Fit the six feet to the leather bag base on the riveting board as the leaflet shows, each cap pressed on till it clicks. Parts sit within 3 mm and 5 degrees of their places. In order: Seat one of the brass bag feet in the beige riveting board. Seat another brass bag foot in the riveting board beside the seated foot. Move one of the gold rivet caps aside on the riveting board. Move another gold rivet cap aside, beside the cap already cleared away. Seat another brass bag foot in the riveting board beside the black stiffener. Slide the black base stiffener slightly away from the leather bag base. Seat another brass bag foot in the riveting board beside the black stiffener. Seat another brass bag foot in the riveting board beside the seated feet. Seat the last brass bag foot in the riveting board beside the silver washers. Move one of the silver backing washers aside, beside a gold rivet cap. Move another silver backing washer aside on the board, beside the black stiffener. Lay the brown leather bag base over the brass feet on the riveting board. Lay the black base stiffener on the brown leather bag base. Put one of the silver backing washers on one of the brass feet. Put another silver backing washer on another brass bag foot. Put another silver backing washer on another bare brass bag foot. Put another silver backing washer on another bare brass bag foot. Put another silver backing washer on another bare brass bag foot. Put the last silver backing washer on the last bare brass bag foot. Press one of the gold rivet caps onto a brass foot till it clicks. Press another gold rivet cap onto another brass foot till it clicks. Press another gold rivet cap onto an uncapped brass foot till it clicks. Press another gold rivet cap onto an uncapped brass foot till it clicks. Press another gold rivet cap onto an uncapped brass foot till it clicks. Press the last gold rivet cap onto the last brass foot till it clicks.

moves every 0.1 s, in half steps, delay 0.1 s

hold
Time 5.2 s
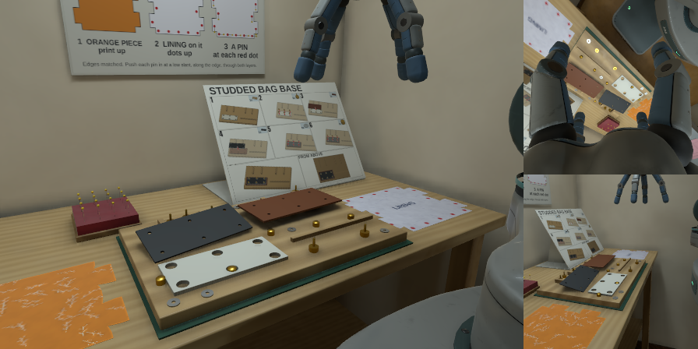C517 R532502373500600500412500452160t500407658i593500658m500593658r407500658e576446328

Ri503500499r497500499
Ri511500495r489500495
Ri518500490r482500490
Ri521500487r479500487
hold
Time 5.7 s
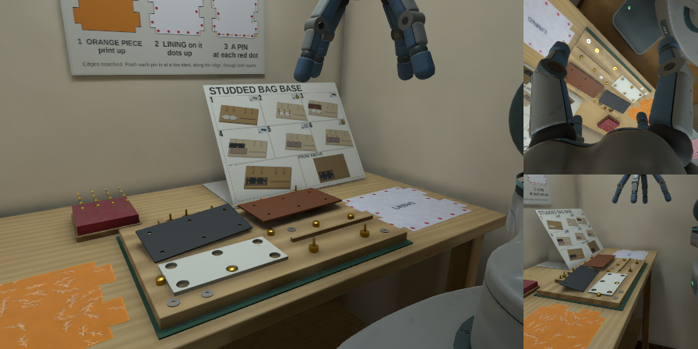C517 R532502373500600500412500452160t500407658i605500652m500593658r395500652e576446328

Ri513500491r487500491
Ri508500494r492500494
Ri507500494r493500494
Ri505500496r495500496
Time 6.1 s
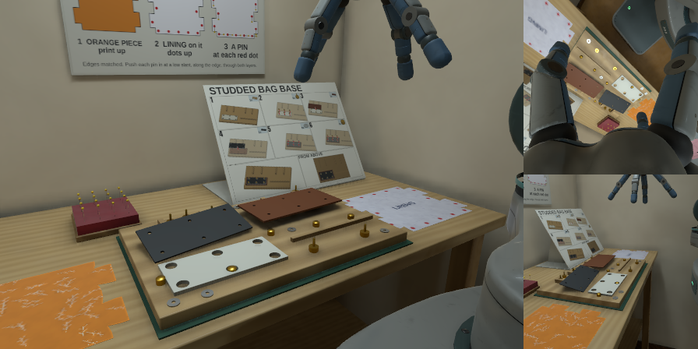C517 R532502373500600500412500452160t500407658i620500642m500593658r380500642e576446328

hold
Re513500491
Re521500486
Re518500484
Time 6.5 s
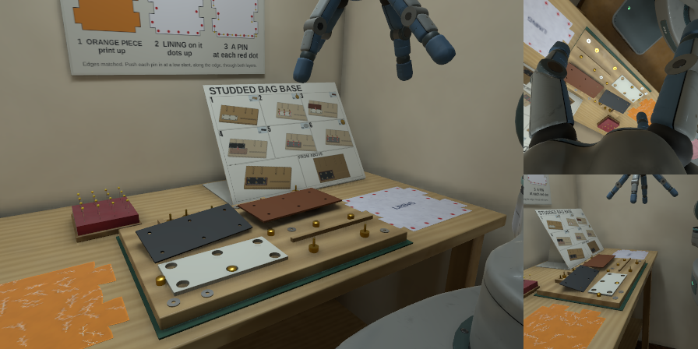C517 R532502373500600500412500452160t500407658i624500638m500593658r376500638e577446327

hold
Re513500487
hold
Re513500487
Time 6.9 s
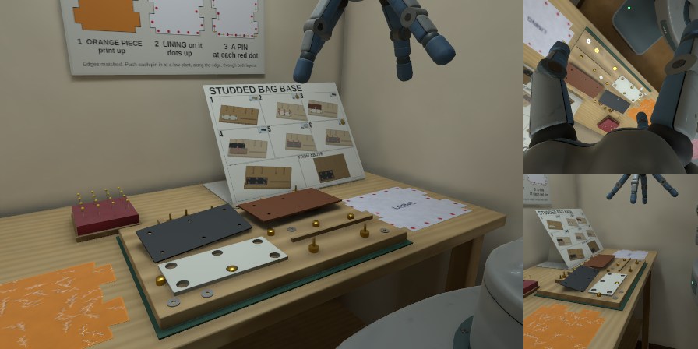C517 R532502373500600500412500452160t500407658i624500638m500593658r376500638e580446325

R498500502500504500500t500510500m500490500
R500508502500508500500t500512500m500488500
R505516506500516500500t500511500m500489500
R509526509502524500500t500510499m500490499
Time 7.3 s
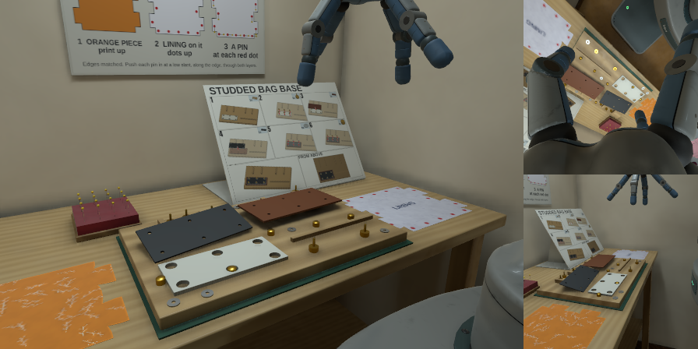C517 R532504374500600499410499456148t500417658i624500638m500584658r376500638e581446323

R509534511502530500500t500511500m500489500
R509540511502534500500t500511500m500489500
R509544513502538500500t500512500m500489500
R509544513502538500500t500511500m500489500
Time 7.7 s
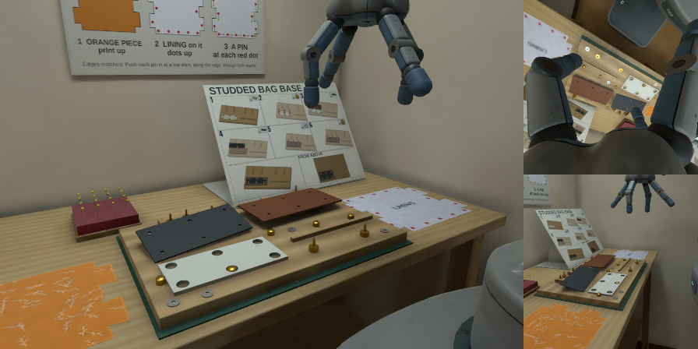C517 R535513376500600500402500482121t500431658i624500638m500571658r376500638e582446322

R509544513500538500500t500511500m500489500
R509544513500538500500t500512500m500489500
R509544513500538500500t500512500m500489500
R509544513500538500500t500512500m500489500
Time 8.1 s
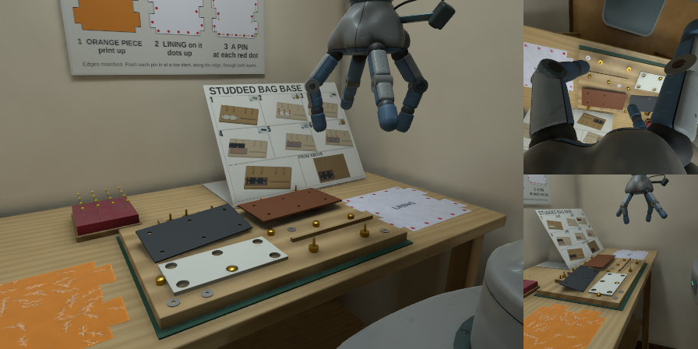C517 R536521379500600500400500508098t500443658i624500638m500560658r376500638e581446323

R509544513500536500500t500512500m500488500e495508511
R509544513502536500500t500512500m500488500
R509544513502538500500t500513500m500488500
R509544513500538500500t500513500m500487500
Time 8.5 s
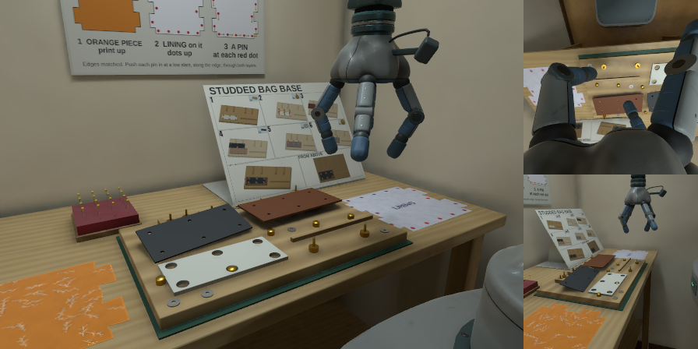C517 R538531382500600500406500535070t500458658i624500638m500547658r376500638e580447326

R509546513500536500500t500513500m500487500
R509544513500536500500t500513500m500487500
R509544511500538500500t500508500m500487500
R507544511502538502500t500506500m500487500
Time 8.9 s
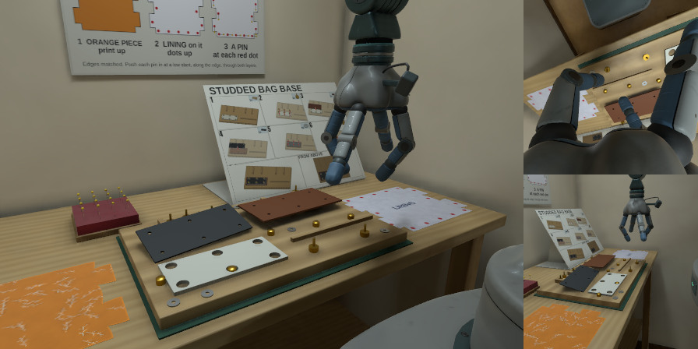C517 R540541385501600499420501560039t500474658i624500638m500532658r376500638e577447330

R507548507502532502500t500503499m500495499
R504556504500518500500t500508497i498500502m500491496r502500502
R500554502500508500500t500503499i499500500m500496498r501500500
R498540500t500505498i498500502m500490496r502500502
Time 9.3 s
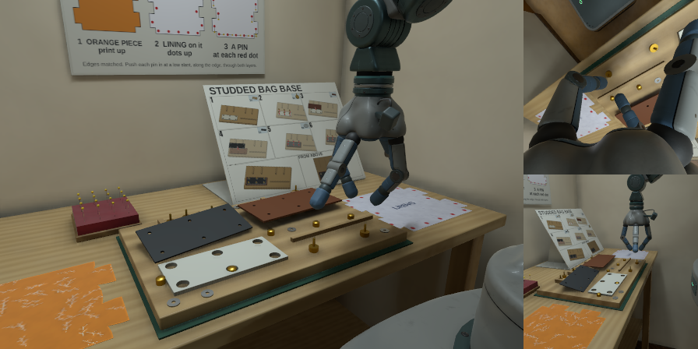C517 R541552386500600500434500575022t500480656i624500639m500522656r376500639e575449334

R500524498t500507497i495500504m500486495r505500504
R500512500t500509495i493500506m500485493r507500506
Rt500495502i502500498m500506503r498500498
hold
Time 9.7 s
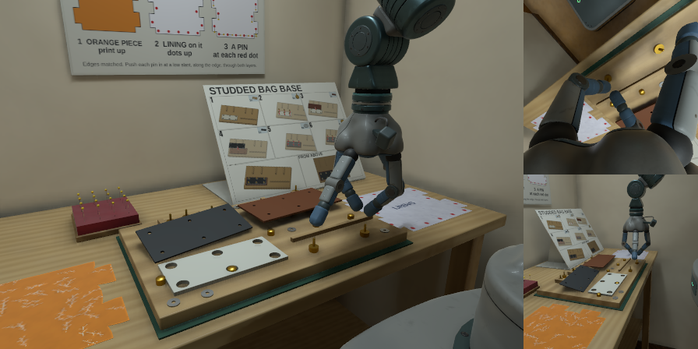C517 R541557386500600500434500575001t500488653i619500643m500508651r381500643e573450337

hold
Rm500506503
hold
R502500498
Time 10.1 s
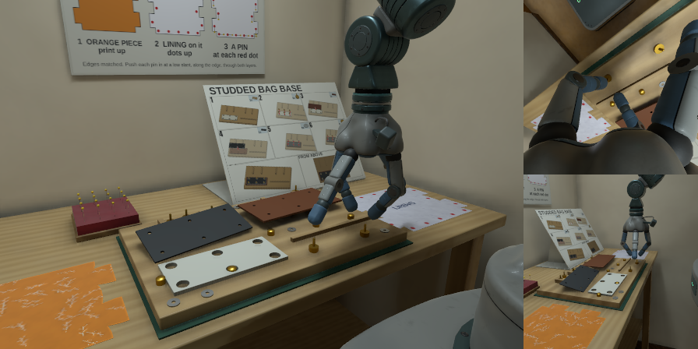C517 R541557386500600500434500575023t500479657i624500638m500521657r376500638e573450337

R506500495
R509500493
R509500493
R507502493
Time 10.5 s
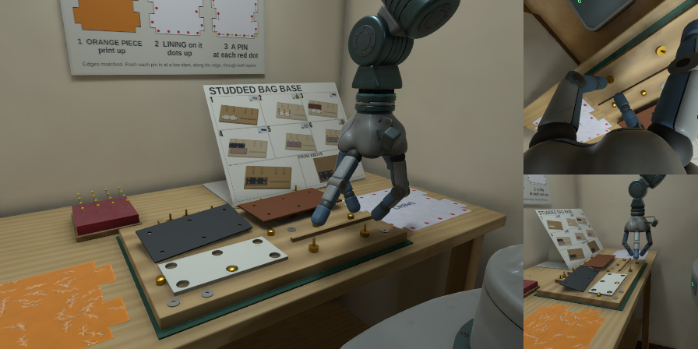C517 R543557385500600500434500575024t500479657i624500638m500521657r376500638e574449336

R504506498
R502510500
R500512500
R500510500
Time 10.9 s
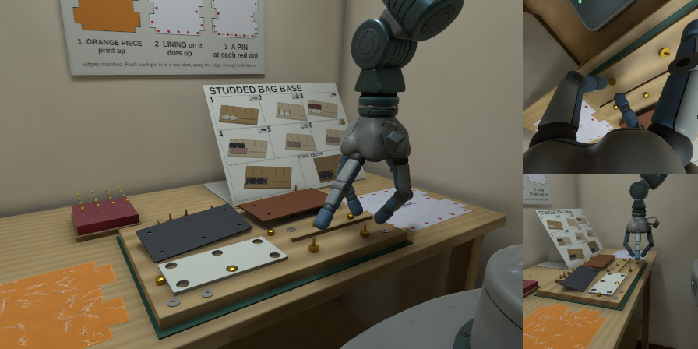C517 R543559385500600500434500575024t500479657i624500638m500521657r376500638e574450337

R500510500
R500510500
R500510500
R500510500
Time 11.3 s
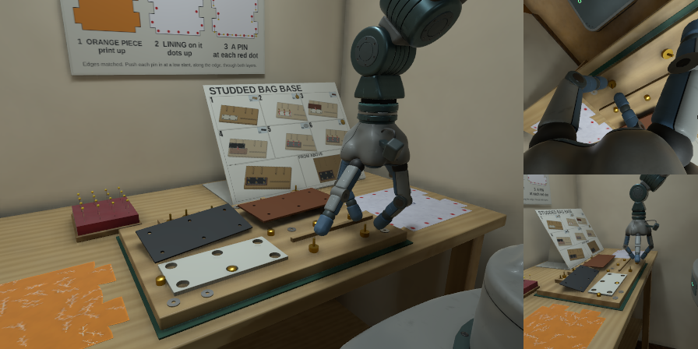C517 R543561385500600500434500575024t500479657i624500638m500521657r376500638e573450338

R500512500
R500512500
R500510500
R500510500
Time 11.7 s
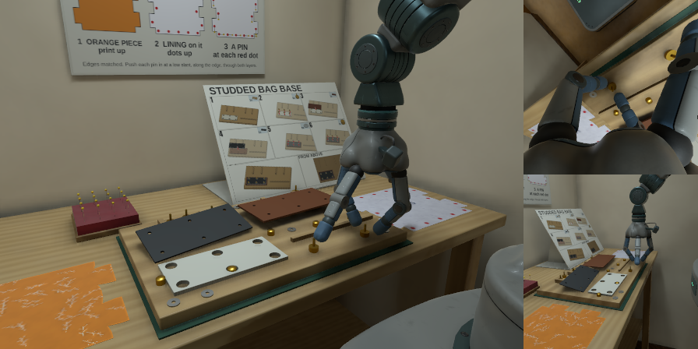C517 R543564385500600500434500575024t500479657i624500638m500521657r376500638e572450339

R500512500
R500512500
R500510500
R500510500
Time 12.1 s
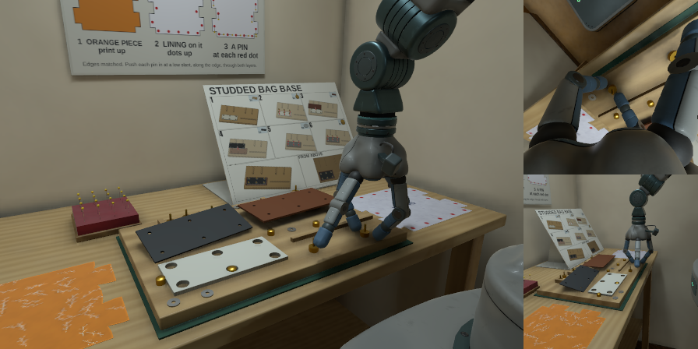C517 R543566385500600500434500575024t500479657i624500638m500521657r376500638e571451340

R500500500
hold
hold
hold
hold
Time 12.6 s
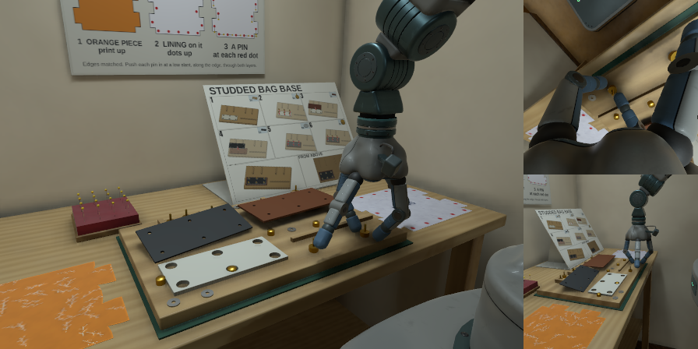C517 R543566385500600500434500575024t500478657i624500638m500521657r376500638e571451341

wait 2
R500492500
R500486500
R500488500
R500494500
hold
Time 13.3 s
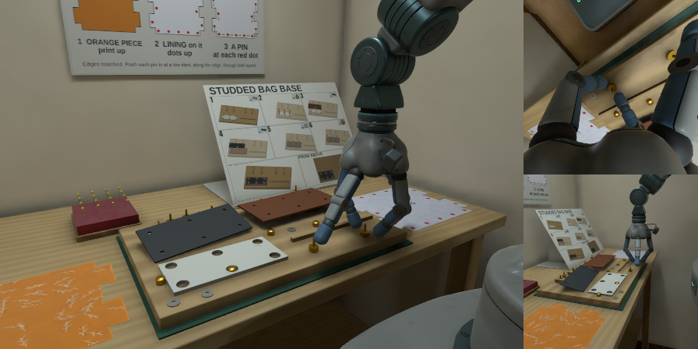C517 R543564385500600500434500575024t500478657i624500638m500521657r376500638e572451339

hold
hold
R500500496
R497500494
R497500494
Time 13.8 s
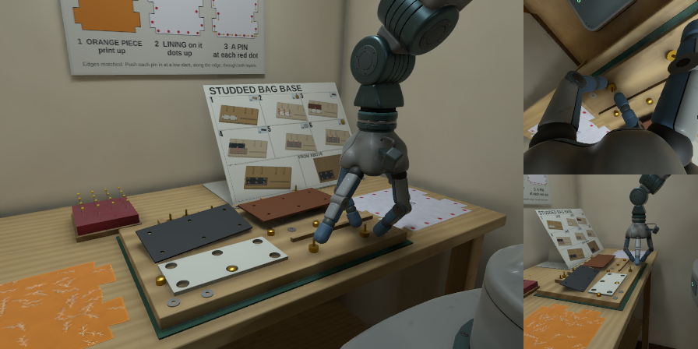C517 R543564384500600500434500575024t500478657i624500638m500521657r376500638e572450339

hold
R500500500
hold
Rt500504500m500495500
hold
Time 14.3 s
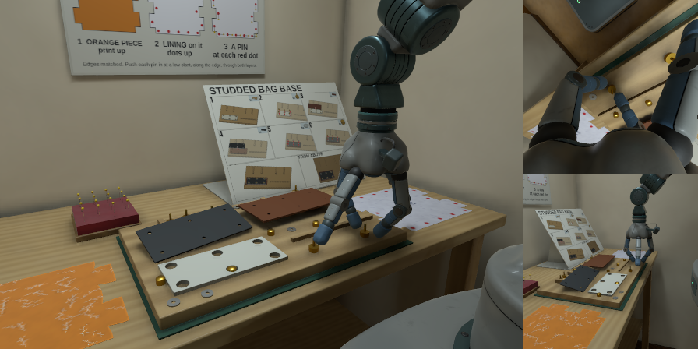C517 R543564384500600500434500575024t500479657i624500638m500521657r376500638e572450339

Rt500504500m500495500
Rt500504500m500495500
Rt500504500m500495500
Rt500504500m500495500
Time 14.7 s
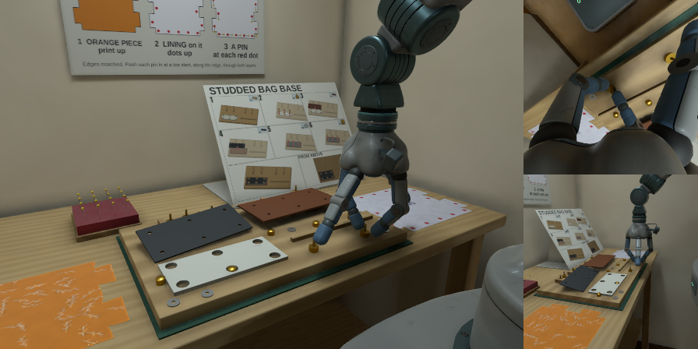C517 R543564384500600500434500575013t500484657i624500638m500515658r376500638e572450339

Rt500504500m500495500
Rt500504500m500495500
Rt500504500m500499499
Rt500505500m500500499
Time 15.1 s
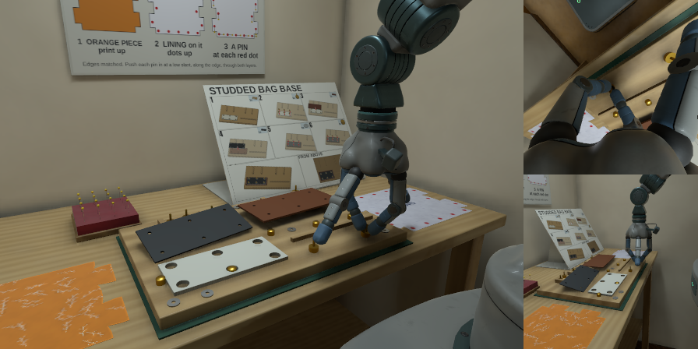C517 R543564384500600500434500575003t500489657i624500638m500511658r376500638e572450339

Rt500505500
Rt500500499m500497499
Rt500501498i496500503m500493497r504500503
Ri495500505m500492497r505500505
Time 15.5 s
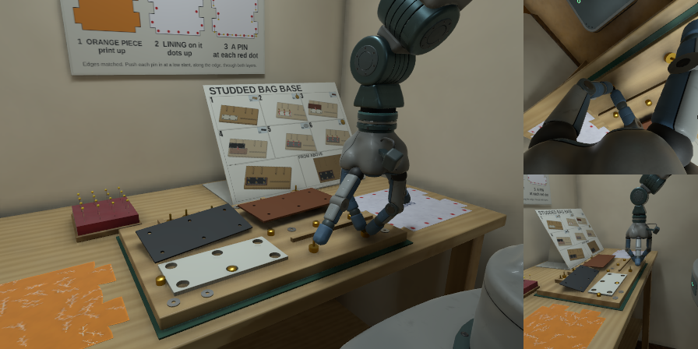C517 R543564384500600500434500575002t500491657i624500638m500512658r376500638e572450339

Rt500502499i494500505m500494498r506500505
R500496500i495500504m500496498r505500504
R500484500t500503499i494500504r506500504
R496468498i494500504r506500504
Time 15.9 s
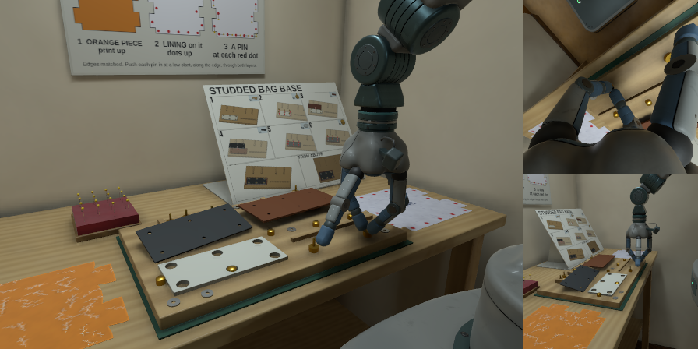C517 R543563384500600500434500575000t500490657i617500644m500510657r383500644e572450339

R479460490
R458460480
R434472471
R418486465
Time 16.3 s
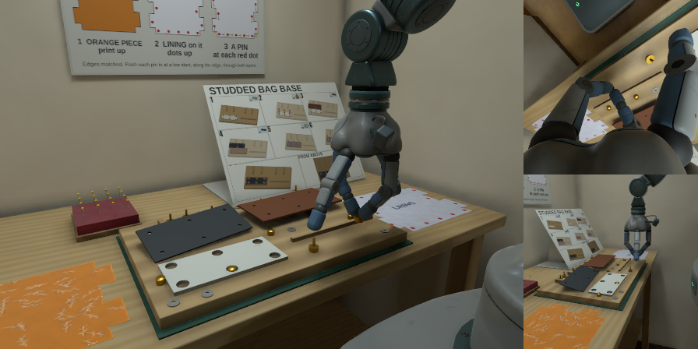C517 R537555381500600500434499575000t500491657i613500647m500510657r387500647e573448334

R409496462
R409500460
R411504459
R413510461
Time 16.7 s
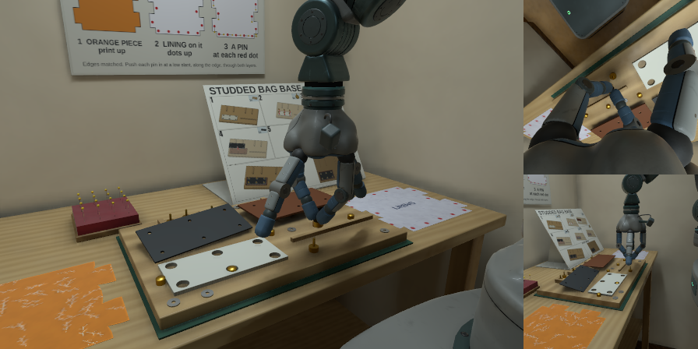C517 R518554372500600500434500575000t500491657i612500647m500510657r388500647e566448335

R428518470
R449526477
R475526489
R494522497
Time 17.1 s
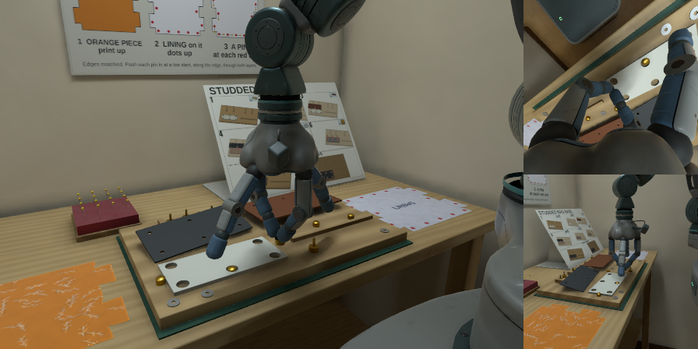C517 R504559366500600500434500575000t500491657i612500647m500510657r388500647e556450339

R500514500
R500508500
hold
hold
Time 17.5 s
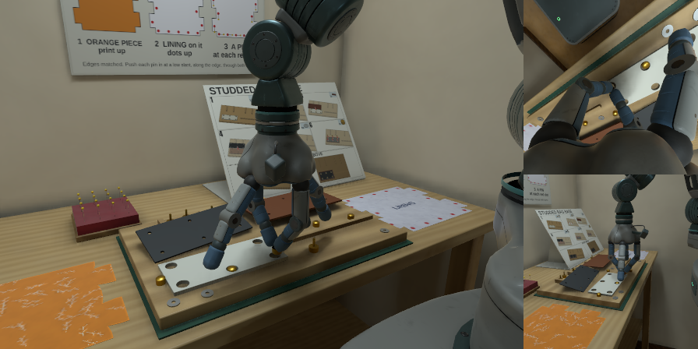C517 R504562365500600500434500575000t500491657i612500647m500510657r388500647e553450340

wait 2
R498500500
R496504500
R498508500
R500510500
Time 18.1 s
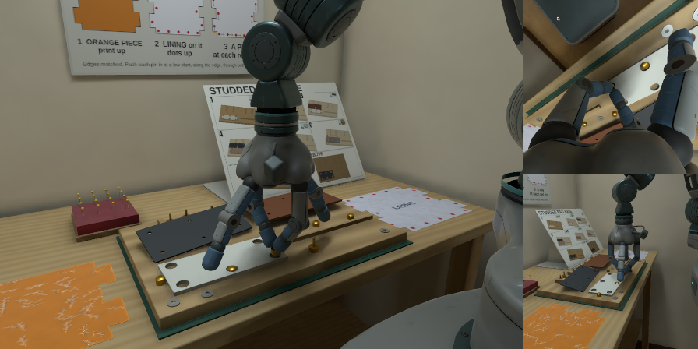C517 R503562365500600500434500575000t500491657i612500647m500510657r388500647e553451340

R500510500
R500508500
R500500500
hold
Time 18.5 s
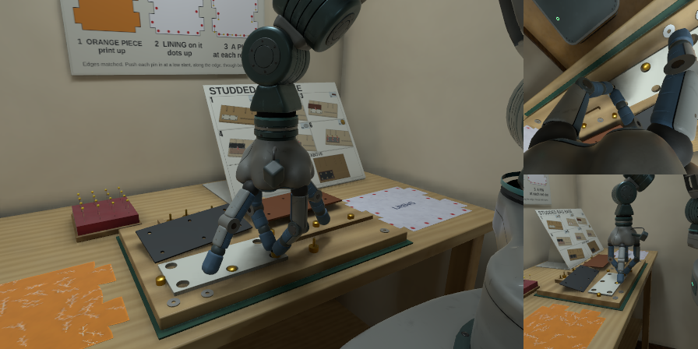C517 R503563365500600500434500575000t500492656i612500647m500510657r388500647e552451340

hold
hold
R500500500
hold
hold
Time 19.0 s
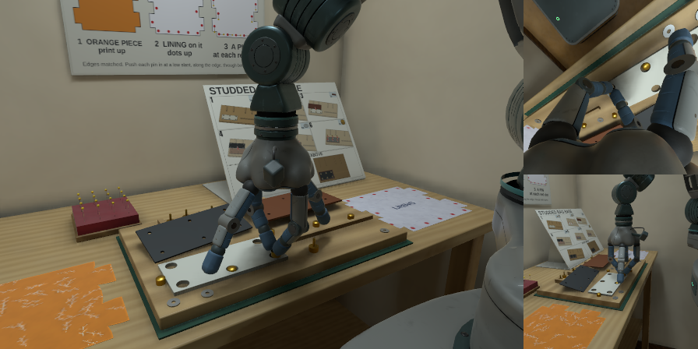C517 R503563365500600500434500575000t500492657i612500647m500510657r388500647e552451340

R500498500
R500496500
R502498500
hold
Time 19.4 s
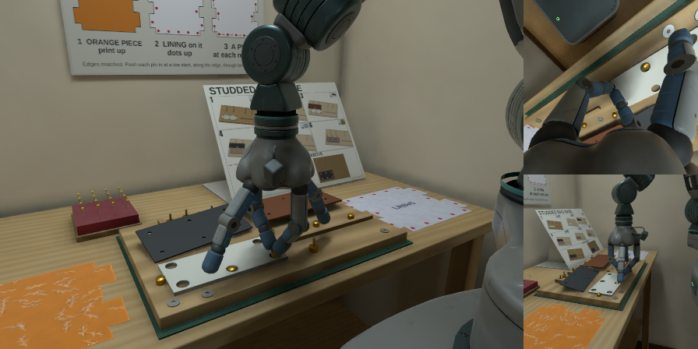C517 R503563365500600500434500575000t500491657i612500647m500510657r388500647e552451340

R502502500
R500504500
R500506500
R500506500
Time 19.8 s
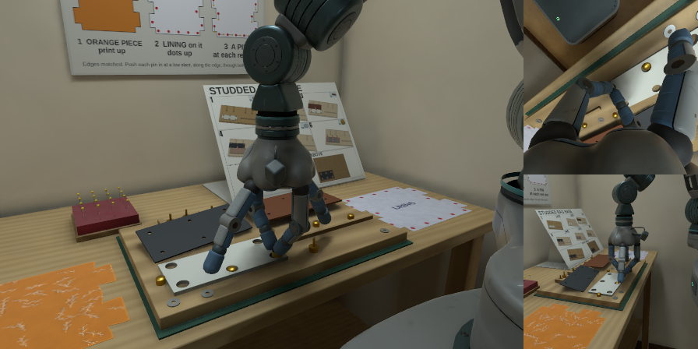C517 R504563365500600500434500575000t500492657i612500647m500510657r388500647e552451340

R500500500t500501500i499500501m500494498r501500501
hold
hold
hold
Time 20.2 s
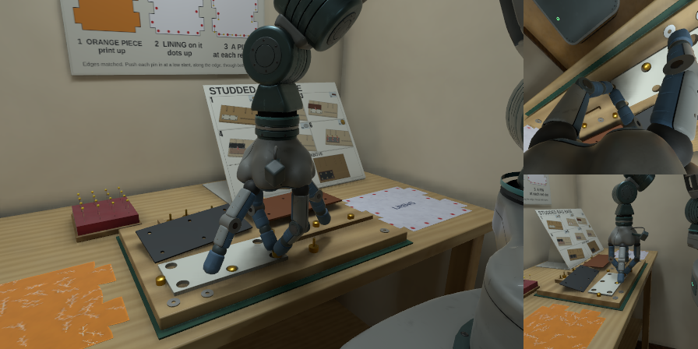C517 R503563365500600500434500575000t500491657i612500648m500510657r388500648e552451340

hold
hold
hold
R502500500
R500498500
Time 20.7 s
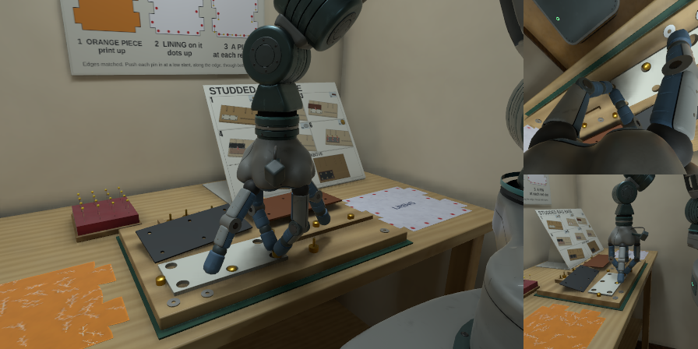C517 R503563365500600500434500575000t500491657i611500648m500509658r389500648e552451340

R500498502
R498500504
R500504504t500503498
R500506502
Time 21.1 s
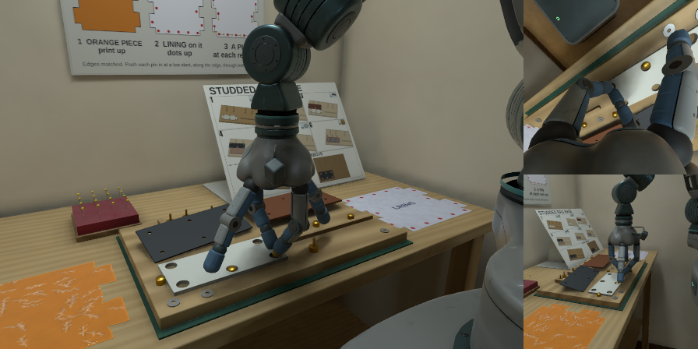C517 R503563366500600500434500575000t500491657i611500648m500507657r389500648e552451340

R500500500
hold
hold
hold
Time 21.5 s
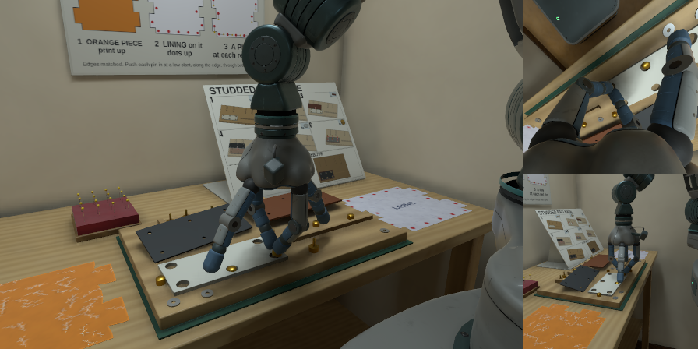C517 R503563366500600500434500575000t500492657i611500648m500508657r389500648e552451340

hold
hold
hold
R502500502
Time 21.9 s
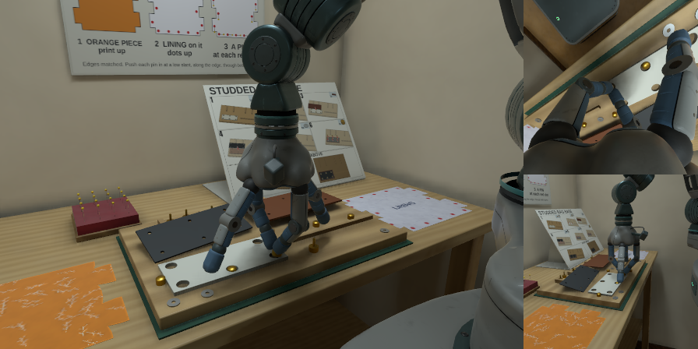C517 R503563366500600500434500575000t500492657i611500648m500508657r389500648e552451340

R500500500
hold
R498502498
R498504498
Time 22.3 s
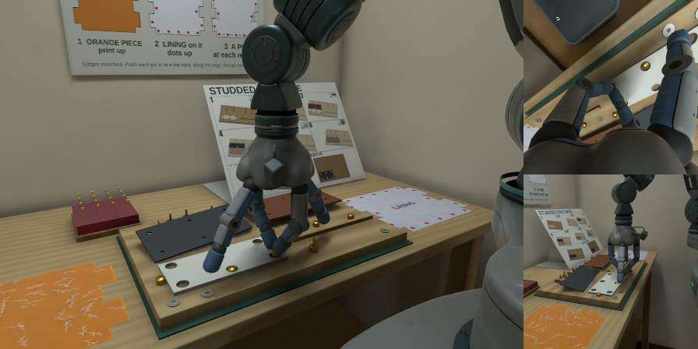C517 R503563366500600500434500575000t500492657i611500648m500508657r389500648e552451340

R498506498
R500506498
R500498500
hold
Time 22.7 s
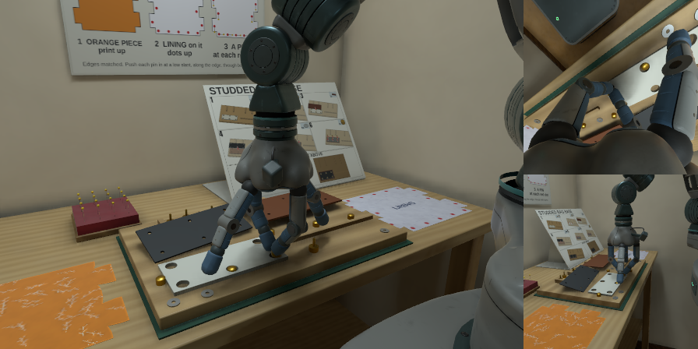C517 R503563365500600500434500575000t500492656i611500648m500508657r389500648e552451340

hold
hold
hold
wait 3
R502500500
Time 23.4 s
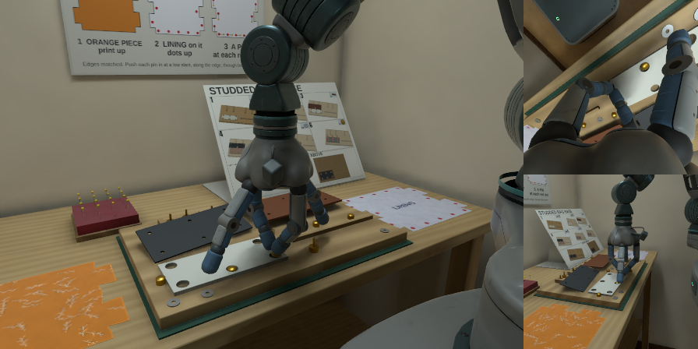C517 R503563365500600500434500575000t500492656i611500648m500508657r389500648e552451340

R504500502
R506502501
R504504500
R500500500
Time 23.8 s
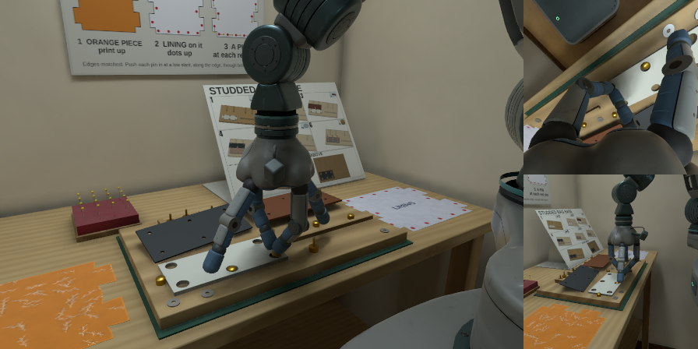C517 R503563366500600500434500575000t500492656i611500648m500508657r389500648e552451340

R502500500
hold
hold
hold
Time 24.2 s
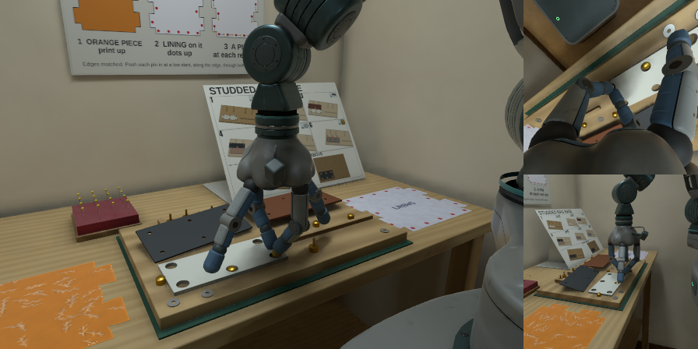C517 R503563366500600500434500575000t500492656i611500648m500508657r389500648e552451340

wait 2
R502500500
hold
R500500502
R496500502
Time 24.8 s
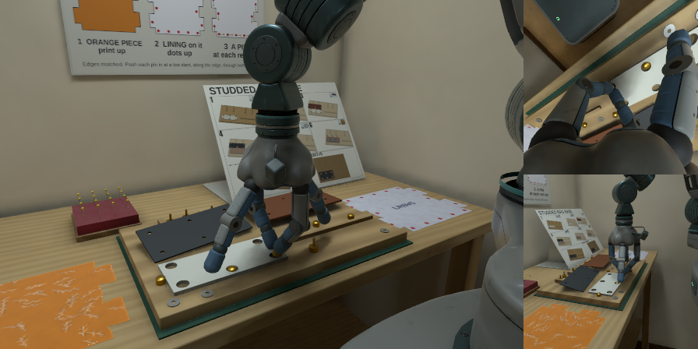C517 R504563365500600500434500575000t500492656i611500648m500508657r389500648e552451340

R496502500
R498506500
R500506500
R500506500
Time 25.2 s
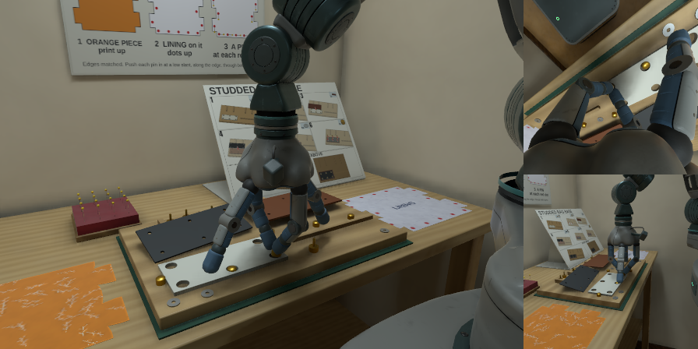C517 R503563366500600500434500575000t500492656i611500648m500508657r389500648e552451341

R500500500
hold
hold
Rt500501500
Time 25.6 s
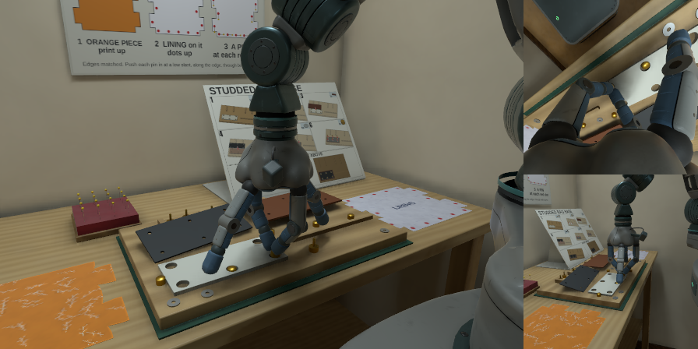C517 R503563366500600500434500575000t500493656i611500648m500508657r389500648e551451341

hold
hold
hold
R502498500
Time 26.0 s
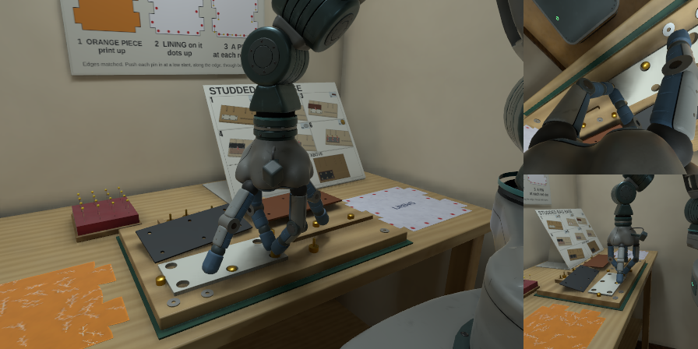C517 R503563366500600500434500575000t500493656i611500648m500508657r389500648e551451341

R502496498
R502496496
hold
R500502498
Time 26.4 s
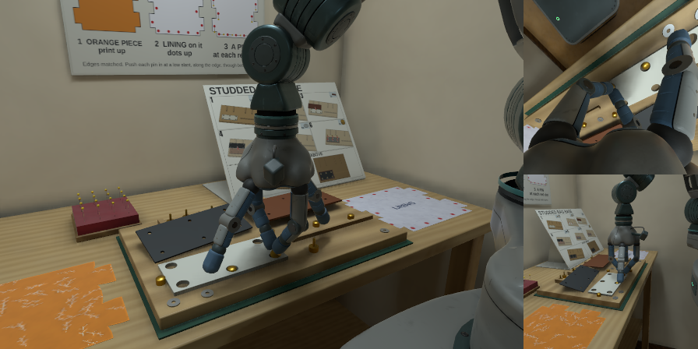C517 R503563365500600500434500575000t500493657i611500648m500508657r389500648e552451340

R500506498
R500508498
R502508498
R502498500
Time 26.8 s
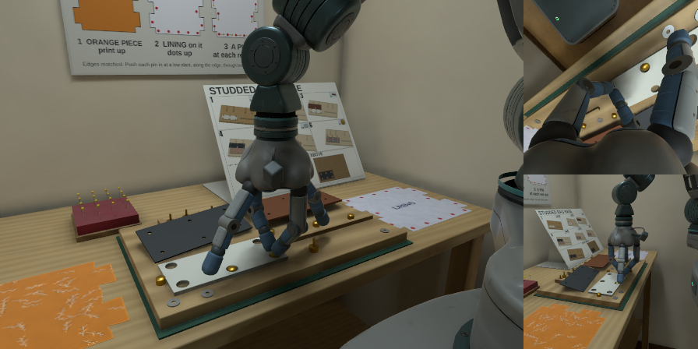C517 R503563365499600500434499575000t500492657i611500648m500509657r389500648e552451340

hold
hold
hold
hold
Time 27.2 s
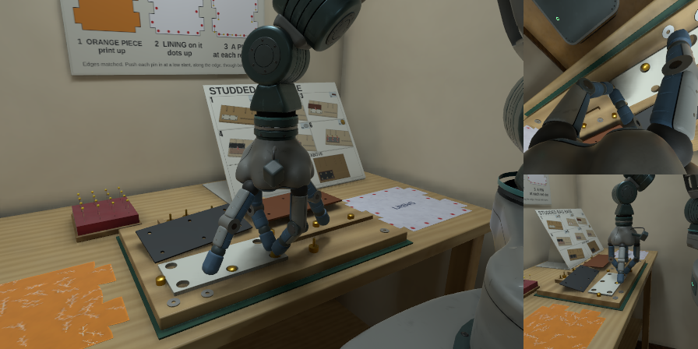C517 R503563365500600500434500575000t500493656i611500648m500509658r389500648e552451340

hold
R502500500
R502498500
hold
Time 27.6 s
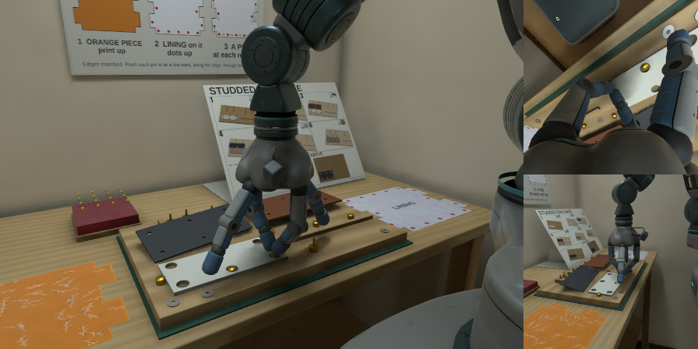C517 R503563365500600500434500575000t500493656i611500648m500509658r389500648e552451340

R504498498
R506500497
R504504498
R500500500500500500500
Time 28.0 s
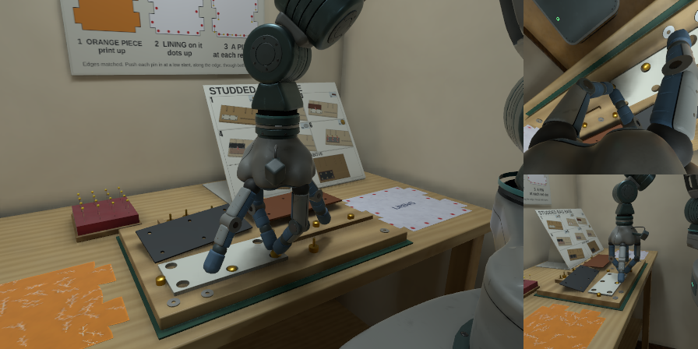C517 R504563365500600500434499575000t500493656i611500648m500510658r389500648e553450340

R502498500
hold
hold
hold
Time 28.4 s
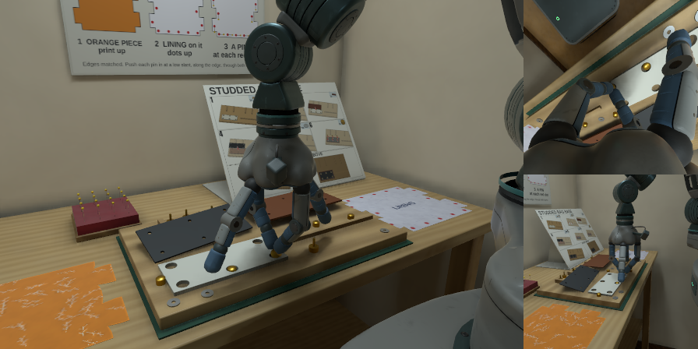C517 R504562365499600500434499575000t500493656i611500648m500509658r389500648e553450340

hold
hold
R502502498
hold
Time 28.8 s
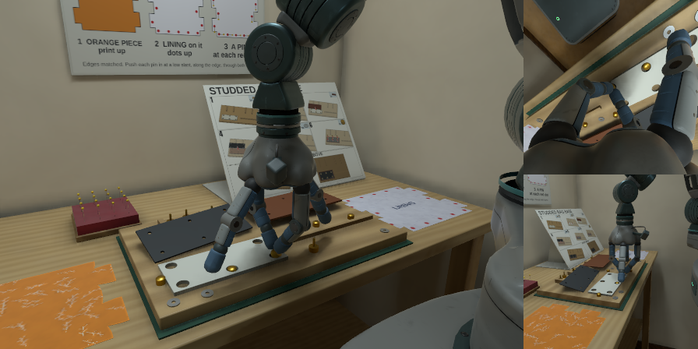C517 R504562365499600500434499575000t500493656i611500648m500509658r389500648e553450340

R502504500
R502504502
R504504502
R504506502
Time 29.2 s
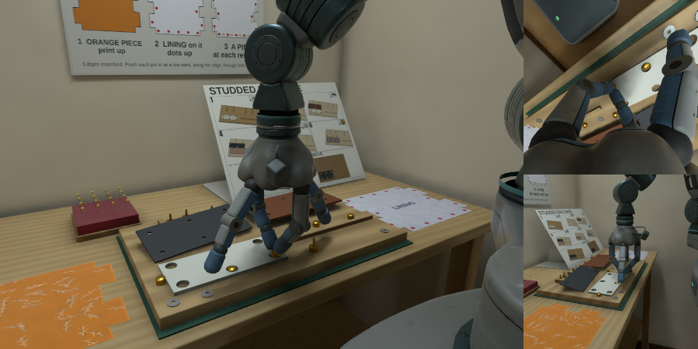C517 R504563365499600501434499575000t500493656i611500648m500509658r389500648e553450340

R502508500
R502498500
hold
hold
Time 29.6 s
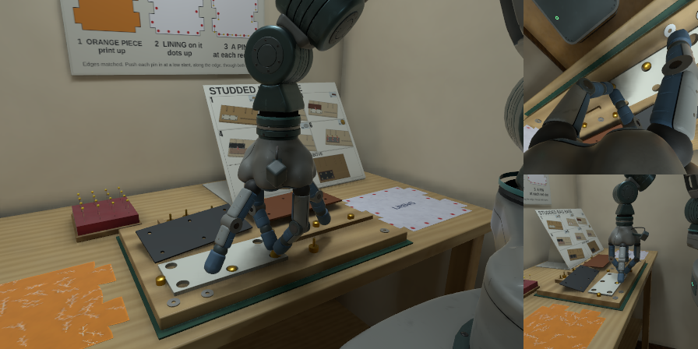C517 R504563365499600501434499575000t500493656i611500648m500509658r389500648e553450340

hold
hold
hold
hold
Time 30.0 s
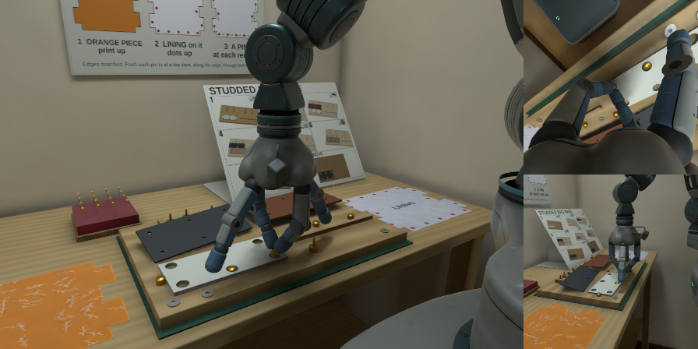C517 R504563366499600500434499575000t500493656i611500648m500509658r389500648e553450340

R502502500
hold
R500502502500500498500
hold
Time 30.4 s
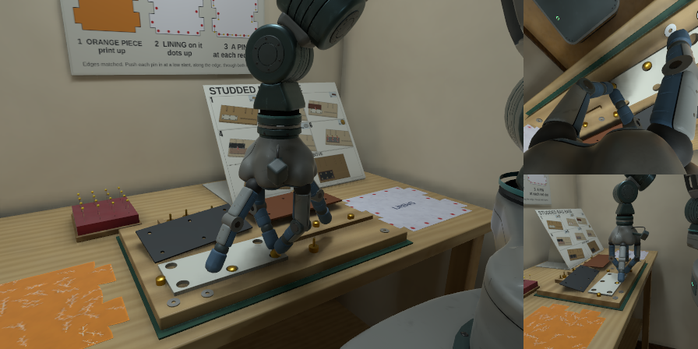C517 R504563366499600500434499575000t500493656i611500648m500509658r389500648e553450340

R500506502
R500506502
R500500500
hold
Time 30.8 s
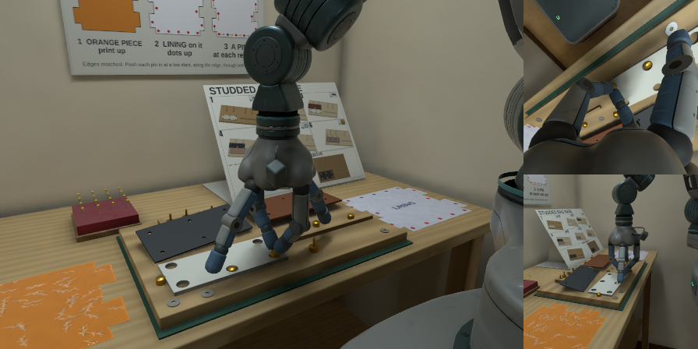C517 R504563366500600501434500575000t500493656i611500648m500509657r389500648e552450340

hold
hold
hold
hold
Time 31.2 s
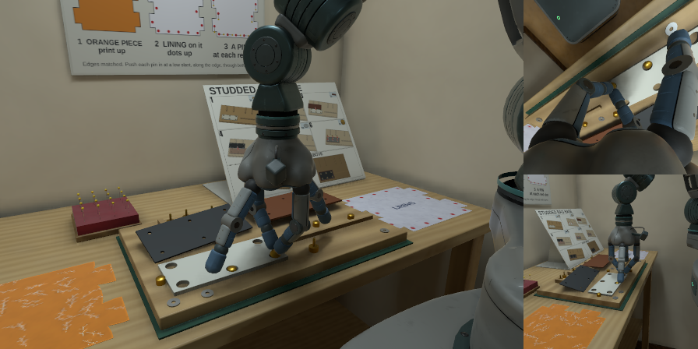C517 R504563366500600500434500575000t500493657i611500648m500509657r389500648e552450340

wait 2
R500498500
hold
R496500502
R496502502
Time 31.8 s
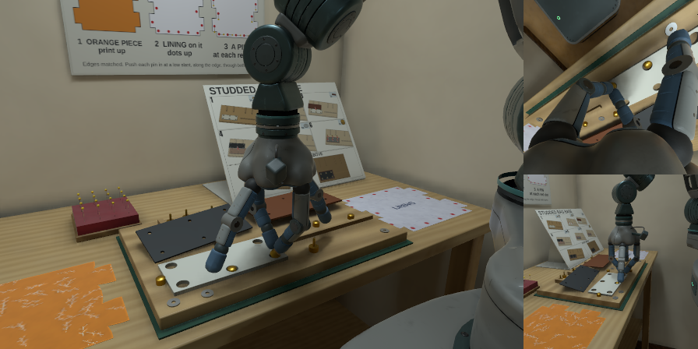C517 R504563366500600500434500575000t500493657i611500648m500509657r389500648e552450340

R498504500
R500506500
R500508500
hold
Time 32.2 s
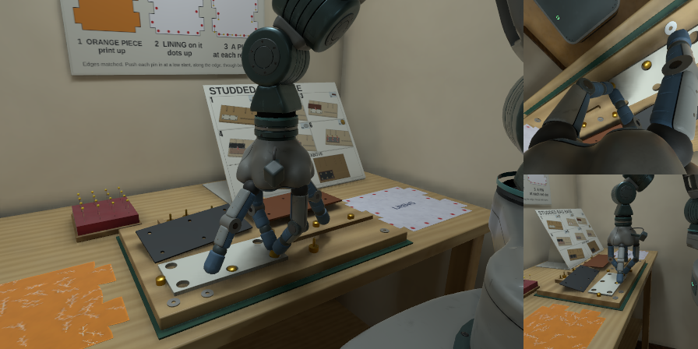C517 R503564366500600500434500575000t500492657i611500648m500508657r389500648e551451341

R502498500
hold
hold
hold
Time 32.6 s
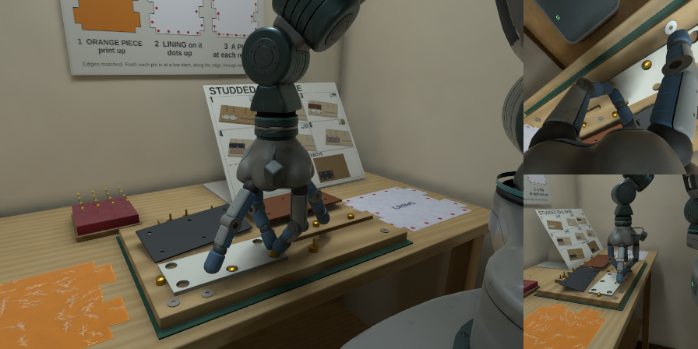C517 R503563366500600500434500575000t500493656i611500648m500508657r389500648e551451341

hold
hold
R500500498
R500498498
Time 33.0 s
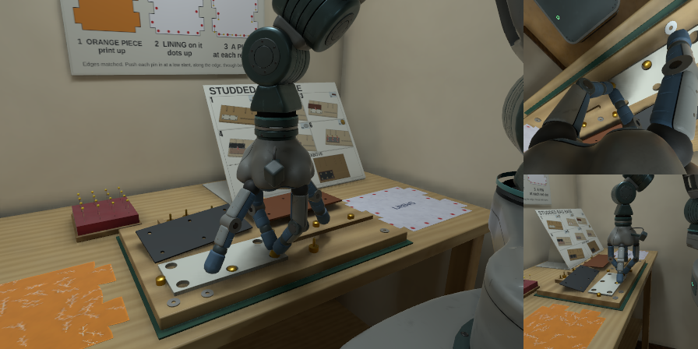C517 R503563366500600500434500575000t500492657i611500648m500508657r389500648e551451341

hold
R498498498
R496500498
R496502500
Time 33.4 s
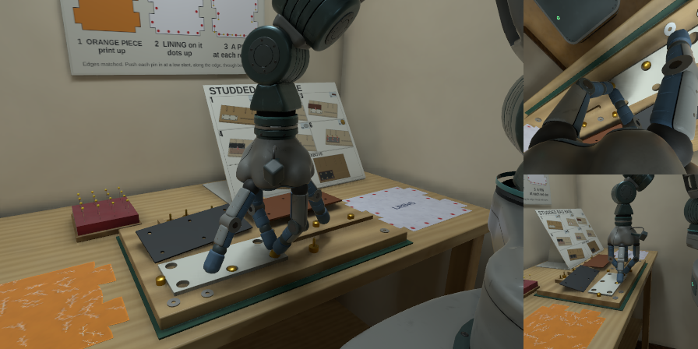C517 R503563366500600500434500575000t500492657i611500648m500508657r389500648e552451341

R498506500
R500508500
R500500500
hold
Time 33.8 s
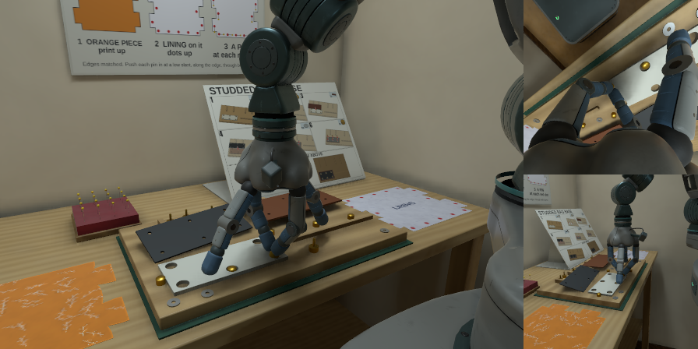C517 R503563366500600500434500575000t500492657i611500648m500508657r389500648e551451341

hold
hold
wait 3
R502498500
R502496500
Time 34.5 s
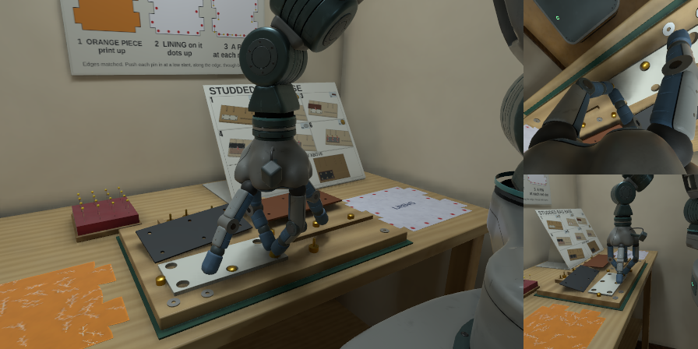C517 R503563366500600500434500575000t500492657i611500648m500508657r389500648e551451341

R500496498
R498498496
R498502496
R500504498
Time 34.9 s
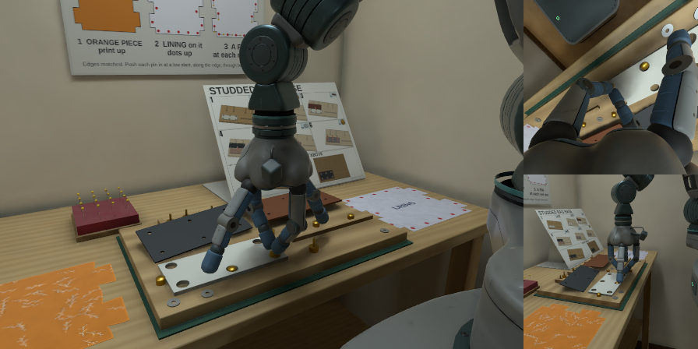C517 R503563365500600500434500575000t500492657i611500648m500508657r389500648e551450340

R500506500
R500506500
R500500500
hold
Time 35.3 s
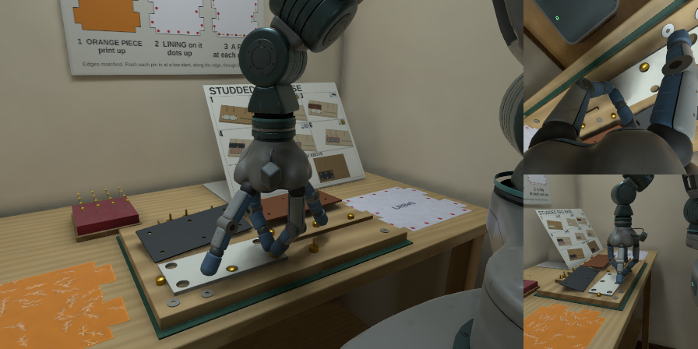C517 R502564366500600501434500575000t500492657i611500648m500508657r389500648e551451341

hold
hold
hold
hold
hold
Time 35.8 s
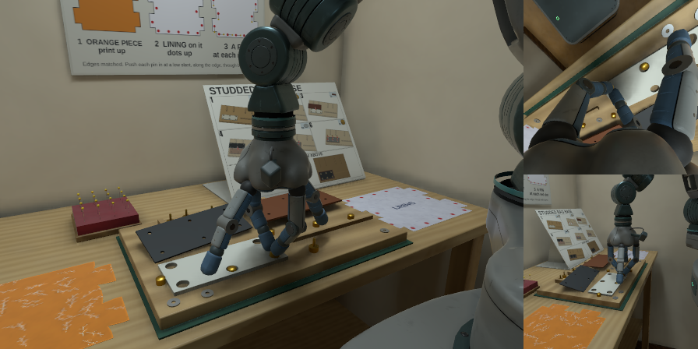C517 R503563365500600500434500575000t500492657i611500648m500508657r389500648e551451341

R502498500
R502496498
hold
R500498496
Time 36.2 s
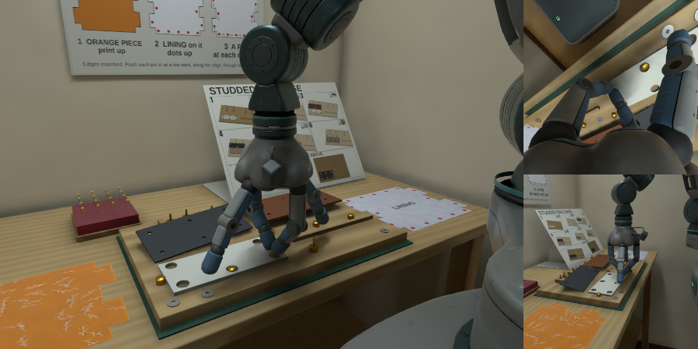C517 R503563365500600500434500575000t500492657i611500648m500508657r389500648e551450340

R500502498
R502504498
R502506500
R500506500
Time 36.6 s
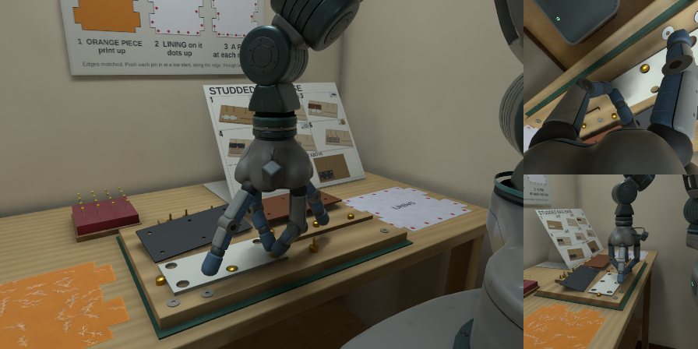C517 R503563365500600500434500575000t500492657i611500648m500508657r389500648e551450340

R500506500
R500500500
R502498500
hold
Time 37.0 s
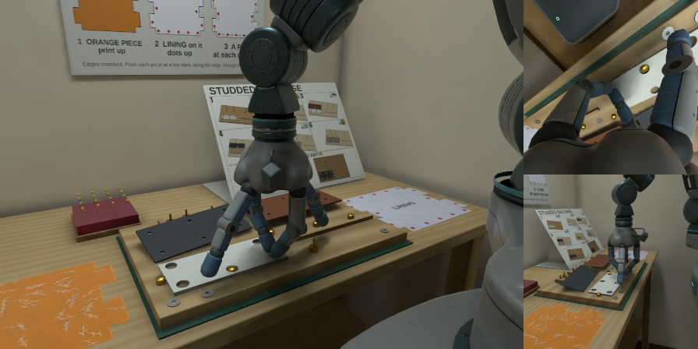C517 R503563365500600500434500575000t500492657i611500648m500508657r389500648e551451340

hold
hold
hold
hold
R500498500
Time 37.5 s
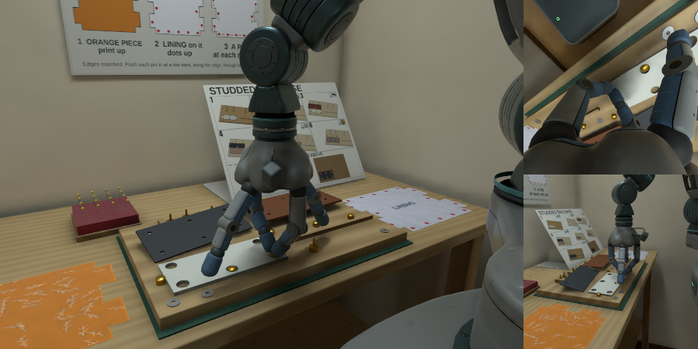C517 R503563365500600500434500575000t500492657i611500648m500508657r389500648e551450340

R502496500
R502496500
R504498500
R502502500
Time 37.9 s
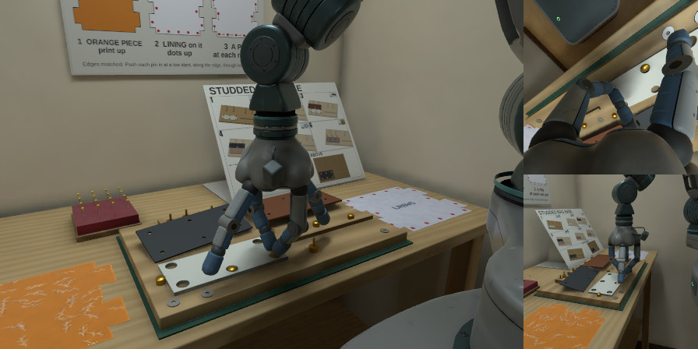C517 R503563365500600500434500575000t500492657i611500648m500508657r389500648e552450340

R500506500
R500508498
hold
R502498500
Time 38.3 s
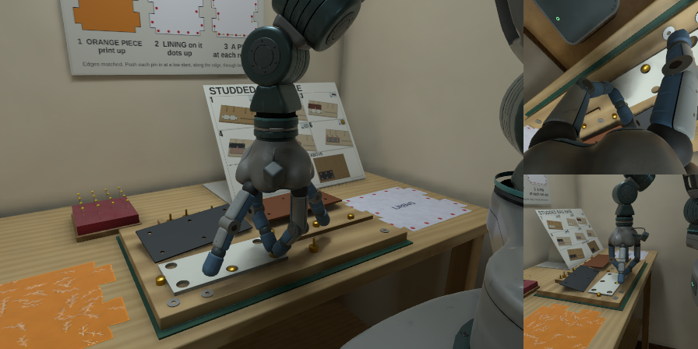C517 R503563365500600501434500575000t500492657i611500648m500507657r389500648e551450340

hold
Rm500497498
hold
hold
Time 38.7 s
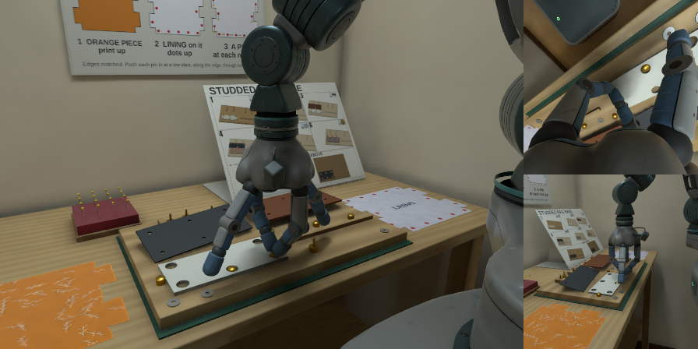C517 R503563365500600500434500575000t500492657i611500648m500508657r389500648e552450340

hold
Rt500501499i501500500m500498499r499500500
R500498500t500496500i505500497m500503500r495500497
Rt500489501i510500492m500511501r490500492
Rt500487501i509500492m500513501r491500492
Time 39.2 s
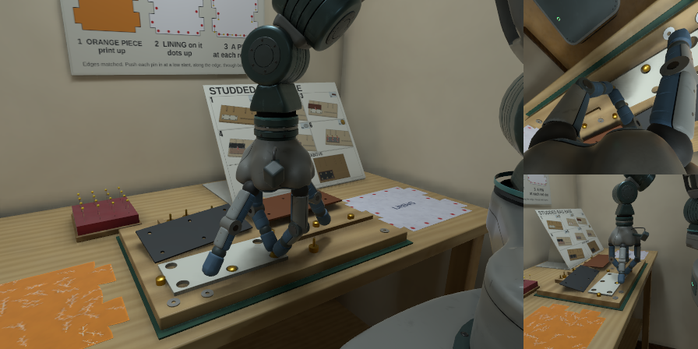C517 R503563365500600500434500575000t500490657i614500646m500509657r386500646e552450340

Ri508500493r492500493
hold
Rt500499500
hold
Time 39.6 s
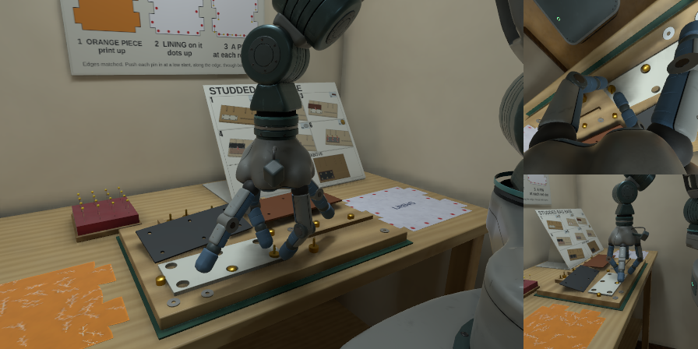C517 R503563365500600500434500575023t500479658i623500639m500520658r377500639e552450340

hold
R502482500
R508468503
R532470515
R555480526
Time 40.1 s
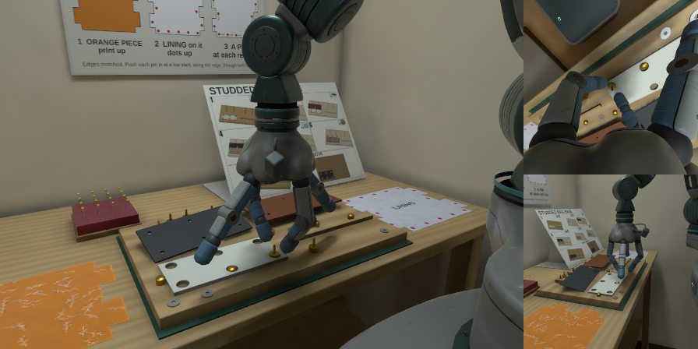C517 R504559365500600500434500575023t500479658i624500638m500521658r376500638e554449339

R566492529
R561502526
R538512518
R519516508
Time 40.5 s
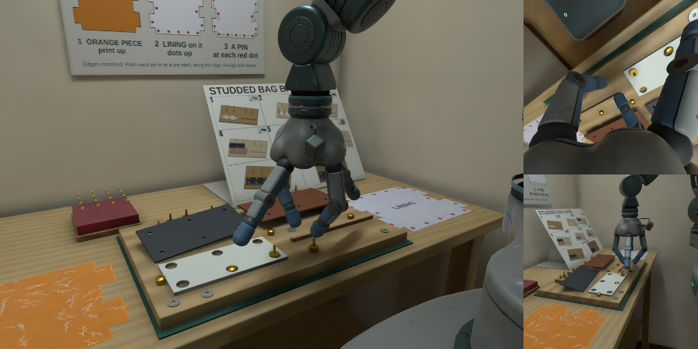C517 R516557371500600500434500575023t500479658i624500638m500521658r376500638e563448337

R506514501
hold
R500502500
hold
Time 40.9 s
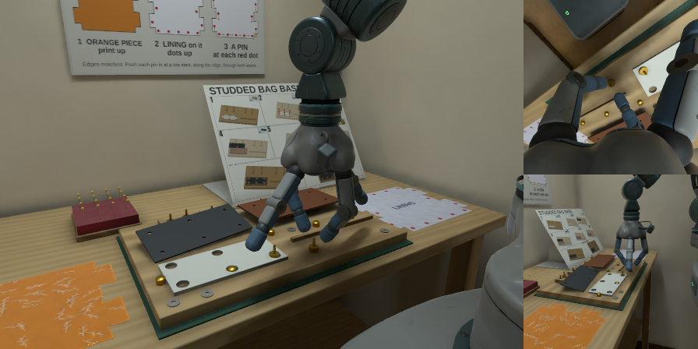C517 R519560372500600500434500575023t500479658i624500638m500521658r376500638e563448338

hold
hold
R500510500
R498518500
R498518500
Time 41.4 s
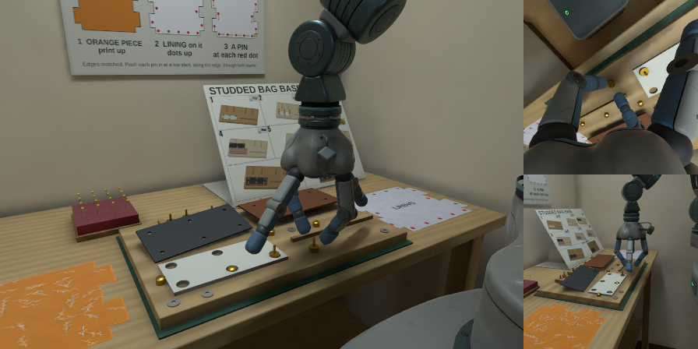C517 R519562372500600500434500575023t500479658i624500638m500521658r376500638e561449339

R500514500
R500508500
hold
hold
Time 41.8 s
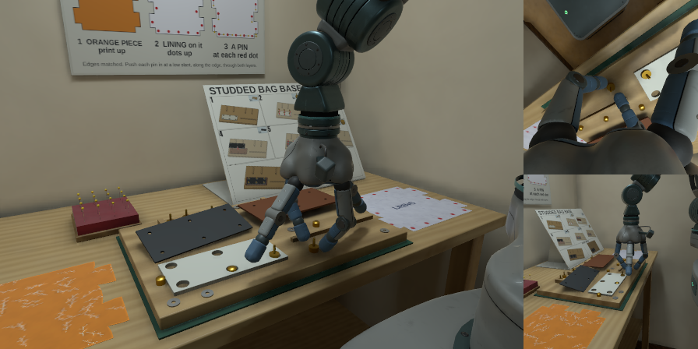C517 R519564372500600500434500575023t500479658i624500638m500521658r376500638e560449340

R500500500
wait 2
Rt500505500m500495500
hold
Rt500505500m500495500
Rt500506500m500494500
Rt500505500m500495500
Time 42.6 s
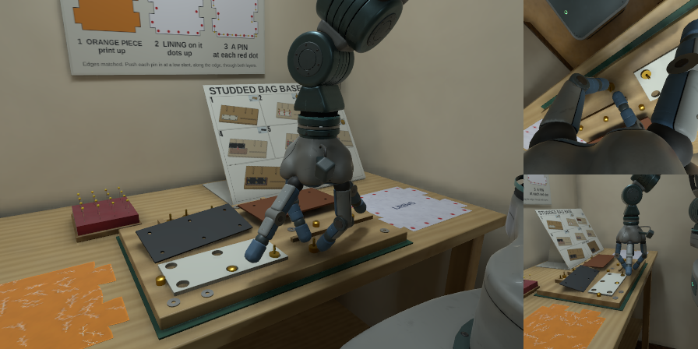C517 R519564372500600500434500575015t500483658i624500638m500517658r376500638e560449340

Rt500506500m500494500
Rt500506500m500494500
Rt500506500m500494500
Rt500501499m500498499
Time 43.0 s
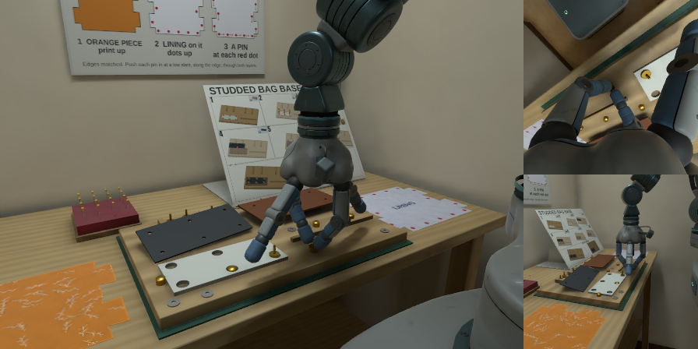C517 R519564372500600500434500575002t500490658i624500638m500511658r376500638e560449340

Rt500503497i498500502m500494496r502500502
Ri494500505r506500505
Rt500505498i493500506m500493497r507500506
hold
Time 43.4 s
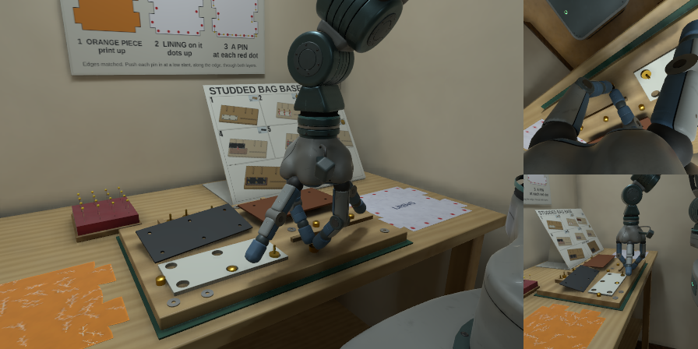C517 R519564372500600500434500575000t500491657i621500641m500510657r379500641e560449340

R500492500i494500505r506500505
R500474500
R488462503
R465458510i499500500r501500500
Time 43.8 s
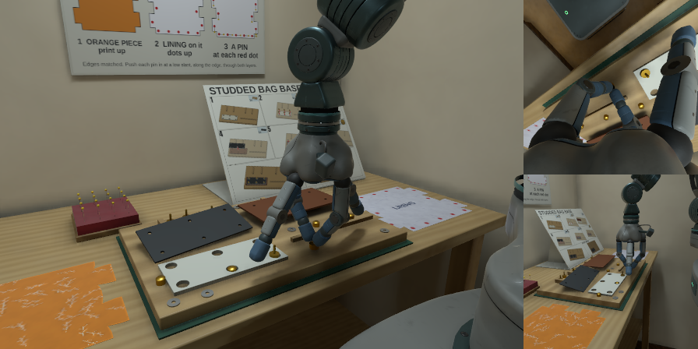C517 R519561372500600500434500575000t500491658i615500646m500510658r385500646e562449338

R437470517i501500499r499500499
R416486523
R416504523i498500502r502500502
R431520517
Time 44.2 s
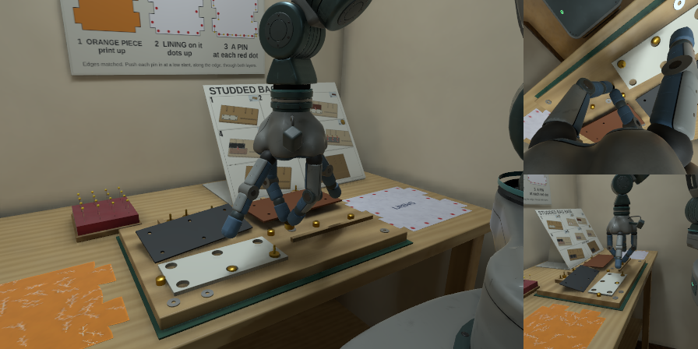C517 R507555375500600500434500575000t500491658i615500646m500510658r385500646e556449341

R459528510
R482528504i502500498r498500498
R496520500500500502500i504500497r496500497
R502510500
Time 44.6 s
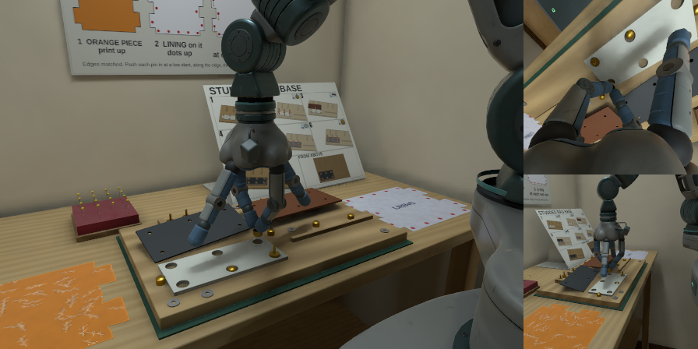C517 R496561377501600500434500575000t500491658i613500647m500510658r387500647e545452347

R502504500
hold
R500500500
hold
hold
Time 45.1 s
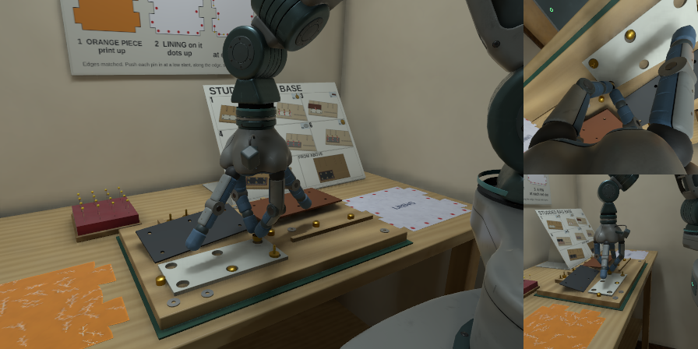C517 R496561377500600500434500575000t500491658i616500645m500510658r384500645e545453347

R500502500
R500506500
R500510500
R500512500
R502510500
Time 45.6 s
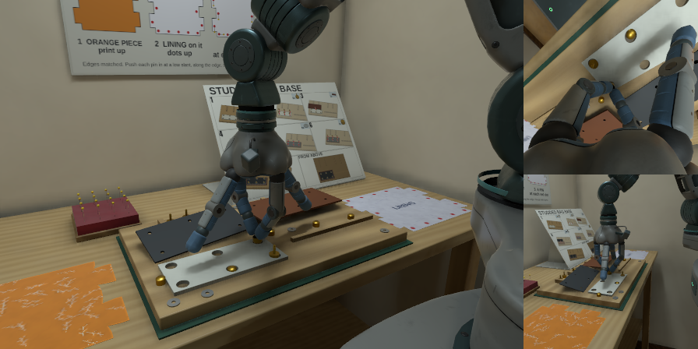C517 R496563377500600500434500575000t500491658i616500645m500510658r384500645e544453347

hold
hold
hold
Rt500503499m500494497
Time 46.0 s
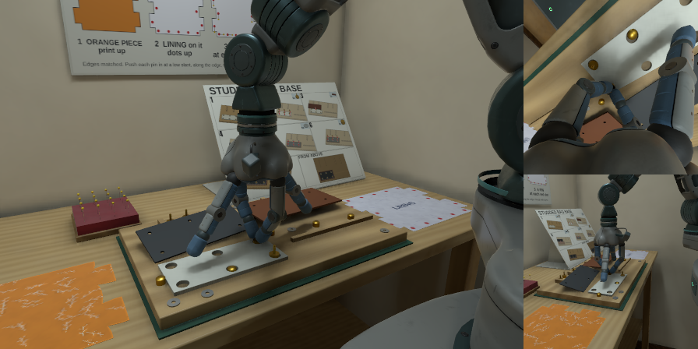C517 R497564377500600500434500575000t500491658i616500645m500510658r384500645e544453347

Rt500501500m500498499
Rt500499500m500501500
Rt500497500m500503500
Rt500495500m500505500
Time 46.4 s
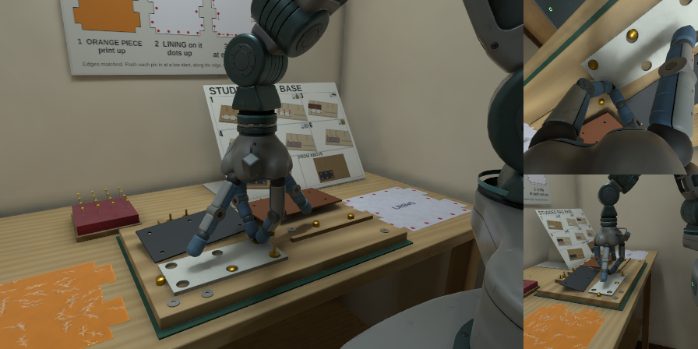C517 R497564377500600500434500575002t500490658i616500645m500511658r384500645e544453347

Rt500487499i503500497m500513499r497500497
Rt500490499i506500495m500510499r494500495
Ri506500495m500507499r494500494
Ri505500495m500502500
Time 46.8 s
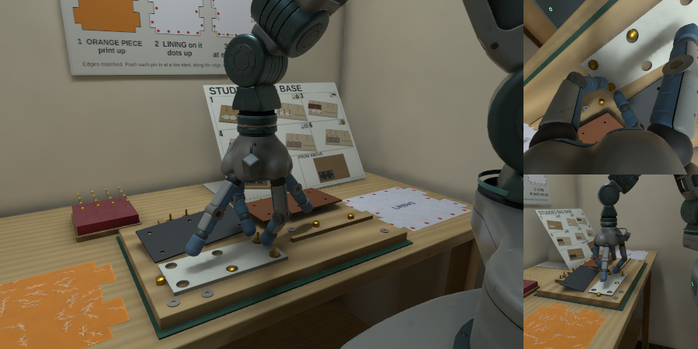C517 R497564377500600500434500575023t500479657i619500642m500521658r381500642e544453347

Rr497500497
R498498500i502500498
R500488500m500499500
R502476500r499500499
R502466500
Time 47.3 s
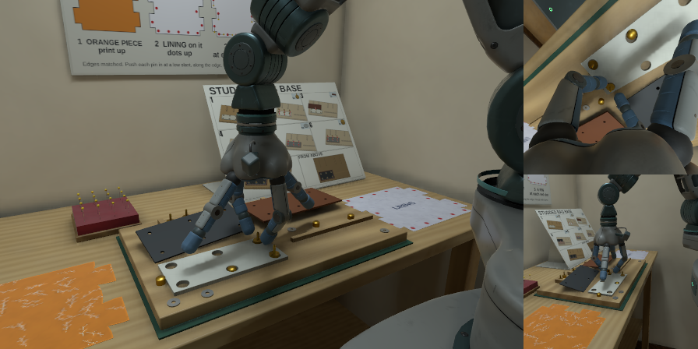C517 R496563377500600500434500575025t500478657i623500639m500522658r377500639e544453347

R500464500
R500472500
R500484500
R500492500
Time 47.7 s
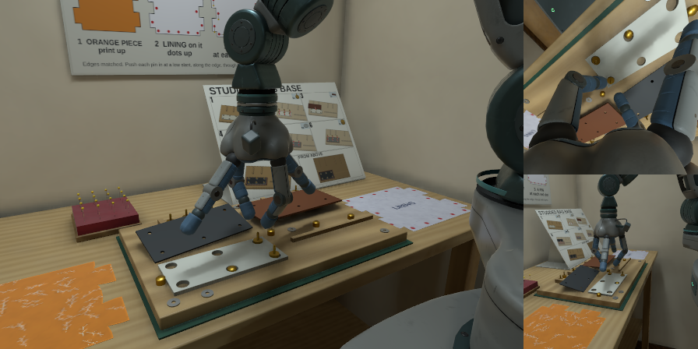C517 R497556377500600500434500575024t500478657i624500639m500521658r376500638e548451345

hold
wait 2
Rt500498501m500503501
Rt500482506m500519506
Rt500456507m500544507
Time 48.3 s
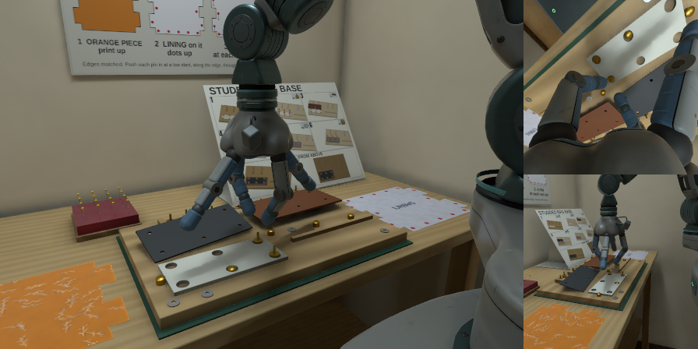C517 R497555377500600500434500575024t500478657i624500639m500521658r376500638e548451345

Rt500440501m500562501
Rt500446495m500557495
Rt500467493
hold
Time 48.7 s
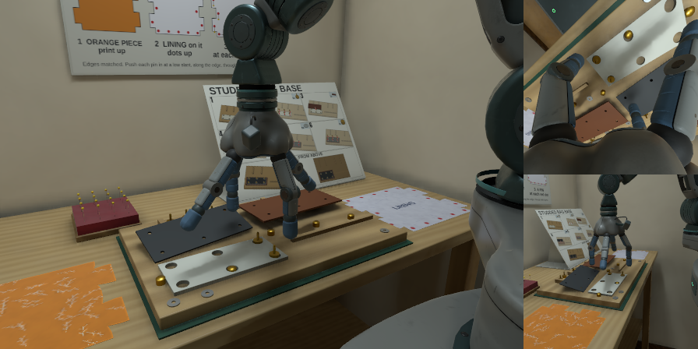C517 R497555377500600500434500575136t500421662i624500639m500576663r376500638e548451345

hold
hold
R498500496500504500500t500510499m500490499
R497500492500508500500t500512500m500489500
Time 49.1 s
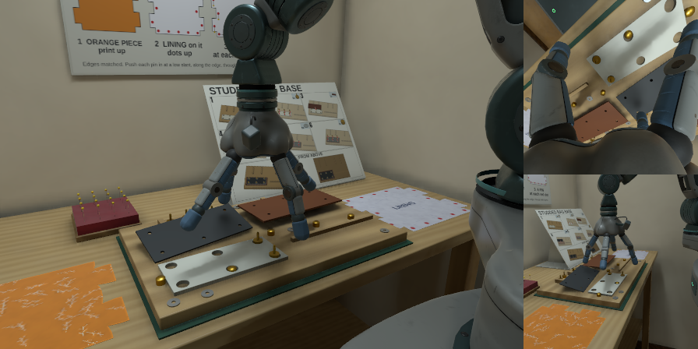C517 R497555377500600500434500575160t500407658i624500639m500593658r376500638e548451345

R495498487500514500500t500511499m500490499
R492496483498518502500t500511499m500490499
R490498479498520502500t500511500m500490500
R490498479498522502500t500513500m500489500
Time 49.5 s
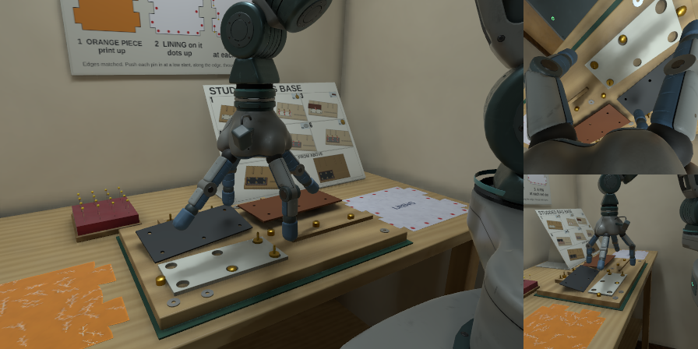C517 R495555374499600500444500583137t500423657i624500639m500579658r376500638e548450343

R489496477498522502500t500513500m500488500
R489496477498522502500t500512500m500489500
R490498479500522500500t500512500m500489500
R490498479500522500500t500512500m500489500
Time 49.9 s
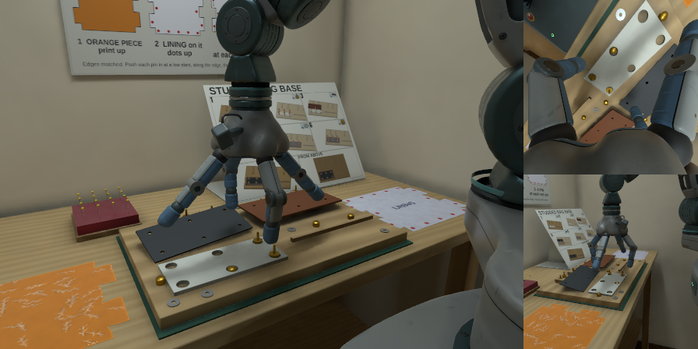C517 R493554370498600499456500590112t500437657i624500639m500568658r376500638e548450342

R489498477498524502500t500512500m500489500
R489500477498524502500t500512498m500488500
R489502477500522502500t500512488m500488500
R489502477500522502500t500511481m500488495
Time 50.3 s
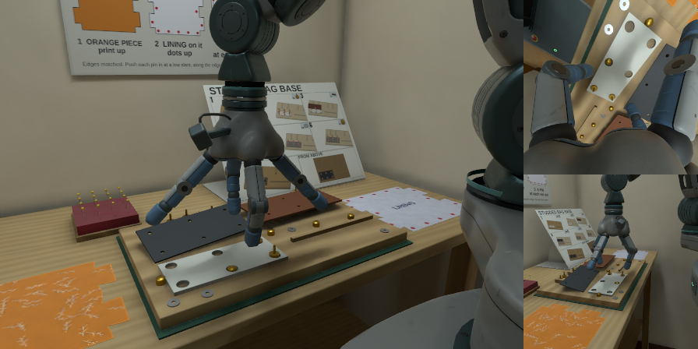C517 R491554364497600499475500597082t500453656i624500639m500554658r376500638e548449340

R490500479498522502500t500513473m500488485
R490502479498522502500t500511480m500488479
R490506479500522502500t500511488m500487474e501504494
R492514481500522502500t500510497m500489481e498506496
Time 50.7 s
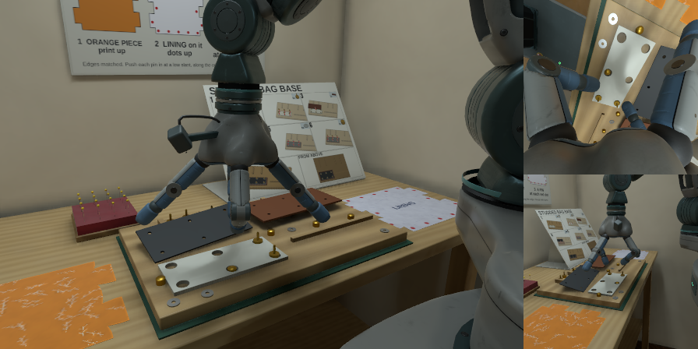C517 R489554360495600499490500600054t500467631i624500639m500540646r376500638e548449340

R495530489500518502500t500512499m500490488e484508500
R497546494500510502500t500505500m500491496e478510504
R500550498t500505500m500487499
R502544500t500501500m500498499
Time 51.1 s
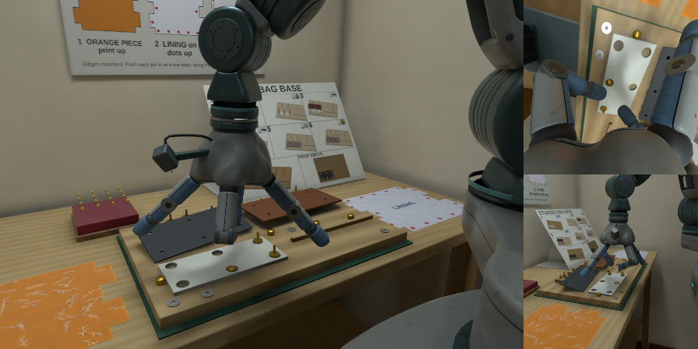C517 R487561357494600501503500600029t500480627i624500638m500528628r376500638e545451339

R500532500500500500500t500504498i498500502m500497497r502500502
R500520500t500501499i500500499m500499499r500500499
R500510500t500502498i499500501m500494497r501500501
Rt500500501i501500499m500497501r499500499
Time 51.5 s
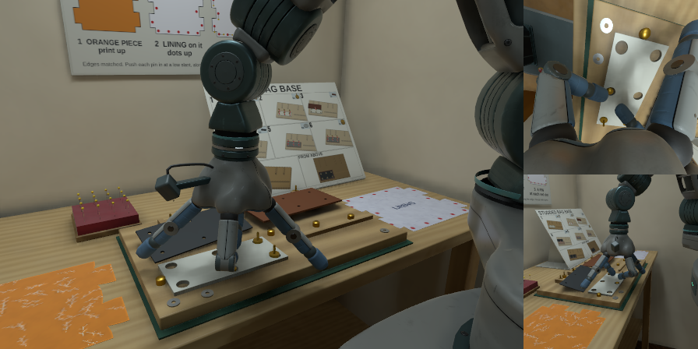C517 R488568357494600501504500600021t500482626i623500639m500522626r377500639e541453341

Rt500499501
R500500500t500501500i499500500m500499500r501500500
Rt500500501i501500499m500498501r499500499
Rt500502499i499500500m500498499r501500501
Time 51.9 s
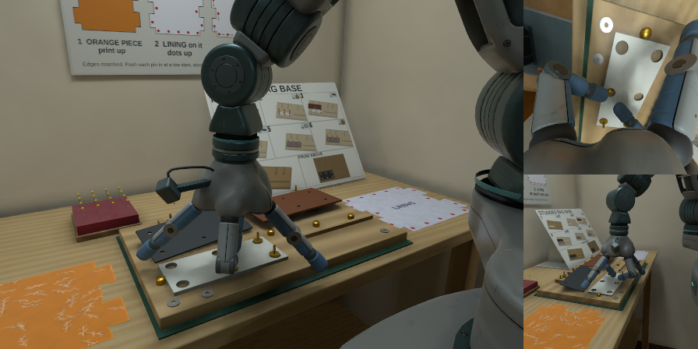C517 R488569357494600501503500600018t500482627i623500639m500519626r377500639e540453341

R500502500t500503498i495500504m500495497r505500504
R500510500t500500501i501500499m500500501r499500500
R500516500t500499501
R500516500
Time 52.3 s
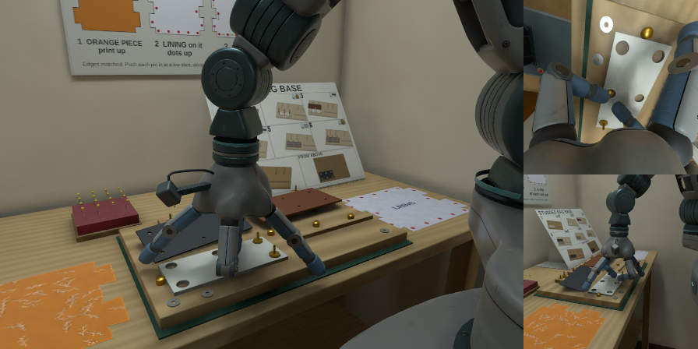C517 R488570357494600501503500600013t500484626i621500640m500516626r378500640e540453341

R500512500m500501501
R500508500
hold
hold
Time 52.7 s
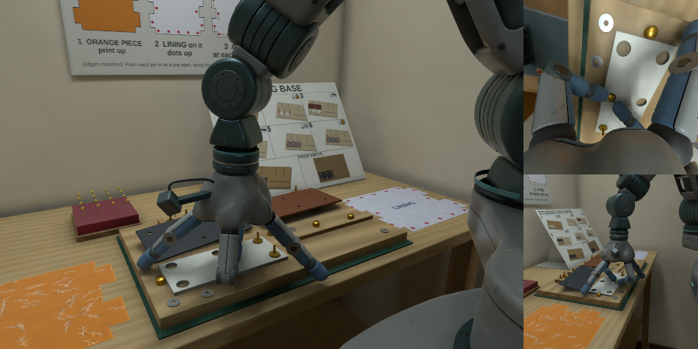C517 R488572357494600501503500600016t500483627i624500638m500517627r376500638e538454342

hold
R500502500
R500504500
hold
Rm500500501
hold
Rt500499501
Rt500504501m500496501
hold
Rt500504501m500496501
Rt500504501m500496501
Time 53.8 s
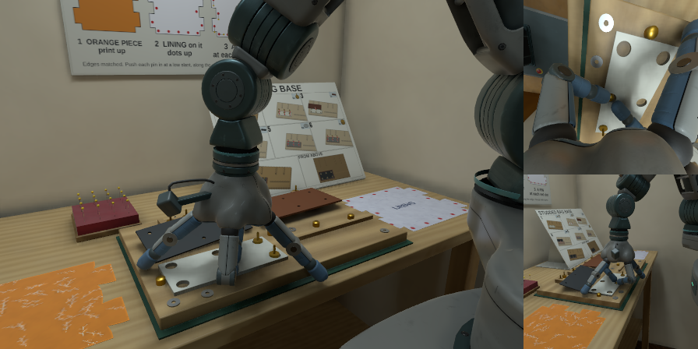C517 R488573357494600501503500600008t500487627i624500638m500514627r376500638e538454342

Rt500504501m500496501
Rt500504501m500496501
Rt500500499i499500501m500499499r501500501
Ri496500503r503500502
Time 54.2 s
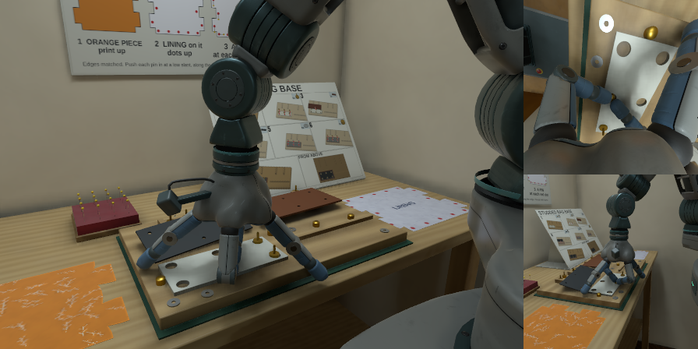C517 R487572357494600501503500600004t500489628i624500638m500512629r376500638e538454342

Ri496500504r504500503
Ri496500504r504500503
Ri496500503r505500504
hold
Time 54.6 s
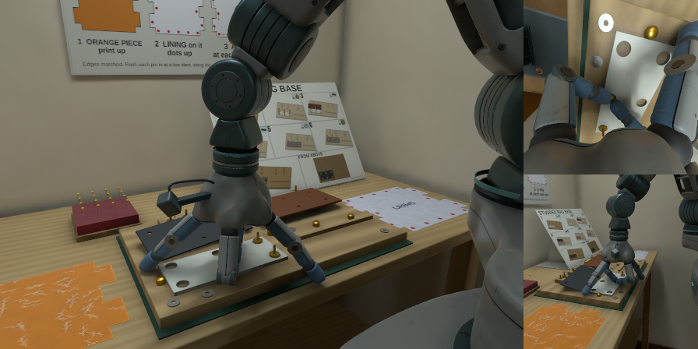C517 R487573357494600501503500600005t500488627i621500641m500512627r380500641e538454342

hold
R500496500i496500503r502500502
R500490500i498500502
R500482500i498500502
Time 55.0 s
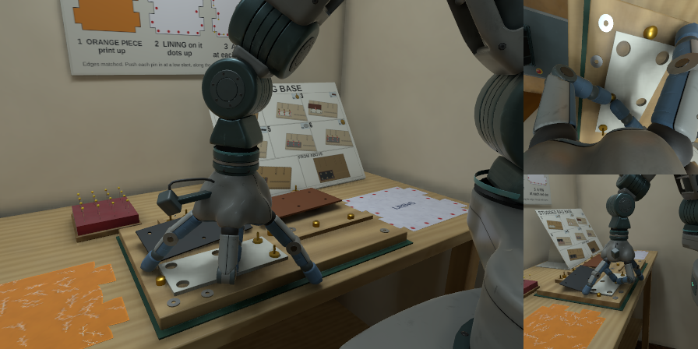C517 R487572357494600501503500600005t500488627i618500643m500512627r383500644e538454342

R500472500i499500501r501500501
R502450502
R511436505500502500500i499500501
R538450520500508498500
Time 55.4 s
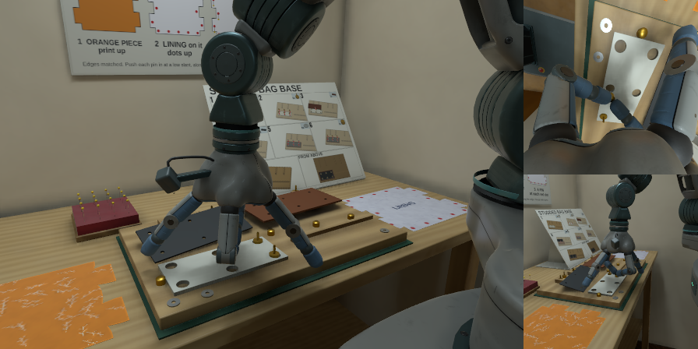C517 R488564358494600501504500600005t500488627i617500644m500512627r384500645e542452340

R568472535498512498500
R583488543498514498500
R587496545500514496500
R587502545500514496500
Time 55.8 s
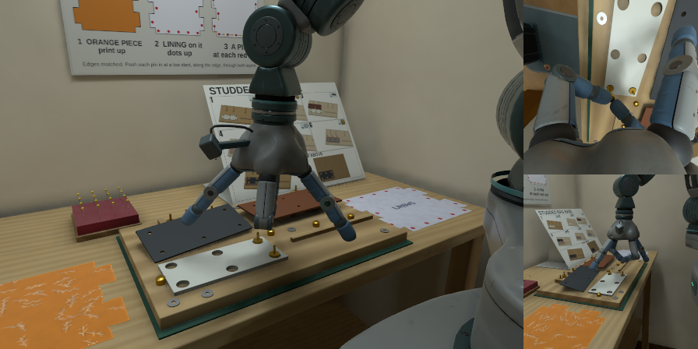C517 R502558365495600500512500599005t500488627i616500645m500512627r384500645e555449339

R585508543500514496500
R583518541500514498500
R575528538500512498500
R547544523
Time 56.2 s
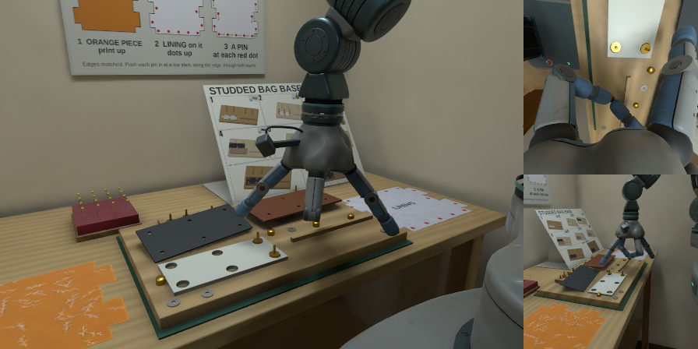C517 R521561375496600500522501597005t500488627i616500645m500512627r384500645e563448338

R517554508502502498500
R500546502m500499499
R498528500
R500518498
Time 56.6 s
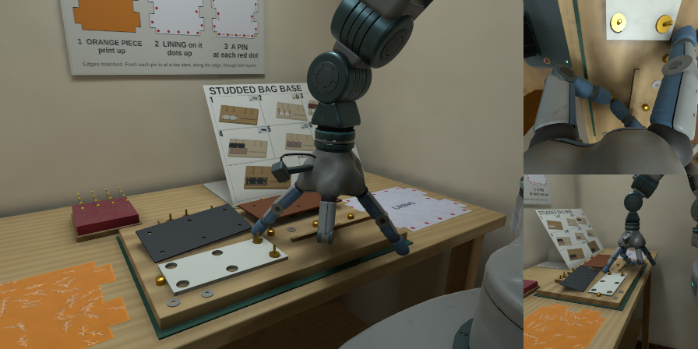C517 R525570377498600501524500597005t500488627i616500645m500512627r384500645e560450343

R500512498
R498510500
hold
hold
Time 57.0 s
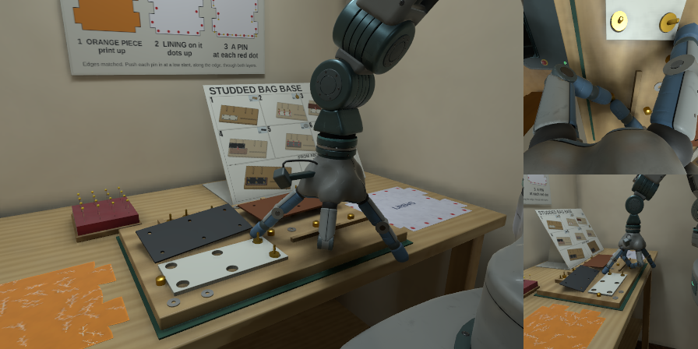C517 R525572377496600501524500597005t500488627i619500643m500512627r384500645e559451344

hold
R500500500500500500500
hold
hold
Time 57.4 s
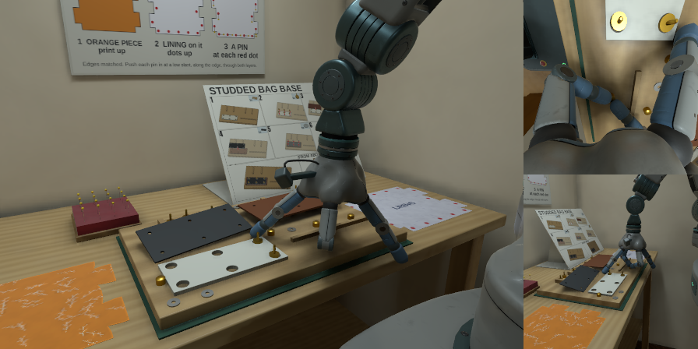C517 R525572377494600502524500597005t500488627i618500643m500512627r384500645e560451344

hold
R500500500500500500500
hold
hold
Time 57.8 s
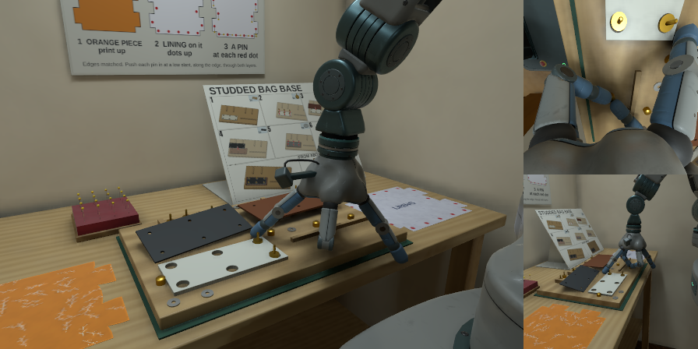C517 R524572377494600502524500597005t500488627i618500644m500512627r384500645e560451344

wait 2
R500502500500500498500i499500501
R500502500497500494500i500500499m500499500
R500502498497500492500t500498500i499500500m500502500
Rt500495500i499500501m500505500
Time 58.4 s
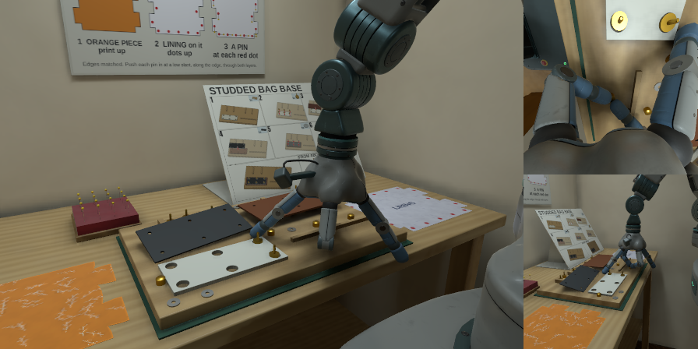C517 R525572377496600501524500597005t500488627i619500642m500512627r384500645e559451345

Rt500492500m500508500r498500498
Ri499500501r495500496
Ri503500497r494500495
Ri502500498r494500495
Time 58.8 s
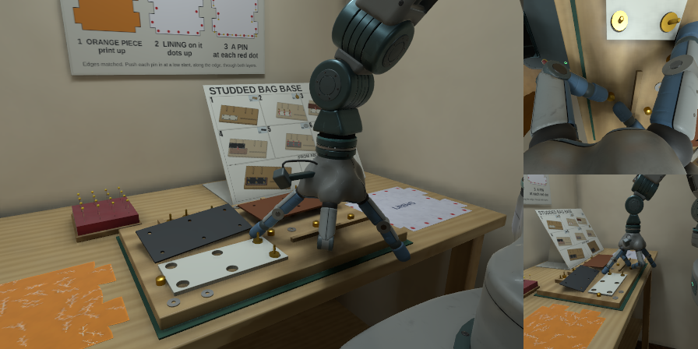C517 R525572377496600501524500597019t500481627i620500641m500519627r381500643e559451344

R498492500i504500496
R498472502t500500501r498500498
R494452499
R485438494500502500500i501500500r499500499
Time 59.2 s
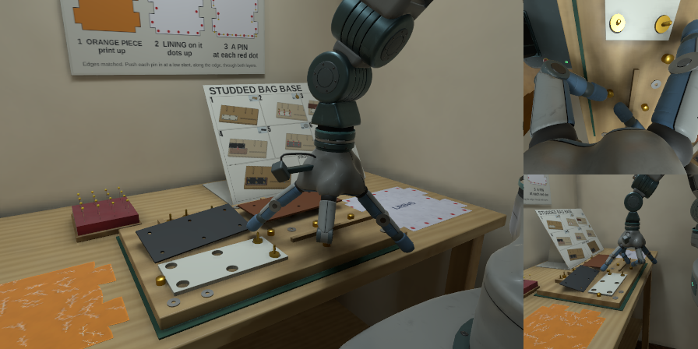C517 R524568377497600501524500597021t500480627i624500638m500520627r377500639e560450343

R460446482
R426470470498502498500
R403490462498504498500
R399496459500504498500
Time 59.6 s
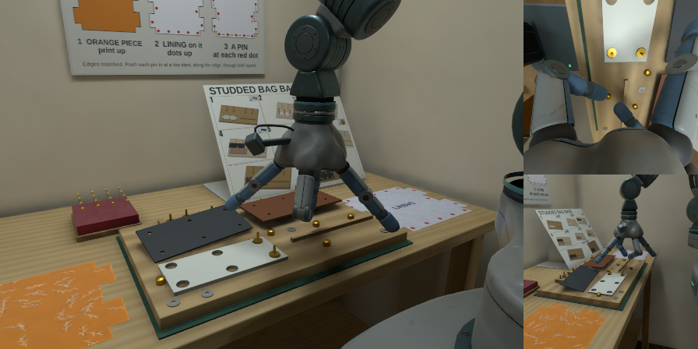C517 R513559372498600500526500597021t500480628i625500638m500520627r376500639e561448339

R401498458500504498500
R401498458500504498500
R399502459500504500500
R401506458500504500500
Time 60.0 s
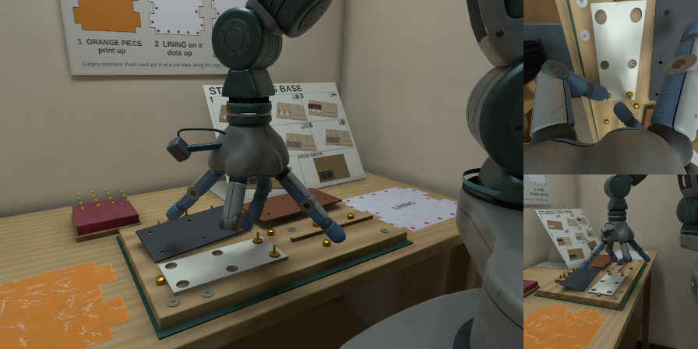C517 R491559363500600501529499596021t500480628i624500638m500520627r376500639e547449341

R401508460498504500500
R399508461e424526502
R416516465500502500500e431526497
R443532474
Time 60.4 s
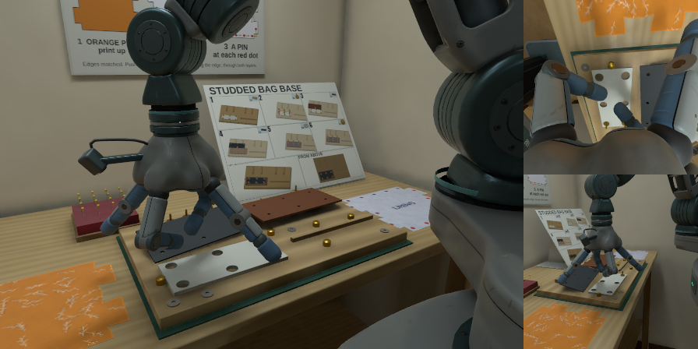C517 R470560353500600500532500595021t500480628i624500638m500520627r376500639e530453341

R466540488500502502500
R488534497
R500520500
R502510500
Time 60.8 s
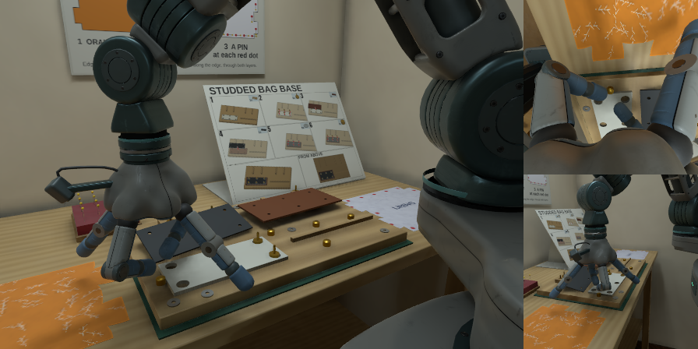C517 R464568351500600500533500594021t500480628i624500638m500520627r376500639e519457341

R502506500
hold
R500500500
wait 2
R500508500
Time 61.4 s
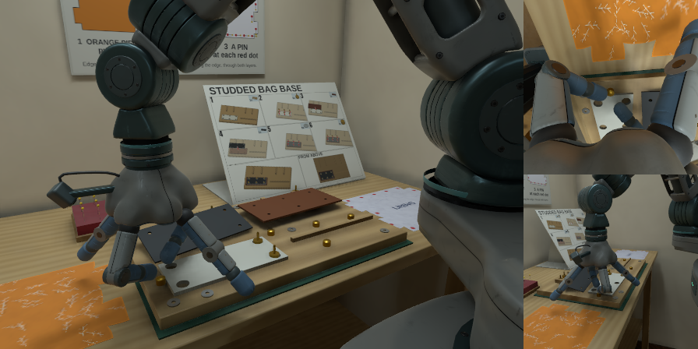C517 R464569351500600500533500594021t500480628i624500638m500520627r376500639e519458341

R500518500
R502518500
R500512500
R500508500
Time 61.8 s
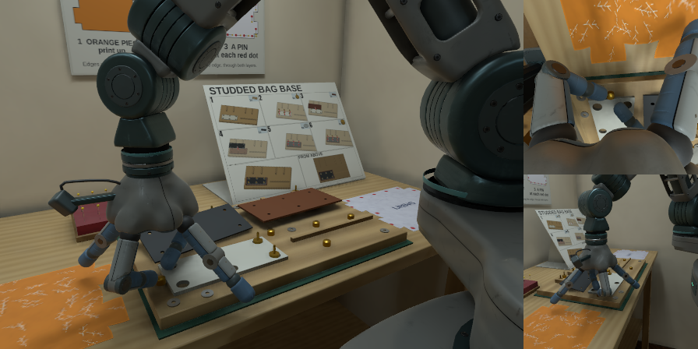C517 R464572351500600500533500594021t500480628i624500638m500520627r376500639e517459341

hold
hold
hold
Rt500505500m500495501
hold
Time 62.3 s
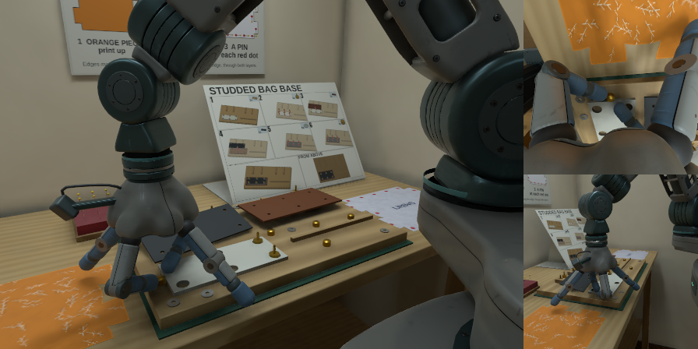C517 R464573351500600500533500594021t500480628i624500638m500520627r376500639e517459341

Rt500505500
Rt500505500m500495500
Rt500505500m500495500
Rt500505500m500495500
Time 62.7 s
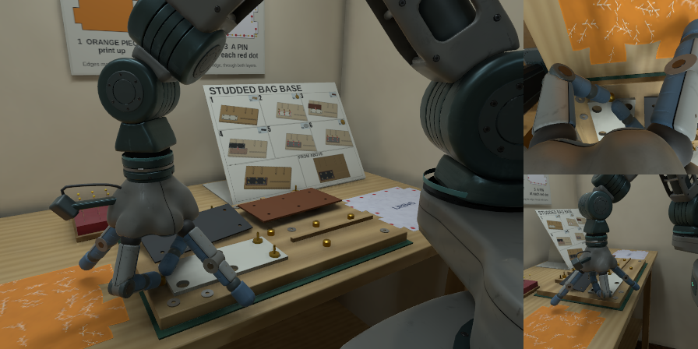C517 R464572351500600500533500594008t500487628i624500638m500514627r376500639e517459342

Rt500505500m500495500
Rt500501499i499500501m500499499
Rt500501498i497500502m500498498r502500501
Ri497500503r503500502
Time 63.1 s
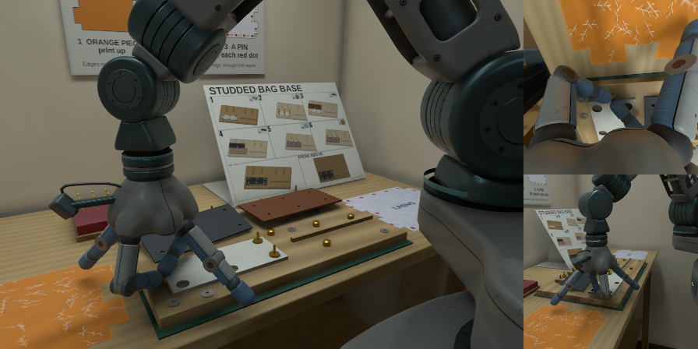C517 R464572351500600500533500594004t500489629i624500638m500512629r376500639e517459341

Ri496500503r503500503
Ri495500505r504500504
hold
R500498500
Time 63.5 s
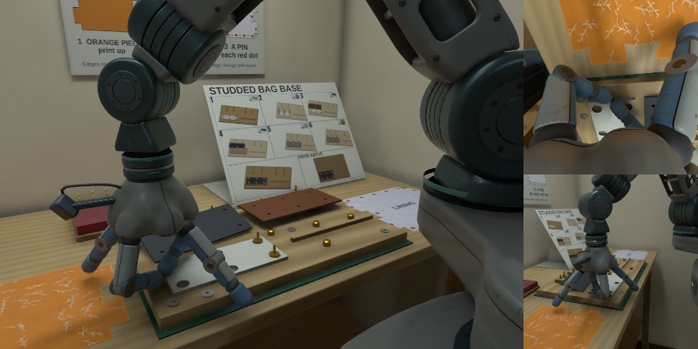C517 R464572351500600500533500594004t500488628i619500642m500512628r380500642e517459341

R500492500i499500500r500500499
R500484500i502500498
R500476500
R506464501
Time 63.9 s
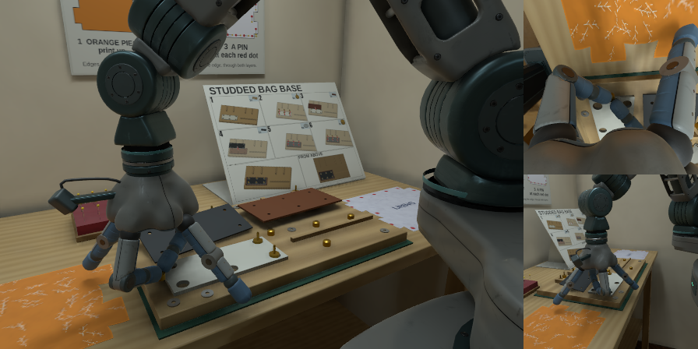C517 R464570351500600500533500594004t500489628i618500643m500512628r381500643e518458341

R517446506500498500500
R540448516500496500500
R569470527500496500500
R590488534500494500500
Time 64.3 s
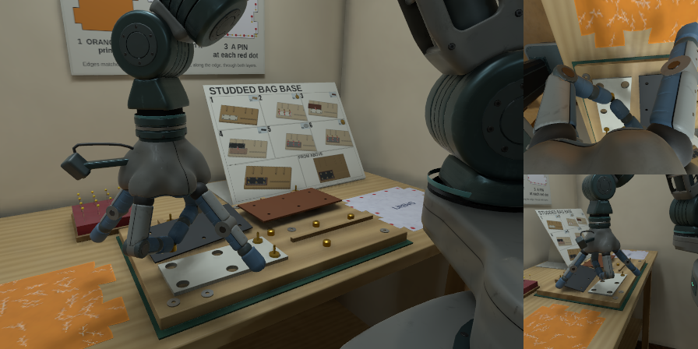C517 R473560354499600500531500595004t500489628i620500642m500512628r381500642e530453341

R597492538500494502500
R594494536500494502500
R594494536500494500500
R594494536500494500500
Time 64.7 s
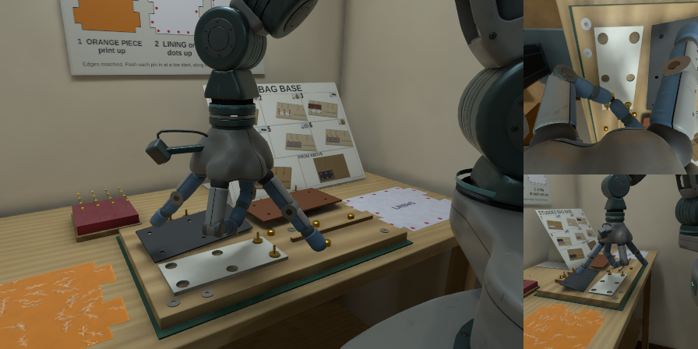C517 R491559361498600500527500596004t500489628i620500642m500512628r381500642e543450341

R595496538500494500500
R595500538500494500500
R594502536500494502500
R594502536502494502500
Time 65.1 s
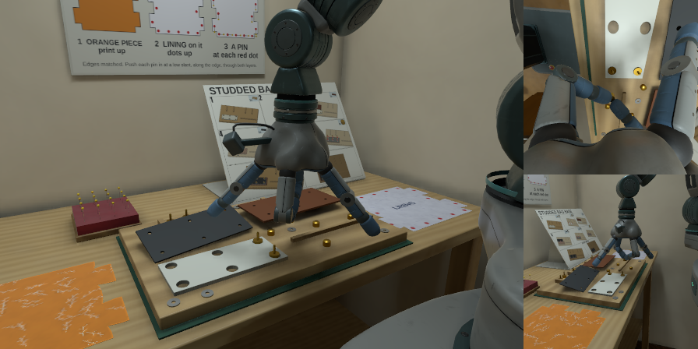C517 R511558370496600500522501598004t500489628i620500642m500512628r381500642e558448339

R595504538502494500500
R592510536500494500500
R588518535500494500500
R567532525
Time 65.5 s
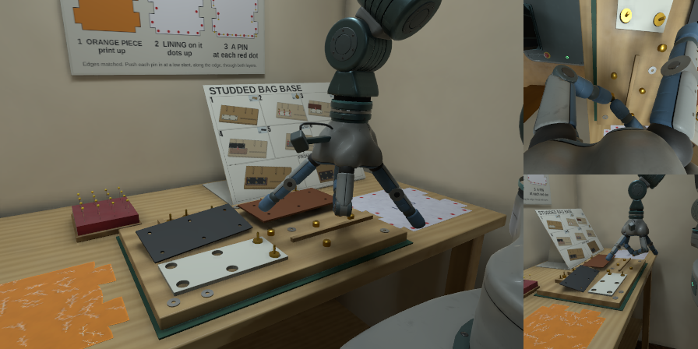C517 R531560378495600501517500599004t500489628i620500642m500512628r381500642e569447336

R531550511
R506554503500500500500e486516534
R498540500
R500524498
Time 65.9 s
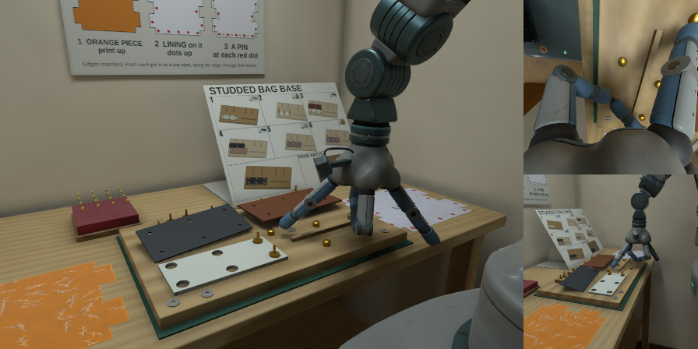C517 R538570381495600500516501599004t500489628i620500642m500512628r381500642e568450341

R498514500
R500508500
R500504500
hold
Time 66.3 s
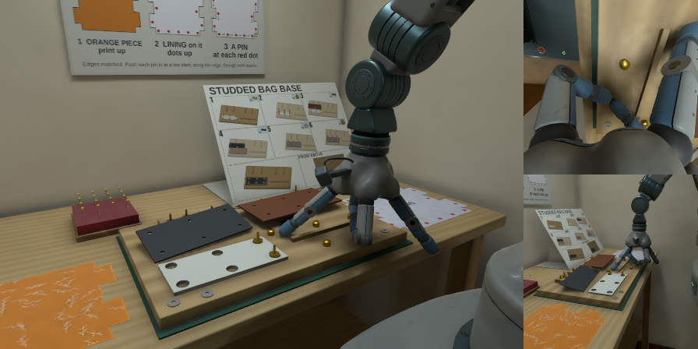C517 R538572381495600501516500599004t500489628i620500642m500512628r381500642e567451344

R500502500
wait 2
Rt500501500m500499499
Rt500500501m500500501
Rt500498500m500502500
Rt500495500m500505500
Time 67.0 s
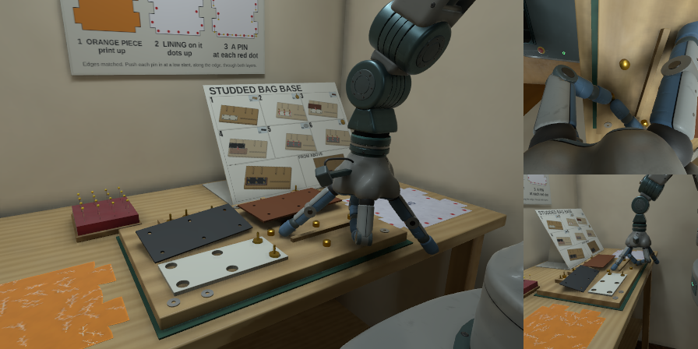C517 R538572381494600501516500599005t500489628i620500642m500512628r381500642e567451344

Rt500489500i501500499m500510500r499500499
Rt500491500i502500498r497500497
Rm500505500r496500497
Rt500499500i502500498
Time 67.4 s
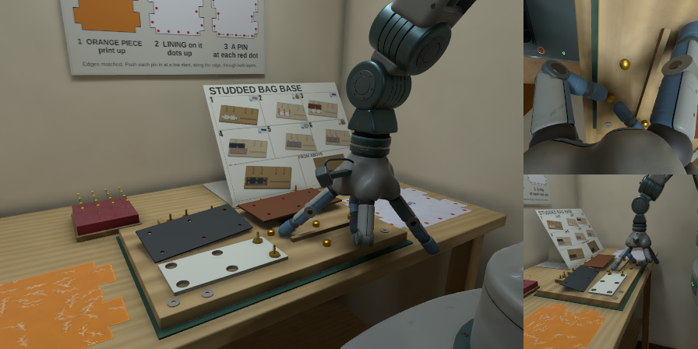C517 R538573381494600501516500599023t500479628i622500640m500521628r379500641e567451344

R500492500i503500497r498500498
R500476500i502500498r499500499
R500458500
R500442500
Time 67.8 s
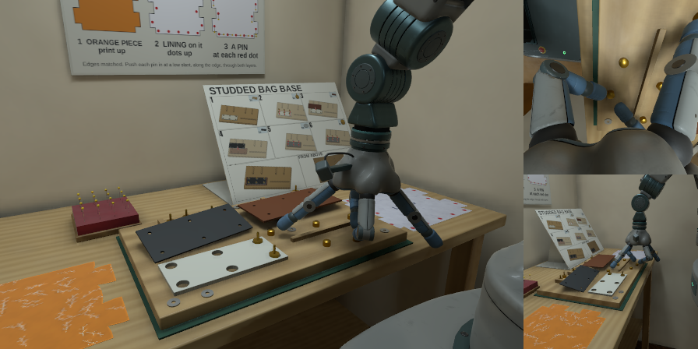C517 R538569381495600501516500599023t500479628i624500638m500521628r376500639e568450342

R500440500
R500448500
R500462500
R500478500
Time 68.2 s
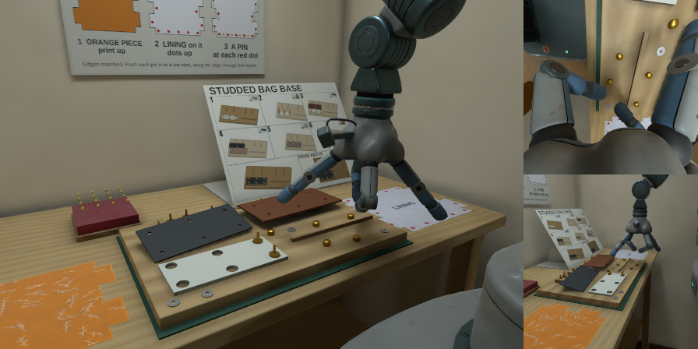C517 R538557381495600501516500599023t500479628i624500638m500521628r376500639e573447335

R500488500
hold
hold
hold
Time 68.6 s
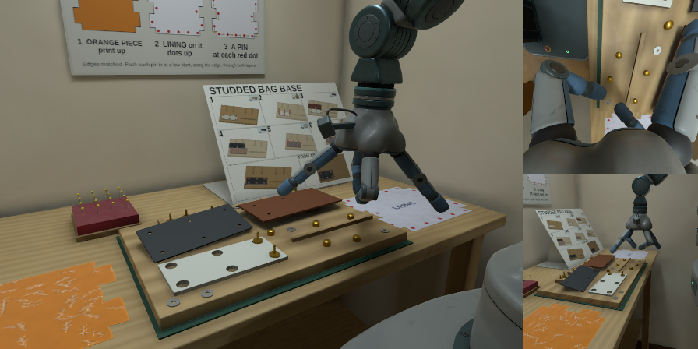C517 R538555381495600501516500599023t500479628i624500638m500521628r376500639e575447333

Rt500498503m500502503
Rt500484519m500516519
Rt500462530m500543531
Rt500439526m500560527
Rt500445512m500555514
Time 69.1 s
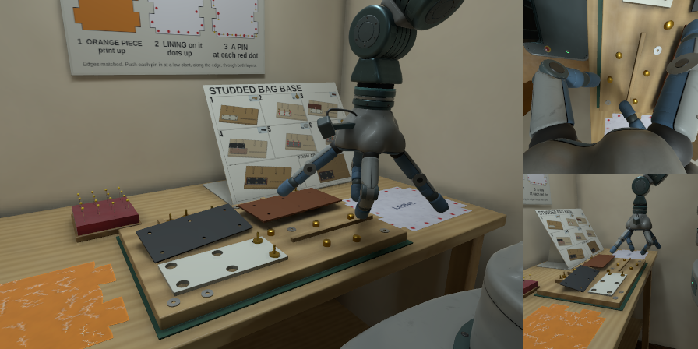C517 R538555381495600500516500599070t500455653i624500638m500543651r376500639e574447333

Rm500539501
Rt500484497
hold
Rt500497499m500504499
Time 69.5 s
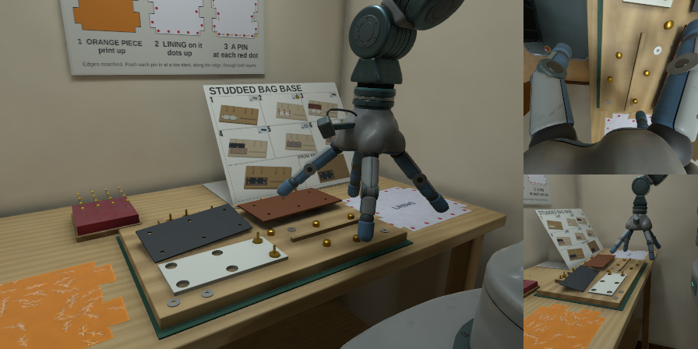C517 R538555381495600500516500599160t500407658i624500638m500592658r376500639e574447333

R496500504500496500500t500512500m500489500
R491500513500492500500t500512500
R483500526500486498500t500511500
R476498535500478498500t500510499m500491499
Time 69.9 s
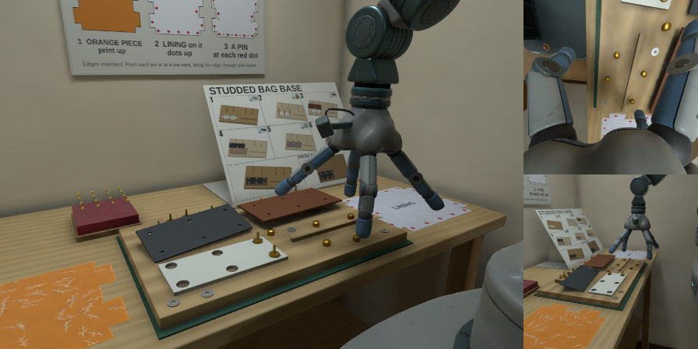C517 R536555384495600500510500599144t500418658i624500638m500582658r376500639e572448336

R469498544500474498500t500511500m500490499
R465498550502470498500t500511500m500490500
R464500554502468498500t500512500m500489500
R462500554500468498500t500512500m500488500
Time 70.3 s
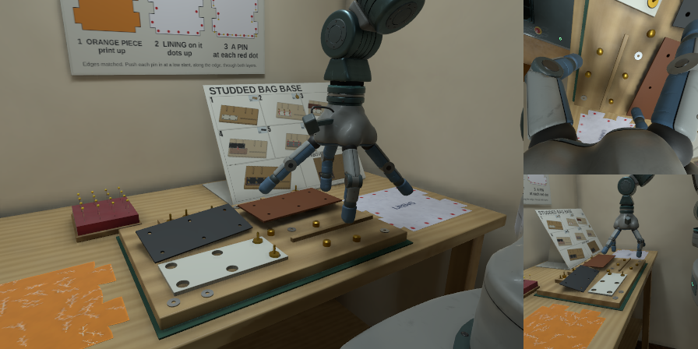C517 R529555394497600499488500599121t500431658i624500638m500571658r376500639e565450345

R463502552500470498500t500512500m500489500
R463506552502470498500t500505500m500489500
R464508554502468498500t500505500m500496500
R464508554502468498500m500496500
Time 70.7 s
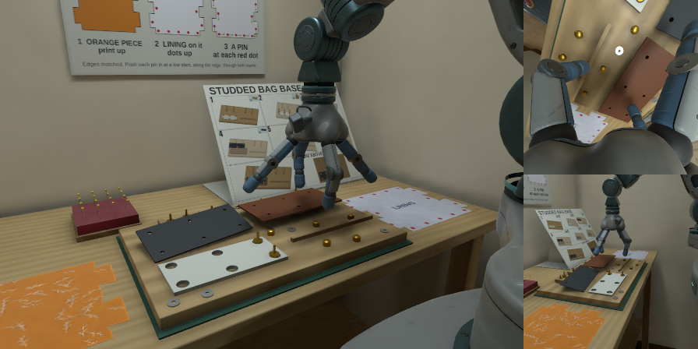C517 R521555404499600499468501595100t500441658i624500638m500560658r376500639e558453352

R465508548502470500500t500502500
R470508539502476500500t500506499i497500503m500491499r501500501
R481508528502482500500t500502500i499500500m500497500r500500499
R490510517502488500500t500507499i497500503m500490499r502500501
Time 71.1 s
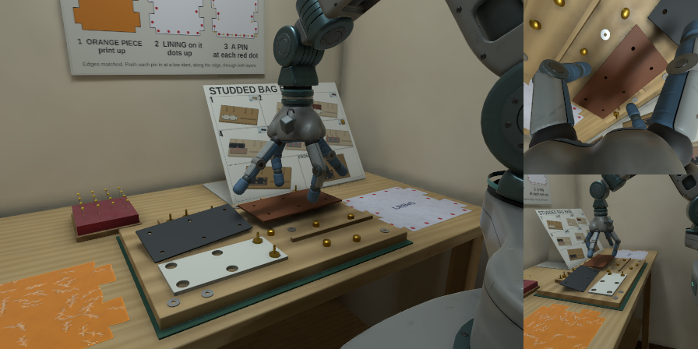C517 R514557414500600499449501586090t500446657i623500639m500555657r377500639e550457361

R495508507502494500500t500498500i501500499m500502500r499500499
R498504502502498500500m500502500
hold
R500500500i501500499
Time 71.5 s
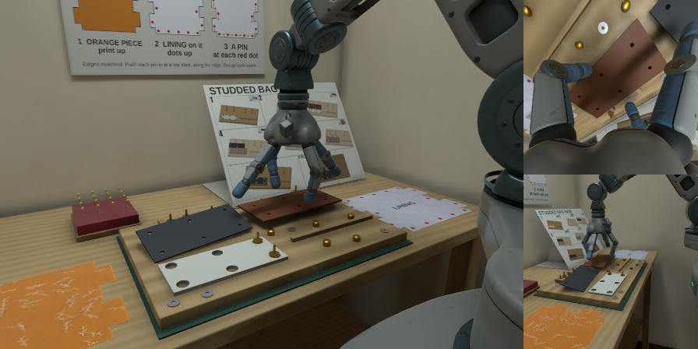C517 R513559415500600500445500583089t500446657i624500639m500554657r376500638e549459363

hold
hold
R500508498
R500518496
R498518498
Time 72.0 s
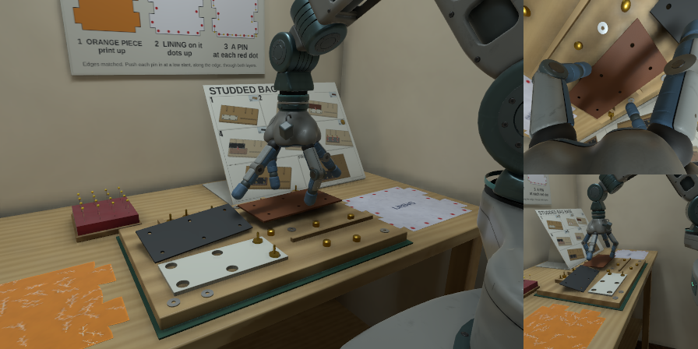C517 R513560415500600500445500584091t500445657i624500638m500555657r376500638e548459363

R498512500
R500506500e504506500
hold
R502500500
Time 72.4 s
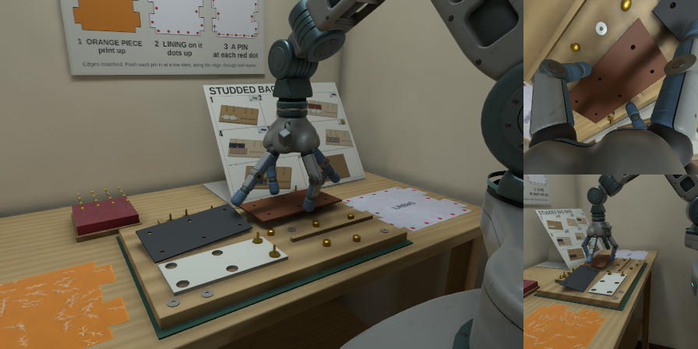C517 R513562415500600500445500583091t500445657i624500638m500555657r376500638e548460364

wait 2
Rt500505500m500495500
hold
R500502500m500495500
Rt500505500m500495500
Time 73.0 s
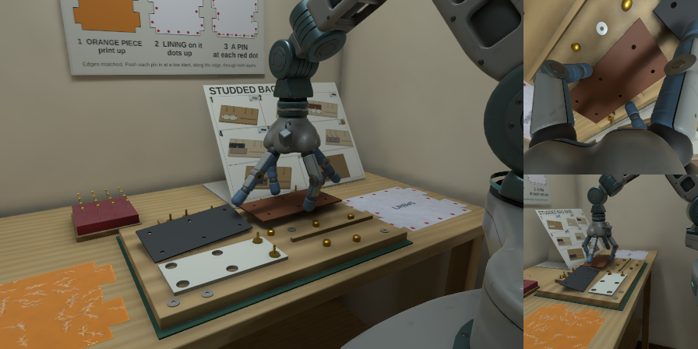C517 R513562415500600500445500584085t500448657i624500638m500553657r376500638e548460364

Rm500495500
Rt500505500m500495500
Rt500504500m500495500
Rt500504500m500495500
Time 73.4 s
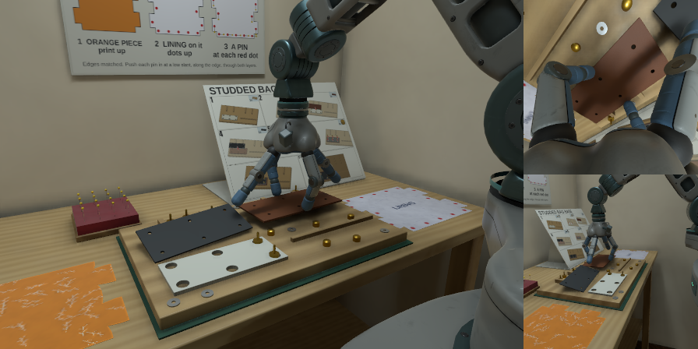C517 R513562415500600500445500584077t500453657i624500638m500549658r376500638e548460364

Rt500504500m500495500
Rt500499500m500495500
Rt500499500m500495500
R500502500t500502500m500497500
Rt500506499i498500501m500493498r503500503
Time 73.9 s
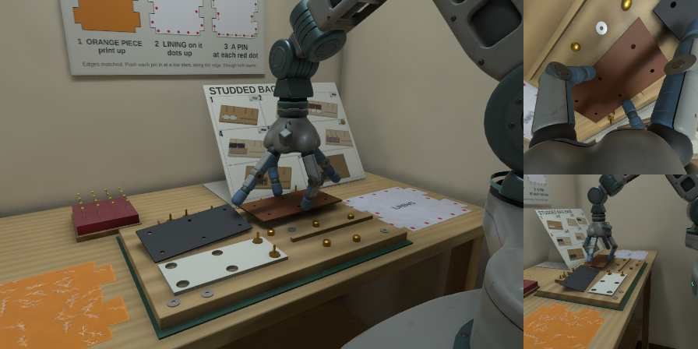C517 R513562415500600500445500584072t500453657i624500638m500545658r376500638e548460364

Rt500509498i495500505m500488497r507500506
Rt500510498i493500506m500486497
Ri493500505r507500506
Ri493500505r507500505
Ri493500505r507500505
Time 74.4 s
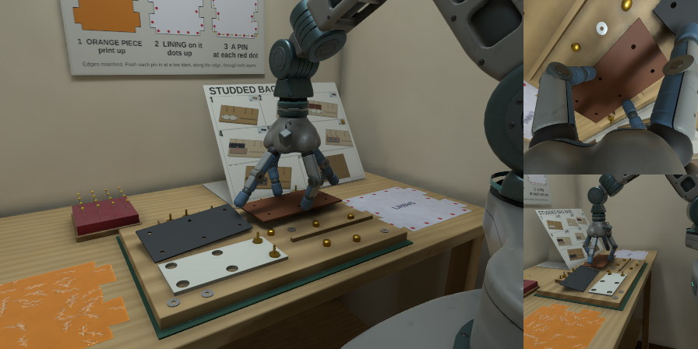C517 R513562415500600500445500584072t500454657i617500644m500545658r383500644e548460364

Ri493500505r507500505
R500498498500504500500i493500505m500486496r507500505
R502488498500510500500i493500505r507500505
R506484495500512500500i493500504r506500504
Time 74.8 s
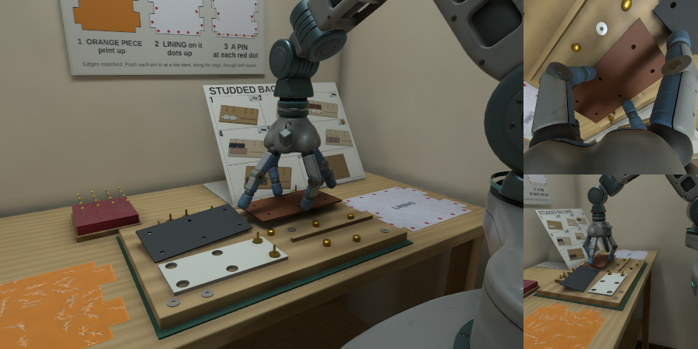C517 R513562415500600500447500585072t500454657i609500650m500546658r391500650e549460363

R509490493500510500500i493500504r503500502
R507498493500508500500r500500499
Ri495500503r499500499
Ri496500502r500500499
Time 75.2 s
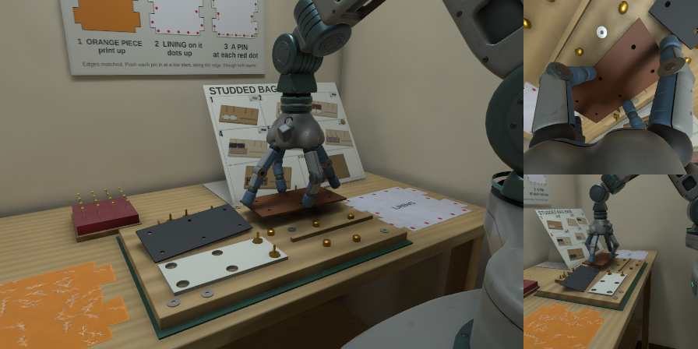C517 R515560413500600500453500588072t500454657i602500654m500546658r395500653e550459362

R500500500r505500502
hold
Ri498500500r507500504
hold
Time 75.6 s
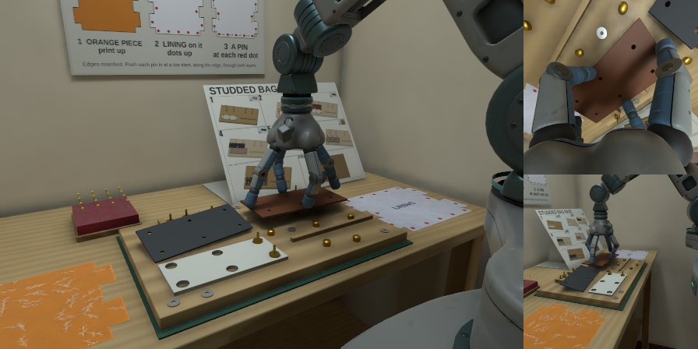C517 R515560413500600500453500588072t500454657i599500656m500546658r398500653e550459362

R500502500
R500506500
R500508500
R500508500
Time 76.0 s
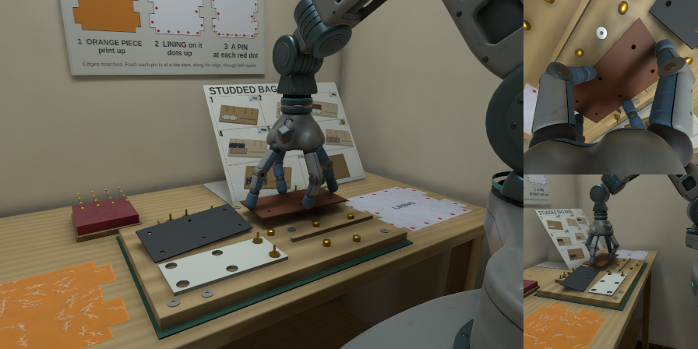C517 R515561413500600500453500588072t500454657i597500655m500546658r402500656e550459362

R500506500
R500504500
R500500500
hold
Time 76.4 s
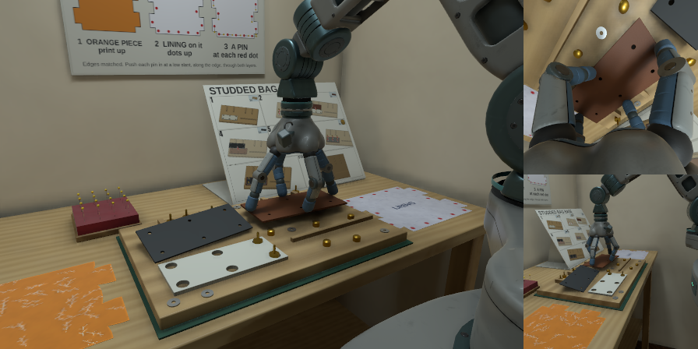C517 R515562413500600500453500588072t500454657i597500655m500546658r403500656e549459363

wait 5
Rt500507498i504500499m500489497r497500498
Rt500500499i511500495m500498499r487500493
Rt500492500i518500489m500507500r476500484
R500498500t500490500i523500484m500510500
Ri516500488m500511500r485500488
Ri511500491r492500493
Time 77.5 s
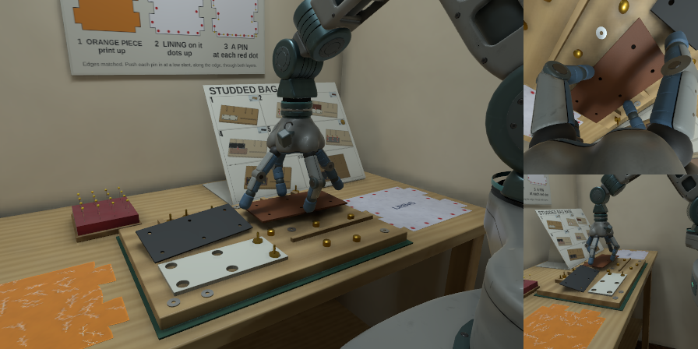C517 R515562413500600500453500588082t500449657i613500647m500549657r384500645e550459362

Ri505500496m500503500
hold
R500492500
R500480500
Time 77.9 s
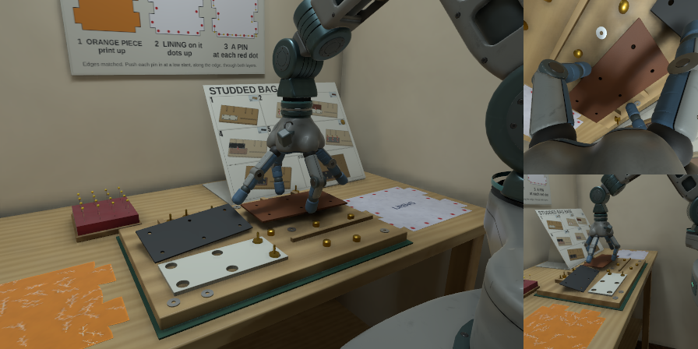C517 R515562413500600500453500588092t500445657i624500638m500556657r377500638e550459362

R500472500
R500474500
R500480500
hold
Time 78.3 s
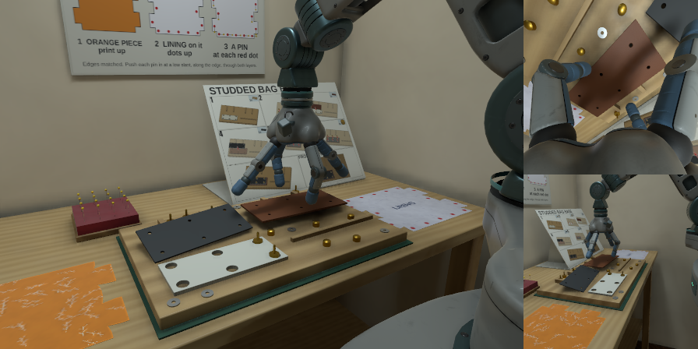C517 R515556413500600500453500588092t500445657i624500638m500556657r376500638e551457360

hold
R500502502t500501500m500499500
R502500514t500512500m500488500
R505498528
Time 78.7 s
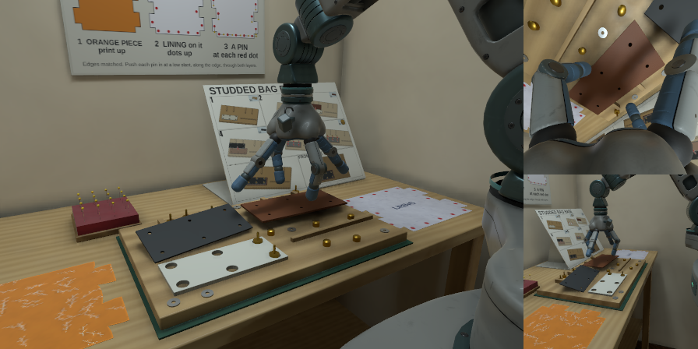C517 R515556414500600500453500588092t500445657i624500638m500556657r376500638e551457361

R507496546500498500500t500512500m500488500
R509496561500496500500t500512500m500488500
R510500573500496500500t500511500m500488500
R510504577500496500500t500511500m500488500
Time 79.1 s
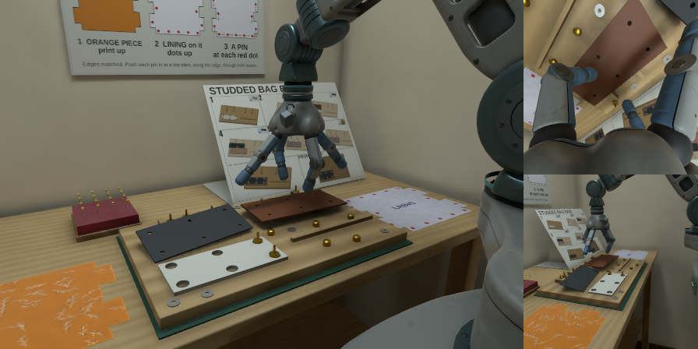C517 R516555423500600500452500588065t500459657i624500638m500543657r376500638e549460366

R511510567502496500500t500511500m500488500
R508516551502496500500t500511500m500488500
R503518528t500511500m500488500
R501518510t500502499m500497499
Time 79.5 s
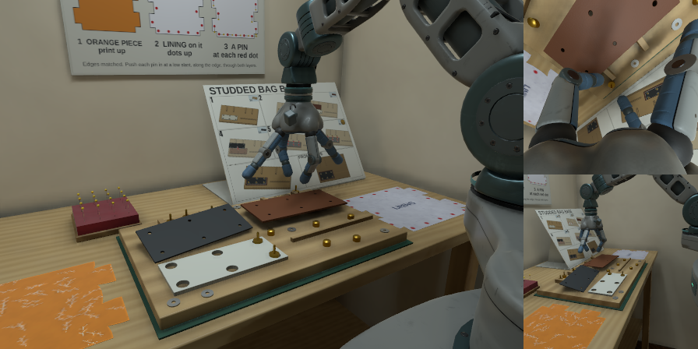C517 R518557437500600500449500586037t500473657i624500638m500529658r376500638e547467376

R500512502t500505498i498500502m500491497r503500503
Rt500501500i499500500m500498499r499500500
Rt500506498i499500501m500491497r502500502
R500500498t500508497i496500504m500488495r505500505
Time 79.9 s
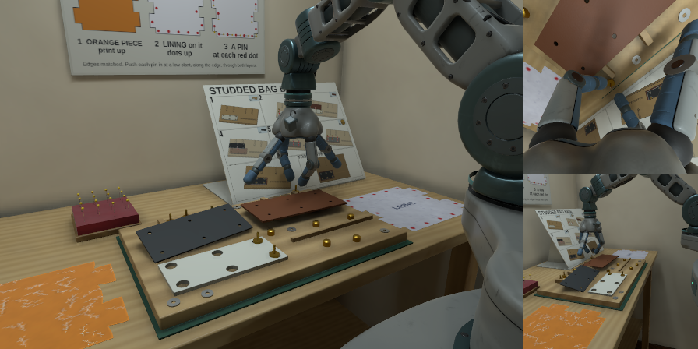C517 R518560439500600500449500586022t500479656i623500639m500521656r377500639e546469378

Rt500501501i501500499m500500502r499500499
Rt500499501i501500499m500501501r499500499
R500502500t500494503i503500497m500507504r496500497
R500510500t500502499i500500499m500497499r499500499
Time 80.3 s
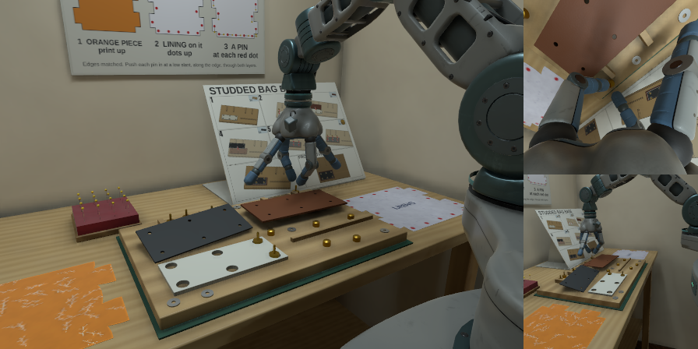C517 R518560439500600500449500586015t500482656i623500640m500516655r378500640e546469377

R500518500t500498501i501500499m500503501r499500499
R500518500t500503499i499500501m500495498r501500500
R500512500t500507497i496500503m500490495r505500504
R500506500t500510495i493500506m500484492r507500506
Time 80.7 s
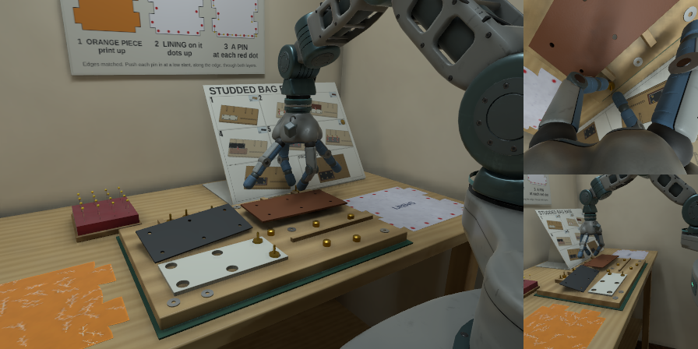C517 R518563439500600500449500586017t500481657i624500638m500517656r377500639e546470378

R500504500t500497502i501500499m500505503r498500498
Ri504500497m500510505
Rt500491505m500514507
Rt500497502m500507503
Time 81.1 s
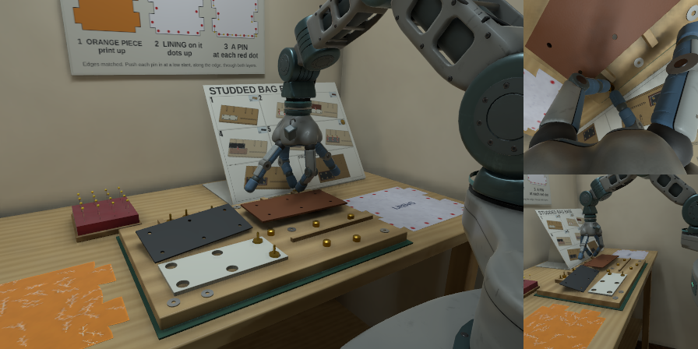C517 R518564439500600500449500586015t500482657i623500639m500516656r378500639e546470378

Rt500499500m500502501
Rt500507499m500494499
hold
Rm500494500
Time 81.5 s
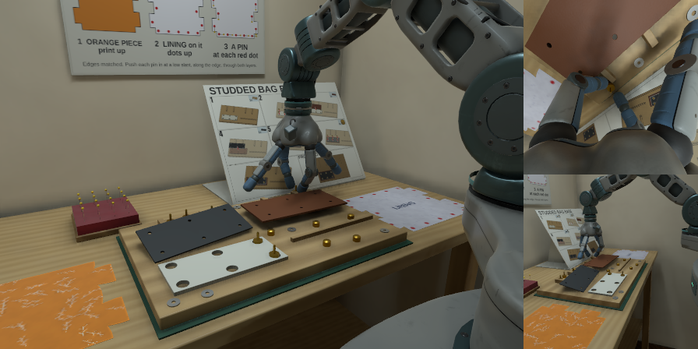C517 R518564439500600500449500586019t500481658i624500638m500519658r376500638e546470378

Rt500505500m500495500
Rt500505500m500496500
Rt500505500m500495500
Rt500505500m500495500
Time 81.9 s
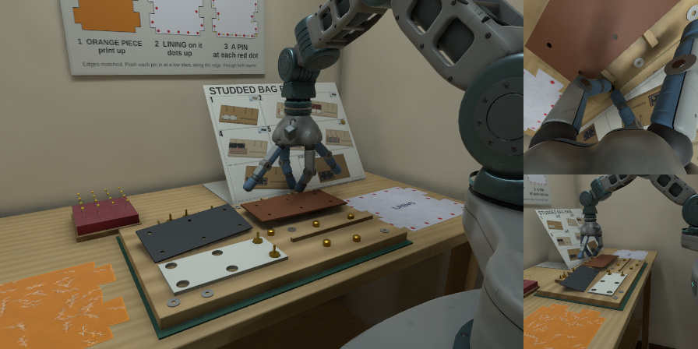C517 R518564439500600500449500586004t500489658i624500638m500512657r376500638e546470378

Rt500501500m500499500
Rt500503498i498500502m500495497r501500501
Ri496500504r503500503
Rt500505498i495500504m500493497r504500503
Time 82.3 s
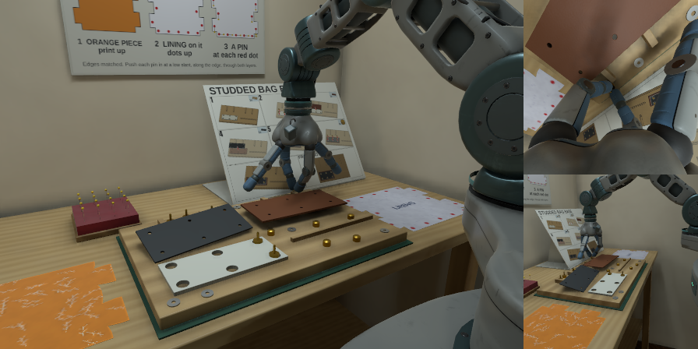C517 R518564439500600500449500586001t500491658i624500638m500511658r376500638e546470378

Ri495500504r504500504
Rr505500504
Ri494500505
Ri494500505r506500505
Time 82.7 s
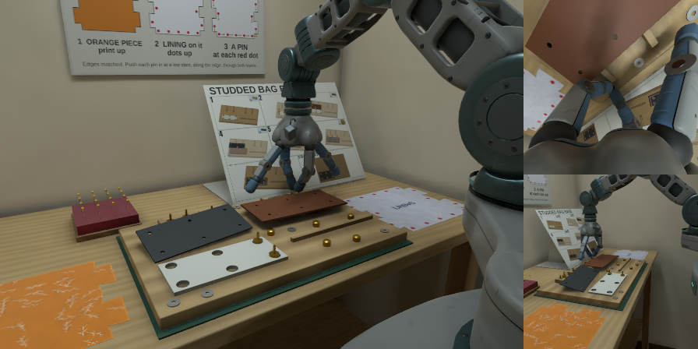C517 R518564439500600500449500586000t500492658i618500643m500510658r380500642e546470378

R500498500
R500482500i499500500r504500503
R498466496i502500498r504500503
R487460477
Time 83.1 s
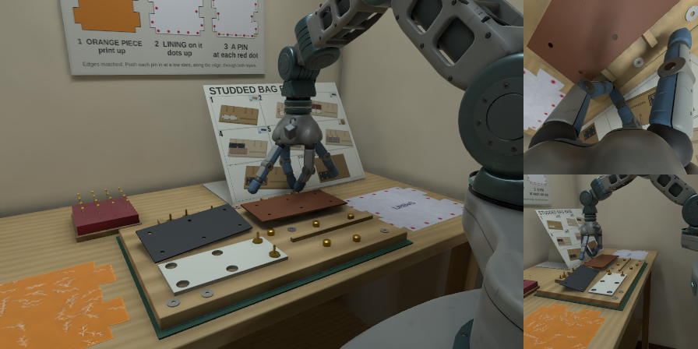C517 R518561438500600500449500586000t500492658i613500647m500510658r386500646e546468377

R475464454i498500501
R463474434
R455486418e497470450
R450494411e497476450
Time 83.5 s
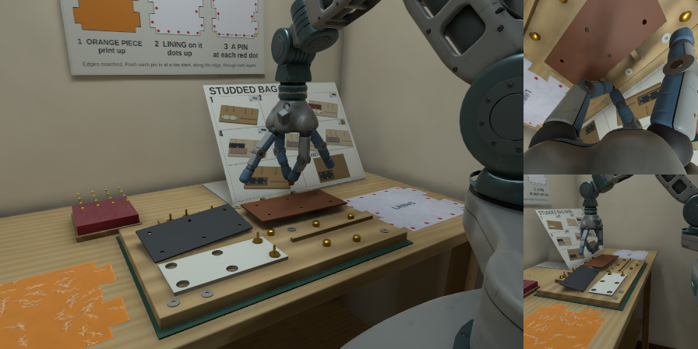C517 R513555430500600501449499586000t500492658i613500647m500511658r388500648e546463371

R452496409
R450496409
R450496411
R450498411
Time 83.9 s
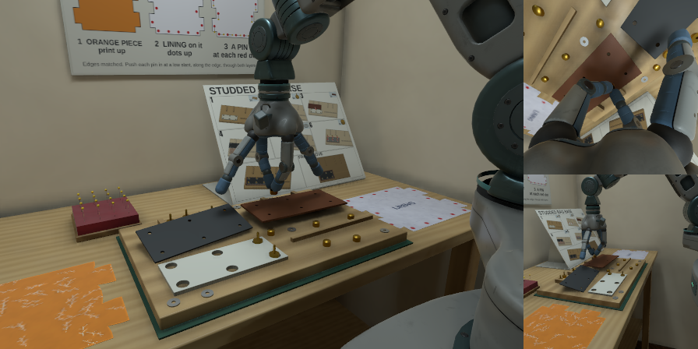C517 R503554410500600501449499586000t500492658i612500647m500510658r389500648e545457360

R450502411
R450504411
R450506411
R450506411
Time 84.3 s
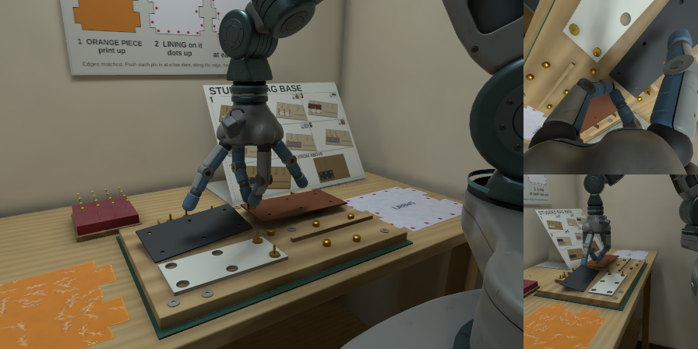C517 R492554390500600501449499586000t500492658i612500647m500511658r389500648e542454351

R452506413
R462514428
R472522449
R485526473
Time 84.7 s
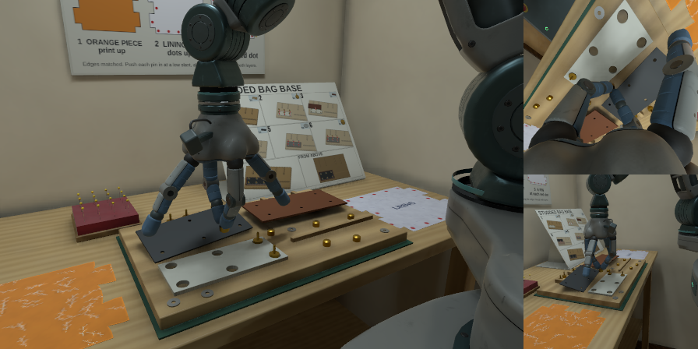C517 R483556372500600501449499586000t500492658i612500647m500510658r389500648e538452345

R495524492
R500516500
hold
R502502502
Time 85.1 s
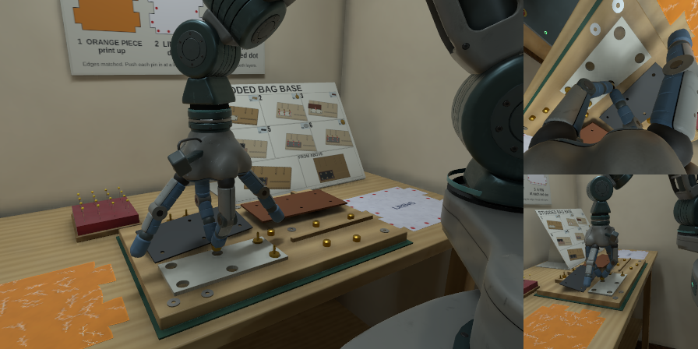C517 R481561368500600500449500586000t500492658i612500647m500510658r389500648e534453345

hold
hold
hold
R500502500
R500506500
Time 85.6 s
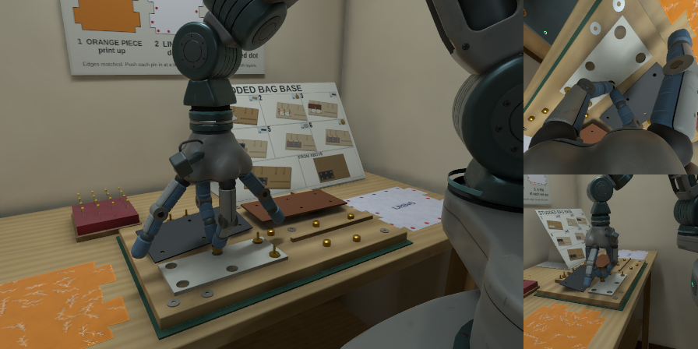C517 R481562368500600500449500586000t500492658i612500647m500510658r389500648e534453346

R500510502
R500512502
R500510500
hold
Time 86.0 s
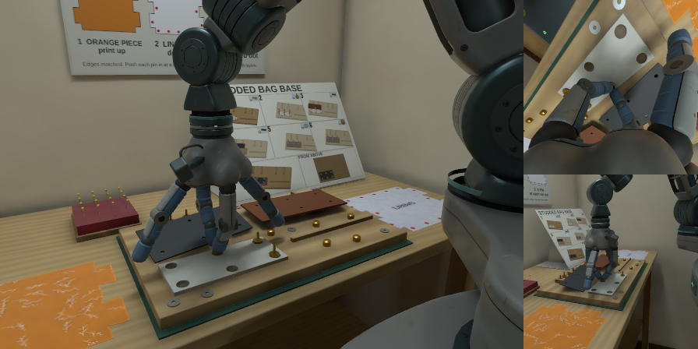C517 R481564369500600500449500586000t500492658i612500647m500510658r389500648e533454346

hold
hold
Rt500502499m500496498
Rt500501500m500499500
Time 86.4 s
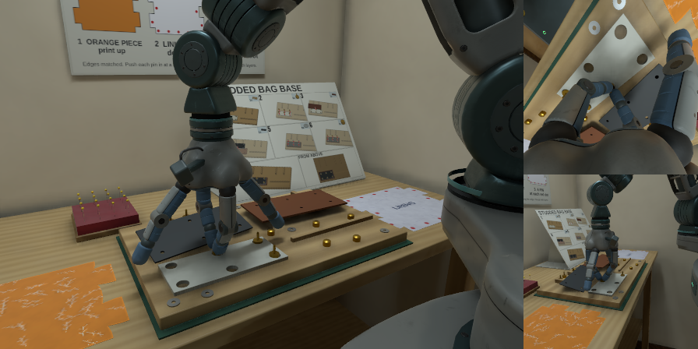C517 R481564368500600500449500586000t500492658i612500647m500510658r389500648e533454346

Rt500498500m500502500
Rt500496500m500504500
Rt500490499i503500498m500509499r497500498
Rt500479499i507500495m500520499r492500494
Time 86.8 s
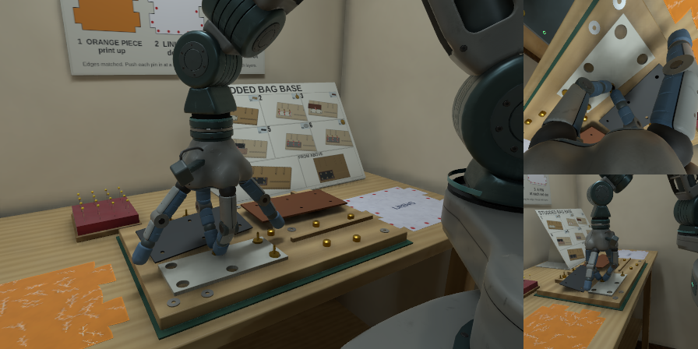C517 R481564368500600500449500586005t500489658i612500647m500513658r389500648e533454346

R500498500t500470499i509500493m500529499r490500492
Rt500467500i509500493m500533500r491500493
Rr494500495
Rt500488500i504500497r496500497
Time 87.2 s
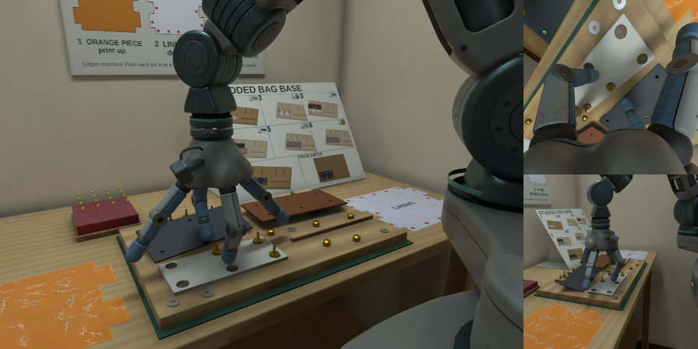C517 R481564369500600500449500586068t500456658i621500641m500542658r379500641e533454346

Ri502500498
Rr499500499
R500496500
R500484500m500502499
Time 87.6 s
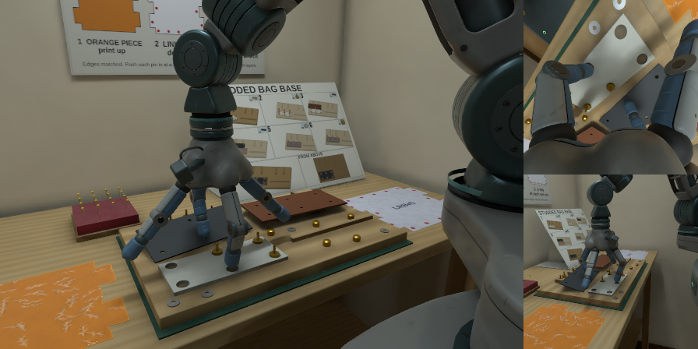C517 R481564368500600500449500586083t500449658i624500638m500550658r377500639e533454346

R496472504502498500500
R491466513506496503500
R484472522511494505500m500499500
R477484533515492506500
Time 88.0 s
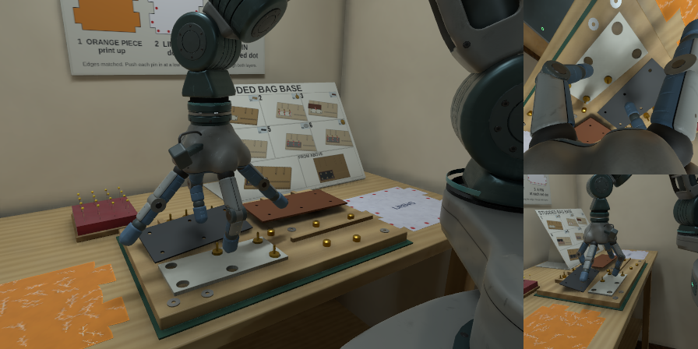C517 R480558370498600503447496585084t500449658i624500638m500552657r376500639e536453345

R472496541517492506500m500499501
R472500543517492508500
R474502541517492508500e492512503
R479504532515492508500
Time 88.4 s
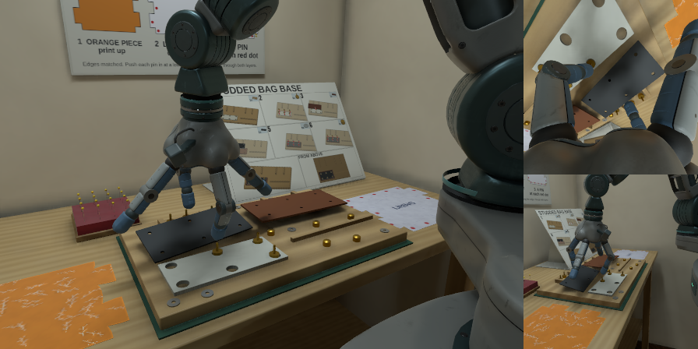C517 R473557380491598516442482579083t500449658i624500638m500551658r376500639e534454345

R486508522511494507500
R491512511509496505500
R496510504
R500506502
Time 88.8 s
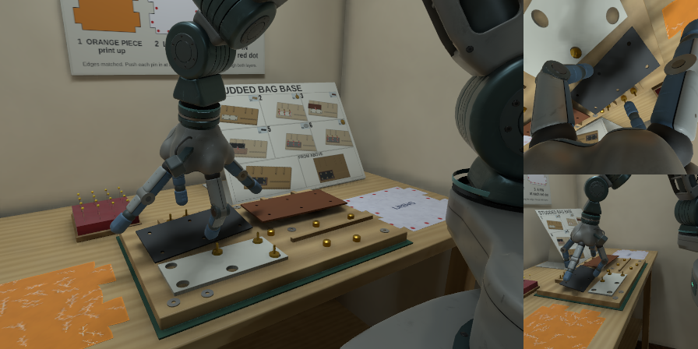C517 R471559384487597521440475576083t500449658i624500638m500551658r376500639e533455345

R500502500
hold
hold
hold
R502508500
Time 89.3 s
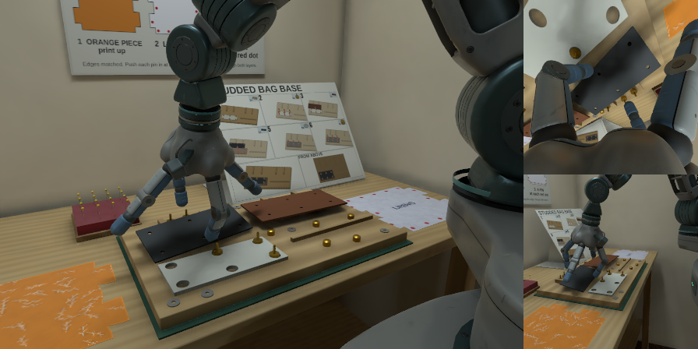C517 R471559384487597522440475576083t500449658i624500638m500551658r376500639e533455345

R502516498500502500500
R500518498
R500512500
R500506500
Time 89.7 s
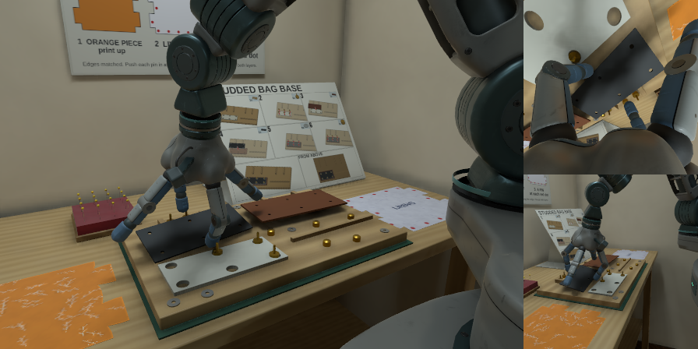C517 R471562383487597522441475577083t500449658i624500638m500551658r376500639e531455346

R500504500
R500502500
hold
hold
Rt500505500m500494500
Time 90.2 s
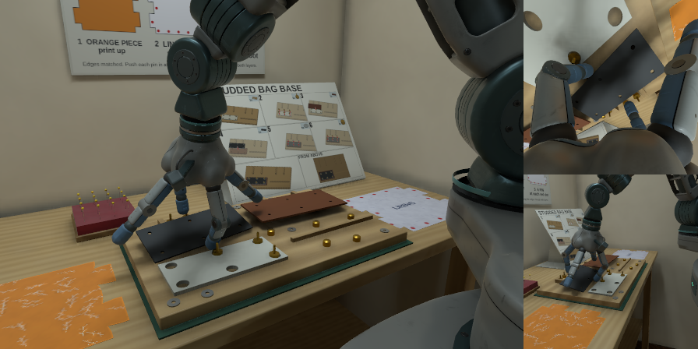C517 R471563383487597522441475577083t500449658i624500638m500551658r376500639e531456346

hold
Rt500505500
Rt500505500m500494500
Rt500505500m500494500
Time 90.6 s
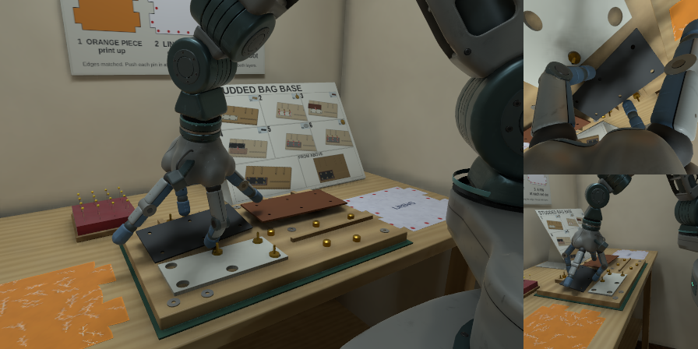C517 R471563383487597522441475577072t500454658i624500638m500545658r376500639e531456346

Rt500505500m500494500
Rt500505500m500494500
Rt500505500m500494500
Rt500501500m500494500
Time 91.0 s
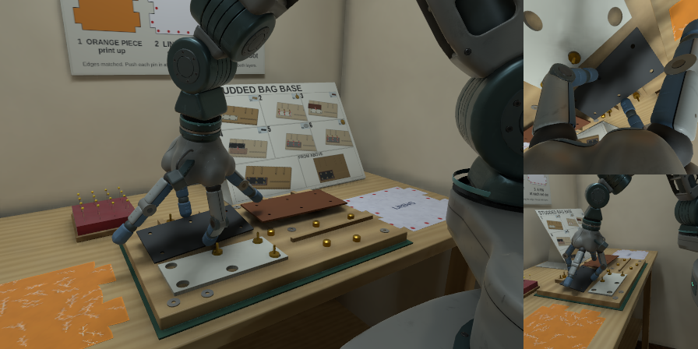C517 R471563383487597522441475577062t500458658i624500638m500540658r376500639e531456346

Rm500494500
Rt500503499m500496499
Rt500507498i498500502m500492497r501500501
Rt500510497i495500505m500487495r505500504
R500502500t500510497i493500506m500485495r507500506
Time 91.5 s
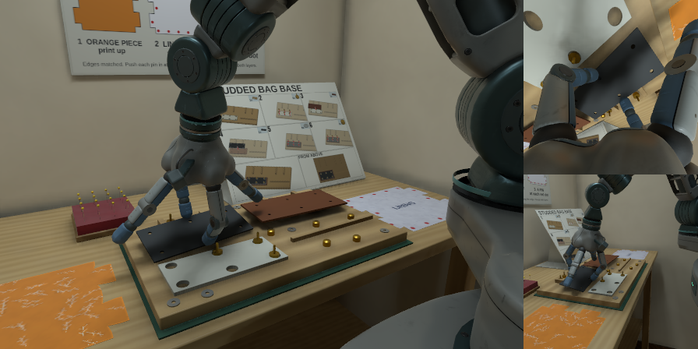C517 R471563383487597522441475577059t500459658i624500638m500538658r376500639e531456346

Ri493500506
Ri493500506r507500505
Ri493500505r507500505
Ri493500505r507500505
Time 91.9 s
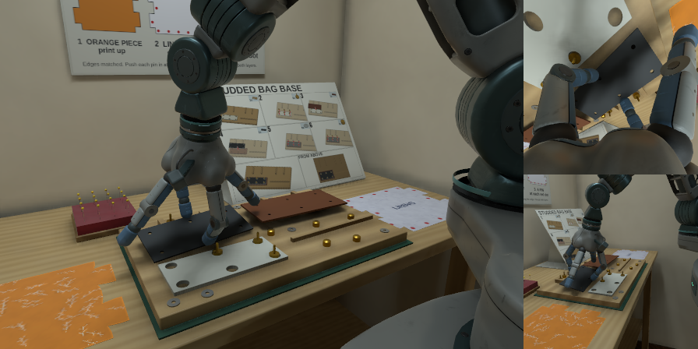C517 R471563383487597522441475577059t500460657i616500645m500538658r383500644e531456346

Rr507500505
R500498500i493500504r507500505
R500492500496504498500i494500504r507500504
R496486500491506495500
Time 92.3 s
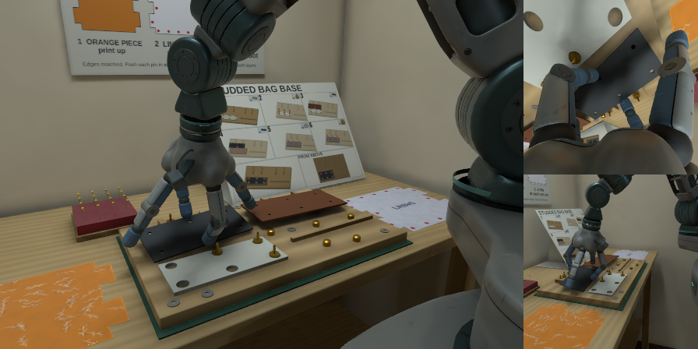C517 R471563383487597522441475577059t500460657i610500650m500538658r392500650e531456346

R490486503487508493500i495500503r504500502
R484492502485512492500i498500501r505500502
R480496502481514490500r505500503
R478498500481512492500i499500500r505500502
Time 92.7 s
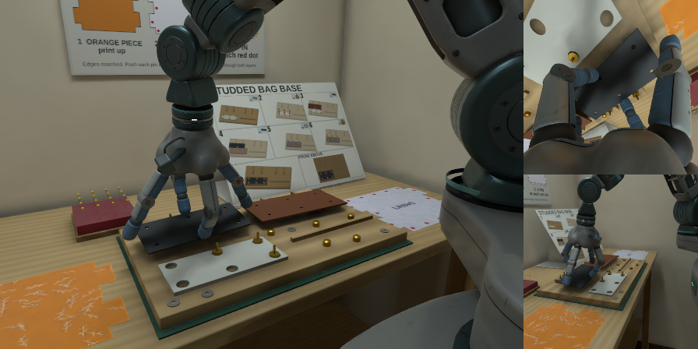C517 R469560383493599514446484582059t500460657i603500653m500538658r397500653e528457348

R480502502483510494500
R486502502487508495500i498500501r502500501
R492502503492506497500i496500502
R498502500
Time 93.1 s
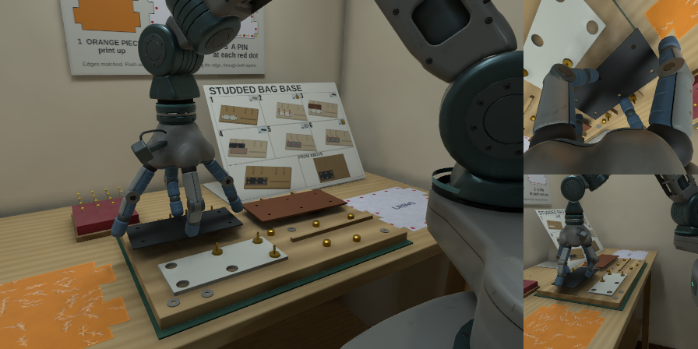C517 R465560383499600502452498588059t500460657i602500654m500538658r402500655e522460353

R500502500498502500500
hold
Ri498500501
hold
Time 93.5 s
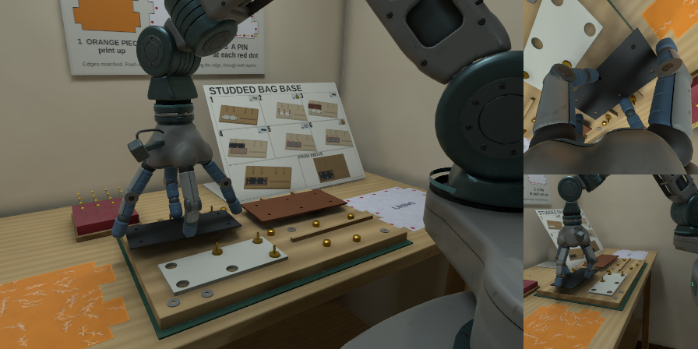C517 R465561383500600500453500589059t500460657i599500655m500538658r402500656e521461354

hold
R500502500
R500506500
R500508500
R500508500
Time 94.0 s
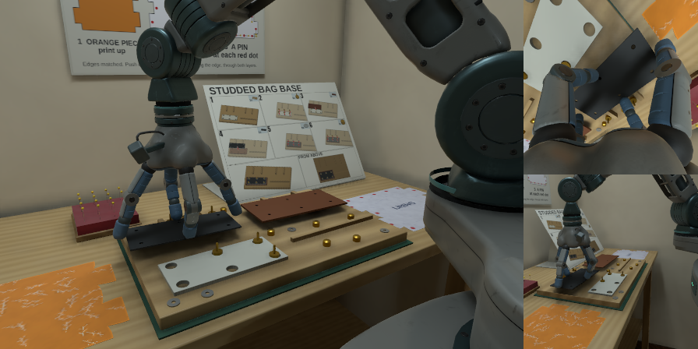C517 R465561383500600500453500588059t500460657i598500656m500538658r402500656e521461354

R502508500
hold
R500500500
hold
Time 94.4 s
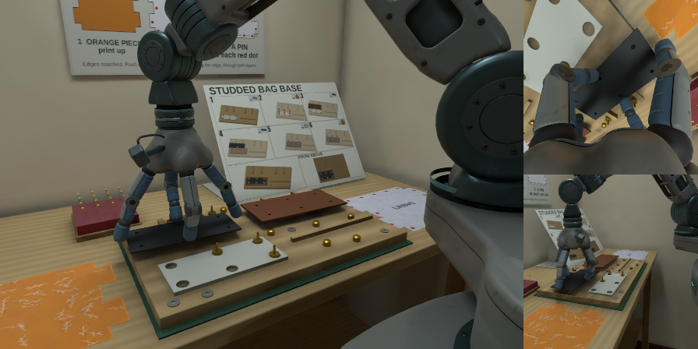C517 R465562383500600500453500588059t500460657i598500656m500538658r402500656e520461354

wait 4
Ri500500499m500486495r499500499
Rt500503499i509500495m500494497r491500495
Rt500494500i520500487m500506499r483500490
R500498500t500489500i520500488m500513499r480500488
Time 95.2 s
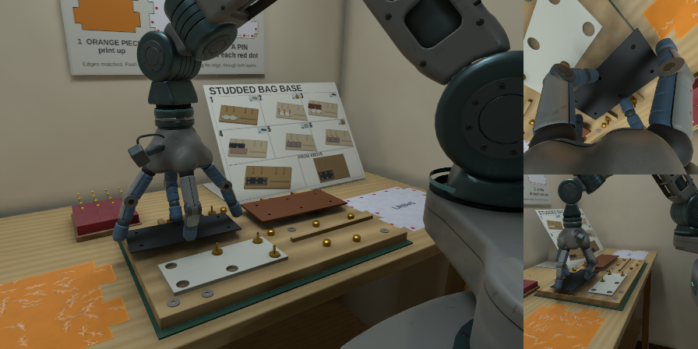C517 R465562383500600500453500588059t500460657i601500654m500538658r399500654e520461354

Rt500488500i515500490m500515500r481500486
Rt500493500i510500492m500510500r487500490
Rt500498500i507500494
hold
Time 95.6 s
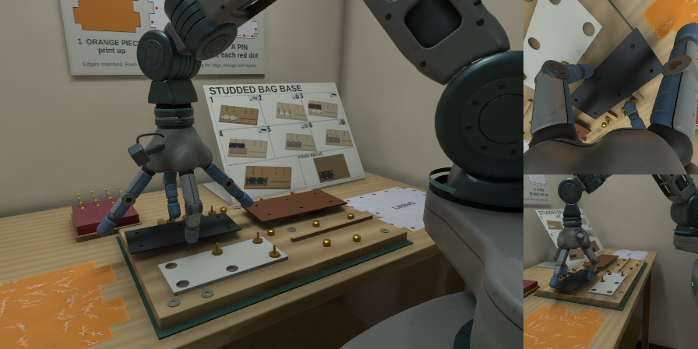C517 R465562383500600500453500588083t500448657i620500642m500551657r378500640e520461354

R502496500
R500486500
R500476500
R500472500
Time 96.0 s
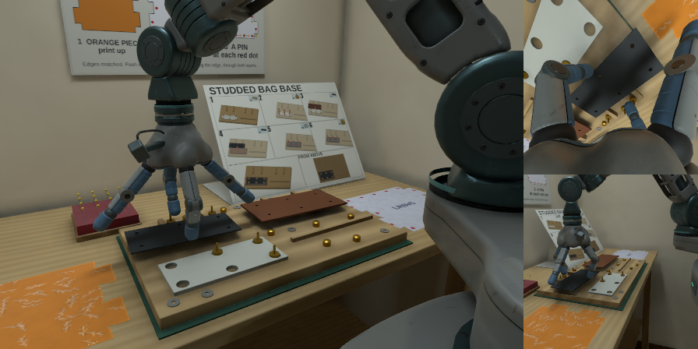C517 R465560383500600500453500588084t500449657i624500638m500551657r376500639e521461354

R500476500
R500486500
hold
hold
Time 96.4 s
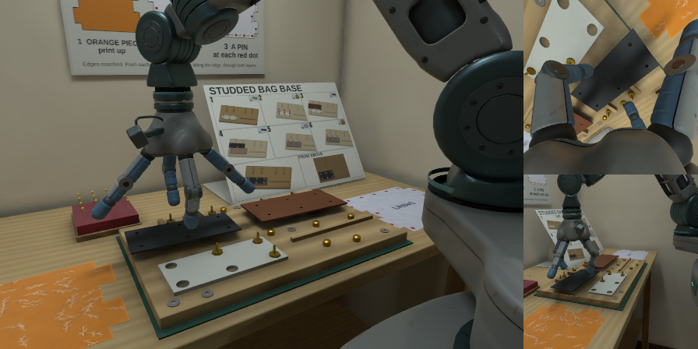C517 R465556383500600500453500588084t500449657i624500638m500551657r376500639e522459353

R499500508500498500500t500502500m500498500
R498500516500494500500t500512500m500488500
R497500526500492500500
R496500535500490500500t500512500m500488500
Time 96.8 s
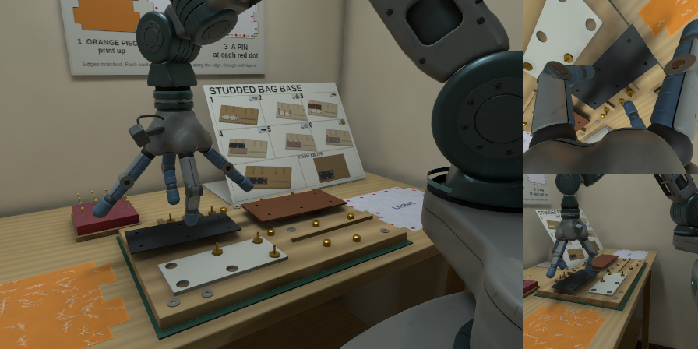C517 R464556386500600500451500587073t500455657i624500638m500546657r376500639e522460354

R495500543500486500500t500512500m500489500
R495502547500484500500t500512500m500489500
R495504547500486500500t500512500m500489500
R495506545502486500500t500512500m500489500
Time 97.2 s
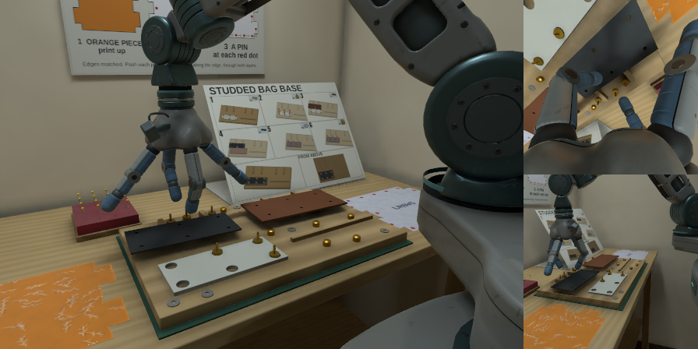C517 R463556395500600499442501582044t500469657i624500638m500533657r376500638e519462358

R494510537502488500500t500507500m500489500
R497514526500490500500t500505500m500494500
R500514514500494500500t500503500m500495500
R501510506t500501499m500499499
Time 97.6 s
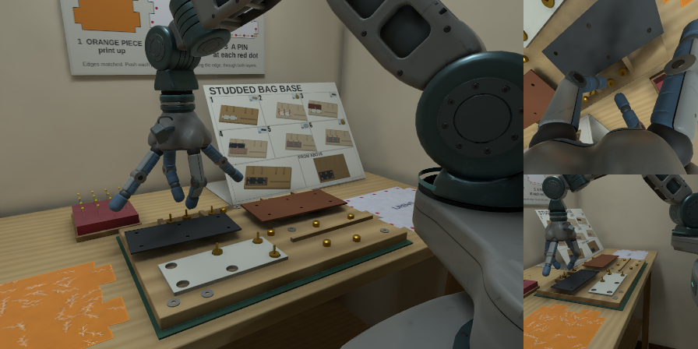C517 R462559402500600499435501576025t500479657i624500638m500522657r376500638e516466363

R500506500t500505498i499500501m500493497r501500501
R500504500t500502499i500500499m500497499r500500499
Rt500506498i498500502m500491497r502500502
Rt500508496i494500505m500487494r506500505
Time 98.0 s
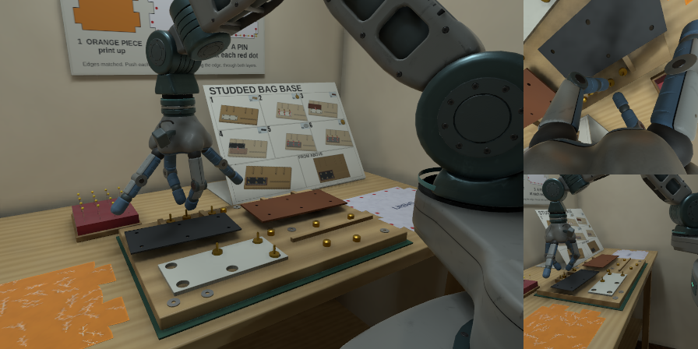C517 R462560403500600500435500576017t500482656i623500639m500518656r377500639e516467363

Rt500509496i493500506m500486493r507500506
Rt500497502i502500499m500503502r498500498
R500502500t500492504i505500496m500511506
R500510500
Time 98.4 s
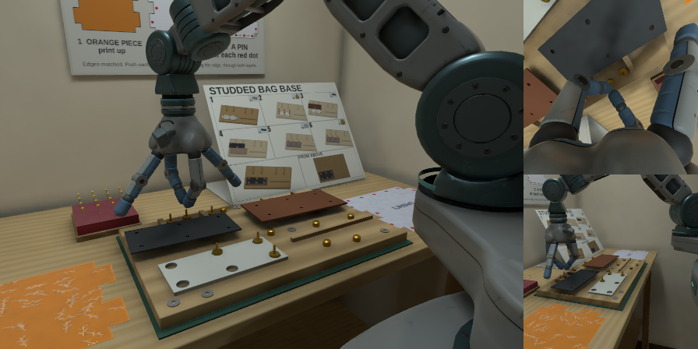C517 R462560403500600500435500576003t500487654i620500642m500510652r380500642e516467363

R500518500t500496502
R500518500
R500512500
R500506500
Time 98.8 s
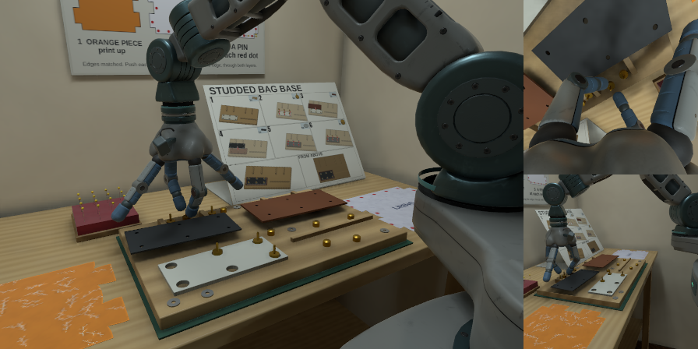C517 R462563403500600500435500576019t500481657i624500638m500519657r376500638e515468364

R500504500
hold
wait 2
Rt500505500m500495500
hold
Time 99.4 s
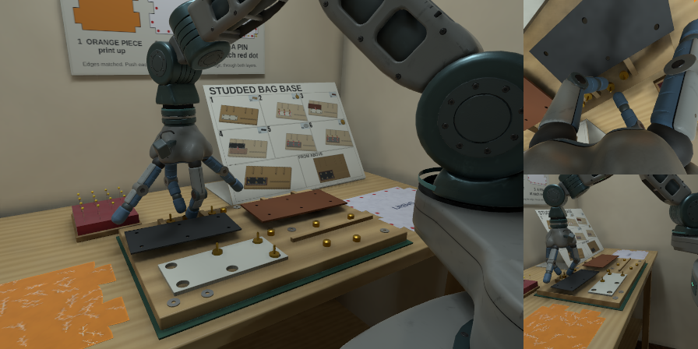C517 R462564403500600500435500576019t500481658i624500638m500519657r376500638e514468364

Rt500505500
Rt500505500m500495500
Rt500505500m500495500
Rt500505500m500495500
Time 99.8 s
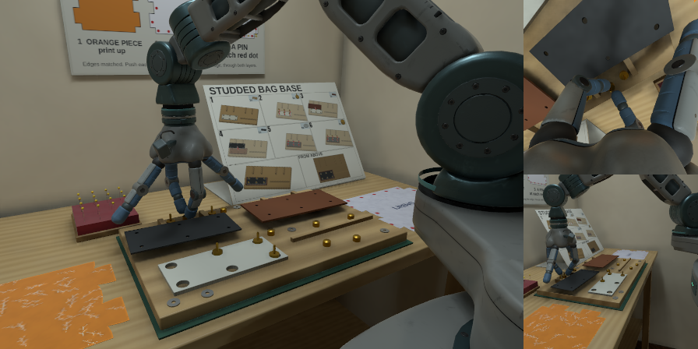C517 R462564403500600500435500576009t500487658i624500638m500514657r376500638e515468364

Rt500506500m500495500
Rt500501500m500497500
Rt500503498i499500501m500495497r502500502
Rt500503497i497500503r505500504
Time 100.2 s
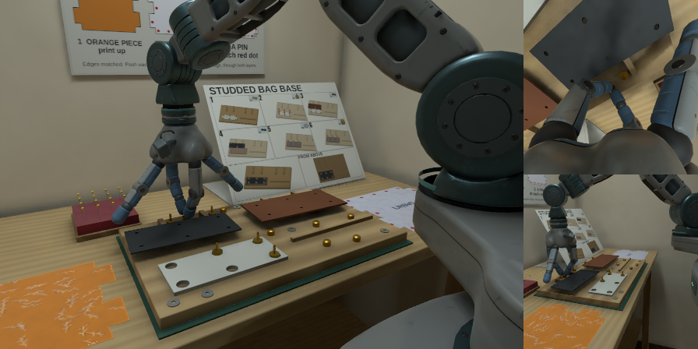C517 R462564403500600500435500576001t500491659i624500638m500511658r376500638e515468364

Rt500506497i495500504m500493496r506500505
Ri495500504m500494497r507500505
Ri496500503r505500504
Ri494500505r504500504
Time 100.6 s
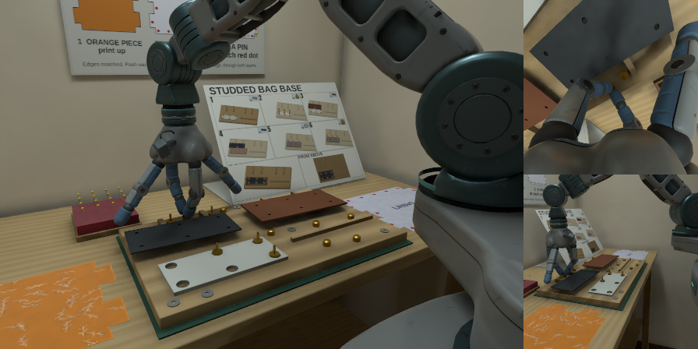C517 R462564403500600500435500576000t500491658i619500642m500510658r382500643e515468364

Rt500504498i494500505m500493497
R500490500i494500504r504500503
R500474500i499500501r501500500
R501464488r499500499
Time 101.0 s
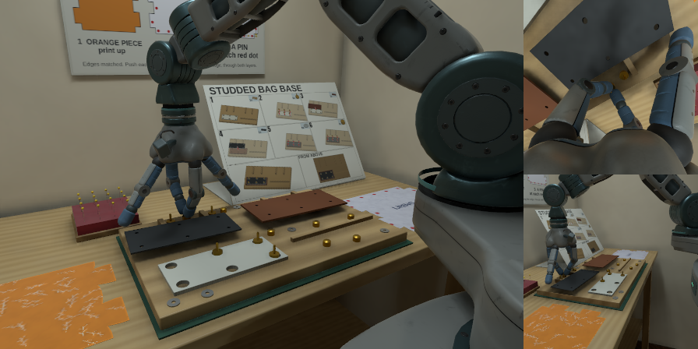C517 R462562403500600500435500576000t500492658i613500648m500511658r387500647e515467364

R502460466i499500500r501500500
R503466439i501500499r502500502
R505478417500498500500
R506490405i499500501
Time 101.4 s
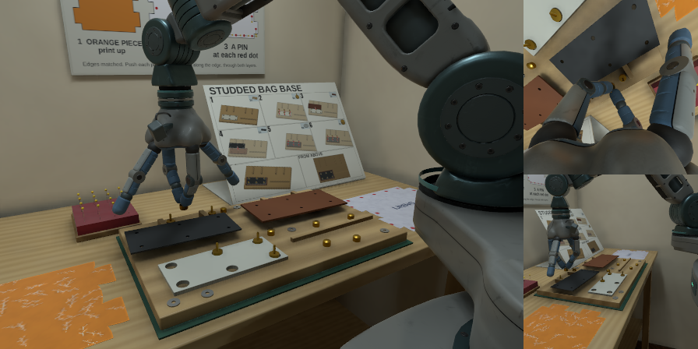C517 R463555396500600500435500576000t500492658i613500647m500510658r387500647e518463359

R507498401r498500499e525478455
R505502401r496500497e526482457
R507504401i500500499r495500496
R505512413
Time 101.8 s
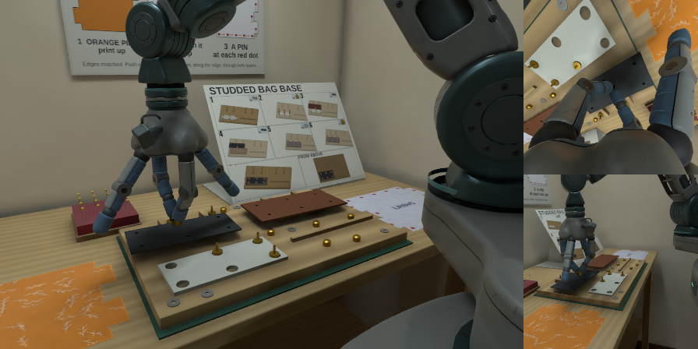C517 R465555372500600501435499576000t500492658i612500648m500510658r386500647e525456346

R503522433
R504528459i499500501
R502526484
R500520496
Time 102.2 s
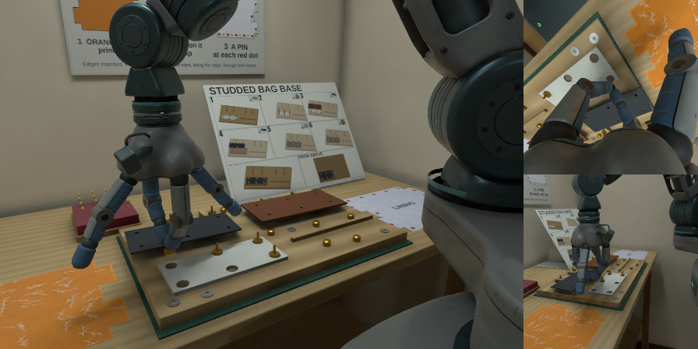C517 R466559359500600500435500576000t500492658i612500647m500510658r383500644e524456343

R498510500
R498504500
hold
R500500502
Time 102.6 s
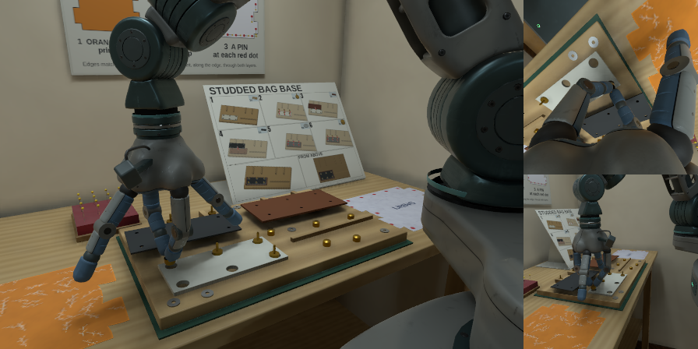C517 R465562359500600500434500576000t500492658i611500648m500510658r383500644e523456344

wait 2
R500502500
R502506500
R502510500
R502512500
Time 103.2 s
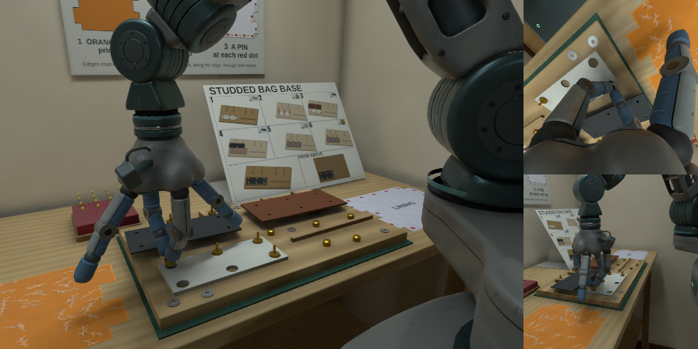C517 R465562359500600500434500576000t500492658i611500648m500510658r383500644e523456344

R500510500
hold
hold
Rt500503499m500494497
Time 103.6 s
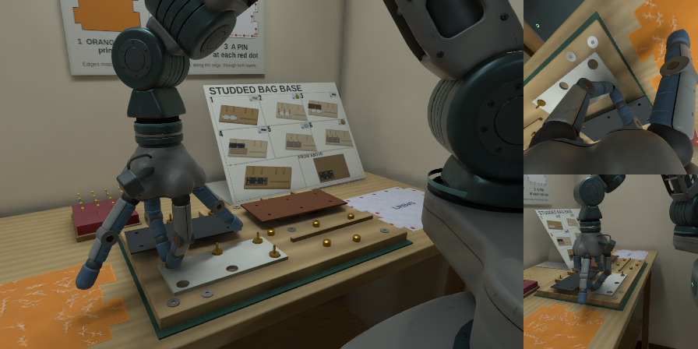C517 R466564359500600500434500576000t500492658i611500648m500510658r383500644e522457344

Rt500501500m500498499
Rt500499500m500501500
Rt500497499m500503500
Rt500495499m500505500
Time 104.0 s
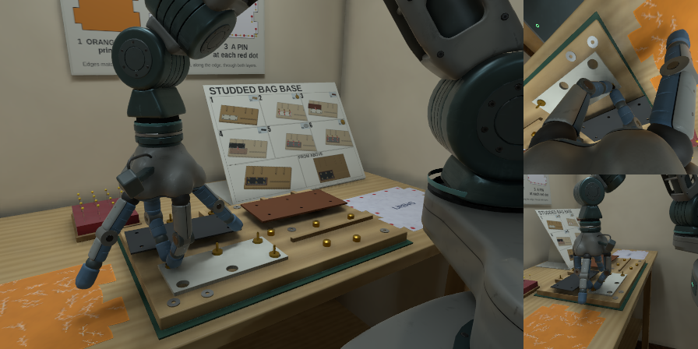C517 R466564359500600500434500576001t500491658i611500648m500511658r383500644e522457344

Rt500493499i506500496m500507499r497500497
Rt500495500i509500493m500504500r495500496
Ri510500492r494500495
R500498500i507500494
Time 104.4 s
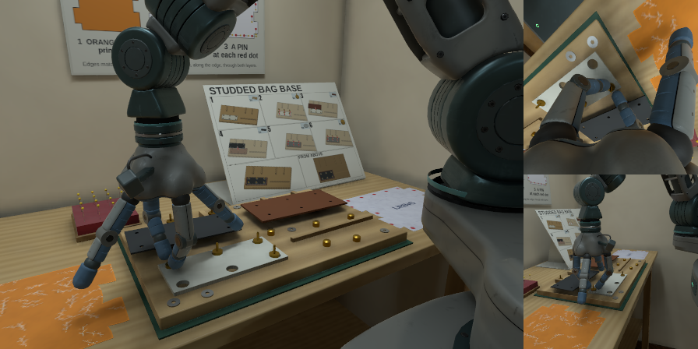C517 R466564359500600500434500576013t500484657i616500645m500517658r381500643e522457344

R500484500i505500495m500499500r497500497
R500468504
R495464527500498500500
R486470556500492500500
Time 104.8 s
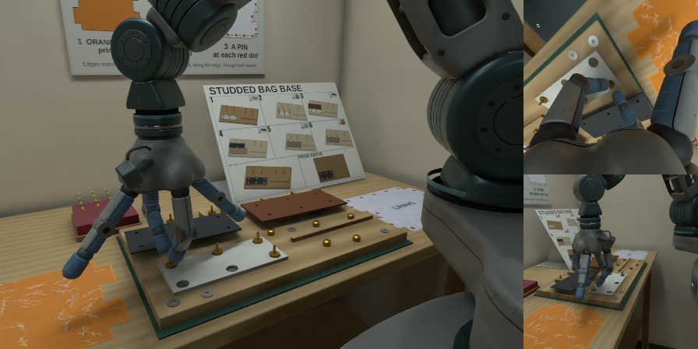C517 R465560360500600500434500575014t500484657i623500639m500516658r377500639e524456344

R481482581500490500500
R476490595500488500500
R477498601500488500500
R477504601500488500500
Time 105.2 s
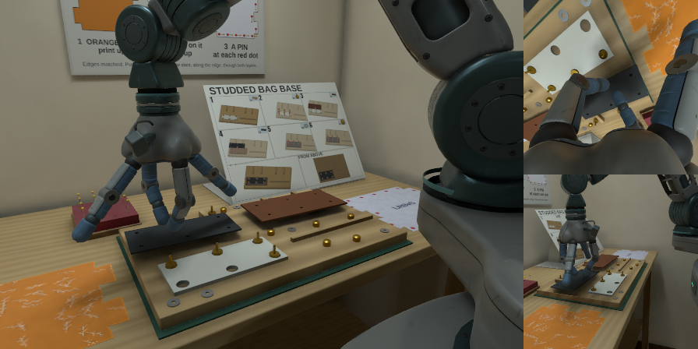C517 R461556375500600500429500571013t500484657i624500638m500516658r376500639e521458350

R479508589502490500500
R483510570502490500500
R489512543e486528524
R494516523502498502500e492520515
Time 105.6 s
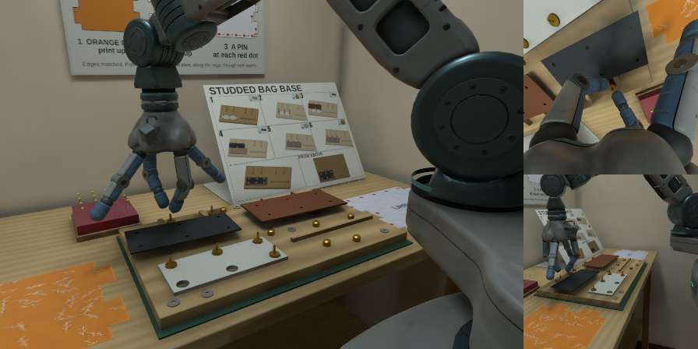C517 R457557394500600499423501564013t500484657i624500638m500516658r376500639e513465359

R499512508502498502500
R500506502
R500502498
hold
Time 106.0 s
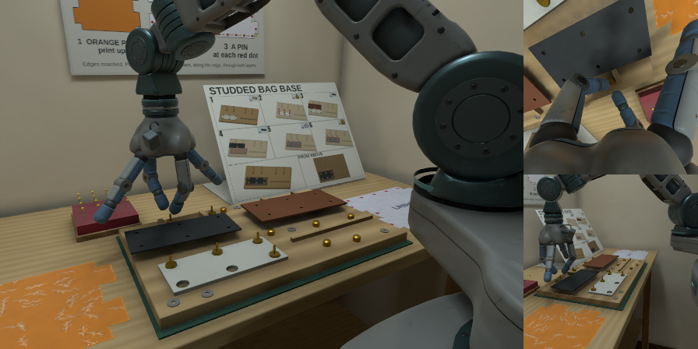C517 R456560397500600500422500563013t500484657i624500638m500516658r376500639e512467361

R500500500
hold
hold
R500508500
R498518498
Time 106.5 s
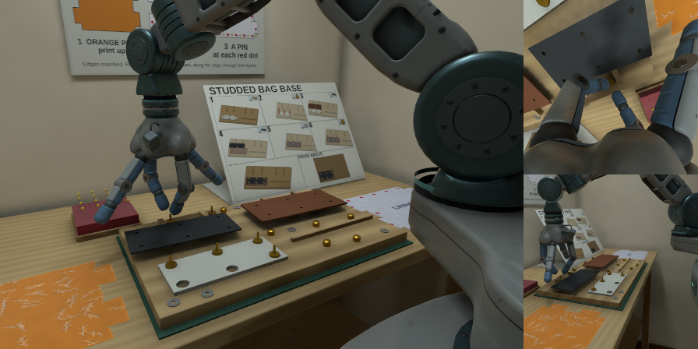C517 R456560397500600500422500563013t500484657i624500638m500516658r376500639e512467361

R498520498
R500514500
R500508500
hold
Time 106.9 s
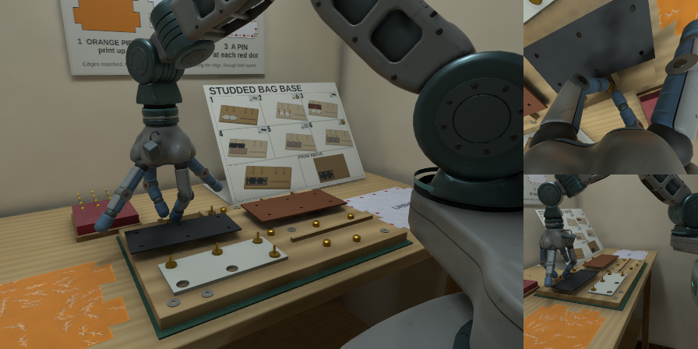C517 R456564397500600500422500563013t500484657i624500638m500516658r376500639e511469362

hold
R500500500
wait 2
Rt500505500m500494500
hold
Rt500505500
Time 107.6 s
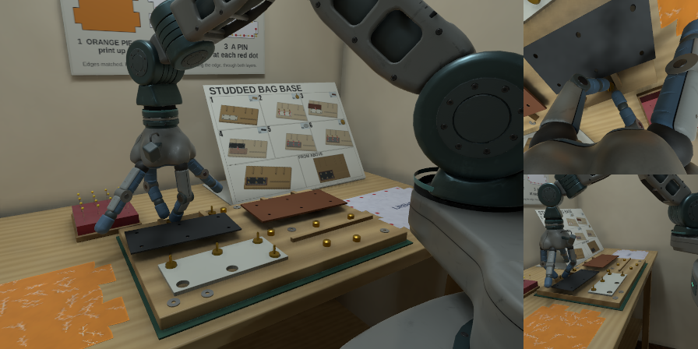C517 R455564397500600500423500563009t500486657i624500638m500514658r376500639e511469362

Rt500505500m500494500
Rt500505500m500494500
Rt500501500m500497499
Rt500503498i498500502m500495496r501500501
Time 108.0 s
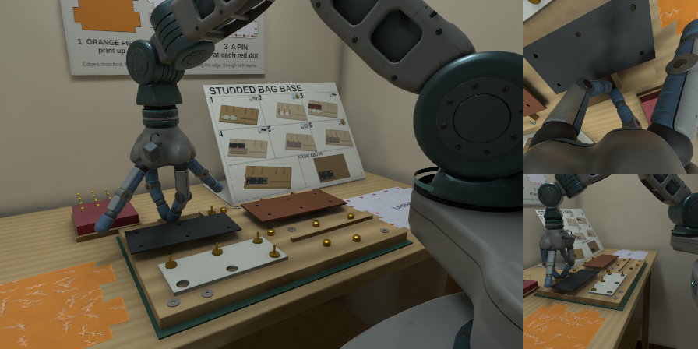C517 R455564397500600500423500563000t500490658i624500638m500509659r376500639e511469362

Ri495500504r503500503
Rt500506498i494500505m500493497r504500504
Rt500505498r505500504
Ri493500505
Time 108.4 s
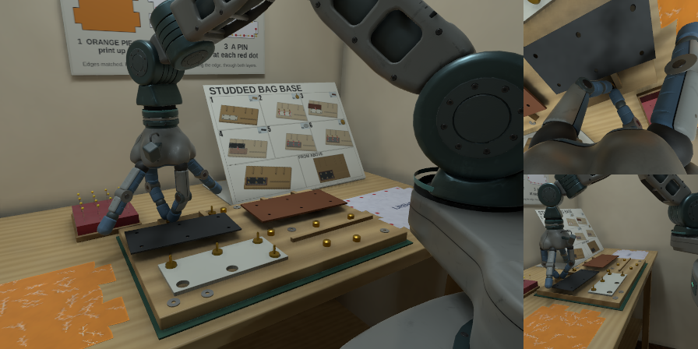C517 R455564397500600500423500563000t500491658i619500642m500509658r379500641e511469362

hold
Ri494500504r505500504
R500492500r506500504
R500478500
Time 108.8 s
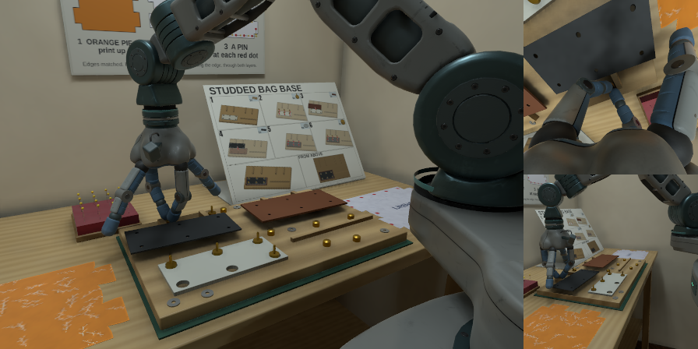C517 R455564397500600500423500563000t500491658i613500647m500509659r384500645e511469362

R505466493
R518460476
R533464456
R548476439
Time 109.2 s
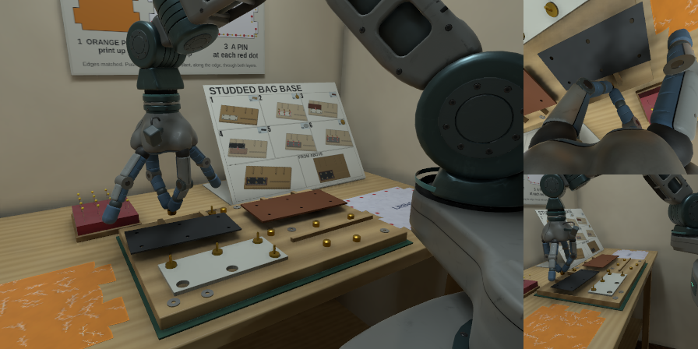C517 R459556392500600501423499563000t500491658i612500647m500509659r388500647e517463358

R555488430
R556494426
R558496425
R558500425
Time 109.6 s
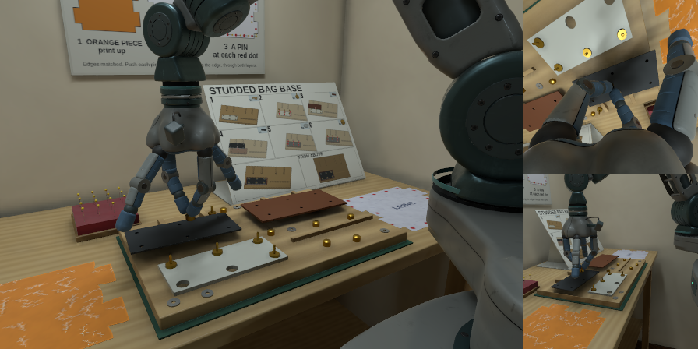C517 R472554377499600501423499563000t500491658i612500647m500509659r388500647e530455348

R558506425
R556508426498500498500
R551512432
R539520450
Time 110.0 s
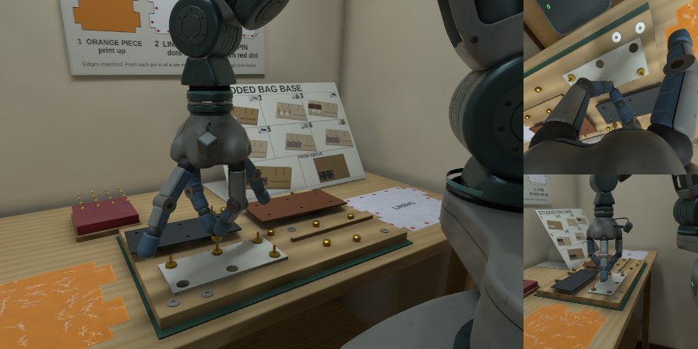C517 R483555363500600501423499563000t500491658i612500647m500509659r388500647e539451343

R525526469t500504498m500492496r500500501
R511526487
R502520496
R500512500r498500499
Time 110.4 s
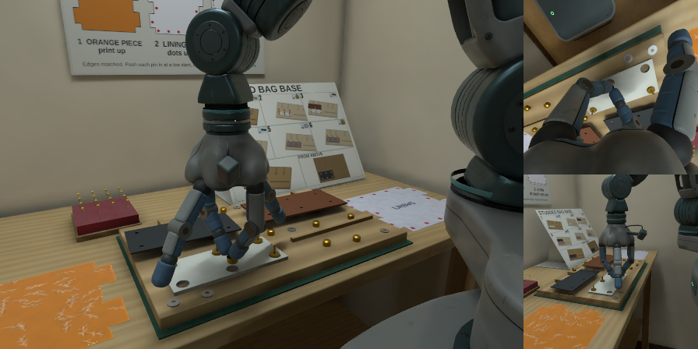C517 R488560357500600500423500563000t500491658i612500647m500509659r388500648e542450340

Rr496500497
hold
hold
hold
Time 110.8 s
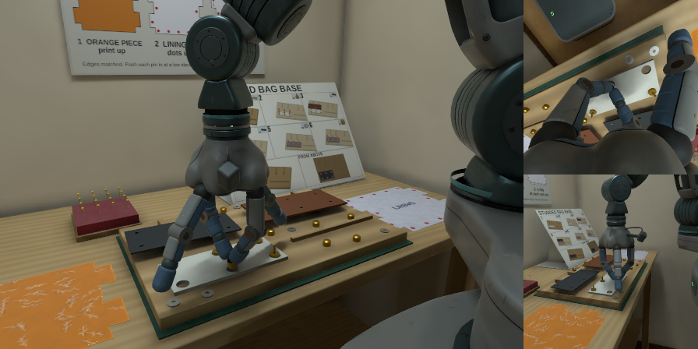C517 R488561357500600500423500563000t500491658i612500647m500509659r384500645e541450340

R500502500
R500506500
R500508500
R500508500
R500508500e500506502
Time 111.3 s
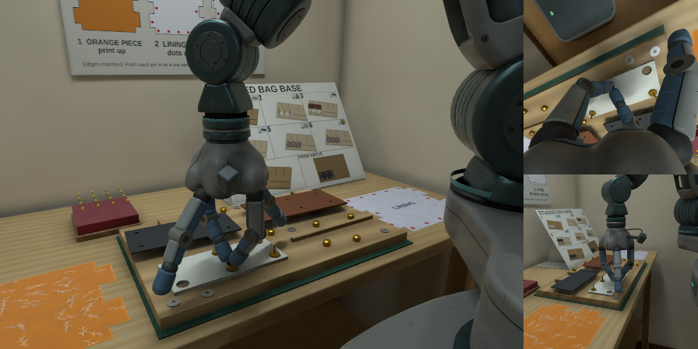C517 R487563357500600500423500563000t500491658i612500647m500509659r384500645e540451341

R500508500e500508500
hold
R500502500
hold
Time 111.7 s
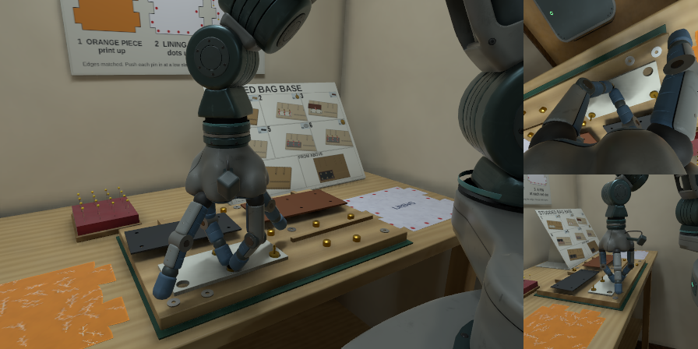C517 R487564357500600500423500563000t500491658i612500647m500509659r384500645e540452341

hold
Rt500502499m500495498
Rt500501500m500499500
Rt500498500m500502500
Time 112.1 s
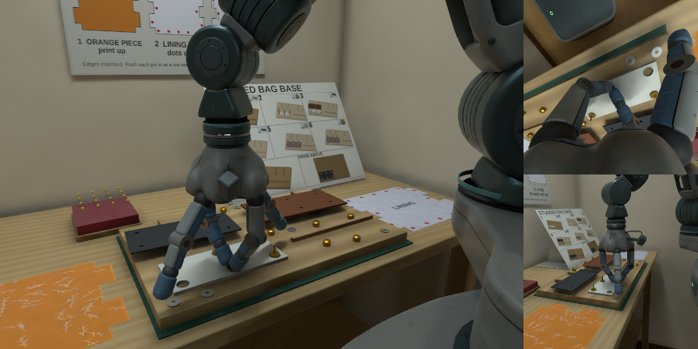C517 R488564357500600500423500563000t500490658i612500647m500509659r384500645e540452341

Rt500496500m500504500
Rt500492499i503500498m500509499r498500498
Ri507500495m500507499r495500496
Rt500497500i508500494m500504499r494500495
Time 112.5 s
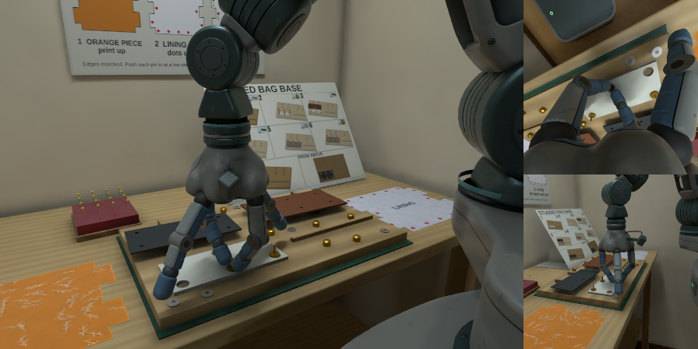C517 R488564357500600500423500563011t500485658i613500647m500514658r383500645e540452341

Ri508500494r494500495
R500490500i506500495r496500496
R500474500t500501500i505500496m500499500r497500497
R496464515
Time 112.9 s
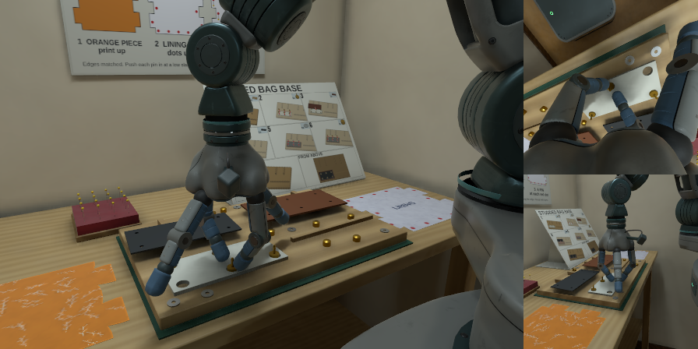C517 R488563357500600500423500563014t500483658i622500640m500517658r378500640e540452341

R487468544
R480476573
R476486591
R475492601
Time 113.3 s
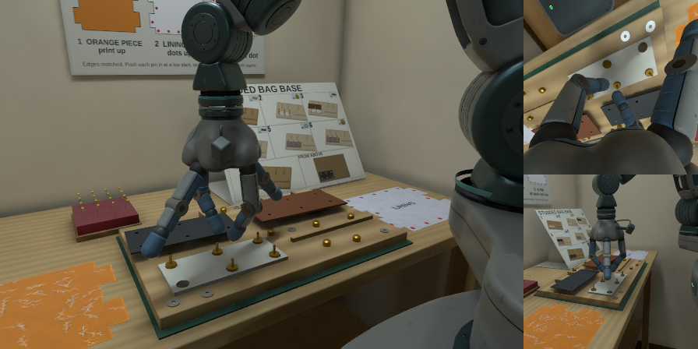C517 R484556371500600500423500563013t500484658i624500638m500516658r376500638e539452345

R475498603
R475502603
R475504603
R474508595
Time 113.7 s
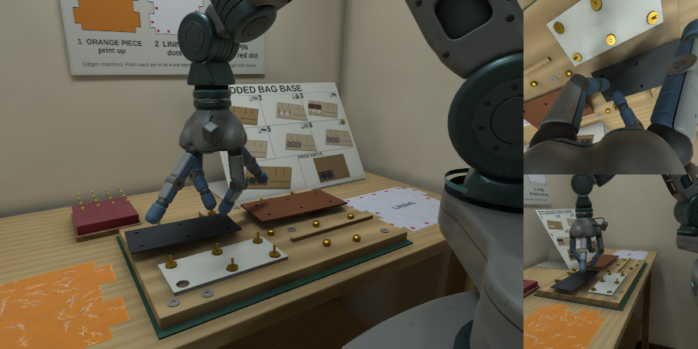C517 R478556393500600499423501563013t500484658i624500638m500516658r376500638e530458356

R479508581
R484510558
R492514533
R495516513
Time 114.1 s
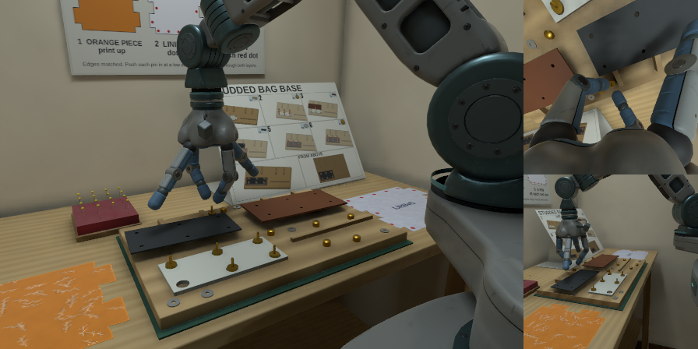C517 R474558406500600499423501563013t500484658i624500638m500516658r376500638e524463363

R498510504e502510504
R500504500
hold
hold
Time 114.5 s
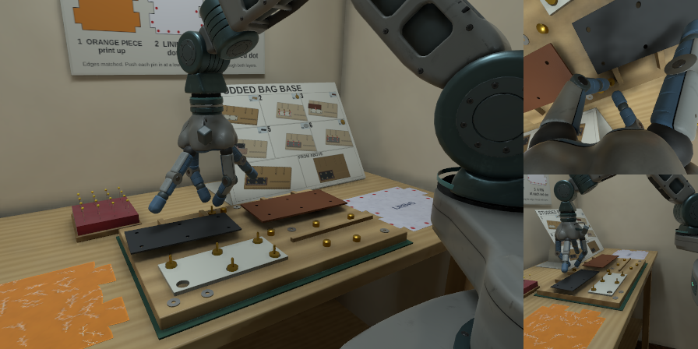C517 R474560407500600500423500563013t500484658i624500638m500516658r376500638e524465365

hold
hold
R500510500
R498520498
R498520498
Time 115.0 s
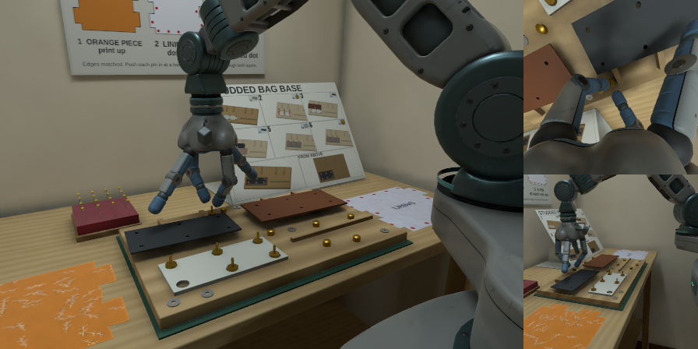C517 R474560407500600500423500563013t500484658i624500638m500516658r376500638e524465365

R498512500
R500506500
R500504500
hold
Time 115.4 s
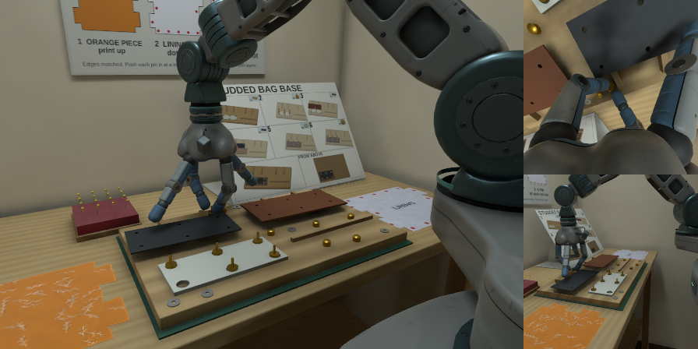C517 R473564407500600500423500563013t500484658i624500638m500516658r376500638e523466365

hold
hold
Rt500506500m500494500
hold
Rt500506500m500494500
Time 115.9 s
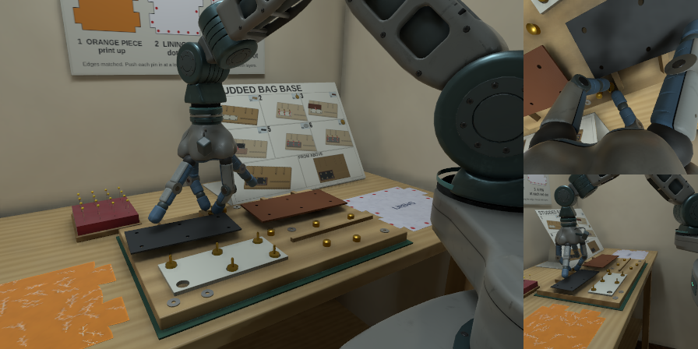C517 R473564407500600500423500563009t500486658i624500638m500514658r376500638e523466365

Rt500506499m500494499
Rt500503499m500497499
Rt500503498i498500502m500495497r502500502
Ri496500504r504500503
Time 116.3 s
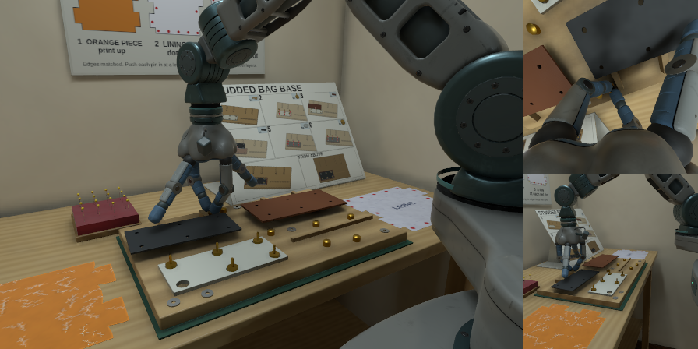C517 R473564407500600500423500563001t500491658i624500638m500510658r376500638e523466365

Rt500504498i495500505m500493497r505500504
Ri495500504r505500504
R500490500r507500505
R500474500
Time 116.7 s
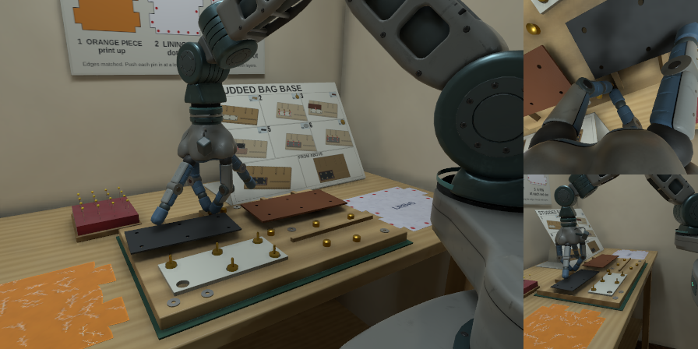C517 R473563407500600500423500563000t500491658i618500643m500509658r382500643e523466365

R500462486i496500503r506500504
R500460460i494500504r504500503
R497468432
R496480410
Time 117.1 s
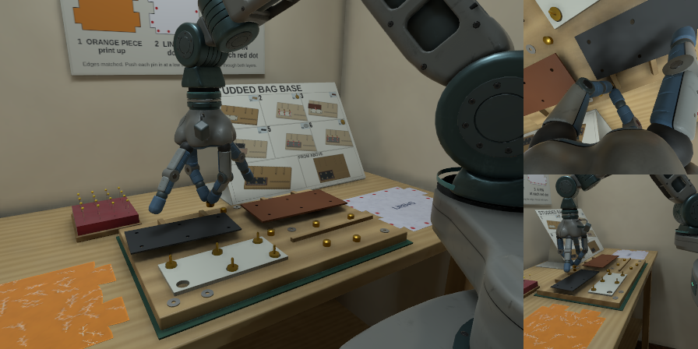C517 R473556401500600500423500563000t500491658i614500646m500509658r388500647e525463362

R497490398
R497494394
R495496394
R495502394
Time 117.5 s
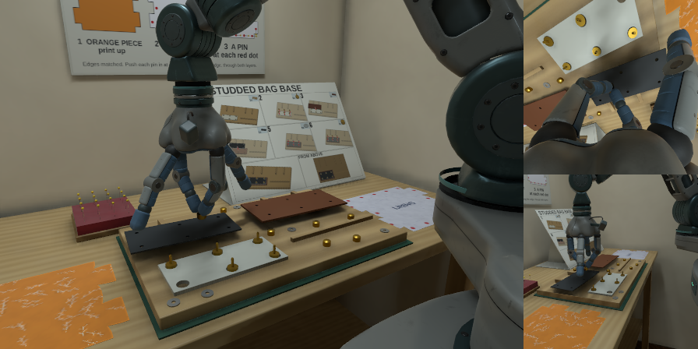C517 R473554379500600501423499563000t500491658i612500648m500509658r389500648e529456351

R497506394
R497506394
R496510406
R496520428
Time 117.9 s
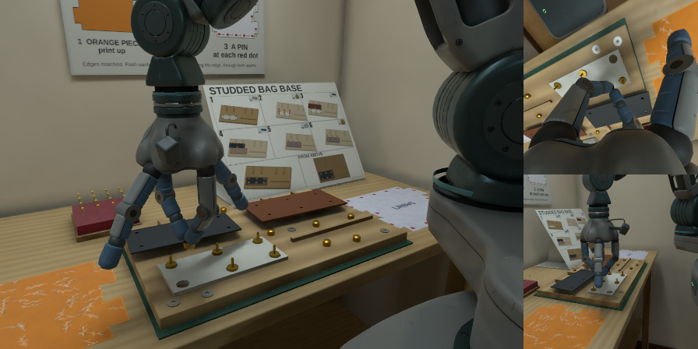C517 R472555356500600501423500563000t500491658i612500648m500509658r389500648e532452342

R499526456
R500528482
R500520496e494510503
R500512500
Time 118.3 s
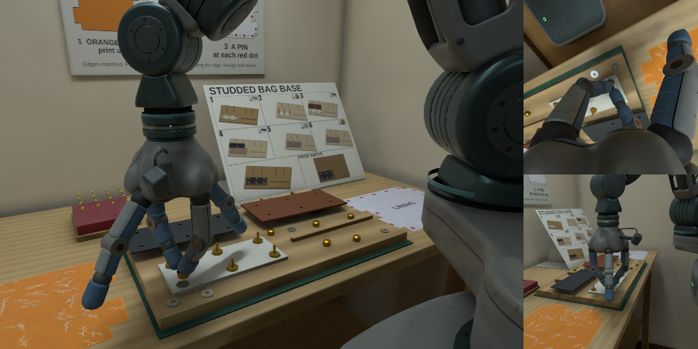C517 R472561348500600500423500563000t500491658i612500648m500509658r389500648e530452339

hold
hold
hold
hold
R500502500
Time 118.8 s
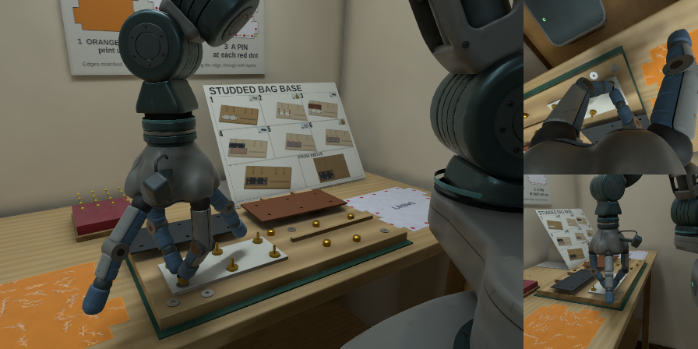C517 R472561348500600500423500563000t500491658i612500648m500509658r389500648e529453339

R498508500
R498510502
R498510502
R500508500
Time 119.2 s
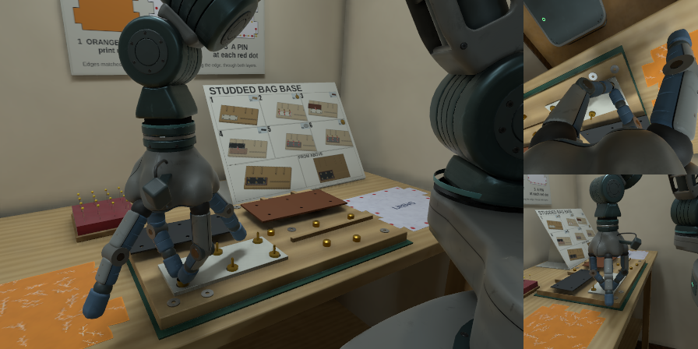C517 R472563348500600500423500563000t500491658i612500648m500509658r389500648e528454339

hold
hold
hold
Rt500502499m500496498
Rt500501500m500499500
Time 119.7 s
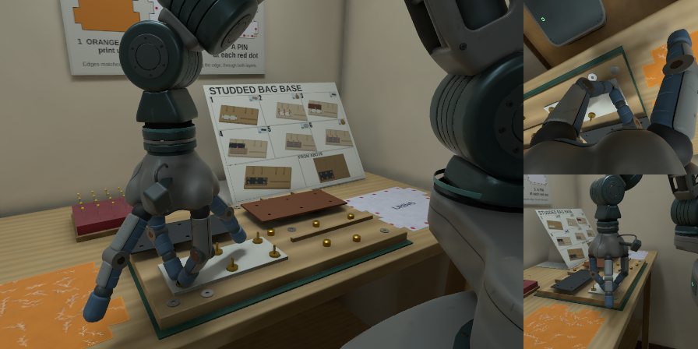C517 R472564348500600500423500563000t500491658i612500648m500509658r389500648e528454339

Rt500498500m500502500
Rt500496500m500504500
Rt500491499i503500498m500510499r497500498
Rt500491499i507500495r492500494
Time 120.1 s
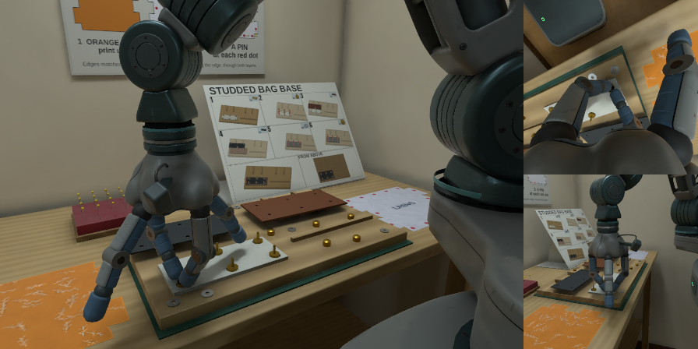C517 R472564348500600500423500563005t500488658i612500648m500512658r389500648e528454339

Rt500494500i509500494r490500493
Rt500498500i508500494m500502500r491500493
R500492500i506500495r494500495
R500478500i504500496r497500497
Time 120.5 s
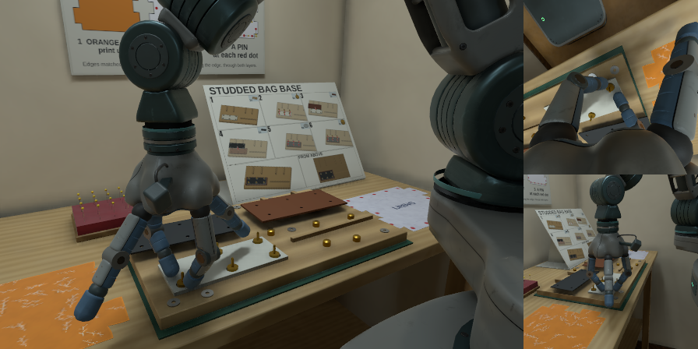C517 R472564348500600500423500563020t500480657i621500641m500519658r379500641e528454339

R499468492500494500500r498500498
R497468474500484500500
R494482462500478500500
R496506462500478500500
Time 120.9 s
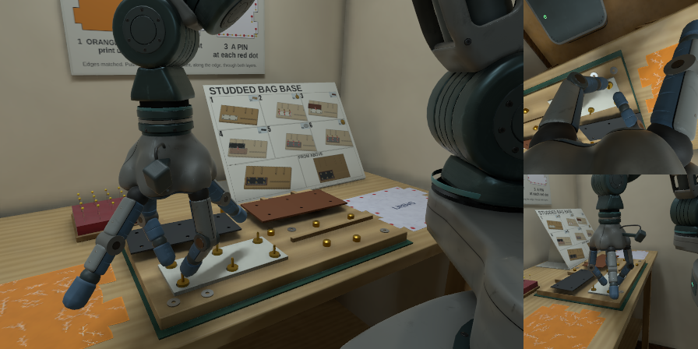C517 R472558344500600500418500557019t500481657i623500639m500519658r376500639e531452338

R497522474500484500500
R499526488500492500500
R500520496
R500512500
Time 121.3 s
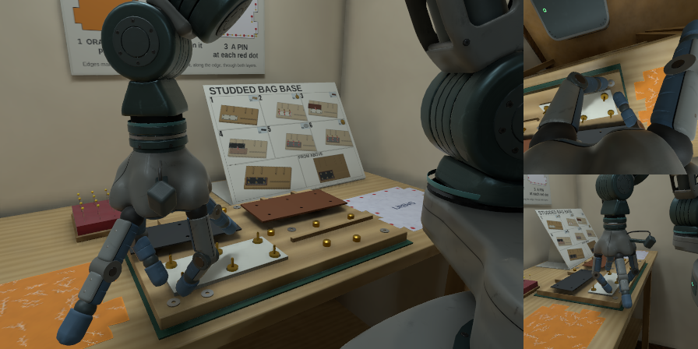C517 R471562340500600500413500549019t500481657i624500639m500519658r376500638e528453336

hold
hold
R500500500
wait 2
R500508500
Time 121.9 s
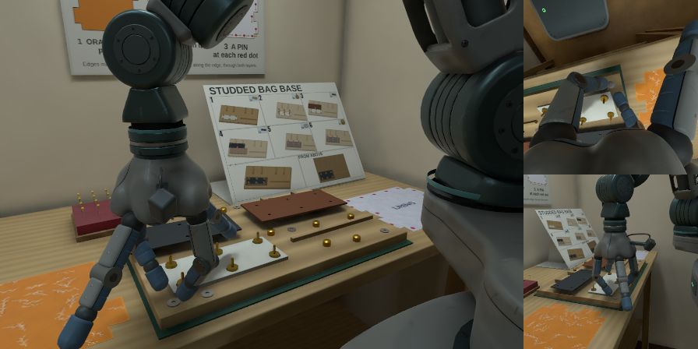C517 R471563340500600500413500549019t500481657i624500639m500519658r376500638e528453336

R500516502
R498514502
R498510500
hold
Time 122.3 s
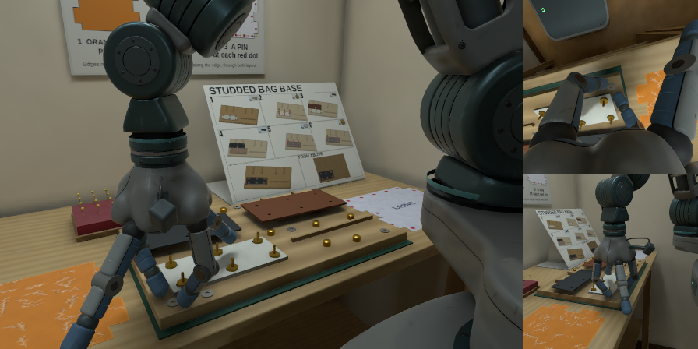C517 R471565340500600500413500549019t500481657i624500639m500519658r376500638e526454337

R500502500
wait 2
Rt500505500m500494500
hold
Rt500505500
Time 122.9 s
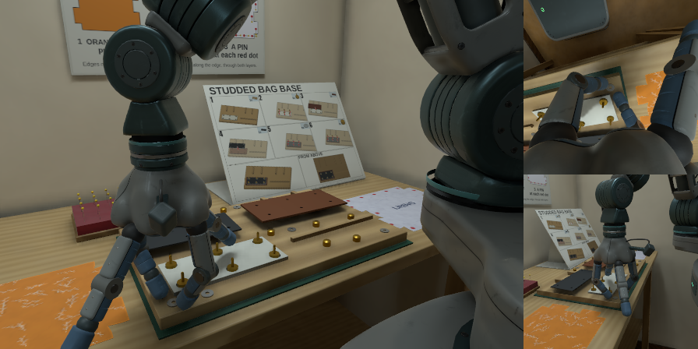C517 R471566340500600500413500549018t500481657i624500639m500518658r376500638e526454337

Rt500505500m500494500
Rt500505500m500494500
Rt500505500m500494500
Rt500505500m500494500
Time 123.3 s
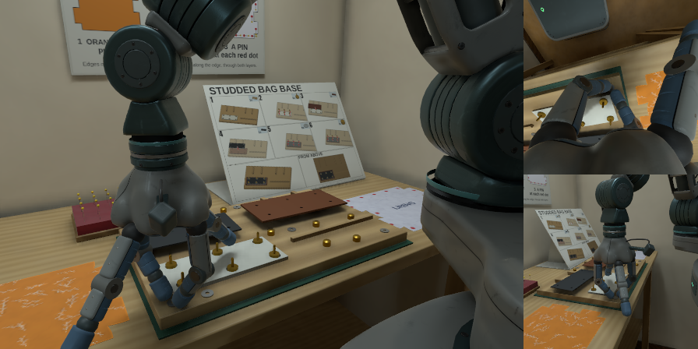C517 R471566340500600500413500549004t500488658i624500639m500511658r376500638e526454337

Rm500498499
R500502500t500504498i499500500m500493497r501500501
R502506500t500504498i496500503r504500503
R502506500t500505497i495500504m500491495r505500504
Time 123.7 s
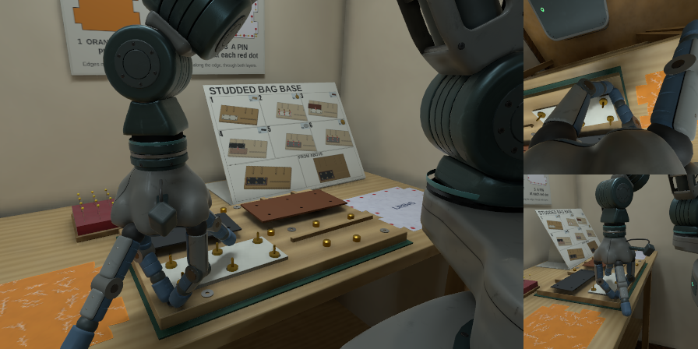C517 R471566340500600500413500549000t500492658i623500639m500508658r376500638e526454337

Rt500507496i493500505m500489494r507500506
Ri493500505r507500505
Rt500506497i493500505r507500505
Ri493500505r507500505
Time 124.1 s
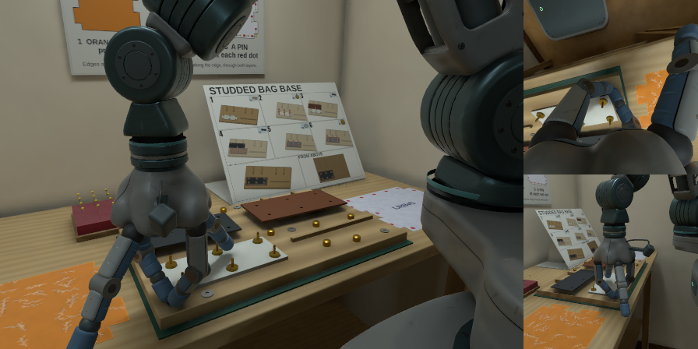C517 R471566340499600500413499549000t500492657i617500644m500507658r383500644e526454337

Ri494500504r507500505
Ri494500504r507500505
Ri494500504r507500504
R502494498i494500503r507500504
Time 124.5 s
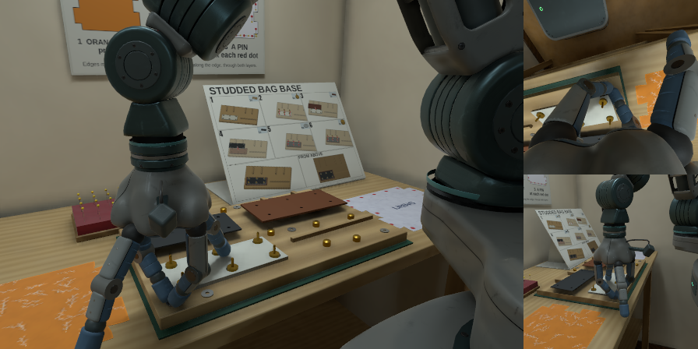C517 R471566340499600500413499549000t500492657i610500648m500507658r391500650e526454337

R502474498i494500503r506500503
R511456507i495500503r506500503
R532452519500504500500r505500503
R556464532500506498500i497500502r504500502
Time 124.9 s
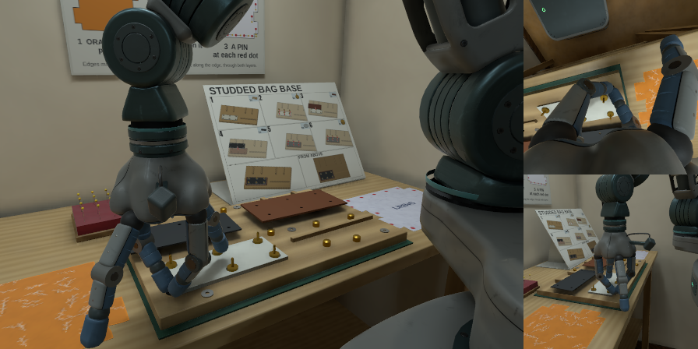C517 R472561340500600500413499549000t500492657i603500652m500507658r398500654e529452337

R577480544500508498500i496500502r503500501
R588490553500510500500i496500502
R592494554500510500500
R592498552500508498500
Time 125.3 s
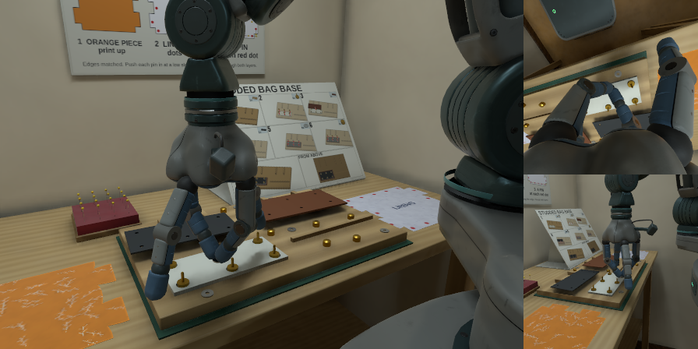C517 R487556350500600500416500554000t500492657i599500654m500507658r403500656e545449337

R590504553500508498500
R590506553500510500500
R590506553500510500500
R577516544500508498500
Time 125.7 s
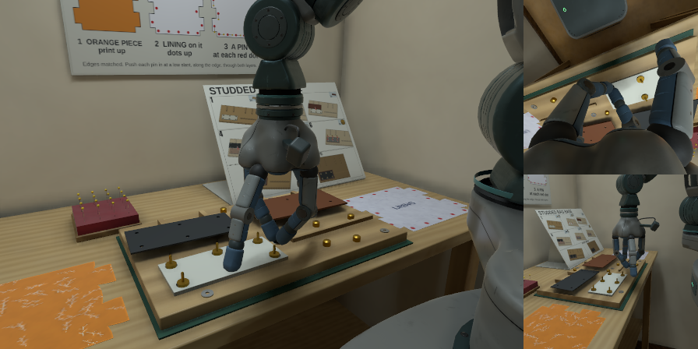C517 R509556363499600500420500560000t500492657i598500655m500507658r403500656e561447336

R554532530500506498500
R530538517
R513532507
R502524502
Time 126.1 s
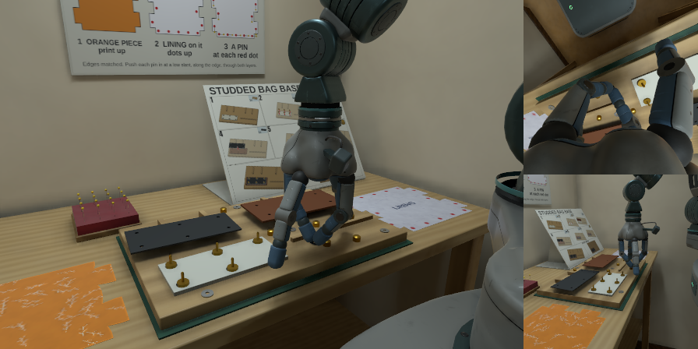C517 R519563369500600499422500563000t500492657i598500655m500507658r403500656e561448339

R498516500
R498510500
hold
hold
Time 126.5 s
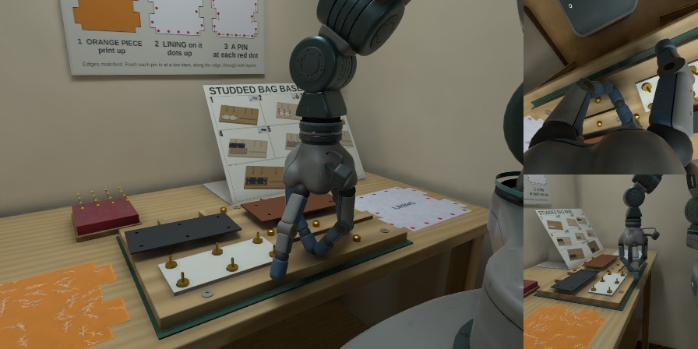C517 R519566369500600500422500563000t500492657i598500655m500507658r403500656e559448340

R500500500
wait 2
Rt500505497i502500499m500491495r497500499
Rt500498499i511500494m500500498r487500493
Rt500491500i520500488m500509500r484500491
Rt500489500i519500488m500512500r480500487
Rt500491501i514500490r483500488
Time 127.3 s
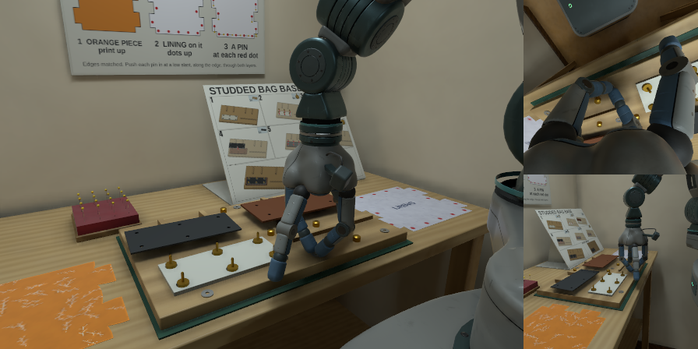C517 R519566369500600500422500563000t500490657i606500651m500508657r394500651e559448340

Ri510500492r487500490
Ri507500494r493500494
hold
R500490500
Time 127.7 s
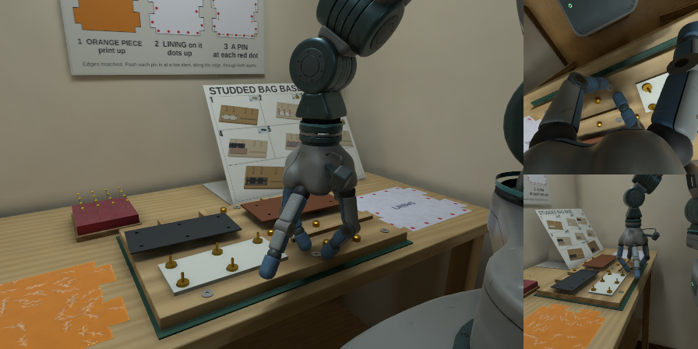C517 R519566369500600500422500563019t500481658i622500639m500519657r377500639e559448340

R500474500
R493462495500496500500
R481458488500486500500
R466466480500476500500
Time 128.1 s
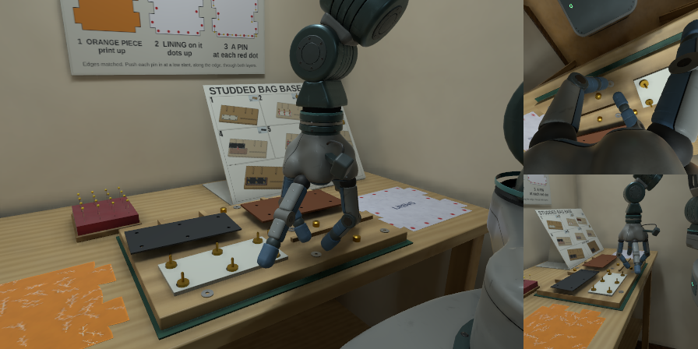C517 R519561369500600500422500562019t500481658i624500638m500519657r376500638e562448337

R450482469500468500500
R442492464500464500500
R440494462500464500500
R442496462500464500500
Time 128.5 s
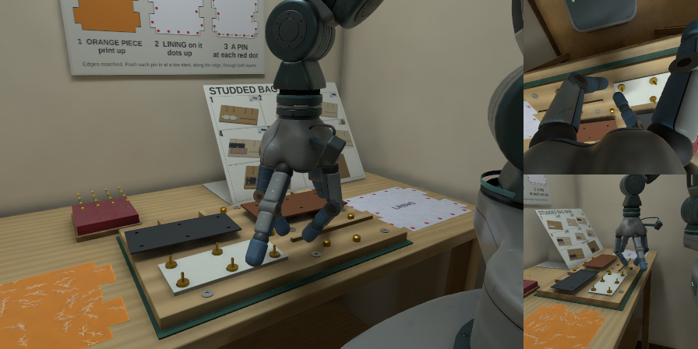C517 R509556363500600500410500543019t500481658i624500638m500519657r376500638e560447336

R442500462500462500500
R440502464500464500500
R442504464500464500500
R442504462500464500500e456510503
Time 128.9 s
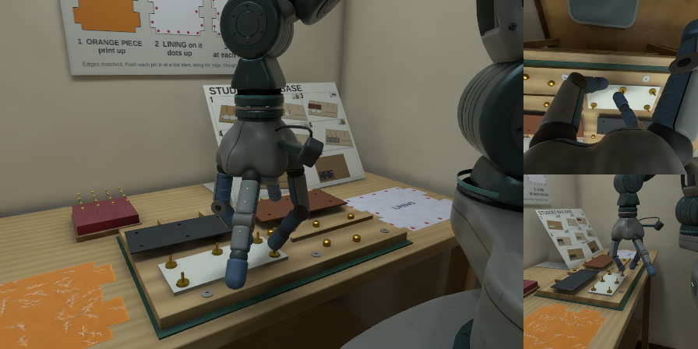C517 R496556354500600500401500517019t500481658i624500638m500519657r376500638e551447337

R442504462498464500500e456510501
R448510467498466500500
R459520476500472502500
R476524484500482502500
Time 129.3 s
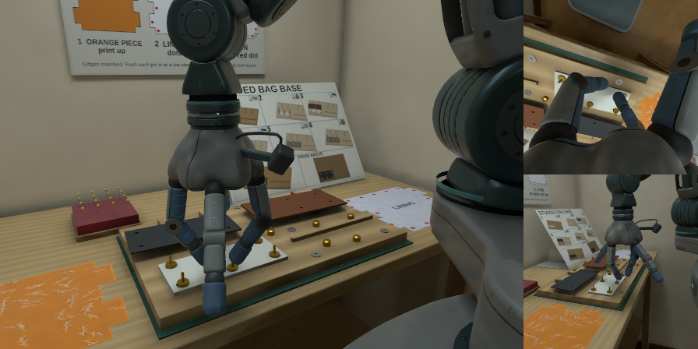C517 R484557346501600500401501490019t500481658i624500638m500519657r376500638e541449337

R491524493
R498520500500498500500
R500512502
hold
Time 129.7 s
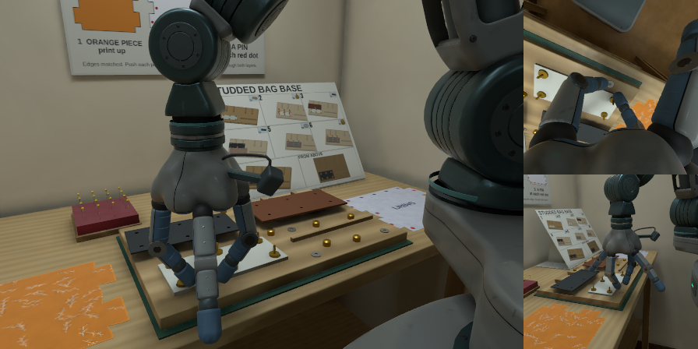C517 R481562344500600500402500481019t500481658i624500638m500519657r376500638e535451337

hold
R500500500
hold
hold
R500508500
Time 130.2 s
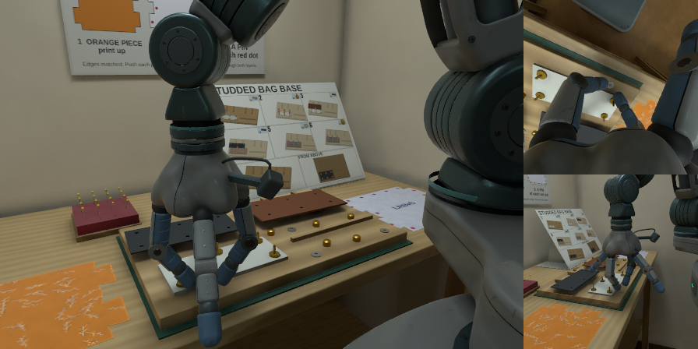C517 R481563344500600500402500481019t500481658i624500638m500519657r376500638e535451337

R500516500
R500514500
R502510500
hold
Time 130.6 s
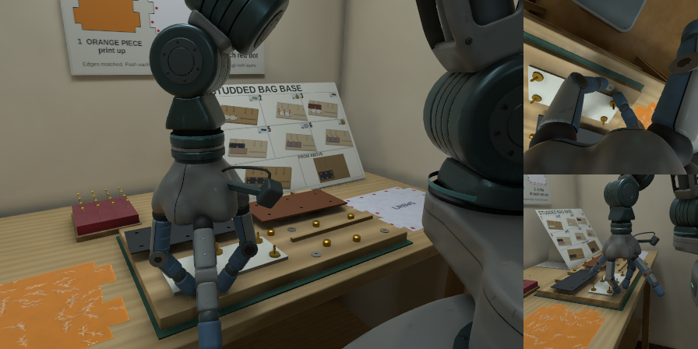C517 R481565344500600500402500481019t500481658i624500638m500519657r376500638e533451338

R500502500
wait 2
Rt500505500m500495500
hold
Rt500506500m500495500
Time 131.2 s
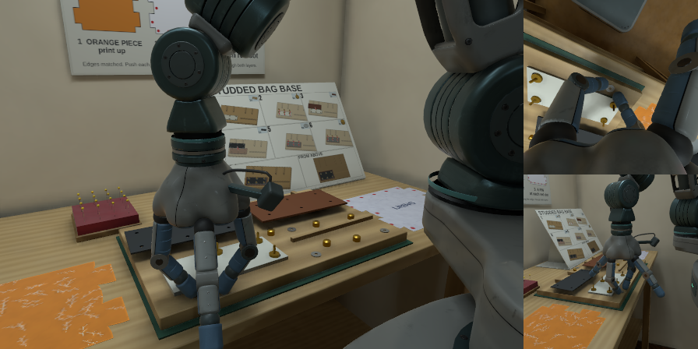C517 R481566344500600500402500481013t500484658i624500638m500516658r376500638e533451338

Rt500506500m500495500
Rt500506500m500495500
Rt500506500m500495500
Rt500505500m500495500
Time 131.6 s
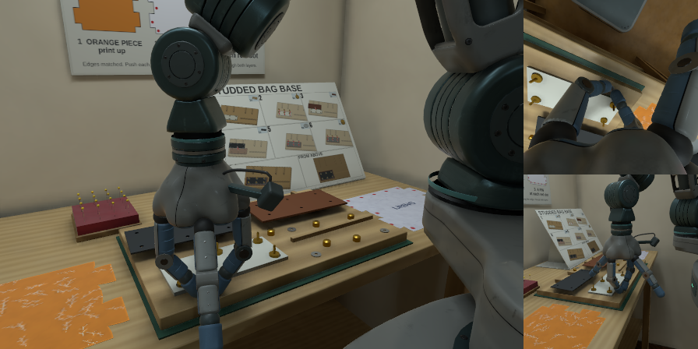C517 R481566344500600500402500481002t500490658i624500638m500511658r376500638e533451338

Rt500502500
R500502500t500504498i499500502m500494497r502500502
R500504500t500508496i495500504m500489494r507500506
R500506500i493500506
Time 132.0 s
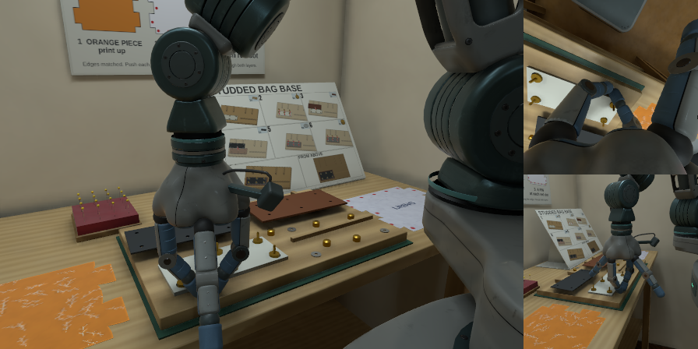C517 R481566344500600500402500481000t500493658i624500638m500509658r377500639e533451338

Rr507500506
Ri493500505r507500505
Ri493500505r507500505
Ri493500505r507500505
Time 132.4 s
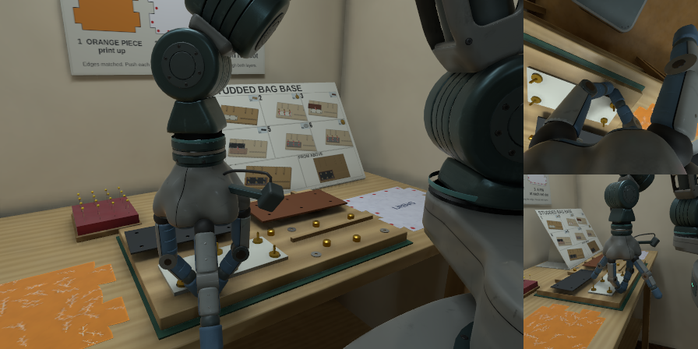C517 R481566344500600500402500481000t500494658i616500645m500508658r385500646e533452338

Ri493500505r507500505
Ri493500505r507500505
Ri493500504r507500504
R500494500i493500504r504500502
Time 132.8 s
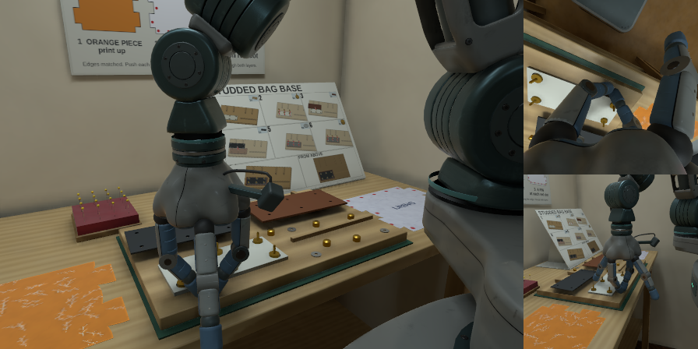C517 R481566344500600500402500481000t500494658i608500650m500508658r393500651e533452338

R500476500i493500504
R493460509i493500504r503500501
R480454524500502500500r504500502
R465464544500506500500r505500502
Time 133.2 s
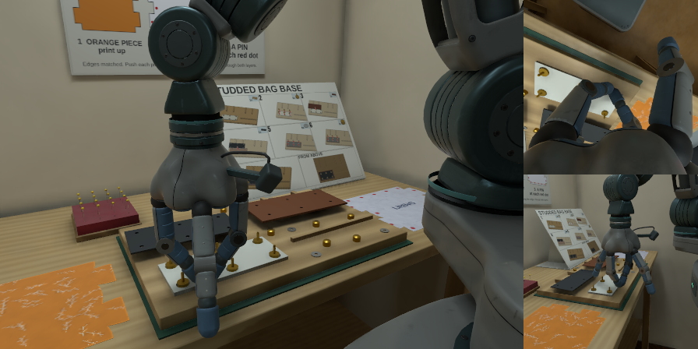C517 R480560345500600500402500481000t500494658i600500655m500508658r397500653e536451337

R448480562500508500500r505500502
R439490573500508500500i499500500e455522529
R438494575500508500500
R440496575500508500500
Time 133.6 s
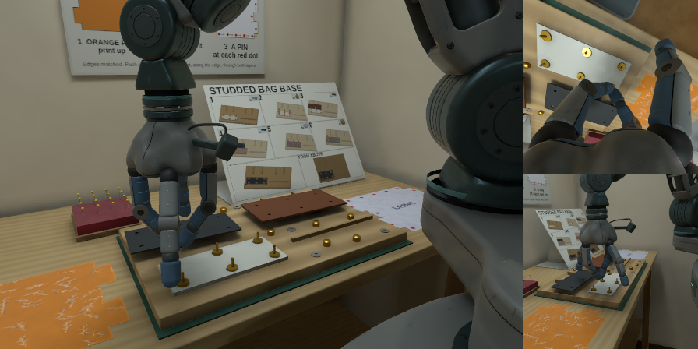C517 R468556359500600500401500487000t500494658i598500656m500508658r403500656e529453342

R436500575502506502500
R436504575502508502500
R440504575502508502500
R438506577500508500500
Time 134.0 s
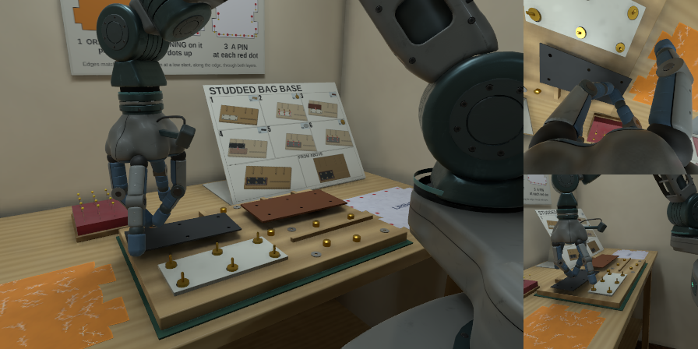C517 R455556375500600500400500493000t500494658i597500656m500508658r403500656e516459349

R438508575500508500500
R447518564502506502500
R464532542502504502500
R482538522
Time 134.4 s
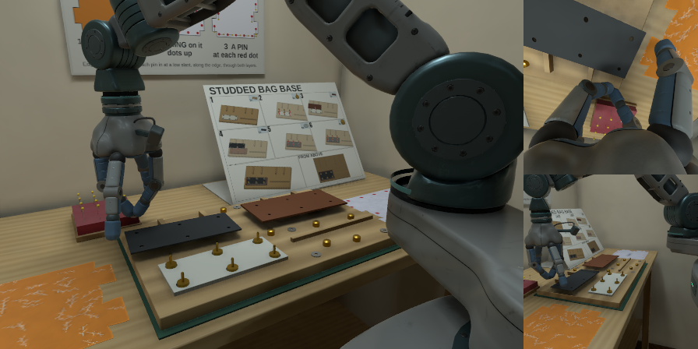C517 R442559390501600499400501498000t500494658i597500656m500508658r403500656e503468358

R493532507502502502500
R500522500
R500514500
R500510500
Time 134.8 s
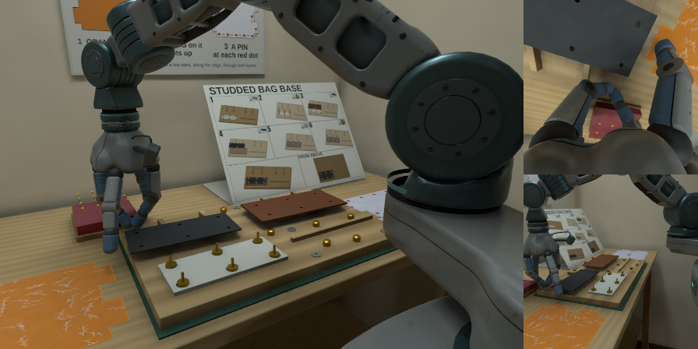C517 R441565391500600500400500499000t500494658i597500656m500508658r403500656e499472360

hold
hold
hold
Rt500502498i503500499m500495497r497500499
Rt500481502i512500493m500516501r487500493
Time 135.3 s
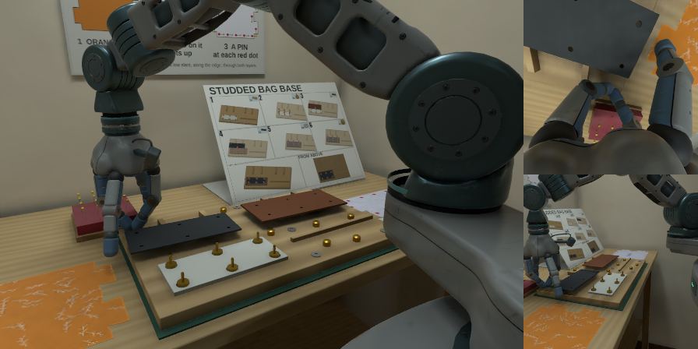C517 R441566391500600500400500499000t500494658i597500656m500508658r403500656e499473360

Rt500464501i519500489m500539501r484500491
Rt500455500i515500491m500546500r480500487
Rt500462498i514500490r483500488
Rt500471496i511500491m500520498r487500490
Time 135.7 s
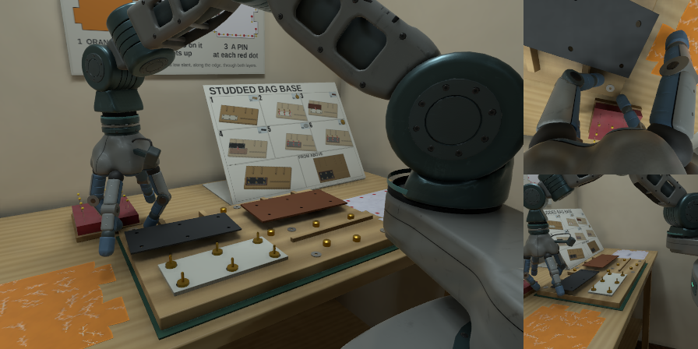C517 R441566391500600500400500499053t500464659i613500647m500536659r389500648e499473360

Rt500473497m500508499
Rt500475498
R515500506t500477499
R517500506t500478500i501500499
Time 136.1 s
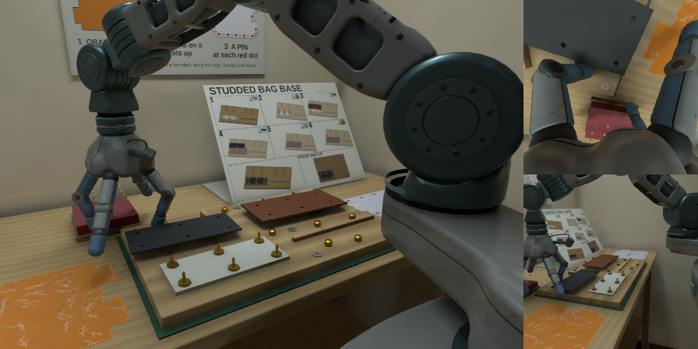C517 R438566391499600500400499498088t500448655i623500639m500556657r376500638e498473359

R517492506
R510476503t500487500e510498501
R515462504500504498500t500492501
R529458507500512498500t500497501
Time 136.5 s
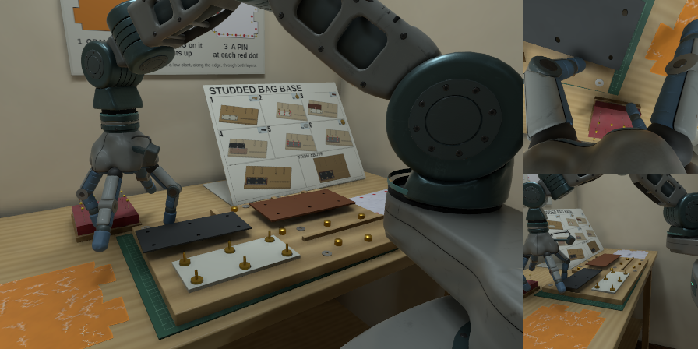C517 R440564391499600500400499499104t500433655i624500638m500556657r376500638e500472360

R545464511500520500500t500512502
R564480515500528500500t500515502
R579492522500532500500t500513501
R583496521498534500500t500507500
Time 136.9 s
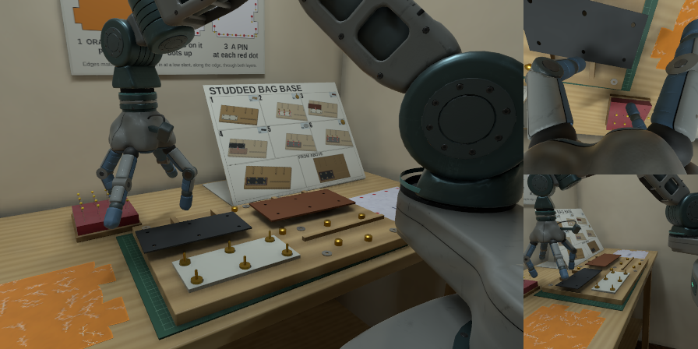C517 R450557394500600500401500514100t500437657i624500638m500556657r376500638e509467359

R583494521498534500500t500503500
R583494523500534498500
R583496523500534498500
R583498523500534498500
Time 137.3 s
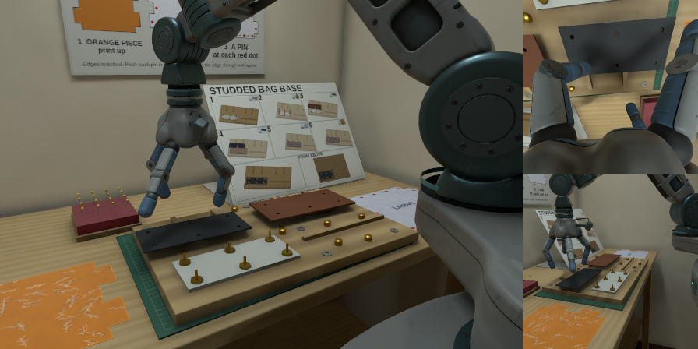C517 R470556400500600500409500541093t500444657i624500638m500556657r376500638e524461360

R583500523500534500500
R583502523500534500500
R583504523500532500500
R581504523500532500500
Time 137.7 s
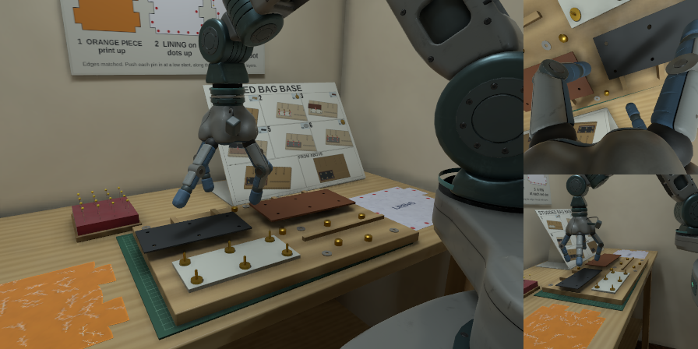C517 R486556405500600500421500561093t500444658i624500638m500556657r376500638e533458360

R581504521498534498500
R581504521500534498500e546498501
R577504520500530500500
R566502517500526500500
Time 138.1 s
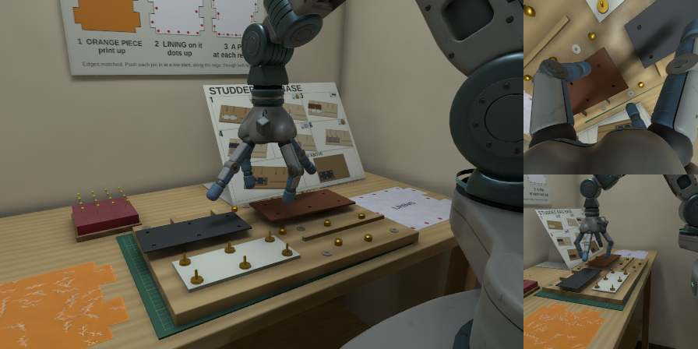C517 R503557410500600500439500579093t500444658i624500638m500556657r376500638e543457360

R546506513500520500500
R527510507500514500500
R513508505500508500500
R502504502
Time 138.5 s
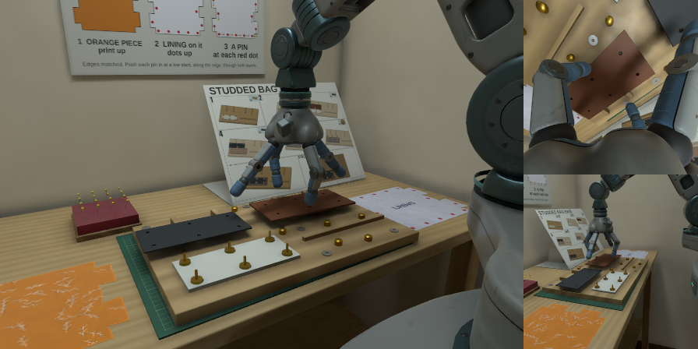C517 R514558413500600500452500588093t500444658i624500638m500556657r376500638e549456361

R500502500
hold
R500500500
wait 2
R504502502
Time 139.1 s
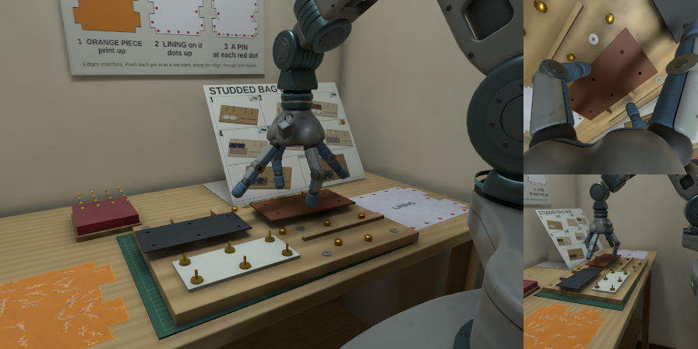C517 R515559413500600500453500588093t500444658i624500638m500556657r376500638e549456361

R510504503
R521512504500502500500
R525518503
R516516502
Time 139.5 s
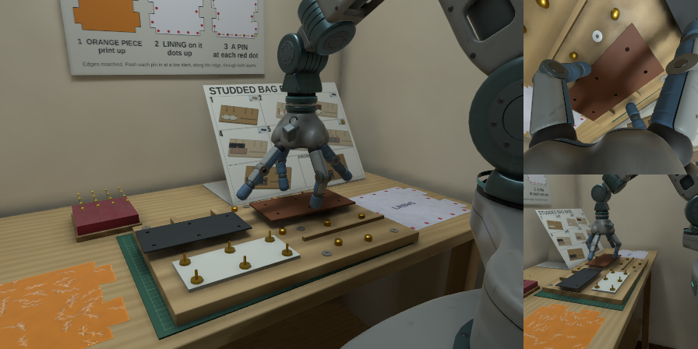C517 R518561414500600500454500589093t500444658i624500638m500556657r376500638e550457362

R506508499
R500504500
hold
hold
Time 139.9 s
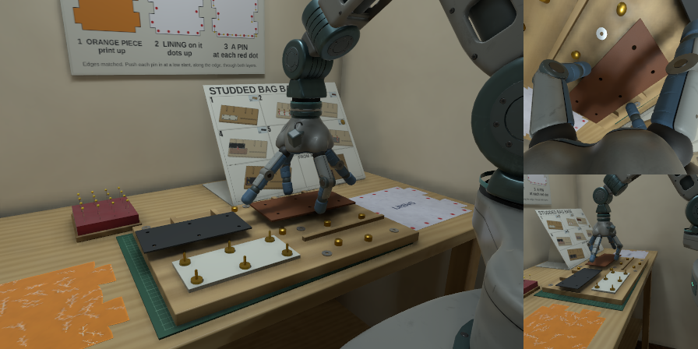C517 R519562414500600500454500589093t500444658i624500638m500556657r376500638e550457362

hold
Rt500505500m500495500
hold
Rt500505500m500495500
Rt500505500m500495500
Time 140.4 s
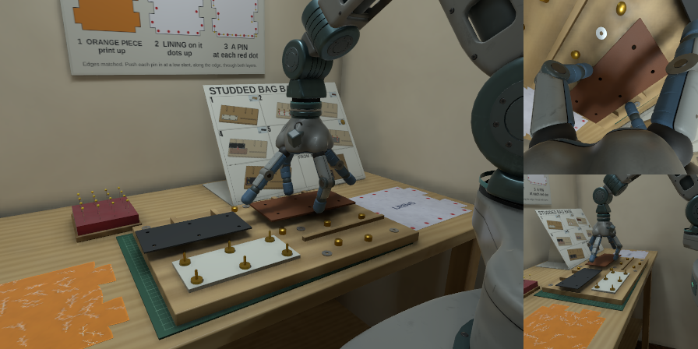C517 R519562414500600500454500589085t500448658i624500638m500552657r376500638e550457363

Rt500505500m500495500
Rt500505500m500495500
Rt500505500m500495500
Rt500505500m500495500
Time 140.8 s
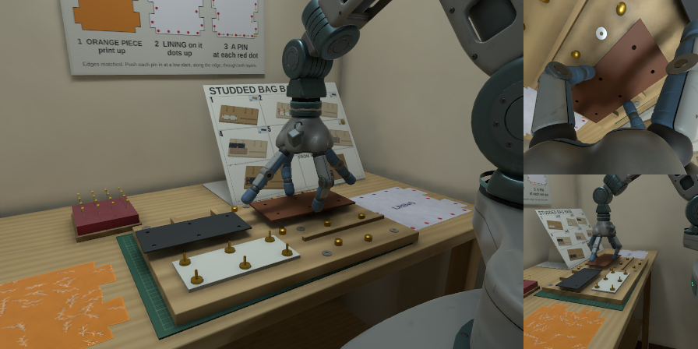C517 R519562414500600500454500589076t500453658i624500638m500548658r376500638e550457362

Rt500505500m500495500
Rt500501500m500495500
Rt500503499i499500501m500496499
Rt500506498i496500503m500491498r503500502
Rt500510497i493500506m500486496r507500506
hold
Ri493500505r507500505
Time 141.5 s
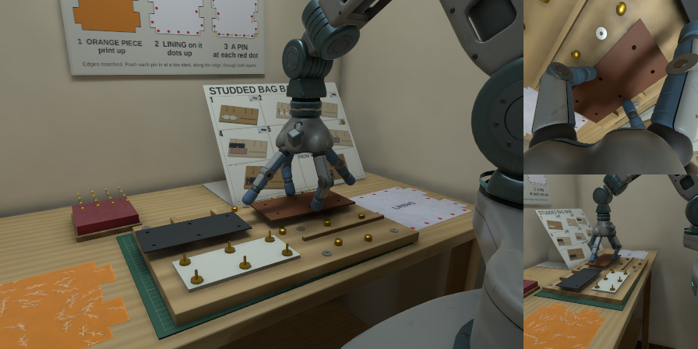C517 R519562414500600500454500589072t500455657i621500641m500546658r378500640e550457362

Ri493500505r507500505
Ri493500505r507500505
Ri493500505r507500505
Ri493500505r507500505
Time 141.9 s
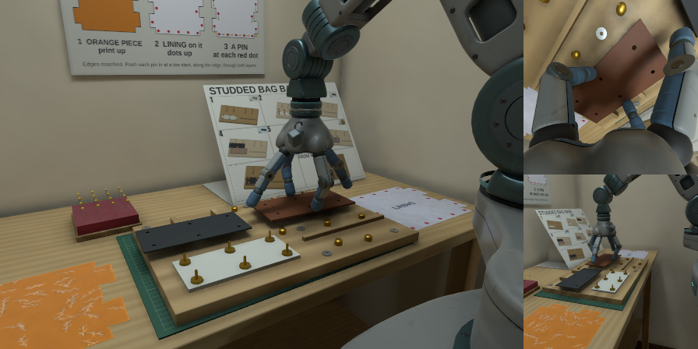C517 R519562414500600500454500589072t500455657i612500647m500546658r388500647e550457362

R500498500i493500504r507500504
R500484500i493500504r507500504
R498468496i493500504r508500504
R485464475i493500504r508500504
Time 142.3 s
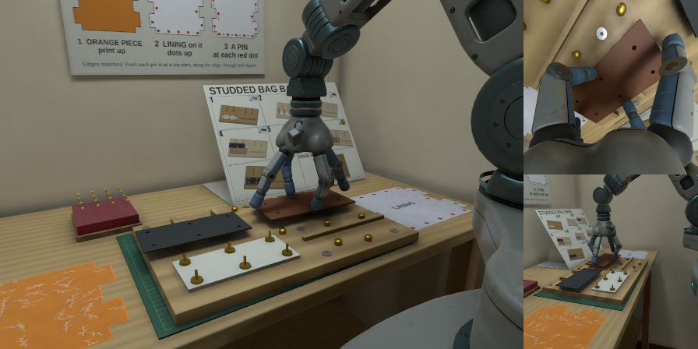C517 R519561414500600500454500589072t500455657i605500652m500546658r395500652e551457362

R469472451
R456482432500498498500
R451488423
R449492417498496500500
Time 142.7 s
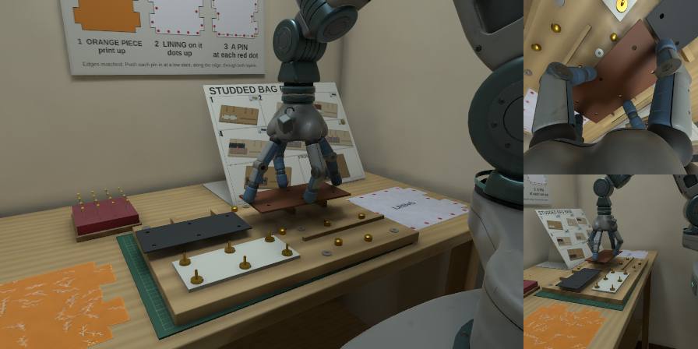C517 R513555405500600501453500588072t500455657i599500656m500546658r402500655e551453355

R447496417
R447500417500496500500
R447502417
R449504417498498500500
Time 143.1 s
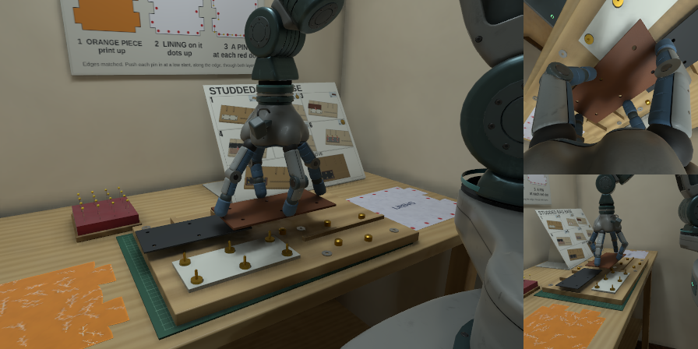C517 R502554387500600501451499587072t500455657i598500656m500546658r402500655e548450347

R449506421498498500500
R456508430498496500500
R466508443
R478512466
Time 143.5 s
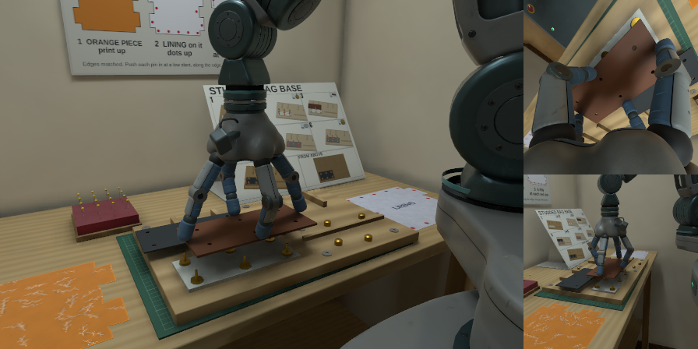C517 R492555369500600500449500586072t500455657i598500656m500546658r402500655e544449342

R491516487
R498514496
hold
hold
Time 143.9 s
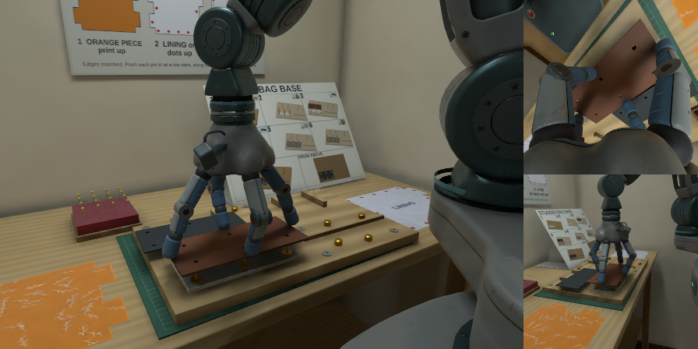C517 R489558365500600500449500586072t500455657i598500656m500546658r402500655e541449342

hold
R500500500
R500502498500502500500
R500502496
R500504498
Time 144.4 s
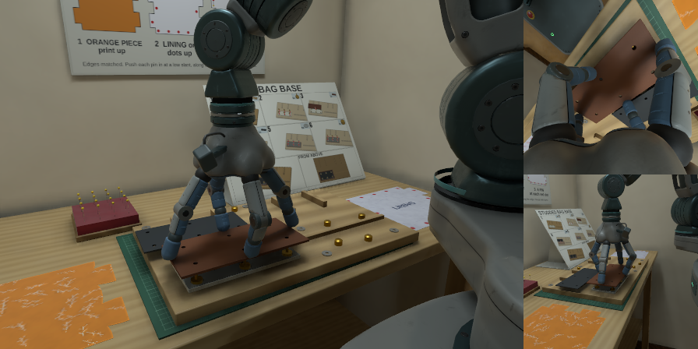C517 R489559364500600500450500586072t500455657i598500656m500546658r402500655e541449342

R500506498
R500508500
R500510500
R500510500
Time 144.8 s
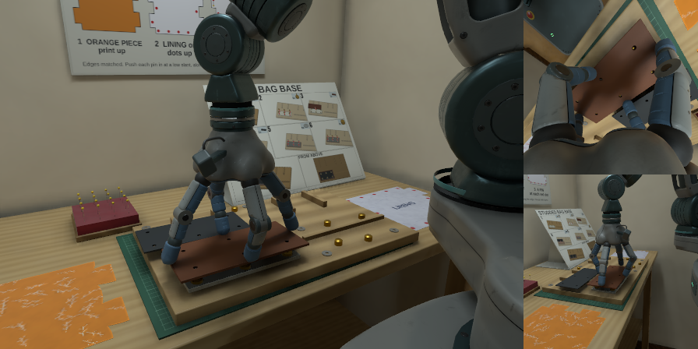C517 R489560364500600500450500586072t500455657i598500656m500546658r402500655e540449342

R500508500e502508504
R500508500e502510504
R502508500e498504502
R498508500e496498500
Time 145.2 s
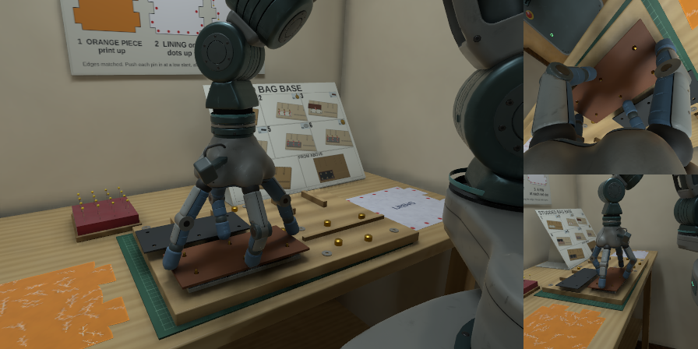C517 R489562364500600500450500587072t500455657i598500656m500546658r402500655e540451343

R500506500
hold
R500500500
hold
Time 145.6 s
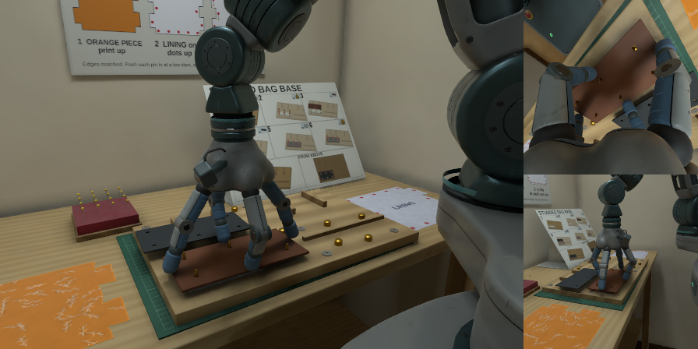C517 R489563364500600500450500586072t500455657i598500656m500546658r402500655e539451343

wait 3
Rt500508498i502500499m500487497r498500499
Rt500502500i512500493m500494499r488500494
Rt500496500i520500488m500502500r482500489
Rt500494500m500505500r480500487
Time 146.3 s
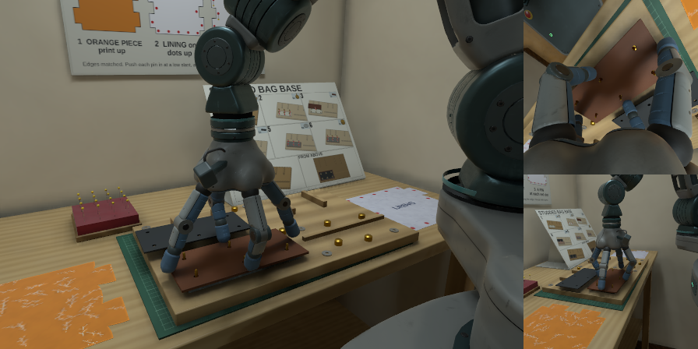C517 R489563364500600500450500586072t500455657i603500653m500546658r397500653e539451343

Rt500493500i514500490m500506500r484500489
Rt500496500i509500493m500506500r490500492
Ri506500494m500505500r493500494
Ri505500496m500501500
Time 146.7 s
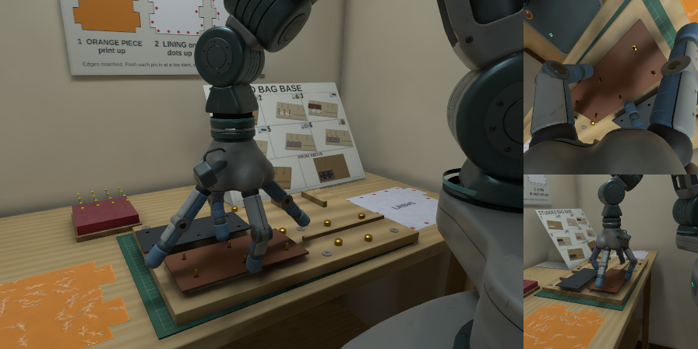C517 R489563364500600500450500586084t500449657i620500641m500551657r378500640e539451343

R500490500r498500498
R500474500
R487466513500502500500m500499500
R470470535500504500500
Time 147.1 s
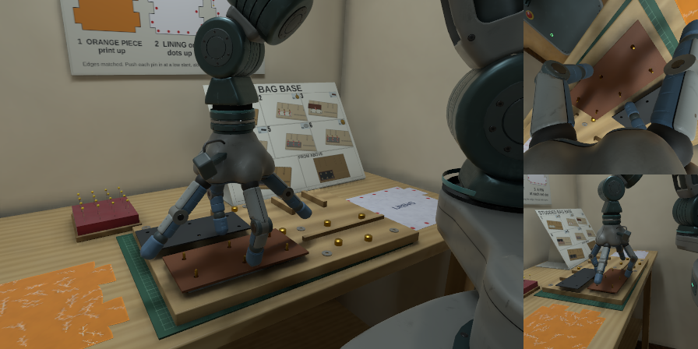C517 R489560364500600500450500587084t500449657i624500638m500552657r376500638e540450343

R452482558500506500500
R439494571500506500500
R439500569500506500500
R448504558
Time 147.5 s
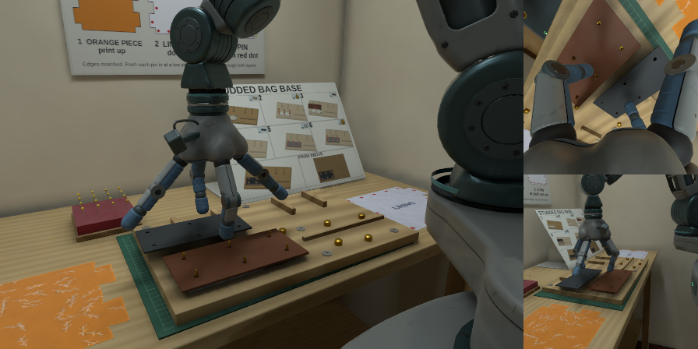C517 R476556378500600499454501589084t500449657i624500638m500552657r376500638e530454349

R462508542502504500500
R479512526
R489510511
R496506504
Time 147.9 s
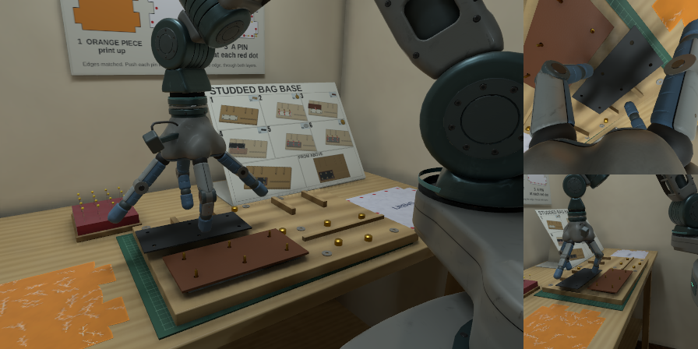C517 R470558385501600500456501590084t500449657i624500638m500552657r376500638e524457353

hold
hold
hold
R500508496500496502500
R497516492500492500500
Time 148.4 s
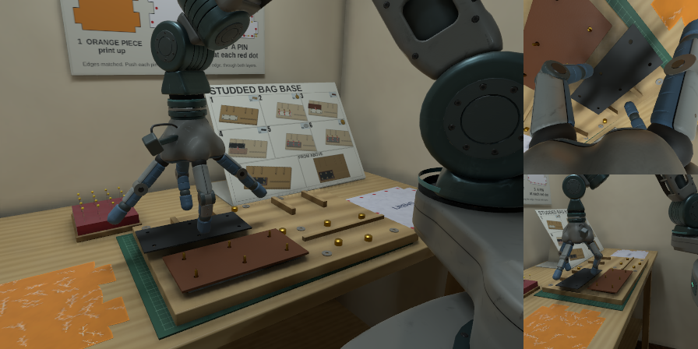C517 R470559385500600500456500590084t500449657i624500638m500552657r376500638e523457353

R497516494500494500500
R498512496
R500508500
R500504500
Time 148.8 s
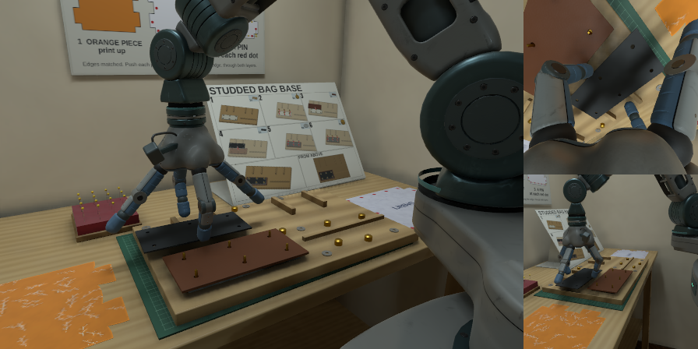C517 R469562384500600500452500588084t500449657i624500638m500552657r376500638e522458354

hold
R500500500
R500500500
hold
Rt500505500m500495500
hold
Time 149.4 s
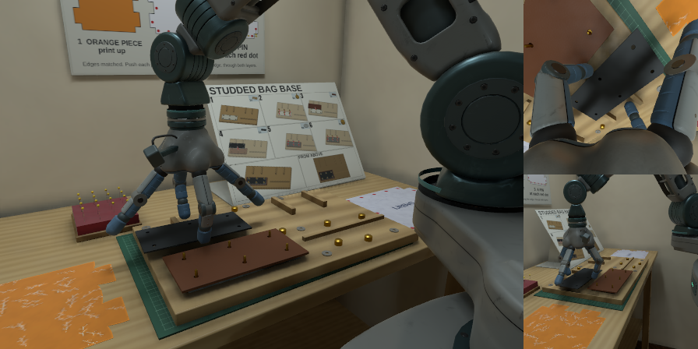C517 R469563384500600500452500588084t500449657i624500638m500552657r376500638e522458354

Rm500495500
Rt500505500m500495500
Rt500505500m500495500
Rm500495500
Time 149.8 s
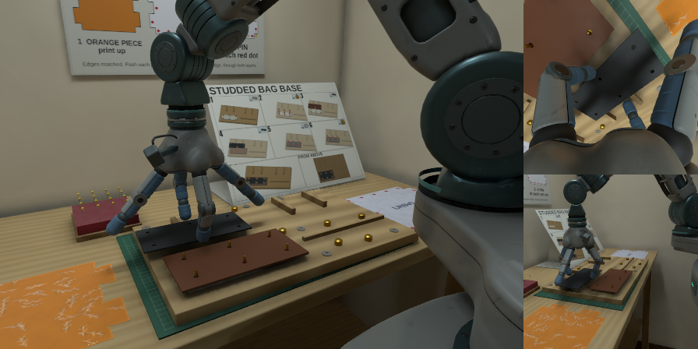C517 R469563384500600500452500588072t500455657i624500638m500546658r376500638e522458354

Rt500505500m500495500
Rt500504500m500495500
Rt500504500m500495500
Rt500504500m500495500
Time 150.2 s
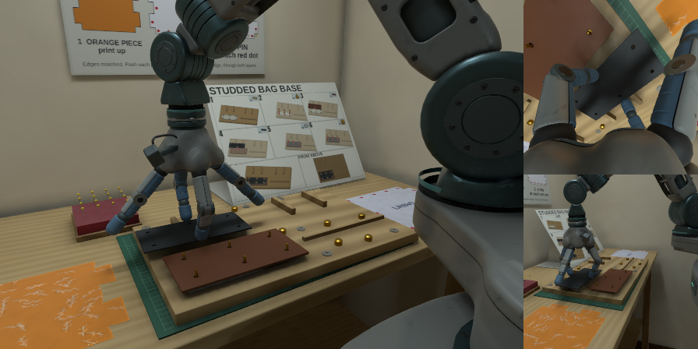C517 R469562384500600500452500588062t500460657i624500638m500541658r376500638e522458354

Rt500499500m500495500
Rt500501500m500499500
Rt500504499i499500501m500494498r502500502
Rt500508498i496500503m500490497r507500506
Rt500509497i493500506m500487495
Rm500487496r507500506
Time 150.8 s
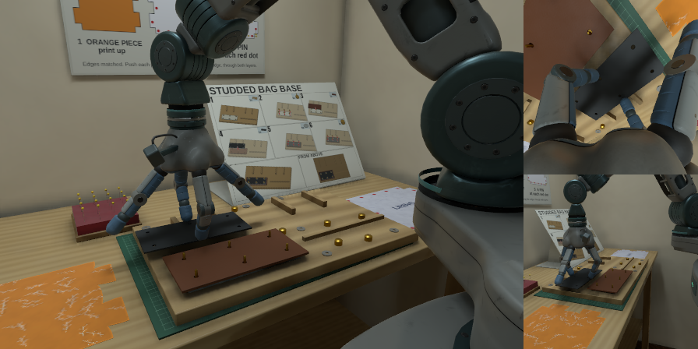C517 R469562384500600500452500588059t500460657i622500640m500539658r379500641e522458354

Ri493500505r507500505
Ri493500505r507500505
Ri493500505r507500505
R500498500i493500505r507500505
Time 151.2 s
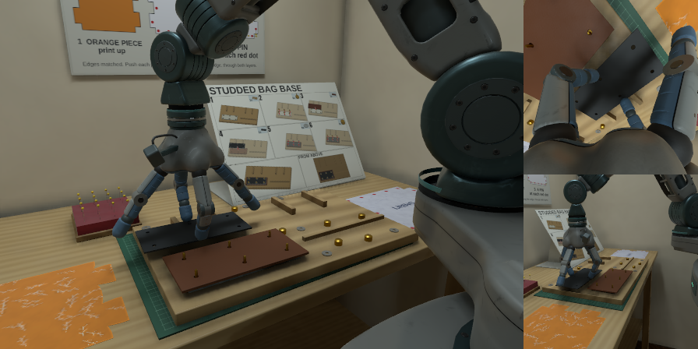C517 R469562384500600500452500588059t500461657i615500646m500539657r386500646e522458354

R500484500i493500505r507500505
R504466496i493500504r507500504
R522464478i493500504m500486496
R543470455500498500500
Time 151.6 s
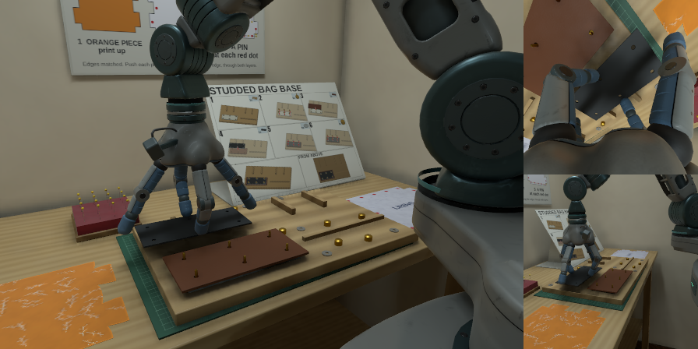C517 R470558383500600500452500588059t500461657i606500652m500539658r395500652e526455351

R560482439i494500503r504500502
R567494430r505500502
R562504437498498498500
R549510450i497500501r504500502
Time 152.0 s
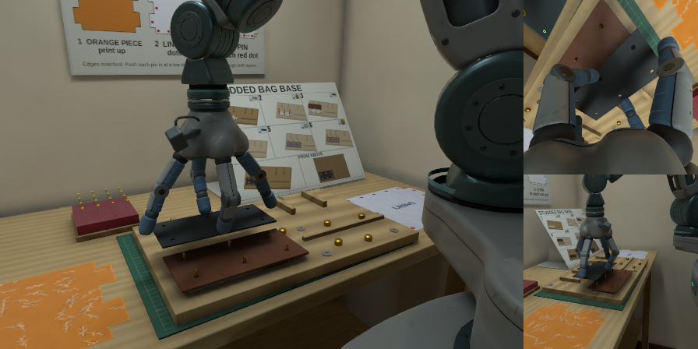C517 R481555372499600501452499588059t500461657i600500655m500539658r399500654e536451345

R529516471
R513518487
R504514496
hold
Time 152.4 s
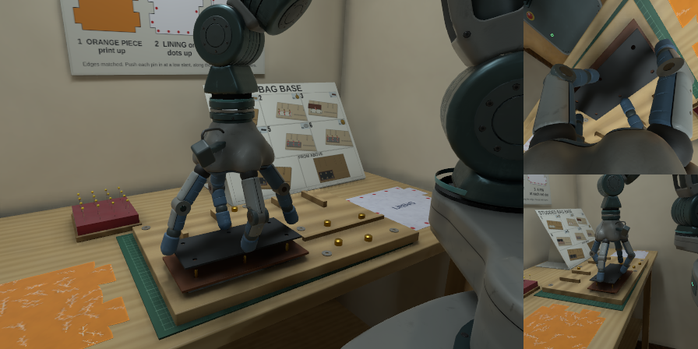C517 R489558365500600500451500587059t500461657i597500656m500539658r402500656e541449342

hold
R500500500
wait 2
R500500500
R500504500500498500500
R500508500
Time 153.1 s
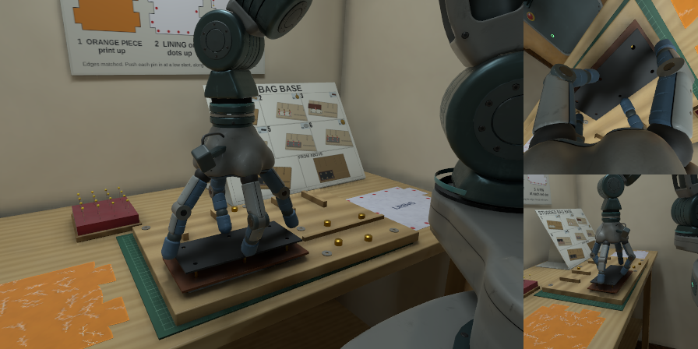C517 R489559364500600500451500587059t500461657i597500656m500539658r403500656e541449342

R502508500
R502508500
R500508500
R498508500
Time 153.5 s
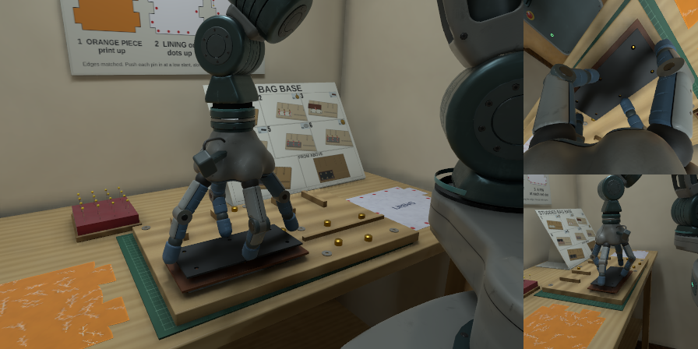C517 R489561364500600500450501587059t500461657i597500656m500539658r403500656e540450343

R500508500
R500508500
R500504500
hold
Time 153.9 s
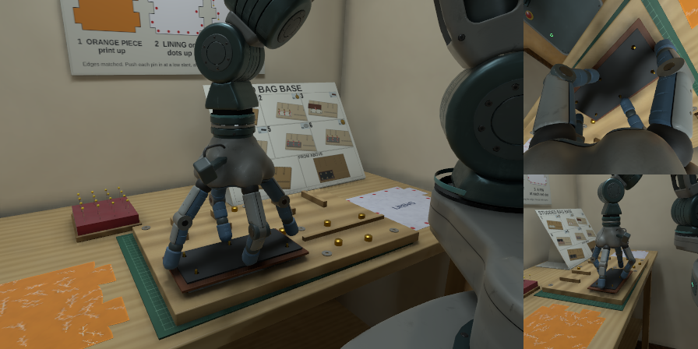C517 R489563364500600500450500587059t500461657i597500656m500539658r403500656e539450343

hold
Rt500507498i503500499m500488496r498500499
Rt500502499i512500494m500495498r487500493
Rt500496500i522500487m500503499r479500487
Rt500494500i519500487m500506500r482500488
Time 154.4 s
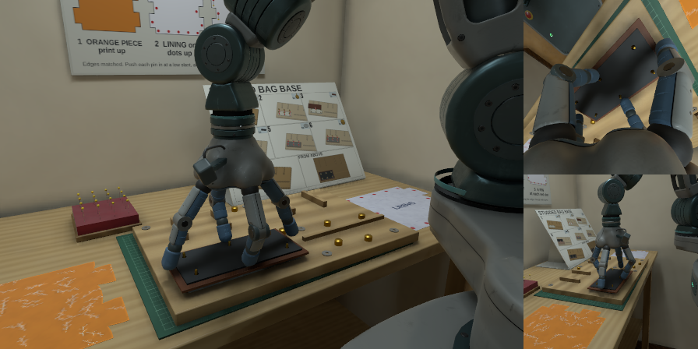C517 R489563364500600500450500587060t500460657i603500653m500539657r397500653e539450343

Rt500494501i516500488m500508501r486500490
Rm500505501r490500491
Rt500499500i506500495
hold
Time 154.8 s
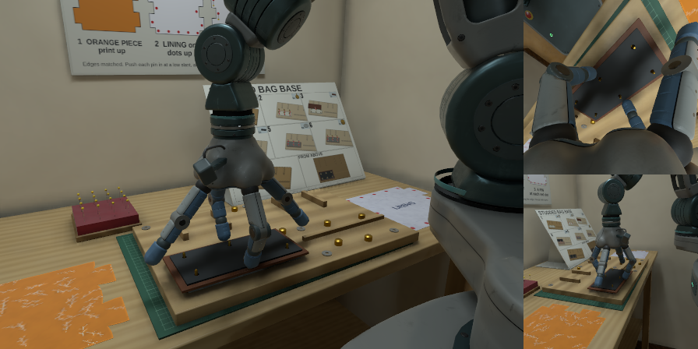C517 R489563364500600500450500587071t500455658i621500641m500545658r380500642e539450343

R500494500
R500484500
R500478500
R500478500
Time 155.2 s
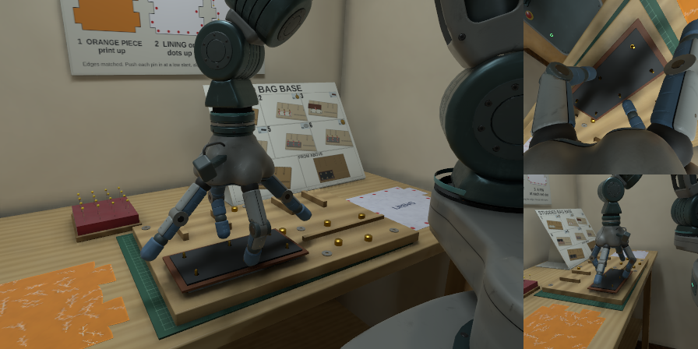C517 R489561364500600500450500587071t500455657i624500638m500545658r376500638e540450343

R500484500
hold
hold
hold
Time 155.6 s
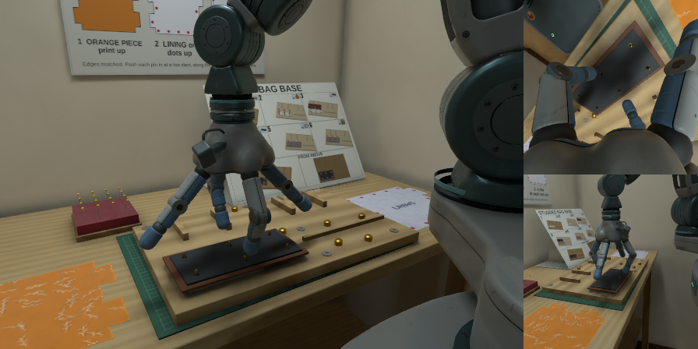C517 R489558364500600500450500587071t500455657i624500638m500545658r376500638e542449342

R512494503500498500500t500511500m500488500
R526486503500496500500
R549486507500492500500t500511500m500487500
R565492509500490500500t500512500m500487499
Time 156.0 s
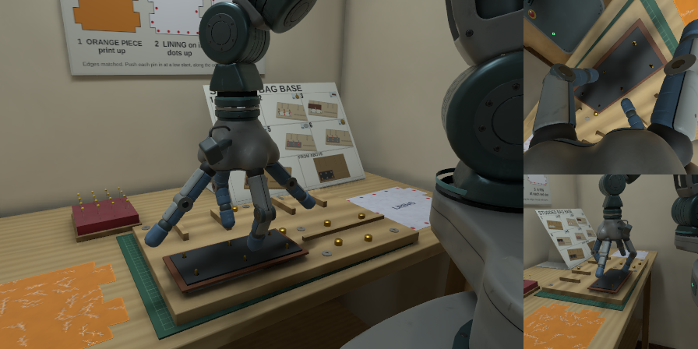C517 R492556365500600500449500586057t500462657i624500638m500538658r376500638e545448341

R582496511500490500500t500511500m500487499
R590498512500490500500t500512500m500487500
R592502512500488500500t500501499m500498499
R588508513500488498500t500505498i499500501m500492497r502500501
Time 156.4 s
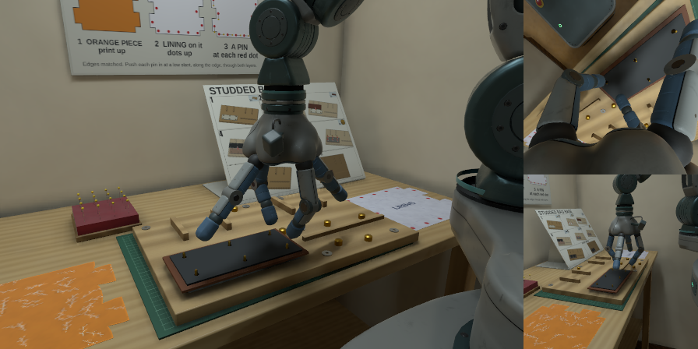C517 R511555368499600500441500581026t500477657i624500638m500522657r376500638e561447336

R570520511500490498500t500501500i500500499m500498500r500500499
R545530507500494500500t500507498i499500501m500491497r502500502e517506504
R521532504t500509497i495500504m500487495r505500504
R508524499t500502501i501500499m500500501r499500499
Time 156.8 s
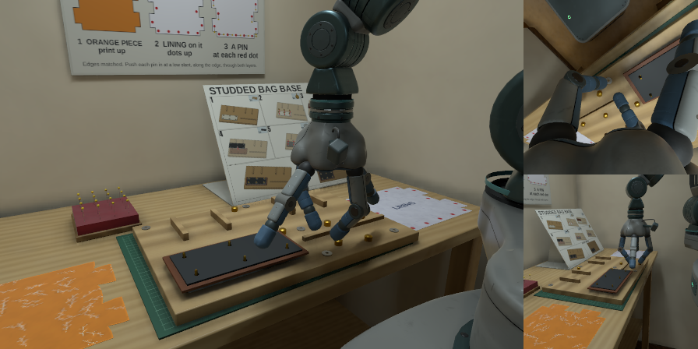C517 R523559370500600500436500577021t500479656i623500639m500519656r377500638e566447335

R498514500t500499501i500500499m500500501r499500500
R498506500t500496503i503500497m500507504r496500497
hold
Ri501500500
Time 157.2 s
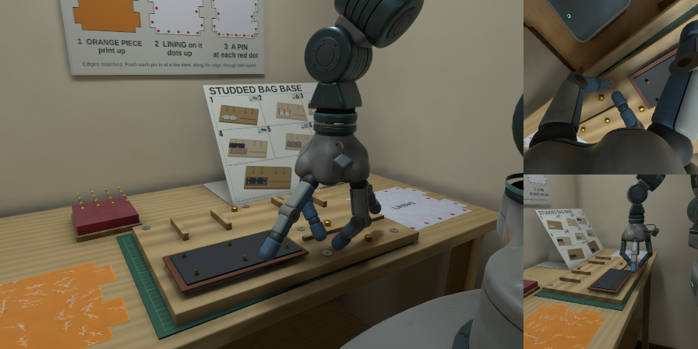C517 R524563370500600500436500577015t500482656i623500639m500515656r377500639e564448337

Rm500502501
R500500500
R500502500
R498508500
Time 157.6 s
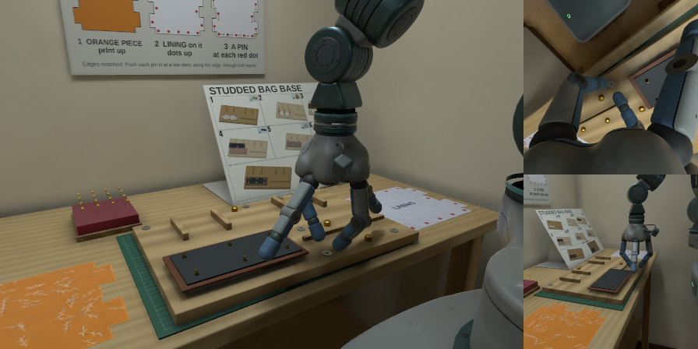C517 R524563370500600500436500577019t500480657i624500638m500518657r376500638e564448337

R498514500
R498514500
R500510498
R500506500
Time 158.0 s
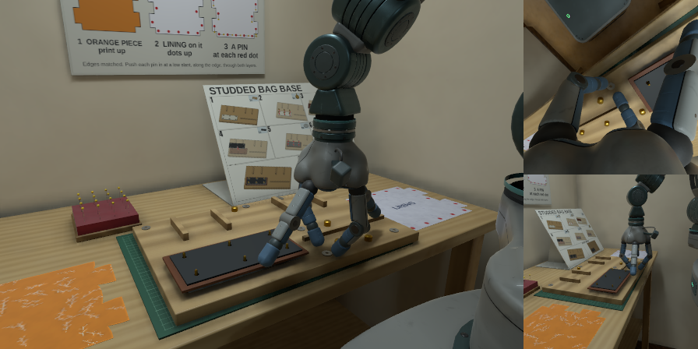C517 R524565370500600500436500577019t500480657i624500638m500519657r376500638e563448338

hold
hold
R500500500
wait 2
Rt500505500m500495500
hold
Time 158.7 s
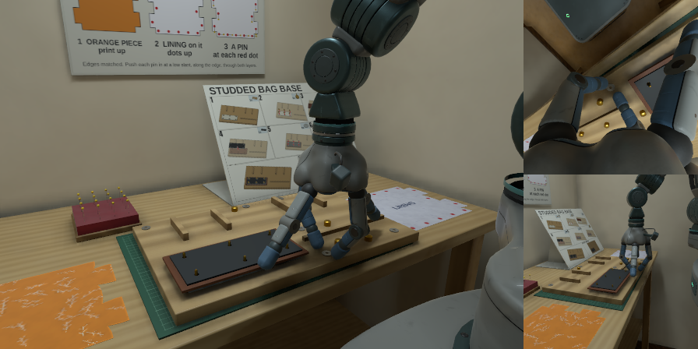C517 R524566370500600500436500577019t500480657i624500638m500519657r376500638e562448339

Rt500505500m500495500
Rt500505500m500495500
Rt500505500m500495500
Rt500505500m500495500
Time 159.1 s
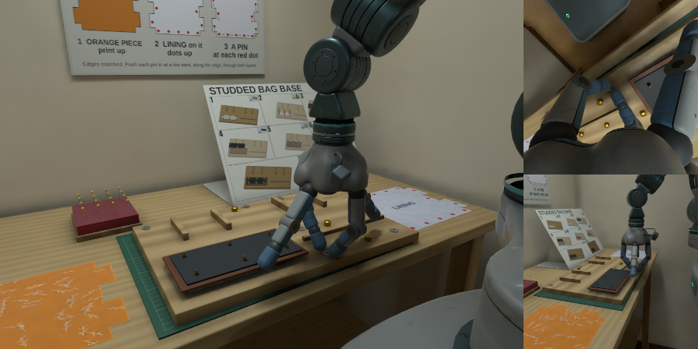C517 R524566370500600500436500577007t500487658i624500638m500513658r376500638e562448339

Rt500505500m500495500
hold
R500502500t500504498m500495497r501500501
R500504500t500507496i496500504m500490494r505500504
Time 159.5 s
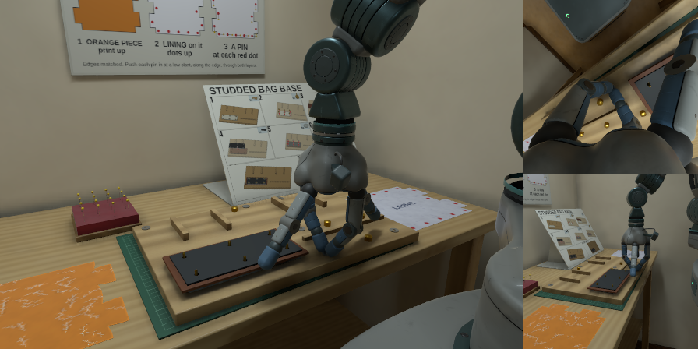C517 R524566370500600500436500577000t500492658i624500638m500509658r376500638e562448339

R500506500t500507496i493500506m500489494r507500506
Ri493500506
Ri493500506r507500505
Ri493500505r507500505
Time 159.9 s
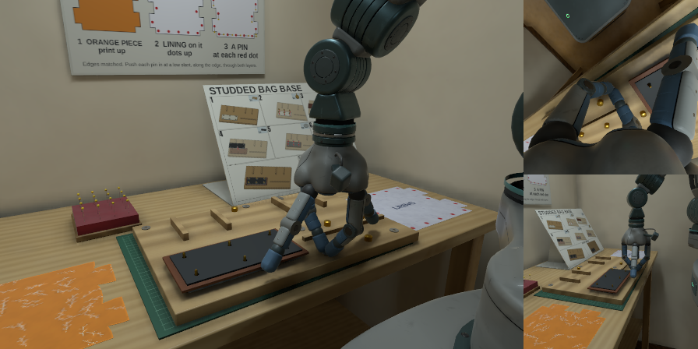C517 R524566370500600500436500577000t500493657i617500644m500507657r383500644e562448339

Ri493500505r507500505
Ri494500504r507500505
Ri493500505r507500505
Ri493500504r507500504
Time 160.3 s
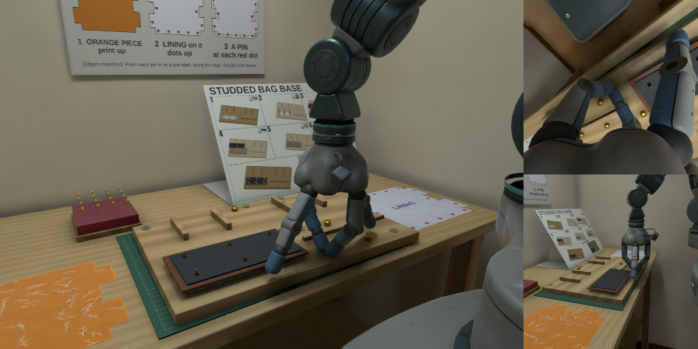C517 R524566370500600500436500577000t500492657i610500649m500507657r390500649e562448339

R500492500r507500504
R500472500i499500500r507500504
R486456498500498500500i497500501r507500504
R461454494500494500500i495500502
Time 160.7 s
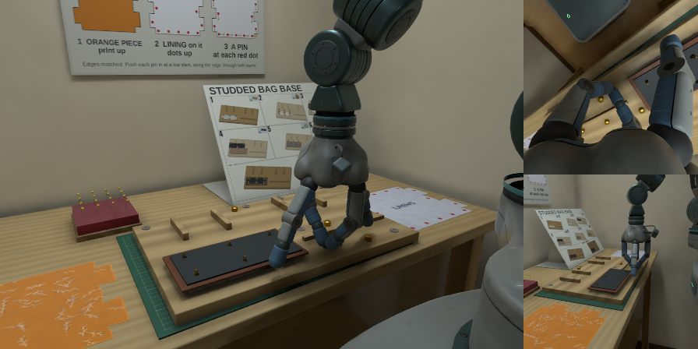C517 R523562370500600500436500577000t500493657i605500652m500507657r398500654e564448337

R439468493500490498500i494500503
R431488491500490498500i494500503
R443506492500492500500
R465516496500494500500i498500501
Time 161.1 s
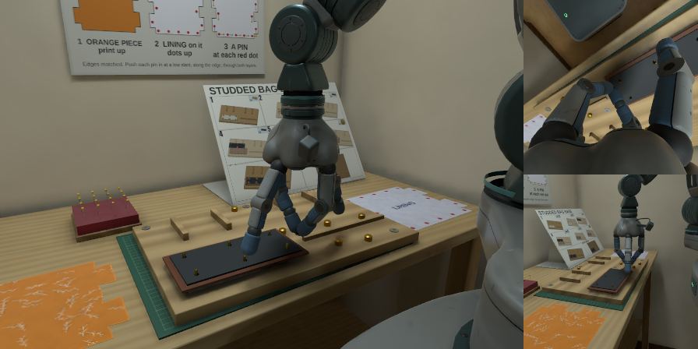C517 R511557368500600500431500573000t500493657i599500655m500507657r402500656e560447337

R486514500
R496508500500498502500
R500504500
hold
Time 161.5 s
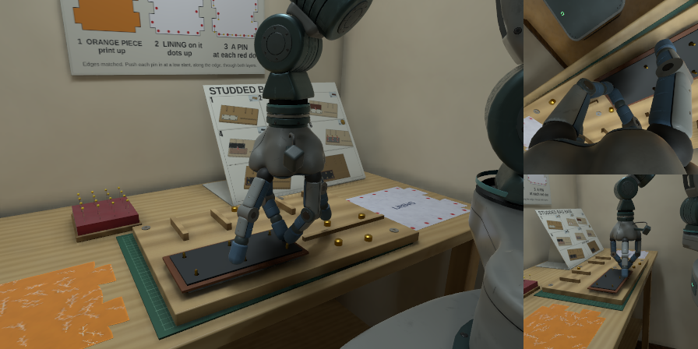C517 R508560368500600500430500571000t500493657i597500656m500507657r402500656e555448339

hold
hold
R500502500
R500506500e502508502
R500508500
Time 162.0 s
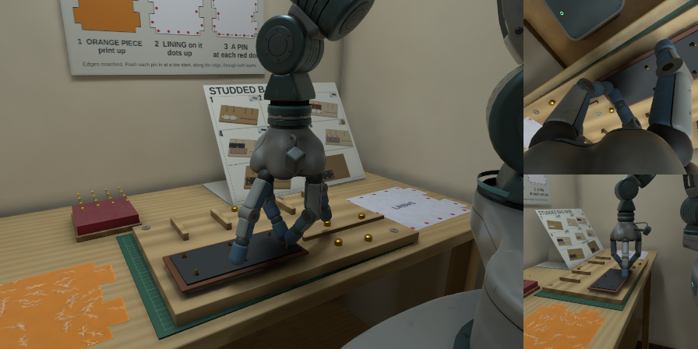C517 R508560368500600500430500571000t500493657i597500656m500507657r402500656e555448339

R502508500
R500508500
hold
hold
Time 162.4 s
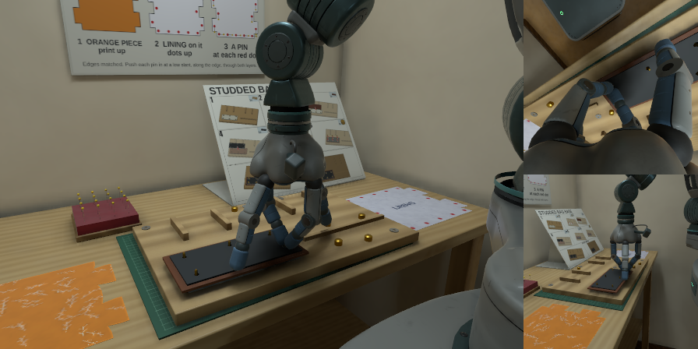C517 R508562368500600500430500571000t500493657i597500656m500507657r402500656e555449340

hold
Rm500491495
Rt500502498i507500497m500495496r493500496
Rt500494500i515500491m500505499r486500491
Rt500489500i519500488m500511500r479500486
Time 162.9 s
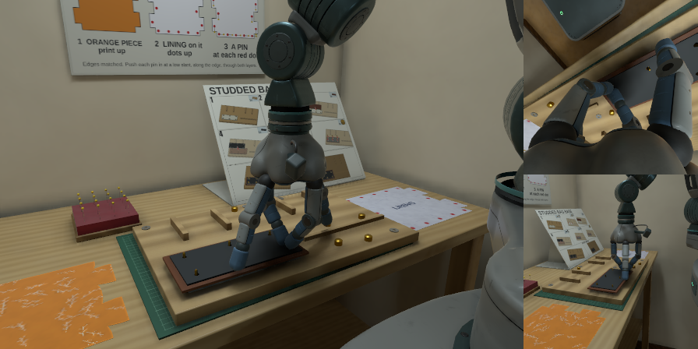C517 R508562368500600500430500571000t500493657i600500655m500508657r399500655e555449340

Rt500488501i517500489m500512501r482500487
Rt500492501i515500489
Rr492500494
hold
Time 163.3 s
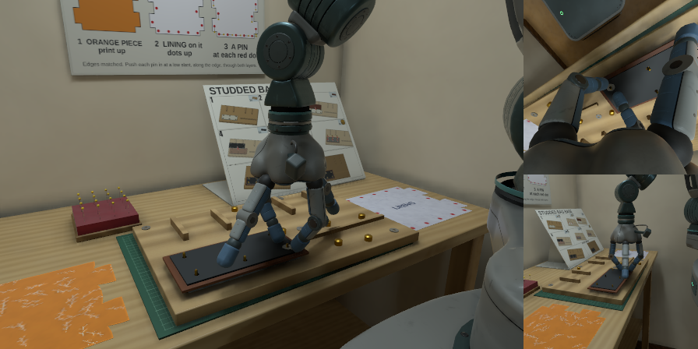C517 R508562368500600500430500571018t500481657i620500641m500518657r380500641e555449340

R500496502
R500484502500504500500r499500499
R503474508500508500500
R509476525500518500500
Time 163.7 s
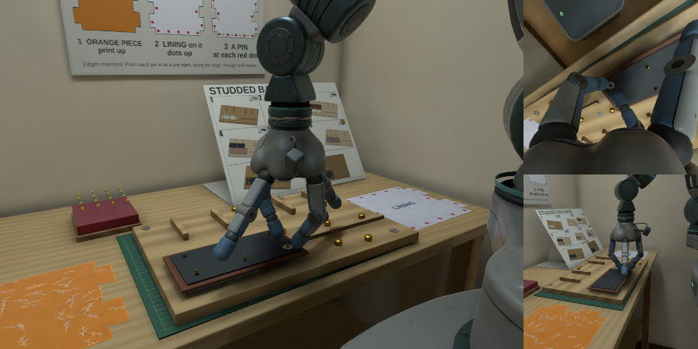C517 R508560368500600500431500572020t500481657i624500639m500519657r376500638e556449339

R515484545500526500500
R520492558500532500500
R523496564500536498500
R523500568500538498500
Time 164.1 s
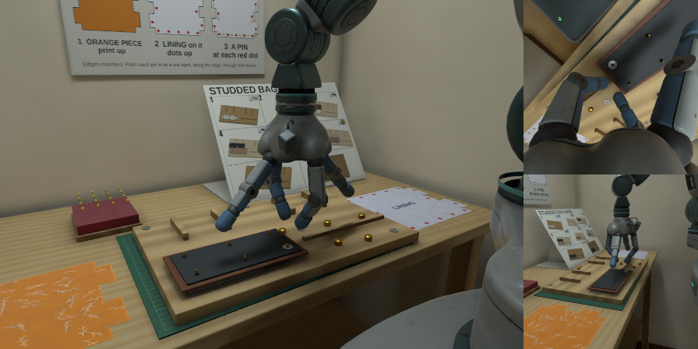C517 R512556380500600500450500587020t500481658i624500639m500519657r376500638e557450342

R523506566500538500500
R520514552502532500500
R514522537502524500500
R504526520502514500500
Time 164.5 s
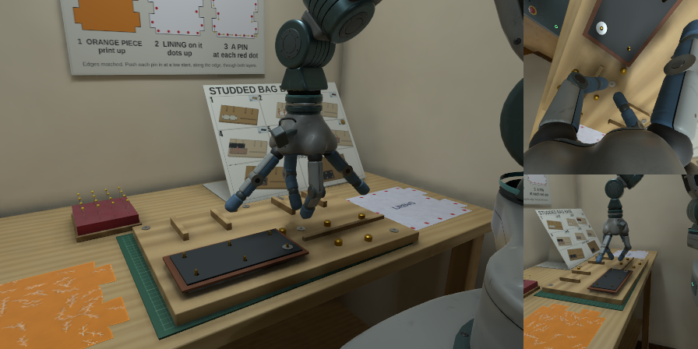C517 R516558391500600500471500596020t500481658i624500639m500519657r376500638e556451347

R501524506
R500516500
hold
R500502500
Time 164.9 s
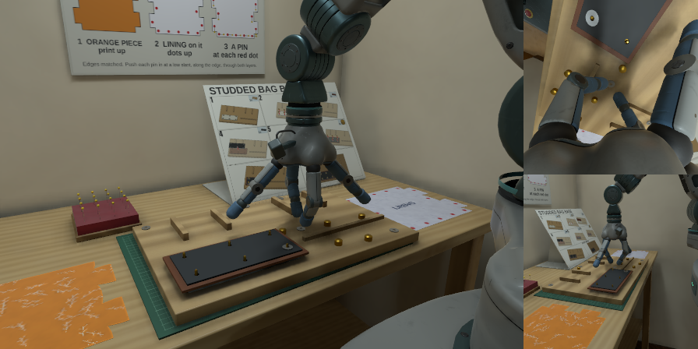C517 R516563392500600500475500597020t500481658i624500639m500519657r376500638e554453351

hold
hold
hold
R500508500
R500514500
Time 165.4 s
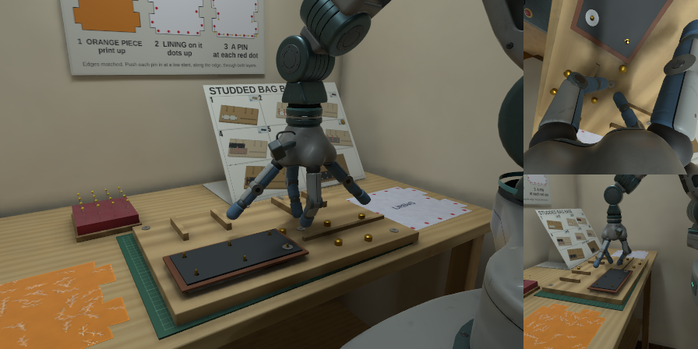C517 R516564392500600500474500597020t500481658i624500639m500519657r376500638e553453351

R500514500
R500510498
R500506498
R500504500
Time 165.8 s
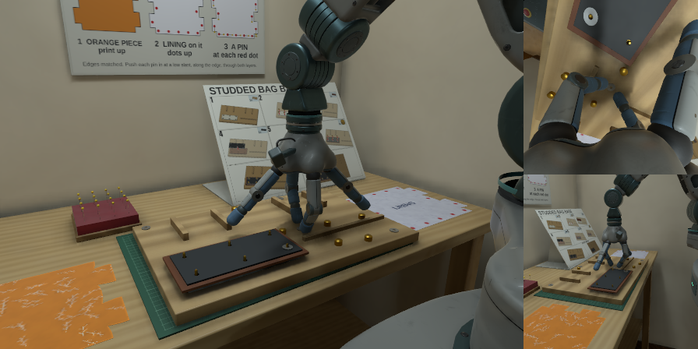C517 R516566392500600500474500597020t500481658i624500639m500519657r376500638e553454352

hold
hold
Rt500505500m500495500
hold
Rt500505500
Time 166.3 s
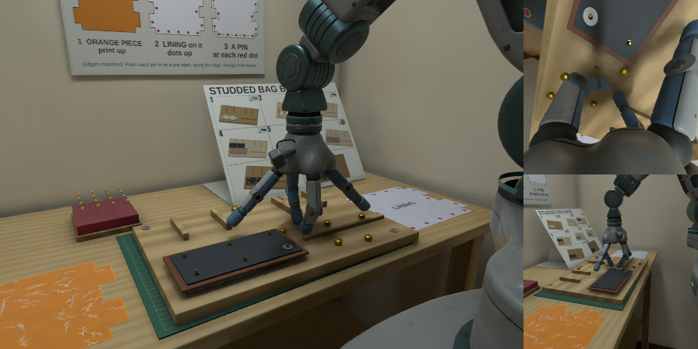C517 R516566392500600500474500597016t500482658i624500639m500518657r376500638e552454352

Rt500505500m500495500
Rt500505500m500495500
Rt500506500m500495500
Rt500506500m500495500
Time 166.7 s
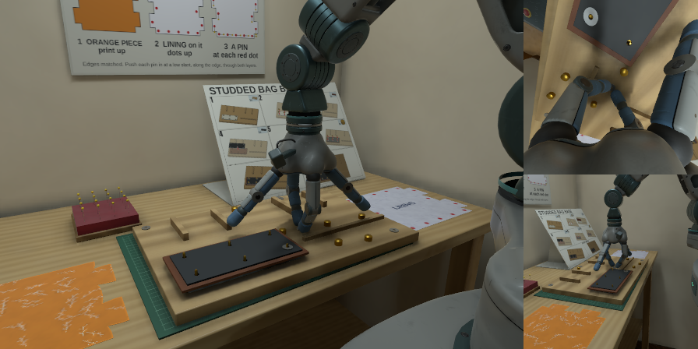C517 R516566392500600500474500597003t500489658i624500639m500511658r376500638e553454352

Rt500506500m500495500
Rt500502499m500498499
Rt500506497i499500501m500492496r502500502
R500506502t500508495i494500505m500489494r506500505
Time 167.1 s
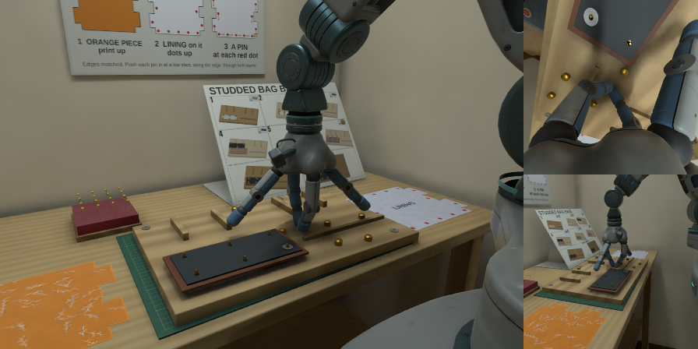C517 R516566392500600500474500597000t500492658i624500639m500509658r376500638e553454352

Rt500505498i493500506m500494497r507500506
Rt500507497i493500506m500490495r507500506
Ri493500505m500489495r507500505
Ri493500505r507500505
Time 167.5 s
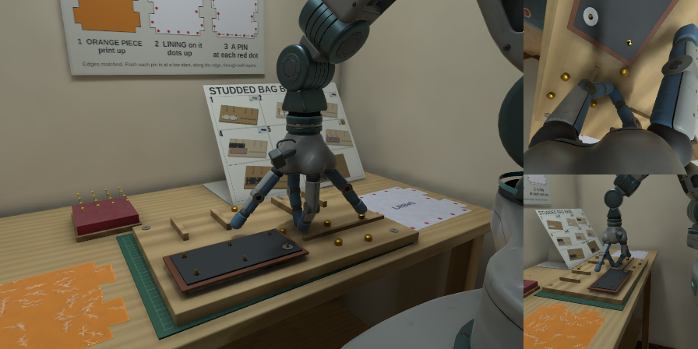C517 R516566392500600500474500597000t500493658i617500644m500509658r383500644e552454352

Rt500507496i493500505r507500505
Ri493500505r507500505
Ri493500505r507500505
R500502500i494500504r506500504
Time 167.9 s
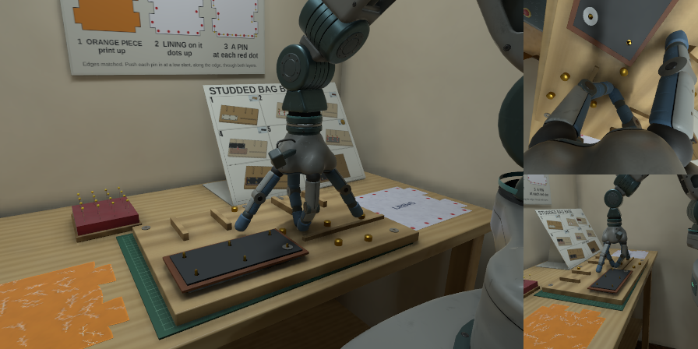C517 R516566392500600500474500597000t500493658i609500650m500508658r391500650e552454352

R500488500i497500502
R498470498i500500499r501500500
R489456489i501500499
R478454480i499500500r501500500
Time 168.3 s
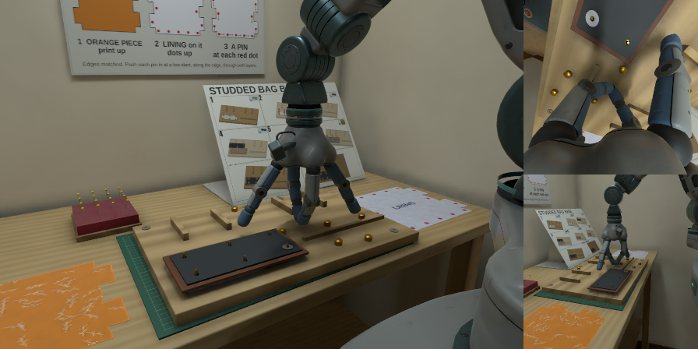C517 R516562392500600500475500597000t500493658i605500652m500508658r395500653e554453350

R458470464i495500502r504500502
R444490450i495500503r505500503
R446502449i495500503r505500502
R457508460i495500502
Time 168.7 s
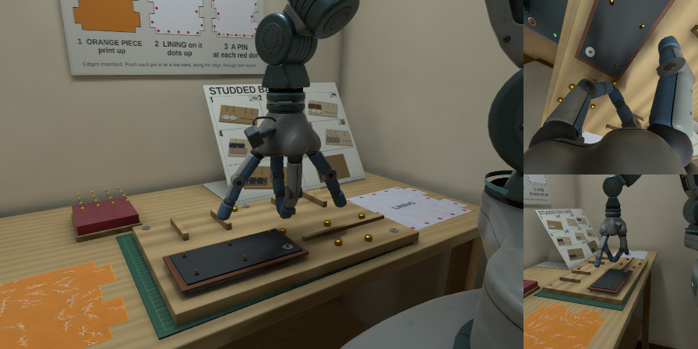C517 R506557383500600501474500597000t500493658i602500654m500508658r399500654e553450346

R473512477i498500501r502500501
R487516489i499500500r502500501
Ri499500500
R500506500
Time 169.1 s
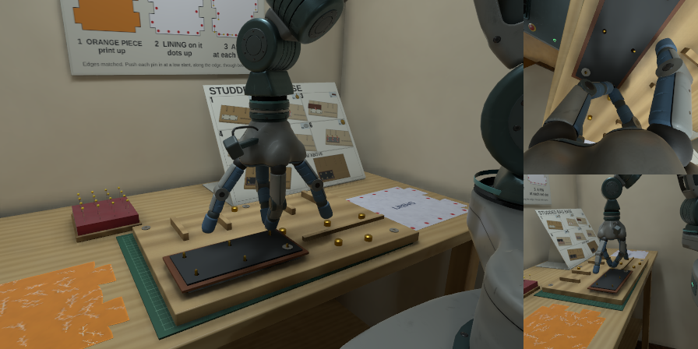C517 R501559379501600500475500597000t500493658i599500655m500508658r402500656e549451345

hold
hold
hold
hold
R500504500
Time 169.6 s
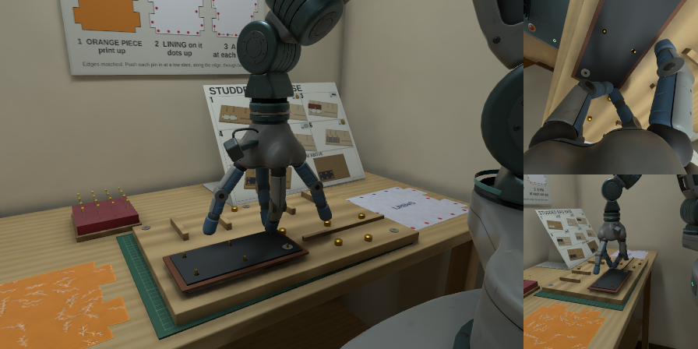C517 R501560379500600500474500597000t500493658i597500656m500508658r402500656e548451346

R500508500
R500508500
R500508500
hold
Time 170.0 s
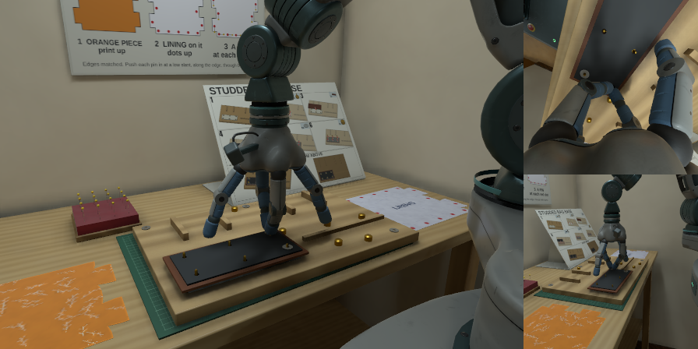C517 R501561379500600500474500597000t500493658i597500656m500508658r402500656e548451346

hold
hold
Rt500506497i503500499m500491495r498500499
Rt500498499i513500493m500499497r487500493
Rt500490500i516500491m500508499r485500491
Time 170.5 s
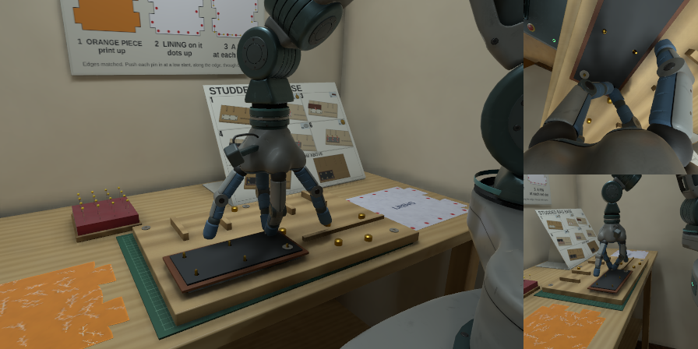C517 R501562379500600500474500597000t500493658i597500656m500508658r402500656e547451346

R500500500t500488500i520500487m500511500r481500488
Rt500489501i517500488m500511501r484500489
Rt500495500r488500490
Ri507500494r492500493
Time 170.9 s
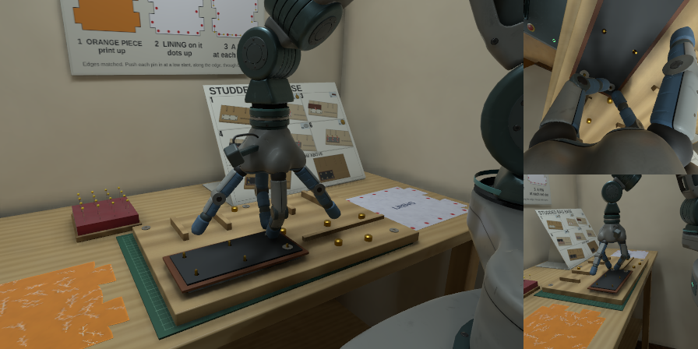C517 R501562379500600500474500597015t500482657i617500644m500517657r384500645e547451346

Rr496500496
R500492502
R498478504
R494472519500498500500
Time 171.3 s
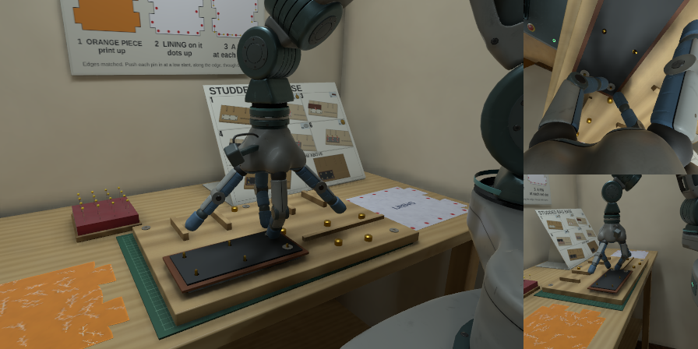C517 R501560379500600500474500597019t500481657i624500638m500519658r376500638e548451346

R489478545500494500500
R483488570498492500500
R479492583500490500500
R477496587500490500500e471528547
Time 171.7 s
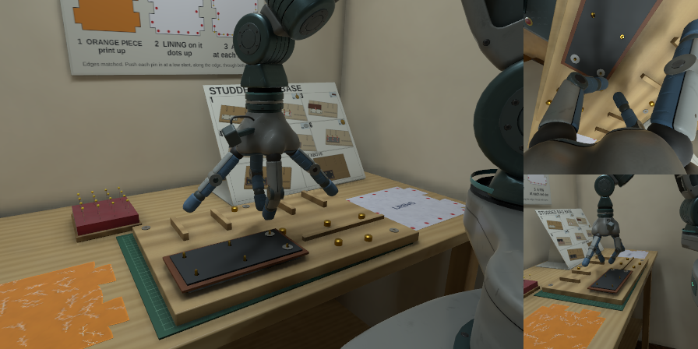C517 R499556388500600500471500596019t500481657i624500638m500519658r376500638e546452350

R477500589500490500500e469532552
R480504591502490500500e468536554
R475506589502490500500
R480512577502492500500
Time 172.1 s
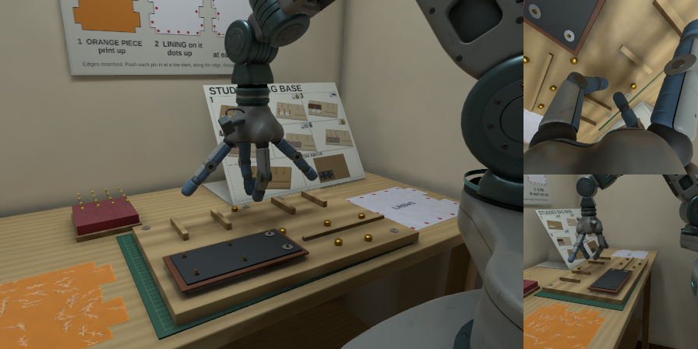C517 R494556407500600499463501593019t500481657i624500638m500519658r376500638e539459361

R484522558502494502500
R490528535502496502500
R496526515
R498518502
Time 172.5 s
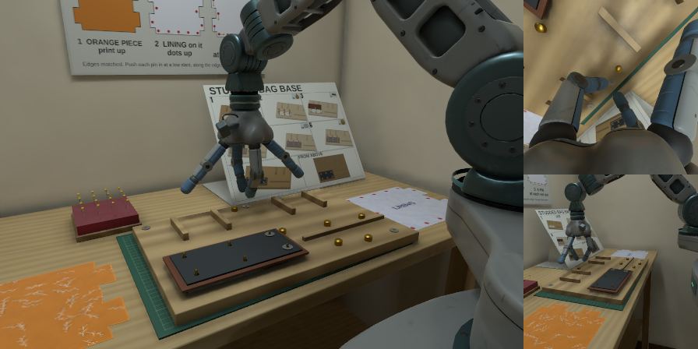C517 R490560420500600499459501591019t500481657i624500638m500519658r376500638e532466370

R500508498
hold
hold
R502508498
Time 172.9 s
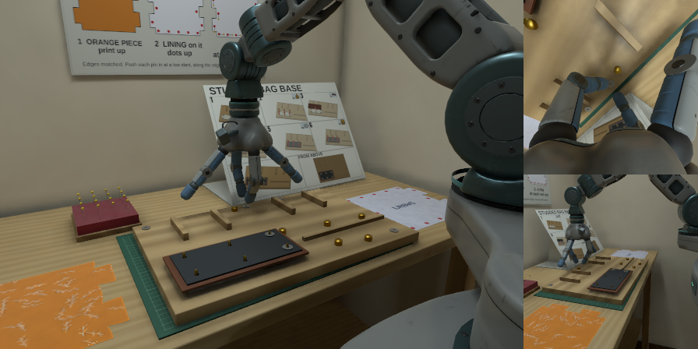C517 R490563420500600500459500591019t500481657i624500638m500519658r376500638e532467370

R502516498
R500516498
R500510500
R500506500
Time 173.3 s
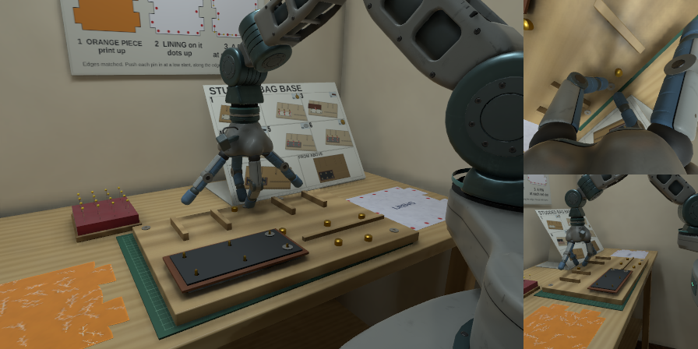C517 R490565420500600500459500591019t500481657i624500638m500519658r376500638e532467371

hold
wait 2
Rt500505500m500495500
hold
Rm500495500
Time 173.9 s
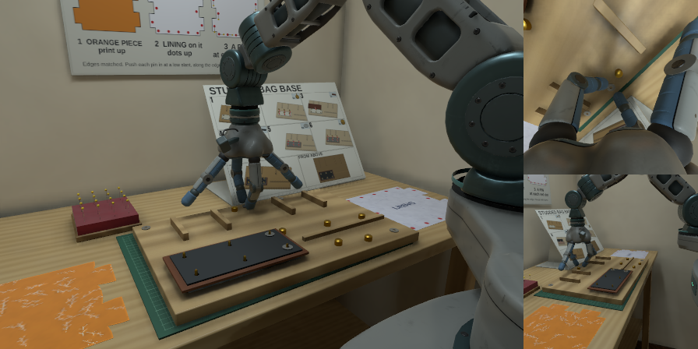C517 R490566420500600500459500591018t500482657i624500638m500519658r376500638e531468371

Rt500505500m500495500
Rt500505500m500495500
Rt500505500m500495500
Rt500505500m500494500
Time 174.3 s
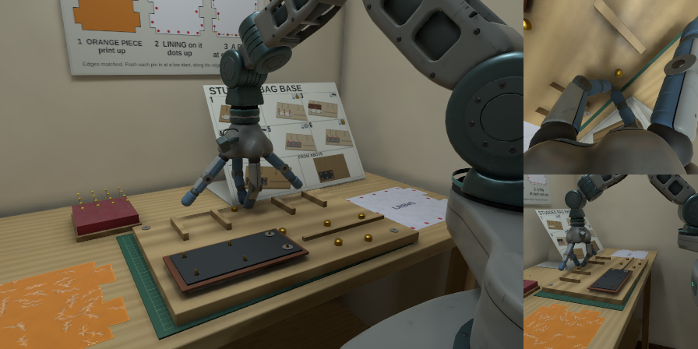C517 R490566420500600500459500591005t500488657i624500638m500513658r376500638e531468371

Rt500505500m500494500
R500502500t500502499m500496498r501500501
R500504500t500506497i497500503m500490495r504500504
R500506500t500508496i493500506m500488494r507500506
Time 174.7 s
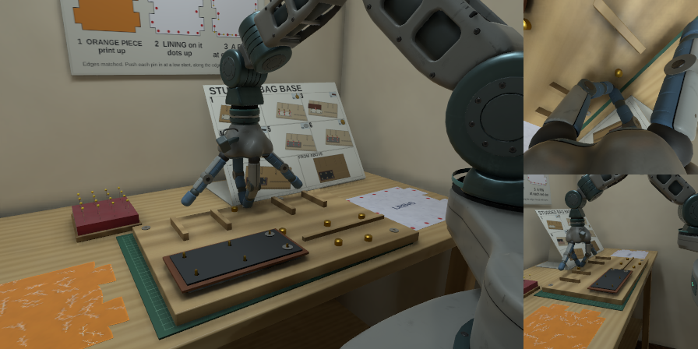C517 R490566420500600500459500591000t500492658i624500638m500508658r376500638e531468371

Ri493500506
Ri493500506r507500505
Ri493500505r507500505
Ri493500505r507500505
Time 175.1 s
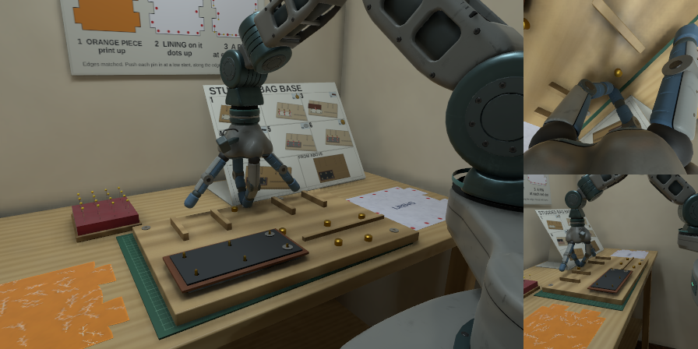C517 R490566420500600501459499591000t500493658i617500644m500507658r383500644e531468371

Ri493500505r507500505
Ri493500505r507500505
Ri493500505r507500504
R502494498i495500503r507500504
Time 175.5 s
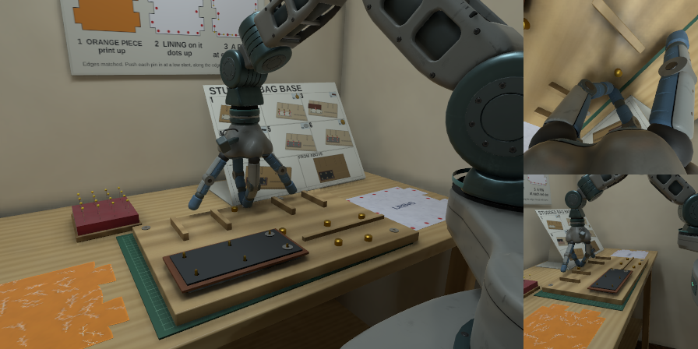C517 R490566420500600501459499591000t500493658i610500650m500507658r391500649e531468371

R502474498i499500500r507500504
R498458486i502500499r508500504
R496454464i499500500
R493462434i497500502
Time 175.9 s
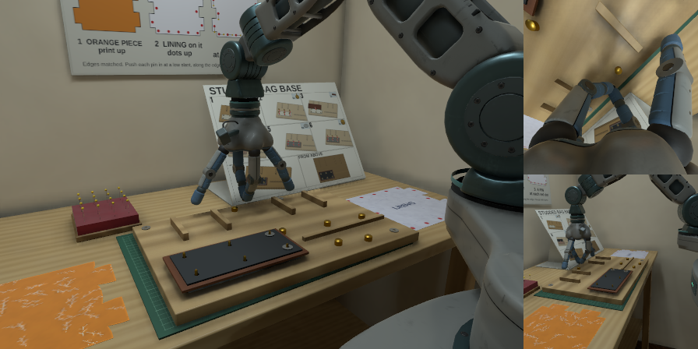C517 R490560418500600500459500591000t500493658i607500652m500508658r400500655e533464367

R490476411i499500501
R489490397i498500501
R489496395i500500499
R489500395i502500499
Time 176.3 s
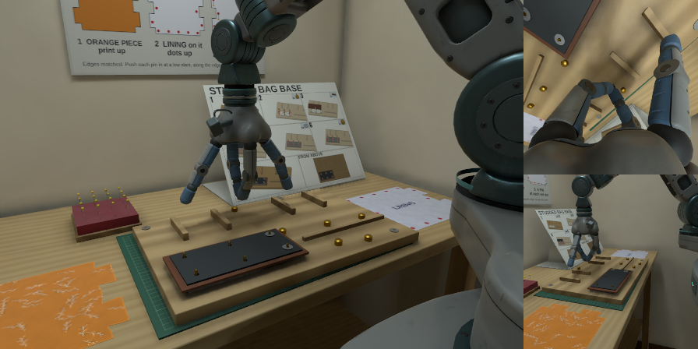C517 R488556401500600501459499591000t500493658i605500653m500508658r403500656e536457358

R489504395i499500500
R491508402i496500502
R493508416i499500501
R494510440i497500501
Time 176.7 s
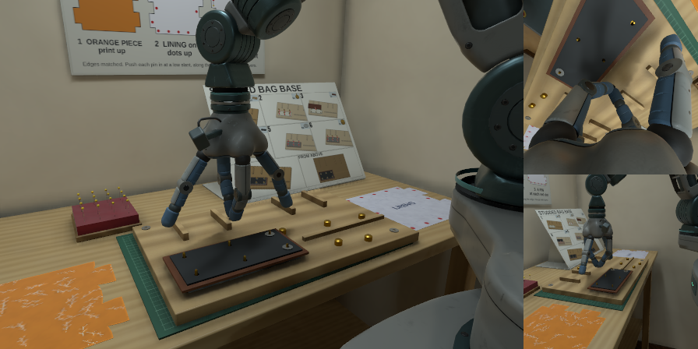C517 R487556379500600501459499591000t500493658i603500653m500508658r403500656e539452348

R497514468
R499514488i501500499
R500510496i498500501
Ri496500502
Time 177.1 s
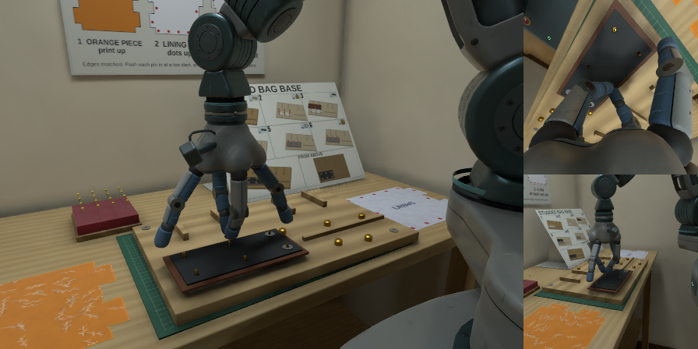C517 R486559370500600500459500591000t500493658i601500654m500508658r403500656e539452345

R500502500i496500502
hold
Ri498500500
hold
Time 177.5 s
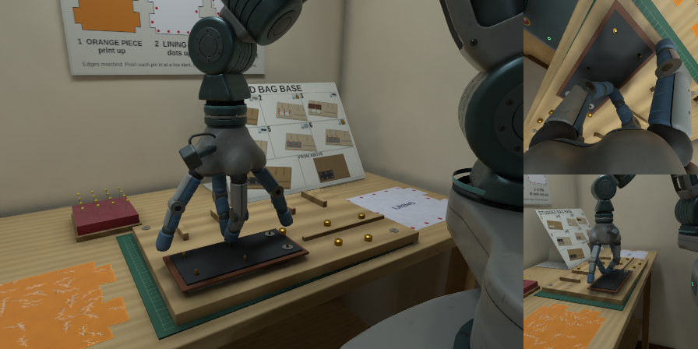C517 R486560370500600500459500591000t500493658i598500656m500508658r403500656e539452345

R500502500i499500500
R500506500
R500508500
R500508500
R500506500
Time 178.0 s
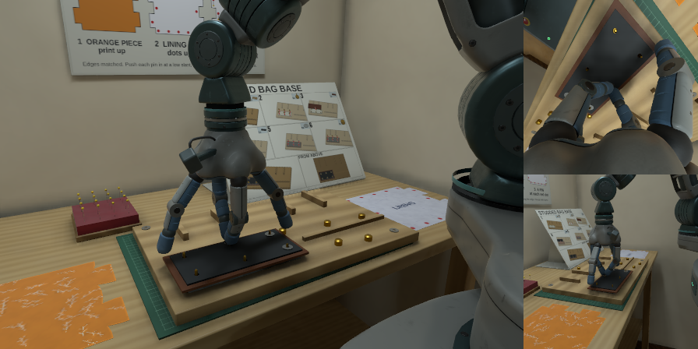C517 R486561370500600500459500591000t500493658i597500656m500507658r403500656e538452345

hold
hold
Rm500490494
Rt500502498i507500497m500495496r493500497
Rt500494499i518500490m500504498r482500490
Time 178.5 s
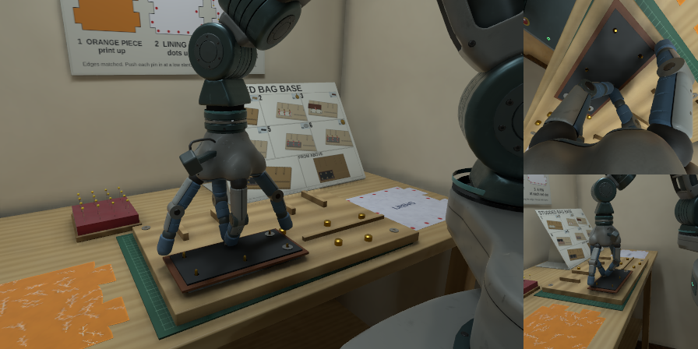C517 R486562370500600500459500591000t500494658i597500656m500508658r403500656e538452346

Rt500488500i521500487m500510499r480500487
Rt500488500i518500488m500512500r481500486
Rt500492501i513500490r487500489
Ri508500493m500505501
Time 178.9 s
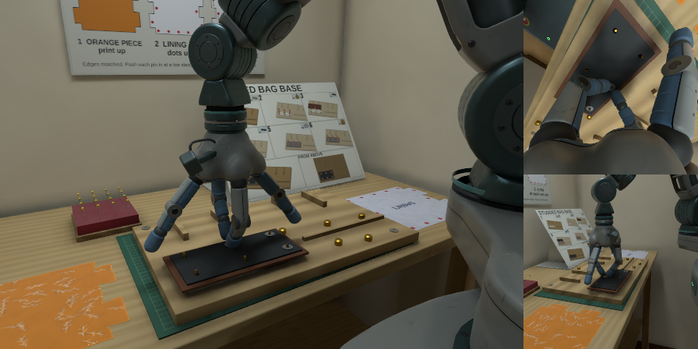C517 R486562370500600500459500591011t500484657i616500645m500515657r384500645e538452346

hold
R500498500500498500500
R498486500500496500500
R494474505500492500500
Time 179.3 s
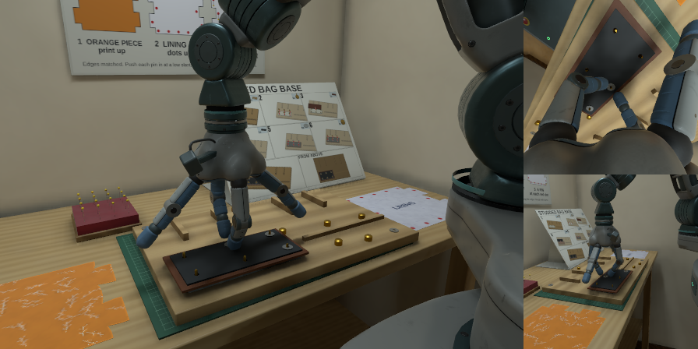C517 R486562370500600500458500591019t500481658i624500638m500520658r377500638e538452346

R481476512500484500500e498504502
R468484520500476500500e483512510
R457492527500468498500
R451494529500464500500
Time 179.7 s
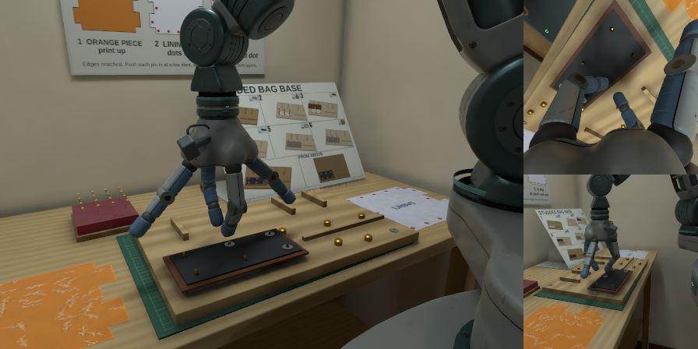C517 R481557373500600500445500584020t500481658i624500638m500520658r376500638e535454347

R449496532500464500500
R451496531500466500500
R451496531500466500500
R449498532500464502500
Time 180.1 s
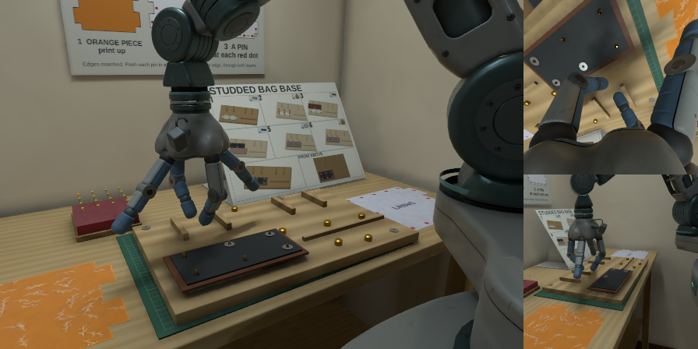C517 R471556379500600500427501568020t500481658i624500638m500520658r376500638e528457350

R449500530502464502500
R449504530502464500500
R449504530500464500500
R451504531500464500500
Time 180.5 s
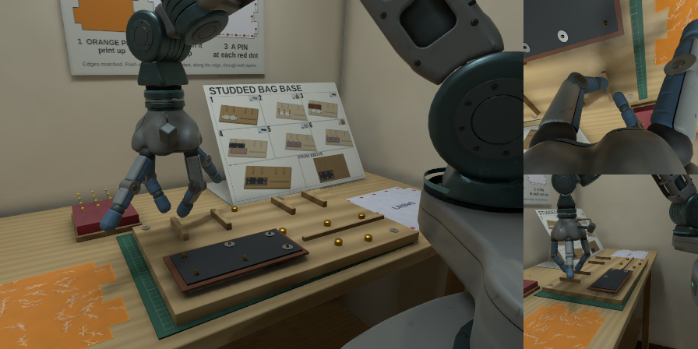C517 R460556385500600500411500546020t500481658i624500638m500520658r376500638e518461355

R451506531502464502500
R451508529502466502500
R460514524500472500500
R474522517500478500500
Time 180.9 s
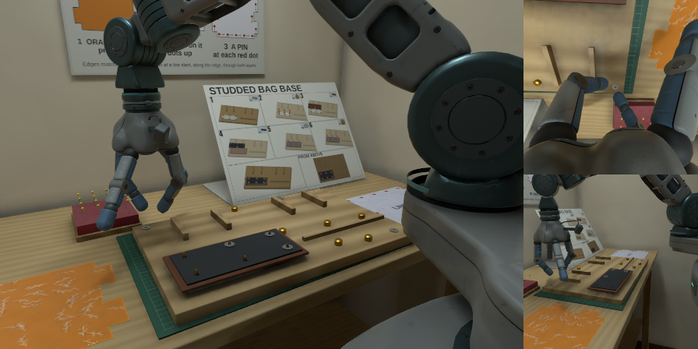C517 R449557392500600500402500520020t500481658i624500638m500520658r376500638e508468359

R487524507502486502500
R496522502
R500516500
hold
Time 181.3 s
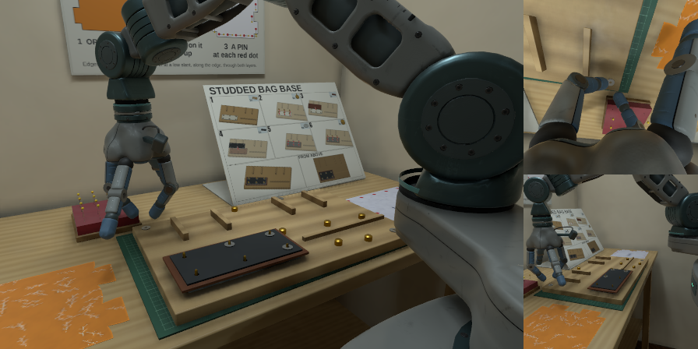C517 R445562394500600500400500509020t500481658i624500638m500520658r376500638e504472361

R500502500
hold
hold
R500508500
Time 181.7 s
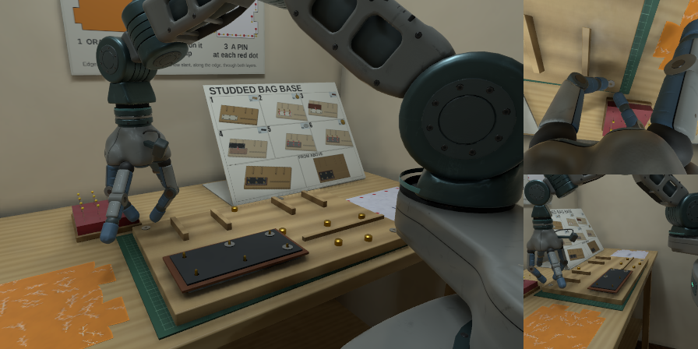C517 R445563394500600500400500509020t500481658i624500638m500520658r376500638e504472361

R502514500
R502514500
R500510500
hold
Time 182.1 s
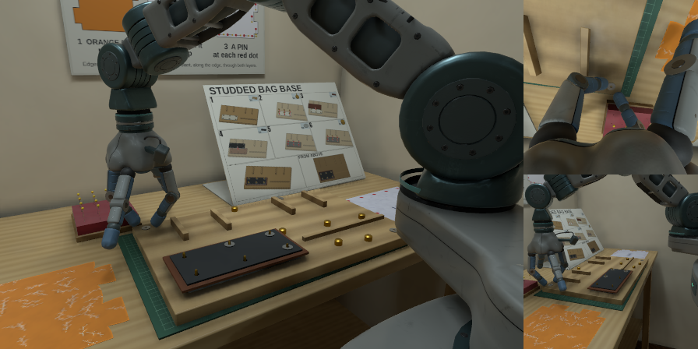C517 R445565394500600500400500509020t500481658i624500638m500520658r376500638e503472361

R500502500
hold
R500500500
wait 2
Rt500505500m500494500
hold
Rt500505500m500494500
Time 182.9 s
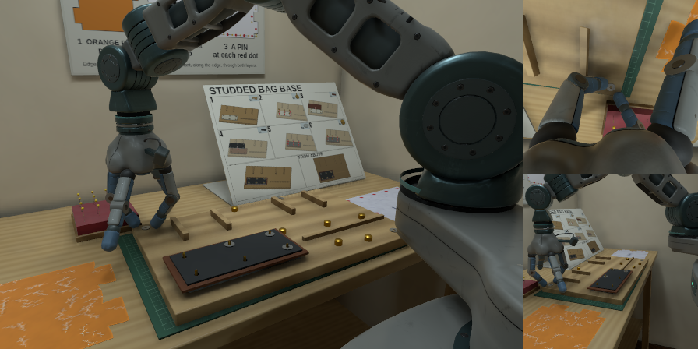C517 R445566394500600500400500509015t500483658i624500638m500518658r376500638e503473361

Rt500505500m500494500
Rt500505500m500494500
Rt500505500m500494500
Rt500506500m500494500
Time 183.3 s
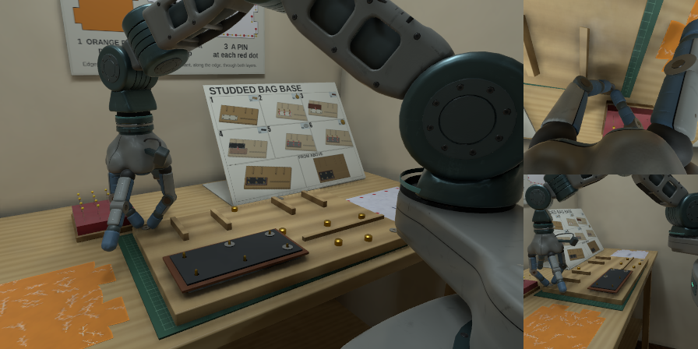C517 R445566394500600500400500509004t500488658i624500638m500512658r376500638e503473361

Rt500503499m500496498r500500501
R500502500t500506497i497500502m500490495r502500502
R500506500t500507496i493500506m500489494r506500505
Rt500507496m500488494r507500506
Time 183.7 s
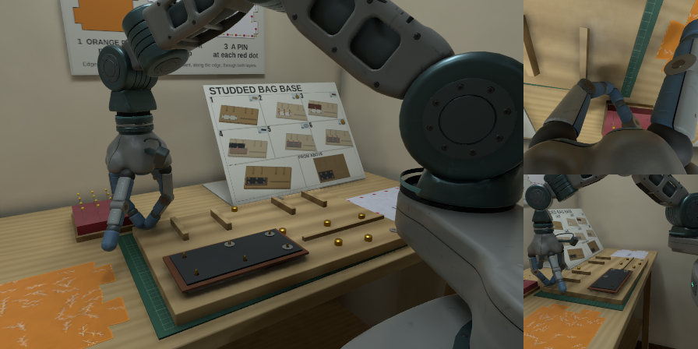C517 R445566394500600500400500509000t500492658i624500639m500508658r376500638e503473361

Ri493500505r507500505
Ri493500505r507500505
Ri493500505r507500505
Ri493500505r507500505
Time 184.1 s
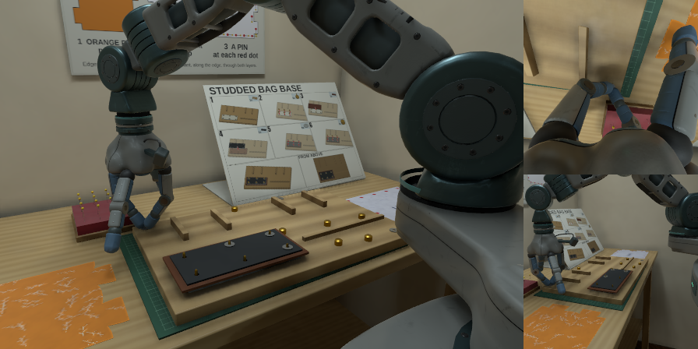C517 R445566394499600501400499509000t500492657i614500646m500507658r385500645e503473361

Ri493500505r507500505
Ri493500504r507500504
Ri493500504r507500504
R502494500i493500504r508500504
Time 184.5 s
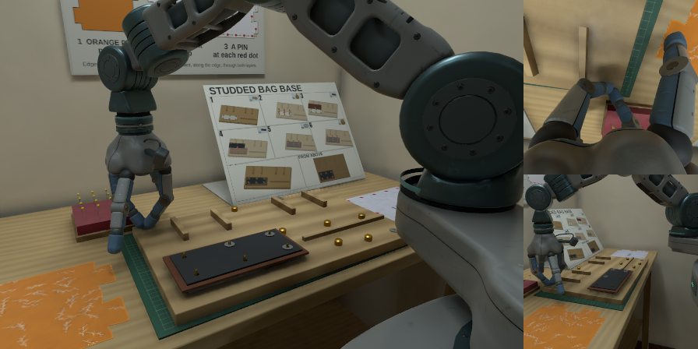C517 R445566394499600501400499509000t500492657i607500651m500507658r392500650e503473361

R502478500i492500504e508500499
R505460493r506500503
R516452480
R528460461r503500502
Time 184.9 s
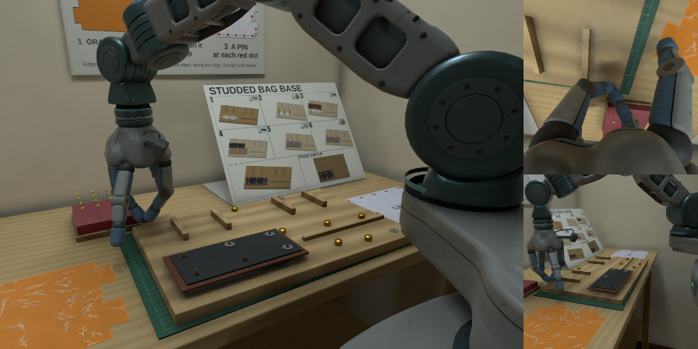C517 R446562394500600500400500509000t500492657i599500655m500507658r400500654e505472360

R544478441
R553490430
R554494426
R552500426498500498500
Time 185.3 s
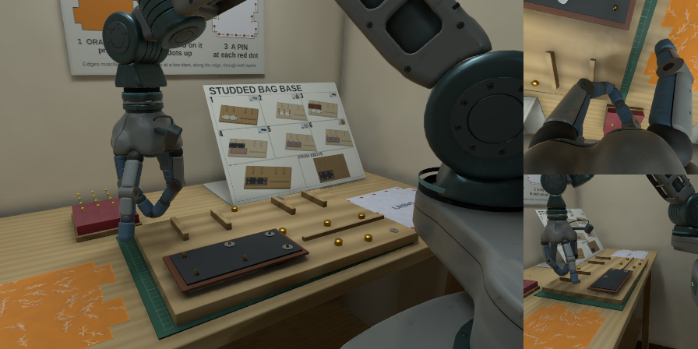C517 R454556382499600501400499509000t500492657i598500656m500507658r402500656e515463353

R553504428
R549506432
R542508443
R530510461
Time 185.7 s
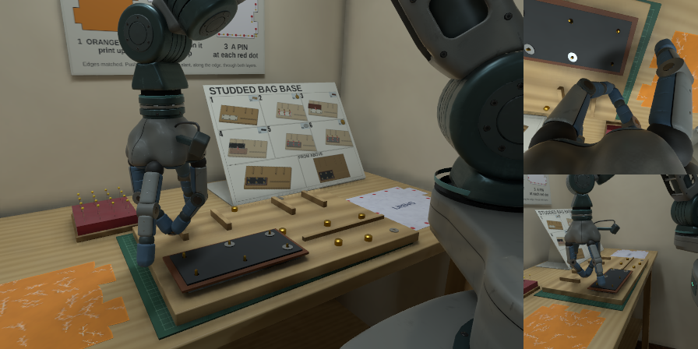C517 R466556367500600501400500509000t500492657i598500656m500507658r403500656e526456346

R514514478
R505514491
R502508498
R500504500
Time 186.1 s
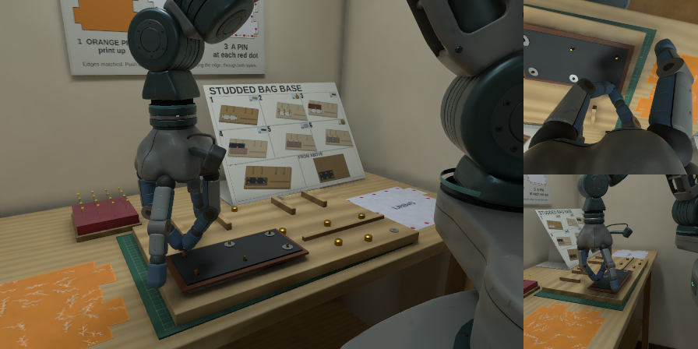C517 R470559361500600500400500509000t500492657i598500656m500507658r403500656e528455344

hold
hold
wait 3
R498502500
R498504500
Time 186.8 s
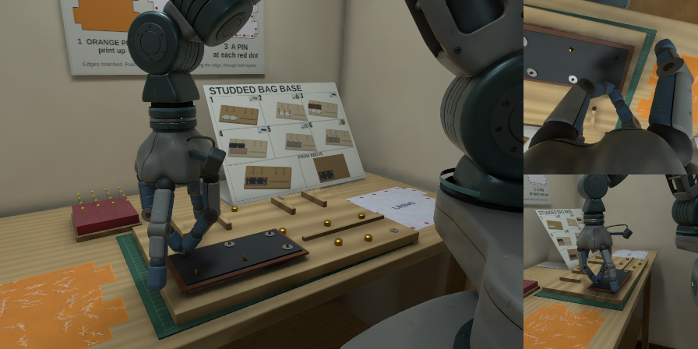C517 R470560361500600500400500509000t500492657i598500656m500507658r403500656e528455344

R498506500
R500508502
R500508502
hold
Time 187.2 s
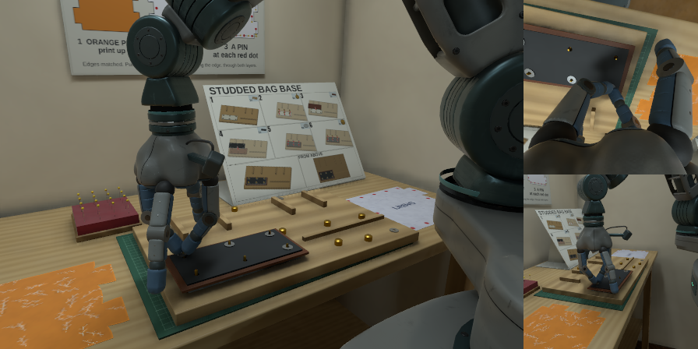C517 R470561361500600500400500509000t500492657i598500656m500507658r403500656e527456344

R500502500
Rt500507497
hold
Rm500490494
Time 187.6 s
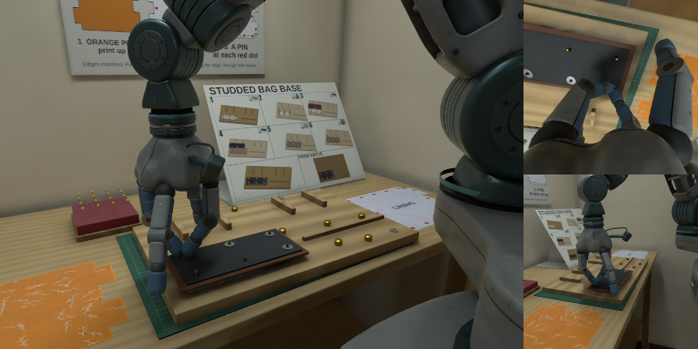C517 R470562361500600500400500509000t500493657i598500656m500507658r403500656e527456344

Rt500502498i507500497m500495496r493500496
R500500500t500494499i518500490m500505498r483500490
Rt500489500i520500488m500511500r480500487
Rt500489501i519500486m500513501r483500488
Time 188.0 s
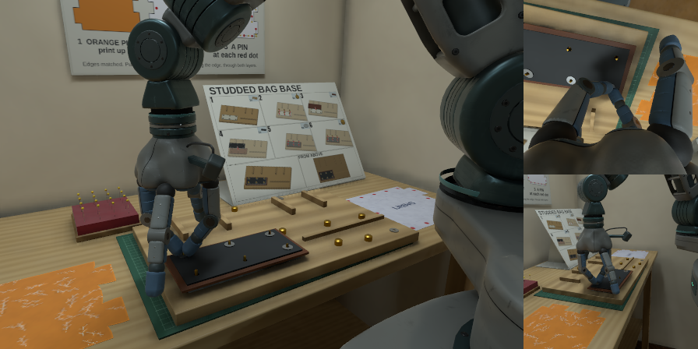C517 R470562361500600500400500509000t500490657i608500651m500508656r393500651e527456344

Ri513500489m500510501r488500491
Rt500497500i507500494
Ri504500496r496500497
R500496500r497500497
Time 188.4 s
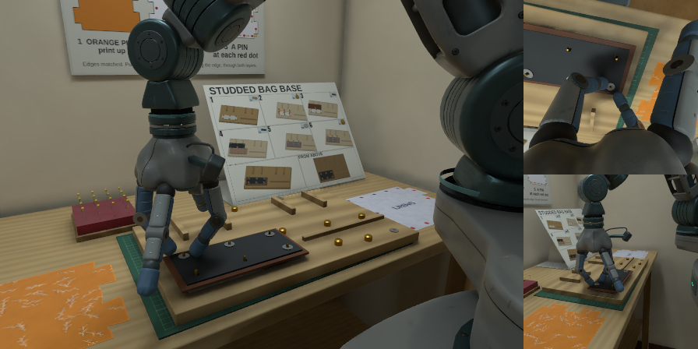C517 R470562361500600500400500509019t500481658i623500639m500519657r379500640e527456344

R504484502i501500499
R513472505
R538476512
R564486519
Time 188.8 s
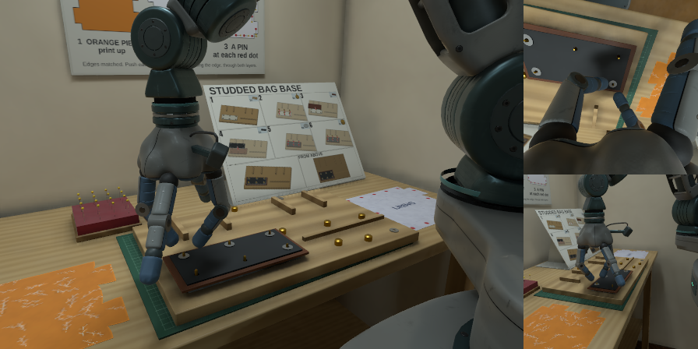C517 R473557363500600500400500509020t500481657i624500638m500520657r376500638e532454344

R583492525
R594494528
R596496530
R596496530
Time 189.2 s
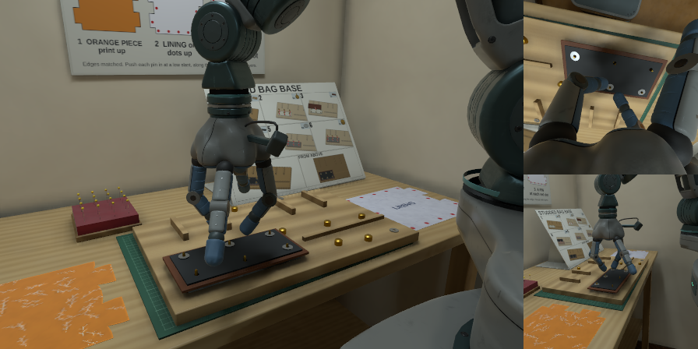C517 R490556368500600500400500509020t500481657i624500638m500520657r376500638e543451343

R596496530
R596496530
R596498530
R596500530
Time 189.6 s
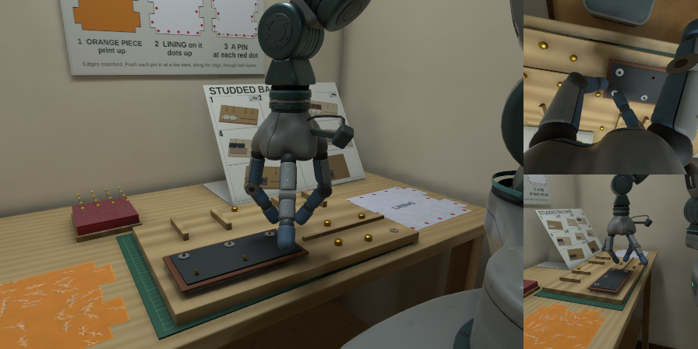C517 R511555375500600500400500509020t500481657i624500638m500520657r376500638e557449340

R596502530
R596504530
R596504530
R596504530e541506490
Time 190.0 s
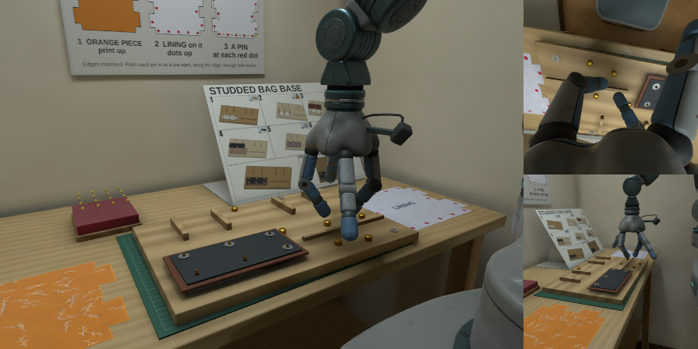C517 R532556382500600500400500509020t500481657i624500638m500520657r376500638e568448337

R596504528
R592506528
R573514524
R554524518
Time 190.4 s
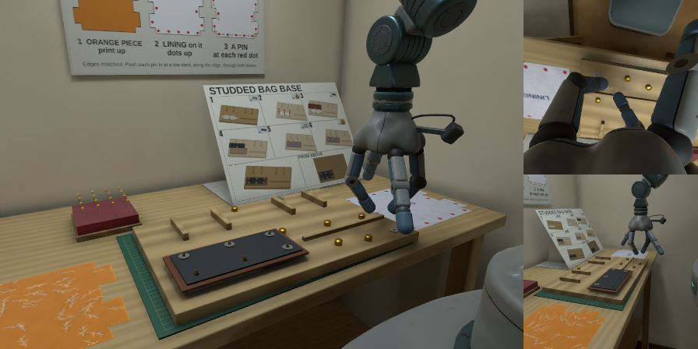C517 R552557389500600500400500509020t500481657i624500638m500520657r376500638e576449336

R529526509
R508522503
R500514500
R500506498
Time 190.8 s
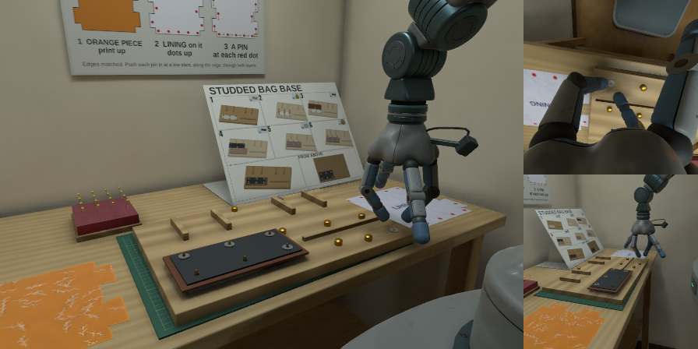C517 R557562390500600500400500509020t500481657i624500638m500520657r376500638e577450339

R498502500
hold
hold
hold
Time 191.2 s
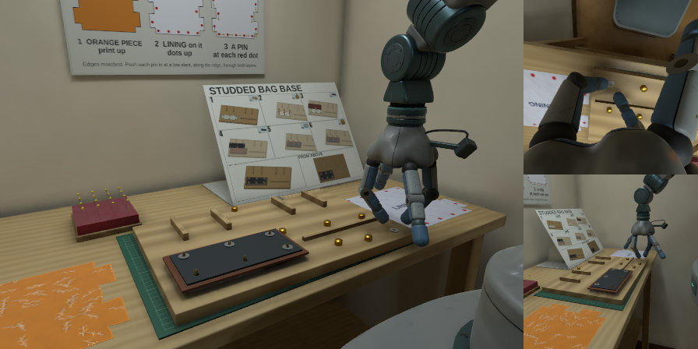C517 R557563390500600500400500509020t500481657i624500638m500520657r376500638e577450340

R500508500
R502516500
R502514500
R500510500
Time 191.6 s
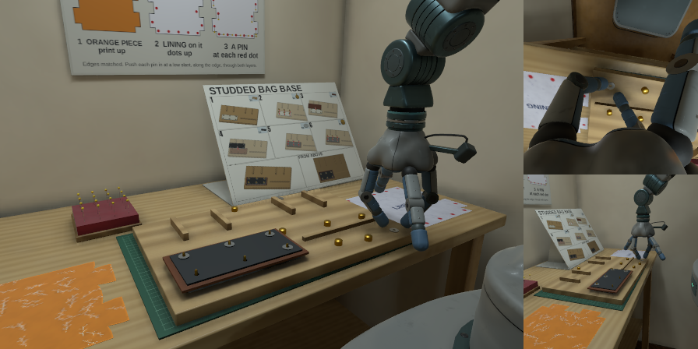C517 R557565390500600500400500509020t500481657i624500638m500520657r376500638e576450341

hold
R500504500
hold
hold
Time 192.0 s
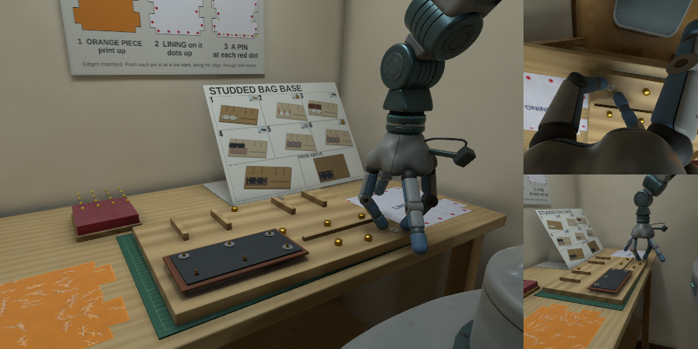C517 R557566390500600500400500509020t500481657i624500638m500520657r376500638e576451342

hold
Rt500505500m500496500
hold
Rt500505500m500496500
Rt500505500m500495500
Rt500505500m500495500
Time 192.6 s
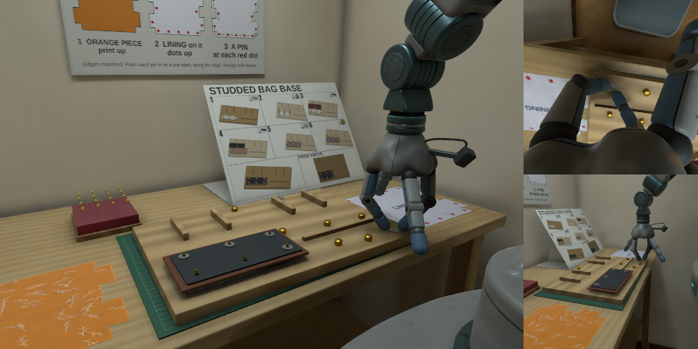C517 R557566390500600500400500509011t500486657i624500638m500516657r376500638e576451342

Rt500505500
Rt500505500m500495500
Rt500505500m500495500
Rm500495500
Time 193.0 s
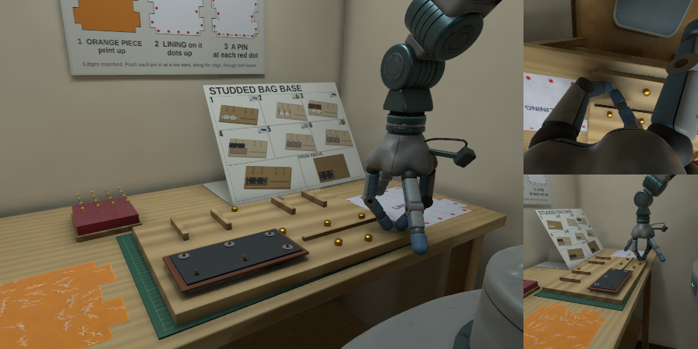C517 R557566390500600500400500509001t500491658i624500638m500511657r376500638e576451342

R500502500t500501499m500498499
Rt500505498i497500503m500494497r501500501
R500504500t500508496i494500506m500490494r503500503
Rm500489494r506500505
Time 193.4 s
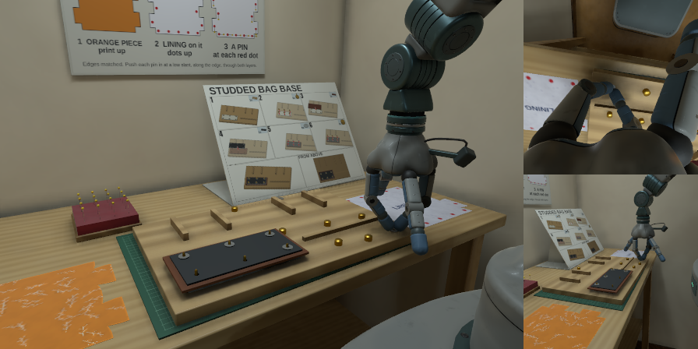C517 R557566390500600500400500509000t500493658i624500638m500509658r376500638e576451342

Ri493500506r507500505
Ri493500506r507500505
Ri492500506m500490495r507500505
Rr506500504
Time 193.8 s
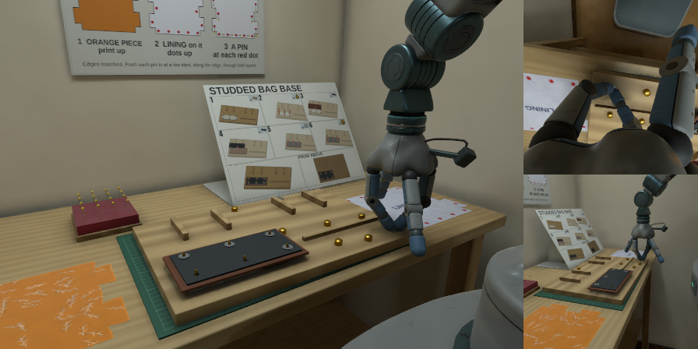C517 R558566390500600500400500509000t500494658i616500645m500509658r383500643e576451342

Ri496500503r505500504
R498492500i496500502r505500504
R498474500i497500502r505500503
R489458495r506500504
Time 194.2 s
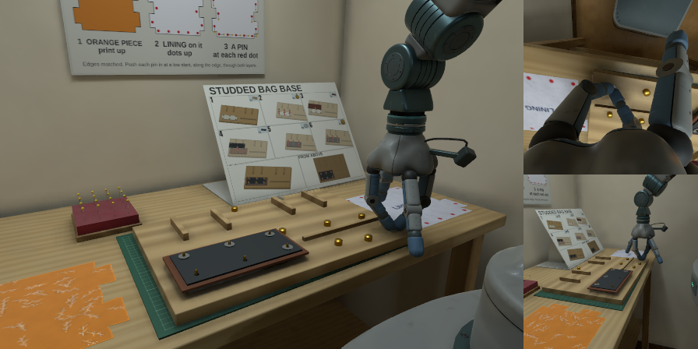C517 R557566390500600500400500509000t500494658i610500650m500509658r389500648e576451342

R468454485i495500503r507500504
R443464474i497500502
R419482462r505500503
R407492458i498500501r505500503
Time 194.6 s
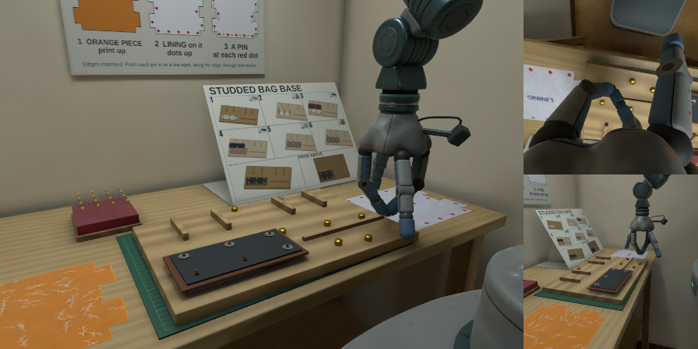C517 R551557387500600500400500509000t500494658i606500652m500509658r396500652e576448335

R403494456i499500500r505500503
R404496454r504500502
R405498456i498500501
R405500456i496500502
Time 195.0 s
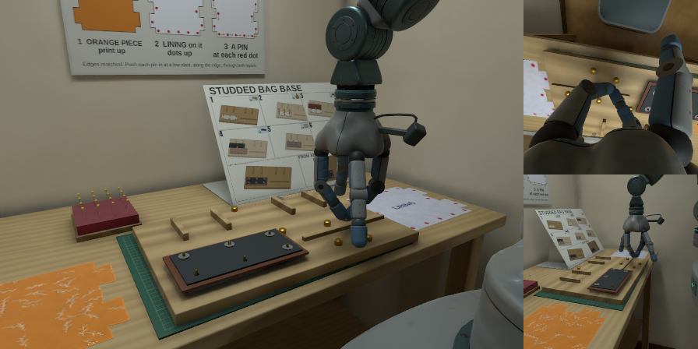C517 R530555377501600500400500509000t500494658i604500653m500509658r401500655e570448335

R405502456
R405506456
R405506456i497500501
R413506459
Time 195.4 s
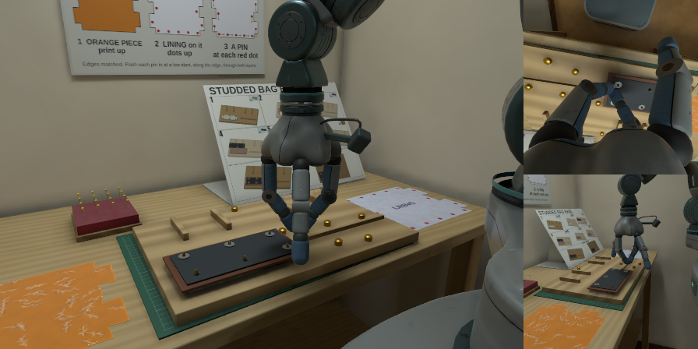C517 R510556367501600500400501509000t500494658i601500655m500509658r403500656e559448337

R426506466i497500501
R447508476
R470514487
R489514495
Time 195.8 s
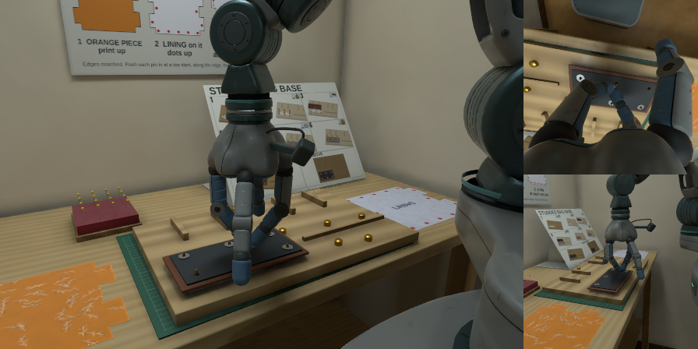C517 R494557359501600500400501509000t500494658i598500656m500509658r403500656e548449339

R498508498
R500504500
hold
Re506506499
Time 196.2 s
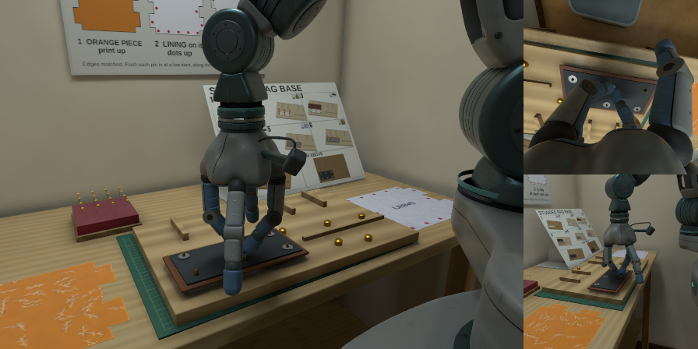C517 R492560359500600500400500509000t500494658i597500656m500509658r403500656e545450340

hold
hold
hold
R500502500
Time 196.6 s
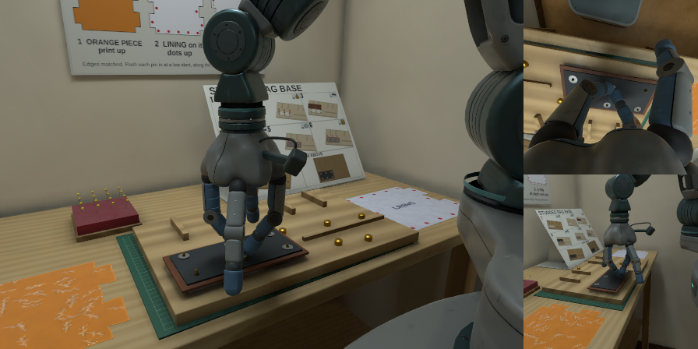C517 R492560359500600500400500509000t500494658i597500656m500509658r403500656e546450340

R502506500
R502508500
R502508500
R502508500
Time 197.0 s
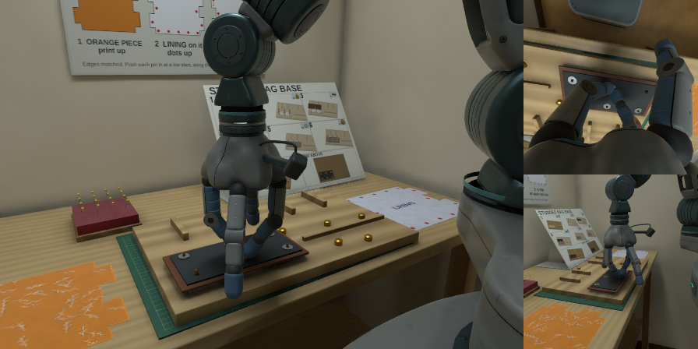C517 R493561359500600500400500509000t500494658i597500656m500509658r403500656e545451340

R500504500
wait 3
Rt500505497i503500499m500491495r498500499
Rt500497499i512500494m500499498r488500494
Rt500489500i517500490m500507499r481500489
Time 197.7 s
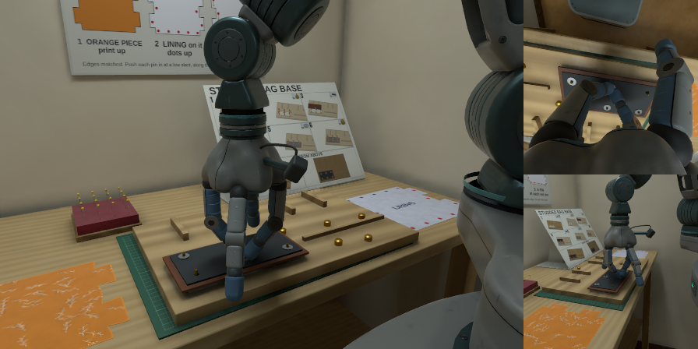C517 R493562359500600500400500509000t500494657i600500655m500509657r400500655e545451340

Rt500487500i519500488m500510500r480500487
Ri514500490m500511501r485500489
Ri512500490m500506501r489500491
hold
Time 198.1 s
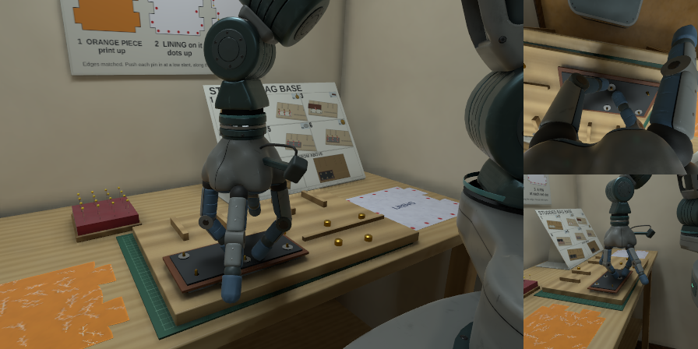C517 R493562359500600500400500509017t500482657i618500643m500518657r381500643e545451340

hold
R500490502500502500500
R503476508
R507472527500506500500
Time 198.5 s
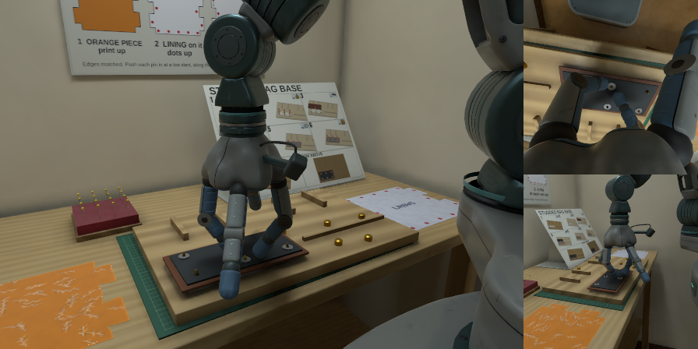C517 R493560359500600500400500510018t500481657i624500638m500519657r376500639e546451340

R514480555500510500500
R519490580500514500500
R524494596500516500500
R525494602500518500500
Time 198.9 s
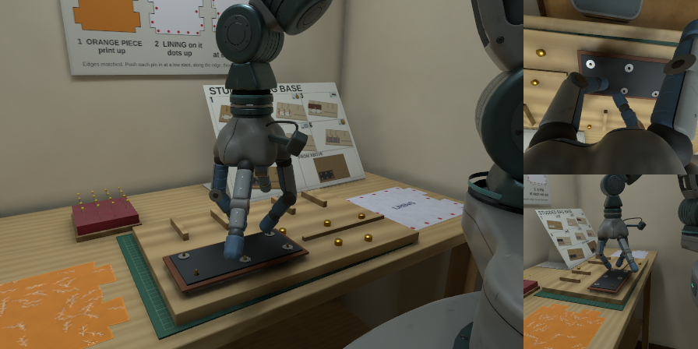C517 R496556372500600500402500518018t500481657i624500638m500519657r376500638e548451342

R525494604502518500500
R525496604502516500500e497520545
R525500604502516500500e495524551
R525504604502518500500e492526553
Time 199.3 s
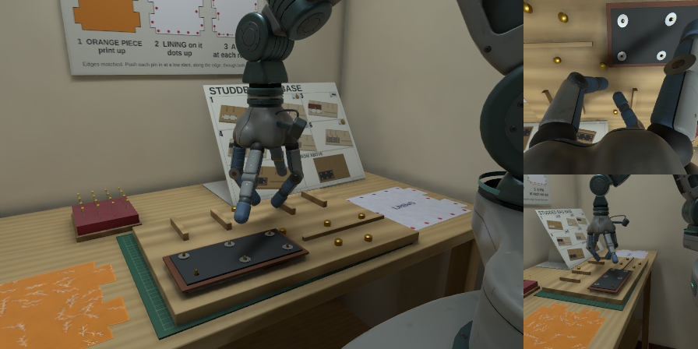C517 R501555395500600500405500530018t500481657i624500638m500519657r376500638e547454351

R523506602500518500500
R523506602500518500500
R525506604502518500500
R522510592502516500500
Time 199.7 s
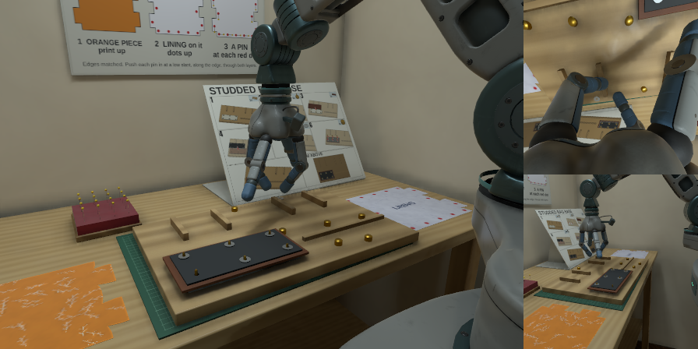C517 R506556418500600499410501543018t500481657i624500638m500519657r376500638e544460364

R516518573502512500500
R509524545502508500500
R504526518
R500520502
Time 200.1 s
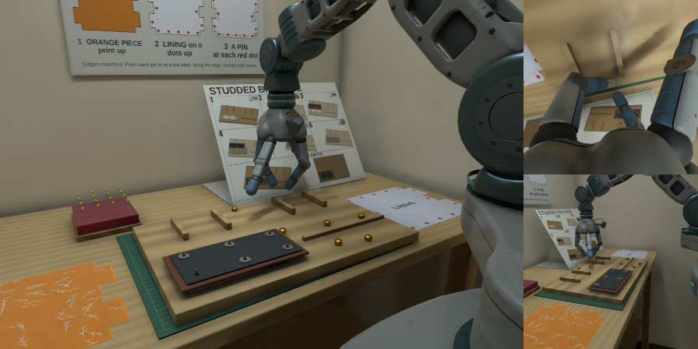C517 R509561432500600499414501550018t500481657i624500638m500519657r376500638e542467374

R500510500
R500504500
hold
hold
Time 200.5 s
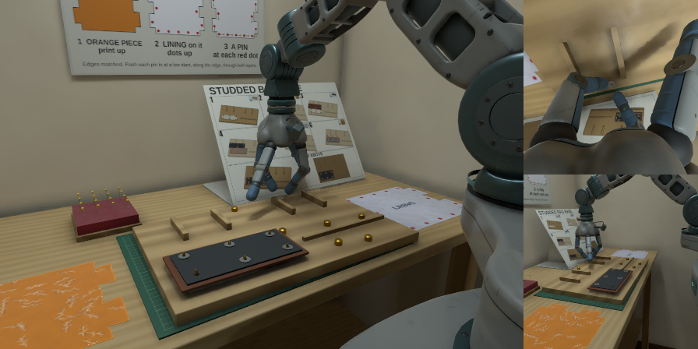C517 R509563432500600500414501550018t500481657i624500638m500519657r376500638e542468375

R498508500
R498516500
R498516500
R500510500
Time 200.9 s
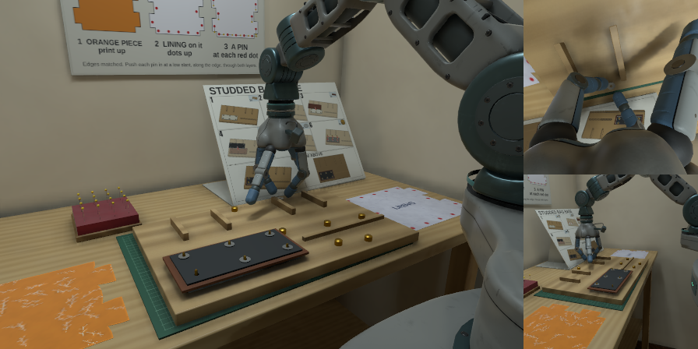C517 R509565432500600499414501550018t500481657i624500638m500519657r376500638e541469376

R500506498
hold
R500500500
hold
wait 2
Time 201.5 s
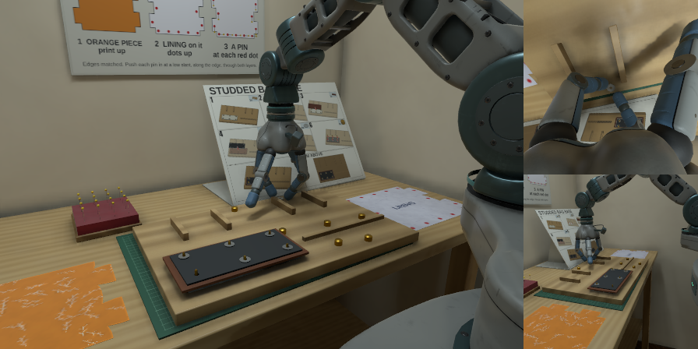C517 R509566432500600500414501550018t500481657i624500638m500519657r376500638e541469376

Rt500505500m500495500
hold
Rm500495500
Rt500505500m500495500
Rt500505500m500495500
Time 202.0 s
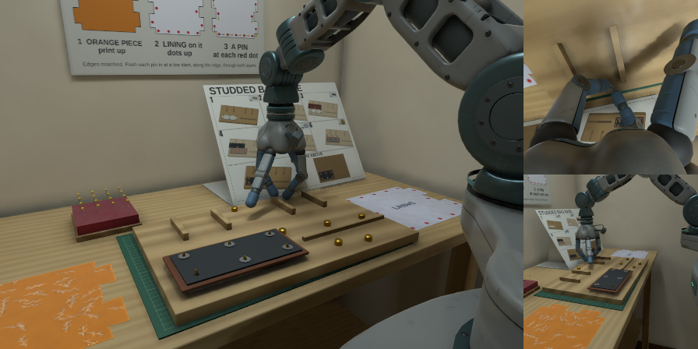C517 R509566432500600500414501550009t500486657i624500638m500514658r376500638e541469376

Rt500505500m500495500
Rt500505500m500495500
Rt500502500m500499500
R500502500t500504498i499500501m500494497r502500502
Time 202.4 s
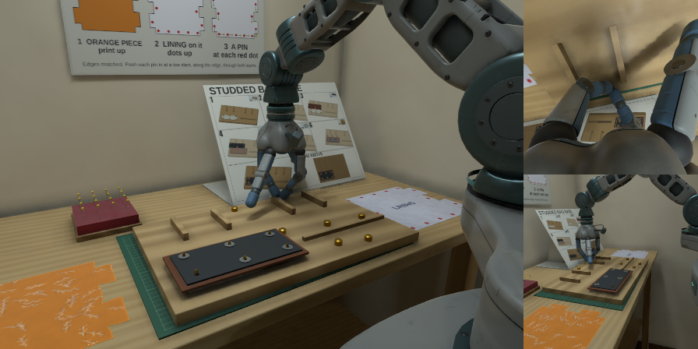C517 R509566432500600500414501550000t500492658i624500638m500509658r376500638e541469376

R500504500t500507496i495500504m500489494r506500505
R500504500i493500506r507500506
Rt500504499i493500506m500493497r507500506
Rt500505497i493500505m500490495r507500505
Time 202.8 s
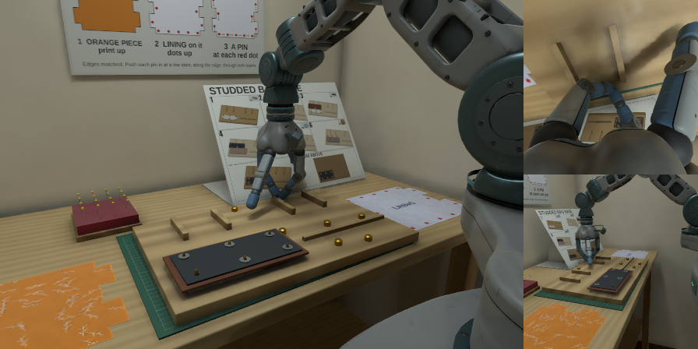C517 R508566432500600500413500550000t500493657i619500642m500508657r381500643e541469376

Ri493500505r507500505
Ri493500505r507500505
Ri493500505r507500505
Ri493500505r507500505
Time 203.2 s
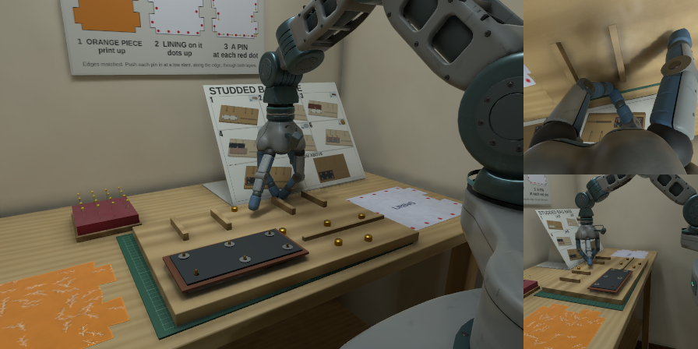C517 R508566432500600500413500550000t500493657i611500648m500508657r389500649e541469376

Ri493500504r506500504
R502494498r503500502
R502474498r500500499
R497458490i496500502r499500499
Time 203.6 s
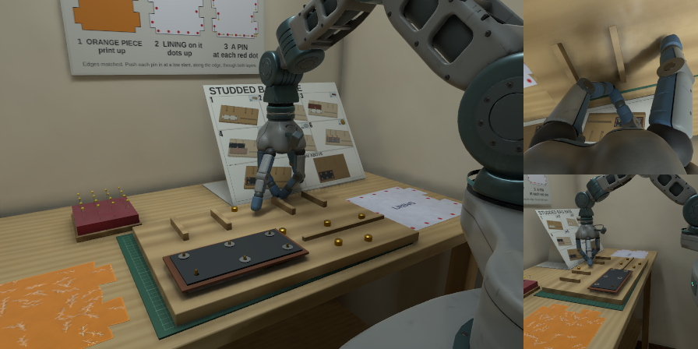C517 R509565431500600500414501550000t500493657i604500653m500507657r395500653e541469376

R489454473502496500500i495500502r500500499
R478464448500492500500i495500502r504500502
R470480425500488500500i496500502r505500503
R462492414500486500500r507500503
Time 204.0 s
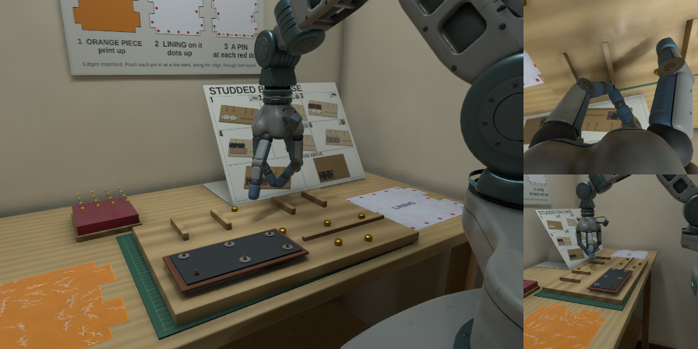C517 R506557423500600500412500547000t500493657i599500655m500507657r396500653e542463370

R462494410498486500500
R464494409498486500500r503500501e505482453
R464496409498486500500r502500501
R464496409498486500500
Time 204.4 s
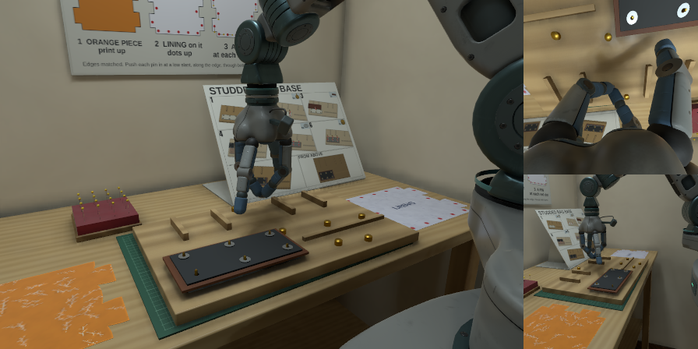C517 R498556404500600501407500537000t500493657i598500656m500507657r402500655e543458359

R460498410498486500500
R462500410500488500500
R464502409500488500500
R462504410498486500500
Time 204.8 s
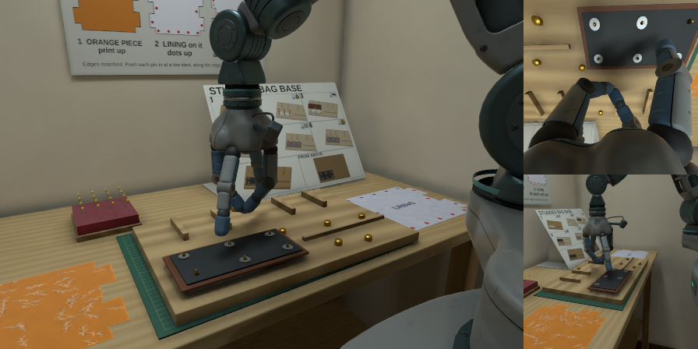C517 R490555384500600501404500528000t500493657i598500656m500507657r403500656e542454350

R462504410498486500500
R462504410498486500500
R464504409498486500500
R467506417500486500500
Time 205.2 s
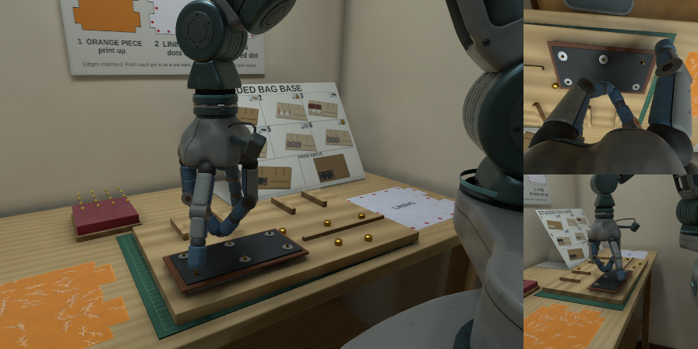C517 R482556364500600500402500518000t500493657i598500656m500507657r403500656e540452343

R470506431500490500500
R478508450498492500500
R489514473498494500500
R497514490
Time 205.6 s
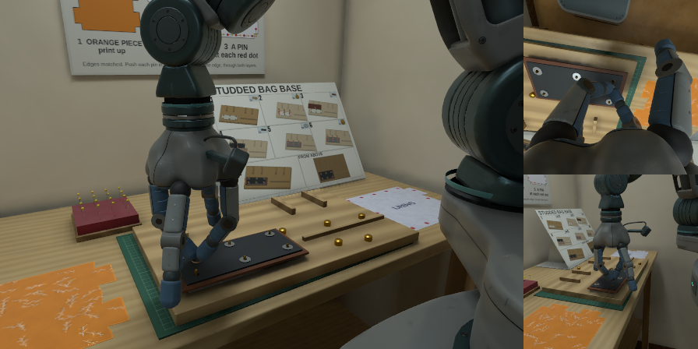C517 R477558350500600500401500510000t500493657i598500656m500507657r403500656e536452339

R500508498
hold
hold
R500502500
R500504500
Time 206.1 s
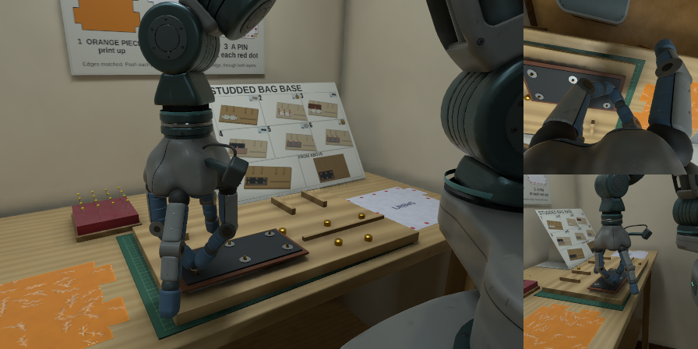C517 R477560349500600500400500510000t500493657i598500656m500507657r403500656e534452339

R500508500
R500508500
R500508500
R500506500
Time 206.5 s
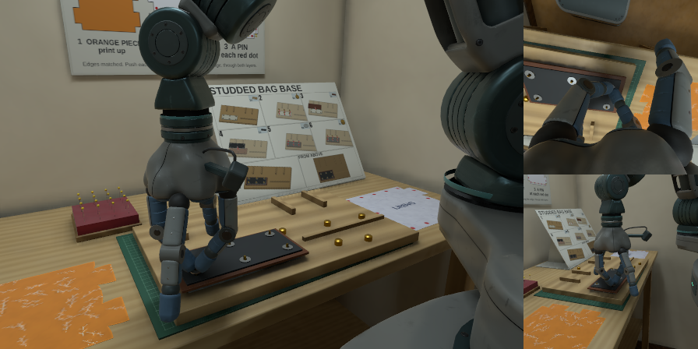C517 R477561349500600500400500510000t500493657i598500656m500507657r403500656e534452339

hold
hold
Rm500491495r499500500
Rt500501499i507500496m500496497r493500496
Rt500493500i515500491m500506499r483500490
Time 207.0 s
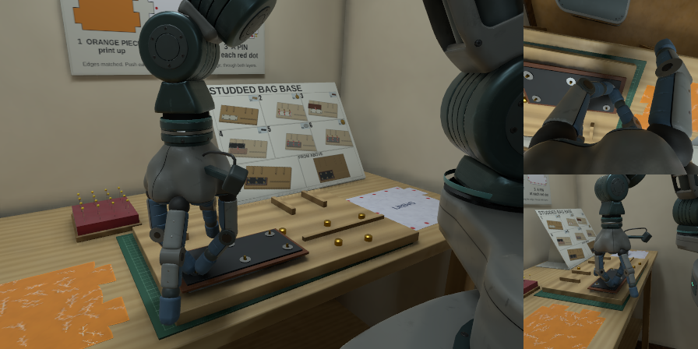C517 R477562349500600500400500510000t500493657i598500656m500507657r403500656e533453339

Rt500487500i520500487m500513500r480500487
Rt500488501i517500488m500513501r483500488
Ri512500491m500510501r488500491
Ri507500495
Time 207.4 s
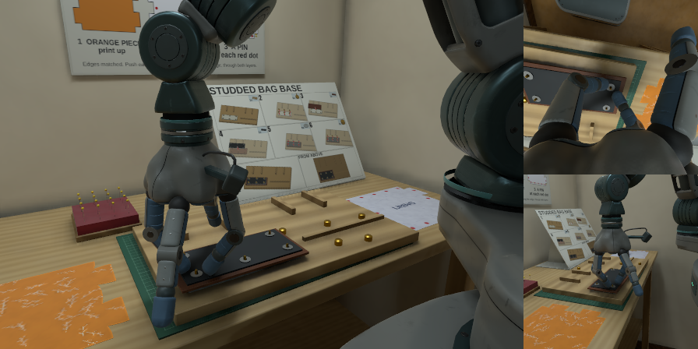C517 R477562349500600500400500510020t500480657i618500643m500519657r382500643e533453339

Ri504500497r496500497
R500498500t500499500i504500497r496500497
R500490500
R500480500
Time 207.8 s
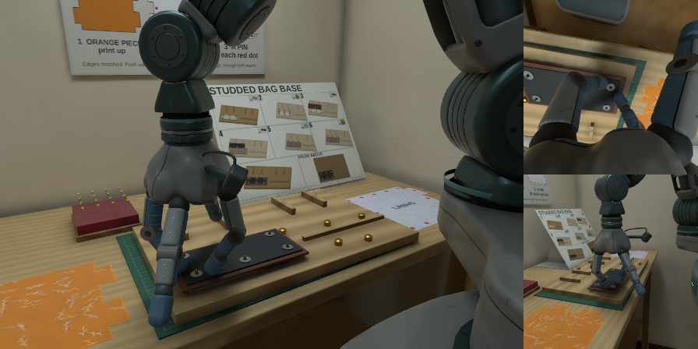C517 R477561349500600500400500510023t500479658i623500639m500521657r377500639e533453339

R500476500
R500474500
R500480500
R500488500
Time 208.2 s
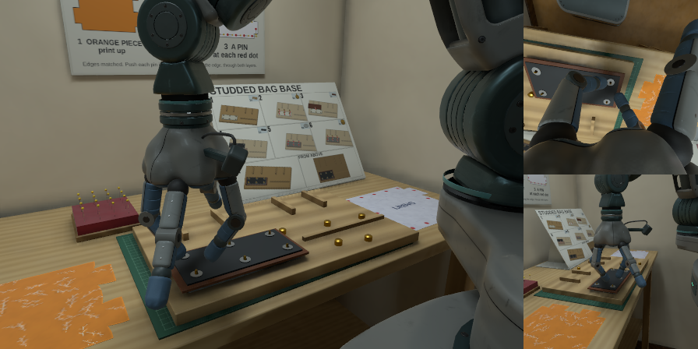C517 R477556349500600500400500510024t500479658i624500638m500521657r376500638e536451339

hold
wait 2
Rt500497501m500504501
Rt500479506m500521506
Rt500453506m500547506
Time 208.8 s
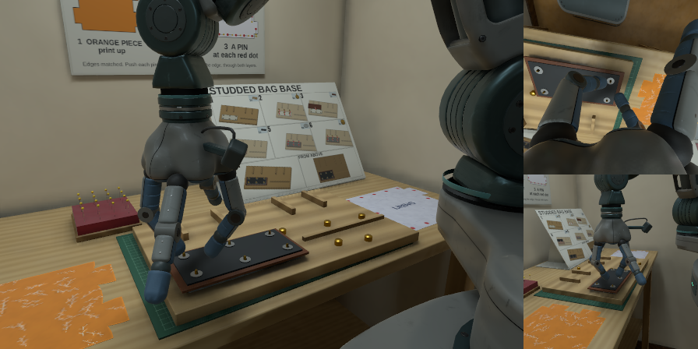C517 R477555349500600500400500510027t500477658i624500638m500523658r376500638e536451339

Rt500439500m500563500
Rt500448494m500555495
Rt500469493
hold
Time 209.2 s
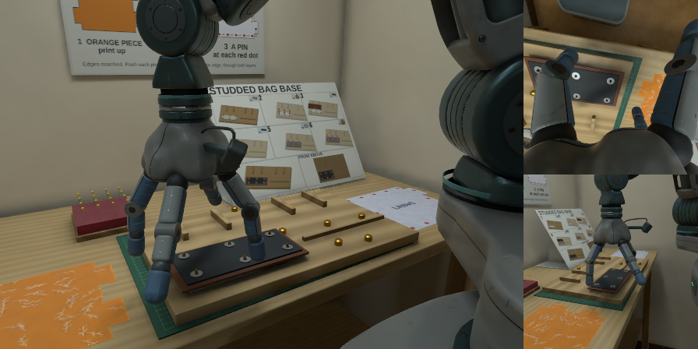C517 R477555349500600500400500510151t500414660i624500638m500584661r376500638e536451339

hold
hold
R511498505t500512500m500489500
R521498510
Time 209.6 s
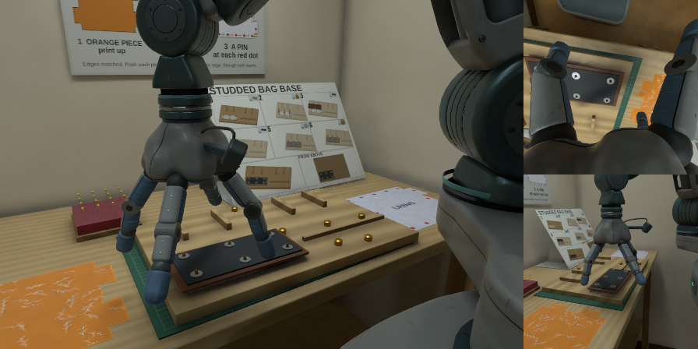C517 R477555350500600500400500510160t500409658i624500638m500591658r376500638e537451339

R534498516t500511500m500489500
R543498522t500511499m500490499
R551496527502500500500t500511500m500490499
R558496530t500511500m500490500
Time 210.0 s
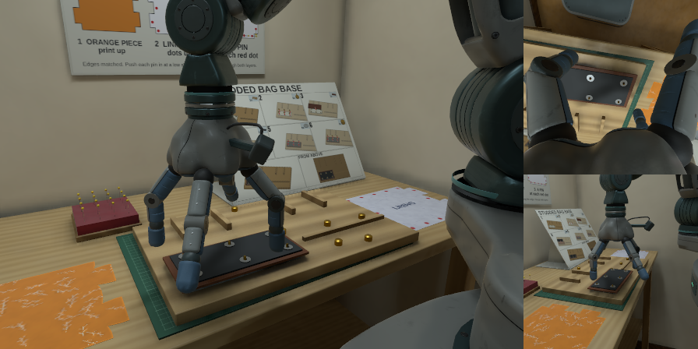C517 R486555354500600500400500509132t500425657i624500638m500577658r376500638e544449339

R558496530t500512500m500489500
R558496530t500512500m500488500
R557496528t500512500m500489500
R559496528502500498500t500512500m500489500
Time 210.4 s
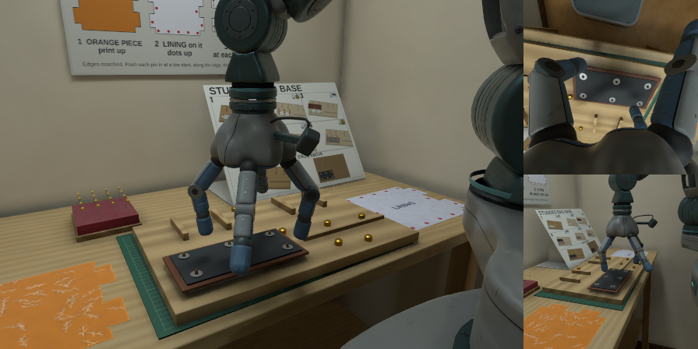C517 R497554360499600501400499509109t500438658i624500638m500566658r376500638e552448338

R560498530t500512500m500489500
R558502530t500512500m500489500
R558504530t500512489m500488499
R557504528502500500500t500512480m500488493
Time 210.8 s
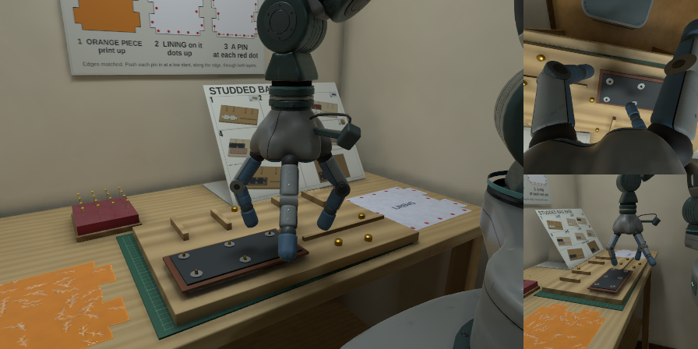C517 R510554367500600501400500509082t500452658i624500638m500553658r376500638e560447336

R557504528t500513472m500488484
R558504530t500511479m500487475
R558506530t500511488m500488475
R555510528t500510496m500489483
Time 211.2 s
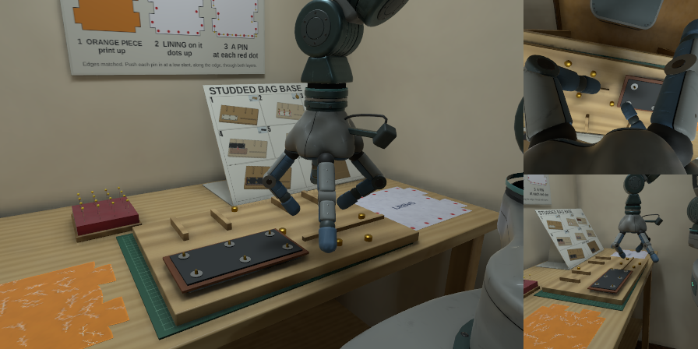C517 R522555374500600502400500509050t500468629i624500638m500538640r376500638e566447335

R538528520t500505499m500489491
R521548512t500505500m500490497
R509552505t500504500m500494499e484516524
R502544500502500500500m500495500e484514520
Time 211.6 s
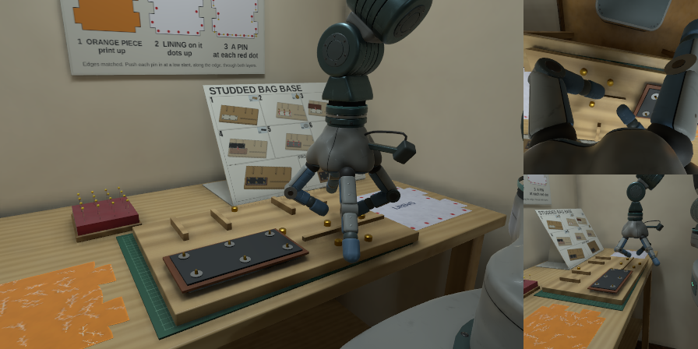C517 R530564378500600502400500509028t500477628i624500638m500524628r376500638e566449339

R502530498t500501499m500498499r501500501
R498520500t500502498i497500502m500495497r503500503
R500510500t500501500i499500500m500498499r501500500
Rt500503498i497500502m500496497r502500502
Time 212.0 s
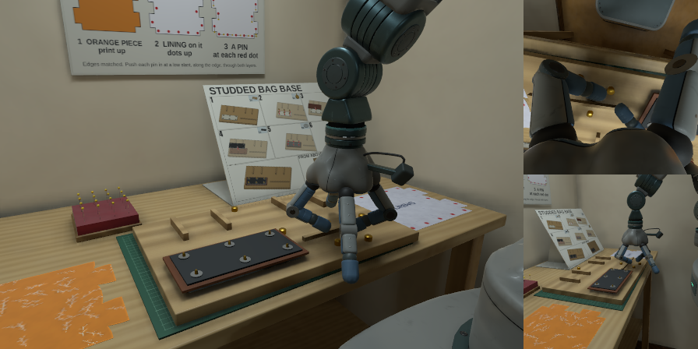C517 R530568378500600503400500509023t500479626i623500639m500521626r377500639e564450341

Rt500499501i502500499m500500501r499500499
Rt500499501i501500500m500501502
R500500500i502500499
Rr499500499
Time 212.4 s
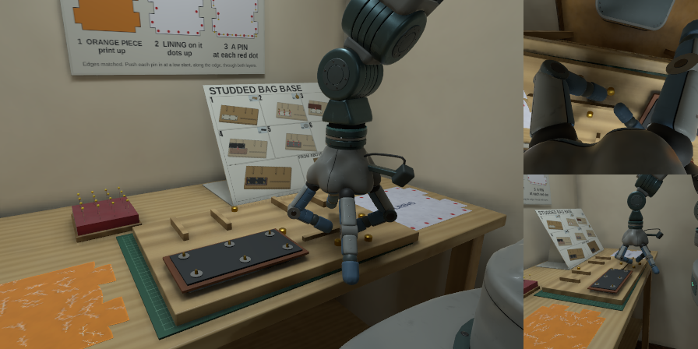C517 R530568378500600503400500509022t500479627i624500639m500520627r377500639e564450341

R500502500
R500510500
R500516500
R500516500
R500512500
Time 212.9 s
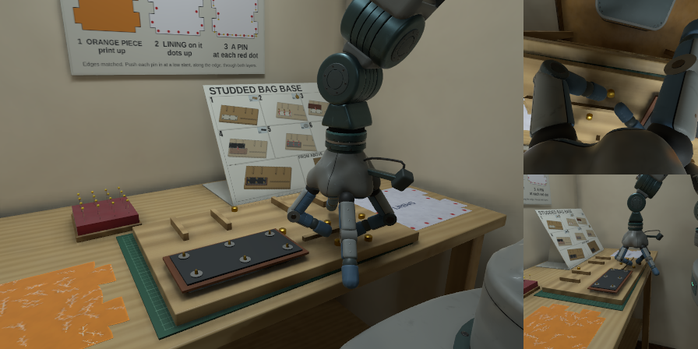C517 R530571378500600503400500509023t500479627i624500638m500521628r376500639e562451343

R500508500
hold
hold
hold
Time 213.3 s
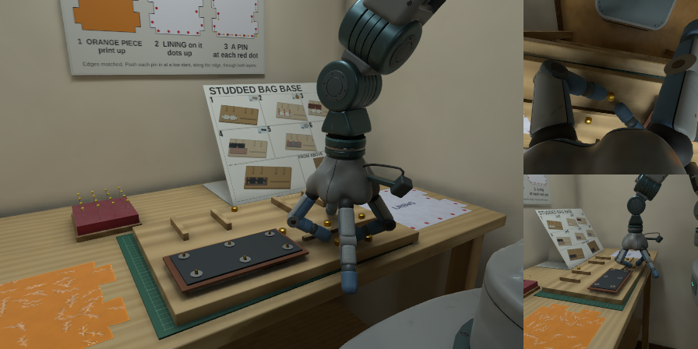C517 R530572378500600503400500509023t500479627i624500638m500521628r376500638e561451343

Rt500505500m500495500
hold
Rt500505500m500495500
Rt500505500m500495500
Rt500505500m500495500
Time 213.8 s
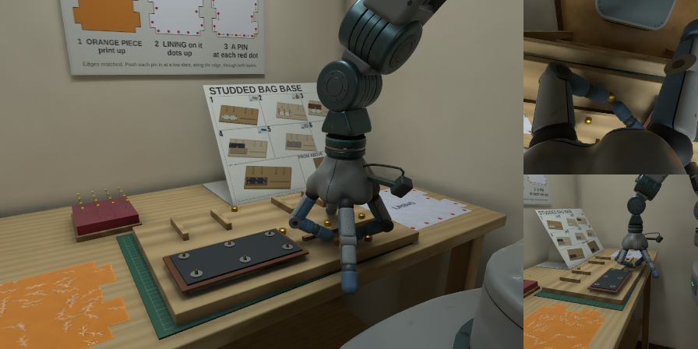C517 R530572378500600503400500509014t500484627i624500638m500517628r376500638e561451343

Rt500505500m500495500
Rt500505500m500495500
Rt500505500m500495500
Rt500501499m500498498
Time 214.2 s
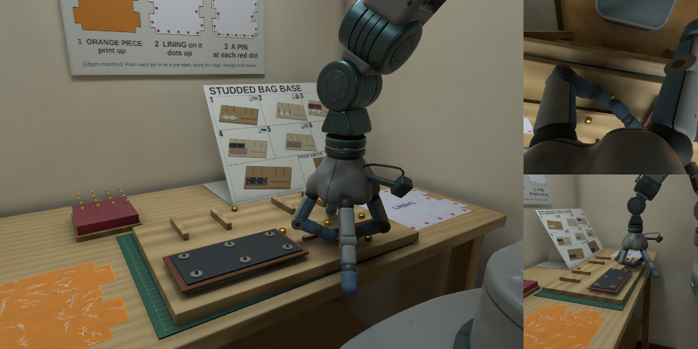C517 R530572378500600503400500509004t500489628i624500638m500512629r376500638e561451343

Ri498500502r502500502
Ri497500503r503500503
R500502500
hold
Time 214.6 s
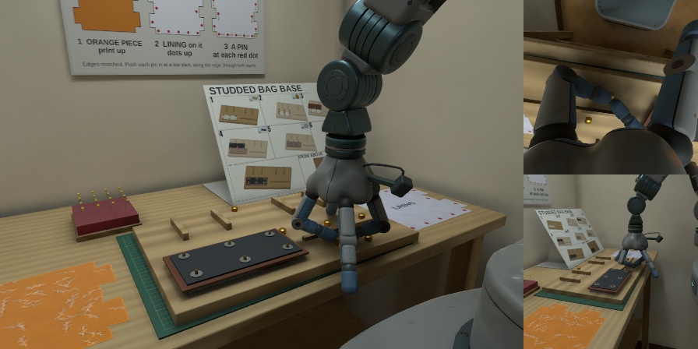C517 R530572378500600503400500509004t500489628i623500639m500512628r377500639e561451343

Ri498500502r503500502
hold
R500492500
R500478500r506500505
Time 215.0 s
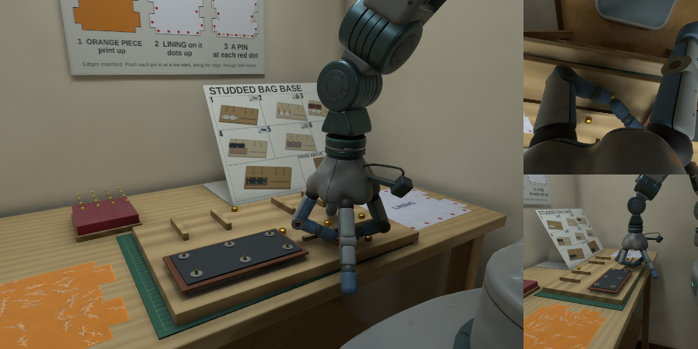C517 R530572378500600503400500509004t500489628i620500642m500512628r379500640e561451343

R498460500r504500503
R496444498
R477446490r502500502
R449466477498500500500
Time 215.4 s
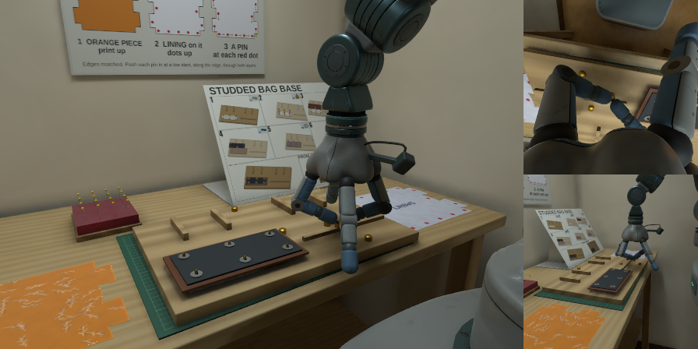C517 R529562377500600503400500509004t500489628i620500642m500512628r383500644e566449338

R428486470496500498500
R420500466496500498500
R428510470
R445520476498500502500r499500499
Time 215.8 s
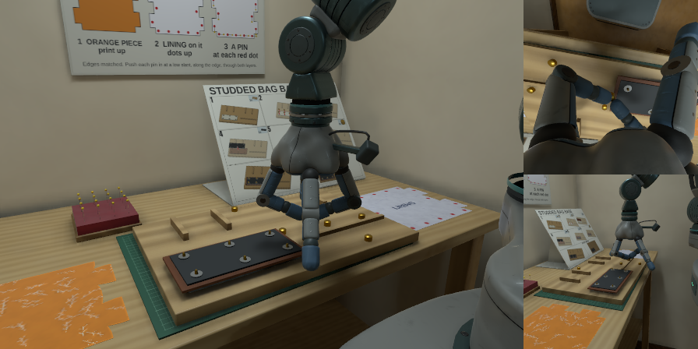C517 R514560370501600501400501509004t500489628i620500642m500512628r384500645e561448338

R466526486498500502500
R485524494
R498516498r501500500
R502508500
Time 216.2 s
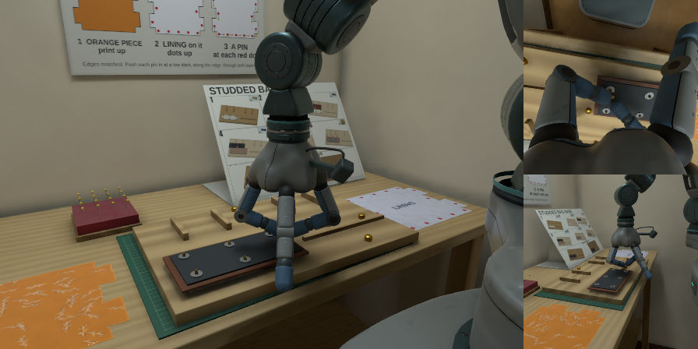C517 R508565367500600500400500509004t500489628i620500642m500512628r384500644e553450341

R502504502
hold
hold
hold
R500502500
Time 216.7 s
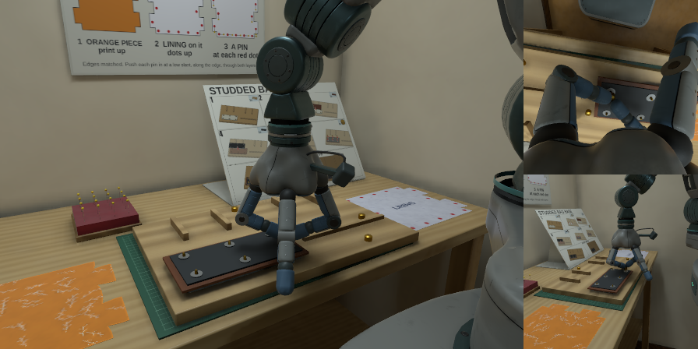C517 R508566368500600500400500509004t500489628i620500642m500512628r385500645e552450341

R500506500
R500508500
R500508500
R500508500
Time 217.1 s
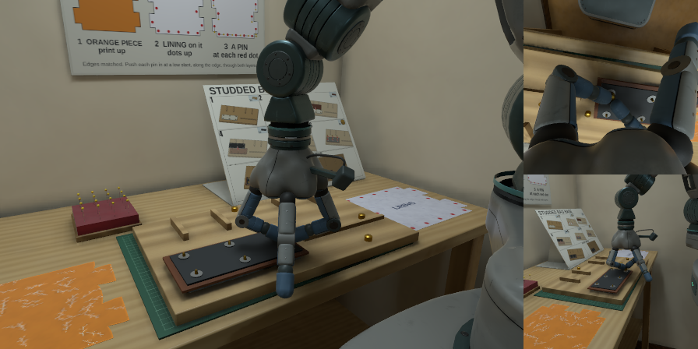C517 R508567368500600500400500509004t500489628i620500642m500512628r385500645e552450342

hold
R500500500
hold
hold
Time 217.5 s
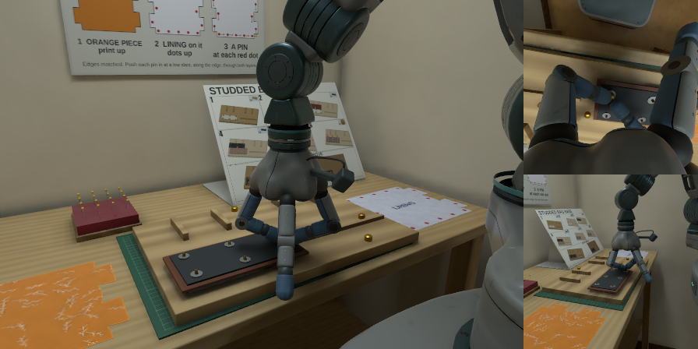C517 R508568368500600500400500509005t500489628i620500642m500512628r385500645e551451342

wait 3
R500506500
R502514500
R502518498
R502522498
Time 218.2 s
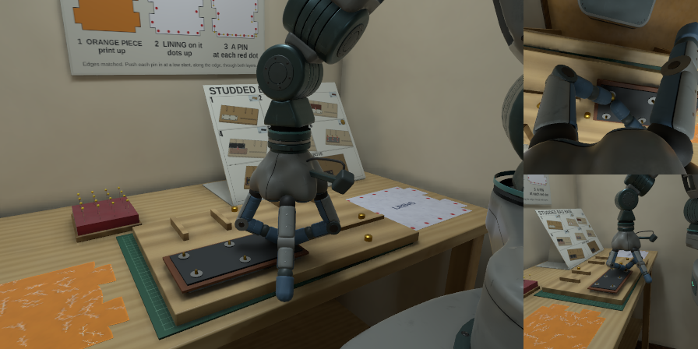C517 R508568368500600501400500509005t500489627i620500642m500512627r385500645e551451342

R502524498
R502522500
R502522500
hold
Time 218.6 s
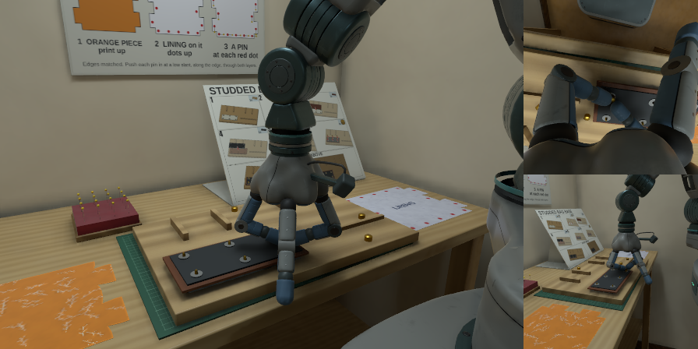C517 R508569368499600501400499510005t500489624i620500642m500513624r385500645e550451343

R500512500
R500504500
R500498500
R500496500
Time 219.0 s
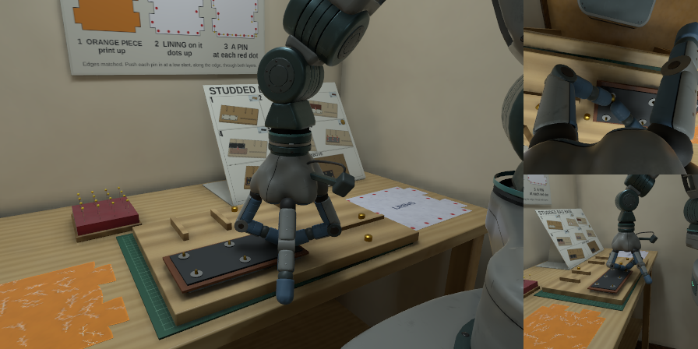C517 R508568368499600501400499509005t500489626i620500642m500513626r385500645e551451342

R500496500
hold
hold
hold
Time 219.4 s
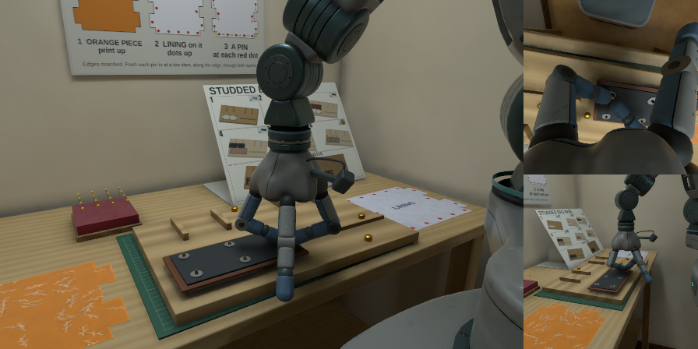C517 R508568368500600500400500509005t500489628i620500642m500512628r385500645e551451342

Rm500499499
Rt500500499m500500499
Rt500498500m500502500
Rt500495500m500505500
Rt500490500i501500499m500509500r498500498
Rt500492500i503500498m500507500r494500496
Ri504500497r493500495
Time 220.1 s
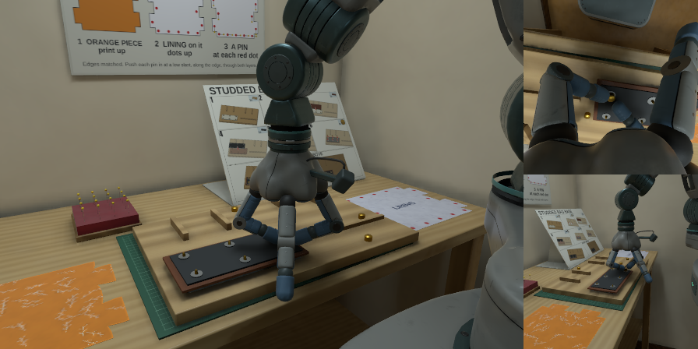C517 R508568368500600500400500509017t500482627i620500642m500518628r384500644e551451342

Rr494500495
R500492500
R500478500i502500498r498500498
R513466505500498500500i501500499
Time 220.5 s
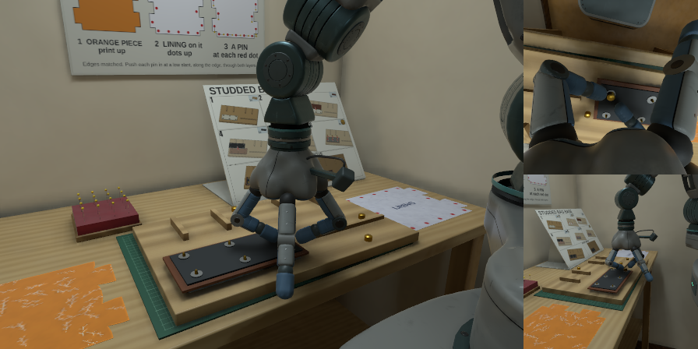C517 R508567368500600500400500509023t500479628i623500639m500521628r377500639e552450342

R532464513500494500500
R556470520500492500500
R573480526502490500500
R582490531502490500500
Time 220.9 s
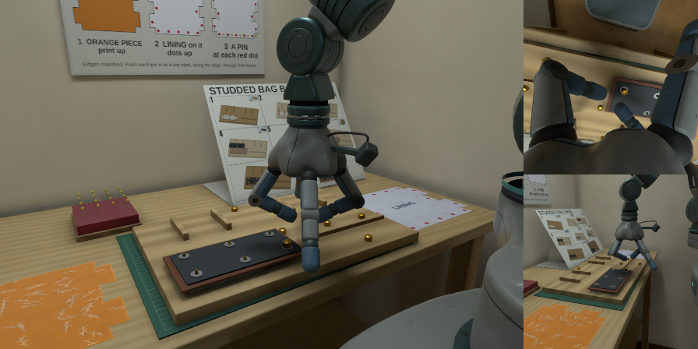C517 R519559372499600501400499504023t500479628i624500638m500521628r376500638e563448337

R586498533502488498500
R586504533502488498500
R586506531502490500500
R571518524502492500500
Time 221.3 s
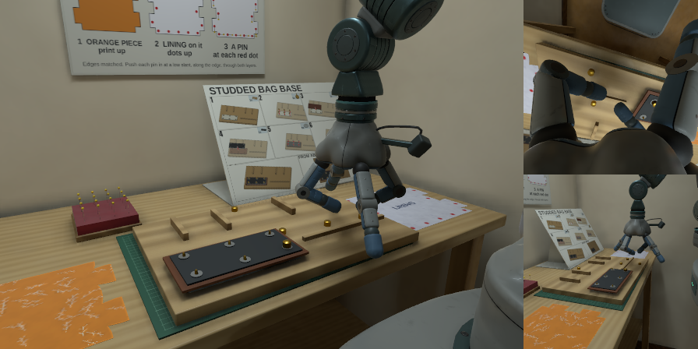C517 R535559378500600502400500496023t500479628i624500638m500521628r376500638e570447335

R542536516502494500500
R517542508
R504534502
R500520500
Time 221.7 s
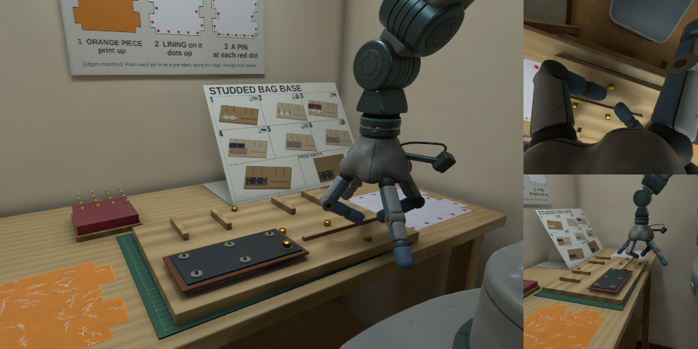C517 R543566382499600502400499492023t500479628i624500638m500521628r376500638e571448338

R498510500
hold
hold
hold
R500510498
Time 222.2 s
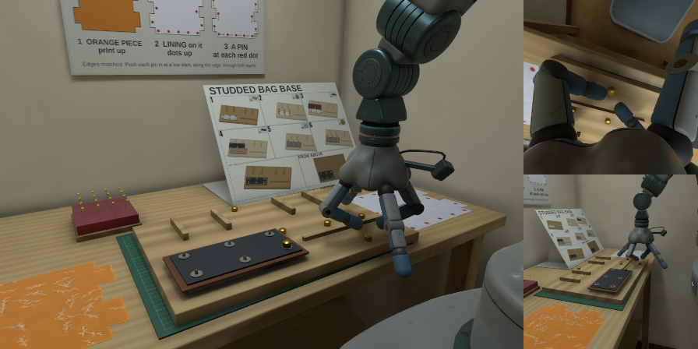C517 R543568382499600503400500492023t500479628i624500638m500521628r376500638e570449340

R500518498
R500518500
R500512500
R500506500
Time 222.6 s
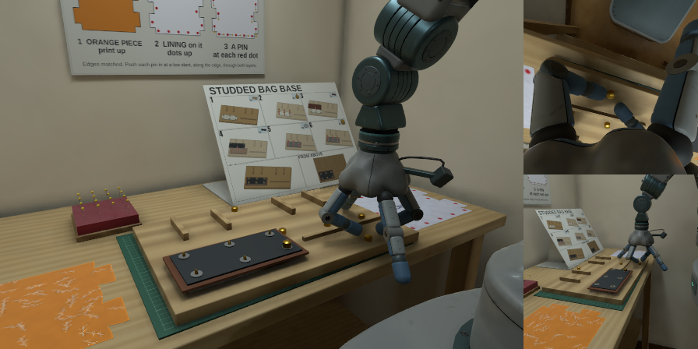C517 R543572382499600503400500492023t500479628i624500638m500521628r376500638e568450342

R500504500
hold
R500500500r499500499
Rr499500499
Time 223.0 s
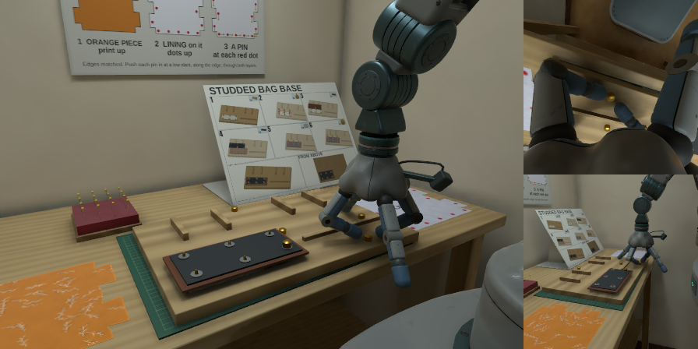C517 R543572381499600503400500492023t500479628i624500638m500521628r376500638e568450343

Rr500500499
Rt500505500m500495500r501500500
hold
Rt500505500m500495500
Rt500505500m500495500r499500500
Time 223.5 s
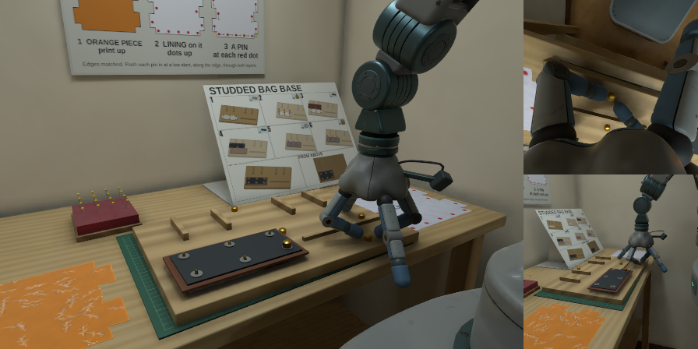C517 R543572382499600503400500492016t500482628i624500638m500518628r377500638e568450343

Rt500505500m500495500
Rt500505500m500495500
Rt500505500m500495500
Rt500505500m500495500
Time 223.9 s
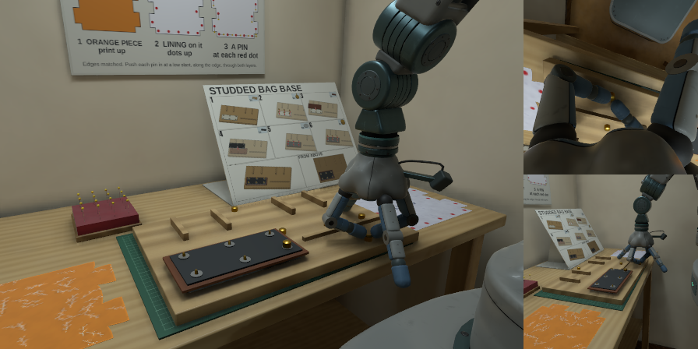C517 R543572382499600503400500492005t500488628i624500638m500512628r375500638e568450343

Rt500501498i499500501m500498498r501500501
Ri497500503r503500502
Ri496500504r503500503
Rr504500503
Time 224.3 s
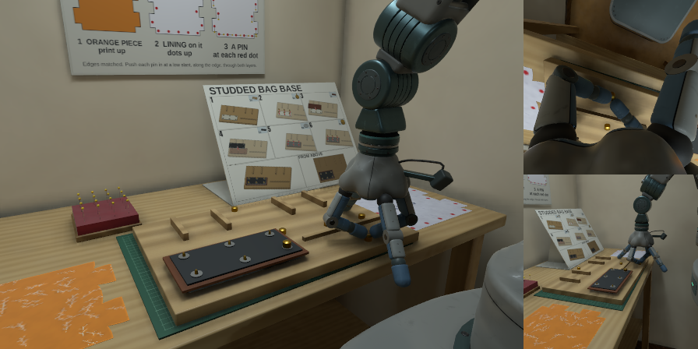C517 R543572382499600503400500492004t500489628i623500639m500512629r376500639e568450343

Rt500501499r506500505
R500498500
R500484500
R498466498
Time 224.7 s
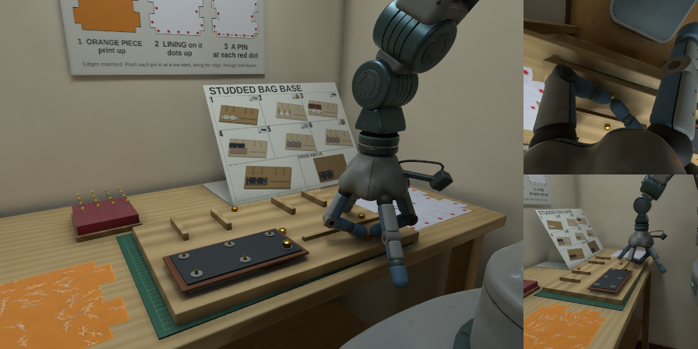C517 R543572382499600503400500492004t500488627i620500642m500512628r379500641e568450343

R492446499
R478436500t500501500r502500502
R445454498498498498500
R413480497
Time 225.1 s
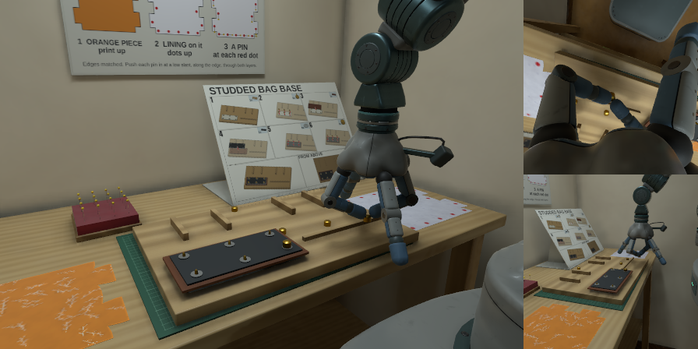C517 R541562381499600503400499492004t500488627i620500642m500512628r383500644e572448336

R397494497r499500499
R397498495498500500500r497500498
R399504495496500500500
R401510497r500500499e437518533
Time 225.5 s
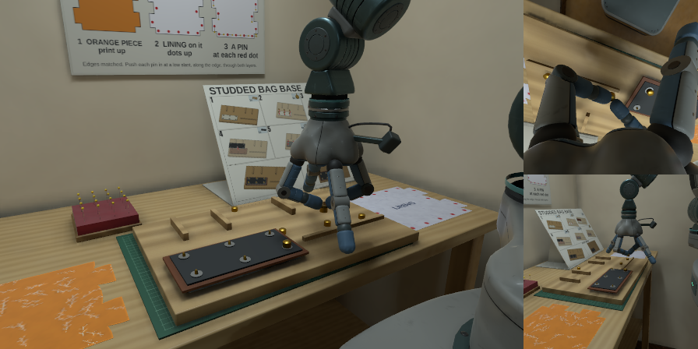C517 R518559380500600501400501492004t500488628i620500642m500512628r382500644e558449342

R417518497r499500499
R441522494t500501499r501500500
R466524498r502500502
R488522501
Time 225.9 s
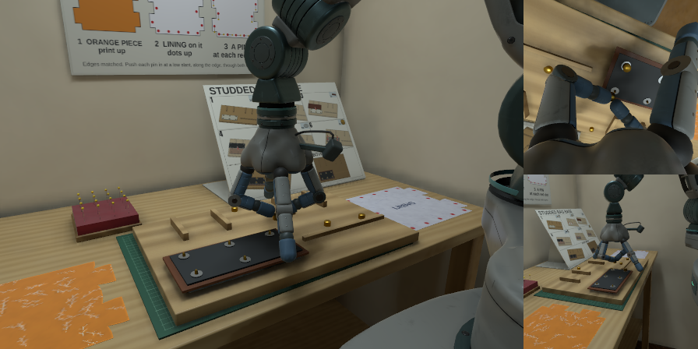C517 R502563379501600500400501492004t500488628i620500642m500512628r382500643e547452347

R502514500
R502508500r500500499
Rr497500497
hold
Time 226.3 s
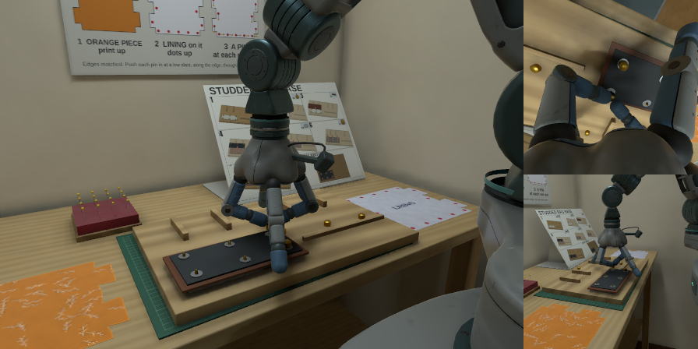C517 R501566379500600500400500492004t500488628i620500642m500512628r384500645e546453348

hold
R500502500
R498506500
R498508500
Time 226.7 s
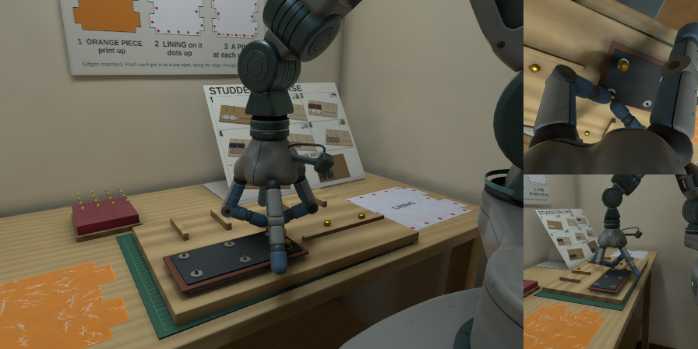C517 R501566379500600501400500492004t500488628i620500642m500512628r381500643e546453348

R500508500
R500506500
R500504500
hold
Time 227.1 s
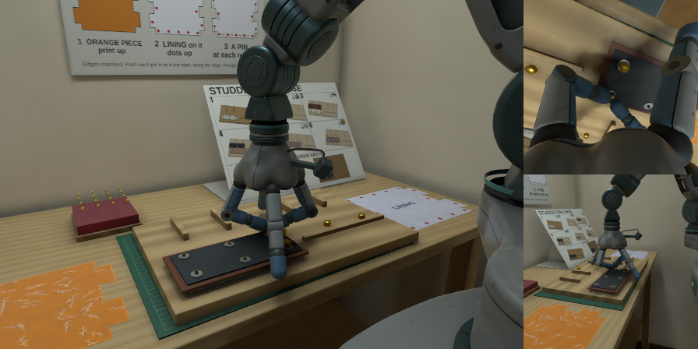C517 R501568379500600500400500492004t500488628i620500642m500512628r381500642e545453348

hold
R500508500
R502514500
R502518500
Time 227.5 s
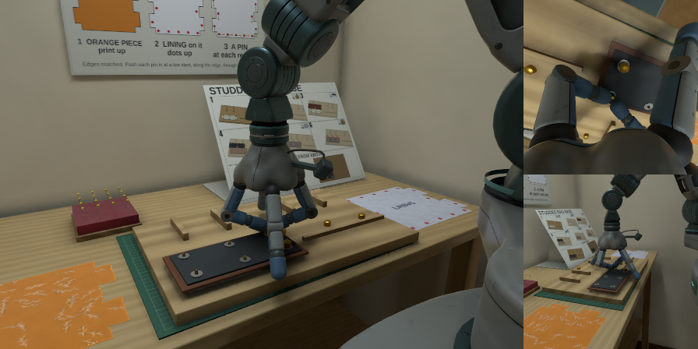C517 R501568379500600501400500492005t500488627i620500642m500512627r381500642e545454348

R502522498
R502524498
R502524498
R502524498498500498500
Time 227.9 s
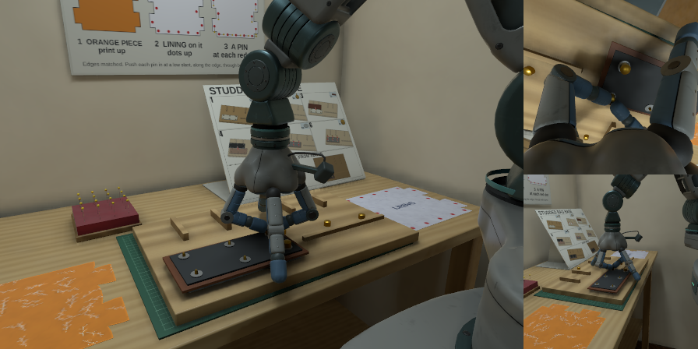C517 R501569379499600501400499492005t500488625i620500642m500512625r381500642e544454349

R502522498
R500514498
R500504498
R500498500
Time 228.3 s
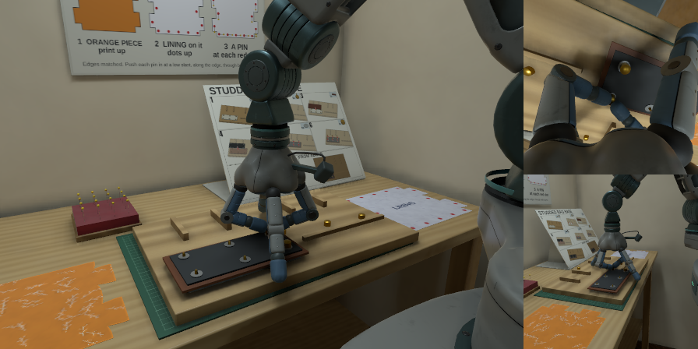C517 R501569379500600500400500492005t500488625i620500642m500512625r381500642e544454349

R500496500
hold
hold
hold
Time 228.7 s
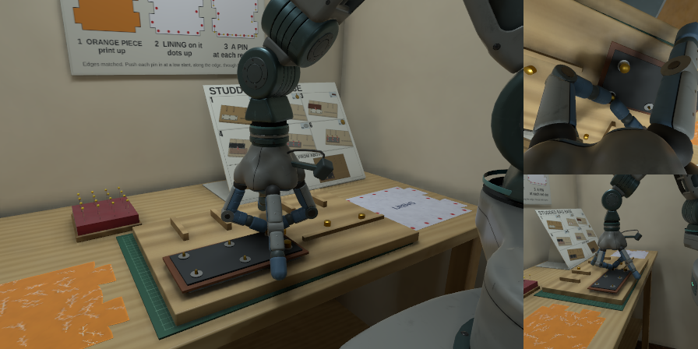C517 R501568379500600500400500492005t500488628i620500642m500512628r381500642e545454349

R500500500m500499499
Rt500500499m500500499
R500498500t500498500m500502500
Rt500495500m500505500
Rt500491500i501500499m500509500r499500499
Ri503500498r497500497
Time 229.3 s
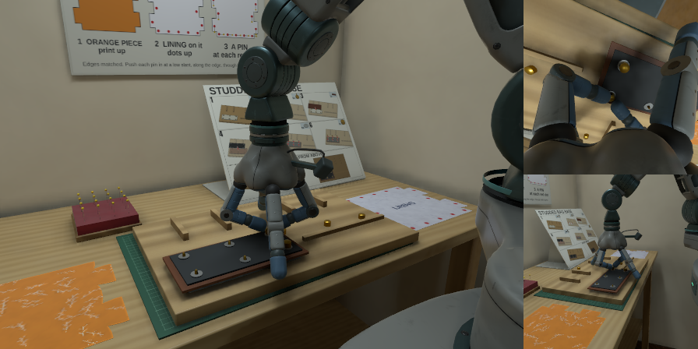C517 R501568379500600500400500492010t500485628i620500642m500515627r381500642e545453349

Ri503500497m500505500r496500497
Ri503500497
R500492500r498500498
R500474500i502500498r498500498
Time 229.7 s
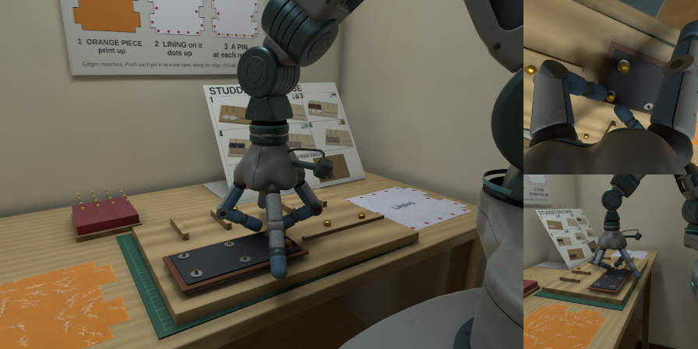C517 R501568379500600500400500492023t500479627i622500640m500521627r378500640e545453349

R513464509500494500500
R537464522500482500500
R560472536502472500500
R575484546502468502500
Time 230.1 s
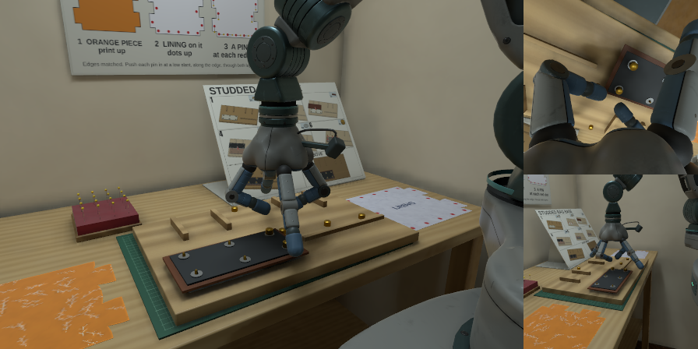C517 R506560382500600501402500483023t500479627i624500638m500521627r376500638e550451347

R582494551502466502500
R584502553502464500500
R571516543502468500500
R547536529502478500500
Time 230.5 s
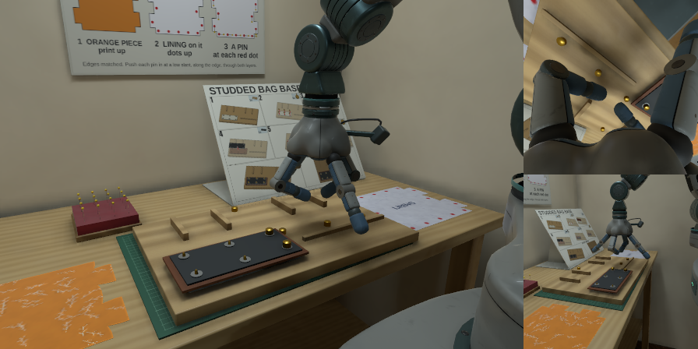C517 R524560393499600502409499458023t500479627i624500638m500521627r376500638e560451347

R524542516502488500500
R507536505
R500522500
R500512498
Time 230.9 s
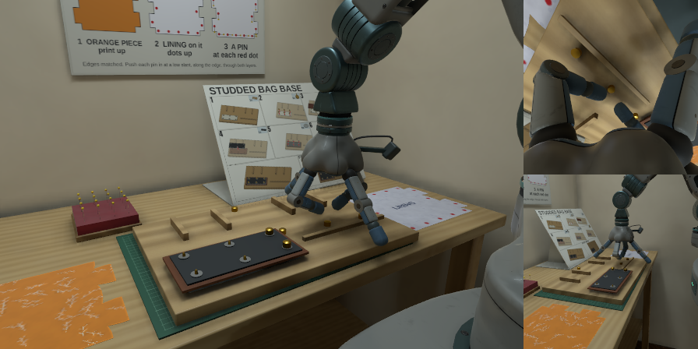C517 R528568396498600502413500451023t500479627i624500638m500521627r376500638e559453352

hold
hold
hold
R500510500
R500518500
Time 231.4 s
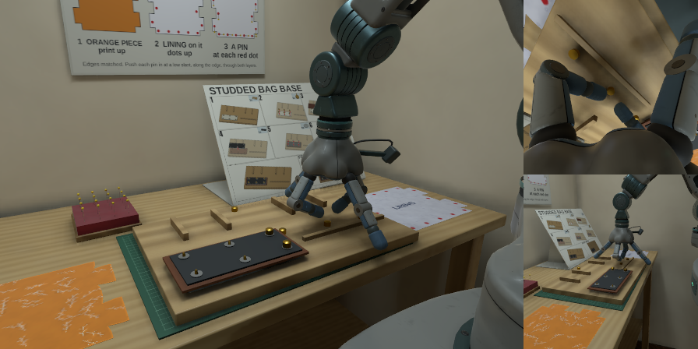C517 R528568396498600502413500451023t500479627i624500638m500521627r376500638e559453352

R500518500
R500512500
R500506500
R500504500
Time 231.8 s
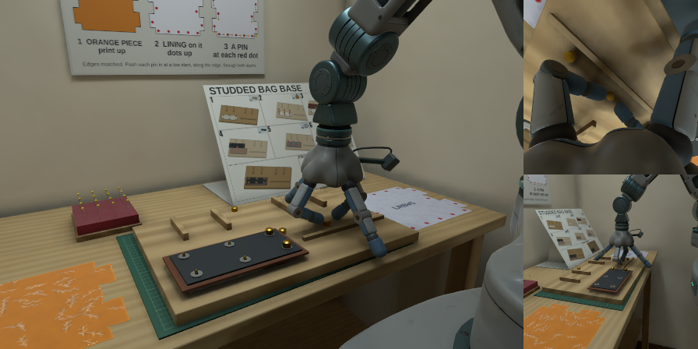C517 R528572396498600502413500451023t500479627i624500638m500521627r376500638e558455354

R500502500500498500500
hold
hold
Rt500505500m500495500
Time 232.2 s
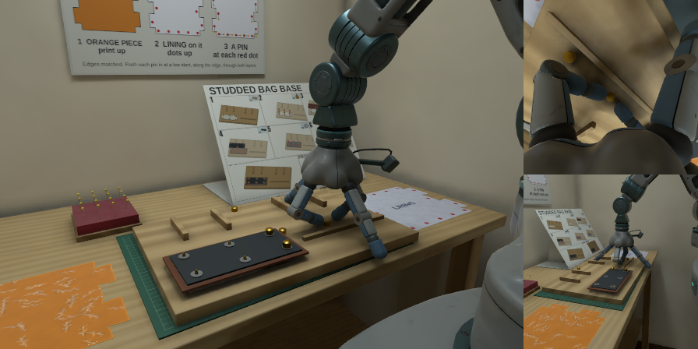C517 R528572396498600502413500450023t500479627i624500638m500521627r376500638e558455354

hold
Rt500505500m500495500
Rt500505500m500495500
Rt500505500m500495500
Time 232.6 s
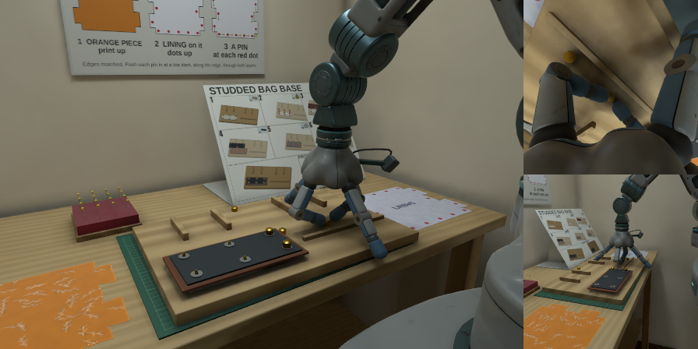C517 R528572396498600502413500450013t500484627i624500638m500516627r376500638e558455354

Rt500505500m500495500
Rt500505500m500495500
Rt500505500m500495500
Rt500501499i499500501m500498498r501500501
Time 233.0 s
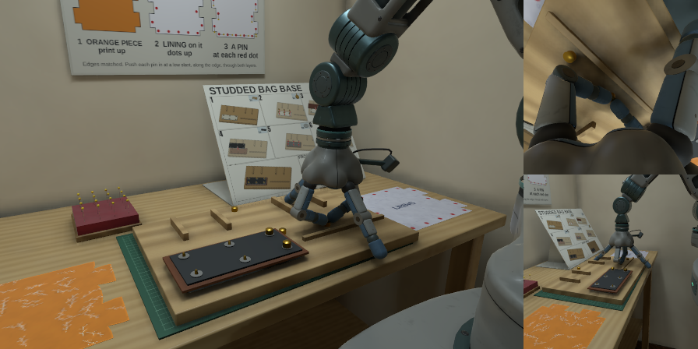C517 R528572396498600502413500450004t500489628i624500638m500512629r376500638e558455354

Ri498500502r502500502
Ri497500503r503500503
Ri497500503r503500503
hold
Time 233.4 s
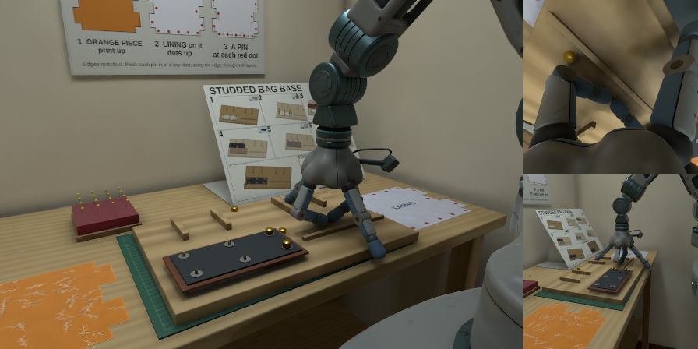C517 R528572396498600502413500450004t500489628i622500640m500512628r377500639e558455354

hold
R500484500
R500464500
R494444497i499500501r502500502
R483438490
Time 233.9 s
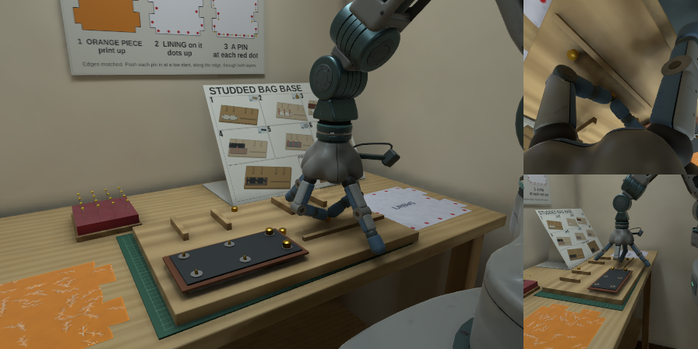C517 R528569396498600503413500450004t500489628i620500641m500512628r379500641e559453352

R457454474
R429478459498500498500
R416492451e467504492
R414496451498500498500
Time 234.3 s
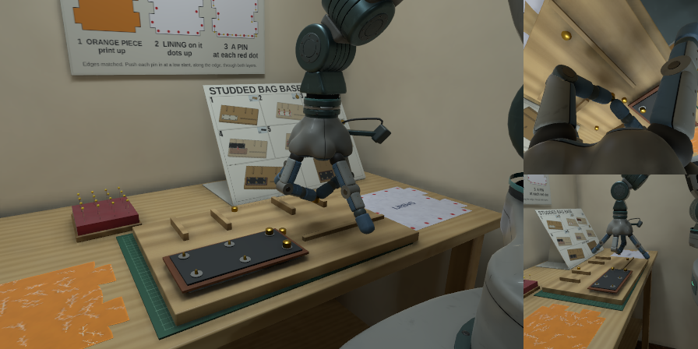C517 R520559391499600502413500450004t500489628i620500642m500512628r380500642e559450346

R418498449
R414504451498500500500
R414508451
R418510453498500500500
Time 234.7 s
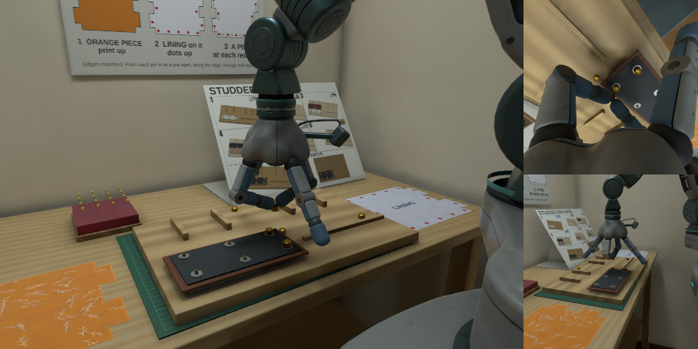C517 R501559380500600501413500451004t500489628i620500642m500512628r380500642e549451345

R433516459
R450522469
R474524485
R492522497
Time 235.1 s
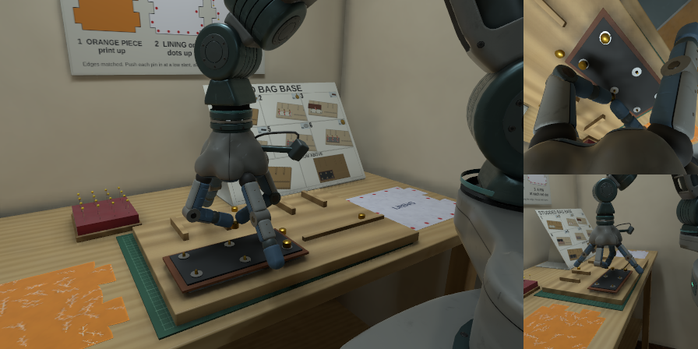C517 R487562370500600501413501451004t500489628i620500642m500512628r380500642e538453346

R500516500
hold
hold
hold
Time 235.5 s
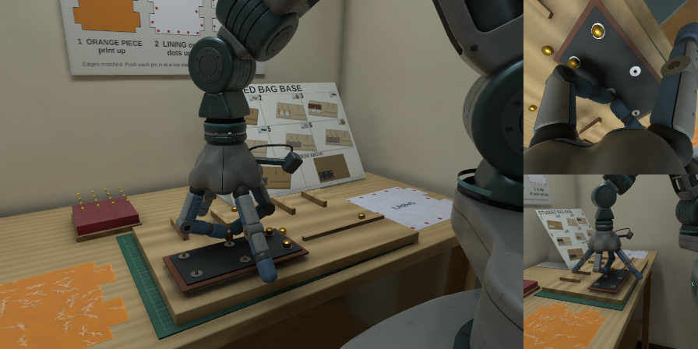C517 R486566370500600500413500451004t500489628i620500642m500512628r380500642e536454346

R502502500
R500506500
R500510500
R500510500
R500508500
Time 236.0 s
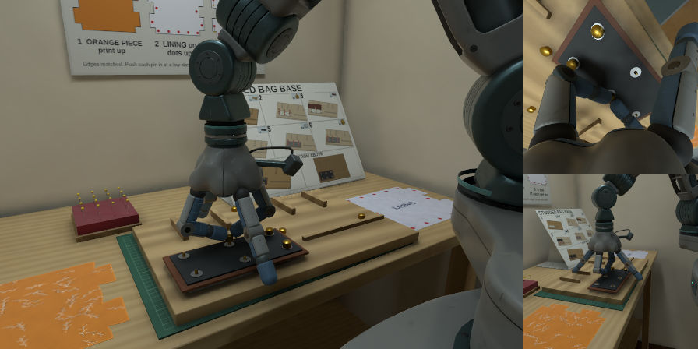C517 R486567370500600500413500451004t500489628i620500642m500512628r380500642e535454347

hold
R500500500
hold
hold
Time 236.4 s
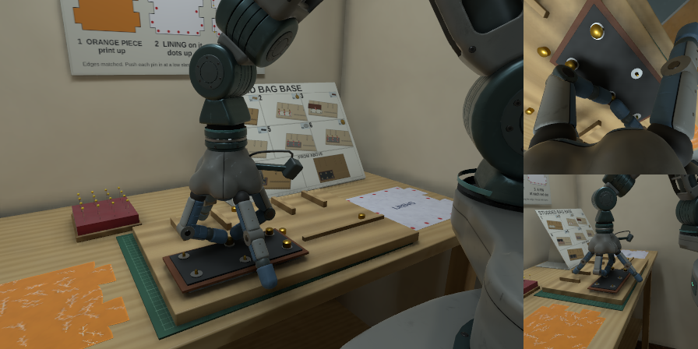C517 R486568370500600500413500451004t500489628i620500642m500512628r380500642e535455347

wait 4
R502508500
R502514500
R502518500
R502522500
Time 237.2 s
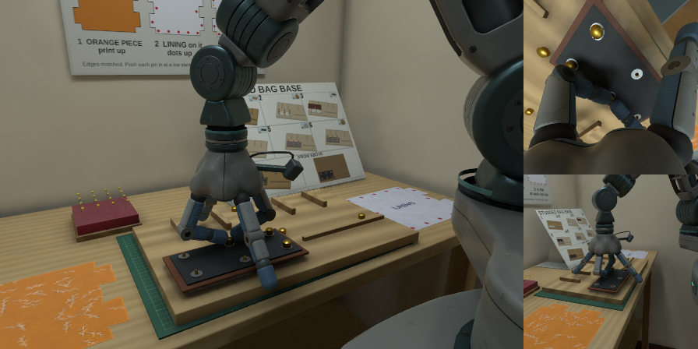C517 R486568370499600501413500451005t500489627i620500642m500512627r380500642e535455347

R502524498
R502526498498500498500
hold
R502522498
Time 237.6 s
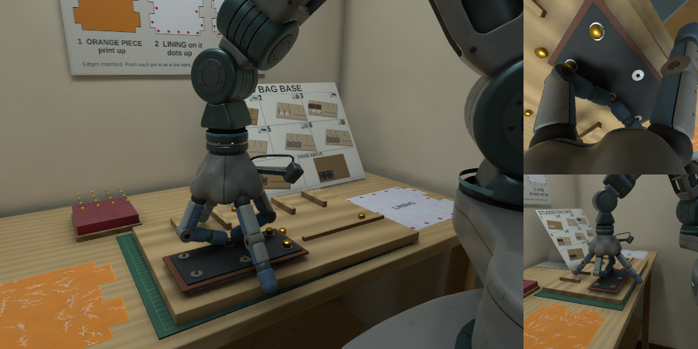C517 R486569370499600501413499451005t500489625i620500642m500513625r380500642e534455347

R502514498
R502506498
R500500500
R500496500
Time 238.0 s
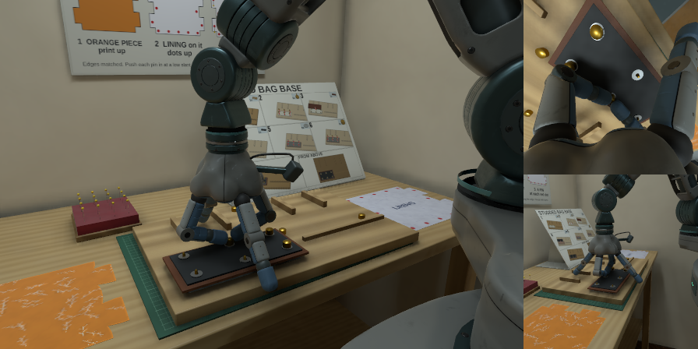C517 R486568370500600500413500451005t500489626i620500642m500513626r380500642e534455347

hold
hold
hold
Rt500500499m500499499
R500500500t500500499m500500499
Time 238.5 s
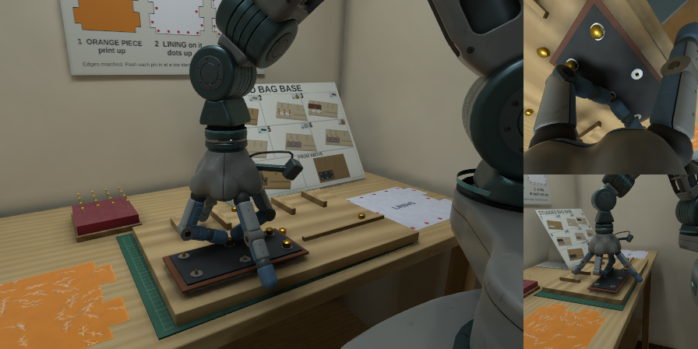C517 R486568370500600500413500451005t500488627i620500642m500512627r380500642e535455347

Rt500498500m500502500
Rt500495500m500505500
Rt500491500i501500499m500509500r499500499
Rt500492500i503500497r497500497
Rm500505500
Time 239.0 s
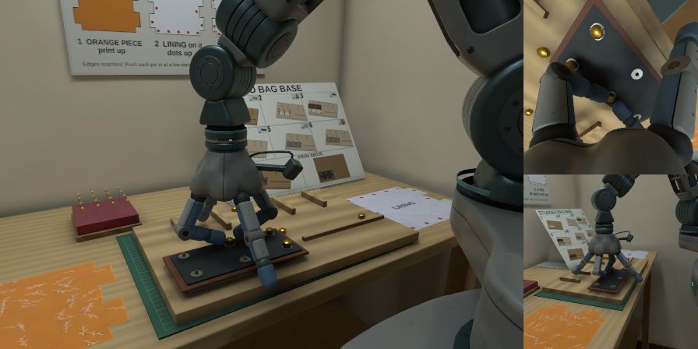C517 R486568370500600500413500451017t500482627i620500642m500518627r380500642e535455347

Ri503500497r497500497
R500490500i502500498r498500498
R500474500
R500464516500494500500i501500499r499500499
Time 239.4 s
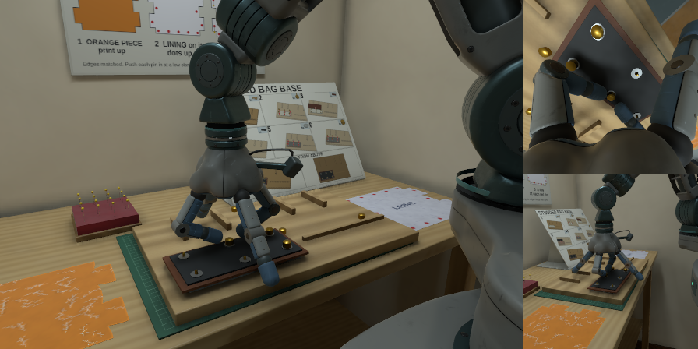C517 R486566370500600500413500451023t500479627i623500639m500521627r377500639e535454347

R501464542500486500500i501500499
R498472571500480498500
R498482591498476498500
R497492601498472498500
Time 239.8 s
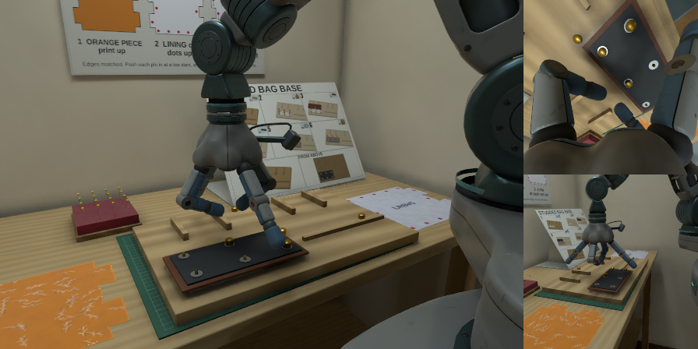C517 R485559381500600499419500441023t500479627i624500638m500521627r376500638e537454349

R499498605500472498500
R499502605500472500500
R497506605500472500500
R499518587500476500500
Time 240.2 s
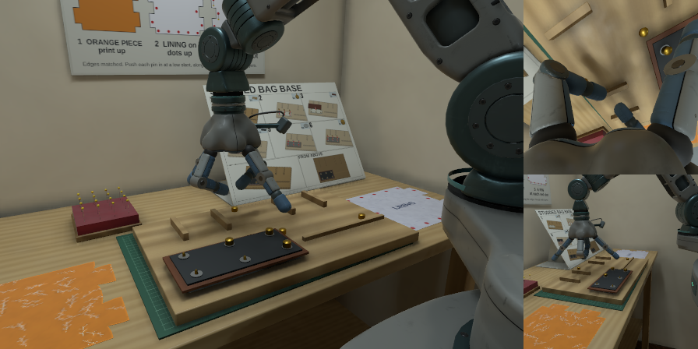C517 R485559404502600498434499425023t500479627i624500638m500521627r376500638e532460360

R498538555502484500500
R499544526502492500500
R499536508
R500522502502500500500
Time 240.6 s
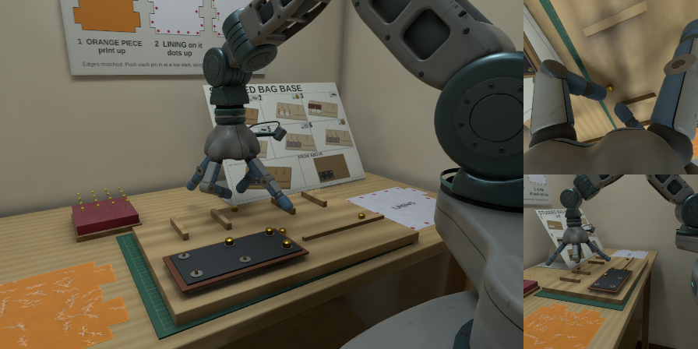C517 R484567414502600497442499418023t500479627i624500638m500521627r376500638e526468370

R500510500
R500504498
hold
hold
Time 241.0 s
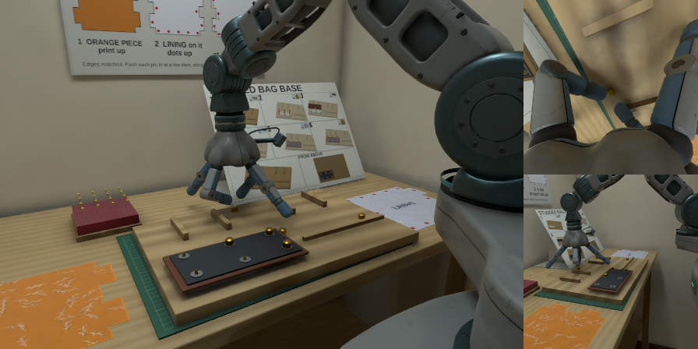C517 R484569414502600498442500418023t500479627i624500638m500521627r376500638e526468370

hold
R500510500
R500518498
R500518498
R500512500
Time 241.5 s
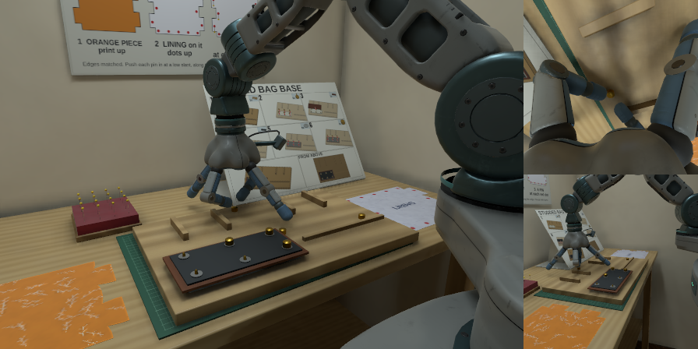C517 R484571414502600498442500418023t500479627i624500638m500521627r376500638e525469370

R500506500
R500502500
hold
R500500500
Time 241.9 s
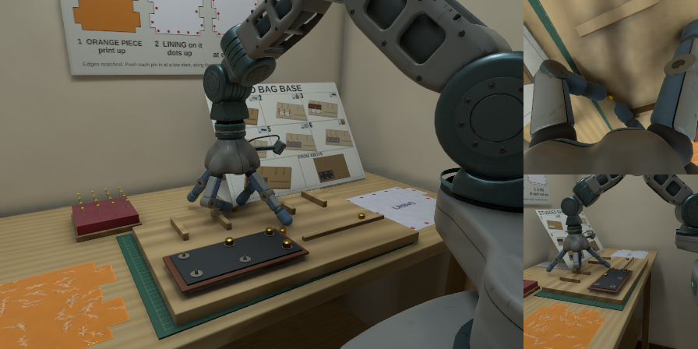C517 R484572414502600498442500418023t500479627i624500638m500521627r376500638e525469371

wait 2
Rt500505500m500495500
hold
Rt500505500m500495500
Rt500505500m500495500
Rt500505500m500495500
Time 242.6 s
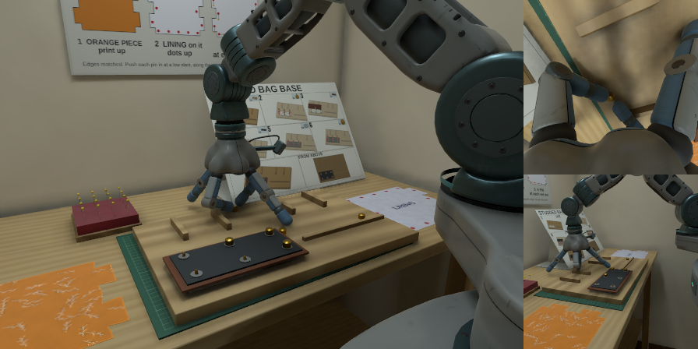C517 R484572414502600498442500418014t500483627i624500638m500517627r376500638e525469371

Rt500505500m500495500
Rt500505500m500495500
Rt500505500m500495500
Rt500501499m500499499
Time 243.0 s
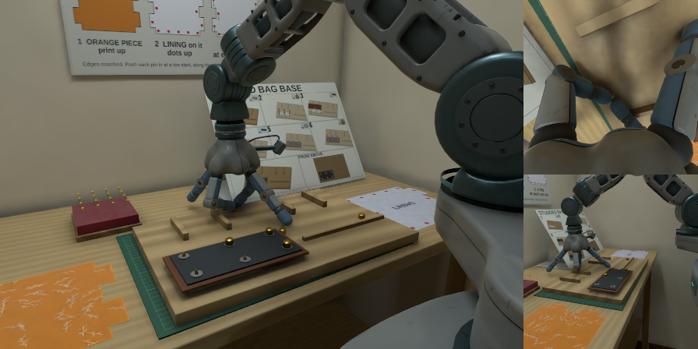C517 R484572414502600498442500418004t500489628i624500638m500512628r376500638e525469371

Ri498500502r504500503
Ri497500503m500498497r505500504
Rr506500505
Ri497500503
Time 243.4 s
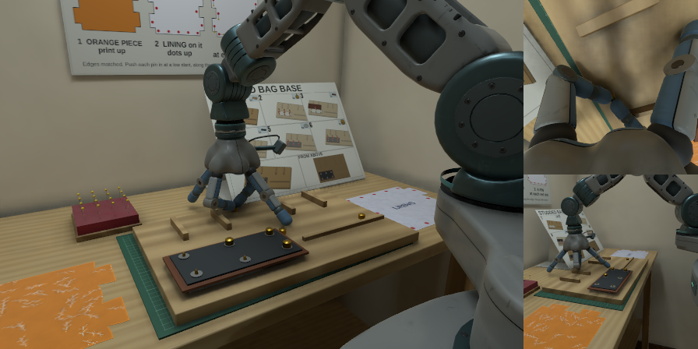C517 R484572414502600498442500418004t500489628i623500639m500512628r379500640e525469371

hold
Rr502500502
R500492500
R500474500
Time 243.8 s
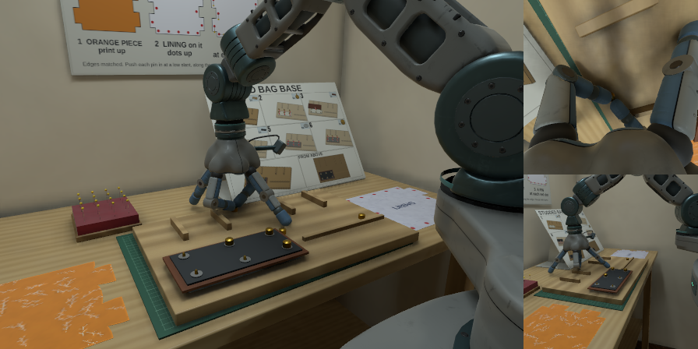C517 R484572414503600498442500418004t500489628i622500640m500512628r382500644e525469371

R499454494e516484484
R496436484
R490444461
R480468428500500500500
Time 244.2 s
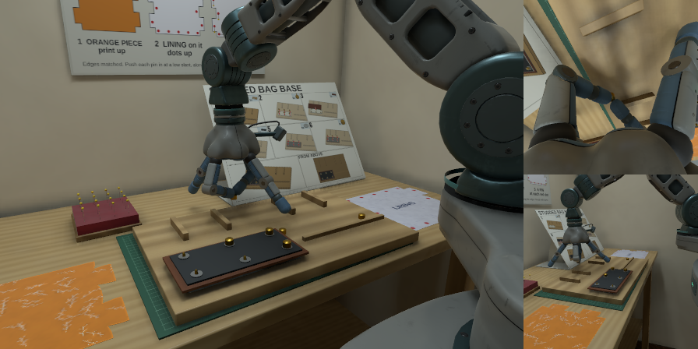C517 R484563413502600499442500418004t500489628i620500642m500512628r383500645e528466367

R472488405500500502500
R471494399
R471498399
R471502401500500500500
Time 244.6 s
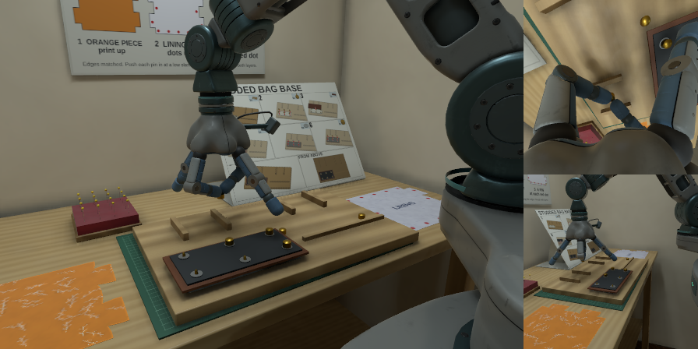C517 R479559394501600499442500419004t500489628i620500642m500512628r383500645e530459357

R471506401
R471508399500498502500
R474512408
R480518428
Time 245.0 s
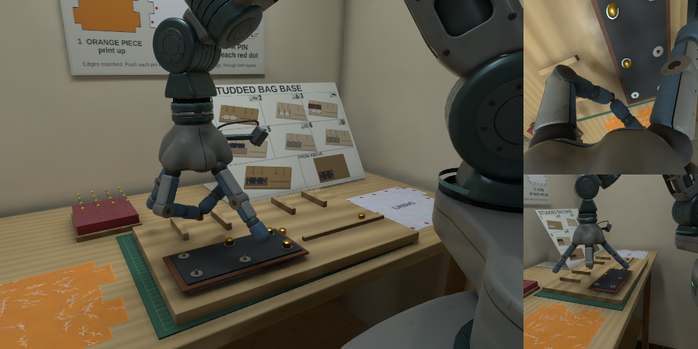C517 R473560372500600500442500418004t500489628i620500642m500512628r384500645e528455348

R487522453
R496524478
R500520496
R500512500
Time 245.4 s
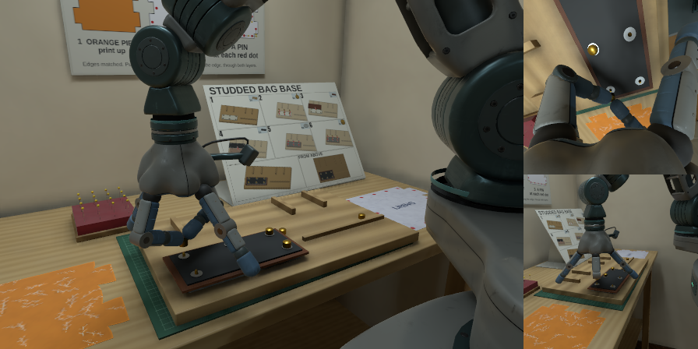C517 R470564361500600500442500418004t500489628i620500642m500512628r384500645e525455344

hold
R500500500
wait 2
R500502502
R500506502
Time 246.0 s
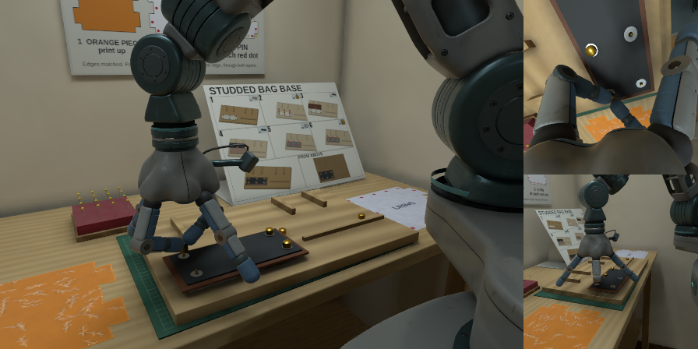C517 R470566361500600500443500418004t500489628i620500642m500512628r384500645e525456345

R500510500
R500510500
R500506500
hold
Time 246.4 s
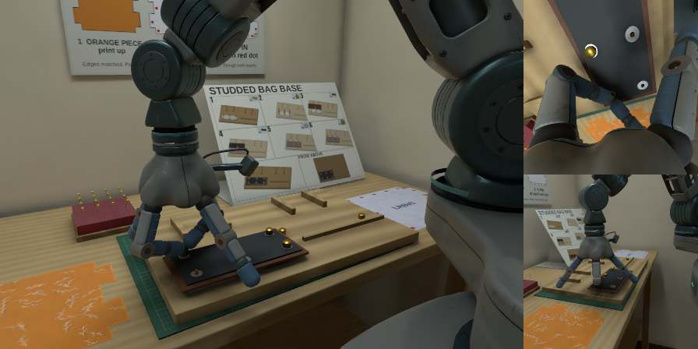C517 R470567361500600500443500418004t500489628i620500642m500512628r384500645e524457345

R500500500
hold
hold
hold
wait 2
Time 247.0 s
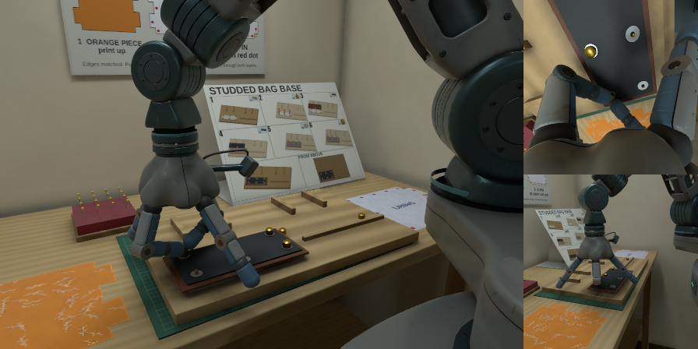C517 R470567361500600500443500418004t500489628i620500642m500512628r384500645e524457345

R502506500
R502514500
R502518500
R502520500
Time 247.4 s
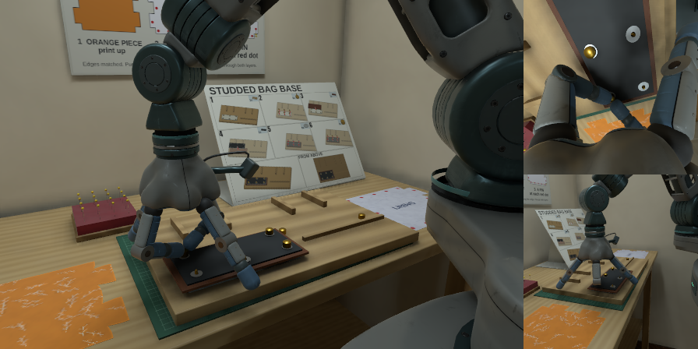C517 R470568361500600500443500418005t500489626i620500642m500512626r384500645e523457345

R502522500
R502522500
hold
hold
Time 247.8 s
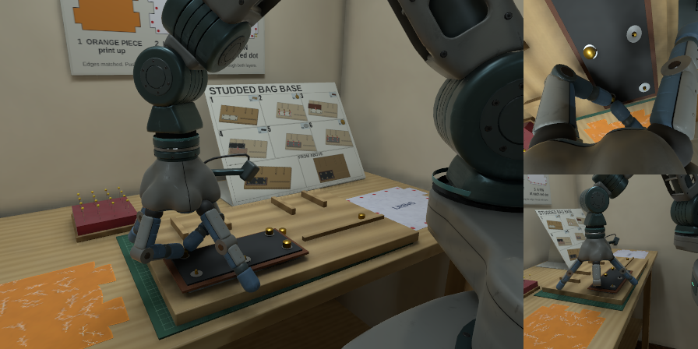C517 R470569361499600500443500418005t500489625i620500642m500513625r384500645e523457345

R502512498
R502504500
R502498500
R500494500
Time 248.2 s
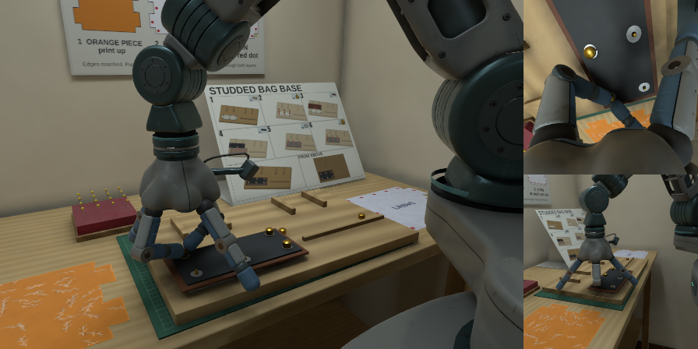C517 R470568361500600500443500418005t500489626i620500642m500513626r384500645e523457345

R500496500
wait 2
R500498500m500499499
Rt500500499m500500499
Rt500498500m500502500
Rt500495500m500505500
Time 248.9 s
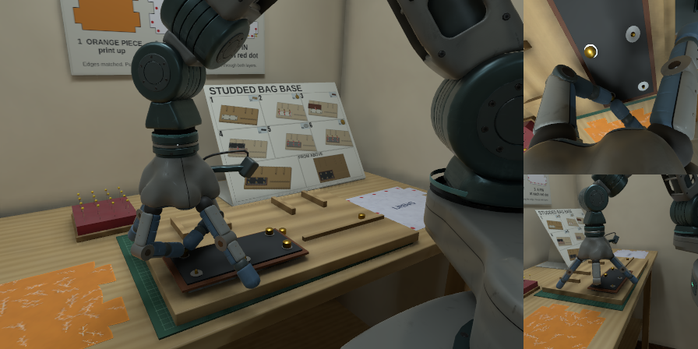C517 R470568361500600500443500418005t500488627i620500642m500512628r384500645e523457345

Rt500491500i501500499m500509500r498500498
Rt500492500i503500498r495500496
Ri503500497m500505500r494500495
Ri503500497r495500495
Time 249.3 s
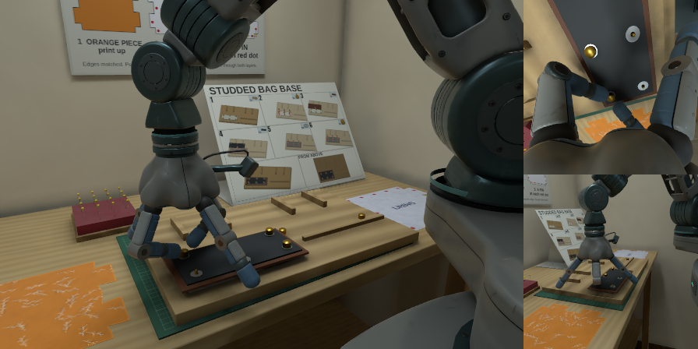C517 R470568361500600500443500418019t500481627i621500641m500519627r382500643e523457345

R500490500r497500497
R500474500r498500498
R513466507500504500500i501500499
R538466520500508500500r499500499
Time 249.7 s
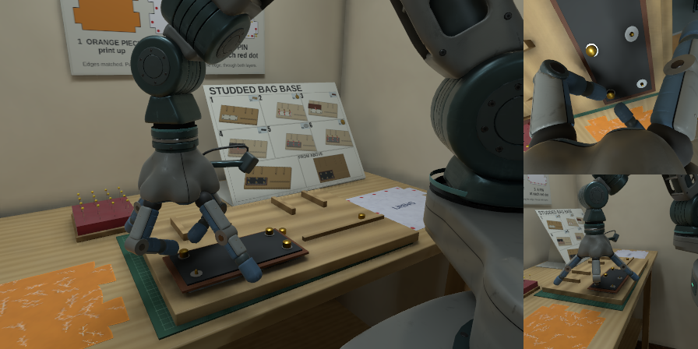C517 R470565361500600500443500418023t500479628i623500639m500521628r377500639e525456345

R562474534500510500500
R579486544500512500500
R588494547500514500500
R590494549500514500500
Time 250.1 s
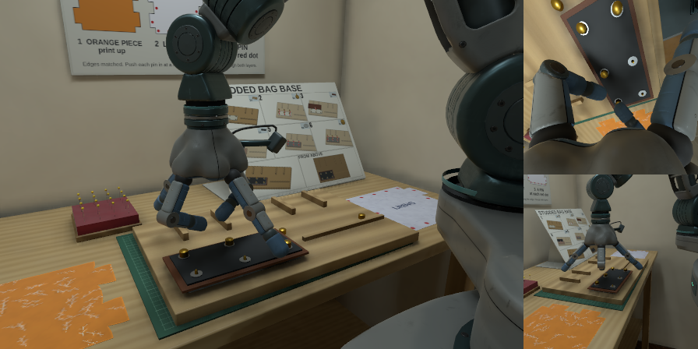C517 R484559369500600500436500423023t500479628i624500638m500521628r376500638e540452345

R590494549502514500500
R590496549502514500500
R590496547500514500500
R590498549500516500500
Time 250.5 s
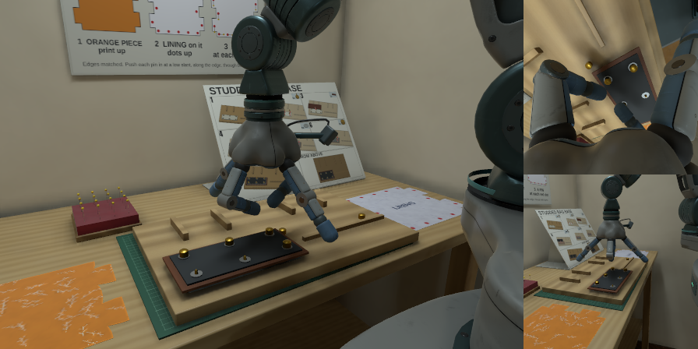C517 R501558379499600501429500430023t500479628i624500638m500521628r376500638e549450345

R590502549502516500500
R588502549502514500500
R590502547500514500500
R590504547500514500500
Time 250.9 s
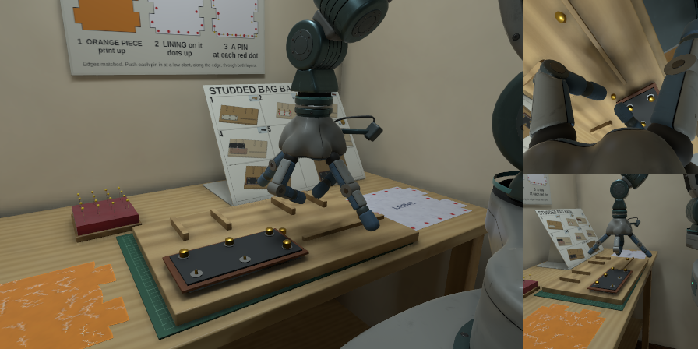C517 R521558390498600501422500438023t500479628i624500638m500521628r376500638e559450345

R588504549502514500500
R588504549502514500500
R575516540502512500500e528512517
R547536525502510500500e515516525
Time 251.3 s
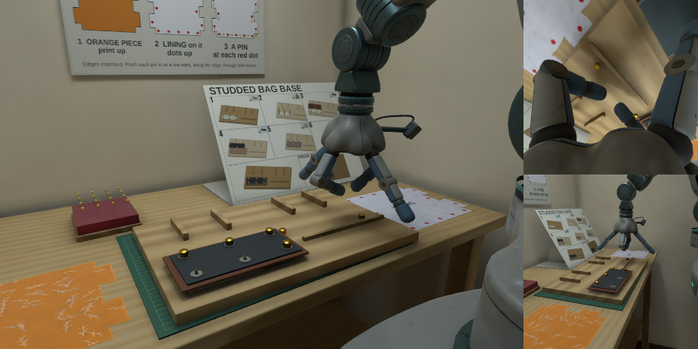C517 R540559401498600502415499447023t500479628i624500638m500521628r376500638e566450348

R521542512e501516526
R507534505
R502522500
R500510498
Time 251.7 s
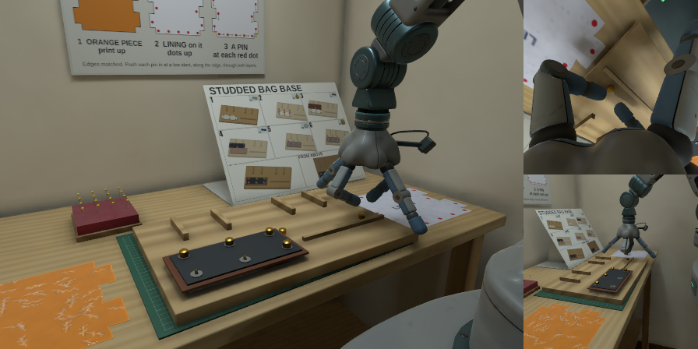C517 R547567404498600502413500450023t500479628i624500638m500521628r376500638e568454353

hold
R498500500
hold
hold
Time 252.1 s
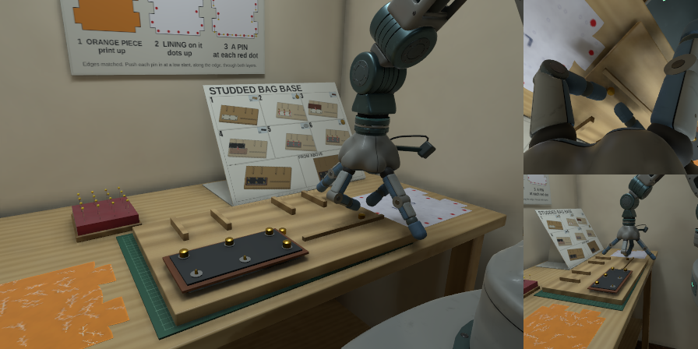C517 R547568404498600503413500450023t500479628i624500638m500521628r376500638e568454354

R500510500
R500518500
R500518500
R500512500
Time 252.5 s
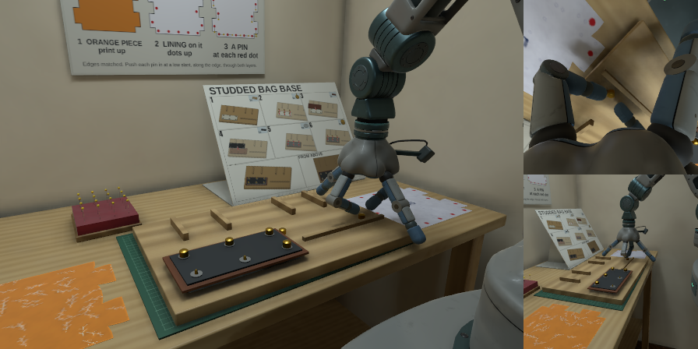C517 R547571404498600503413500450023t500479628i624500638m500521628r376500638e567455355

R500508500
hold
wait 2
Rt500505500m500495500
hold
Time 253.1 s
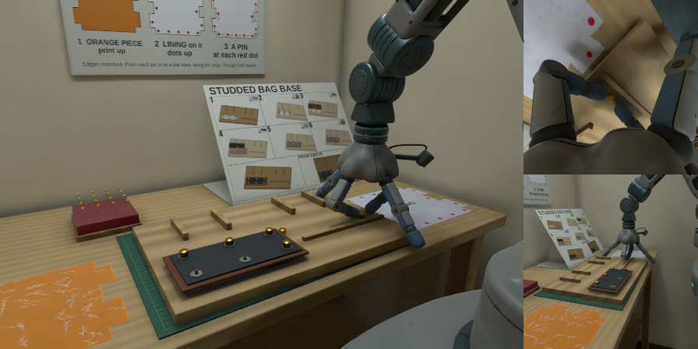C517 R547572404498600503413500450023t500479628i624500638m500521628r376500638e567455356

Rt500505500m500495500
Rt500505500m500495500
Rt500505500m500495500
Rt500505500m500495500
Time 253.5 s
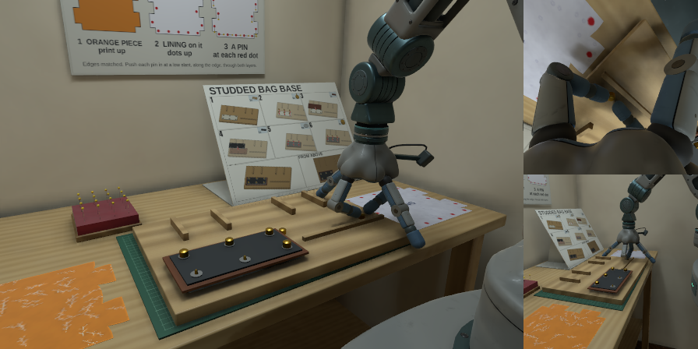C517 R547572404498600503413500450012t500485628i624500638m500516628r376500638e567455356

Rt500505500m500495500
Rt500505500m500495500
Rt500501499m500499499r500500501
Ri498500502m500498497r503500503
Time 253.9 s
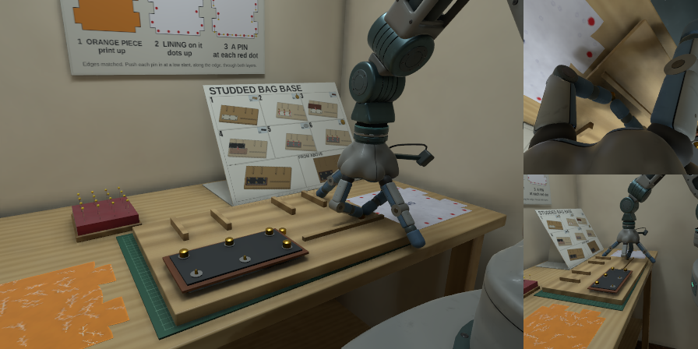C517 R547572404498600503413500450004t500489629i624500638m500512629r376500638e567455356

Ri497500503r504500504
Rr505500504
Ri497500503r504500503
hold
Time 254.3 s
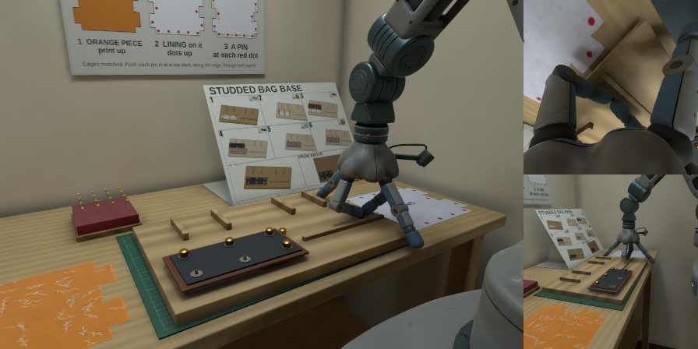C517 R547572404498600503413500450004t500489628i622500640m500512628r378500640e567455356

Rr505500504
R500492498
R500476500
R498456498
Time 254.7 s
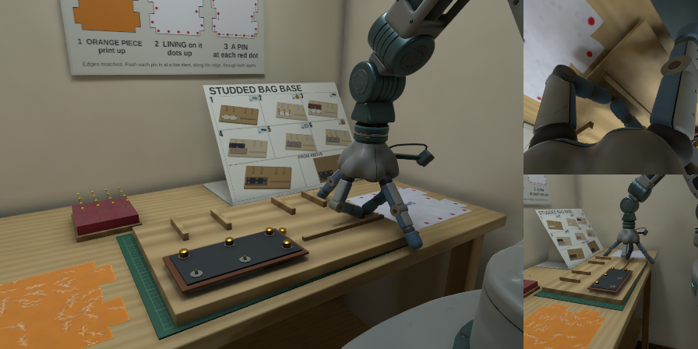C517 R547571404498600503413500450004t500489628i620500642m500512628r381500642e567455355

R491440495
R474444479
R447468457498500498500
R429488443
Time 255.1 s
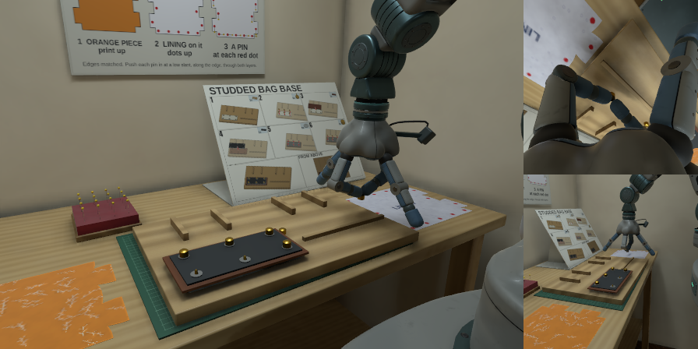C517 R544560402498600503413500450004t500489628i620500642m500512628r384500644e568451348

R423496442
R425496440498500500500
R425496438
R423498440
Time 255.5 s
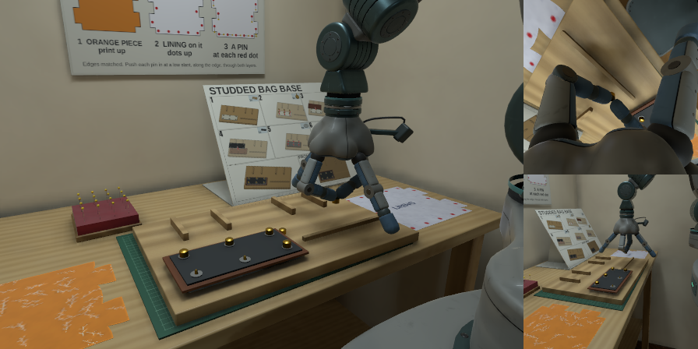C517 R529559389499600502413500451004t500489628i620500642m500512628r384500644e563449343

R423500440498500500500
R425504440
R425506440
R425506438498498500500
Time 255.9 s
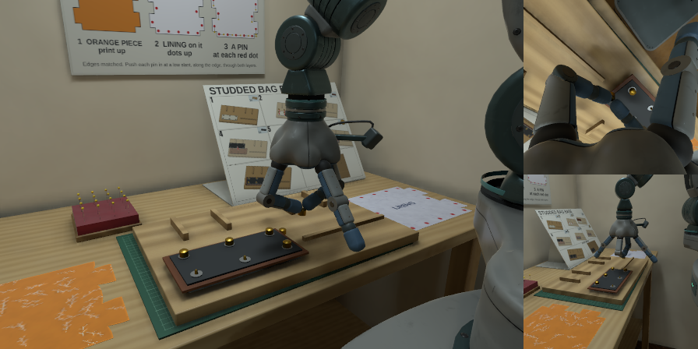C517 R512559376500600502413500451004t500489628i620500642m500512628r384500644e557448340

R425508438
R432512445498500500500
R445518458
R467522473498500500500
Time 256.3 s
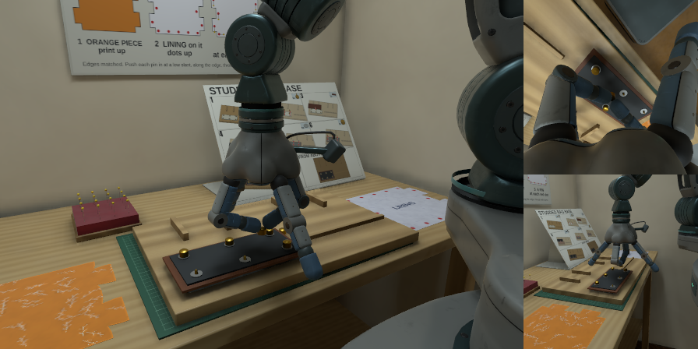C517 R497561362500600501413500451004t500489628i620500642m500512628r384500644e547449340

R487522489e483510506
R498518498
R502510500
hold
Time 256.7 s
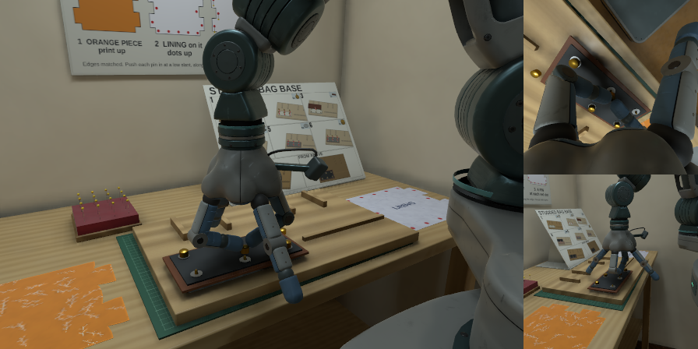C517 R492565359500600500413500451004t500489628i620500642m500512628r384500644e541450341

hold
Rt500501498m500499499
hold
hold
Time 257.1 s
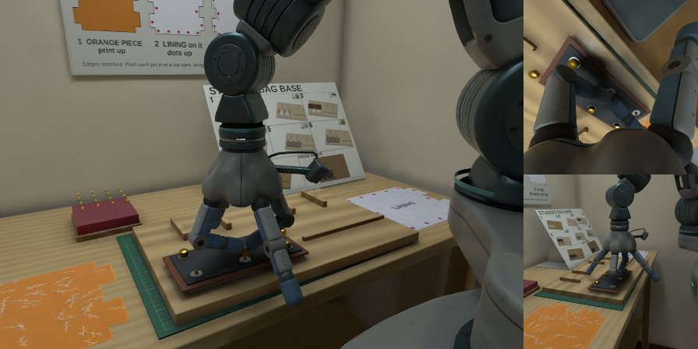C517 R492566359500600500413500451004t500489628i620500642m500512628r384500644e541450341

R500502500
R500506500
R500508500
R500510500
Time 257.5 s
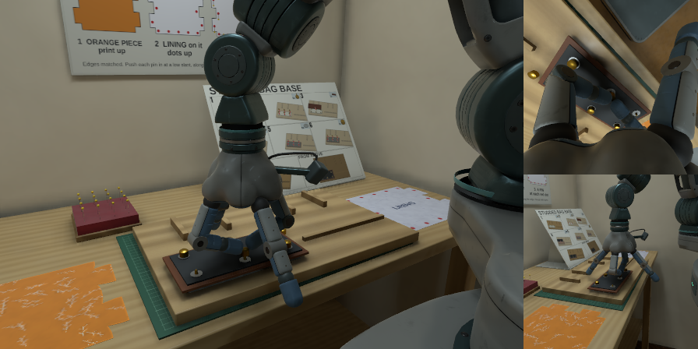C517 R492566359500600500413500451005t500489627i620500642m500512628r384500644e541451341

R500508500
hold
hold
R500508500
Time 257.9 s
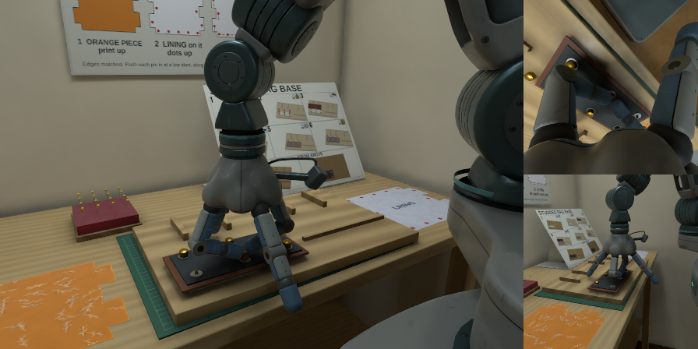C517 R492568359500600500413500451005t500489627i620500642m500512628r384500644e540451342

R502514500
R502518500
R502520500
R502522500
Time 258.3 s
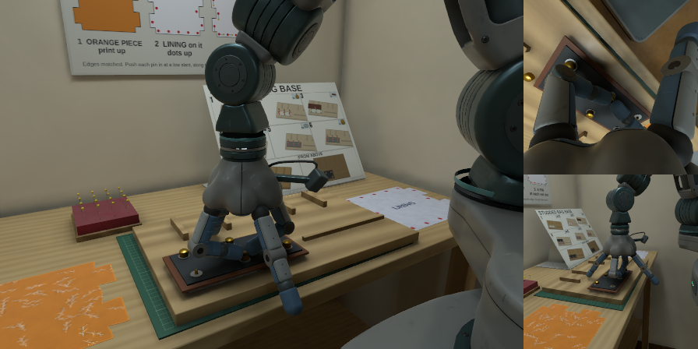C517 R492569359499600500413500451005t500489625i620500642m500513625r384500644e539451342

R504524500
hold
hold
R502512500
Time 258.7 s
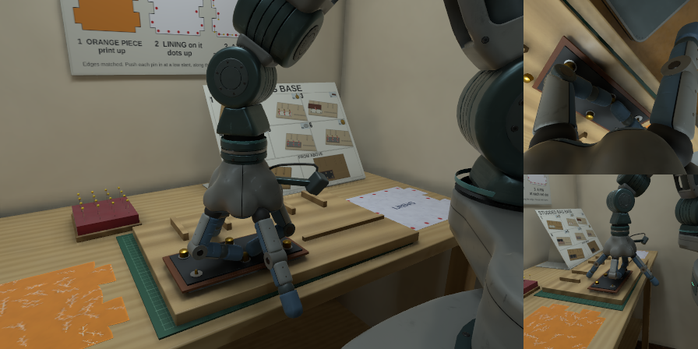C517 R492569359499600500413499451005t500489624i620500642m500513624r384500644e539451342

R502504500
R500498500
R500494500
hold
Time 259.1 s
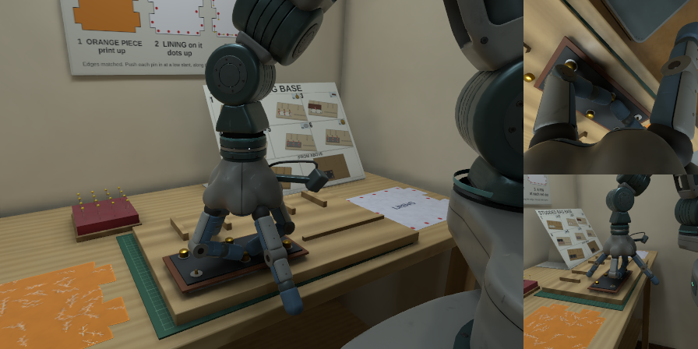C517 R492568359500600500413500450005t500488627i620500642m500512627r384500644e540451342

hold
Rt500501500m500498499
hold
hold
Rm500500499
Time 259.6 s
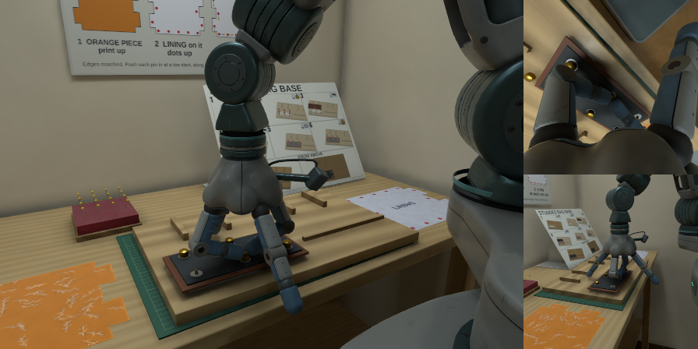C517 R492568359500600500413500451005t500489627i620500642m500512628r384500644e540451342

Rt500499500m500501500
Rt500496500m500504500
Rt500494500m500506500
Rt500492500i502500498m500508500r496500497
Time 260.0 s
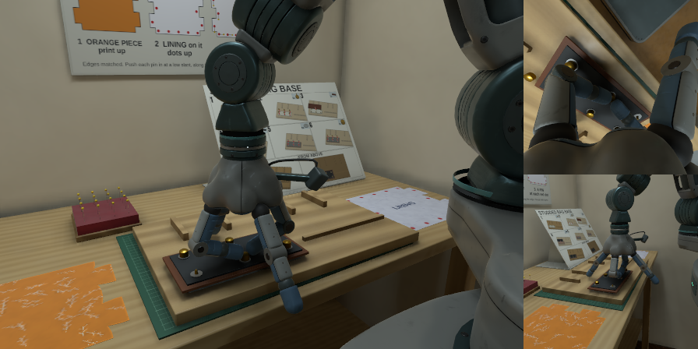C517 R492568359500600500413500451008t500487627i620500642m500514628r384500644e540451342

R500498500t500494500i503500497r494500495
Rt500496500r494500495
Ri503500497r496500496
Rr497500498
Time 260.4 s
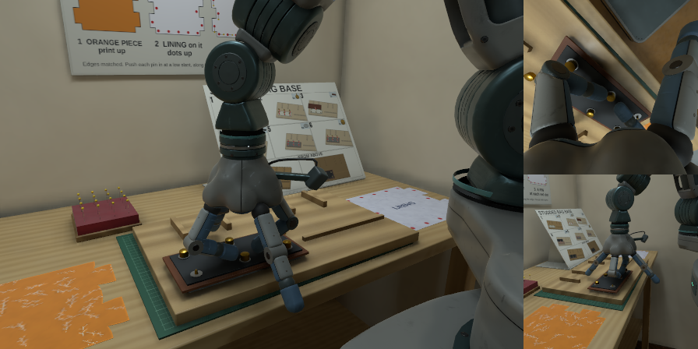C517 R492568359500600500413500451022t500480627i622500640m500521627r379500641e540451342

R500498500
R500484500
R500468502500502500500
R505468506500512500500
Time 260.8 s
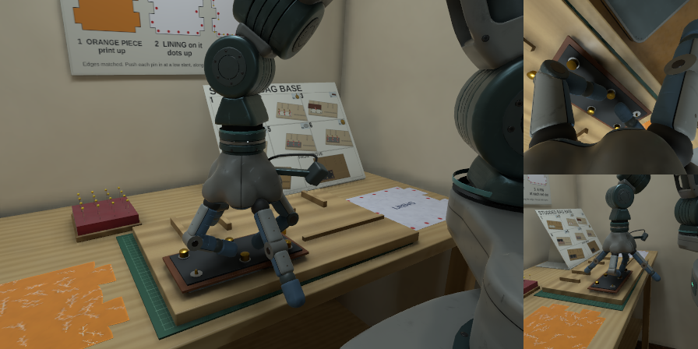C517 R492565359500600500413500451023t500479627i624500638m500521628r376500638e541451341

R507476509500524500500
R508484515500532500500
R510490519500536500500
R513494523500536498500
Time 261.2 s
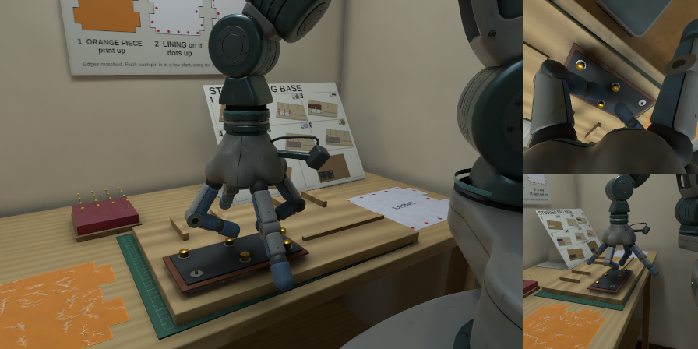C517 R494560362500600500404500471023t500479627i624500638m500521628r376500638e546449341

R513496523500536498500
R513498523500538500500
R513498523500538500500
R513498523500536500500
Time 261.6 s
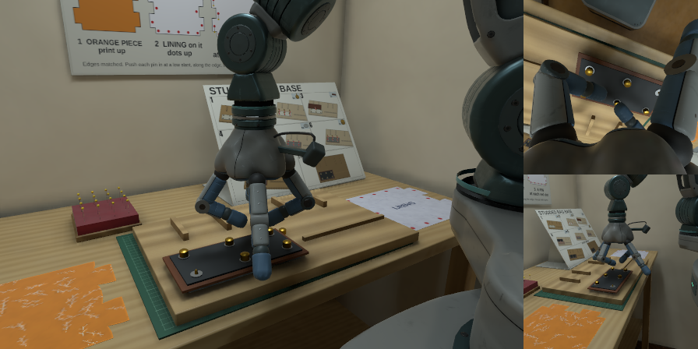C517 R496560366500600500400500496023t500479627i624500638m500521628r376500638e547449342

R513498523500536500500
R513500523500538500500
R513500523500538500500
R513500523500536500500
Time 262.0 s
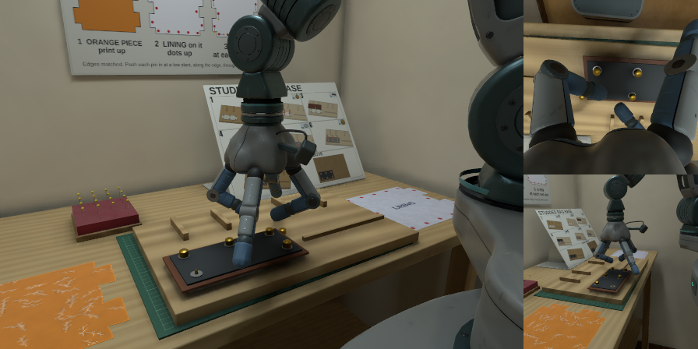C517 R499559371500600500403500524023t500479627i624500638m500521628r376500638e548449343

R515500525500536500500
R515500525502538500500
R513502523502538500500
R512502521500536500500
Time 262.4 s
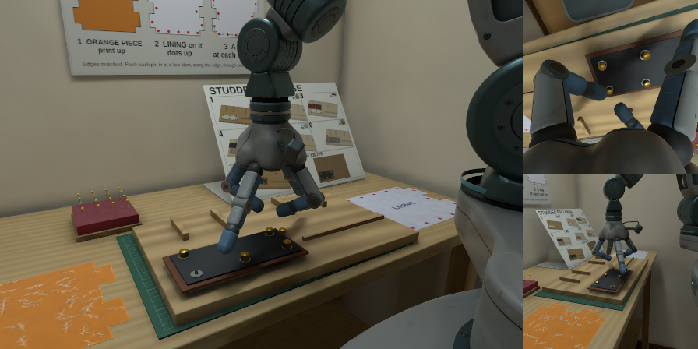C517 R502559377500600500414500551023t500479627i624500638m500521628r376500638e548449344

R513502523500536500500
R513502525500538500500
R513502523500538500500
R513502523500536500500
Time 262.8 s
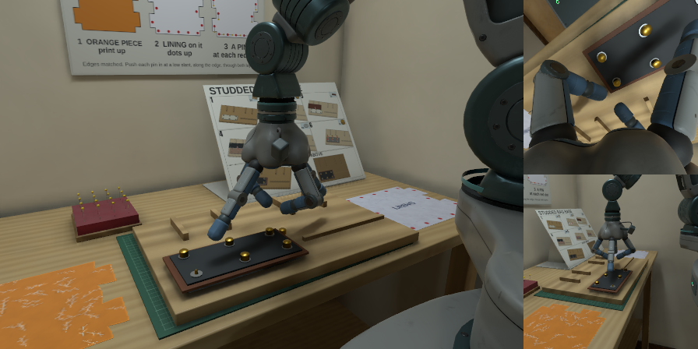C517 R505560382500600500434500575023t500479627i624500638m500521628r376500638e548450347

R513502523500536500500e507508509
R512506521500538500500
R512512519500536500500
R506522515502528500500
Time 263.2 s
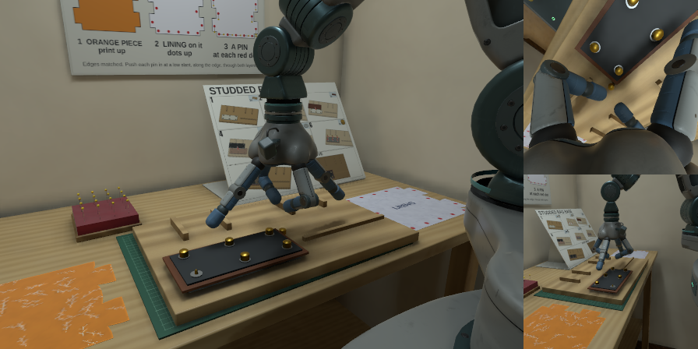C517 R507561386500600500455500589023t500479627i624500638m500521628r376500638e549451348

R503528510502520500500
R502528504
R502524500500502500500
R500516498
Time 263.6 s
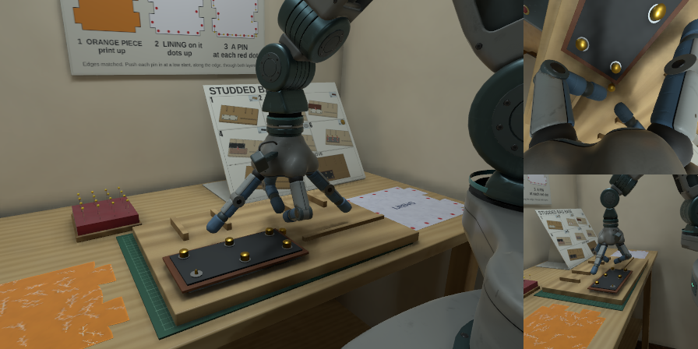C517 R508567388500600500466500594023t500479627i624500638m500521628r376500638e547453351

R500508500
hold
hold
hold
R500512500
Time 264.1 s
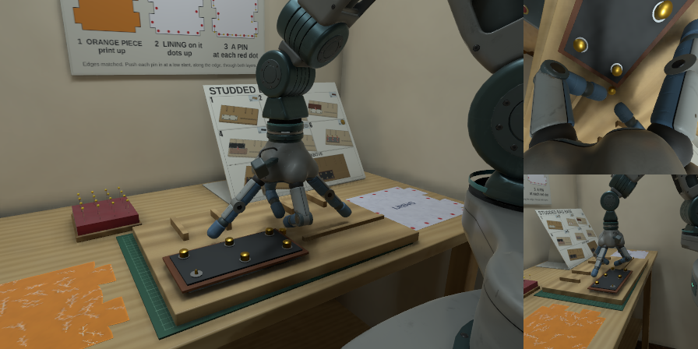C517 R508568388500600500466500594023t500479627i624500638m500521628r376500638e546453352

R498522498
R498520500
R500514500
R500508500i501500499r499500499
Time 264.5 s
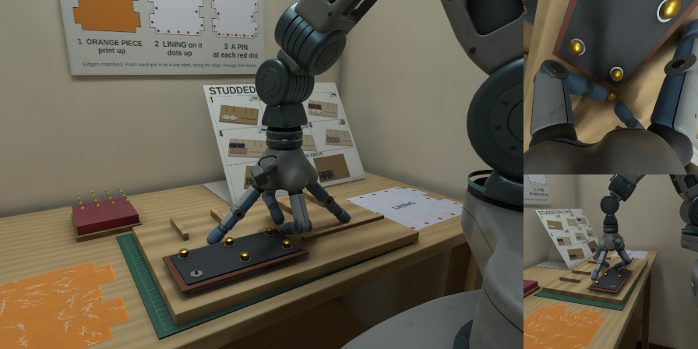C517 R508572388500600500466500594023t500479627i624500638m500521628r376500638e544454354

R500508500r499500499
Rr499500499
hold
hold
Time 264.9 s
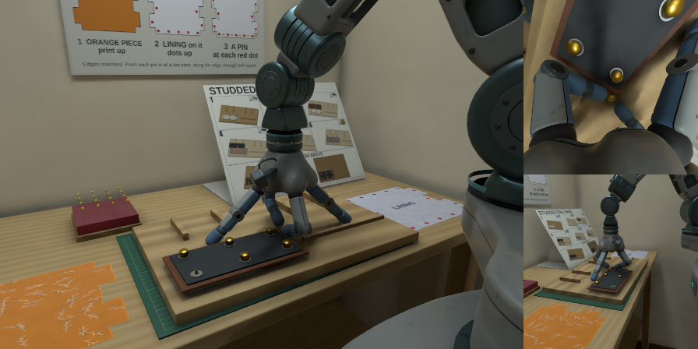C517 R508573388500600500466500594023t500479627i627500635m500521628r374500636e543455354

Rt500505500i497500503m500495500r502500502
hold
Rt500505500m500495500
Rt500505500m500495500
Rt500505500m500495500
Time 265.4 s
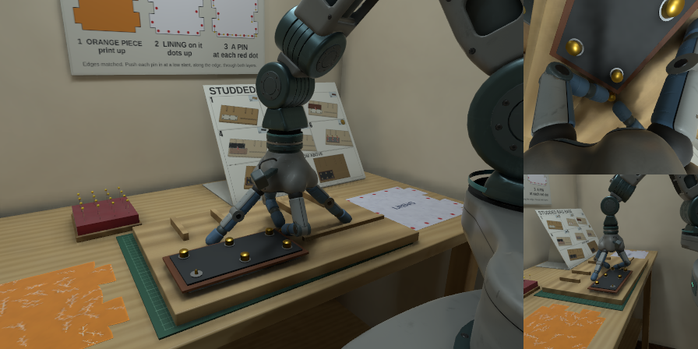C517 R508573388500600500466500594014t500484627i626500636m500517628r373500636e543455354

Rt500505500m500495500
Rt500505500m500495500
Rt500505500m500495500
Rt500501499m500498498r503500503
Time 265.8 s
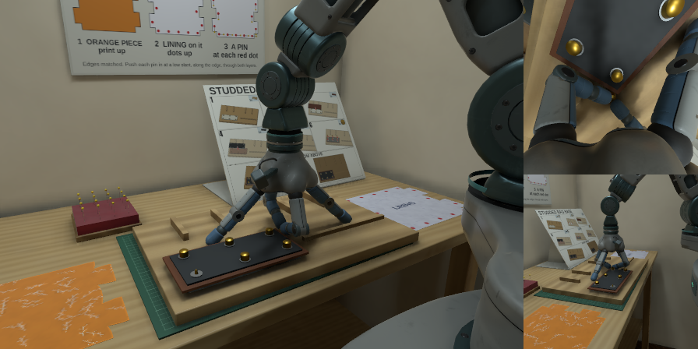C517 R508572388500600500466500594004t500489628i626500636m500512628r373500636e544455354

Ri496500504r505500504
Ri495500505r505500505
Rr506500505
hold
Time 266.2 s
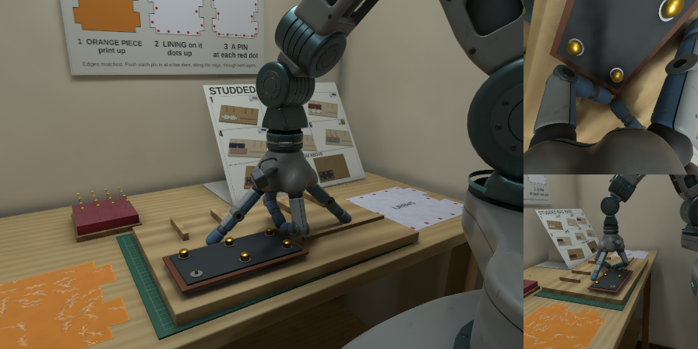C517 R508572388500600500466500594004t500489628i626500636m500512628r374500636e544455354

hold
R500486500i494500506r506500506
R500466498r505500505
R493446493500502500500r505500504
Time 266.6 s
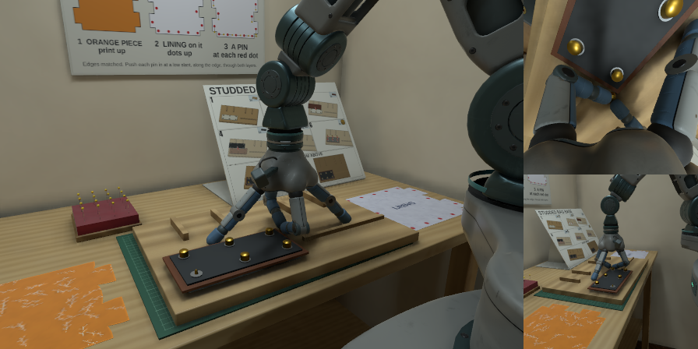C517 R508571388500600500466500594004t500489628i623500639m500512628r377500638e544454354

R486438483m500499499r504500503
R468456461500506500500
R449480439500508498500r503500503
R438490428500508498500
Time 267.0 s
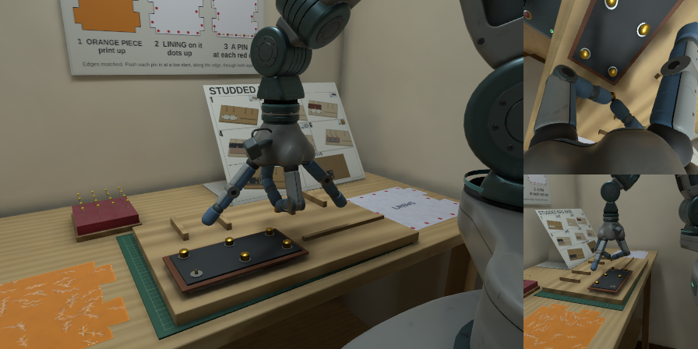C517 R504560384500600500469500595004t500489628i620500642m500512628r382500643e548450347

R440494426500510500500
R440498426498510500500r500500499
R440502426498508500500r497500498
R440506426500508500500
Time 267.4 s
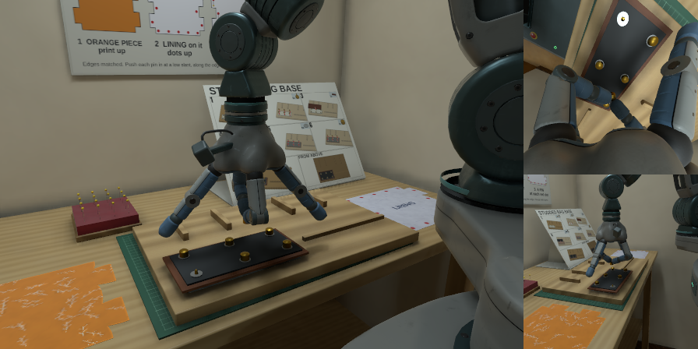C517 R492559368500600500475500597004t500489628i620500642m500512628r383500645e542449343

R442508430500510502500
R451516441498508502500
R463522458498506500500
R482524478
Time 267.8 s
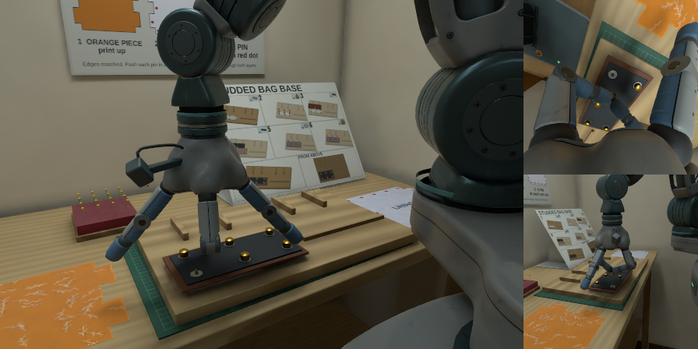C517 R480561352500600500482500598004t500489628i620500642m500512628r381500643e533450340

R493520493
R500514500
hold
R500502500
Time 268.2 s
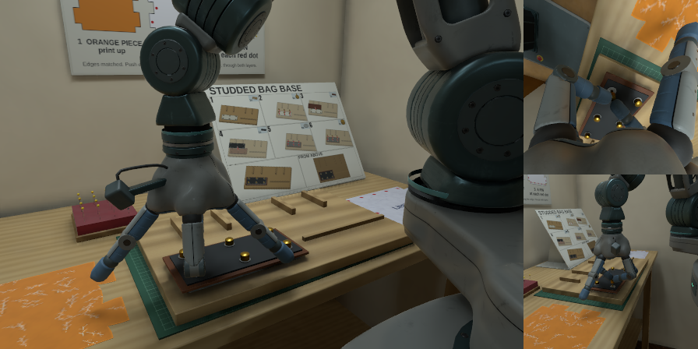C517 R477565349500600500483500599004t500489628i620500642m500512628r381500643e528451339

hold
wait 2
R502504500
R502508502
R500510502
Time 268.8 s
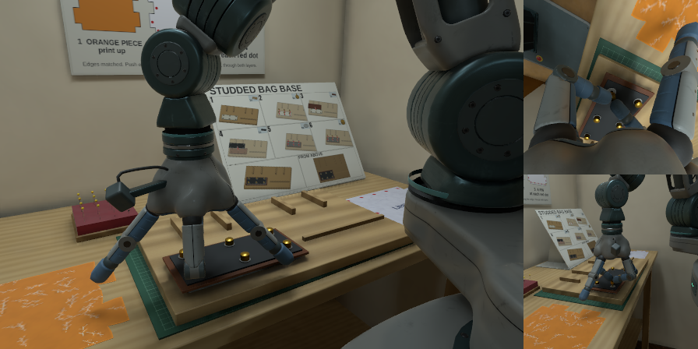C517 R477566349500600500483500599004t500489628i620500642m500512628r381500643e528451340

R500510500
hold
hold
hold
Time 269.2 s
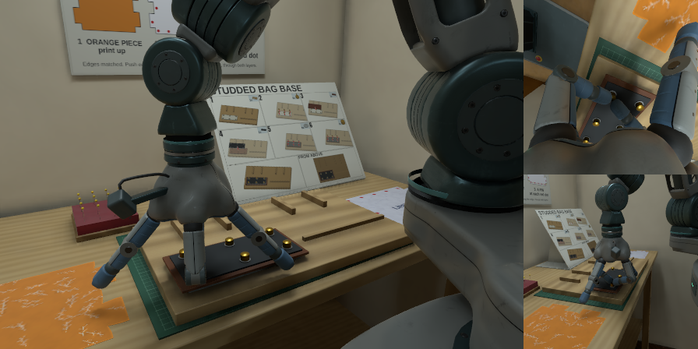C517 R477568349500600500483500599004t500489628i620500642m500512628r381500643e527451340

R500508500
R502514500e496506502
R502518500e494508503
R502520500e490508503
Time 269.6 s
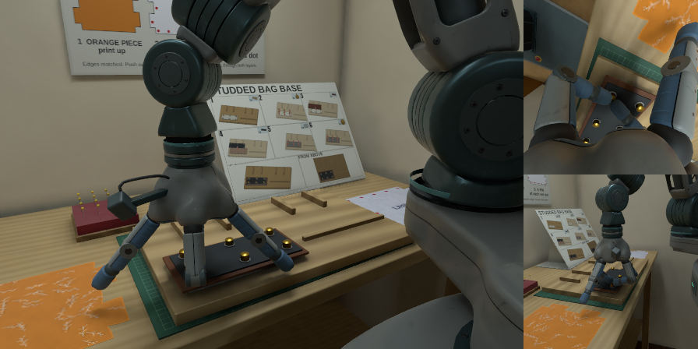C517 R477568349500600500483500599005t500489627i620500642m500513627r381500643e527452340

R502522500e490508503
R502524500
hold
R502520500
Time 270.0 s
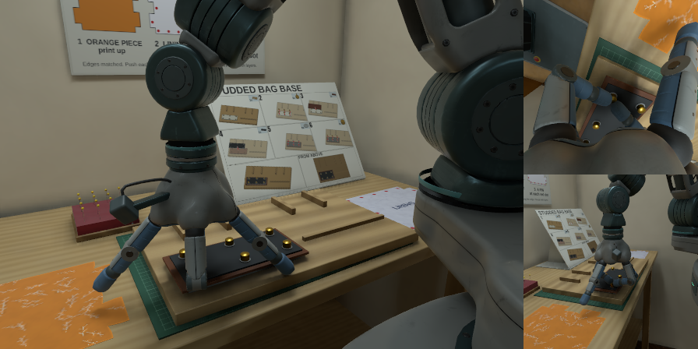C517 R477569349499600500483500599005t500489624i620500642m500513624r381500643e527452340

R502512500
R502504500
R500498500
R500496500
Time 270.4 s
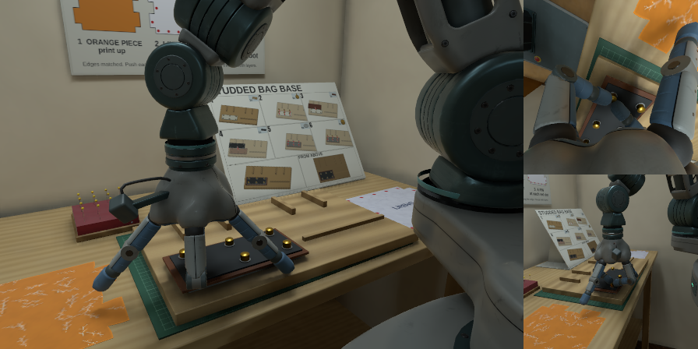C517 R477568349500600500483500599005t500489627i620500642m500513626r381500643e527452340

R500496500
hold
Rm500498499
hold
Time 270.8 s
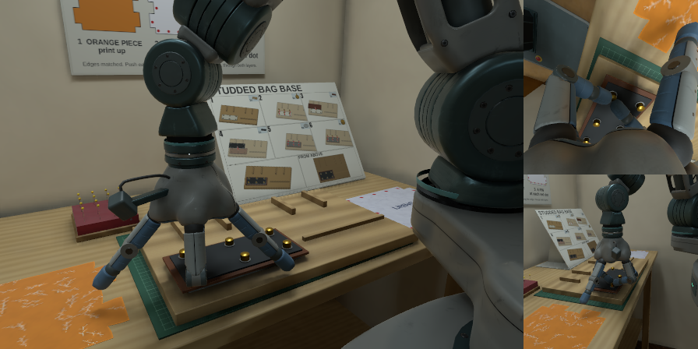C517 R477568349500600500483500599005t500489628i620500642m500513628r381500643e528452340

hold
Rm500499500
Rt500499500m500501500
Rt500496500m500504500
Rt500494500m500506500
Rt500487500i502500498m500511500r498500498
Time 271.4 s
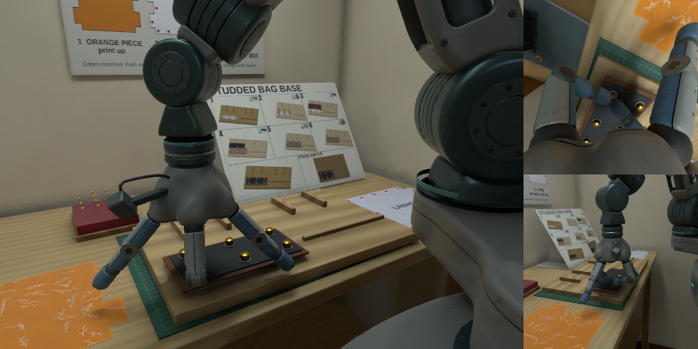C517 R477568349500600500483500599008t500487628i620500642m500514628r381500643e528452340

Ri503500497r496500497
Rt500493500i504500497r496500496
hold
Ri502500498r498500498
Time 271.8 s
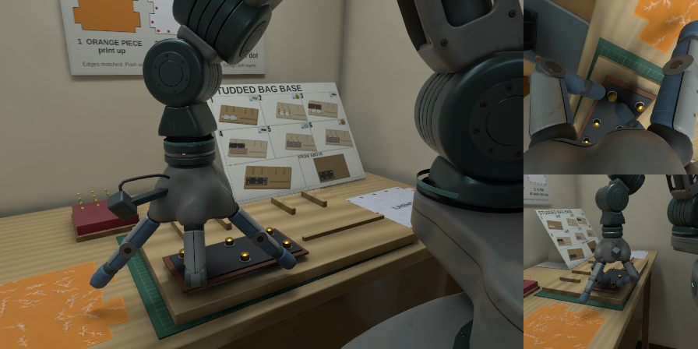C517 R477568349500600500483500599029t500476628i623500639m500524628r377500640e528452340

R500496500
R500484500r499500499
R502466500
R506448503
R515434508
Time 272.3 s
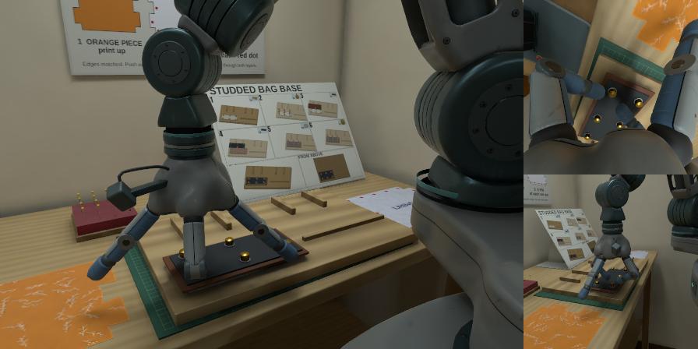C517 R477564349500600500483500599030t500476628i624500638m500524628r376500639e530451339

R536432520
R558436530
R568438535
R566440535
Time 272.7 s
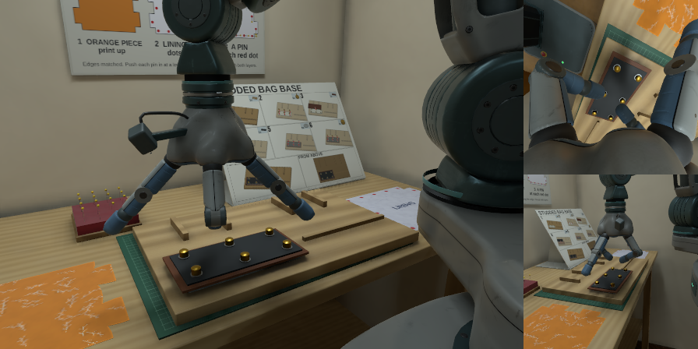C517 R485550353500600500483500599030t500476628i624500638m500524628r376500638e545448338

R558450530
R545462523
R528474515
R515484510
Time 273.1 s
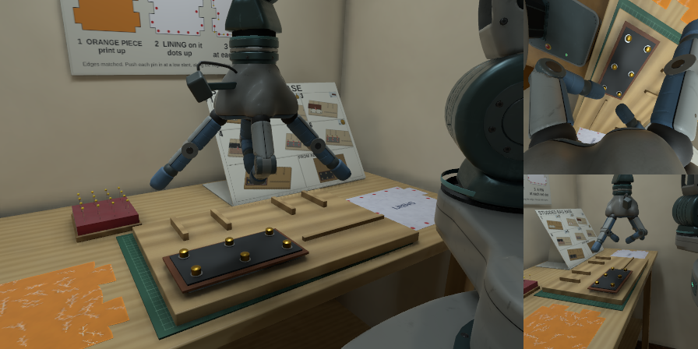C517 R497539360500600500483500599030t500476628i624500638m500524628r376500638e559447335

R507494505
hold
hold
R500500500
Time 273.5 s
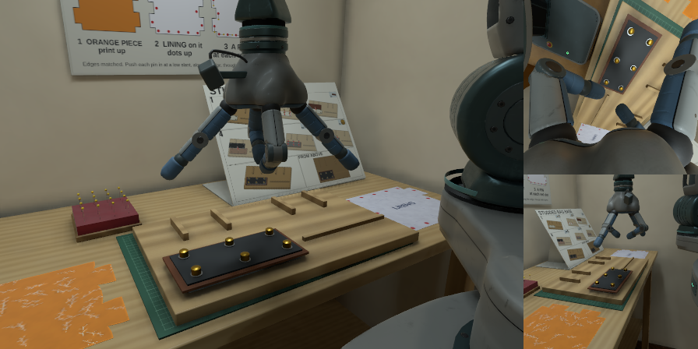C517 R499537361500600500483500599030t500476628i624500638m500524628r376500638e561447334

hold
hold
hold
hold
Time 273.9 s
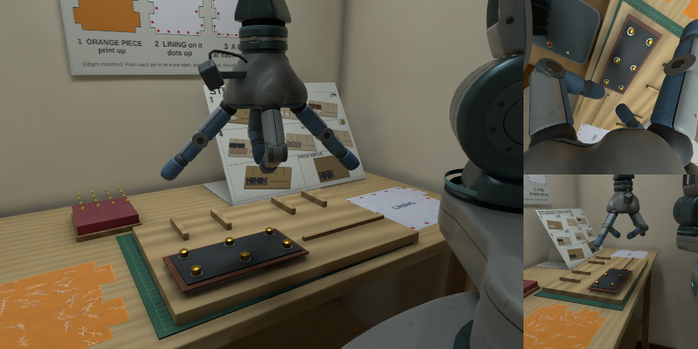C517 R499537361500600500483500599030t500476628i624500638m500524628r376500638e561447334

hold
hold
hold
hold
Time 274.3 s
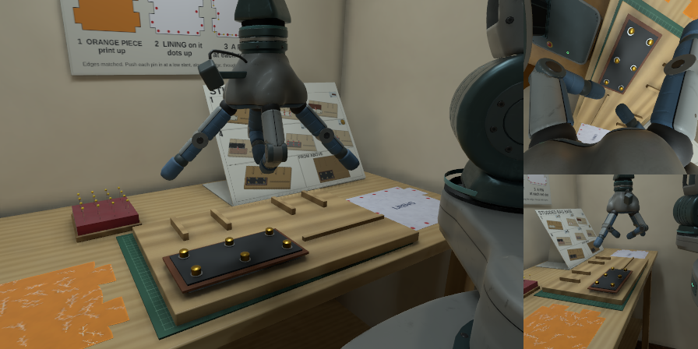C517 R499537361500600500483500599030t500476628i624500638m500524628r376500638e561447334

done
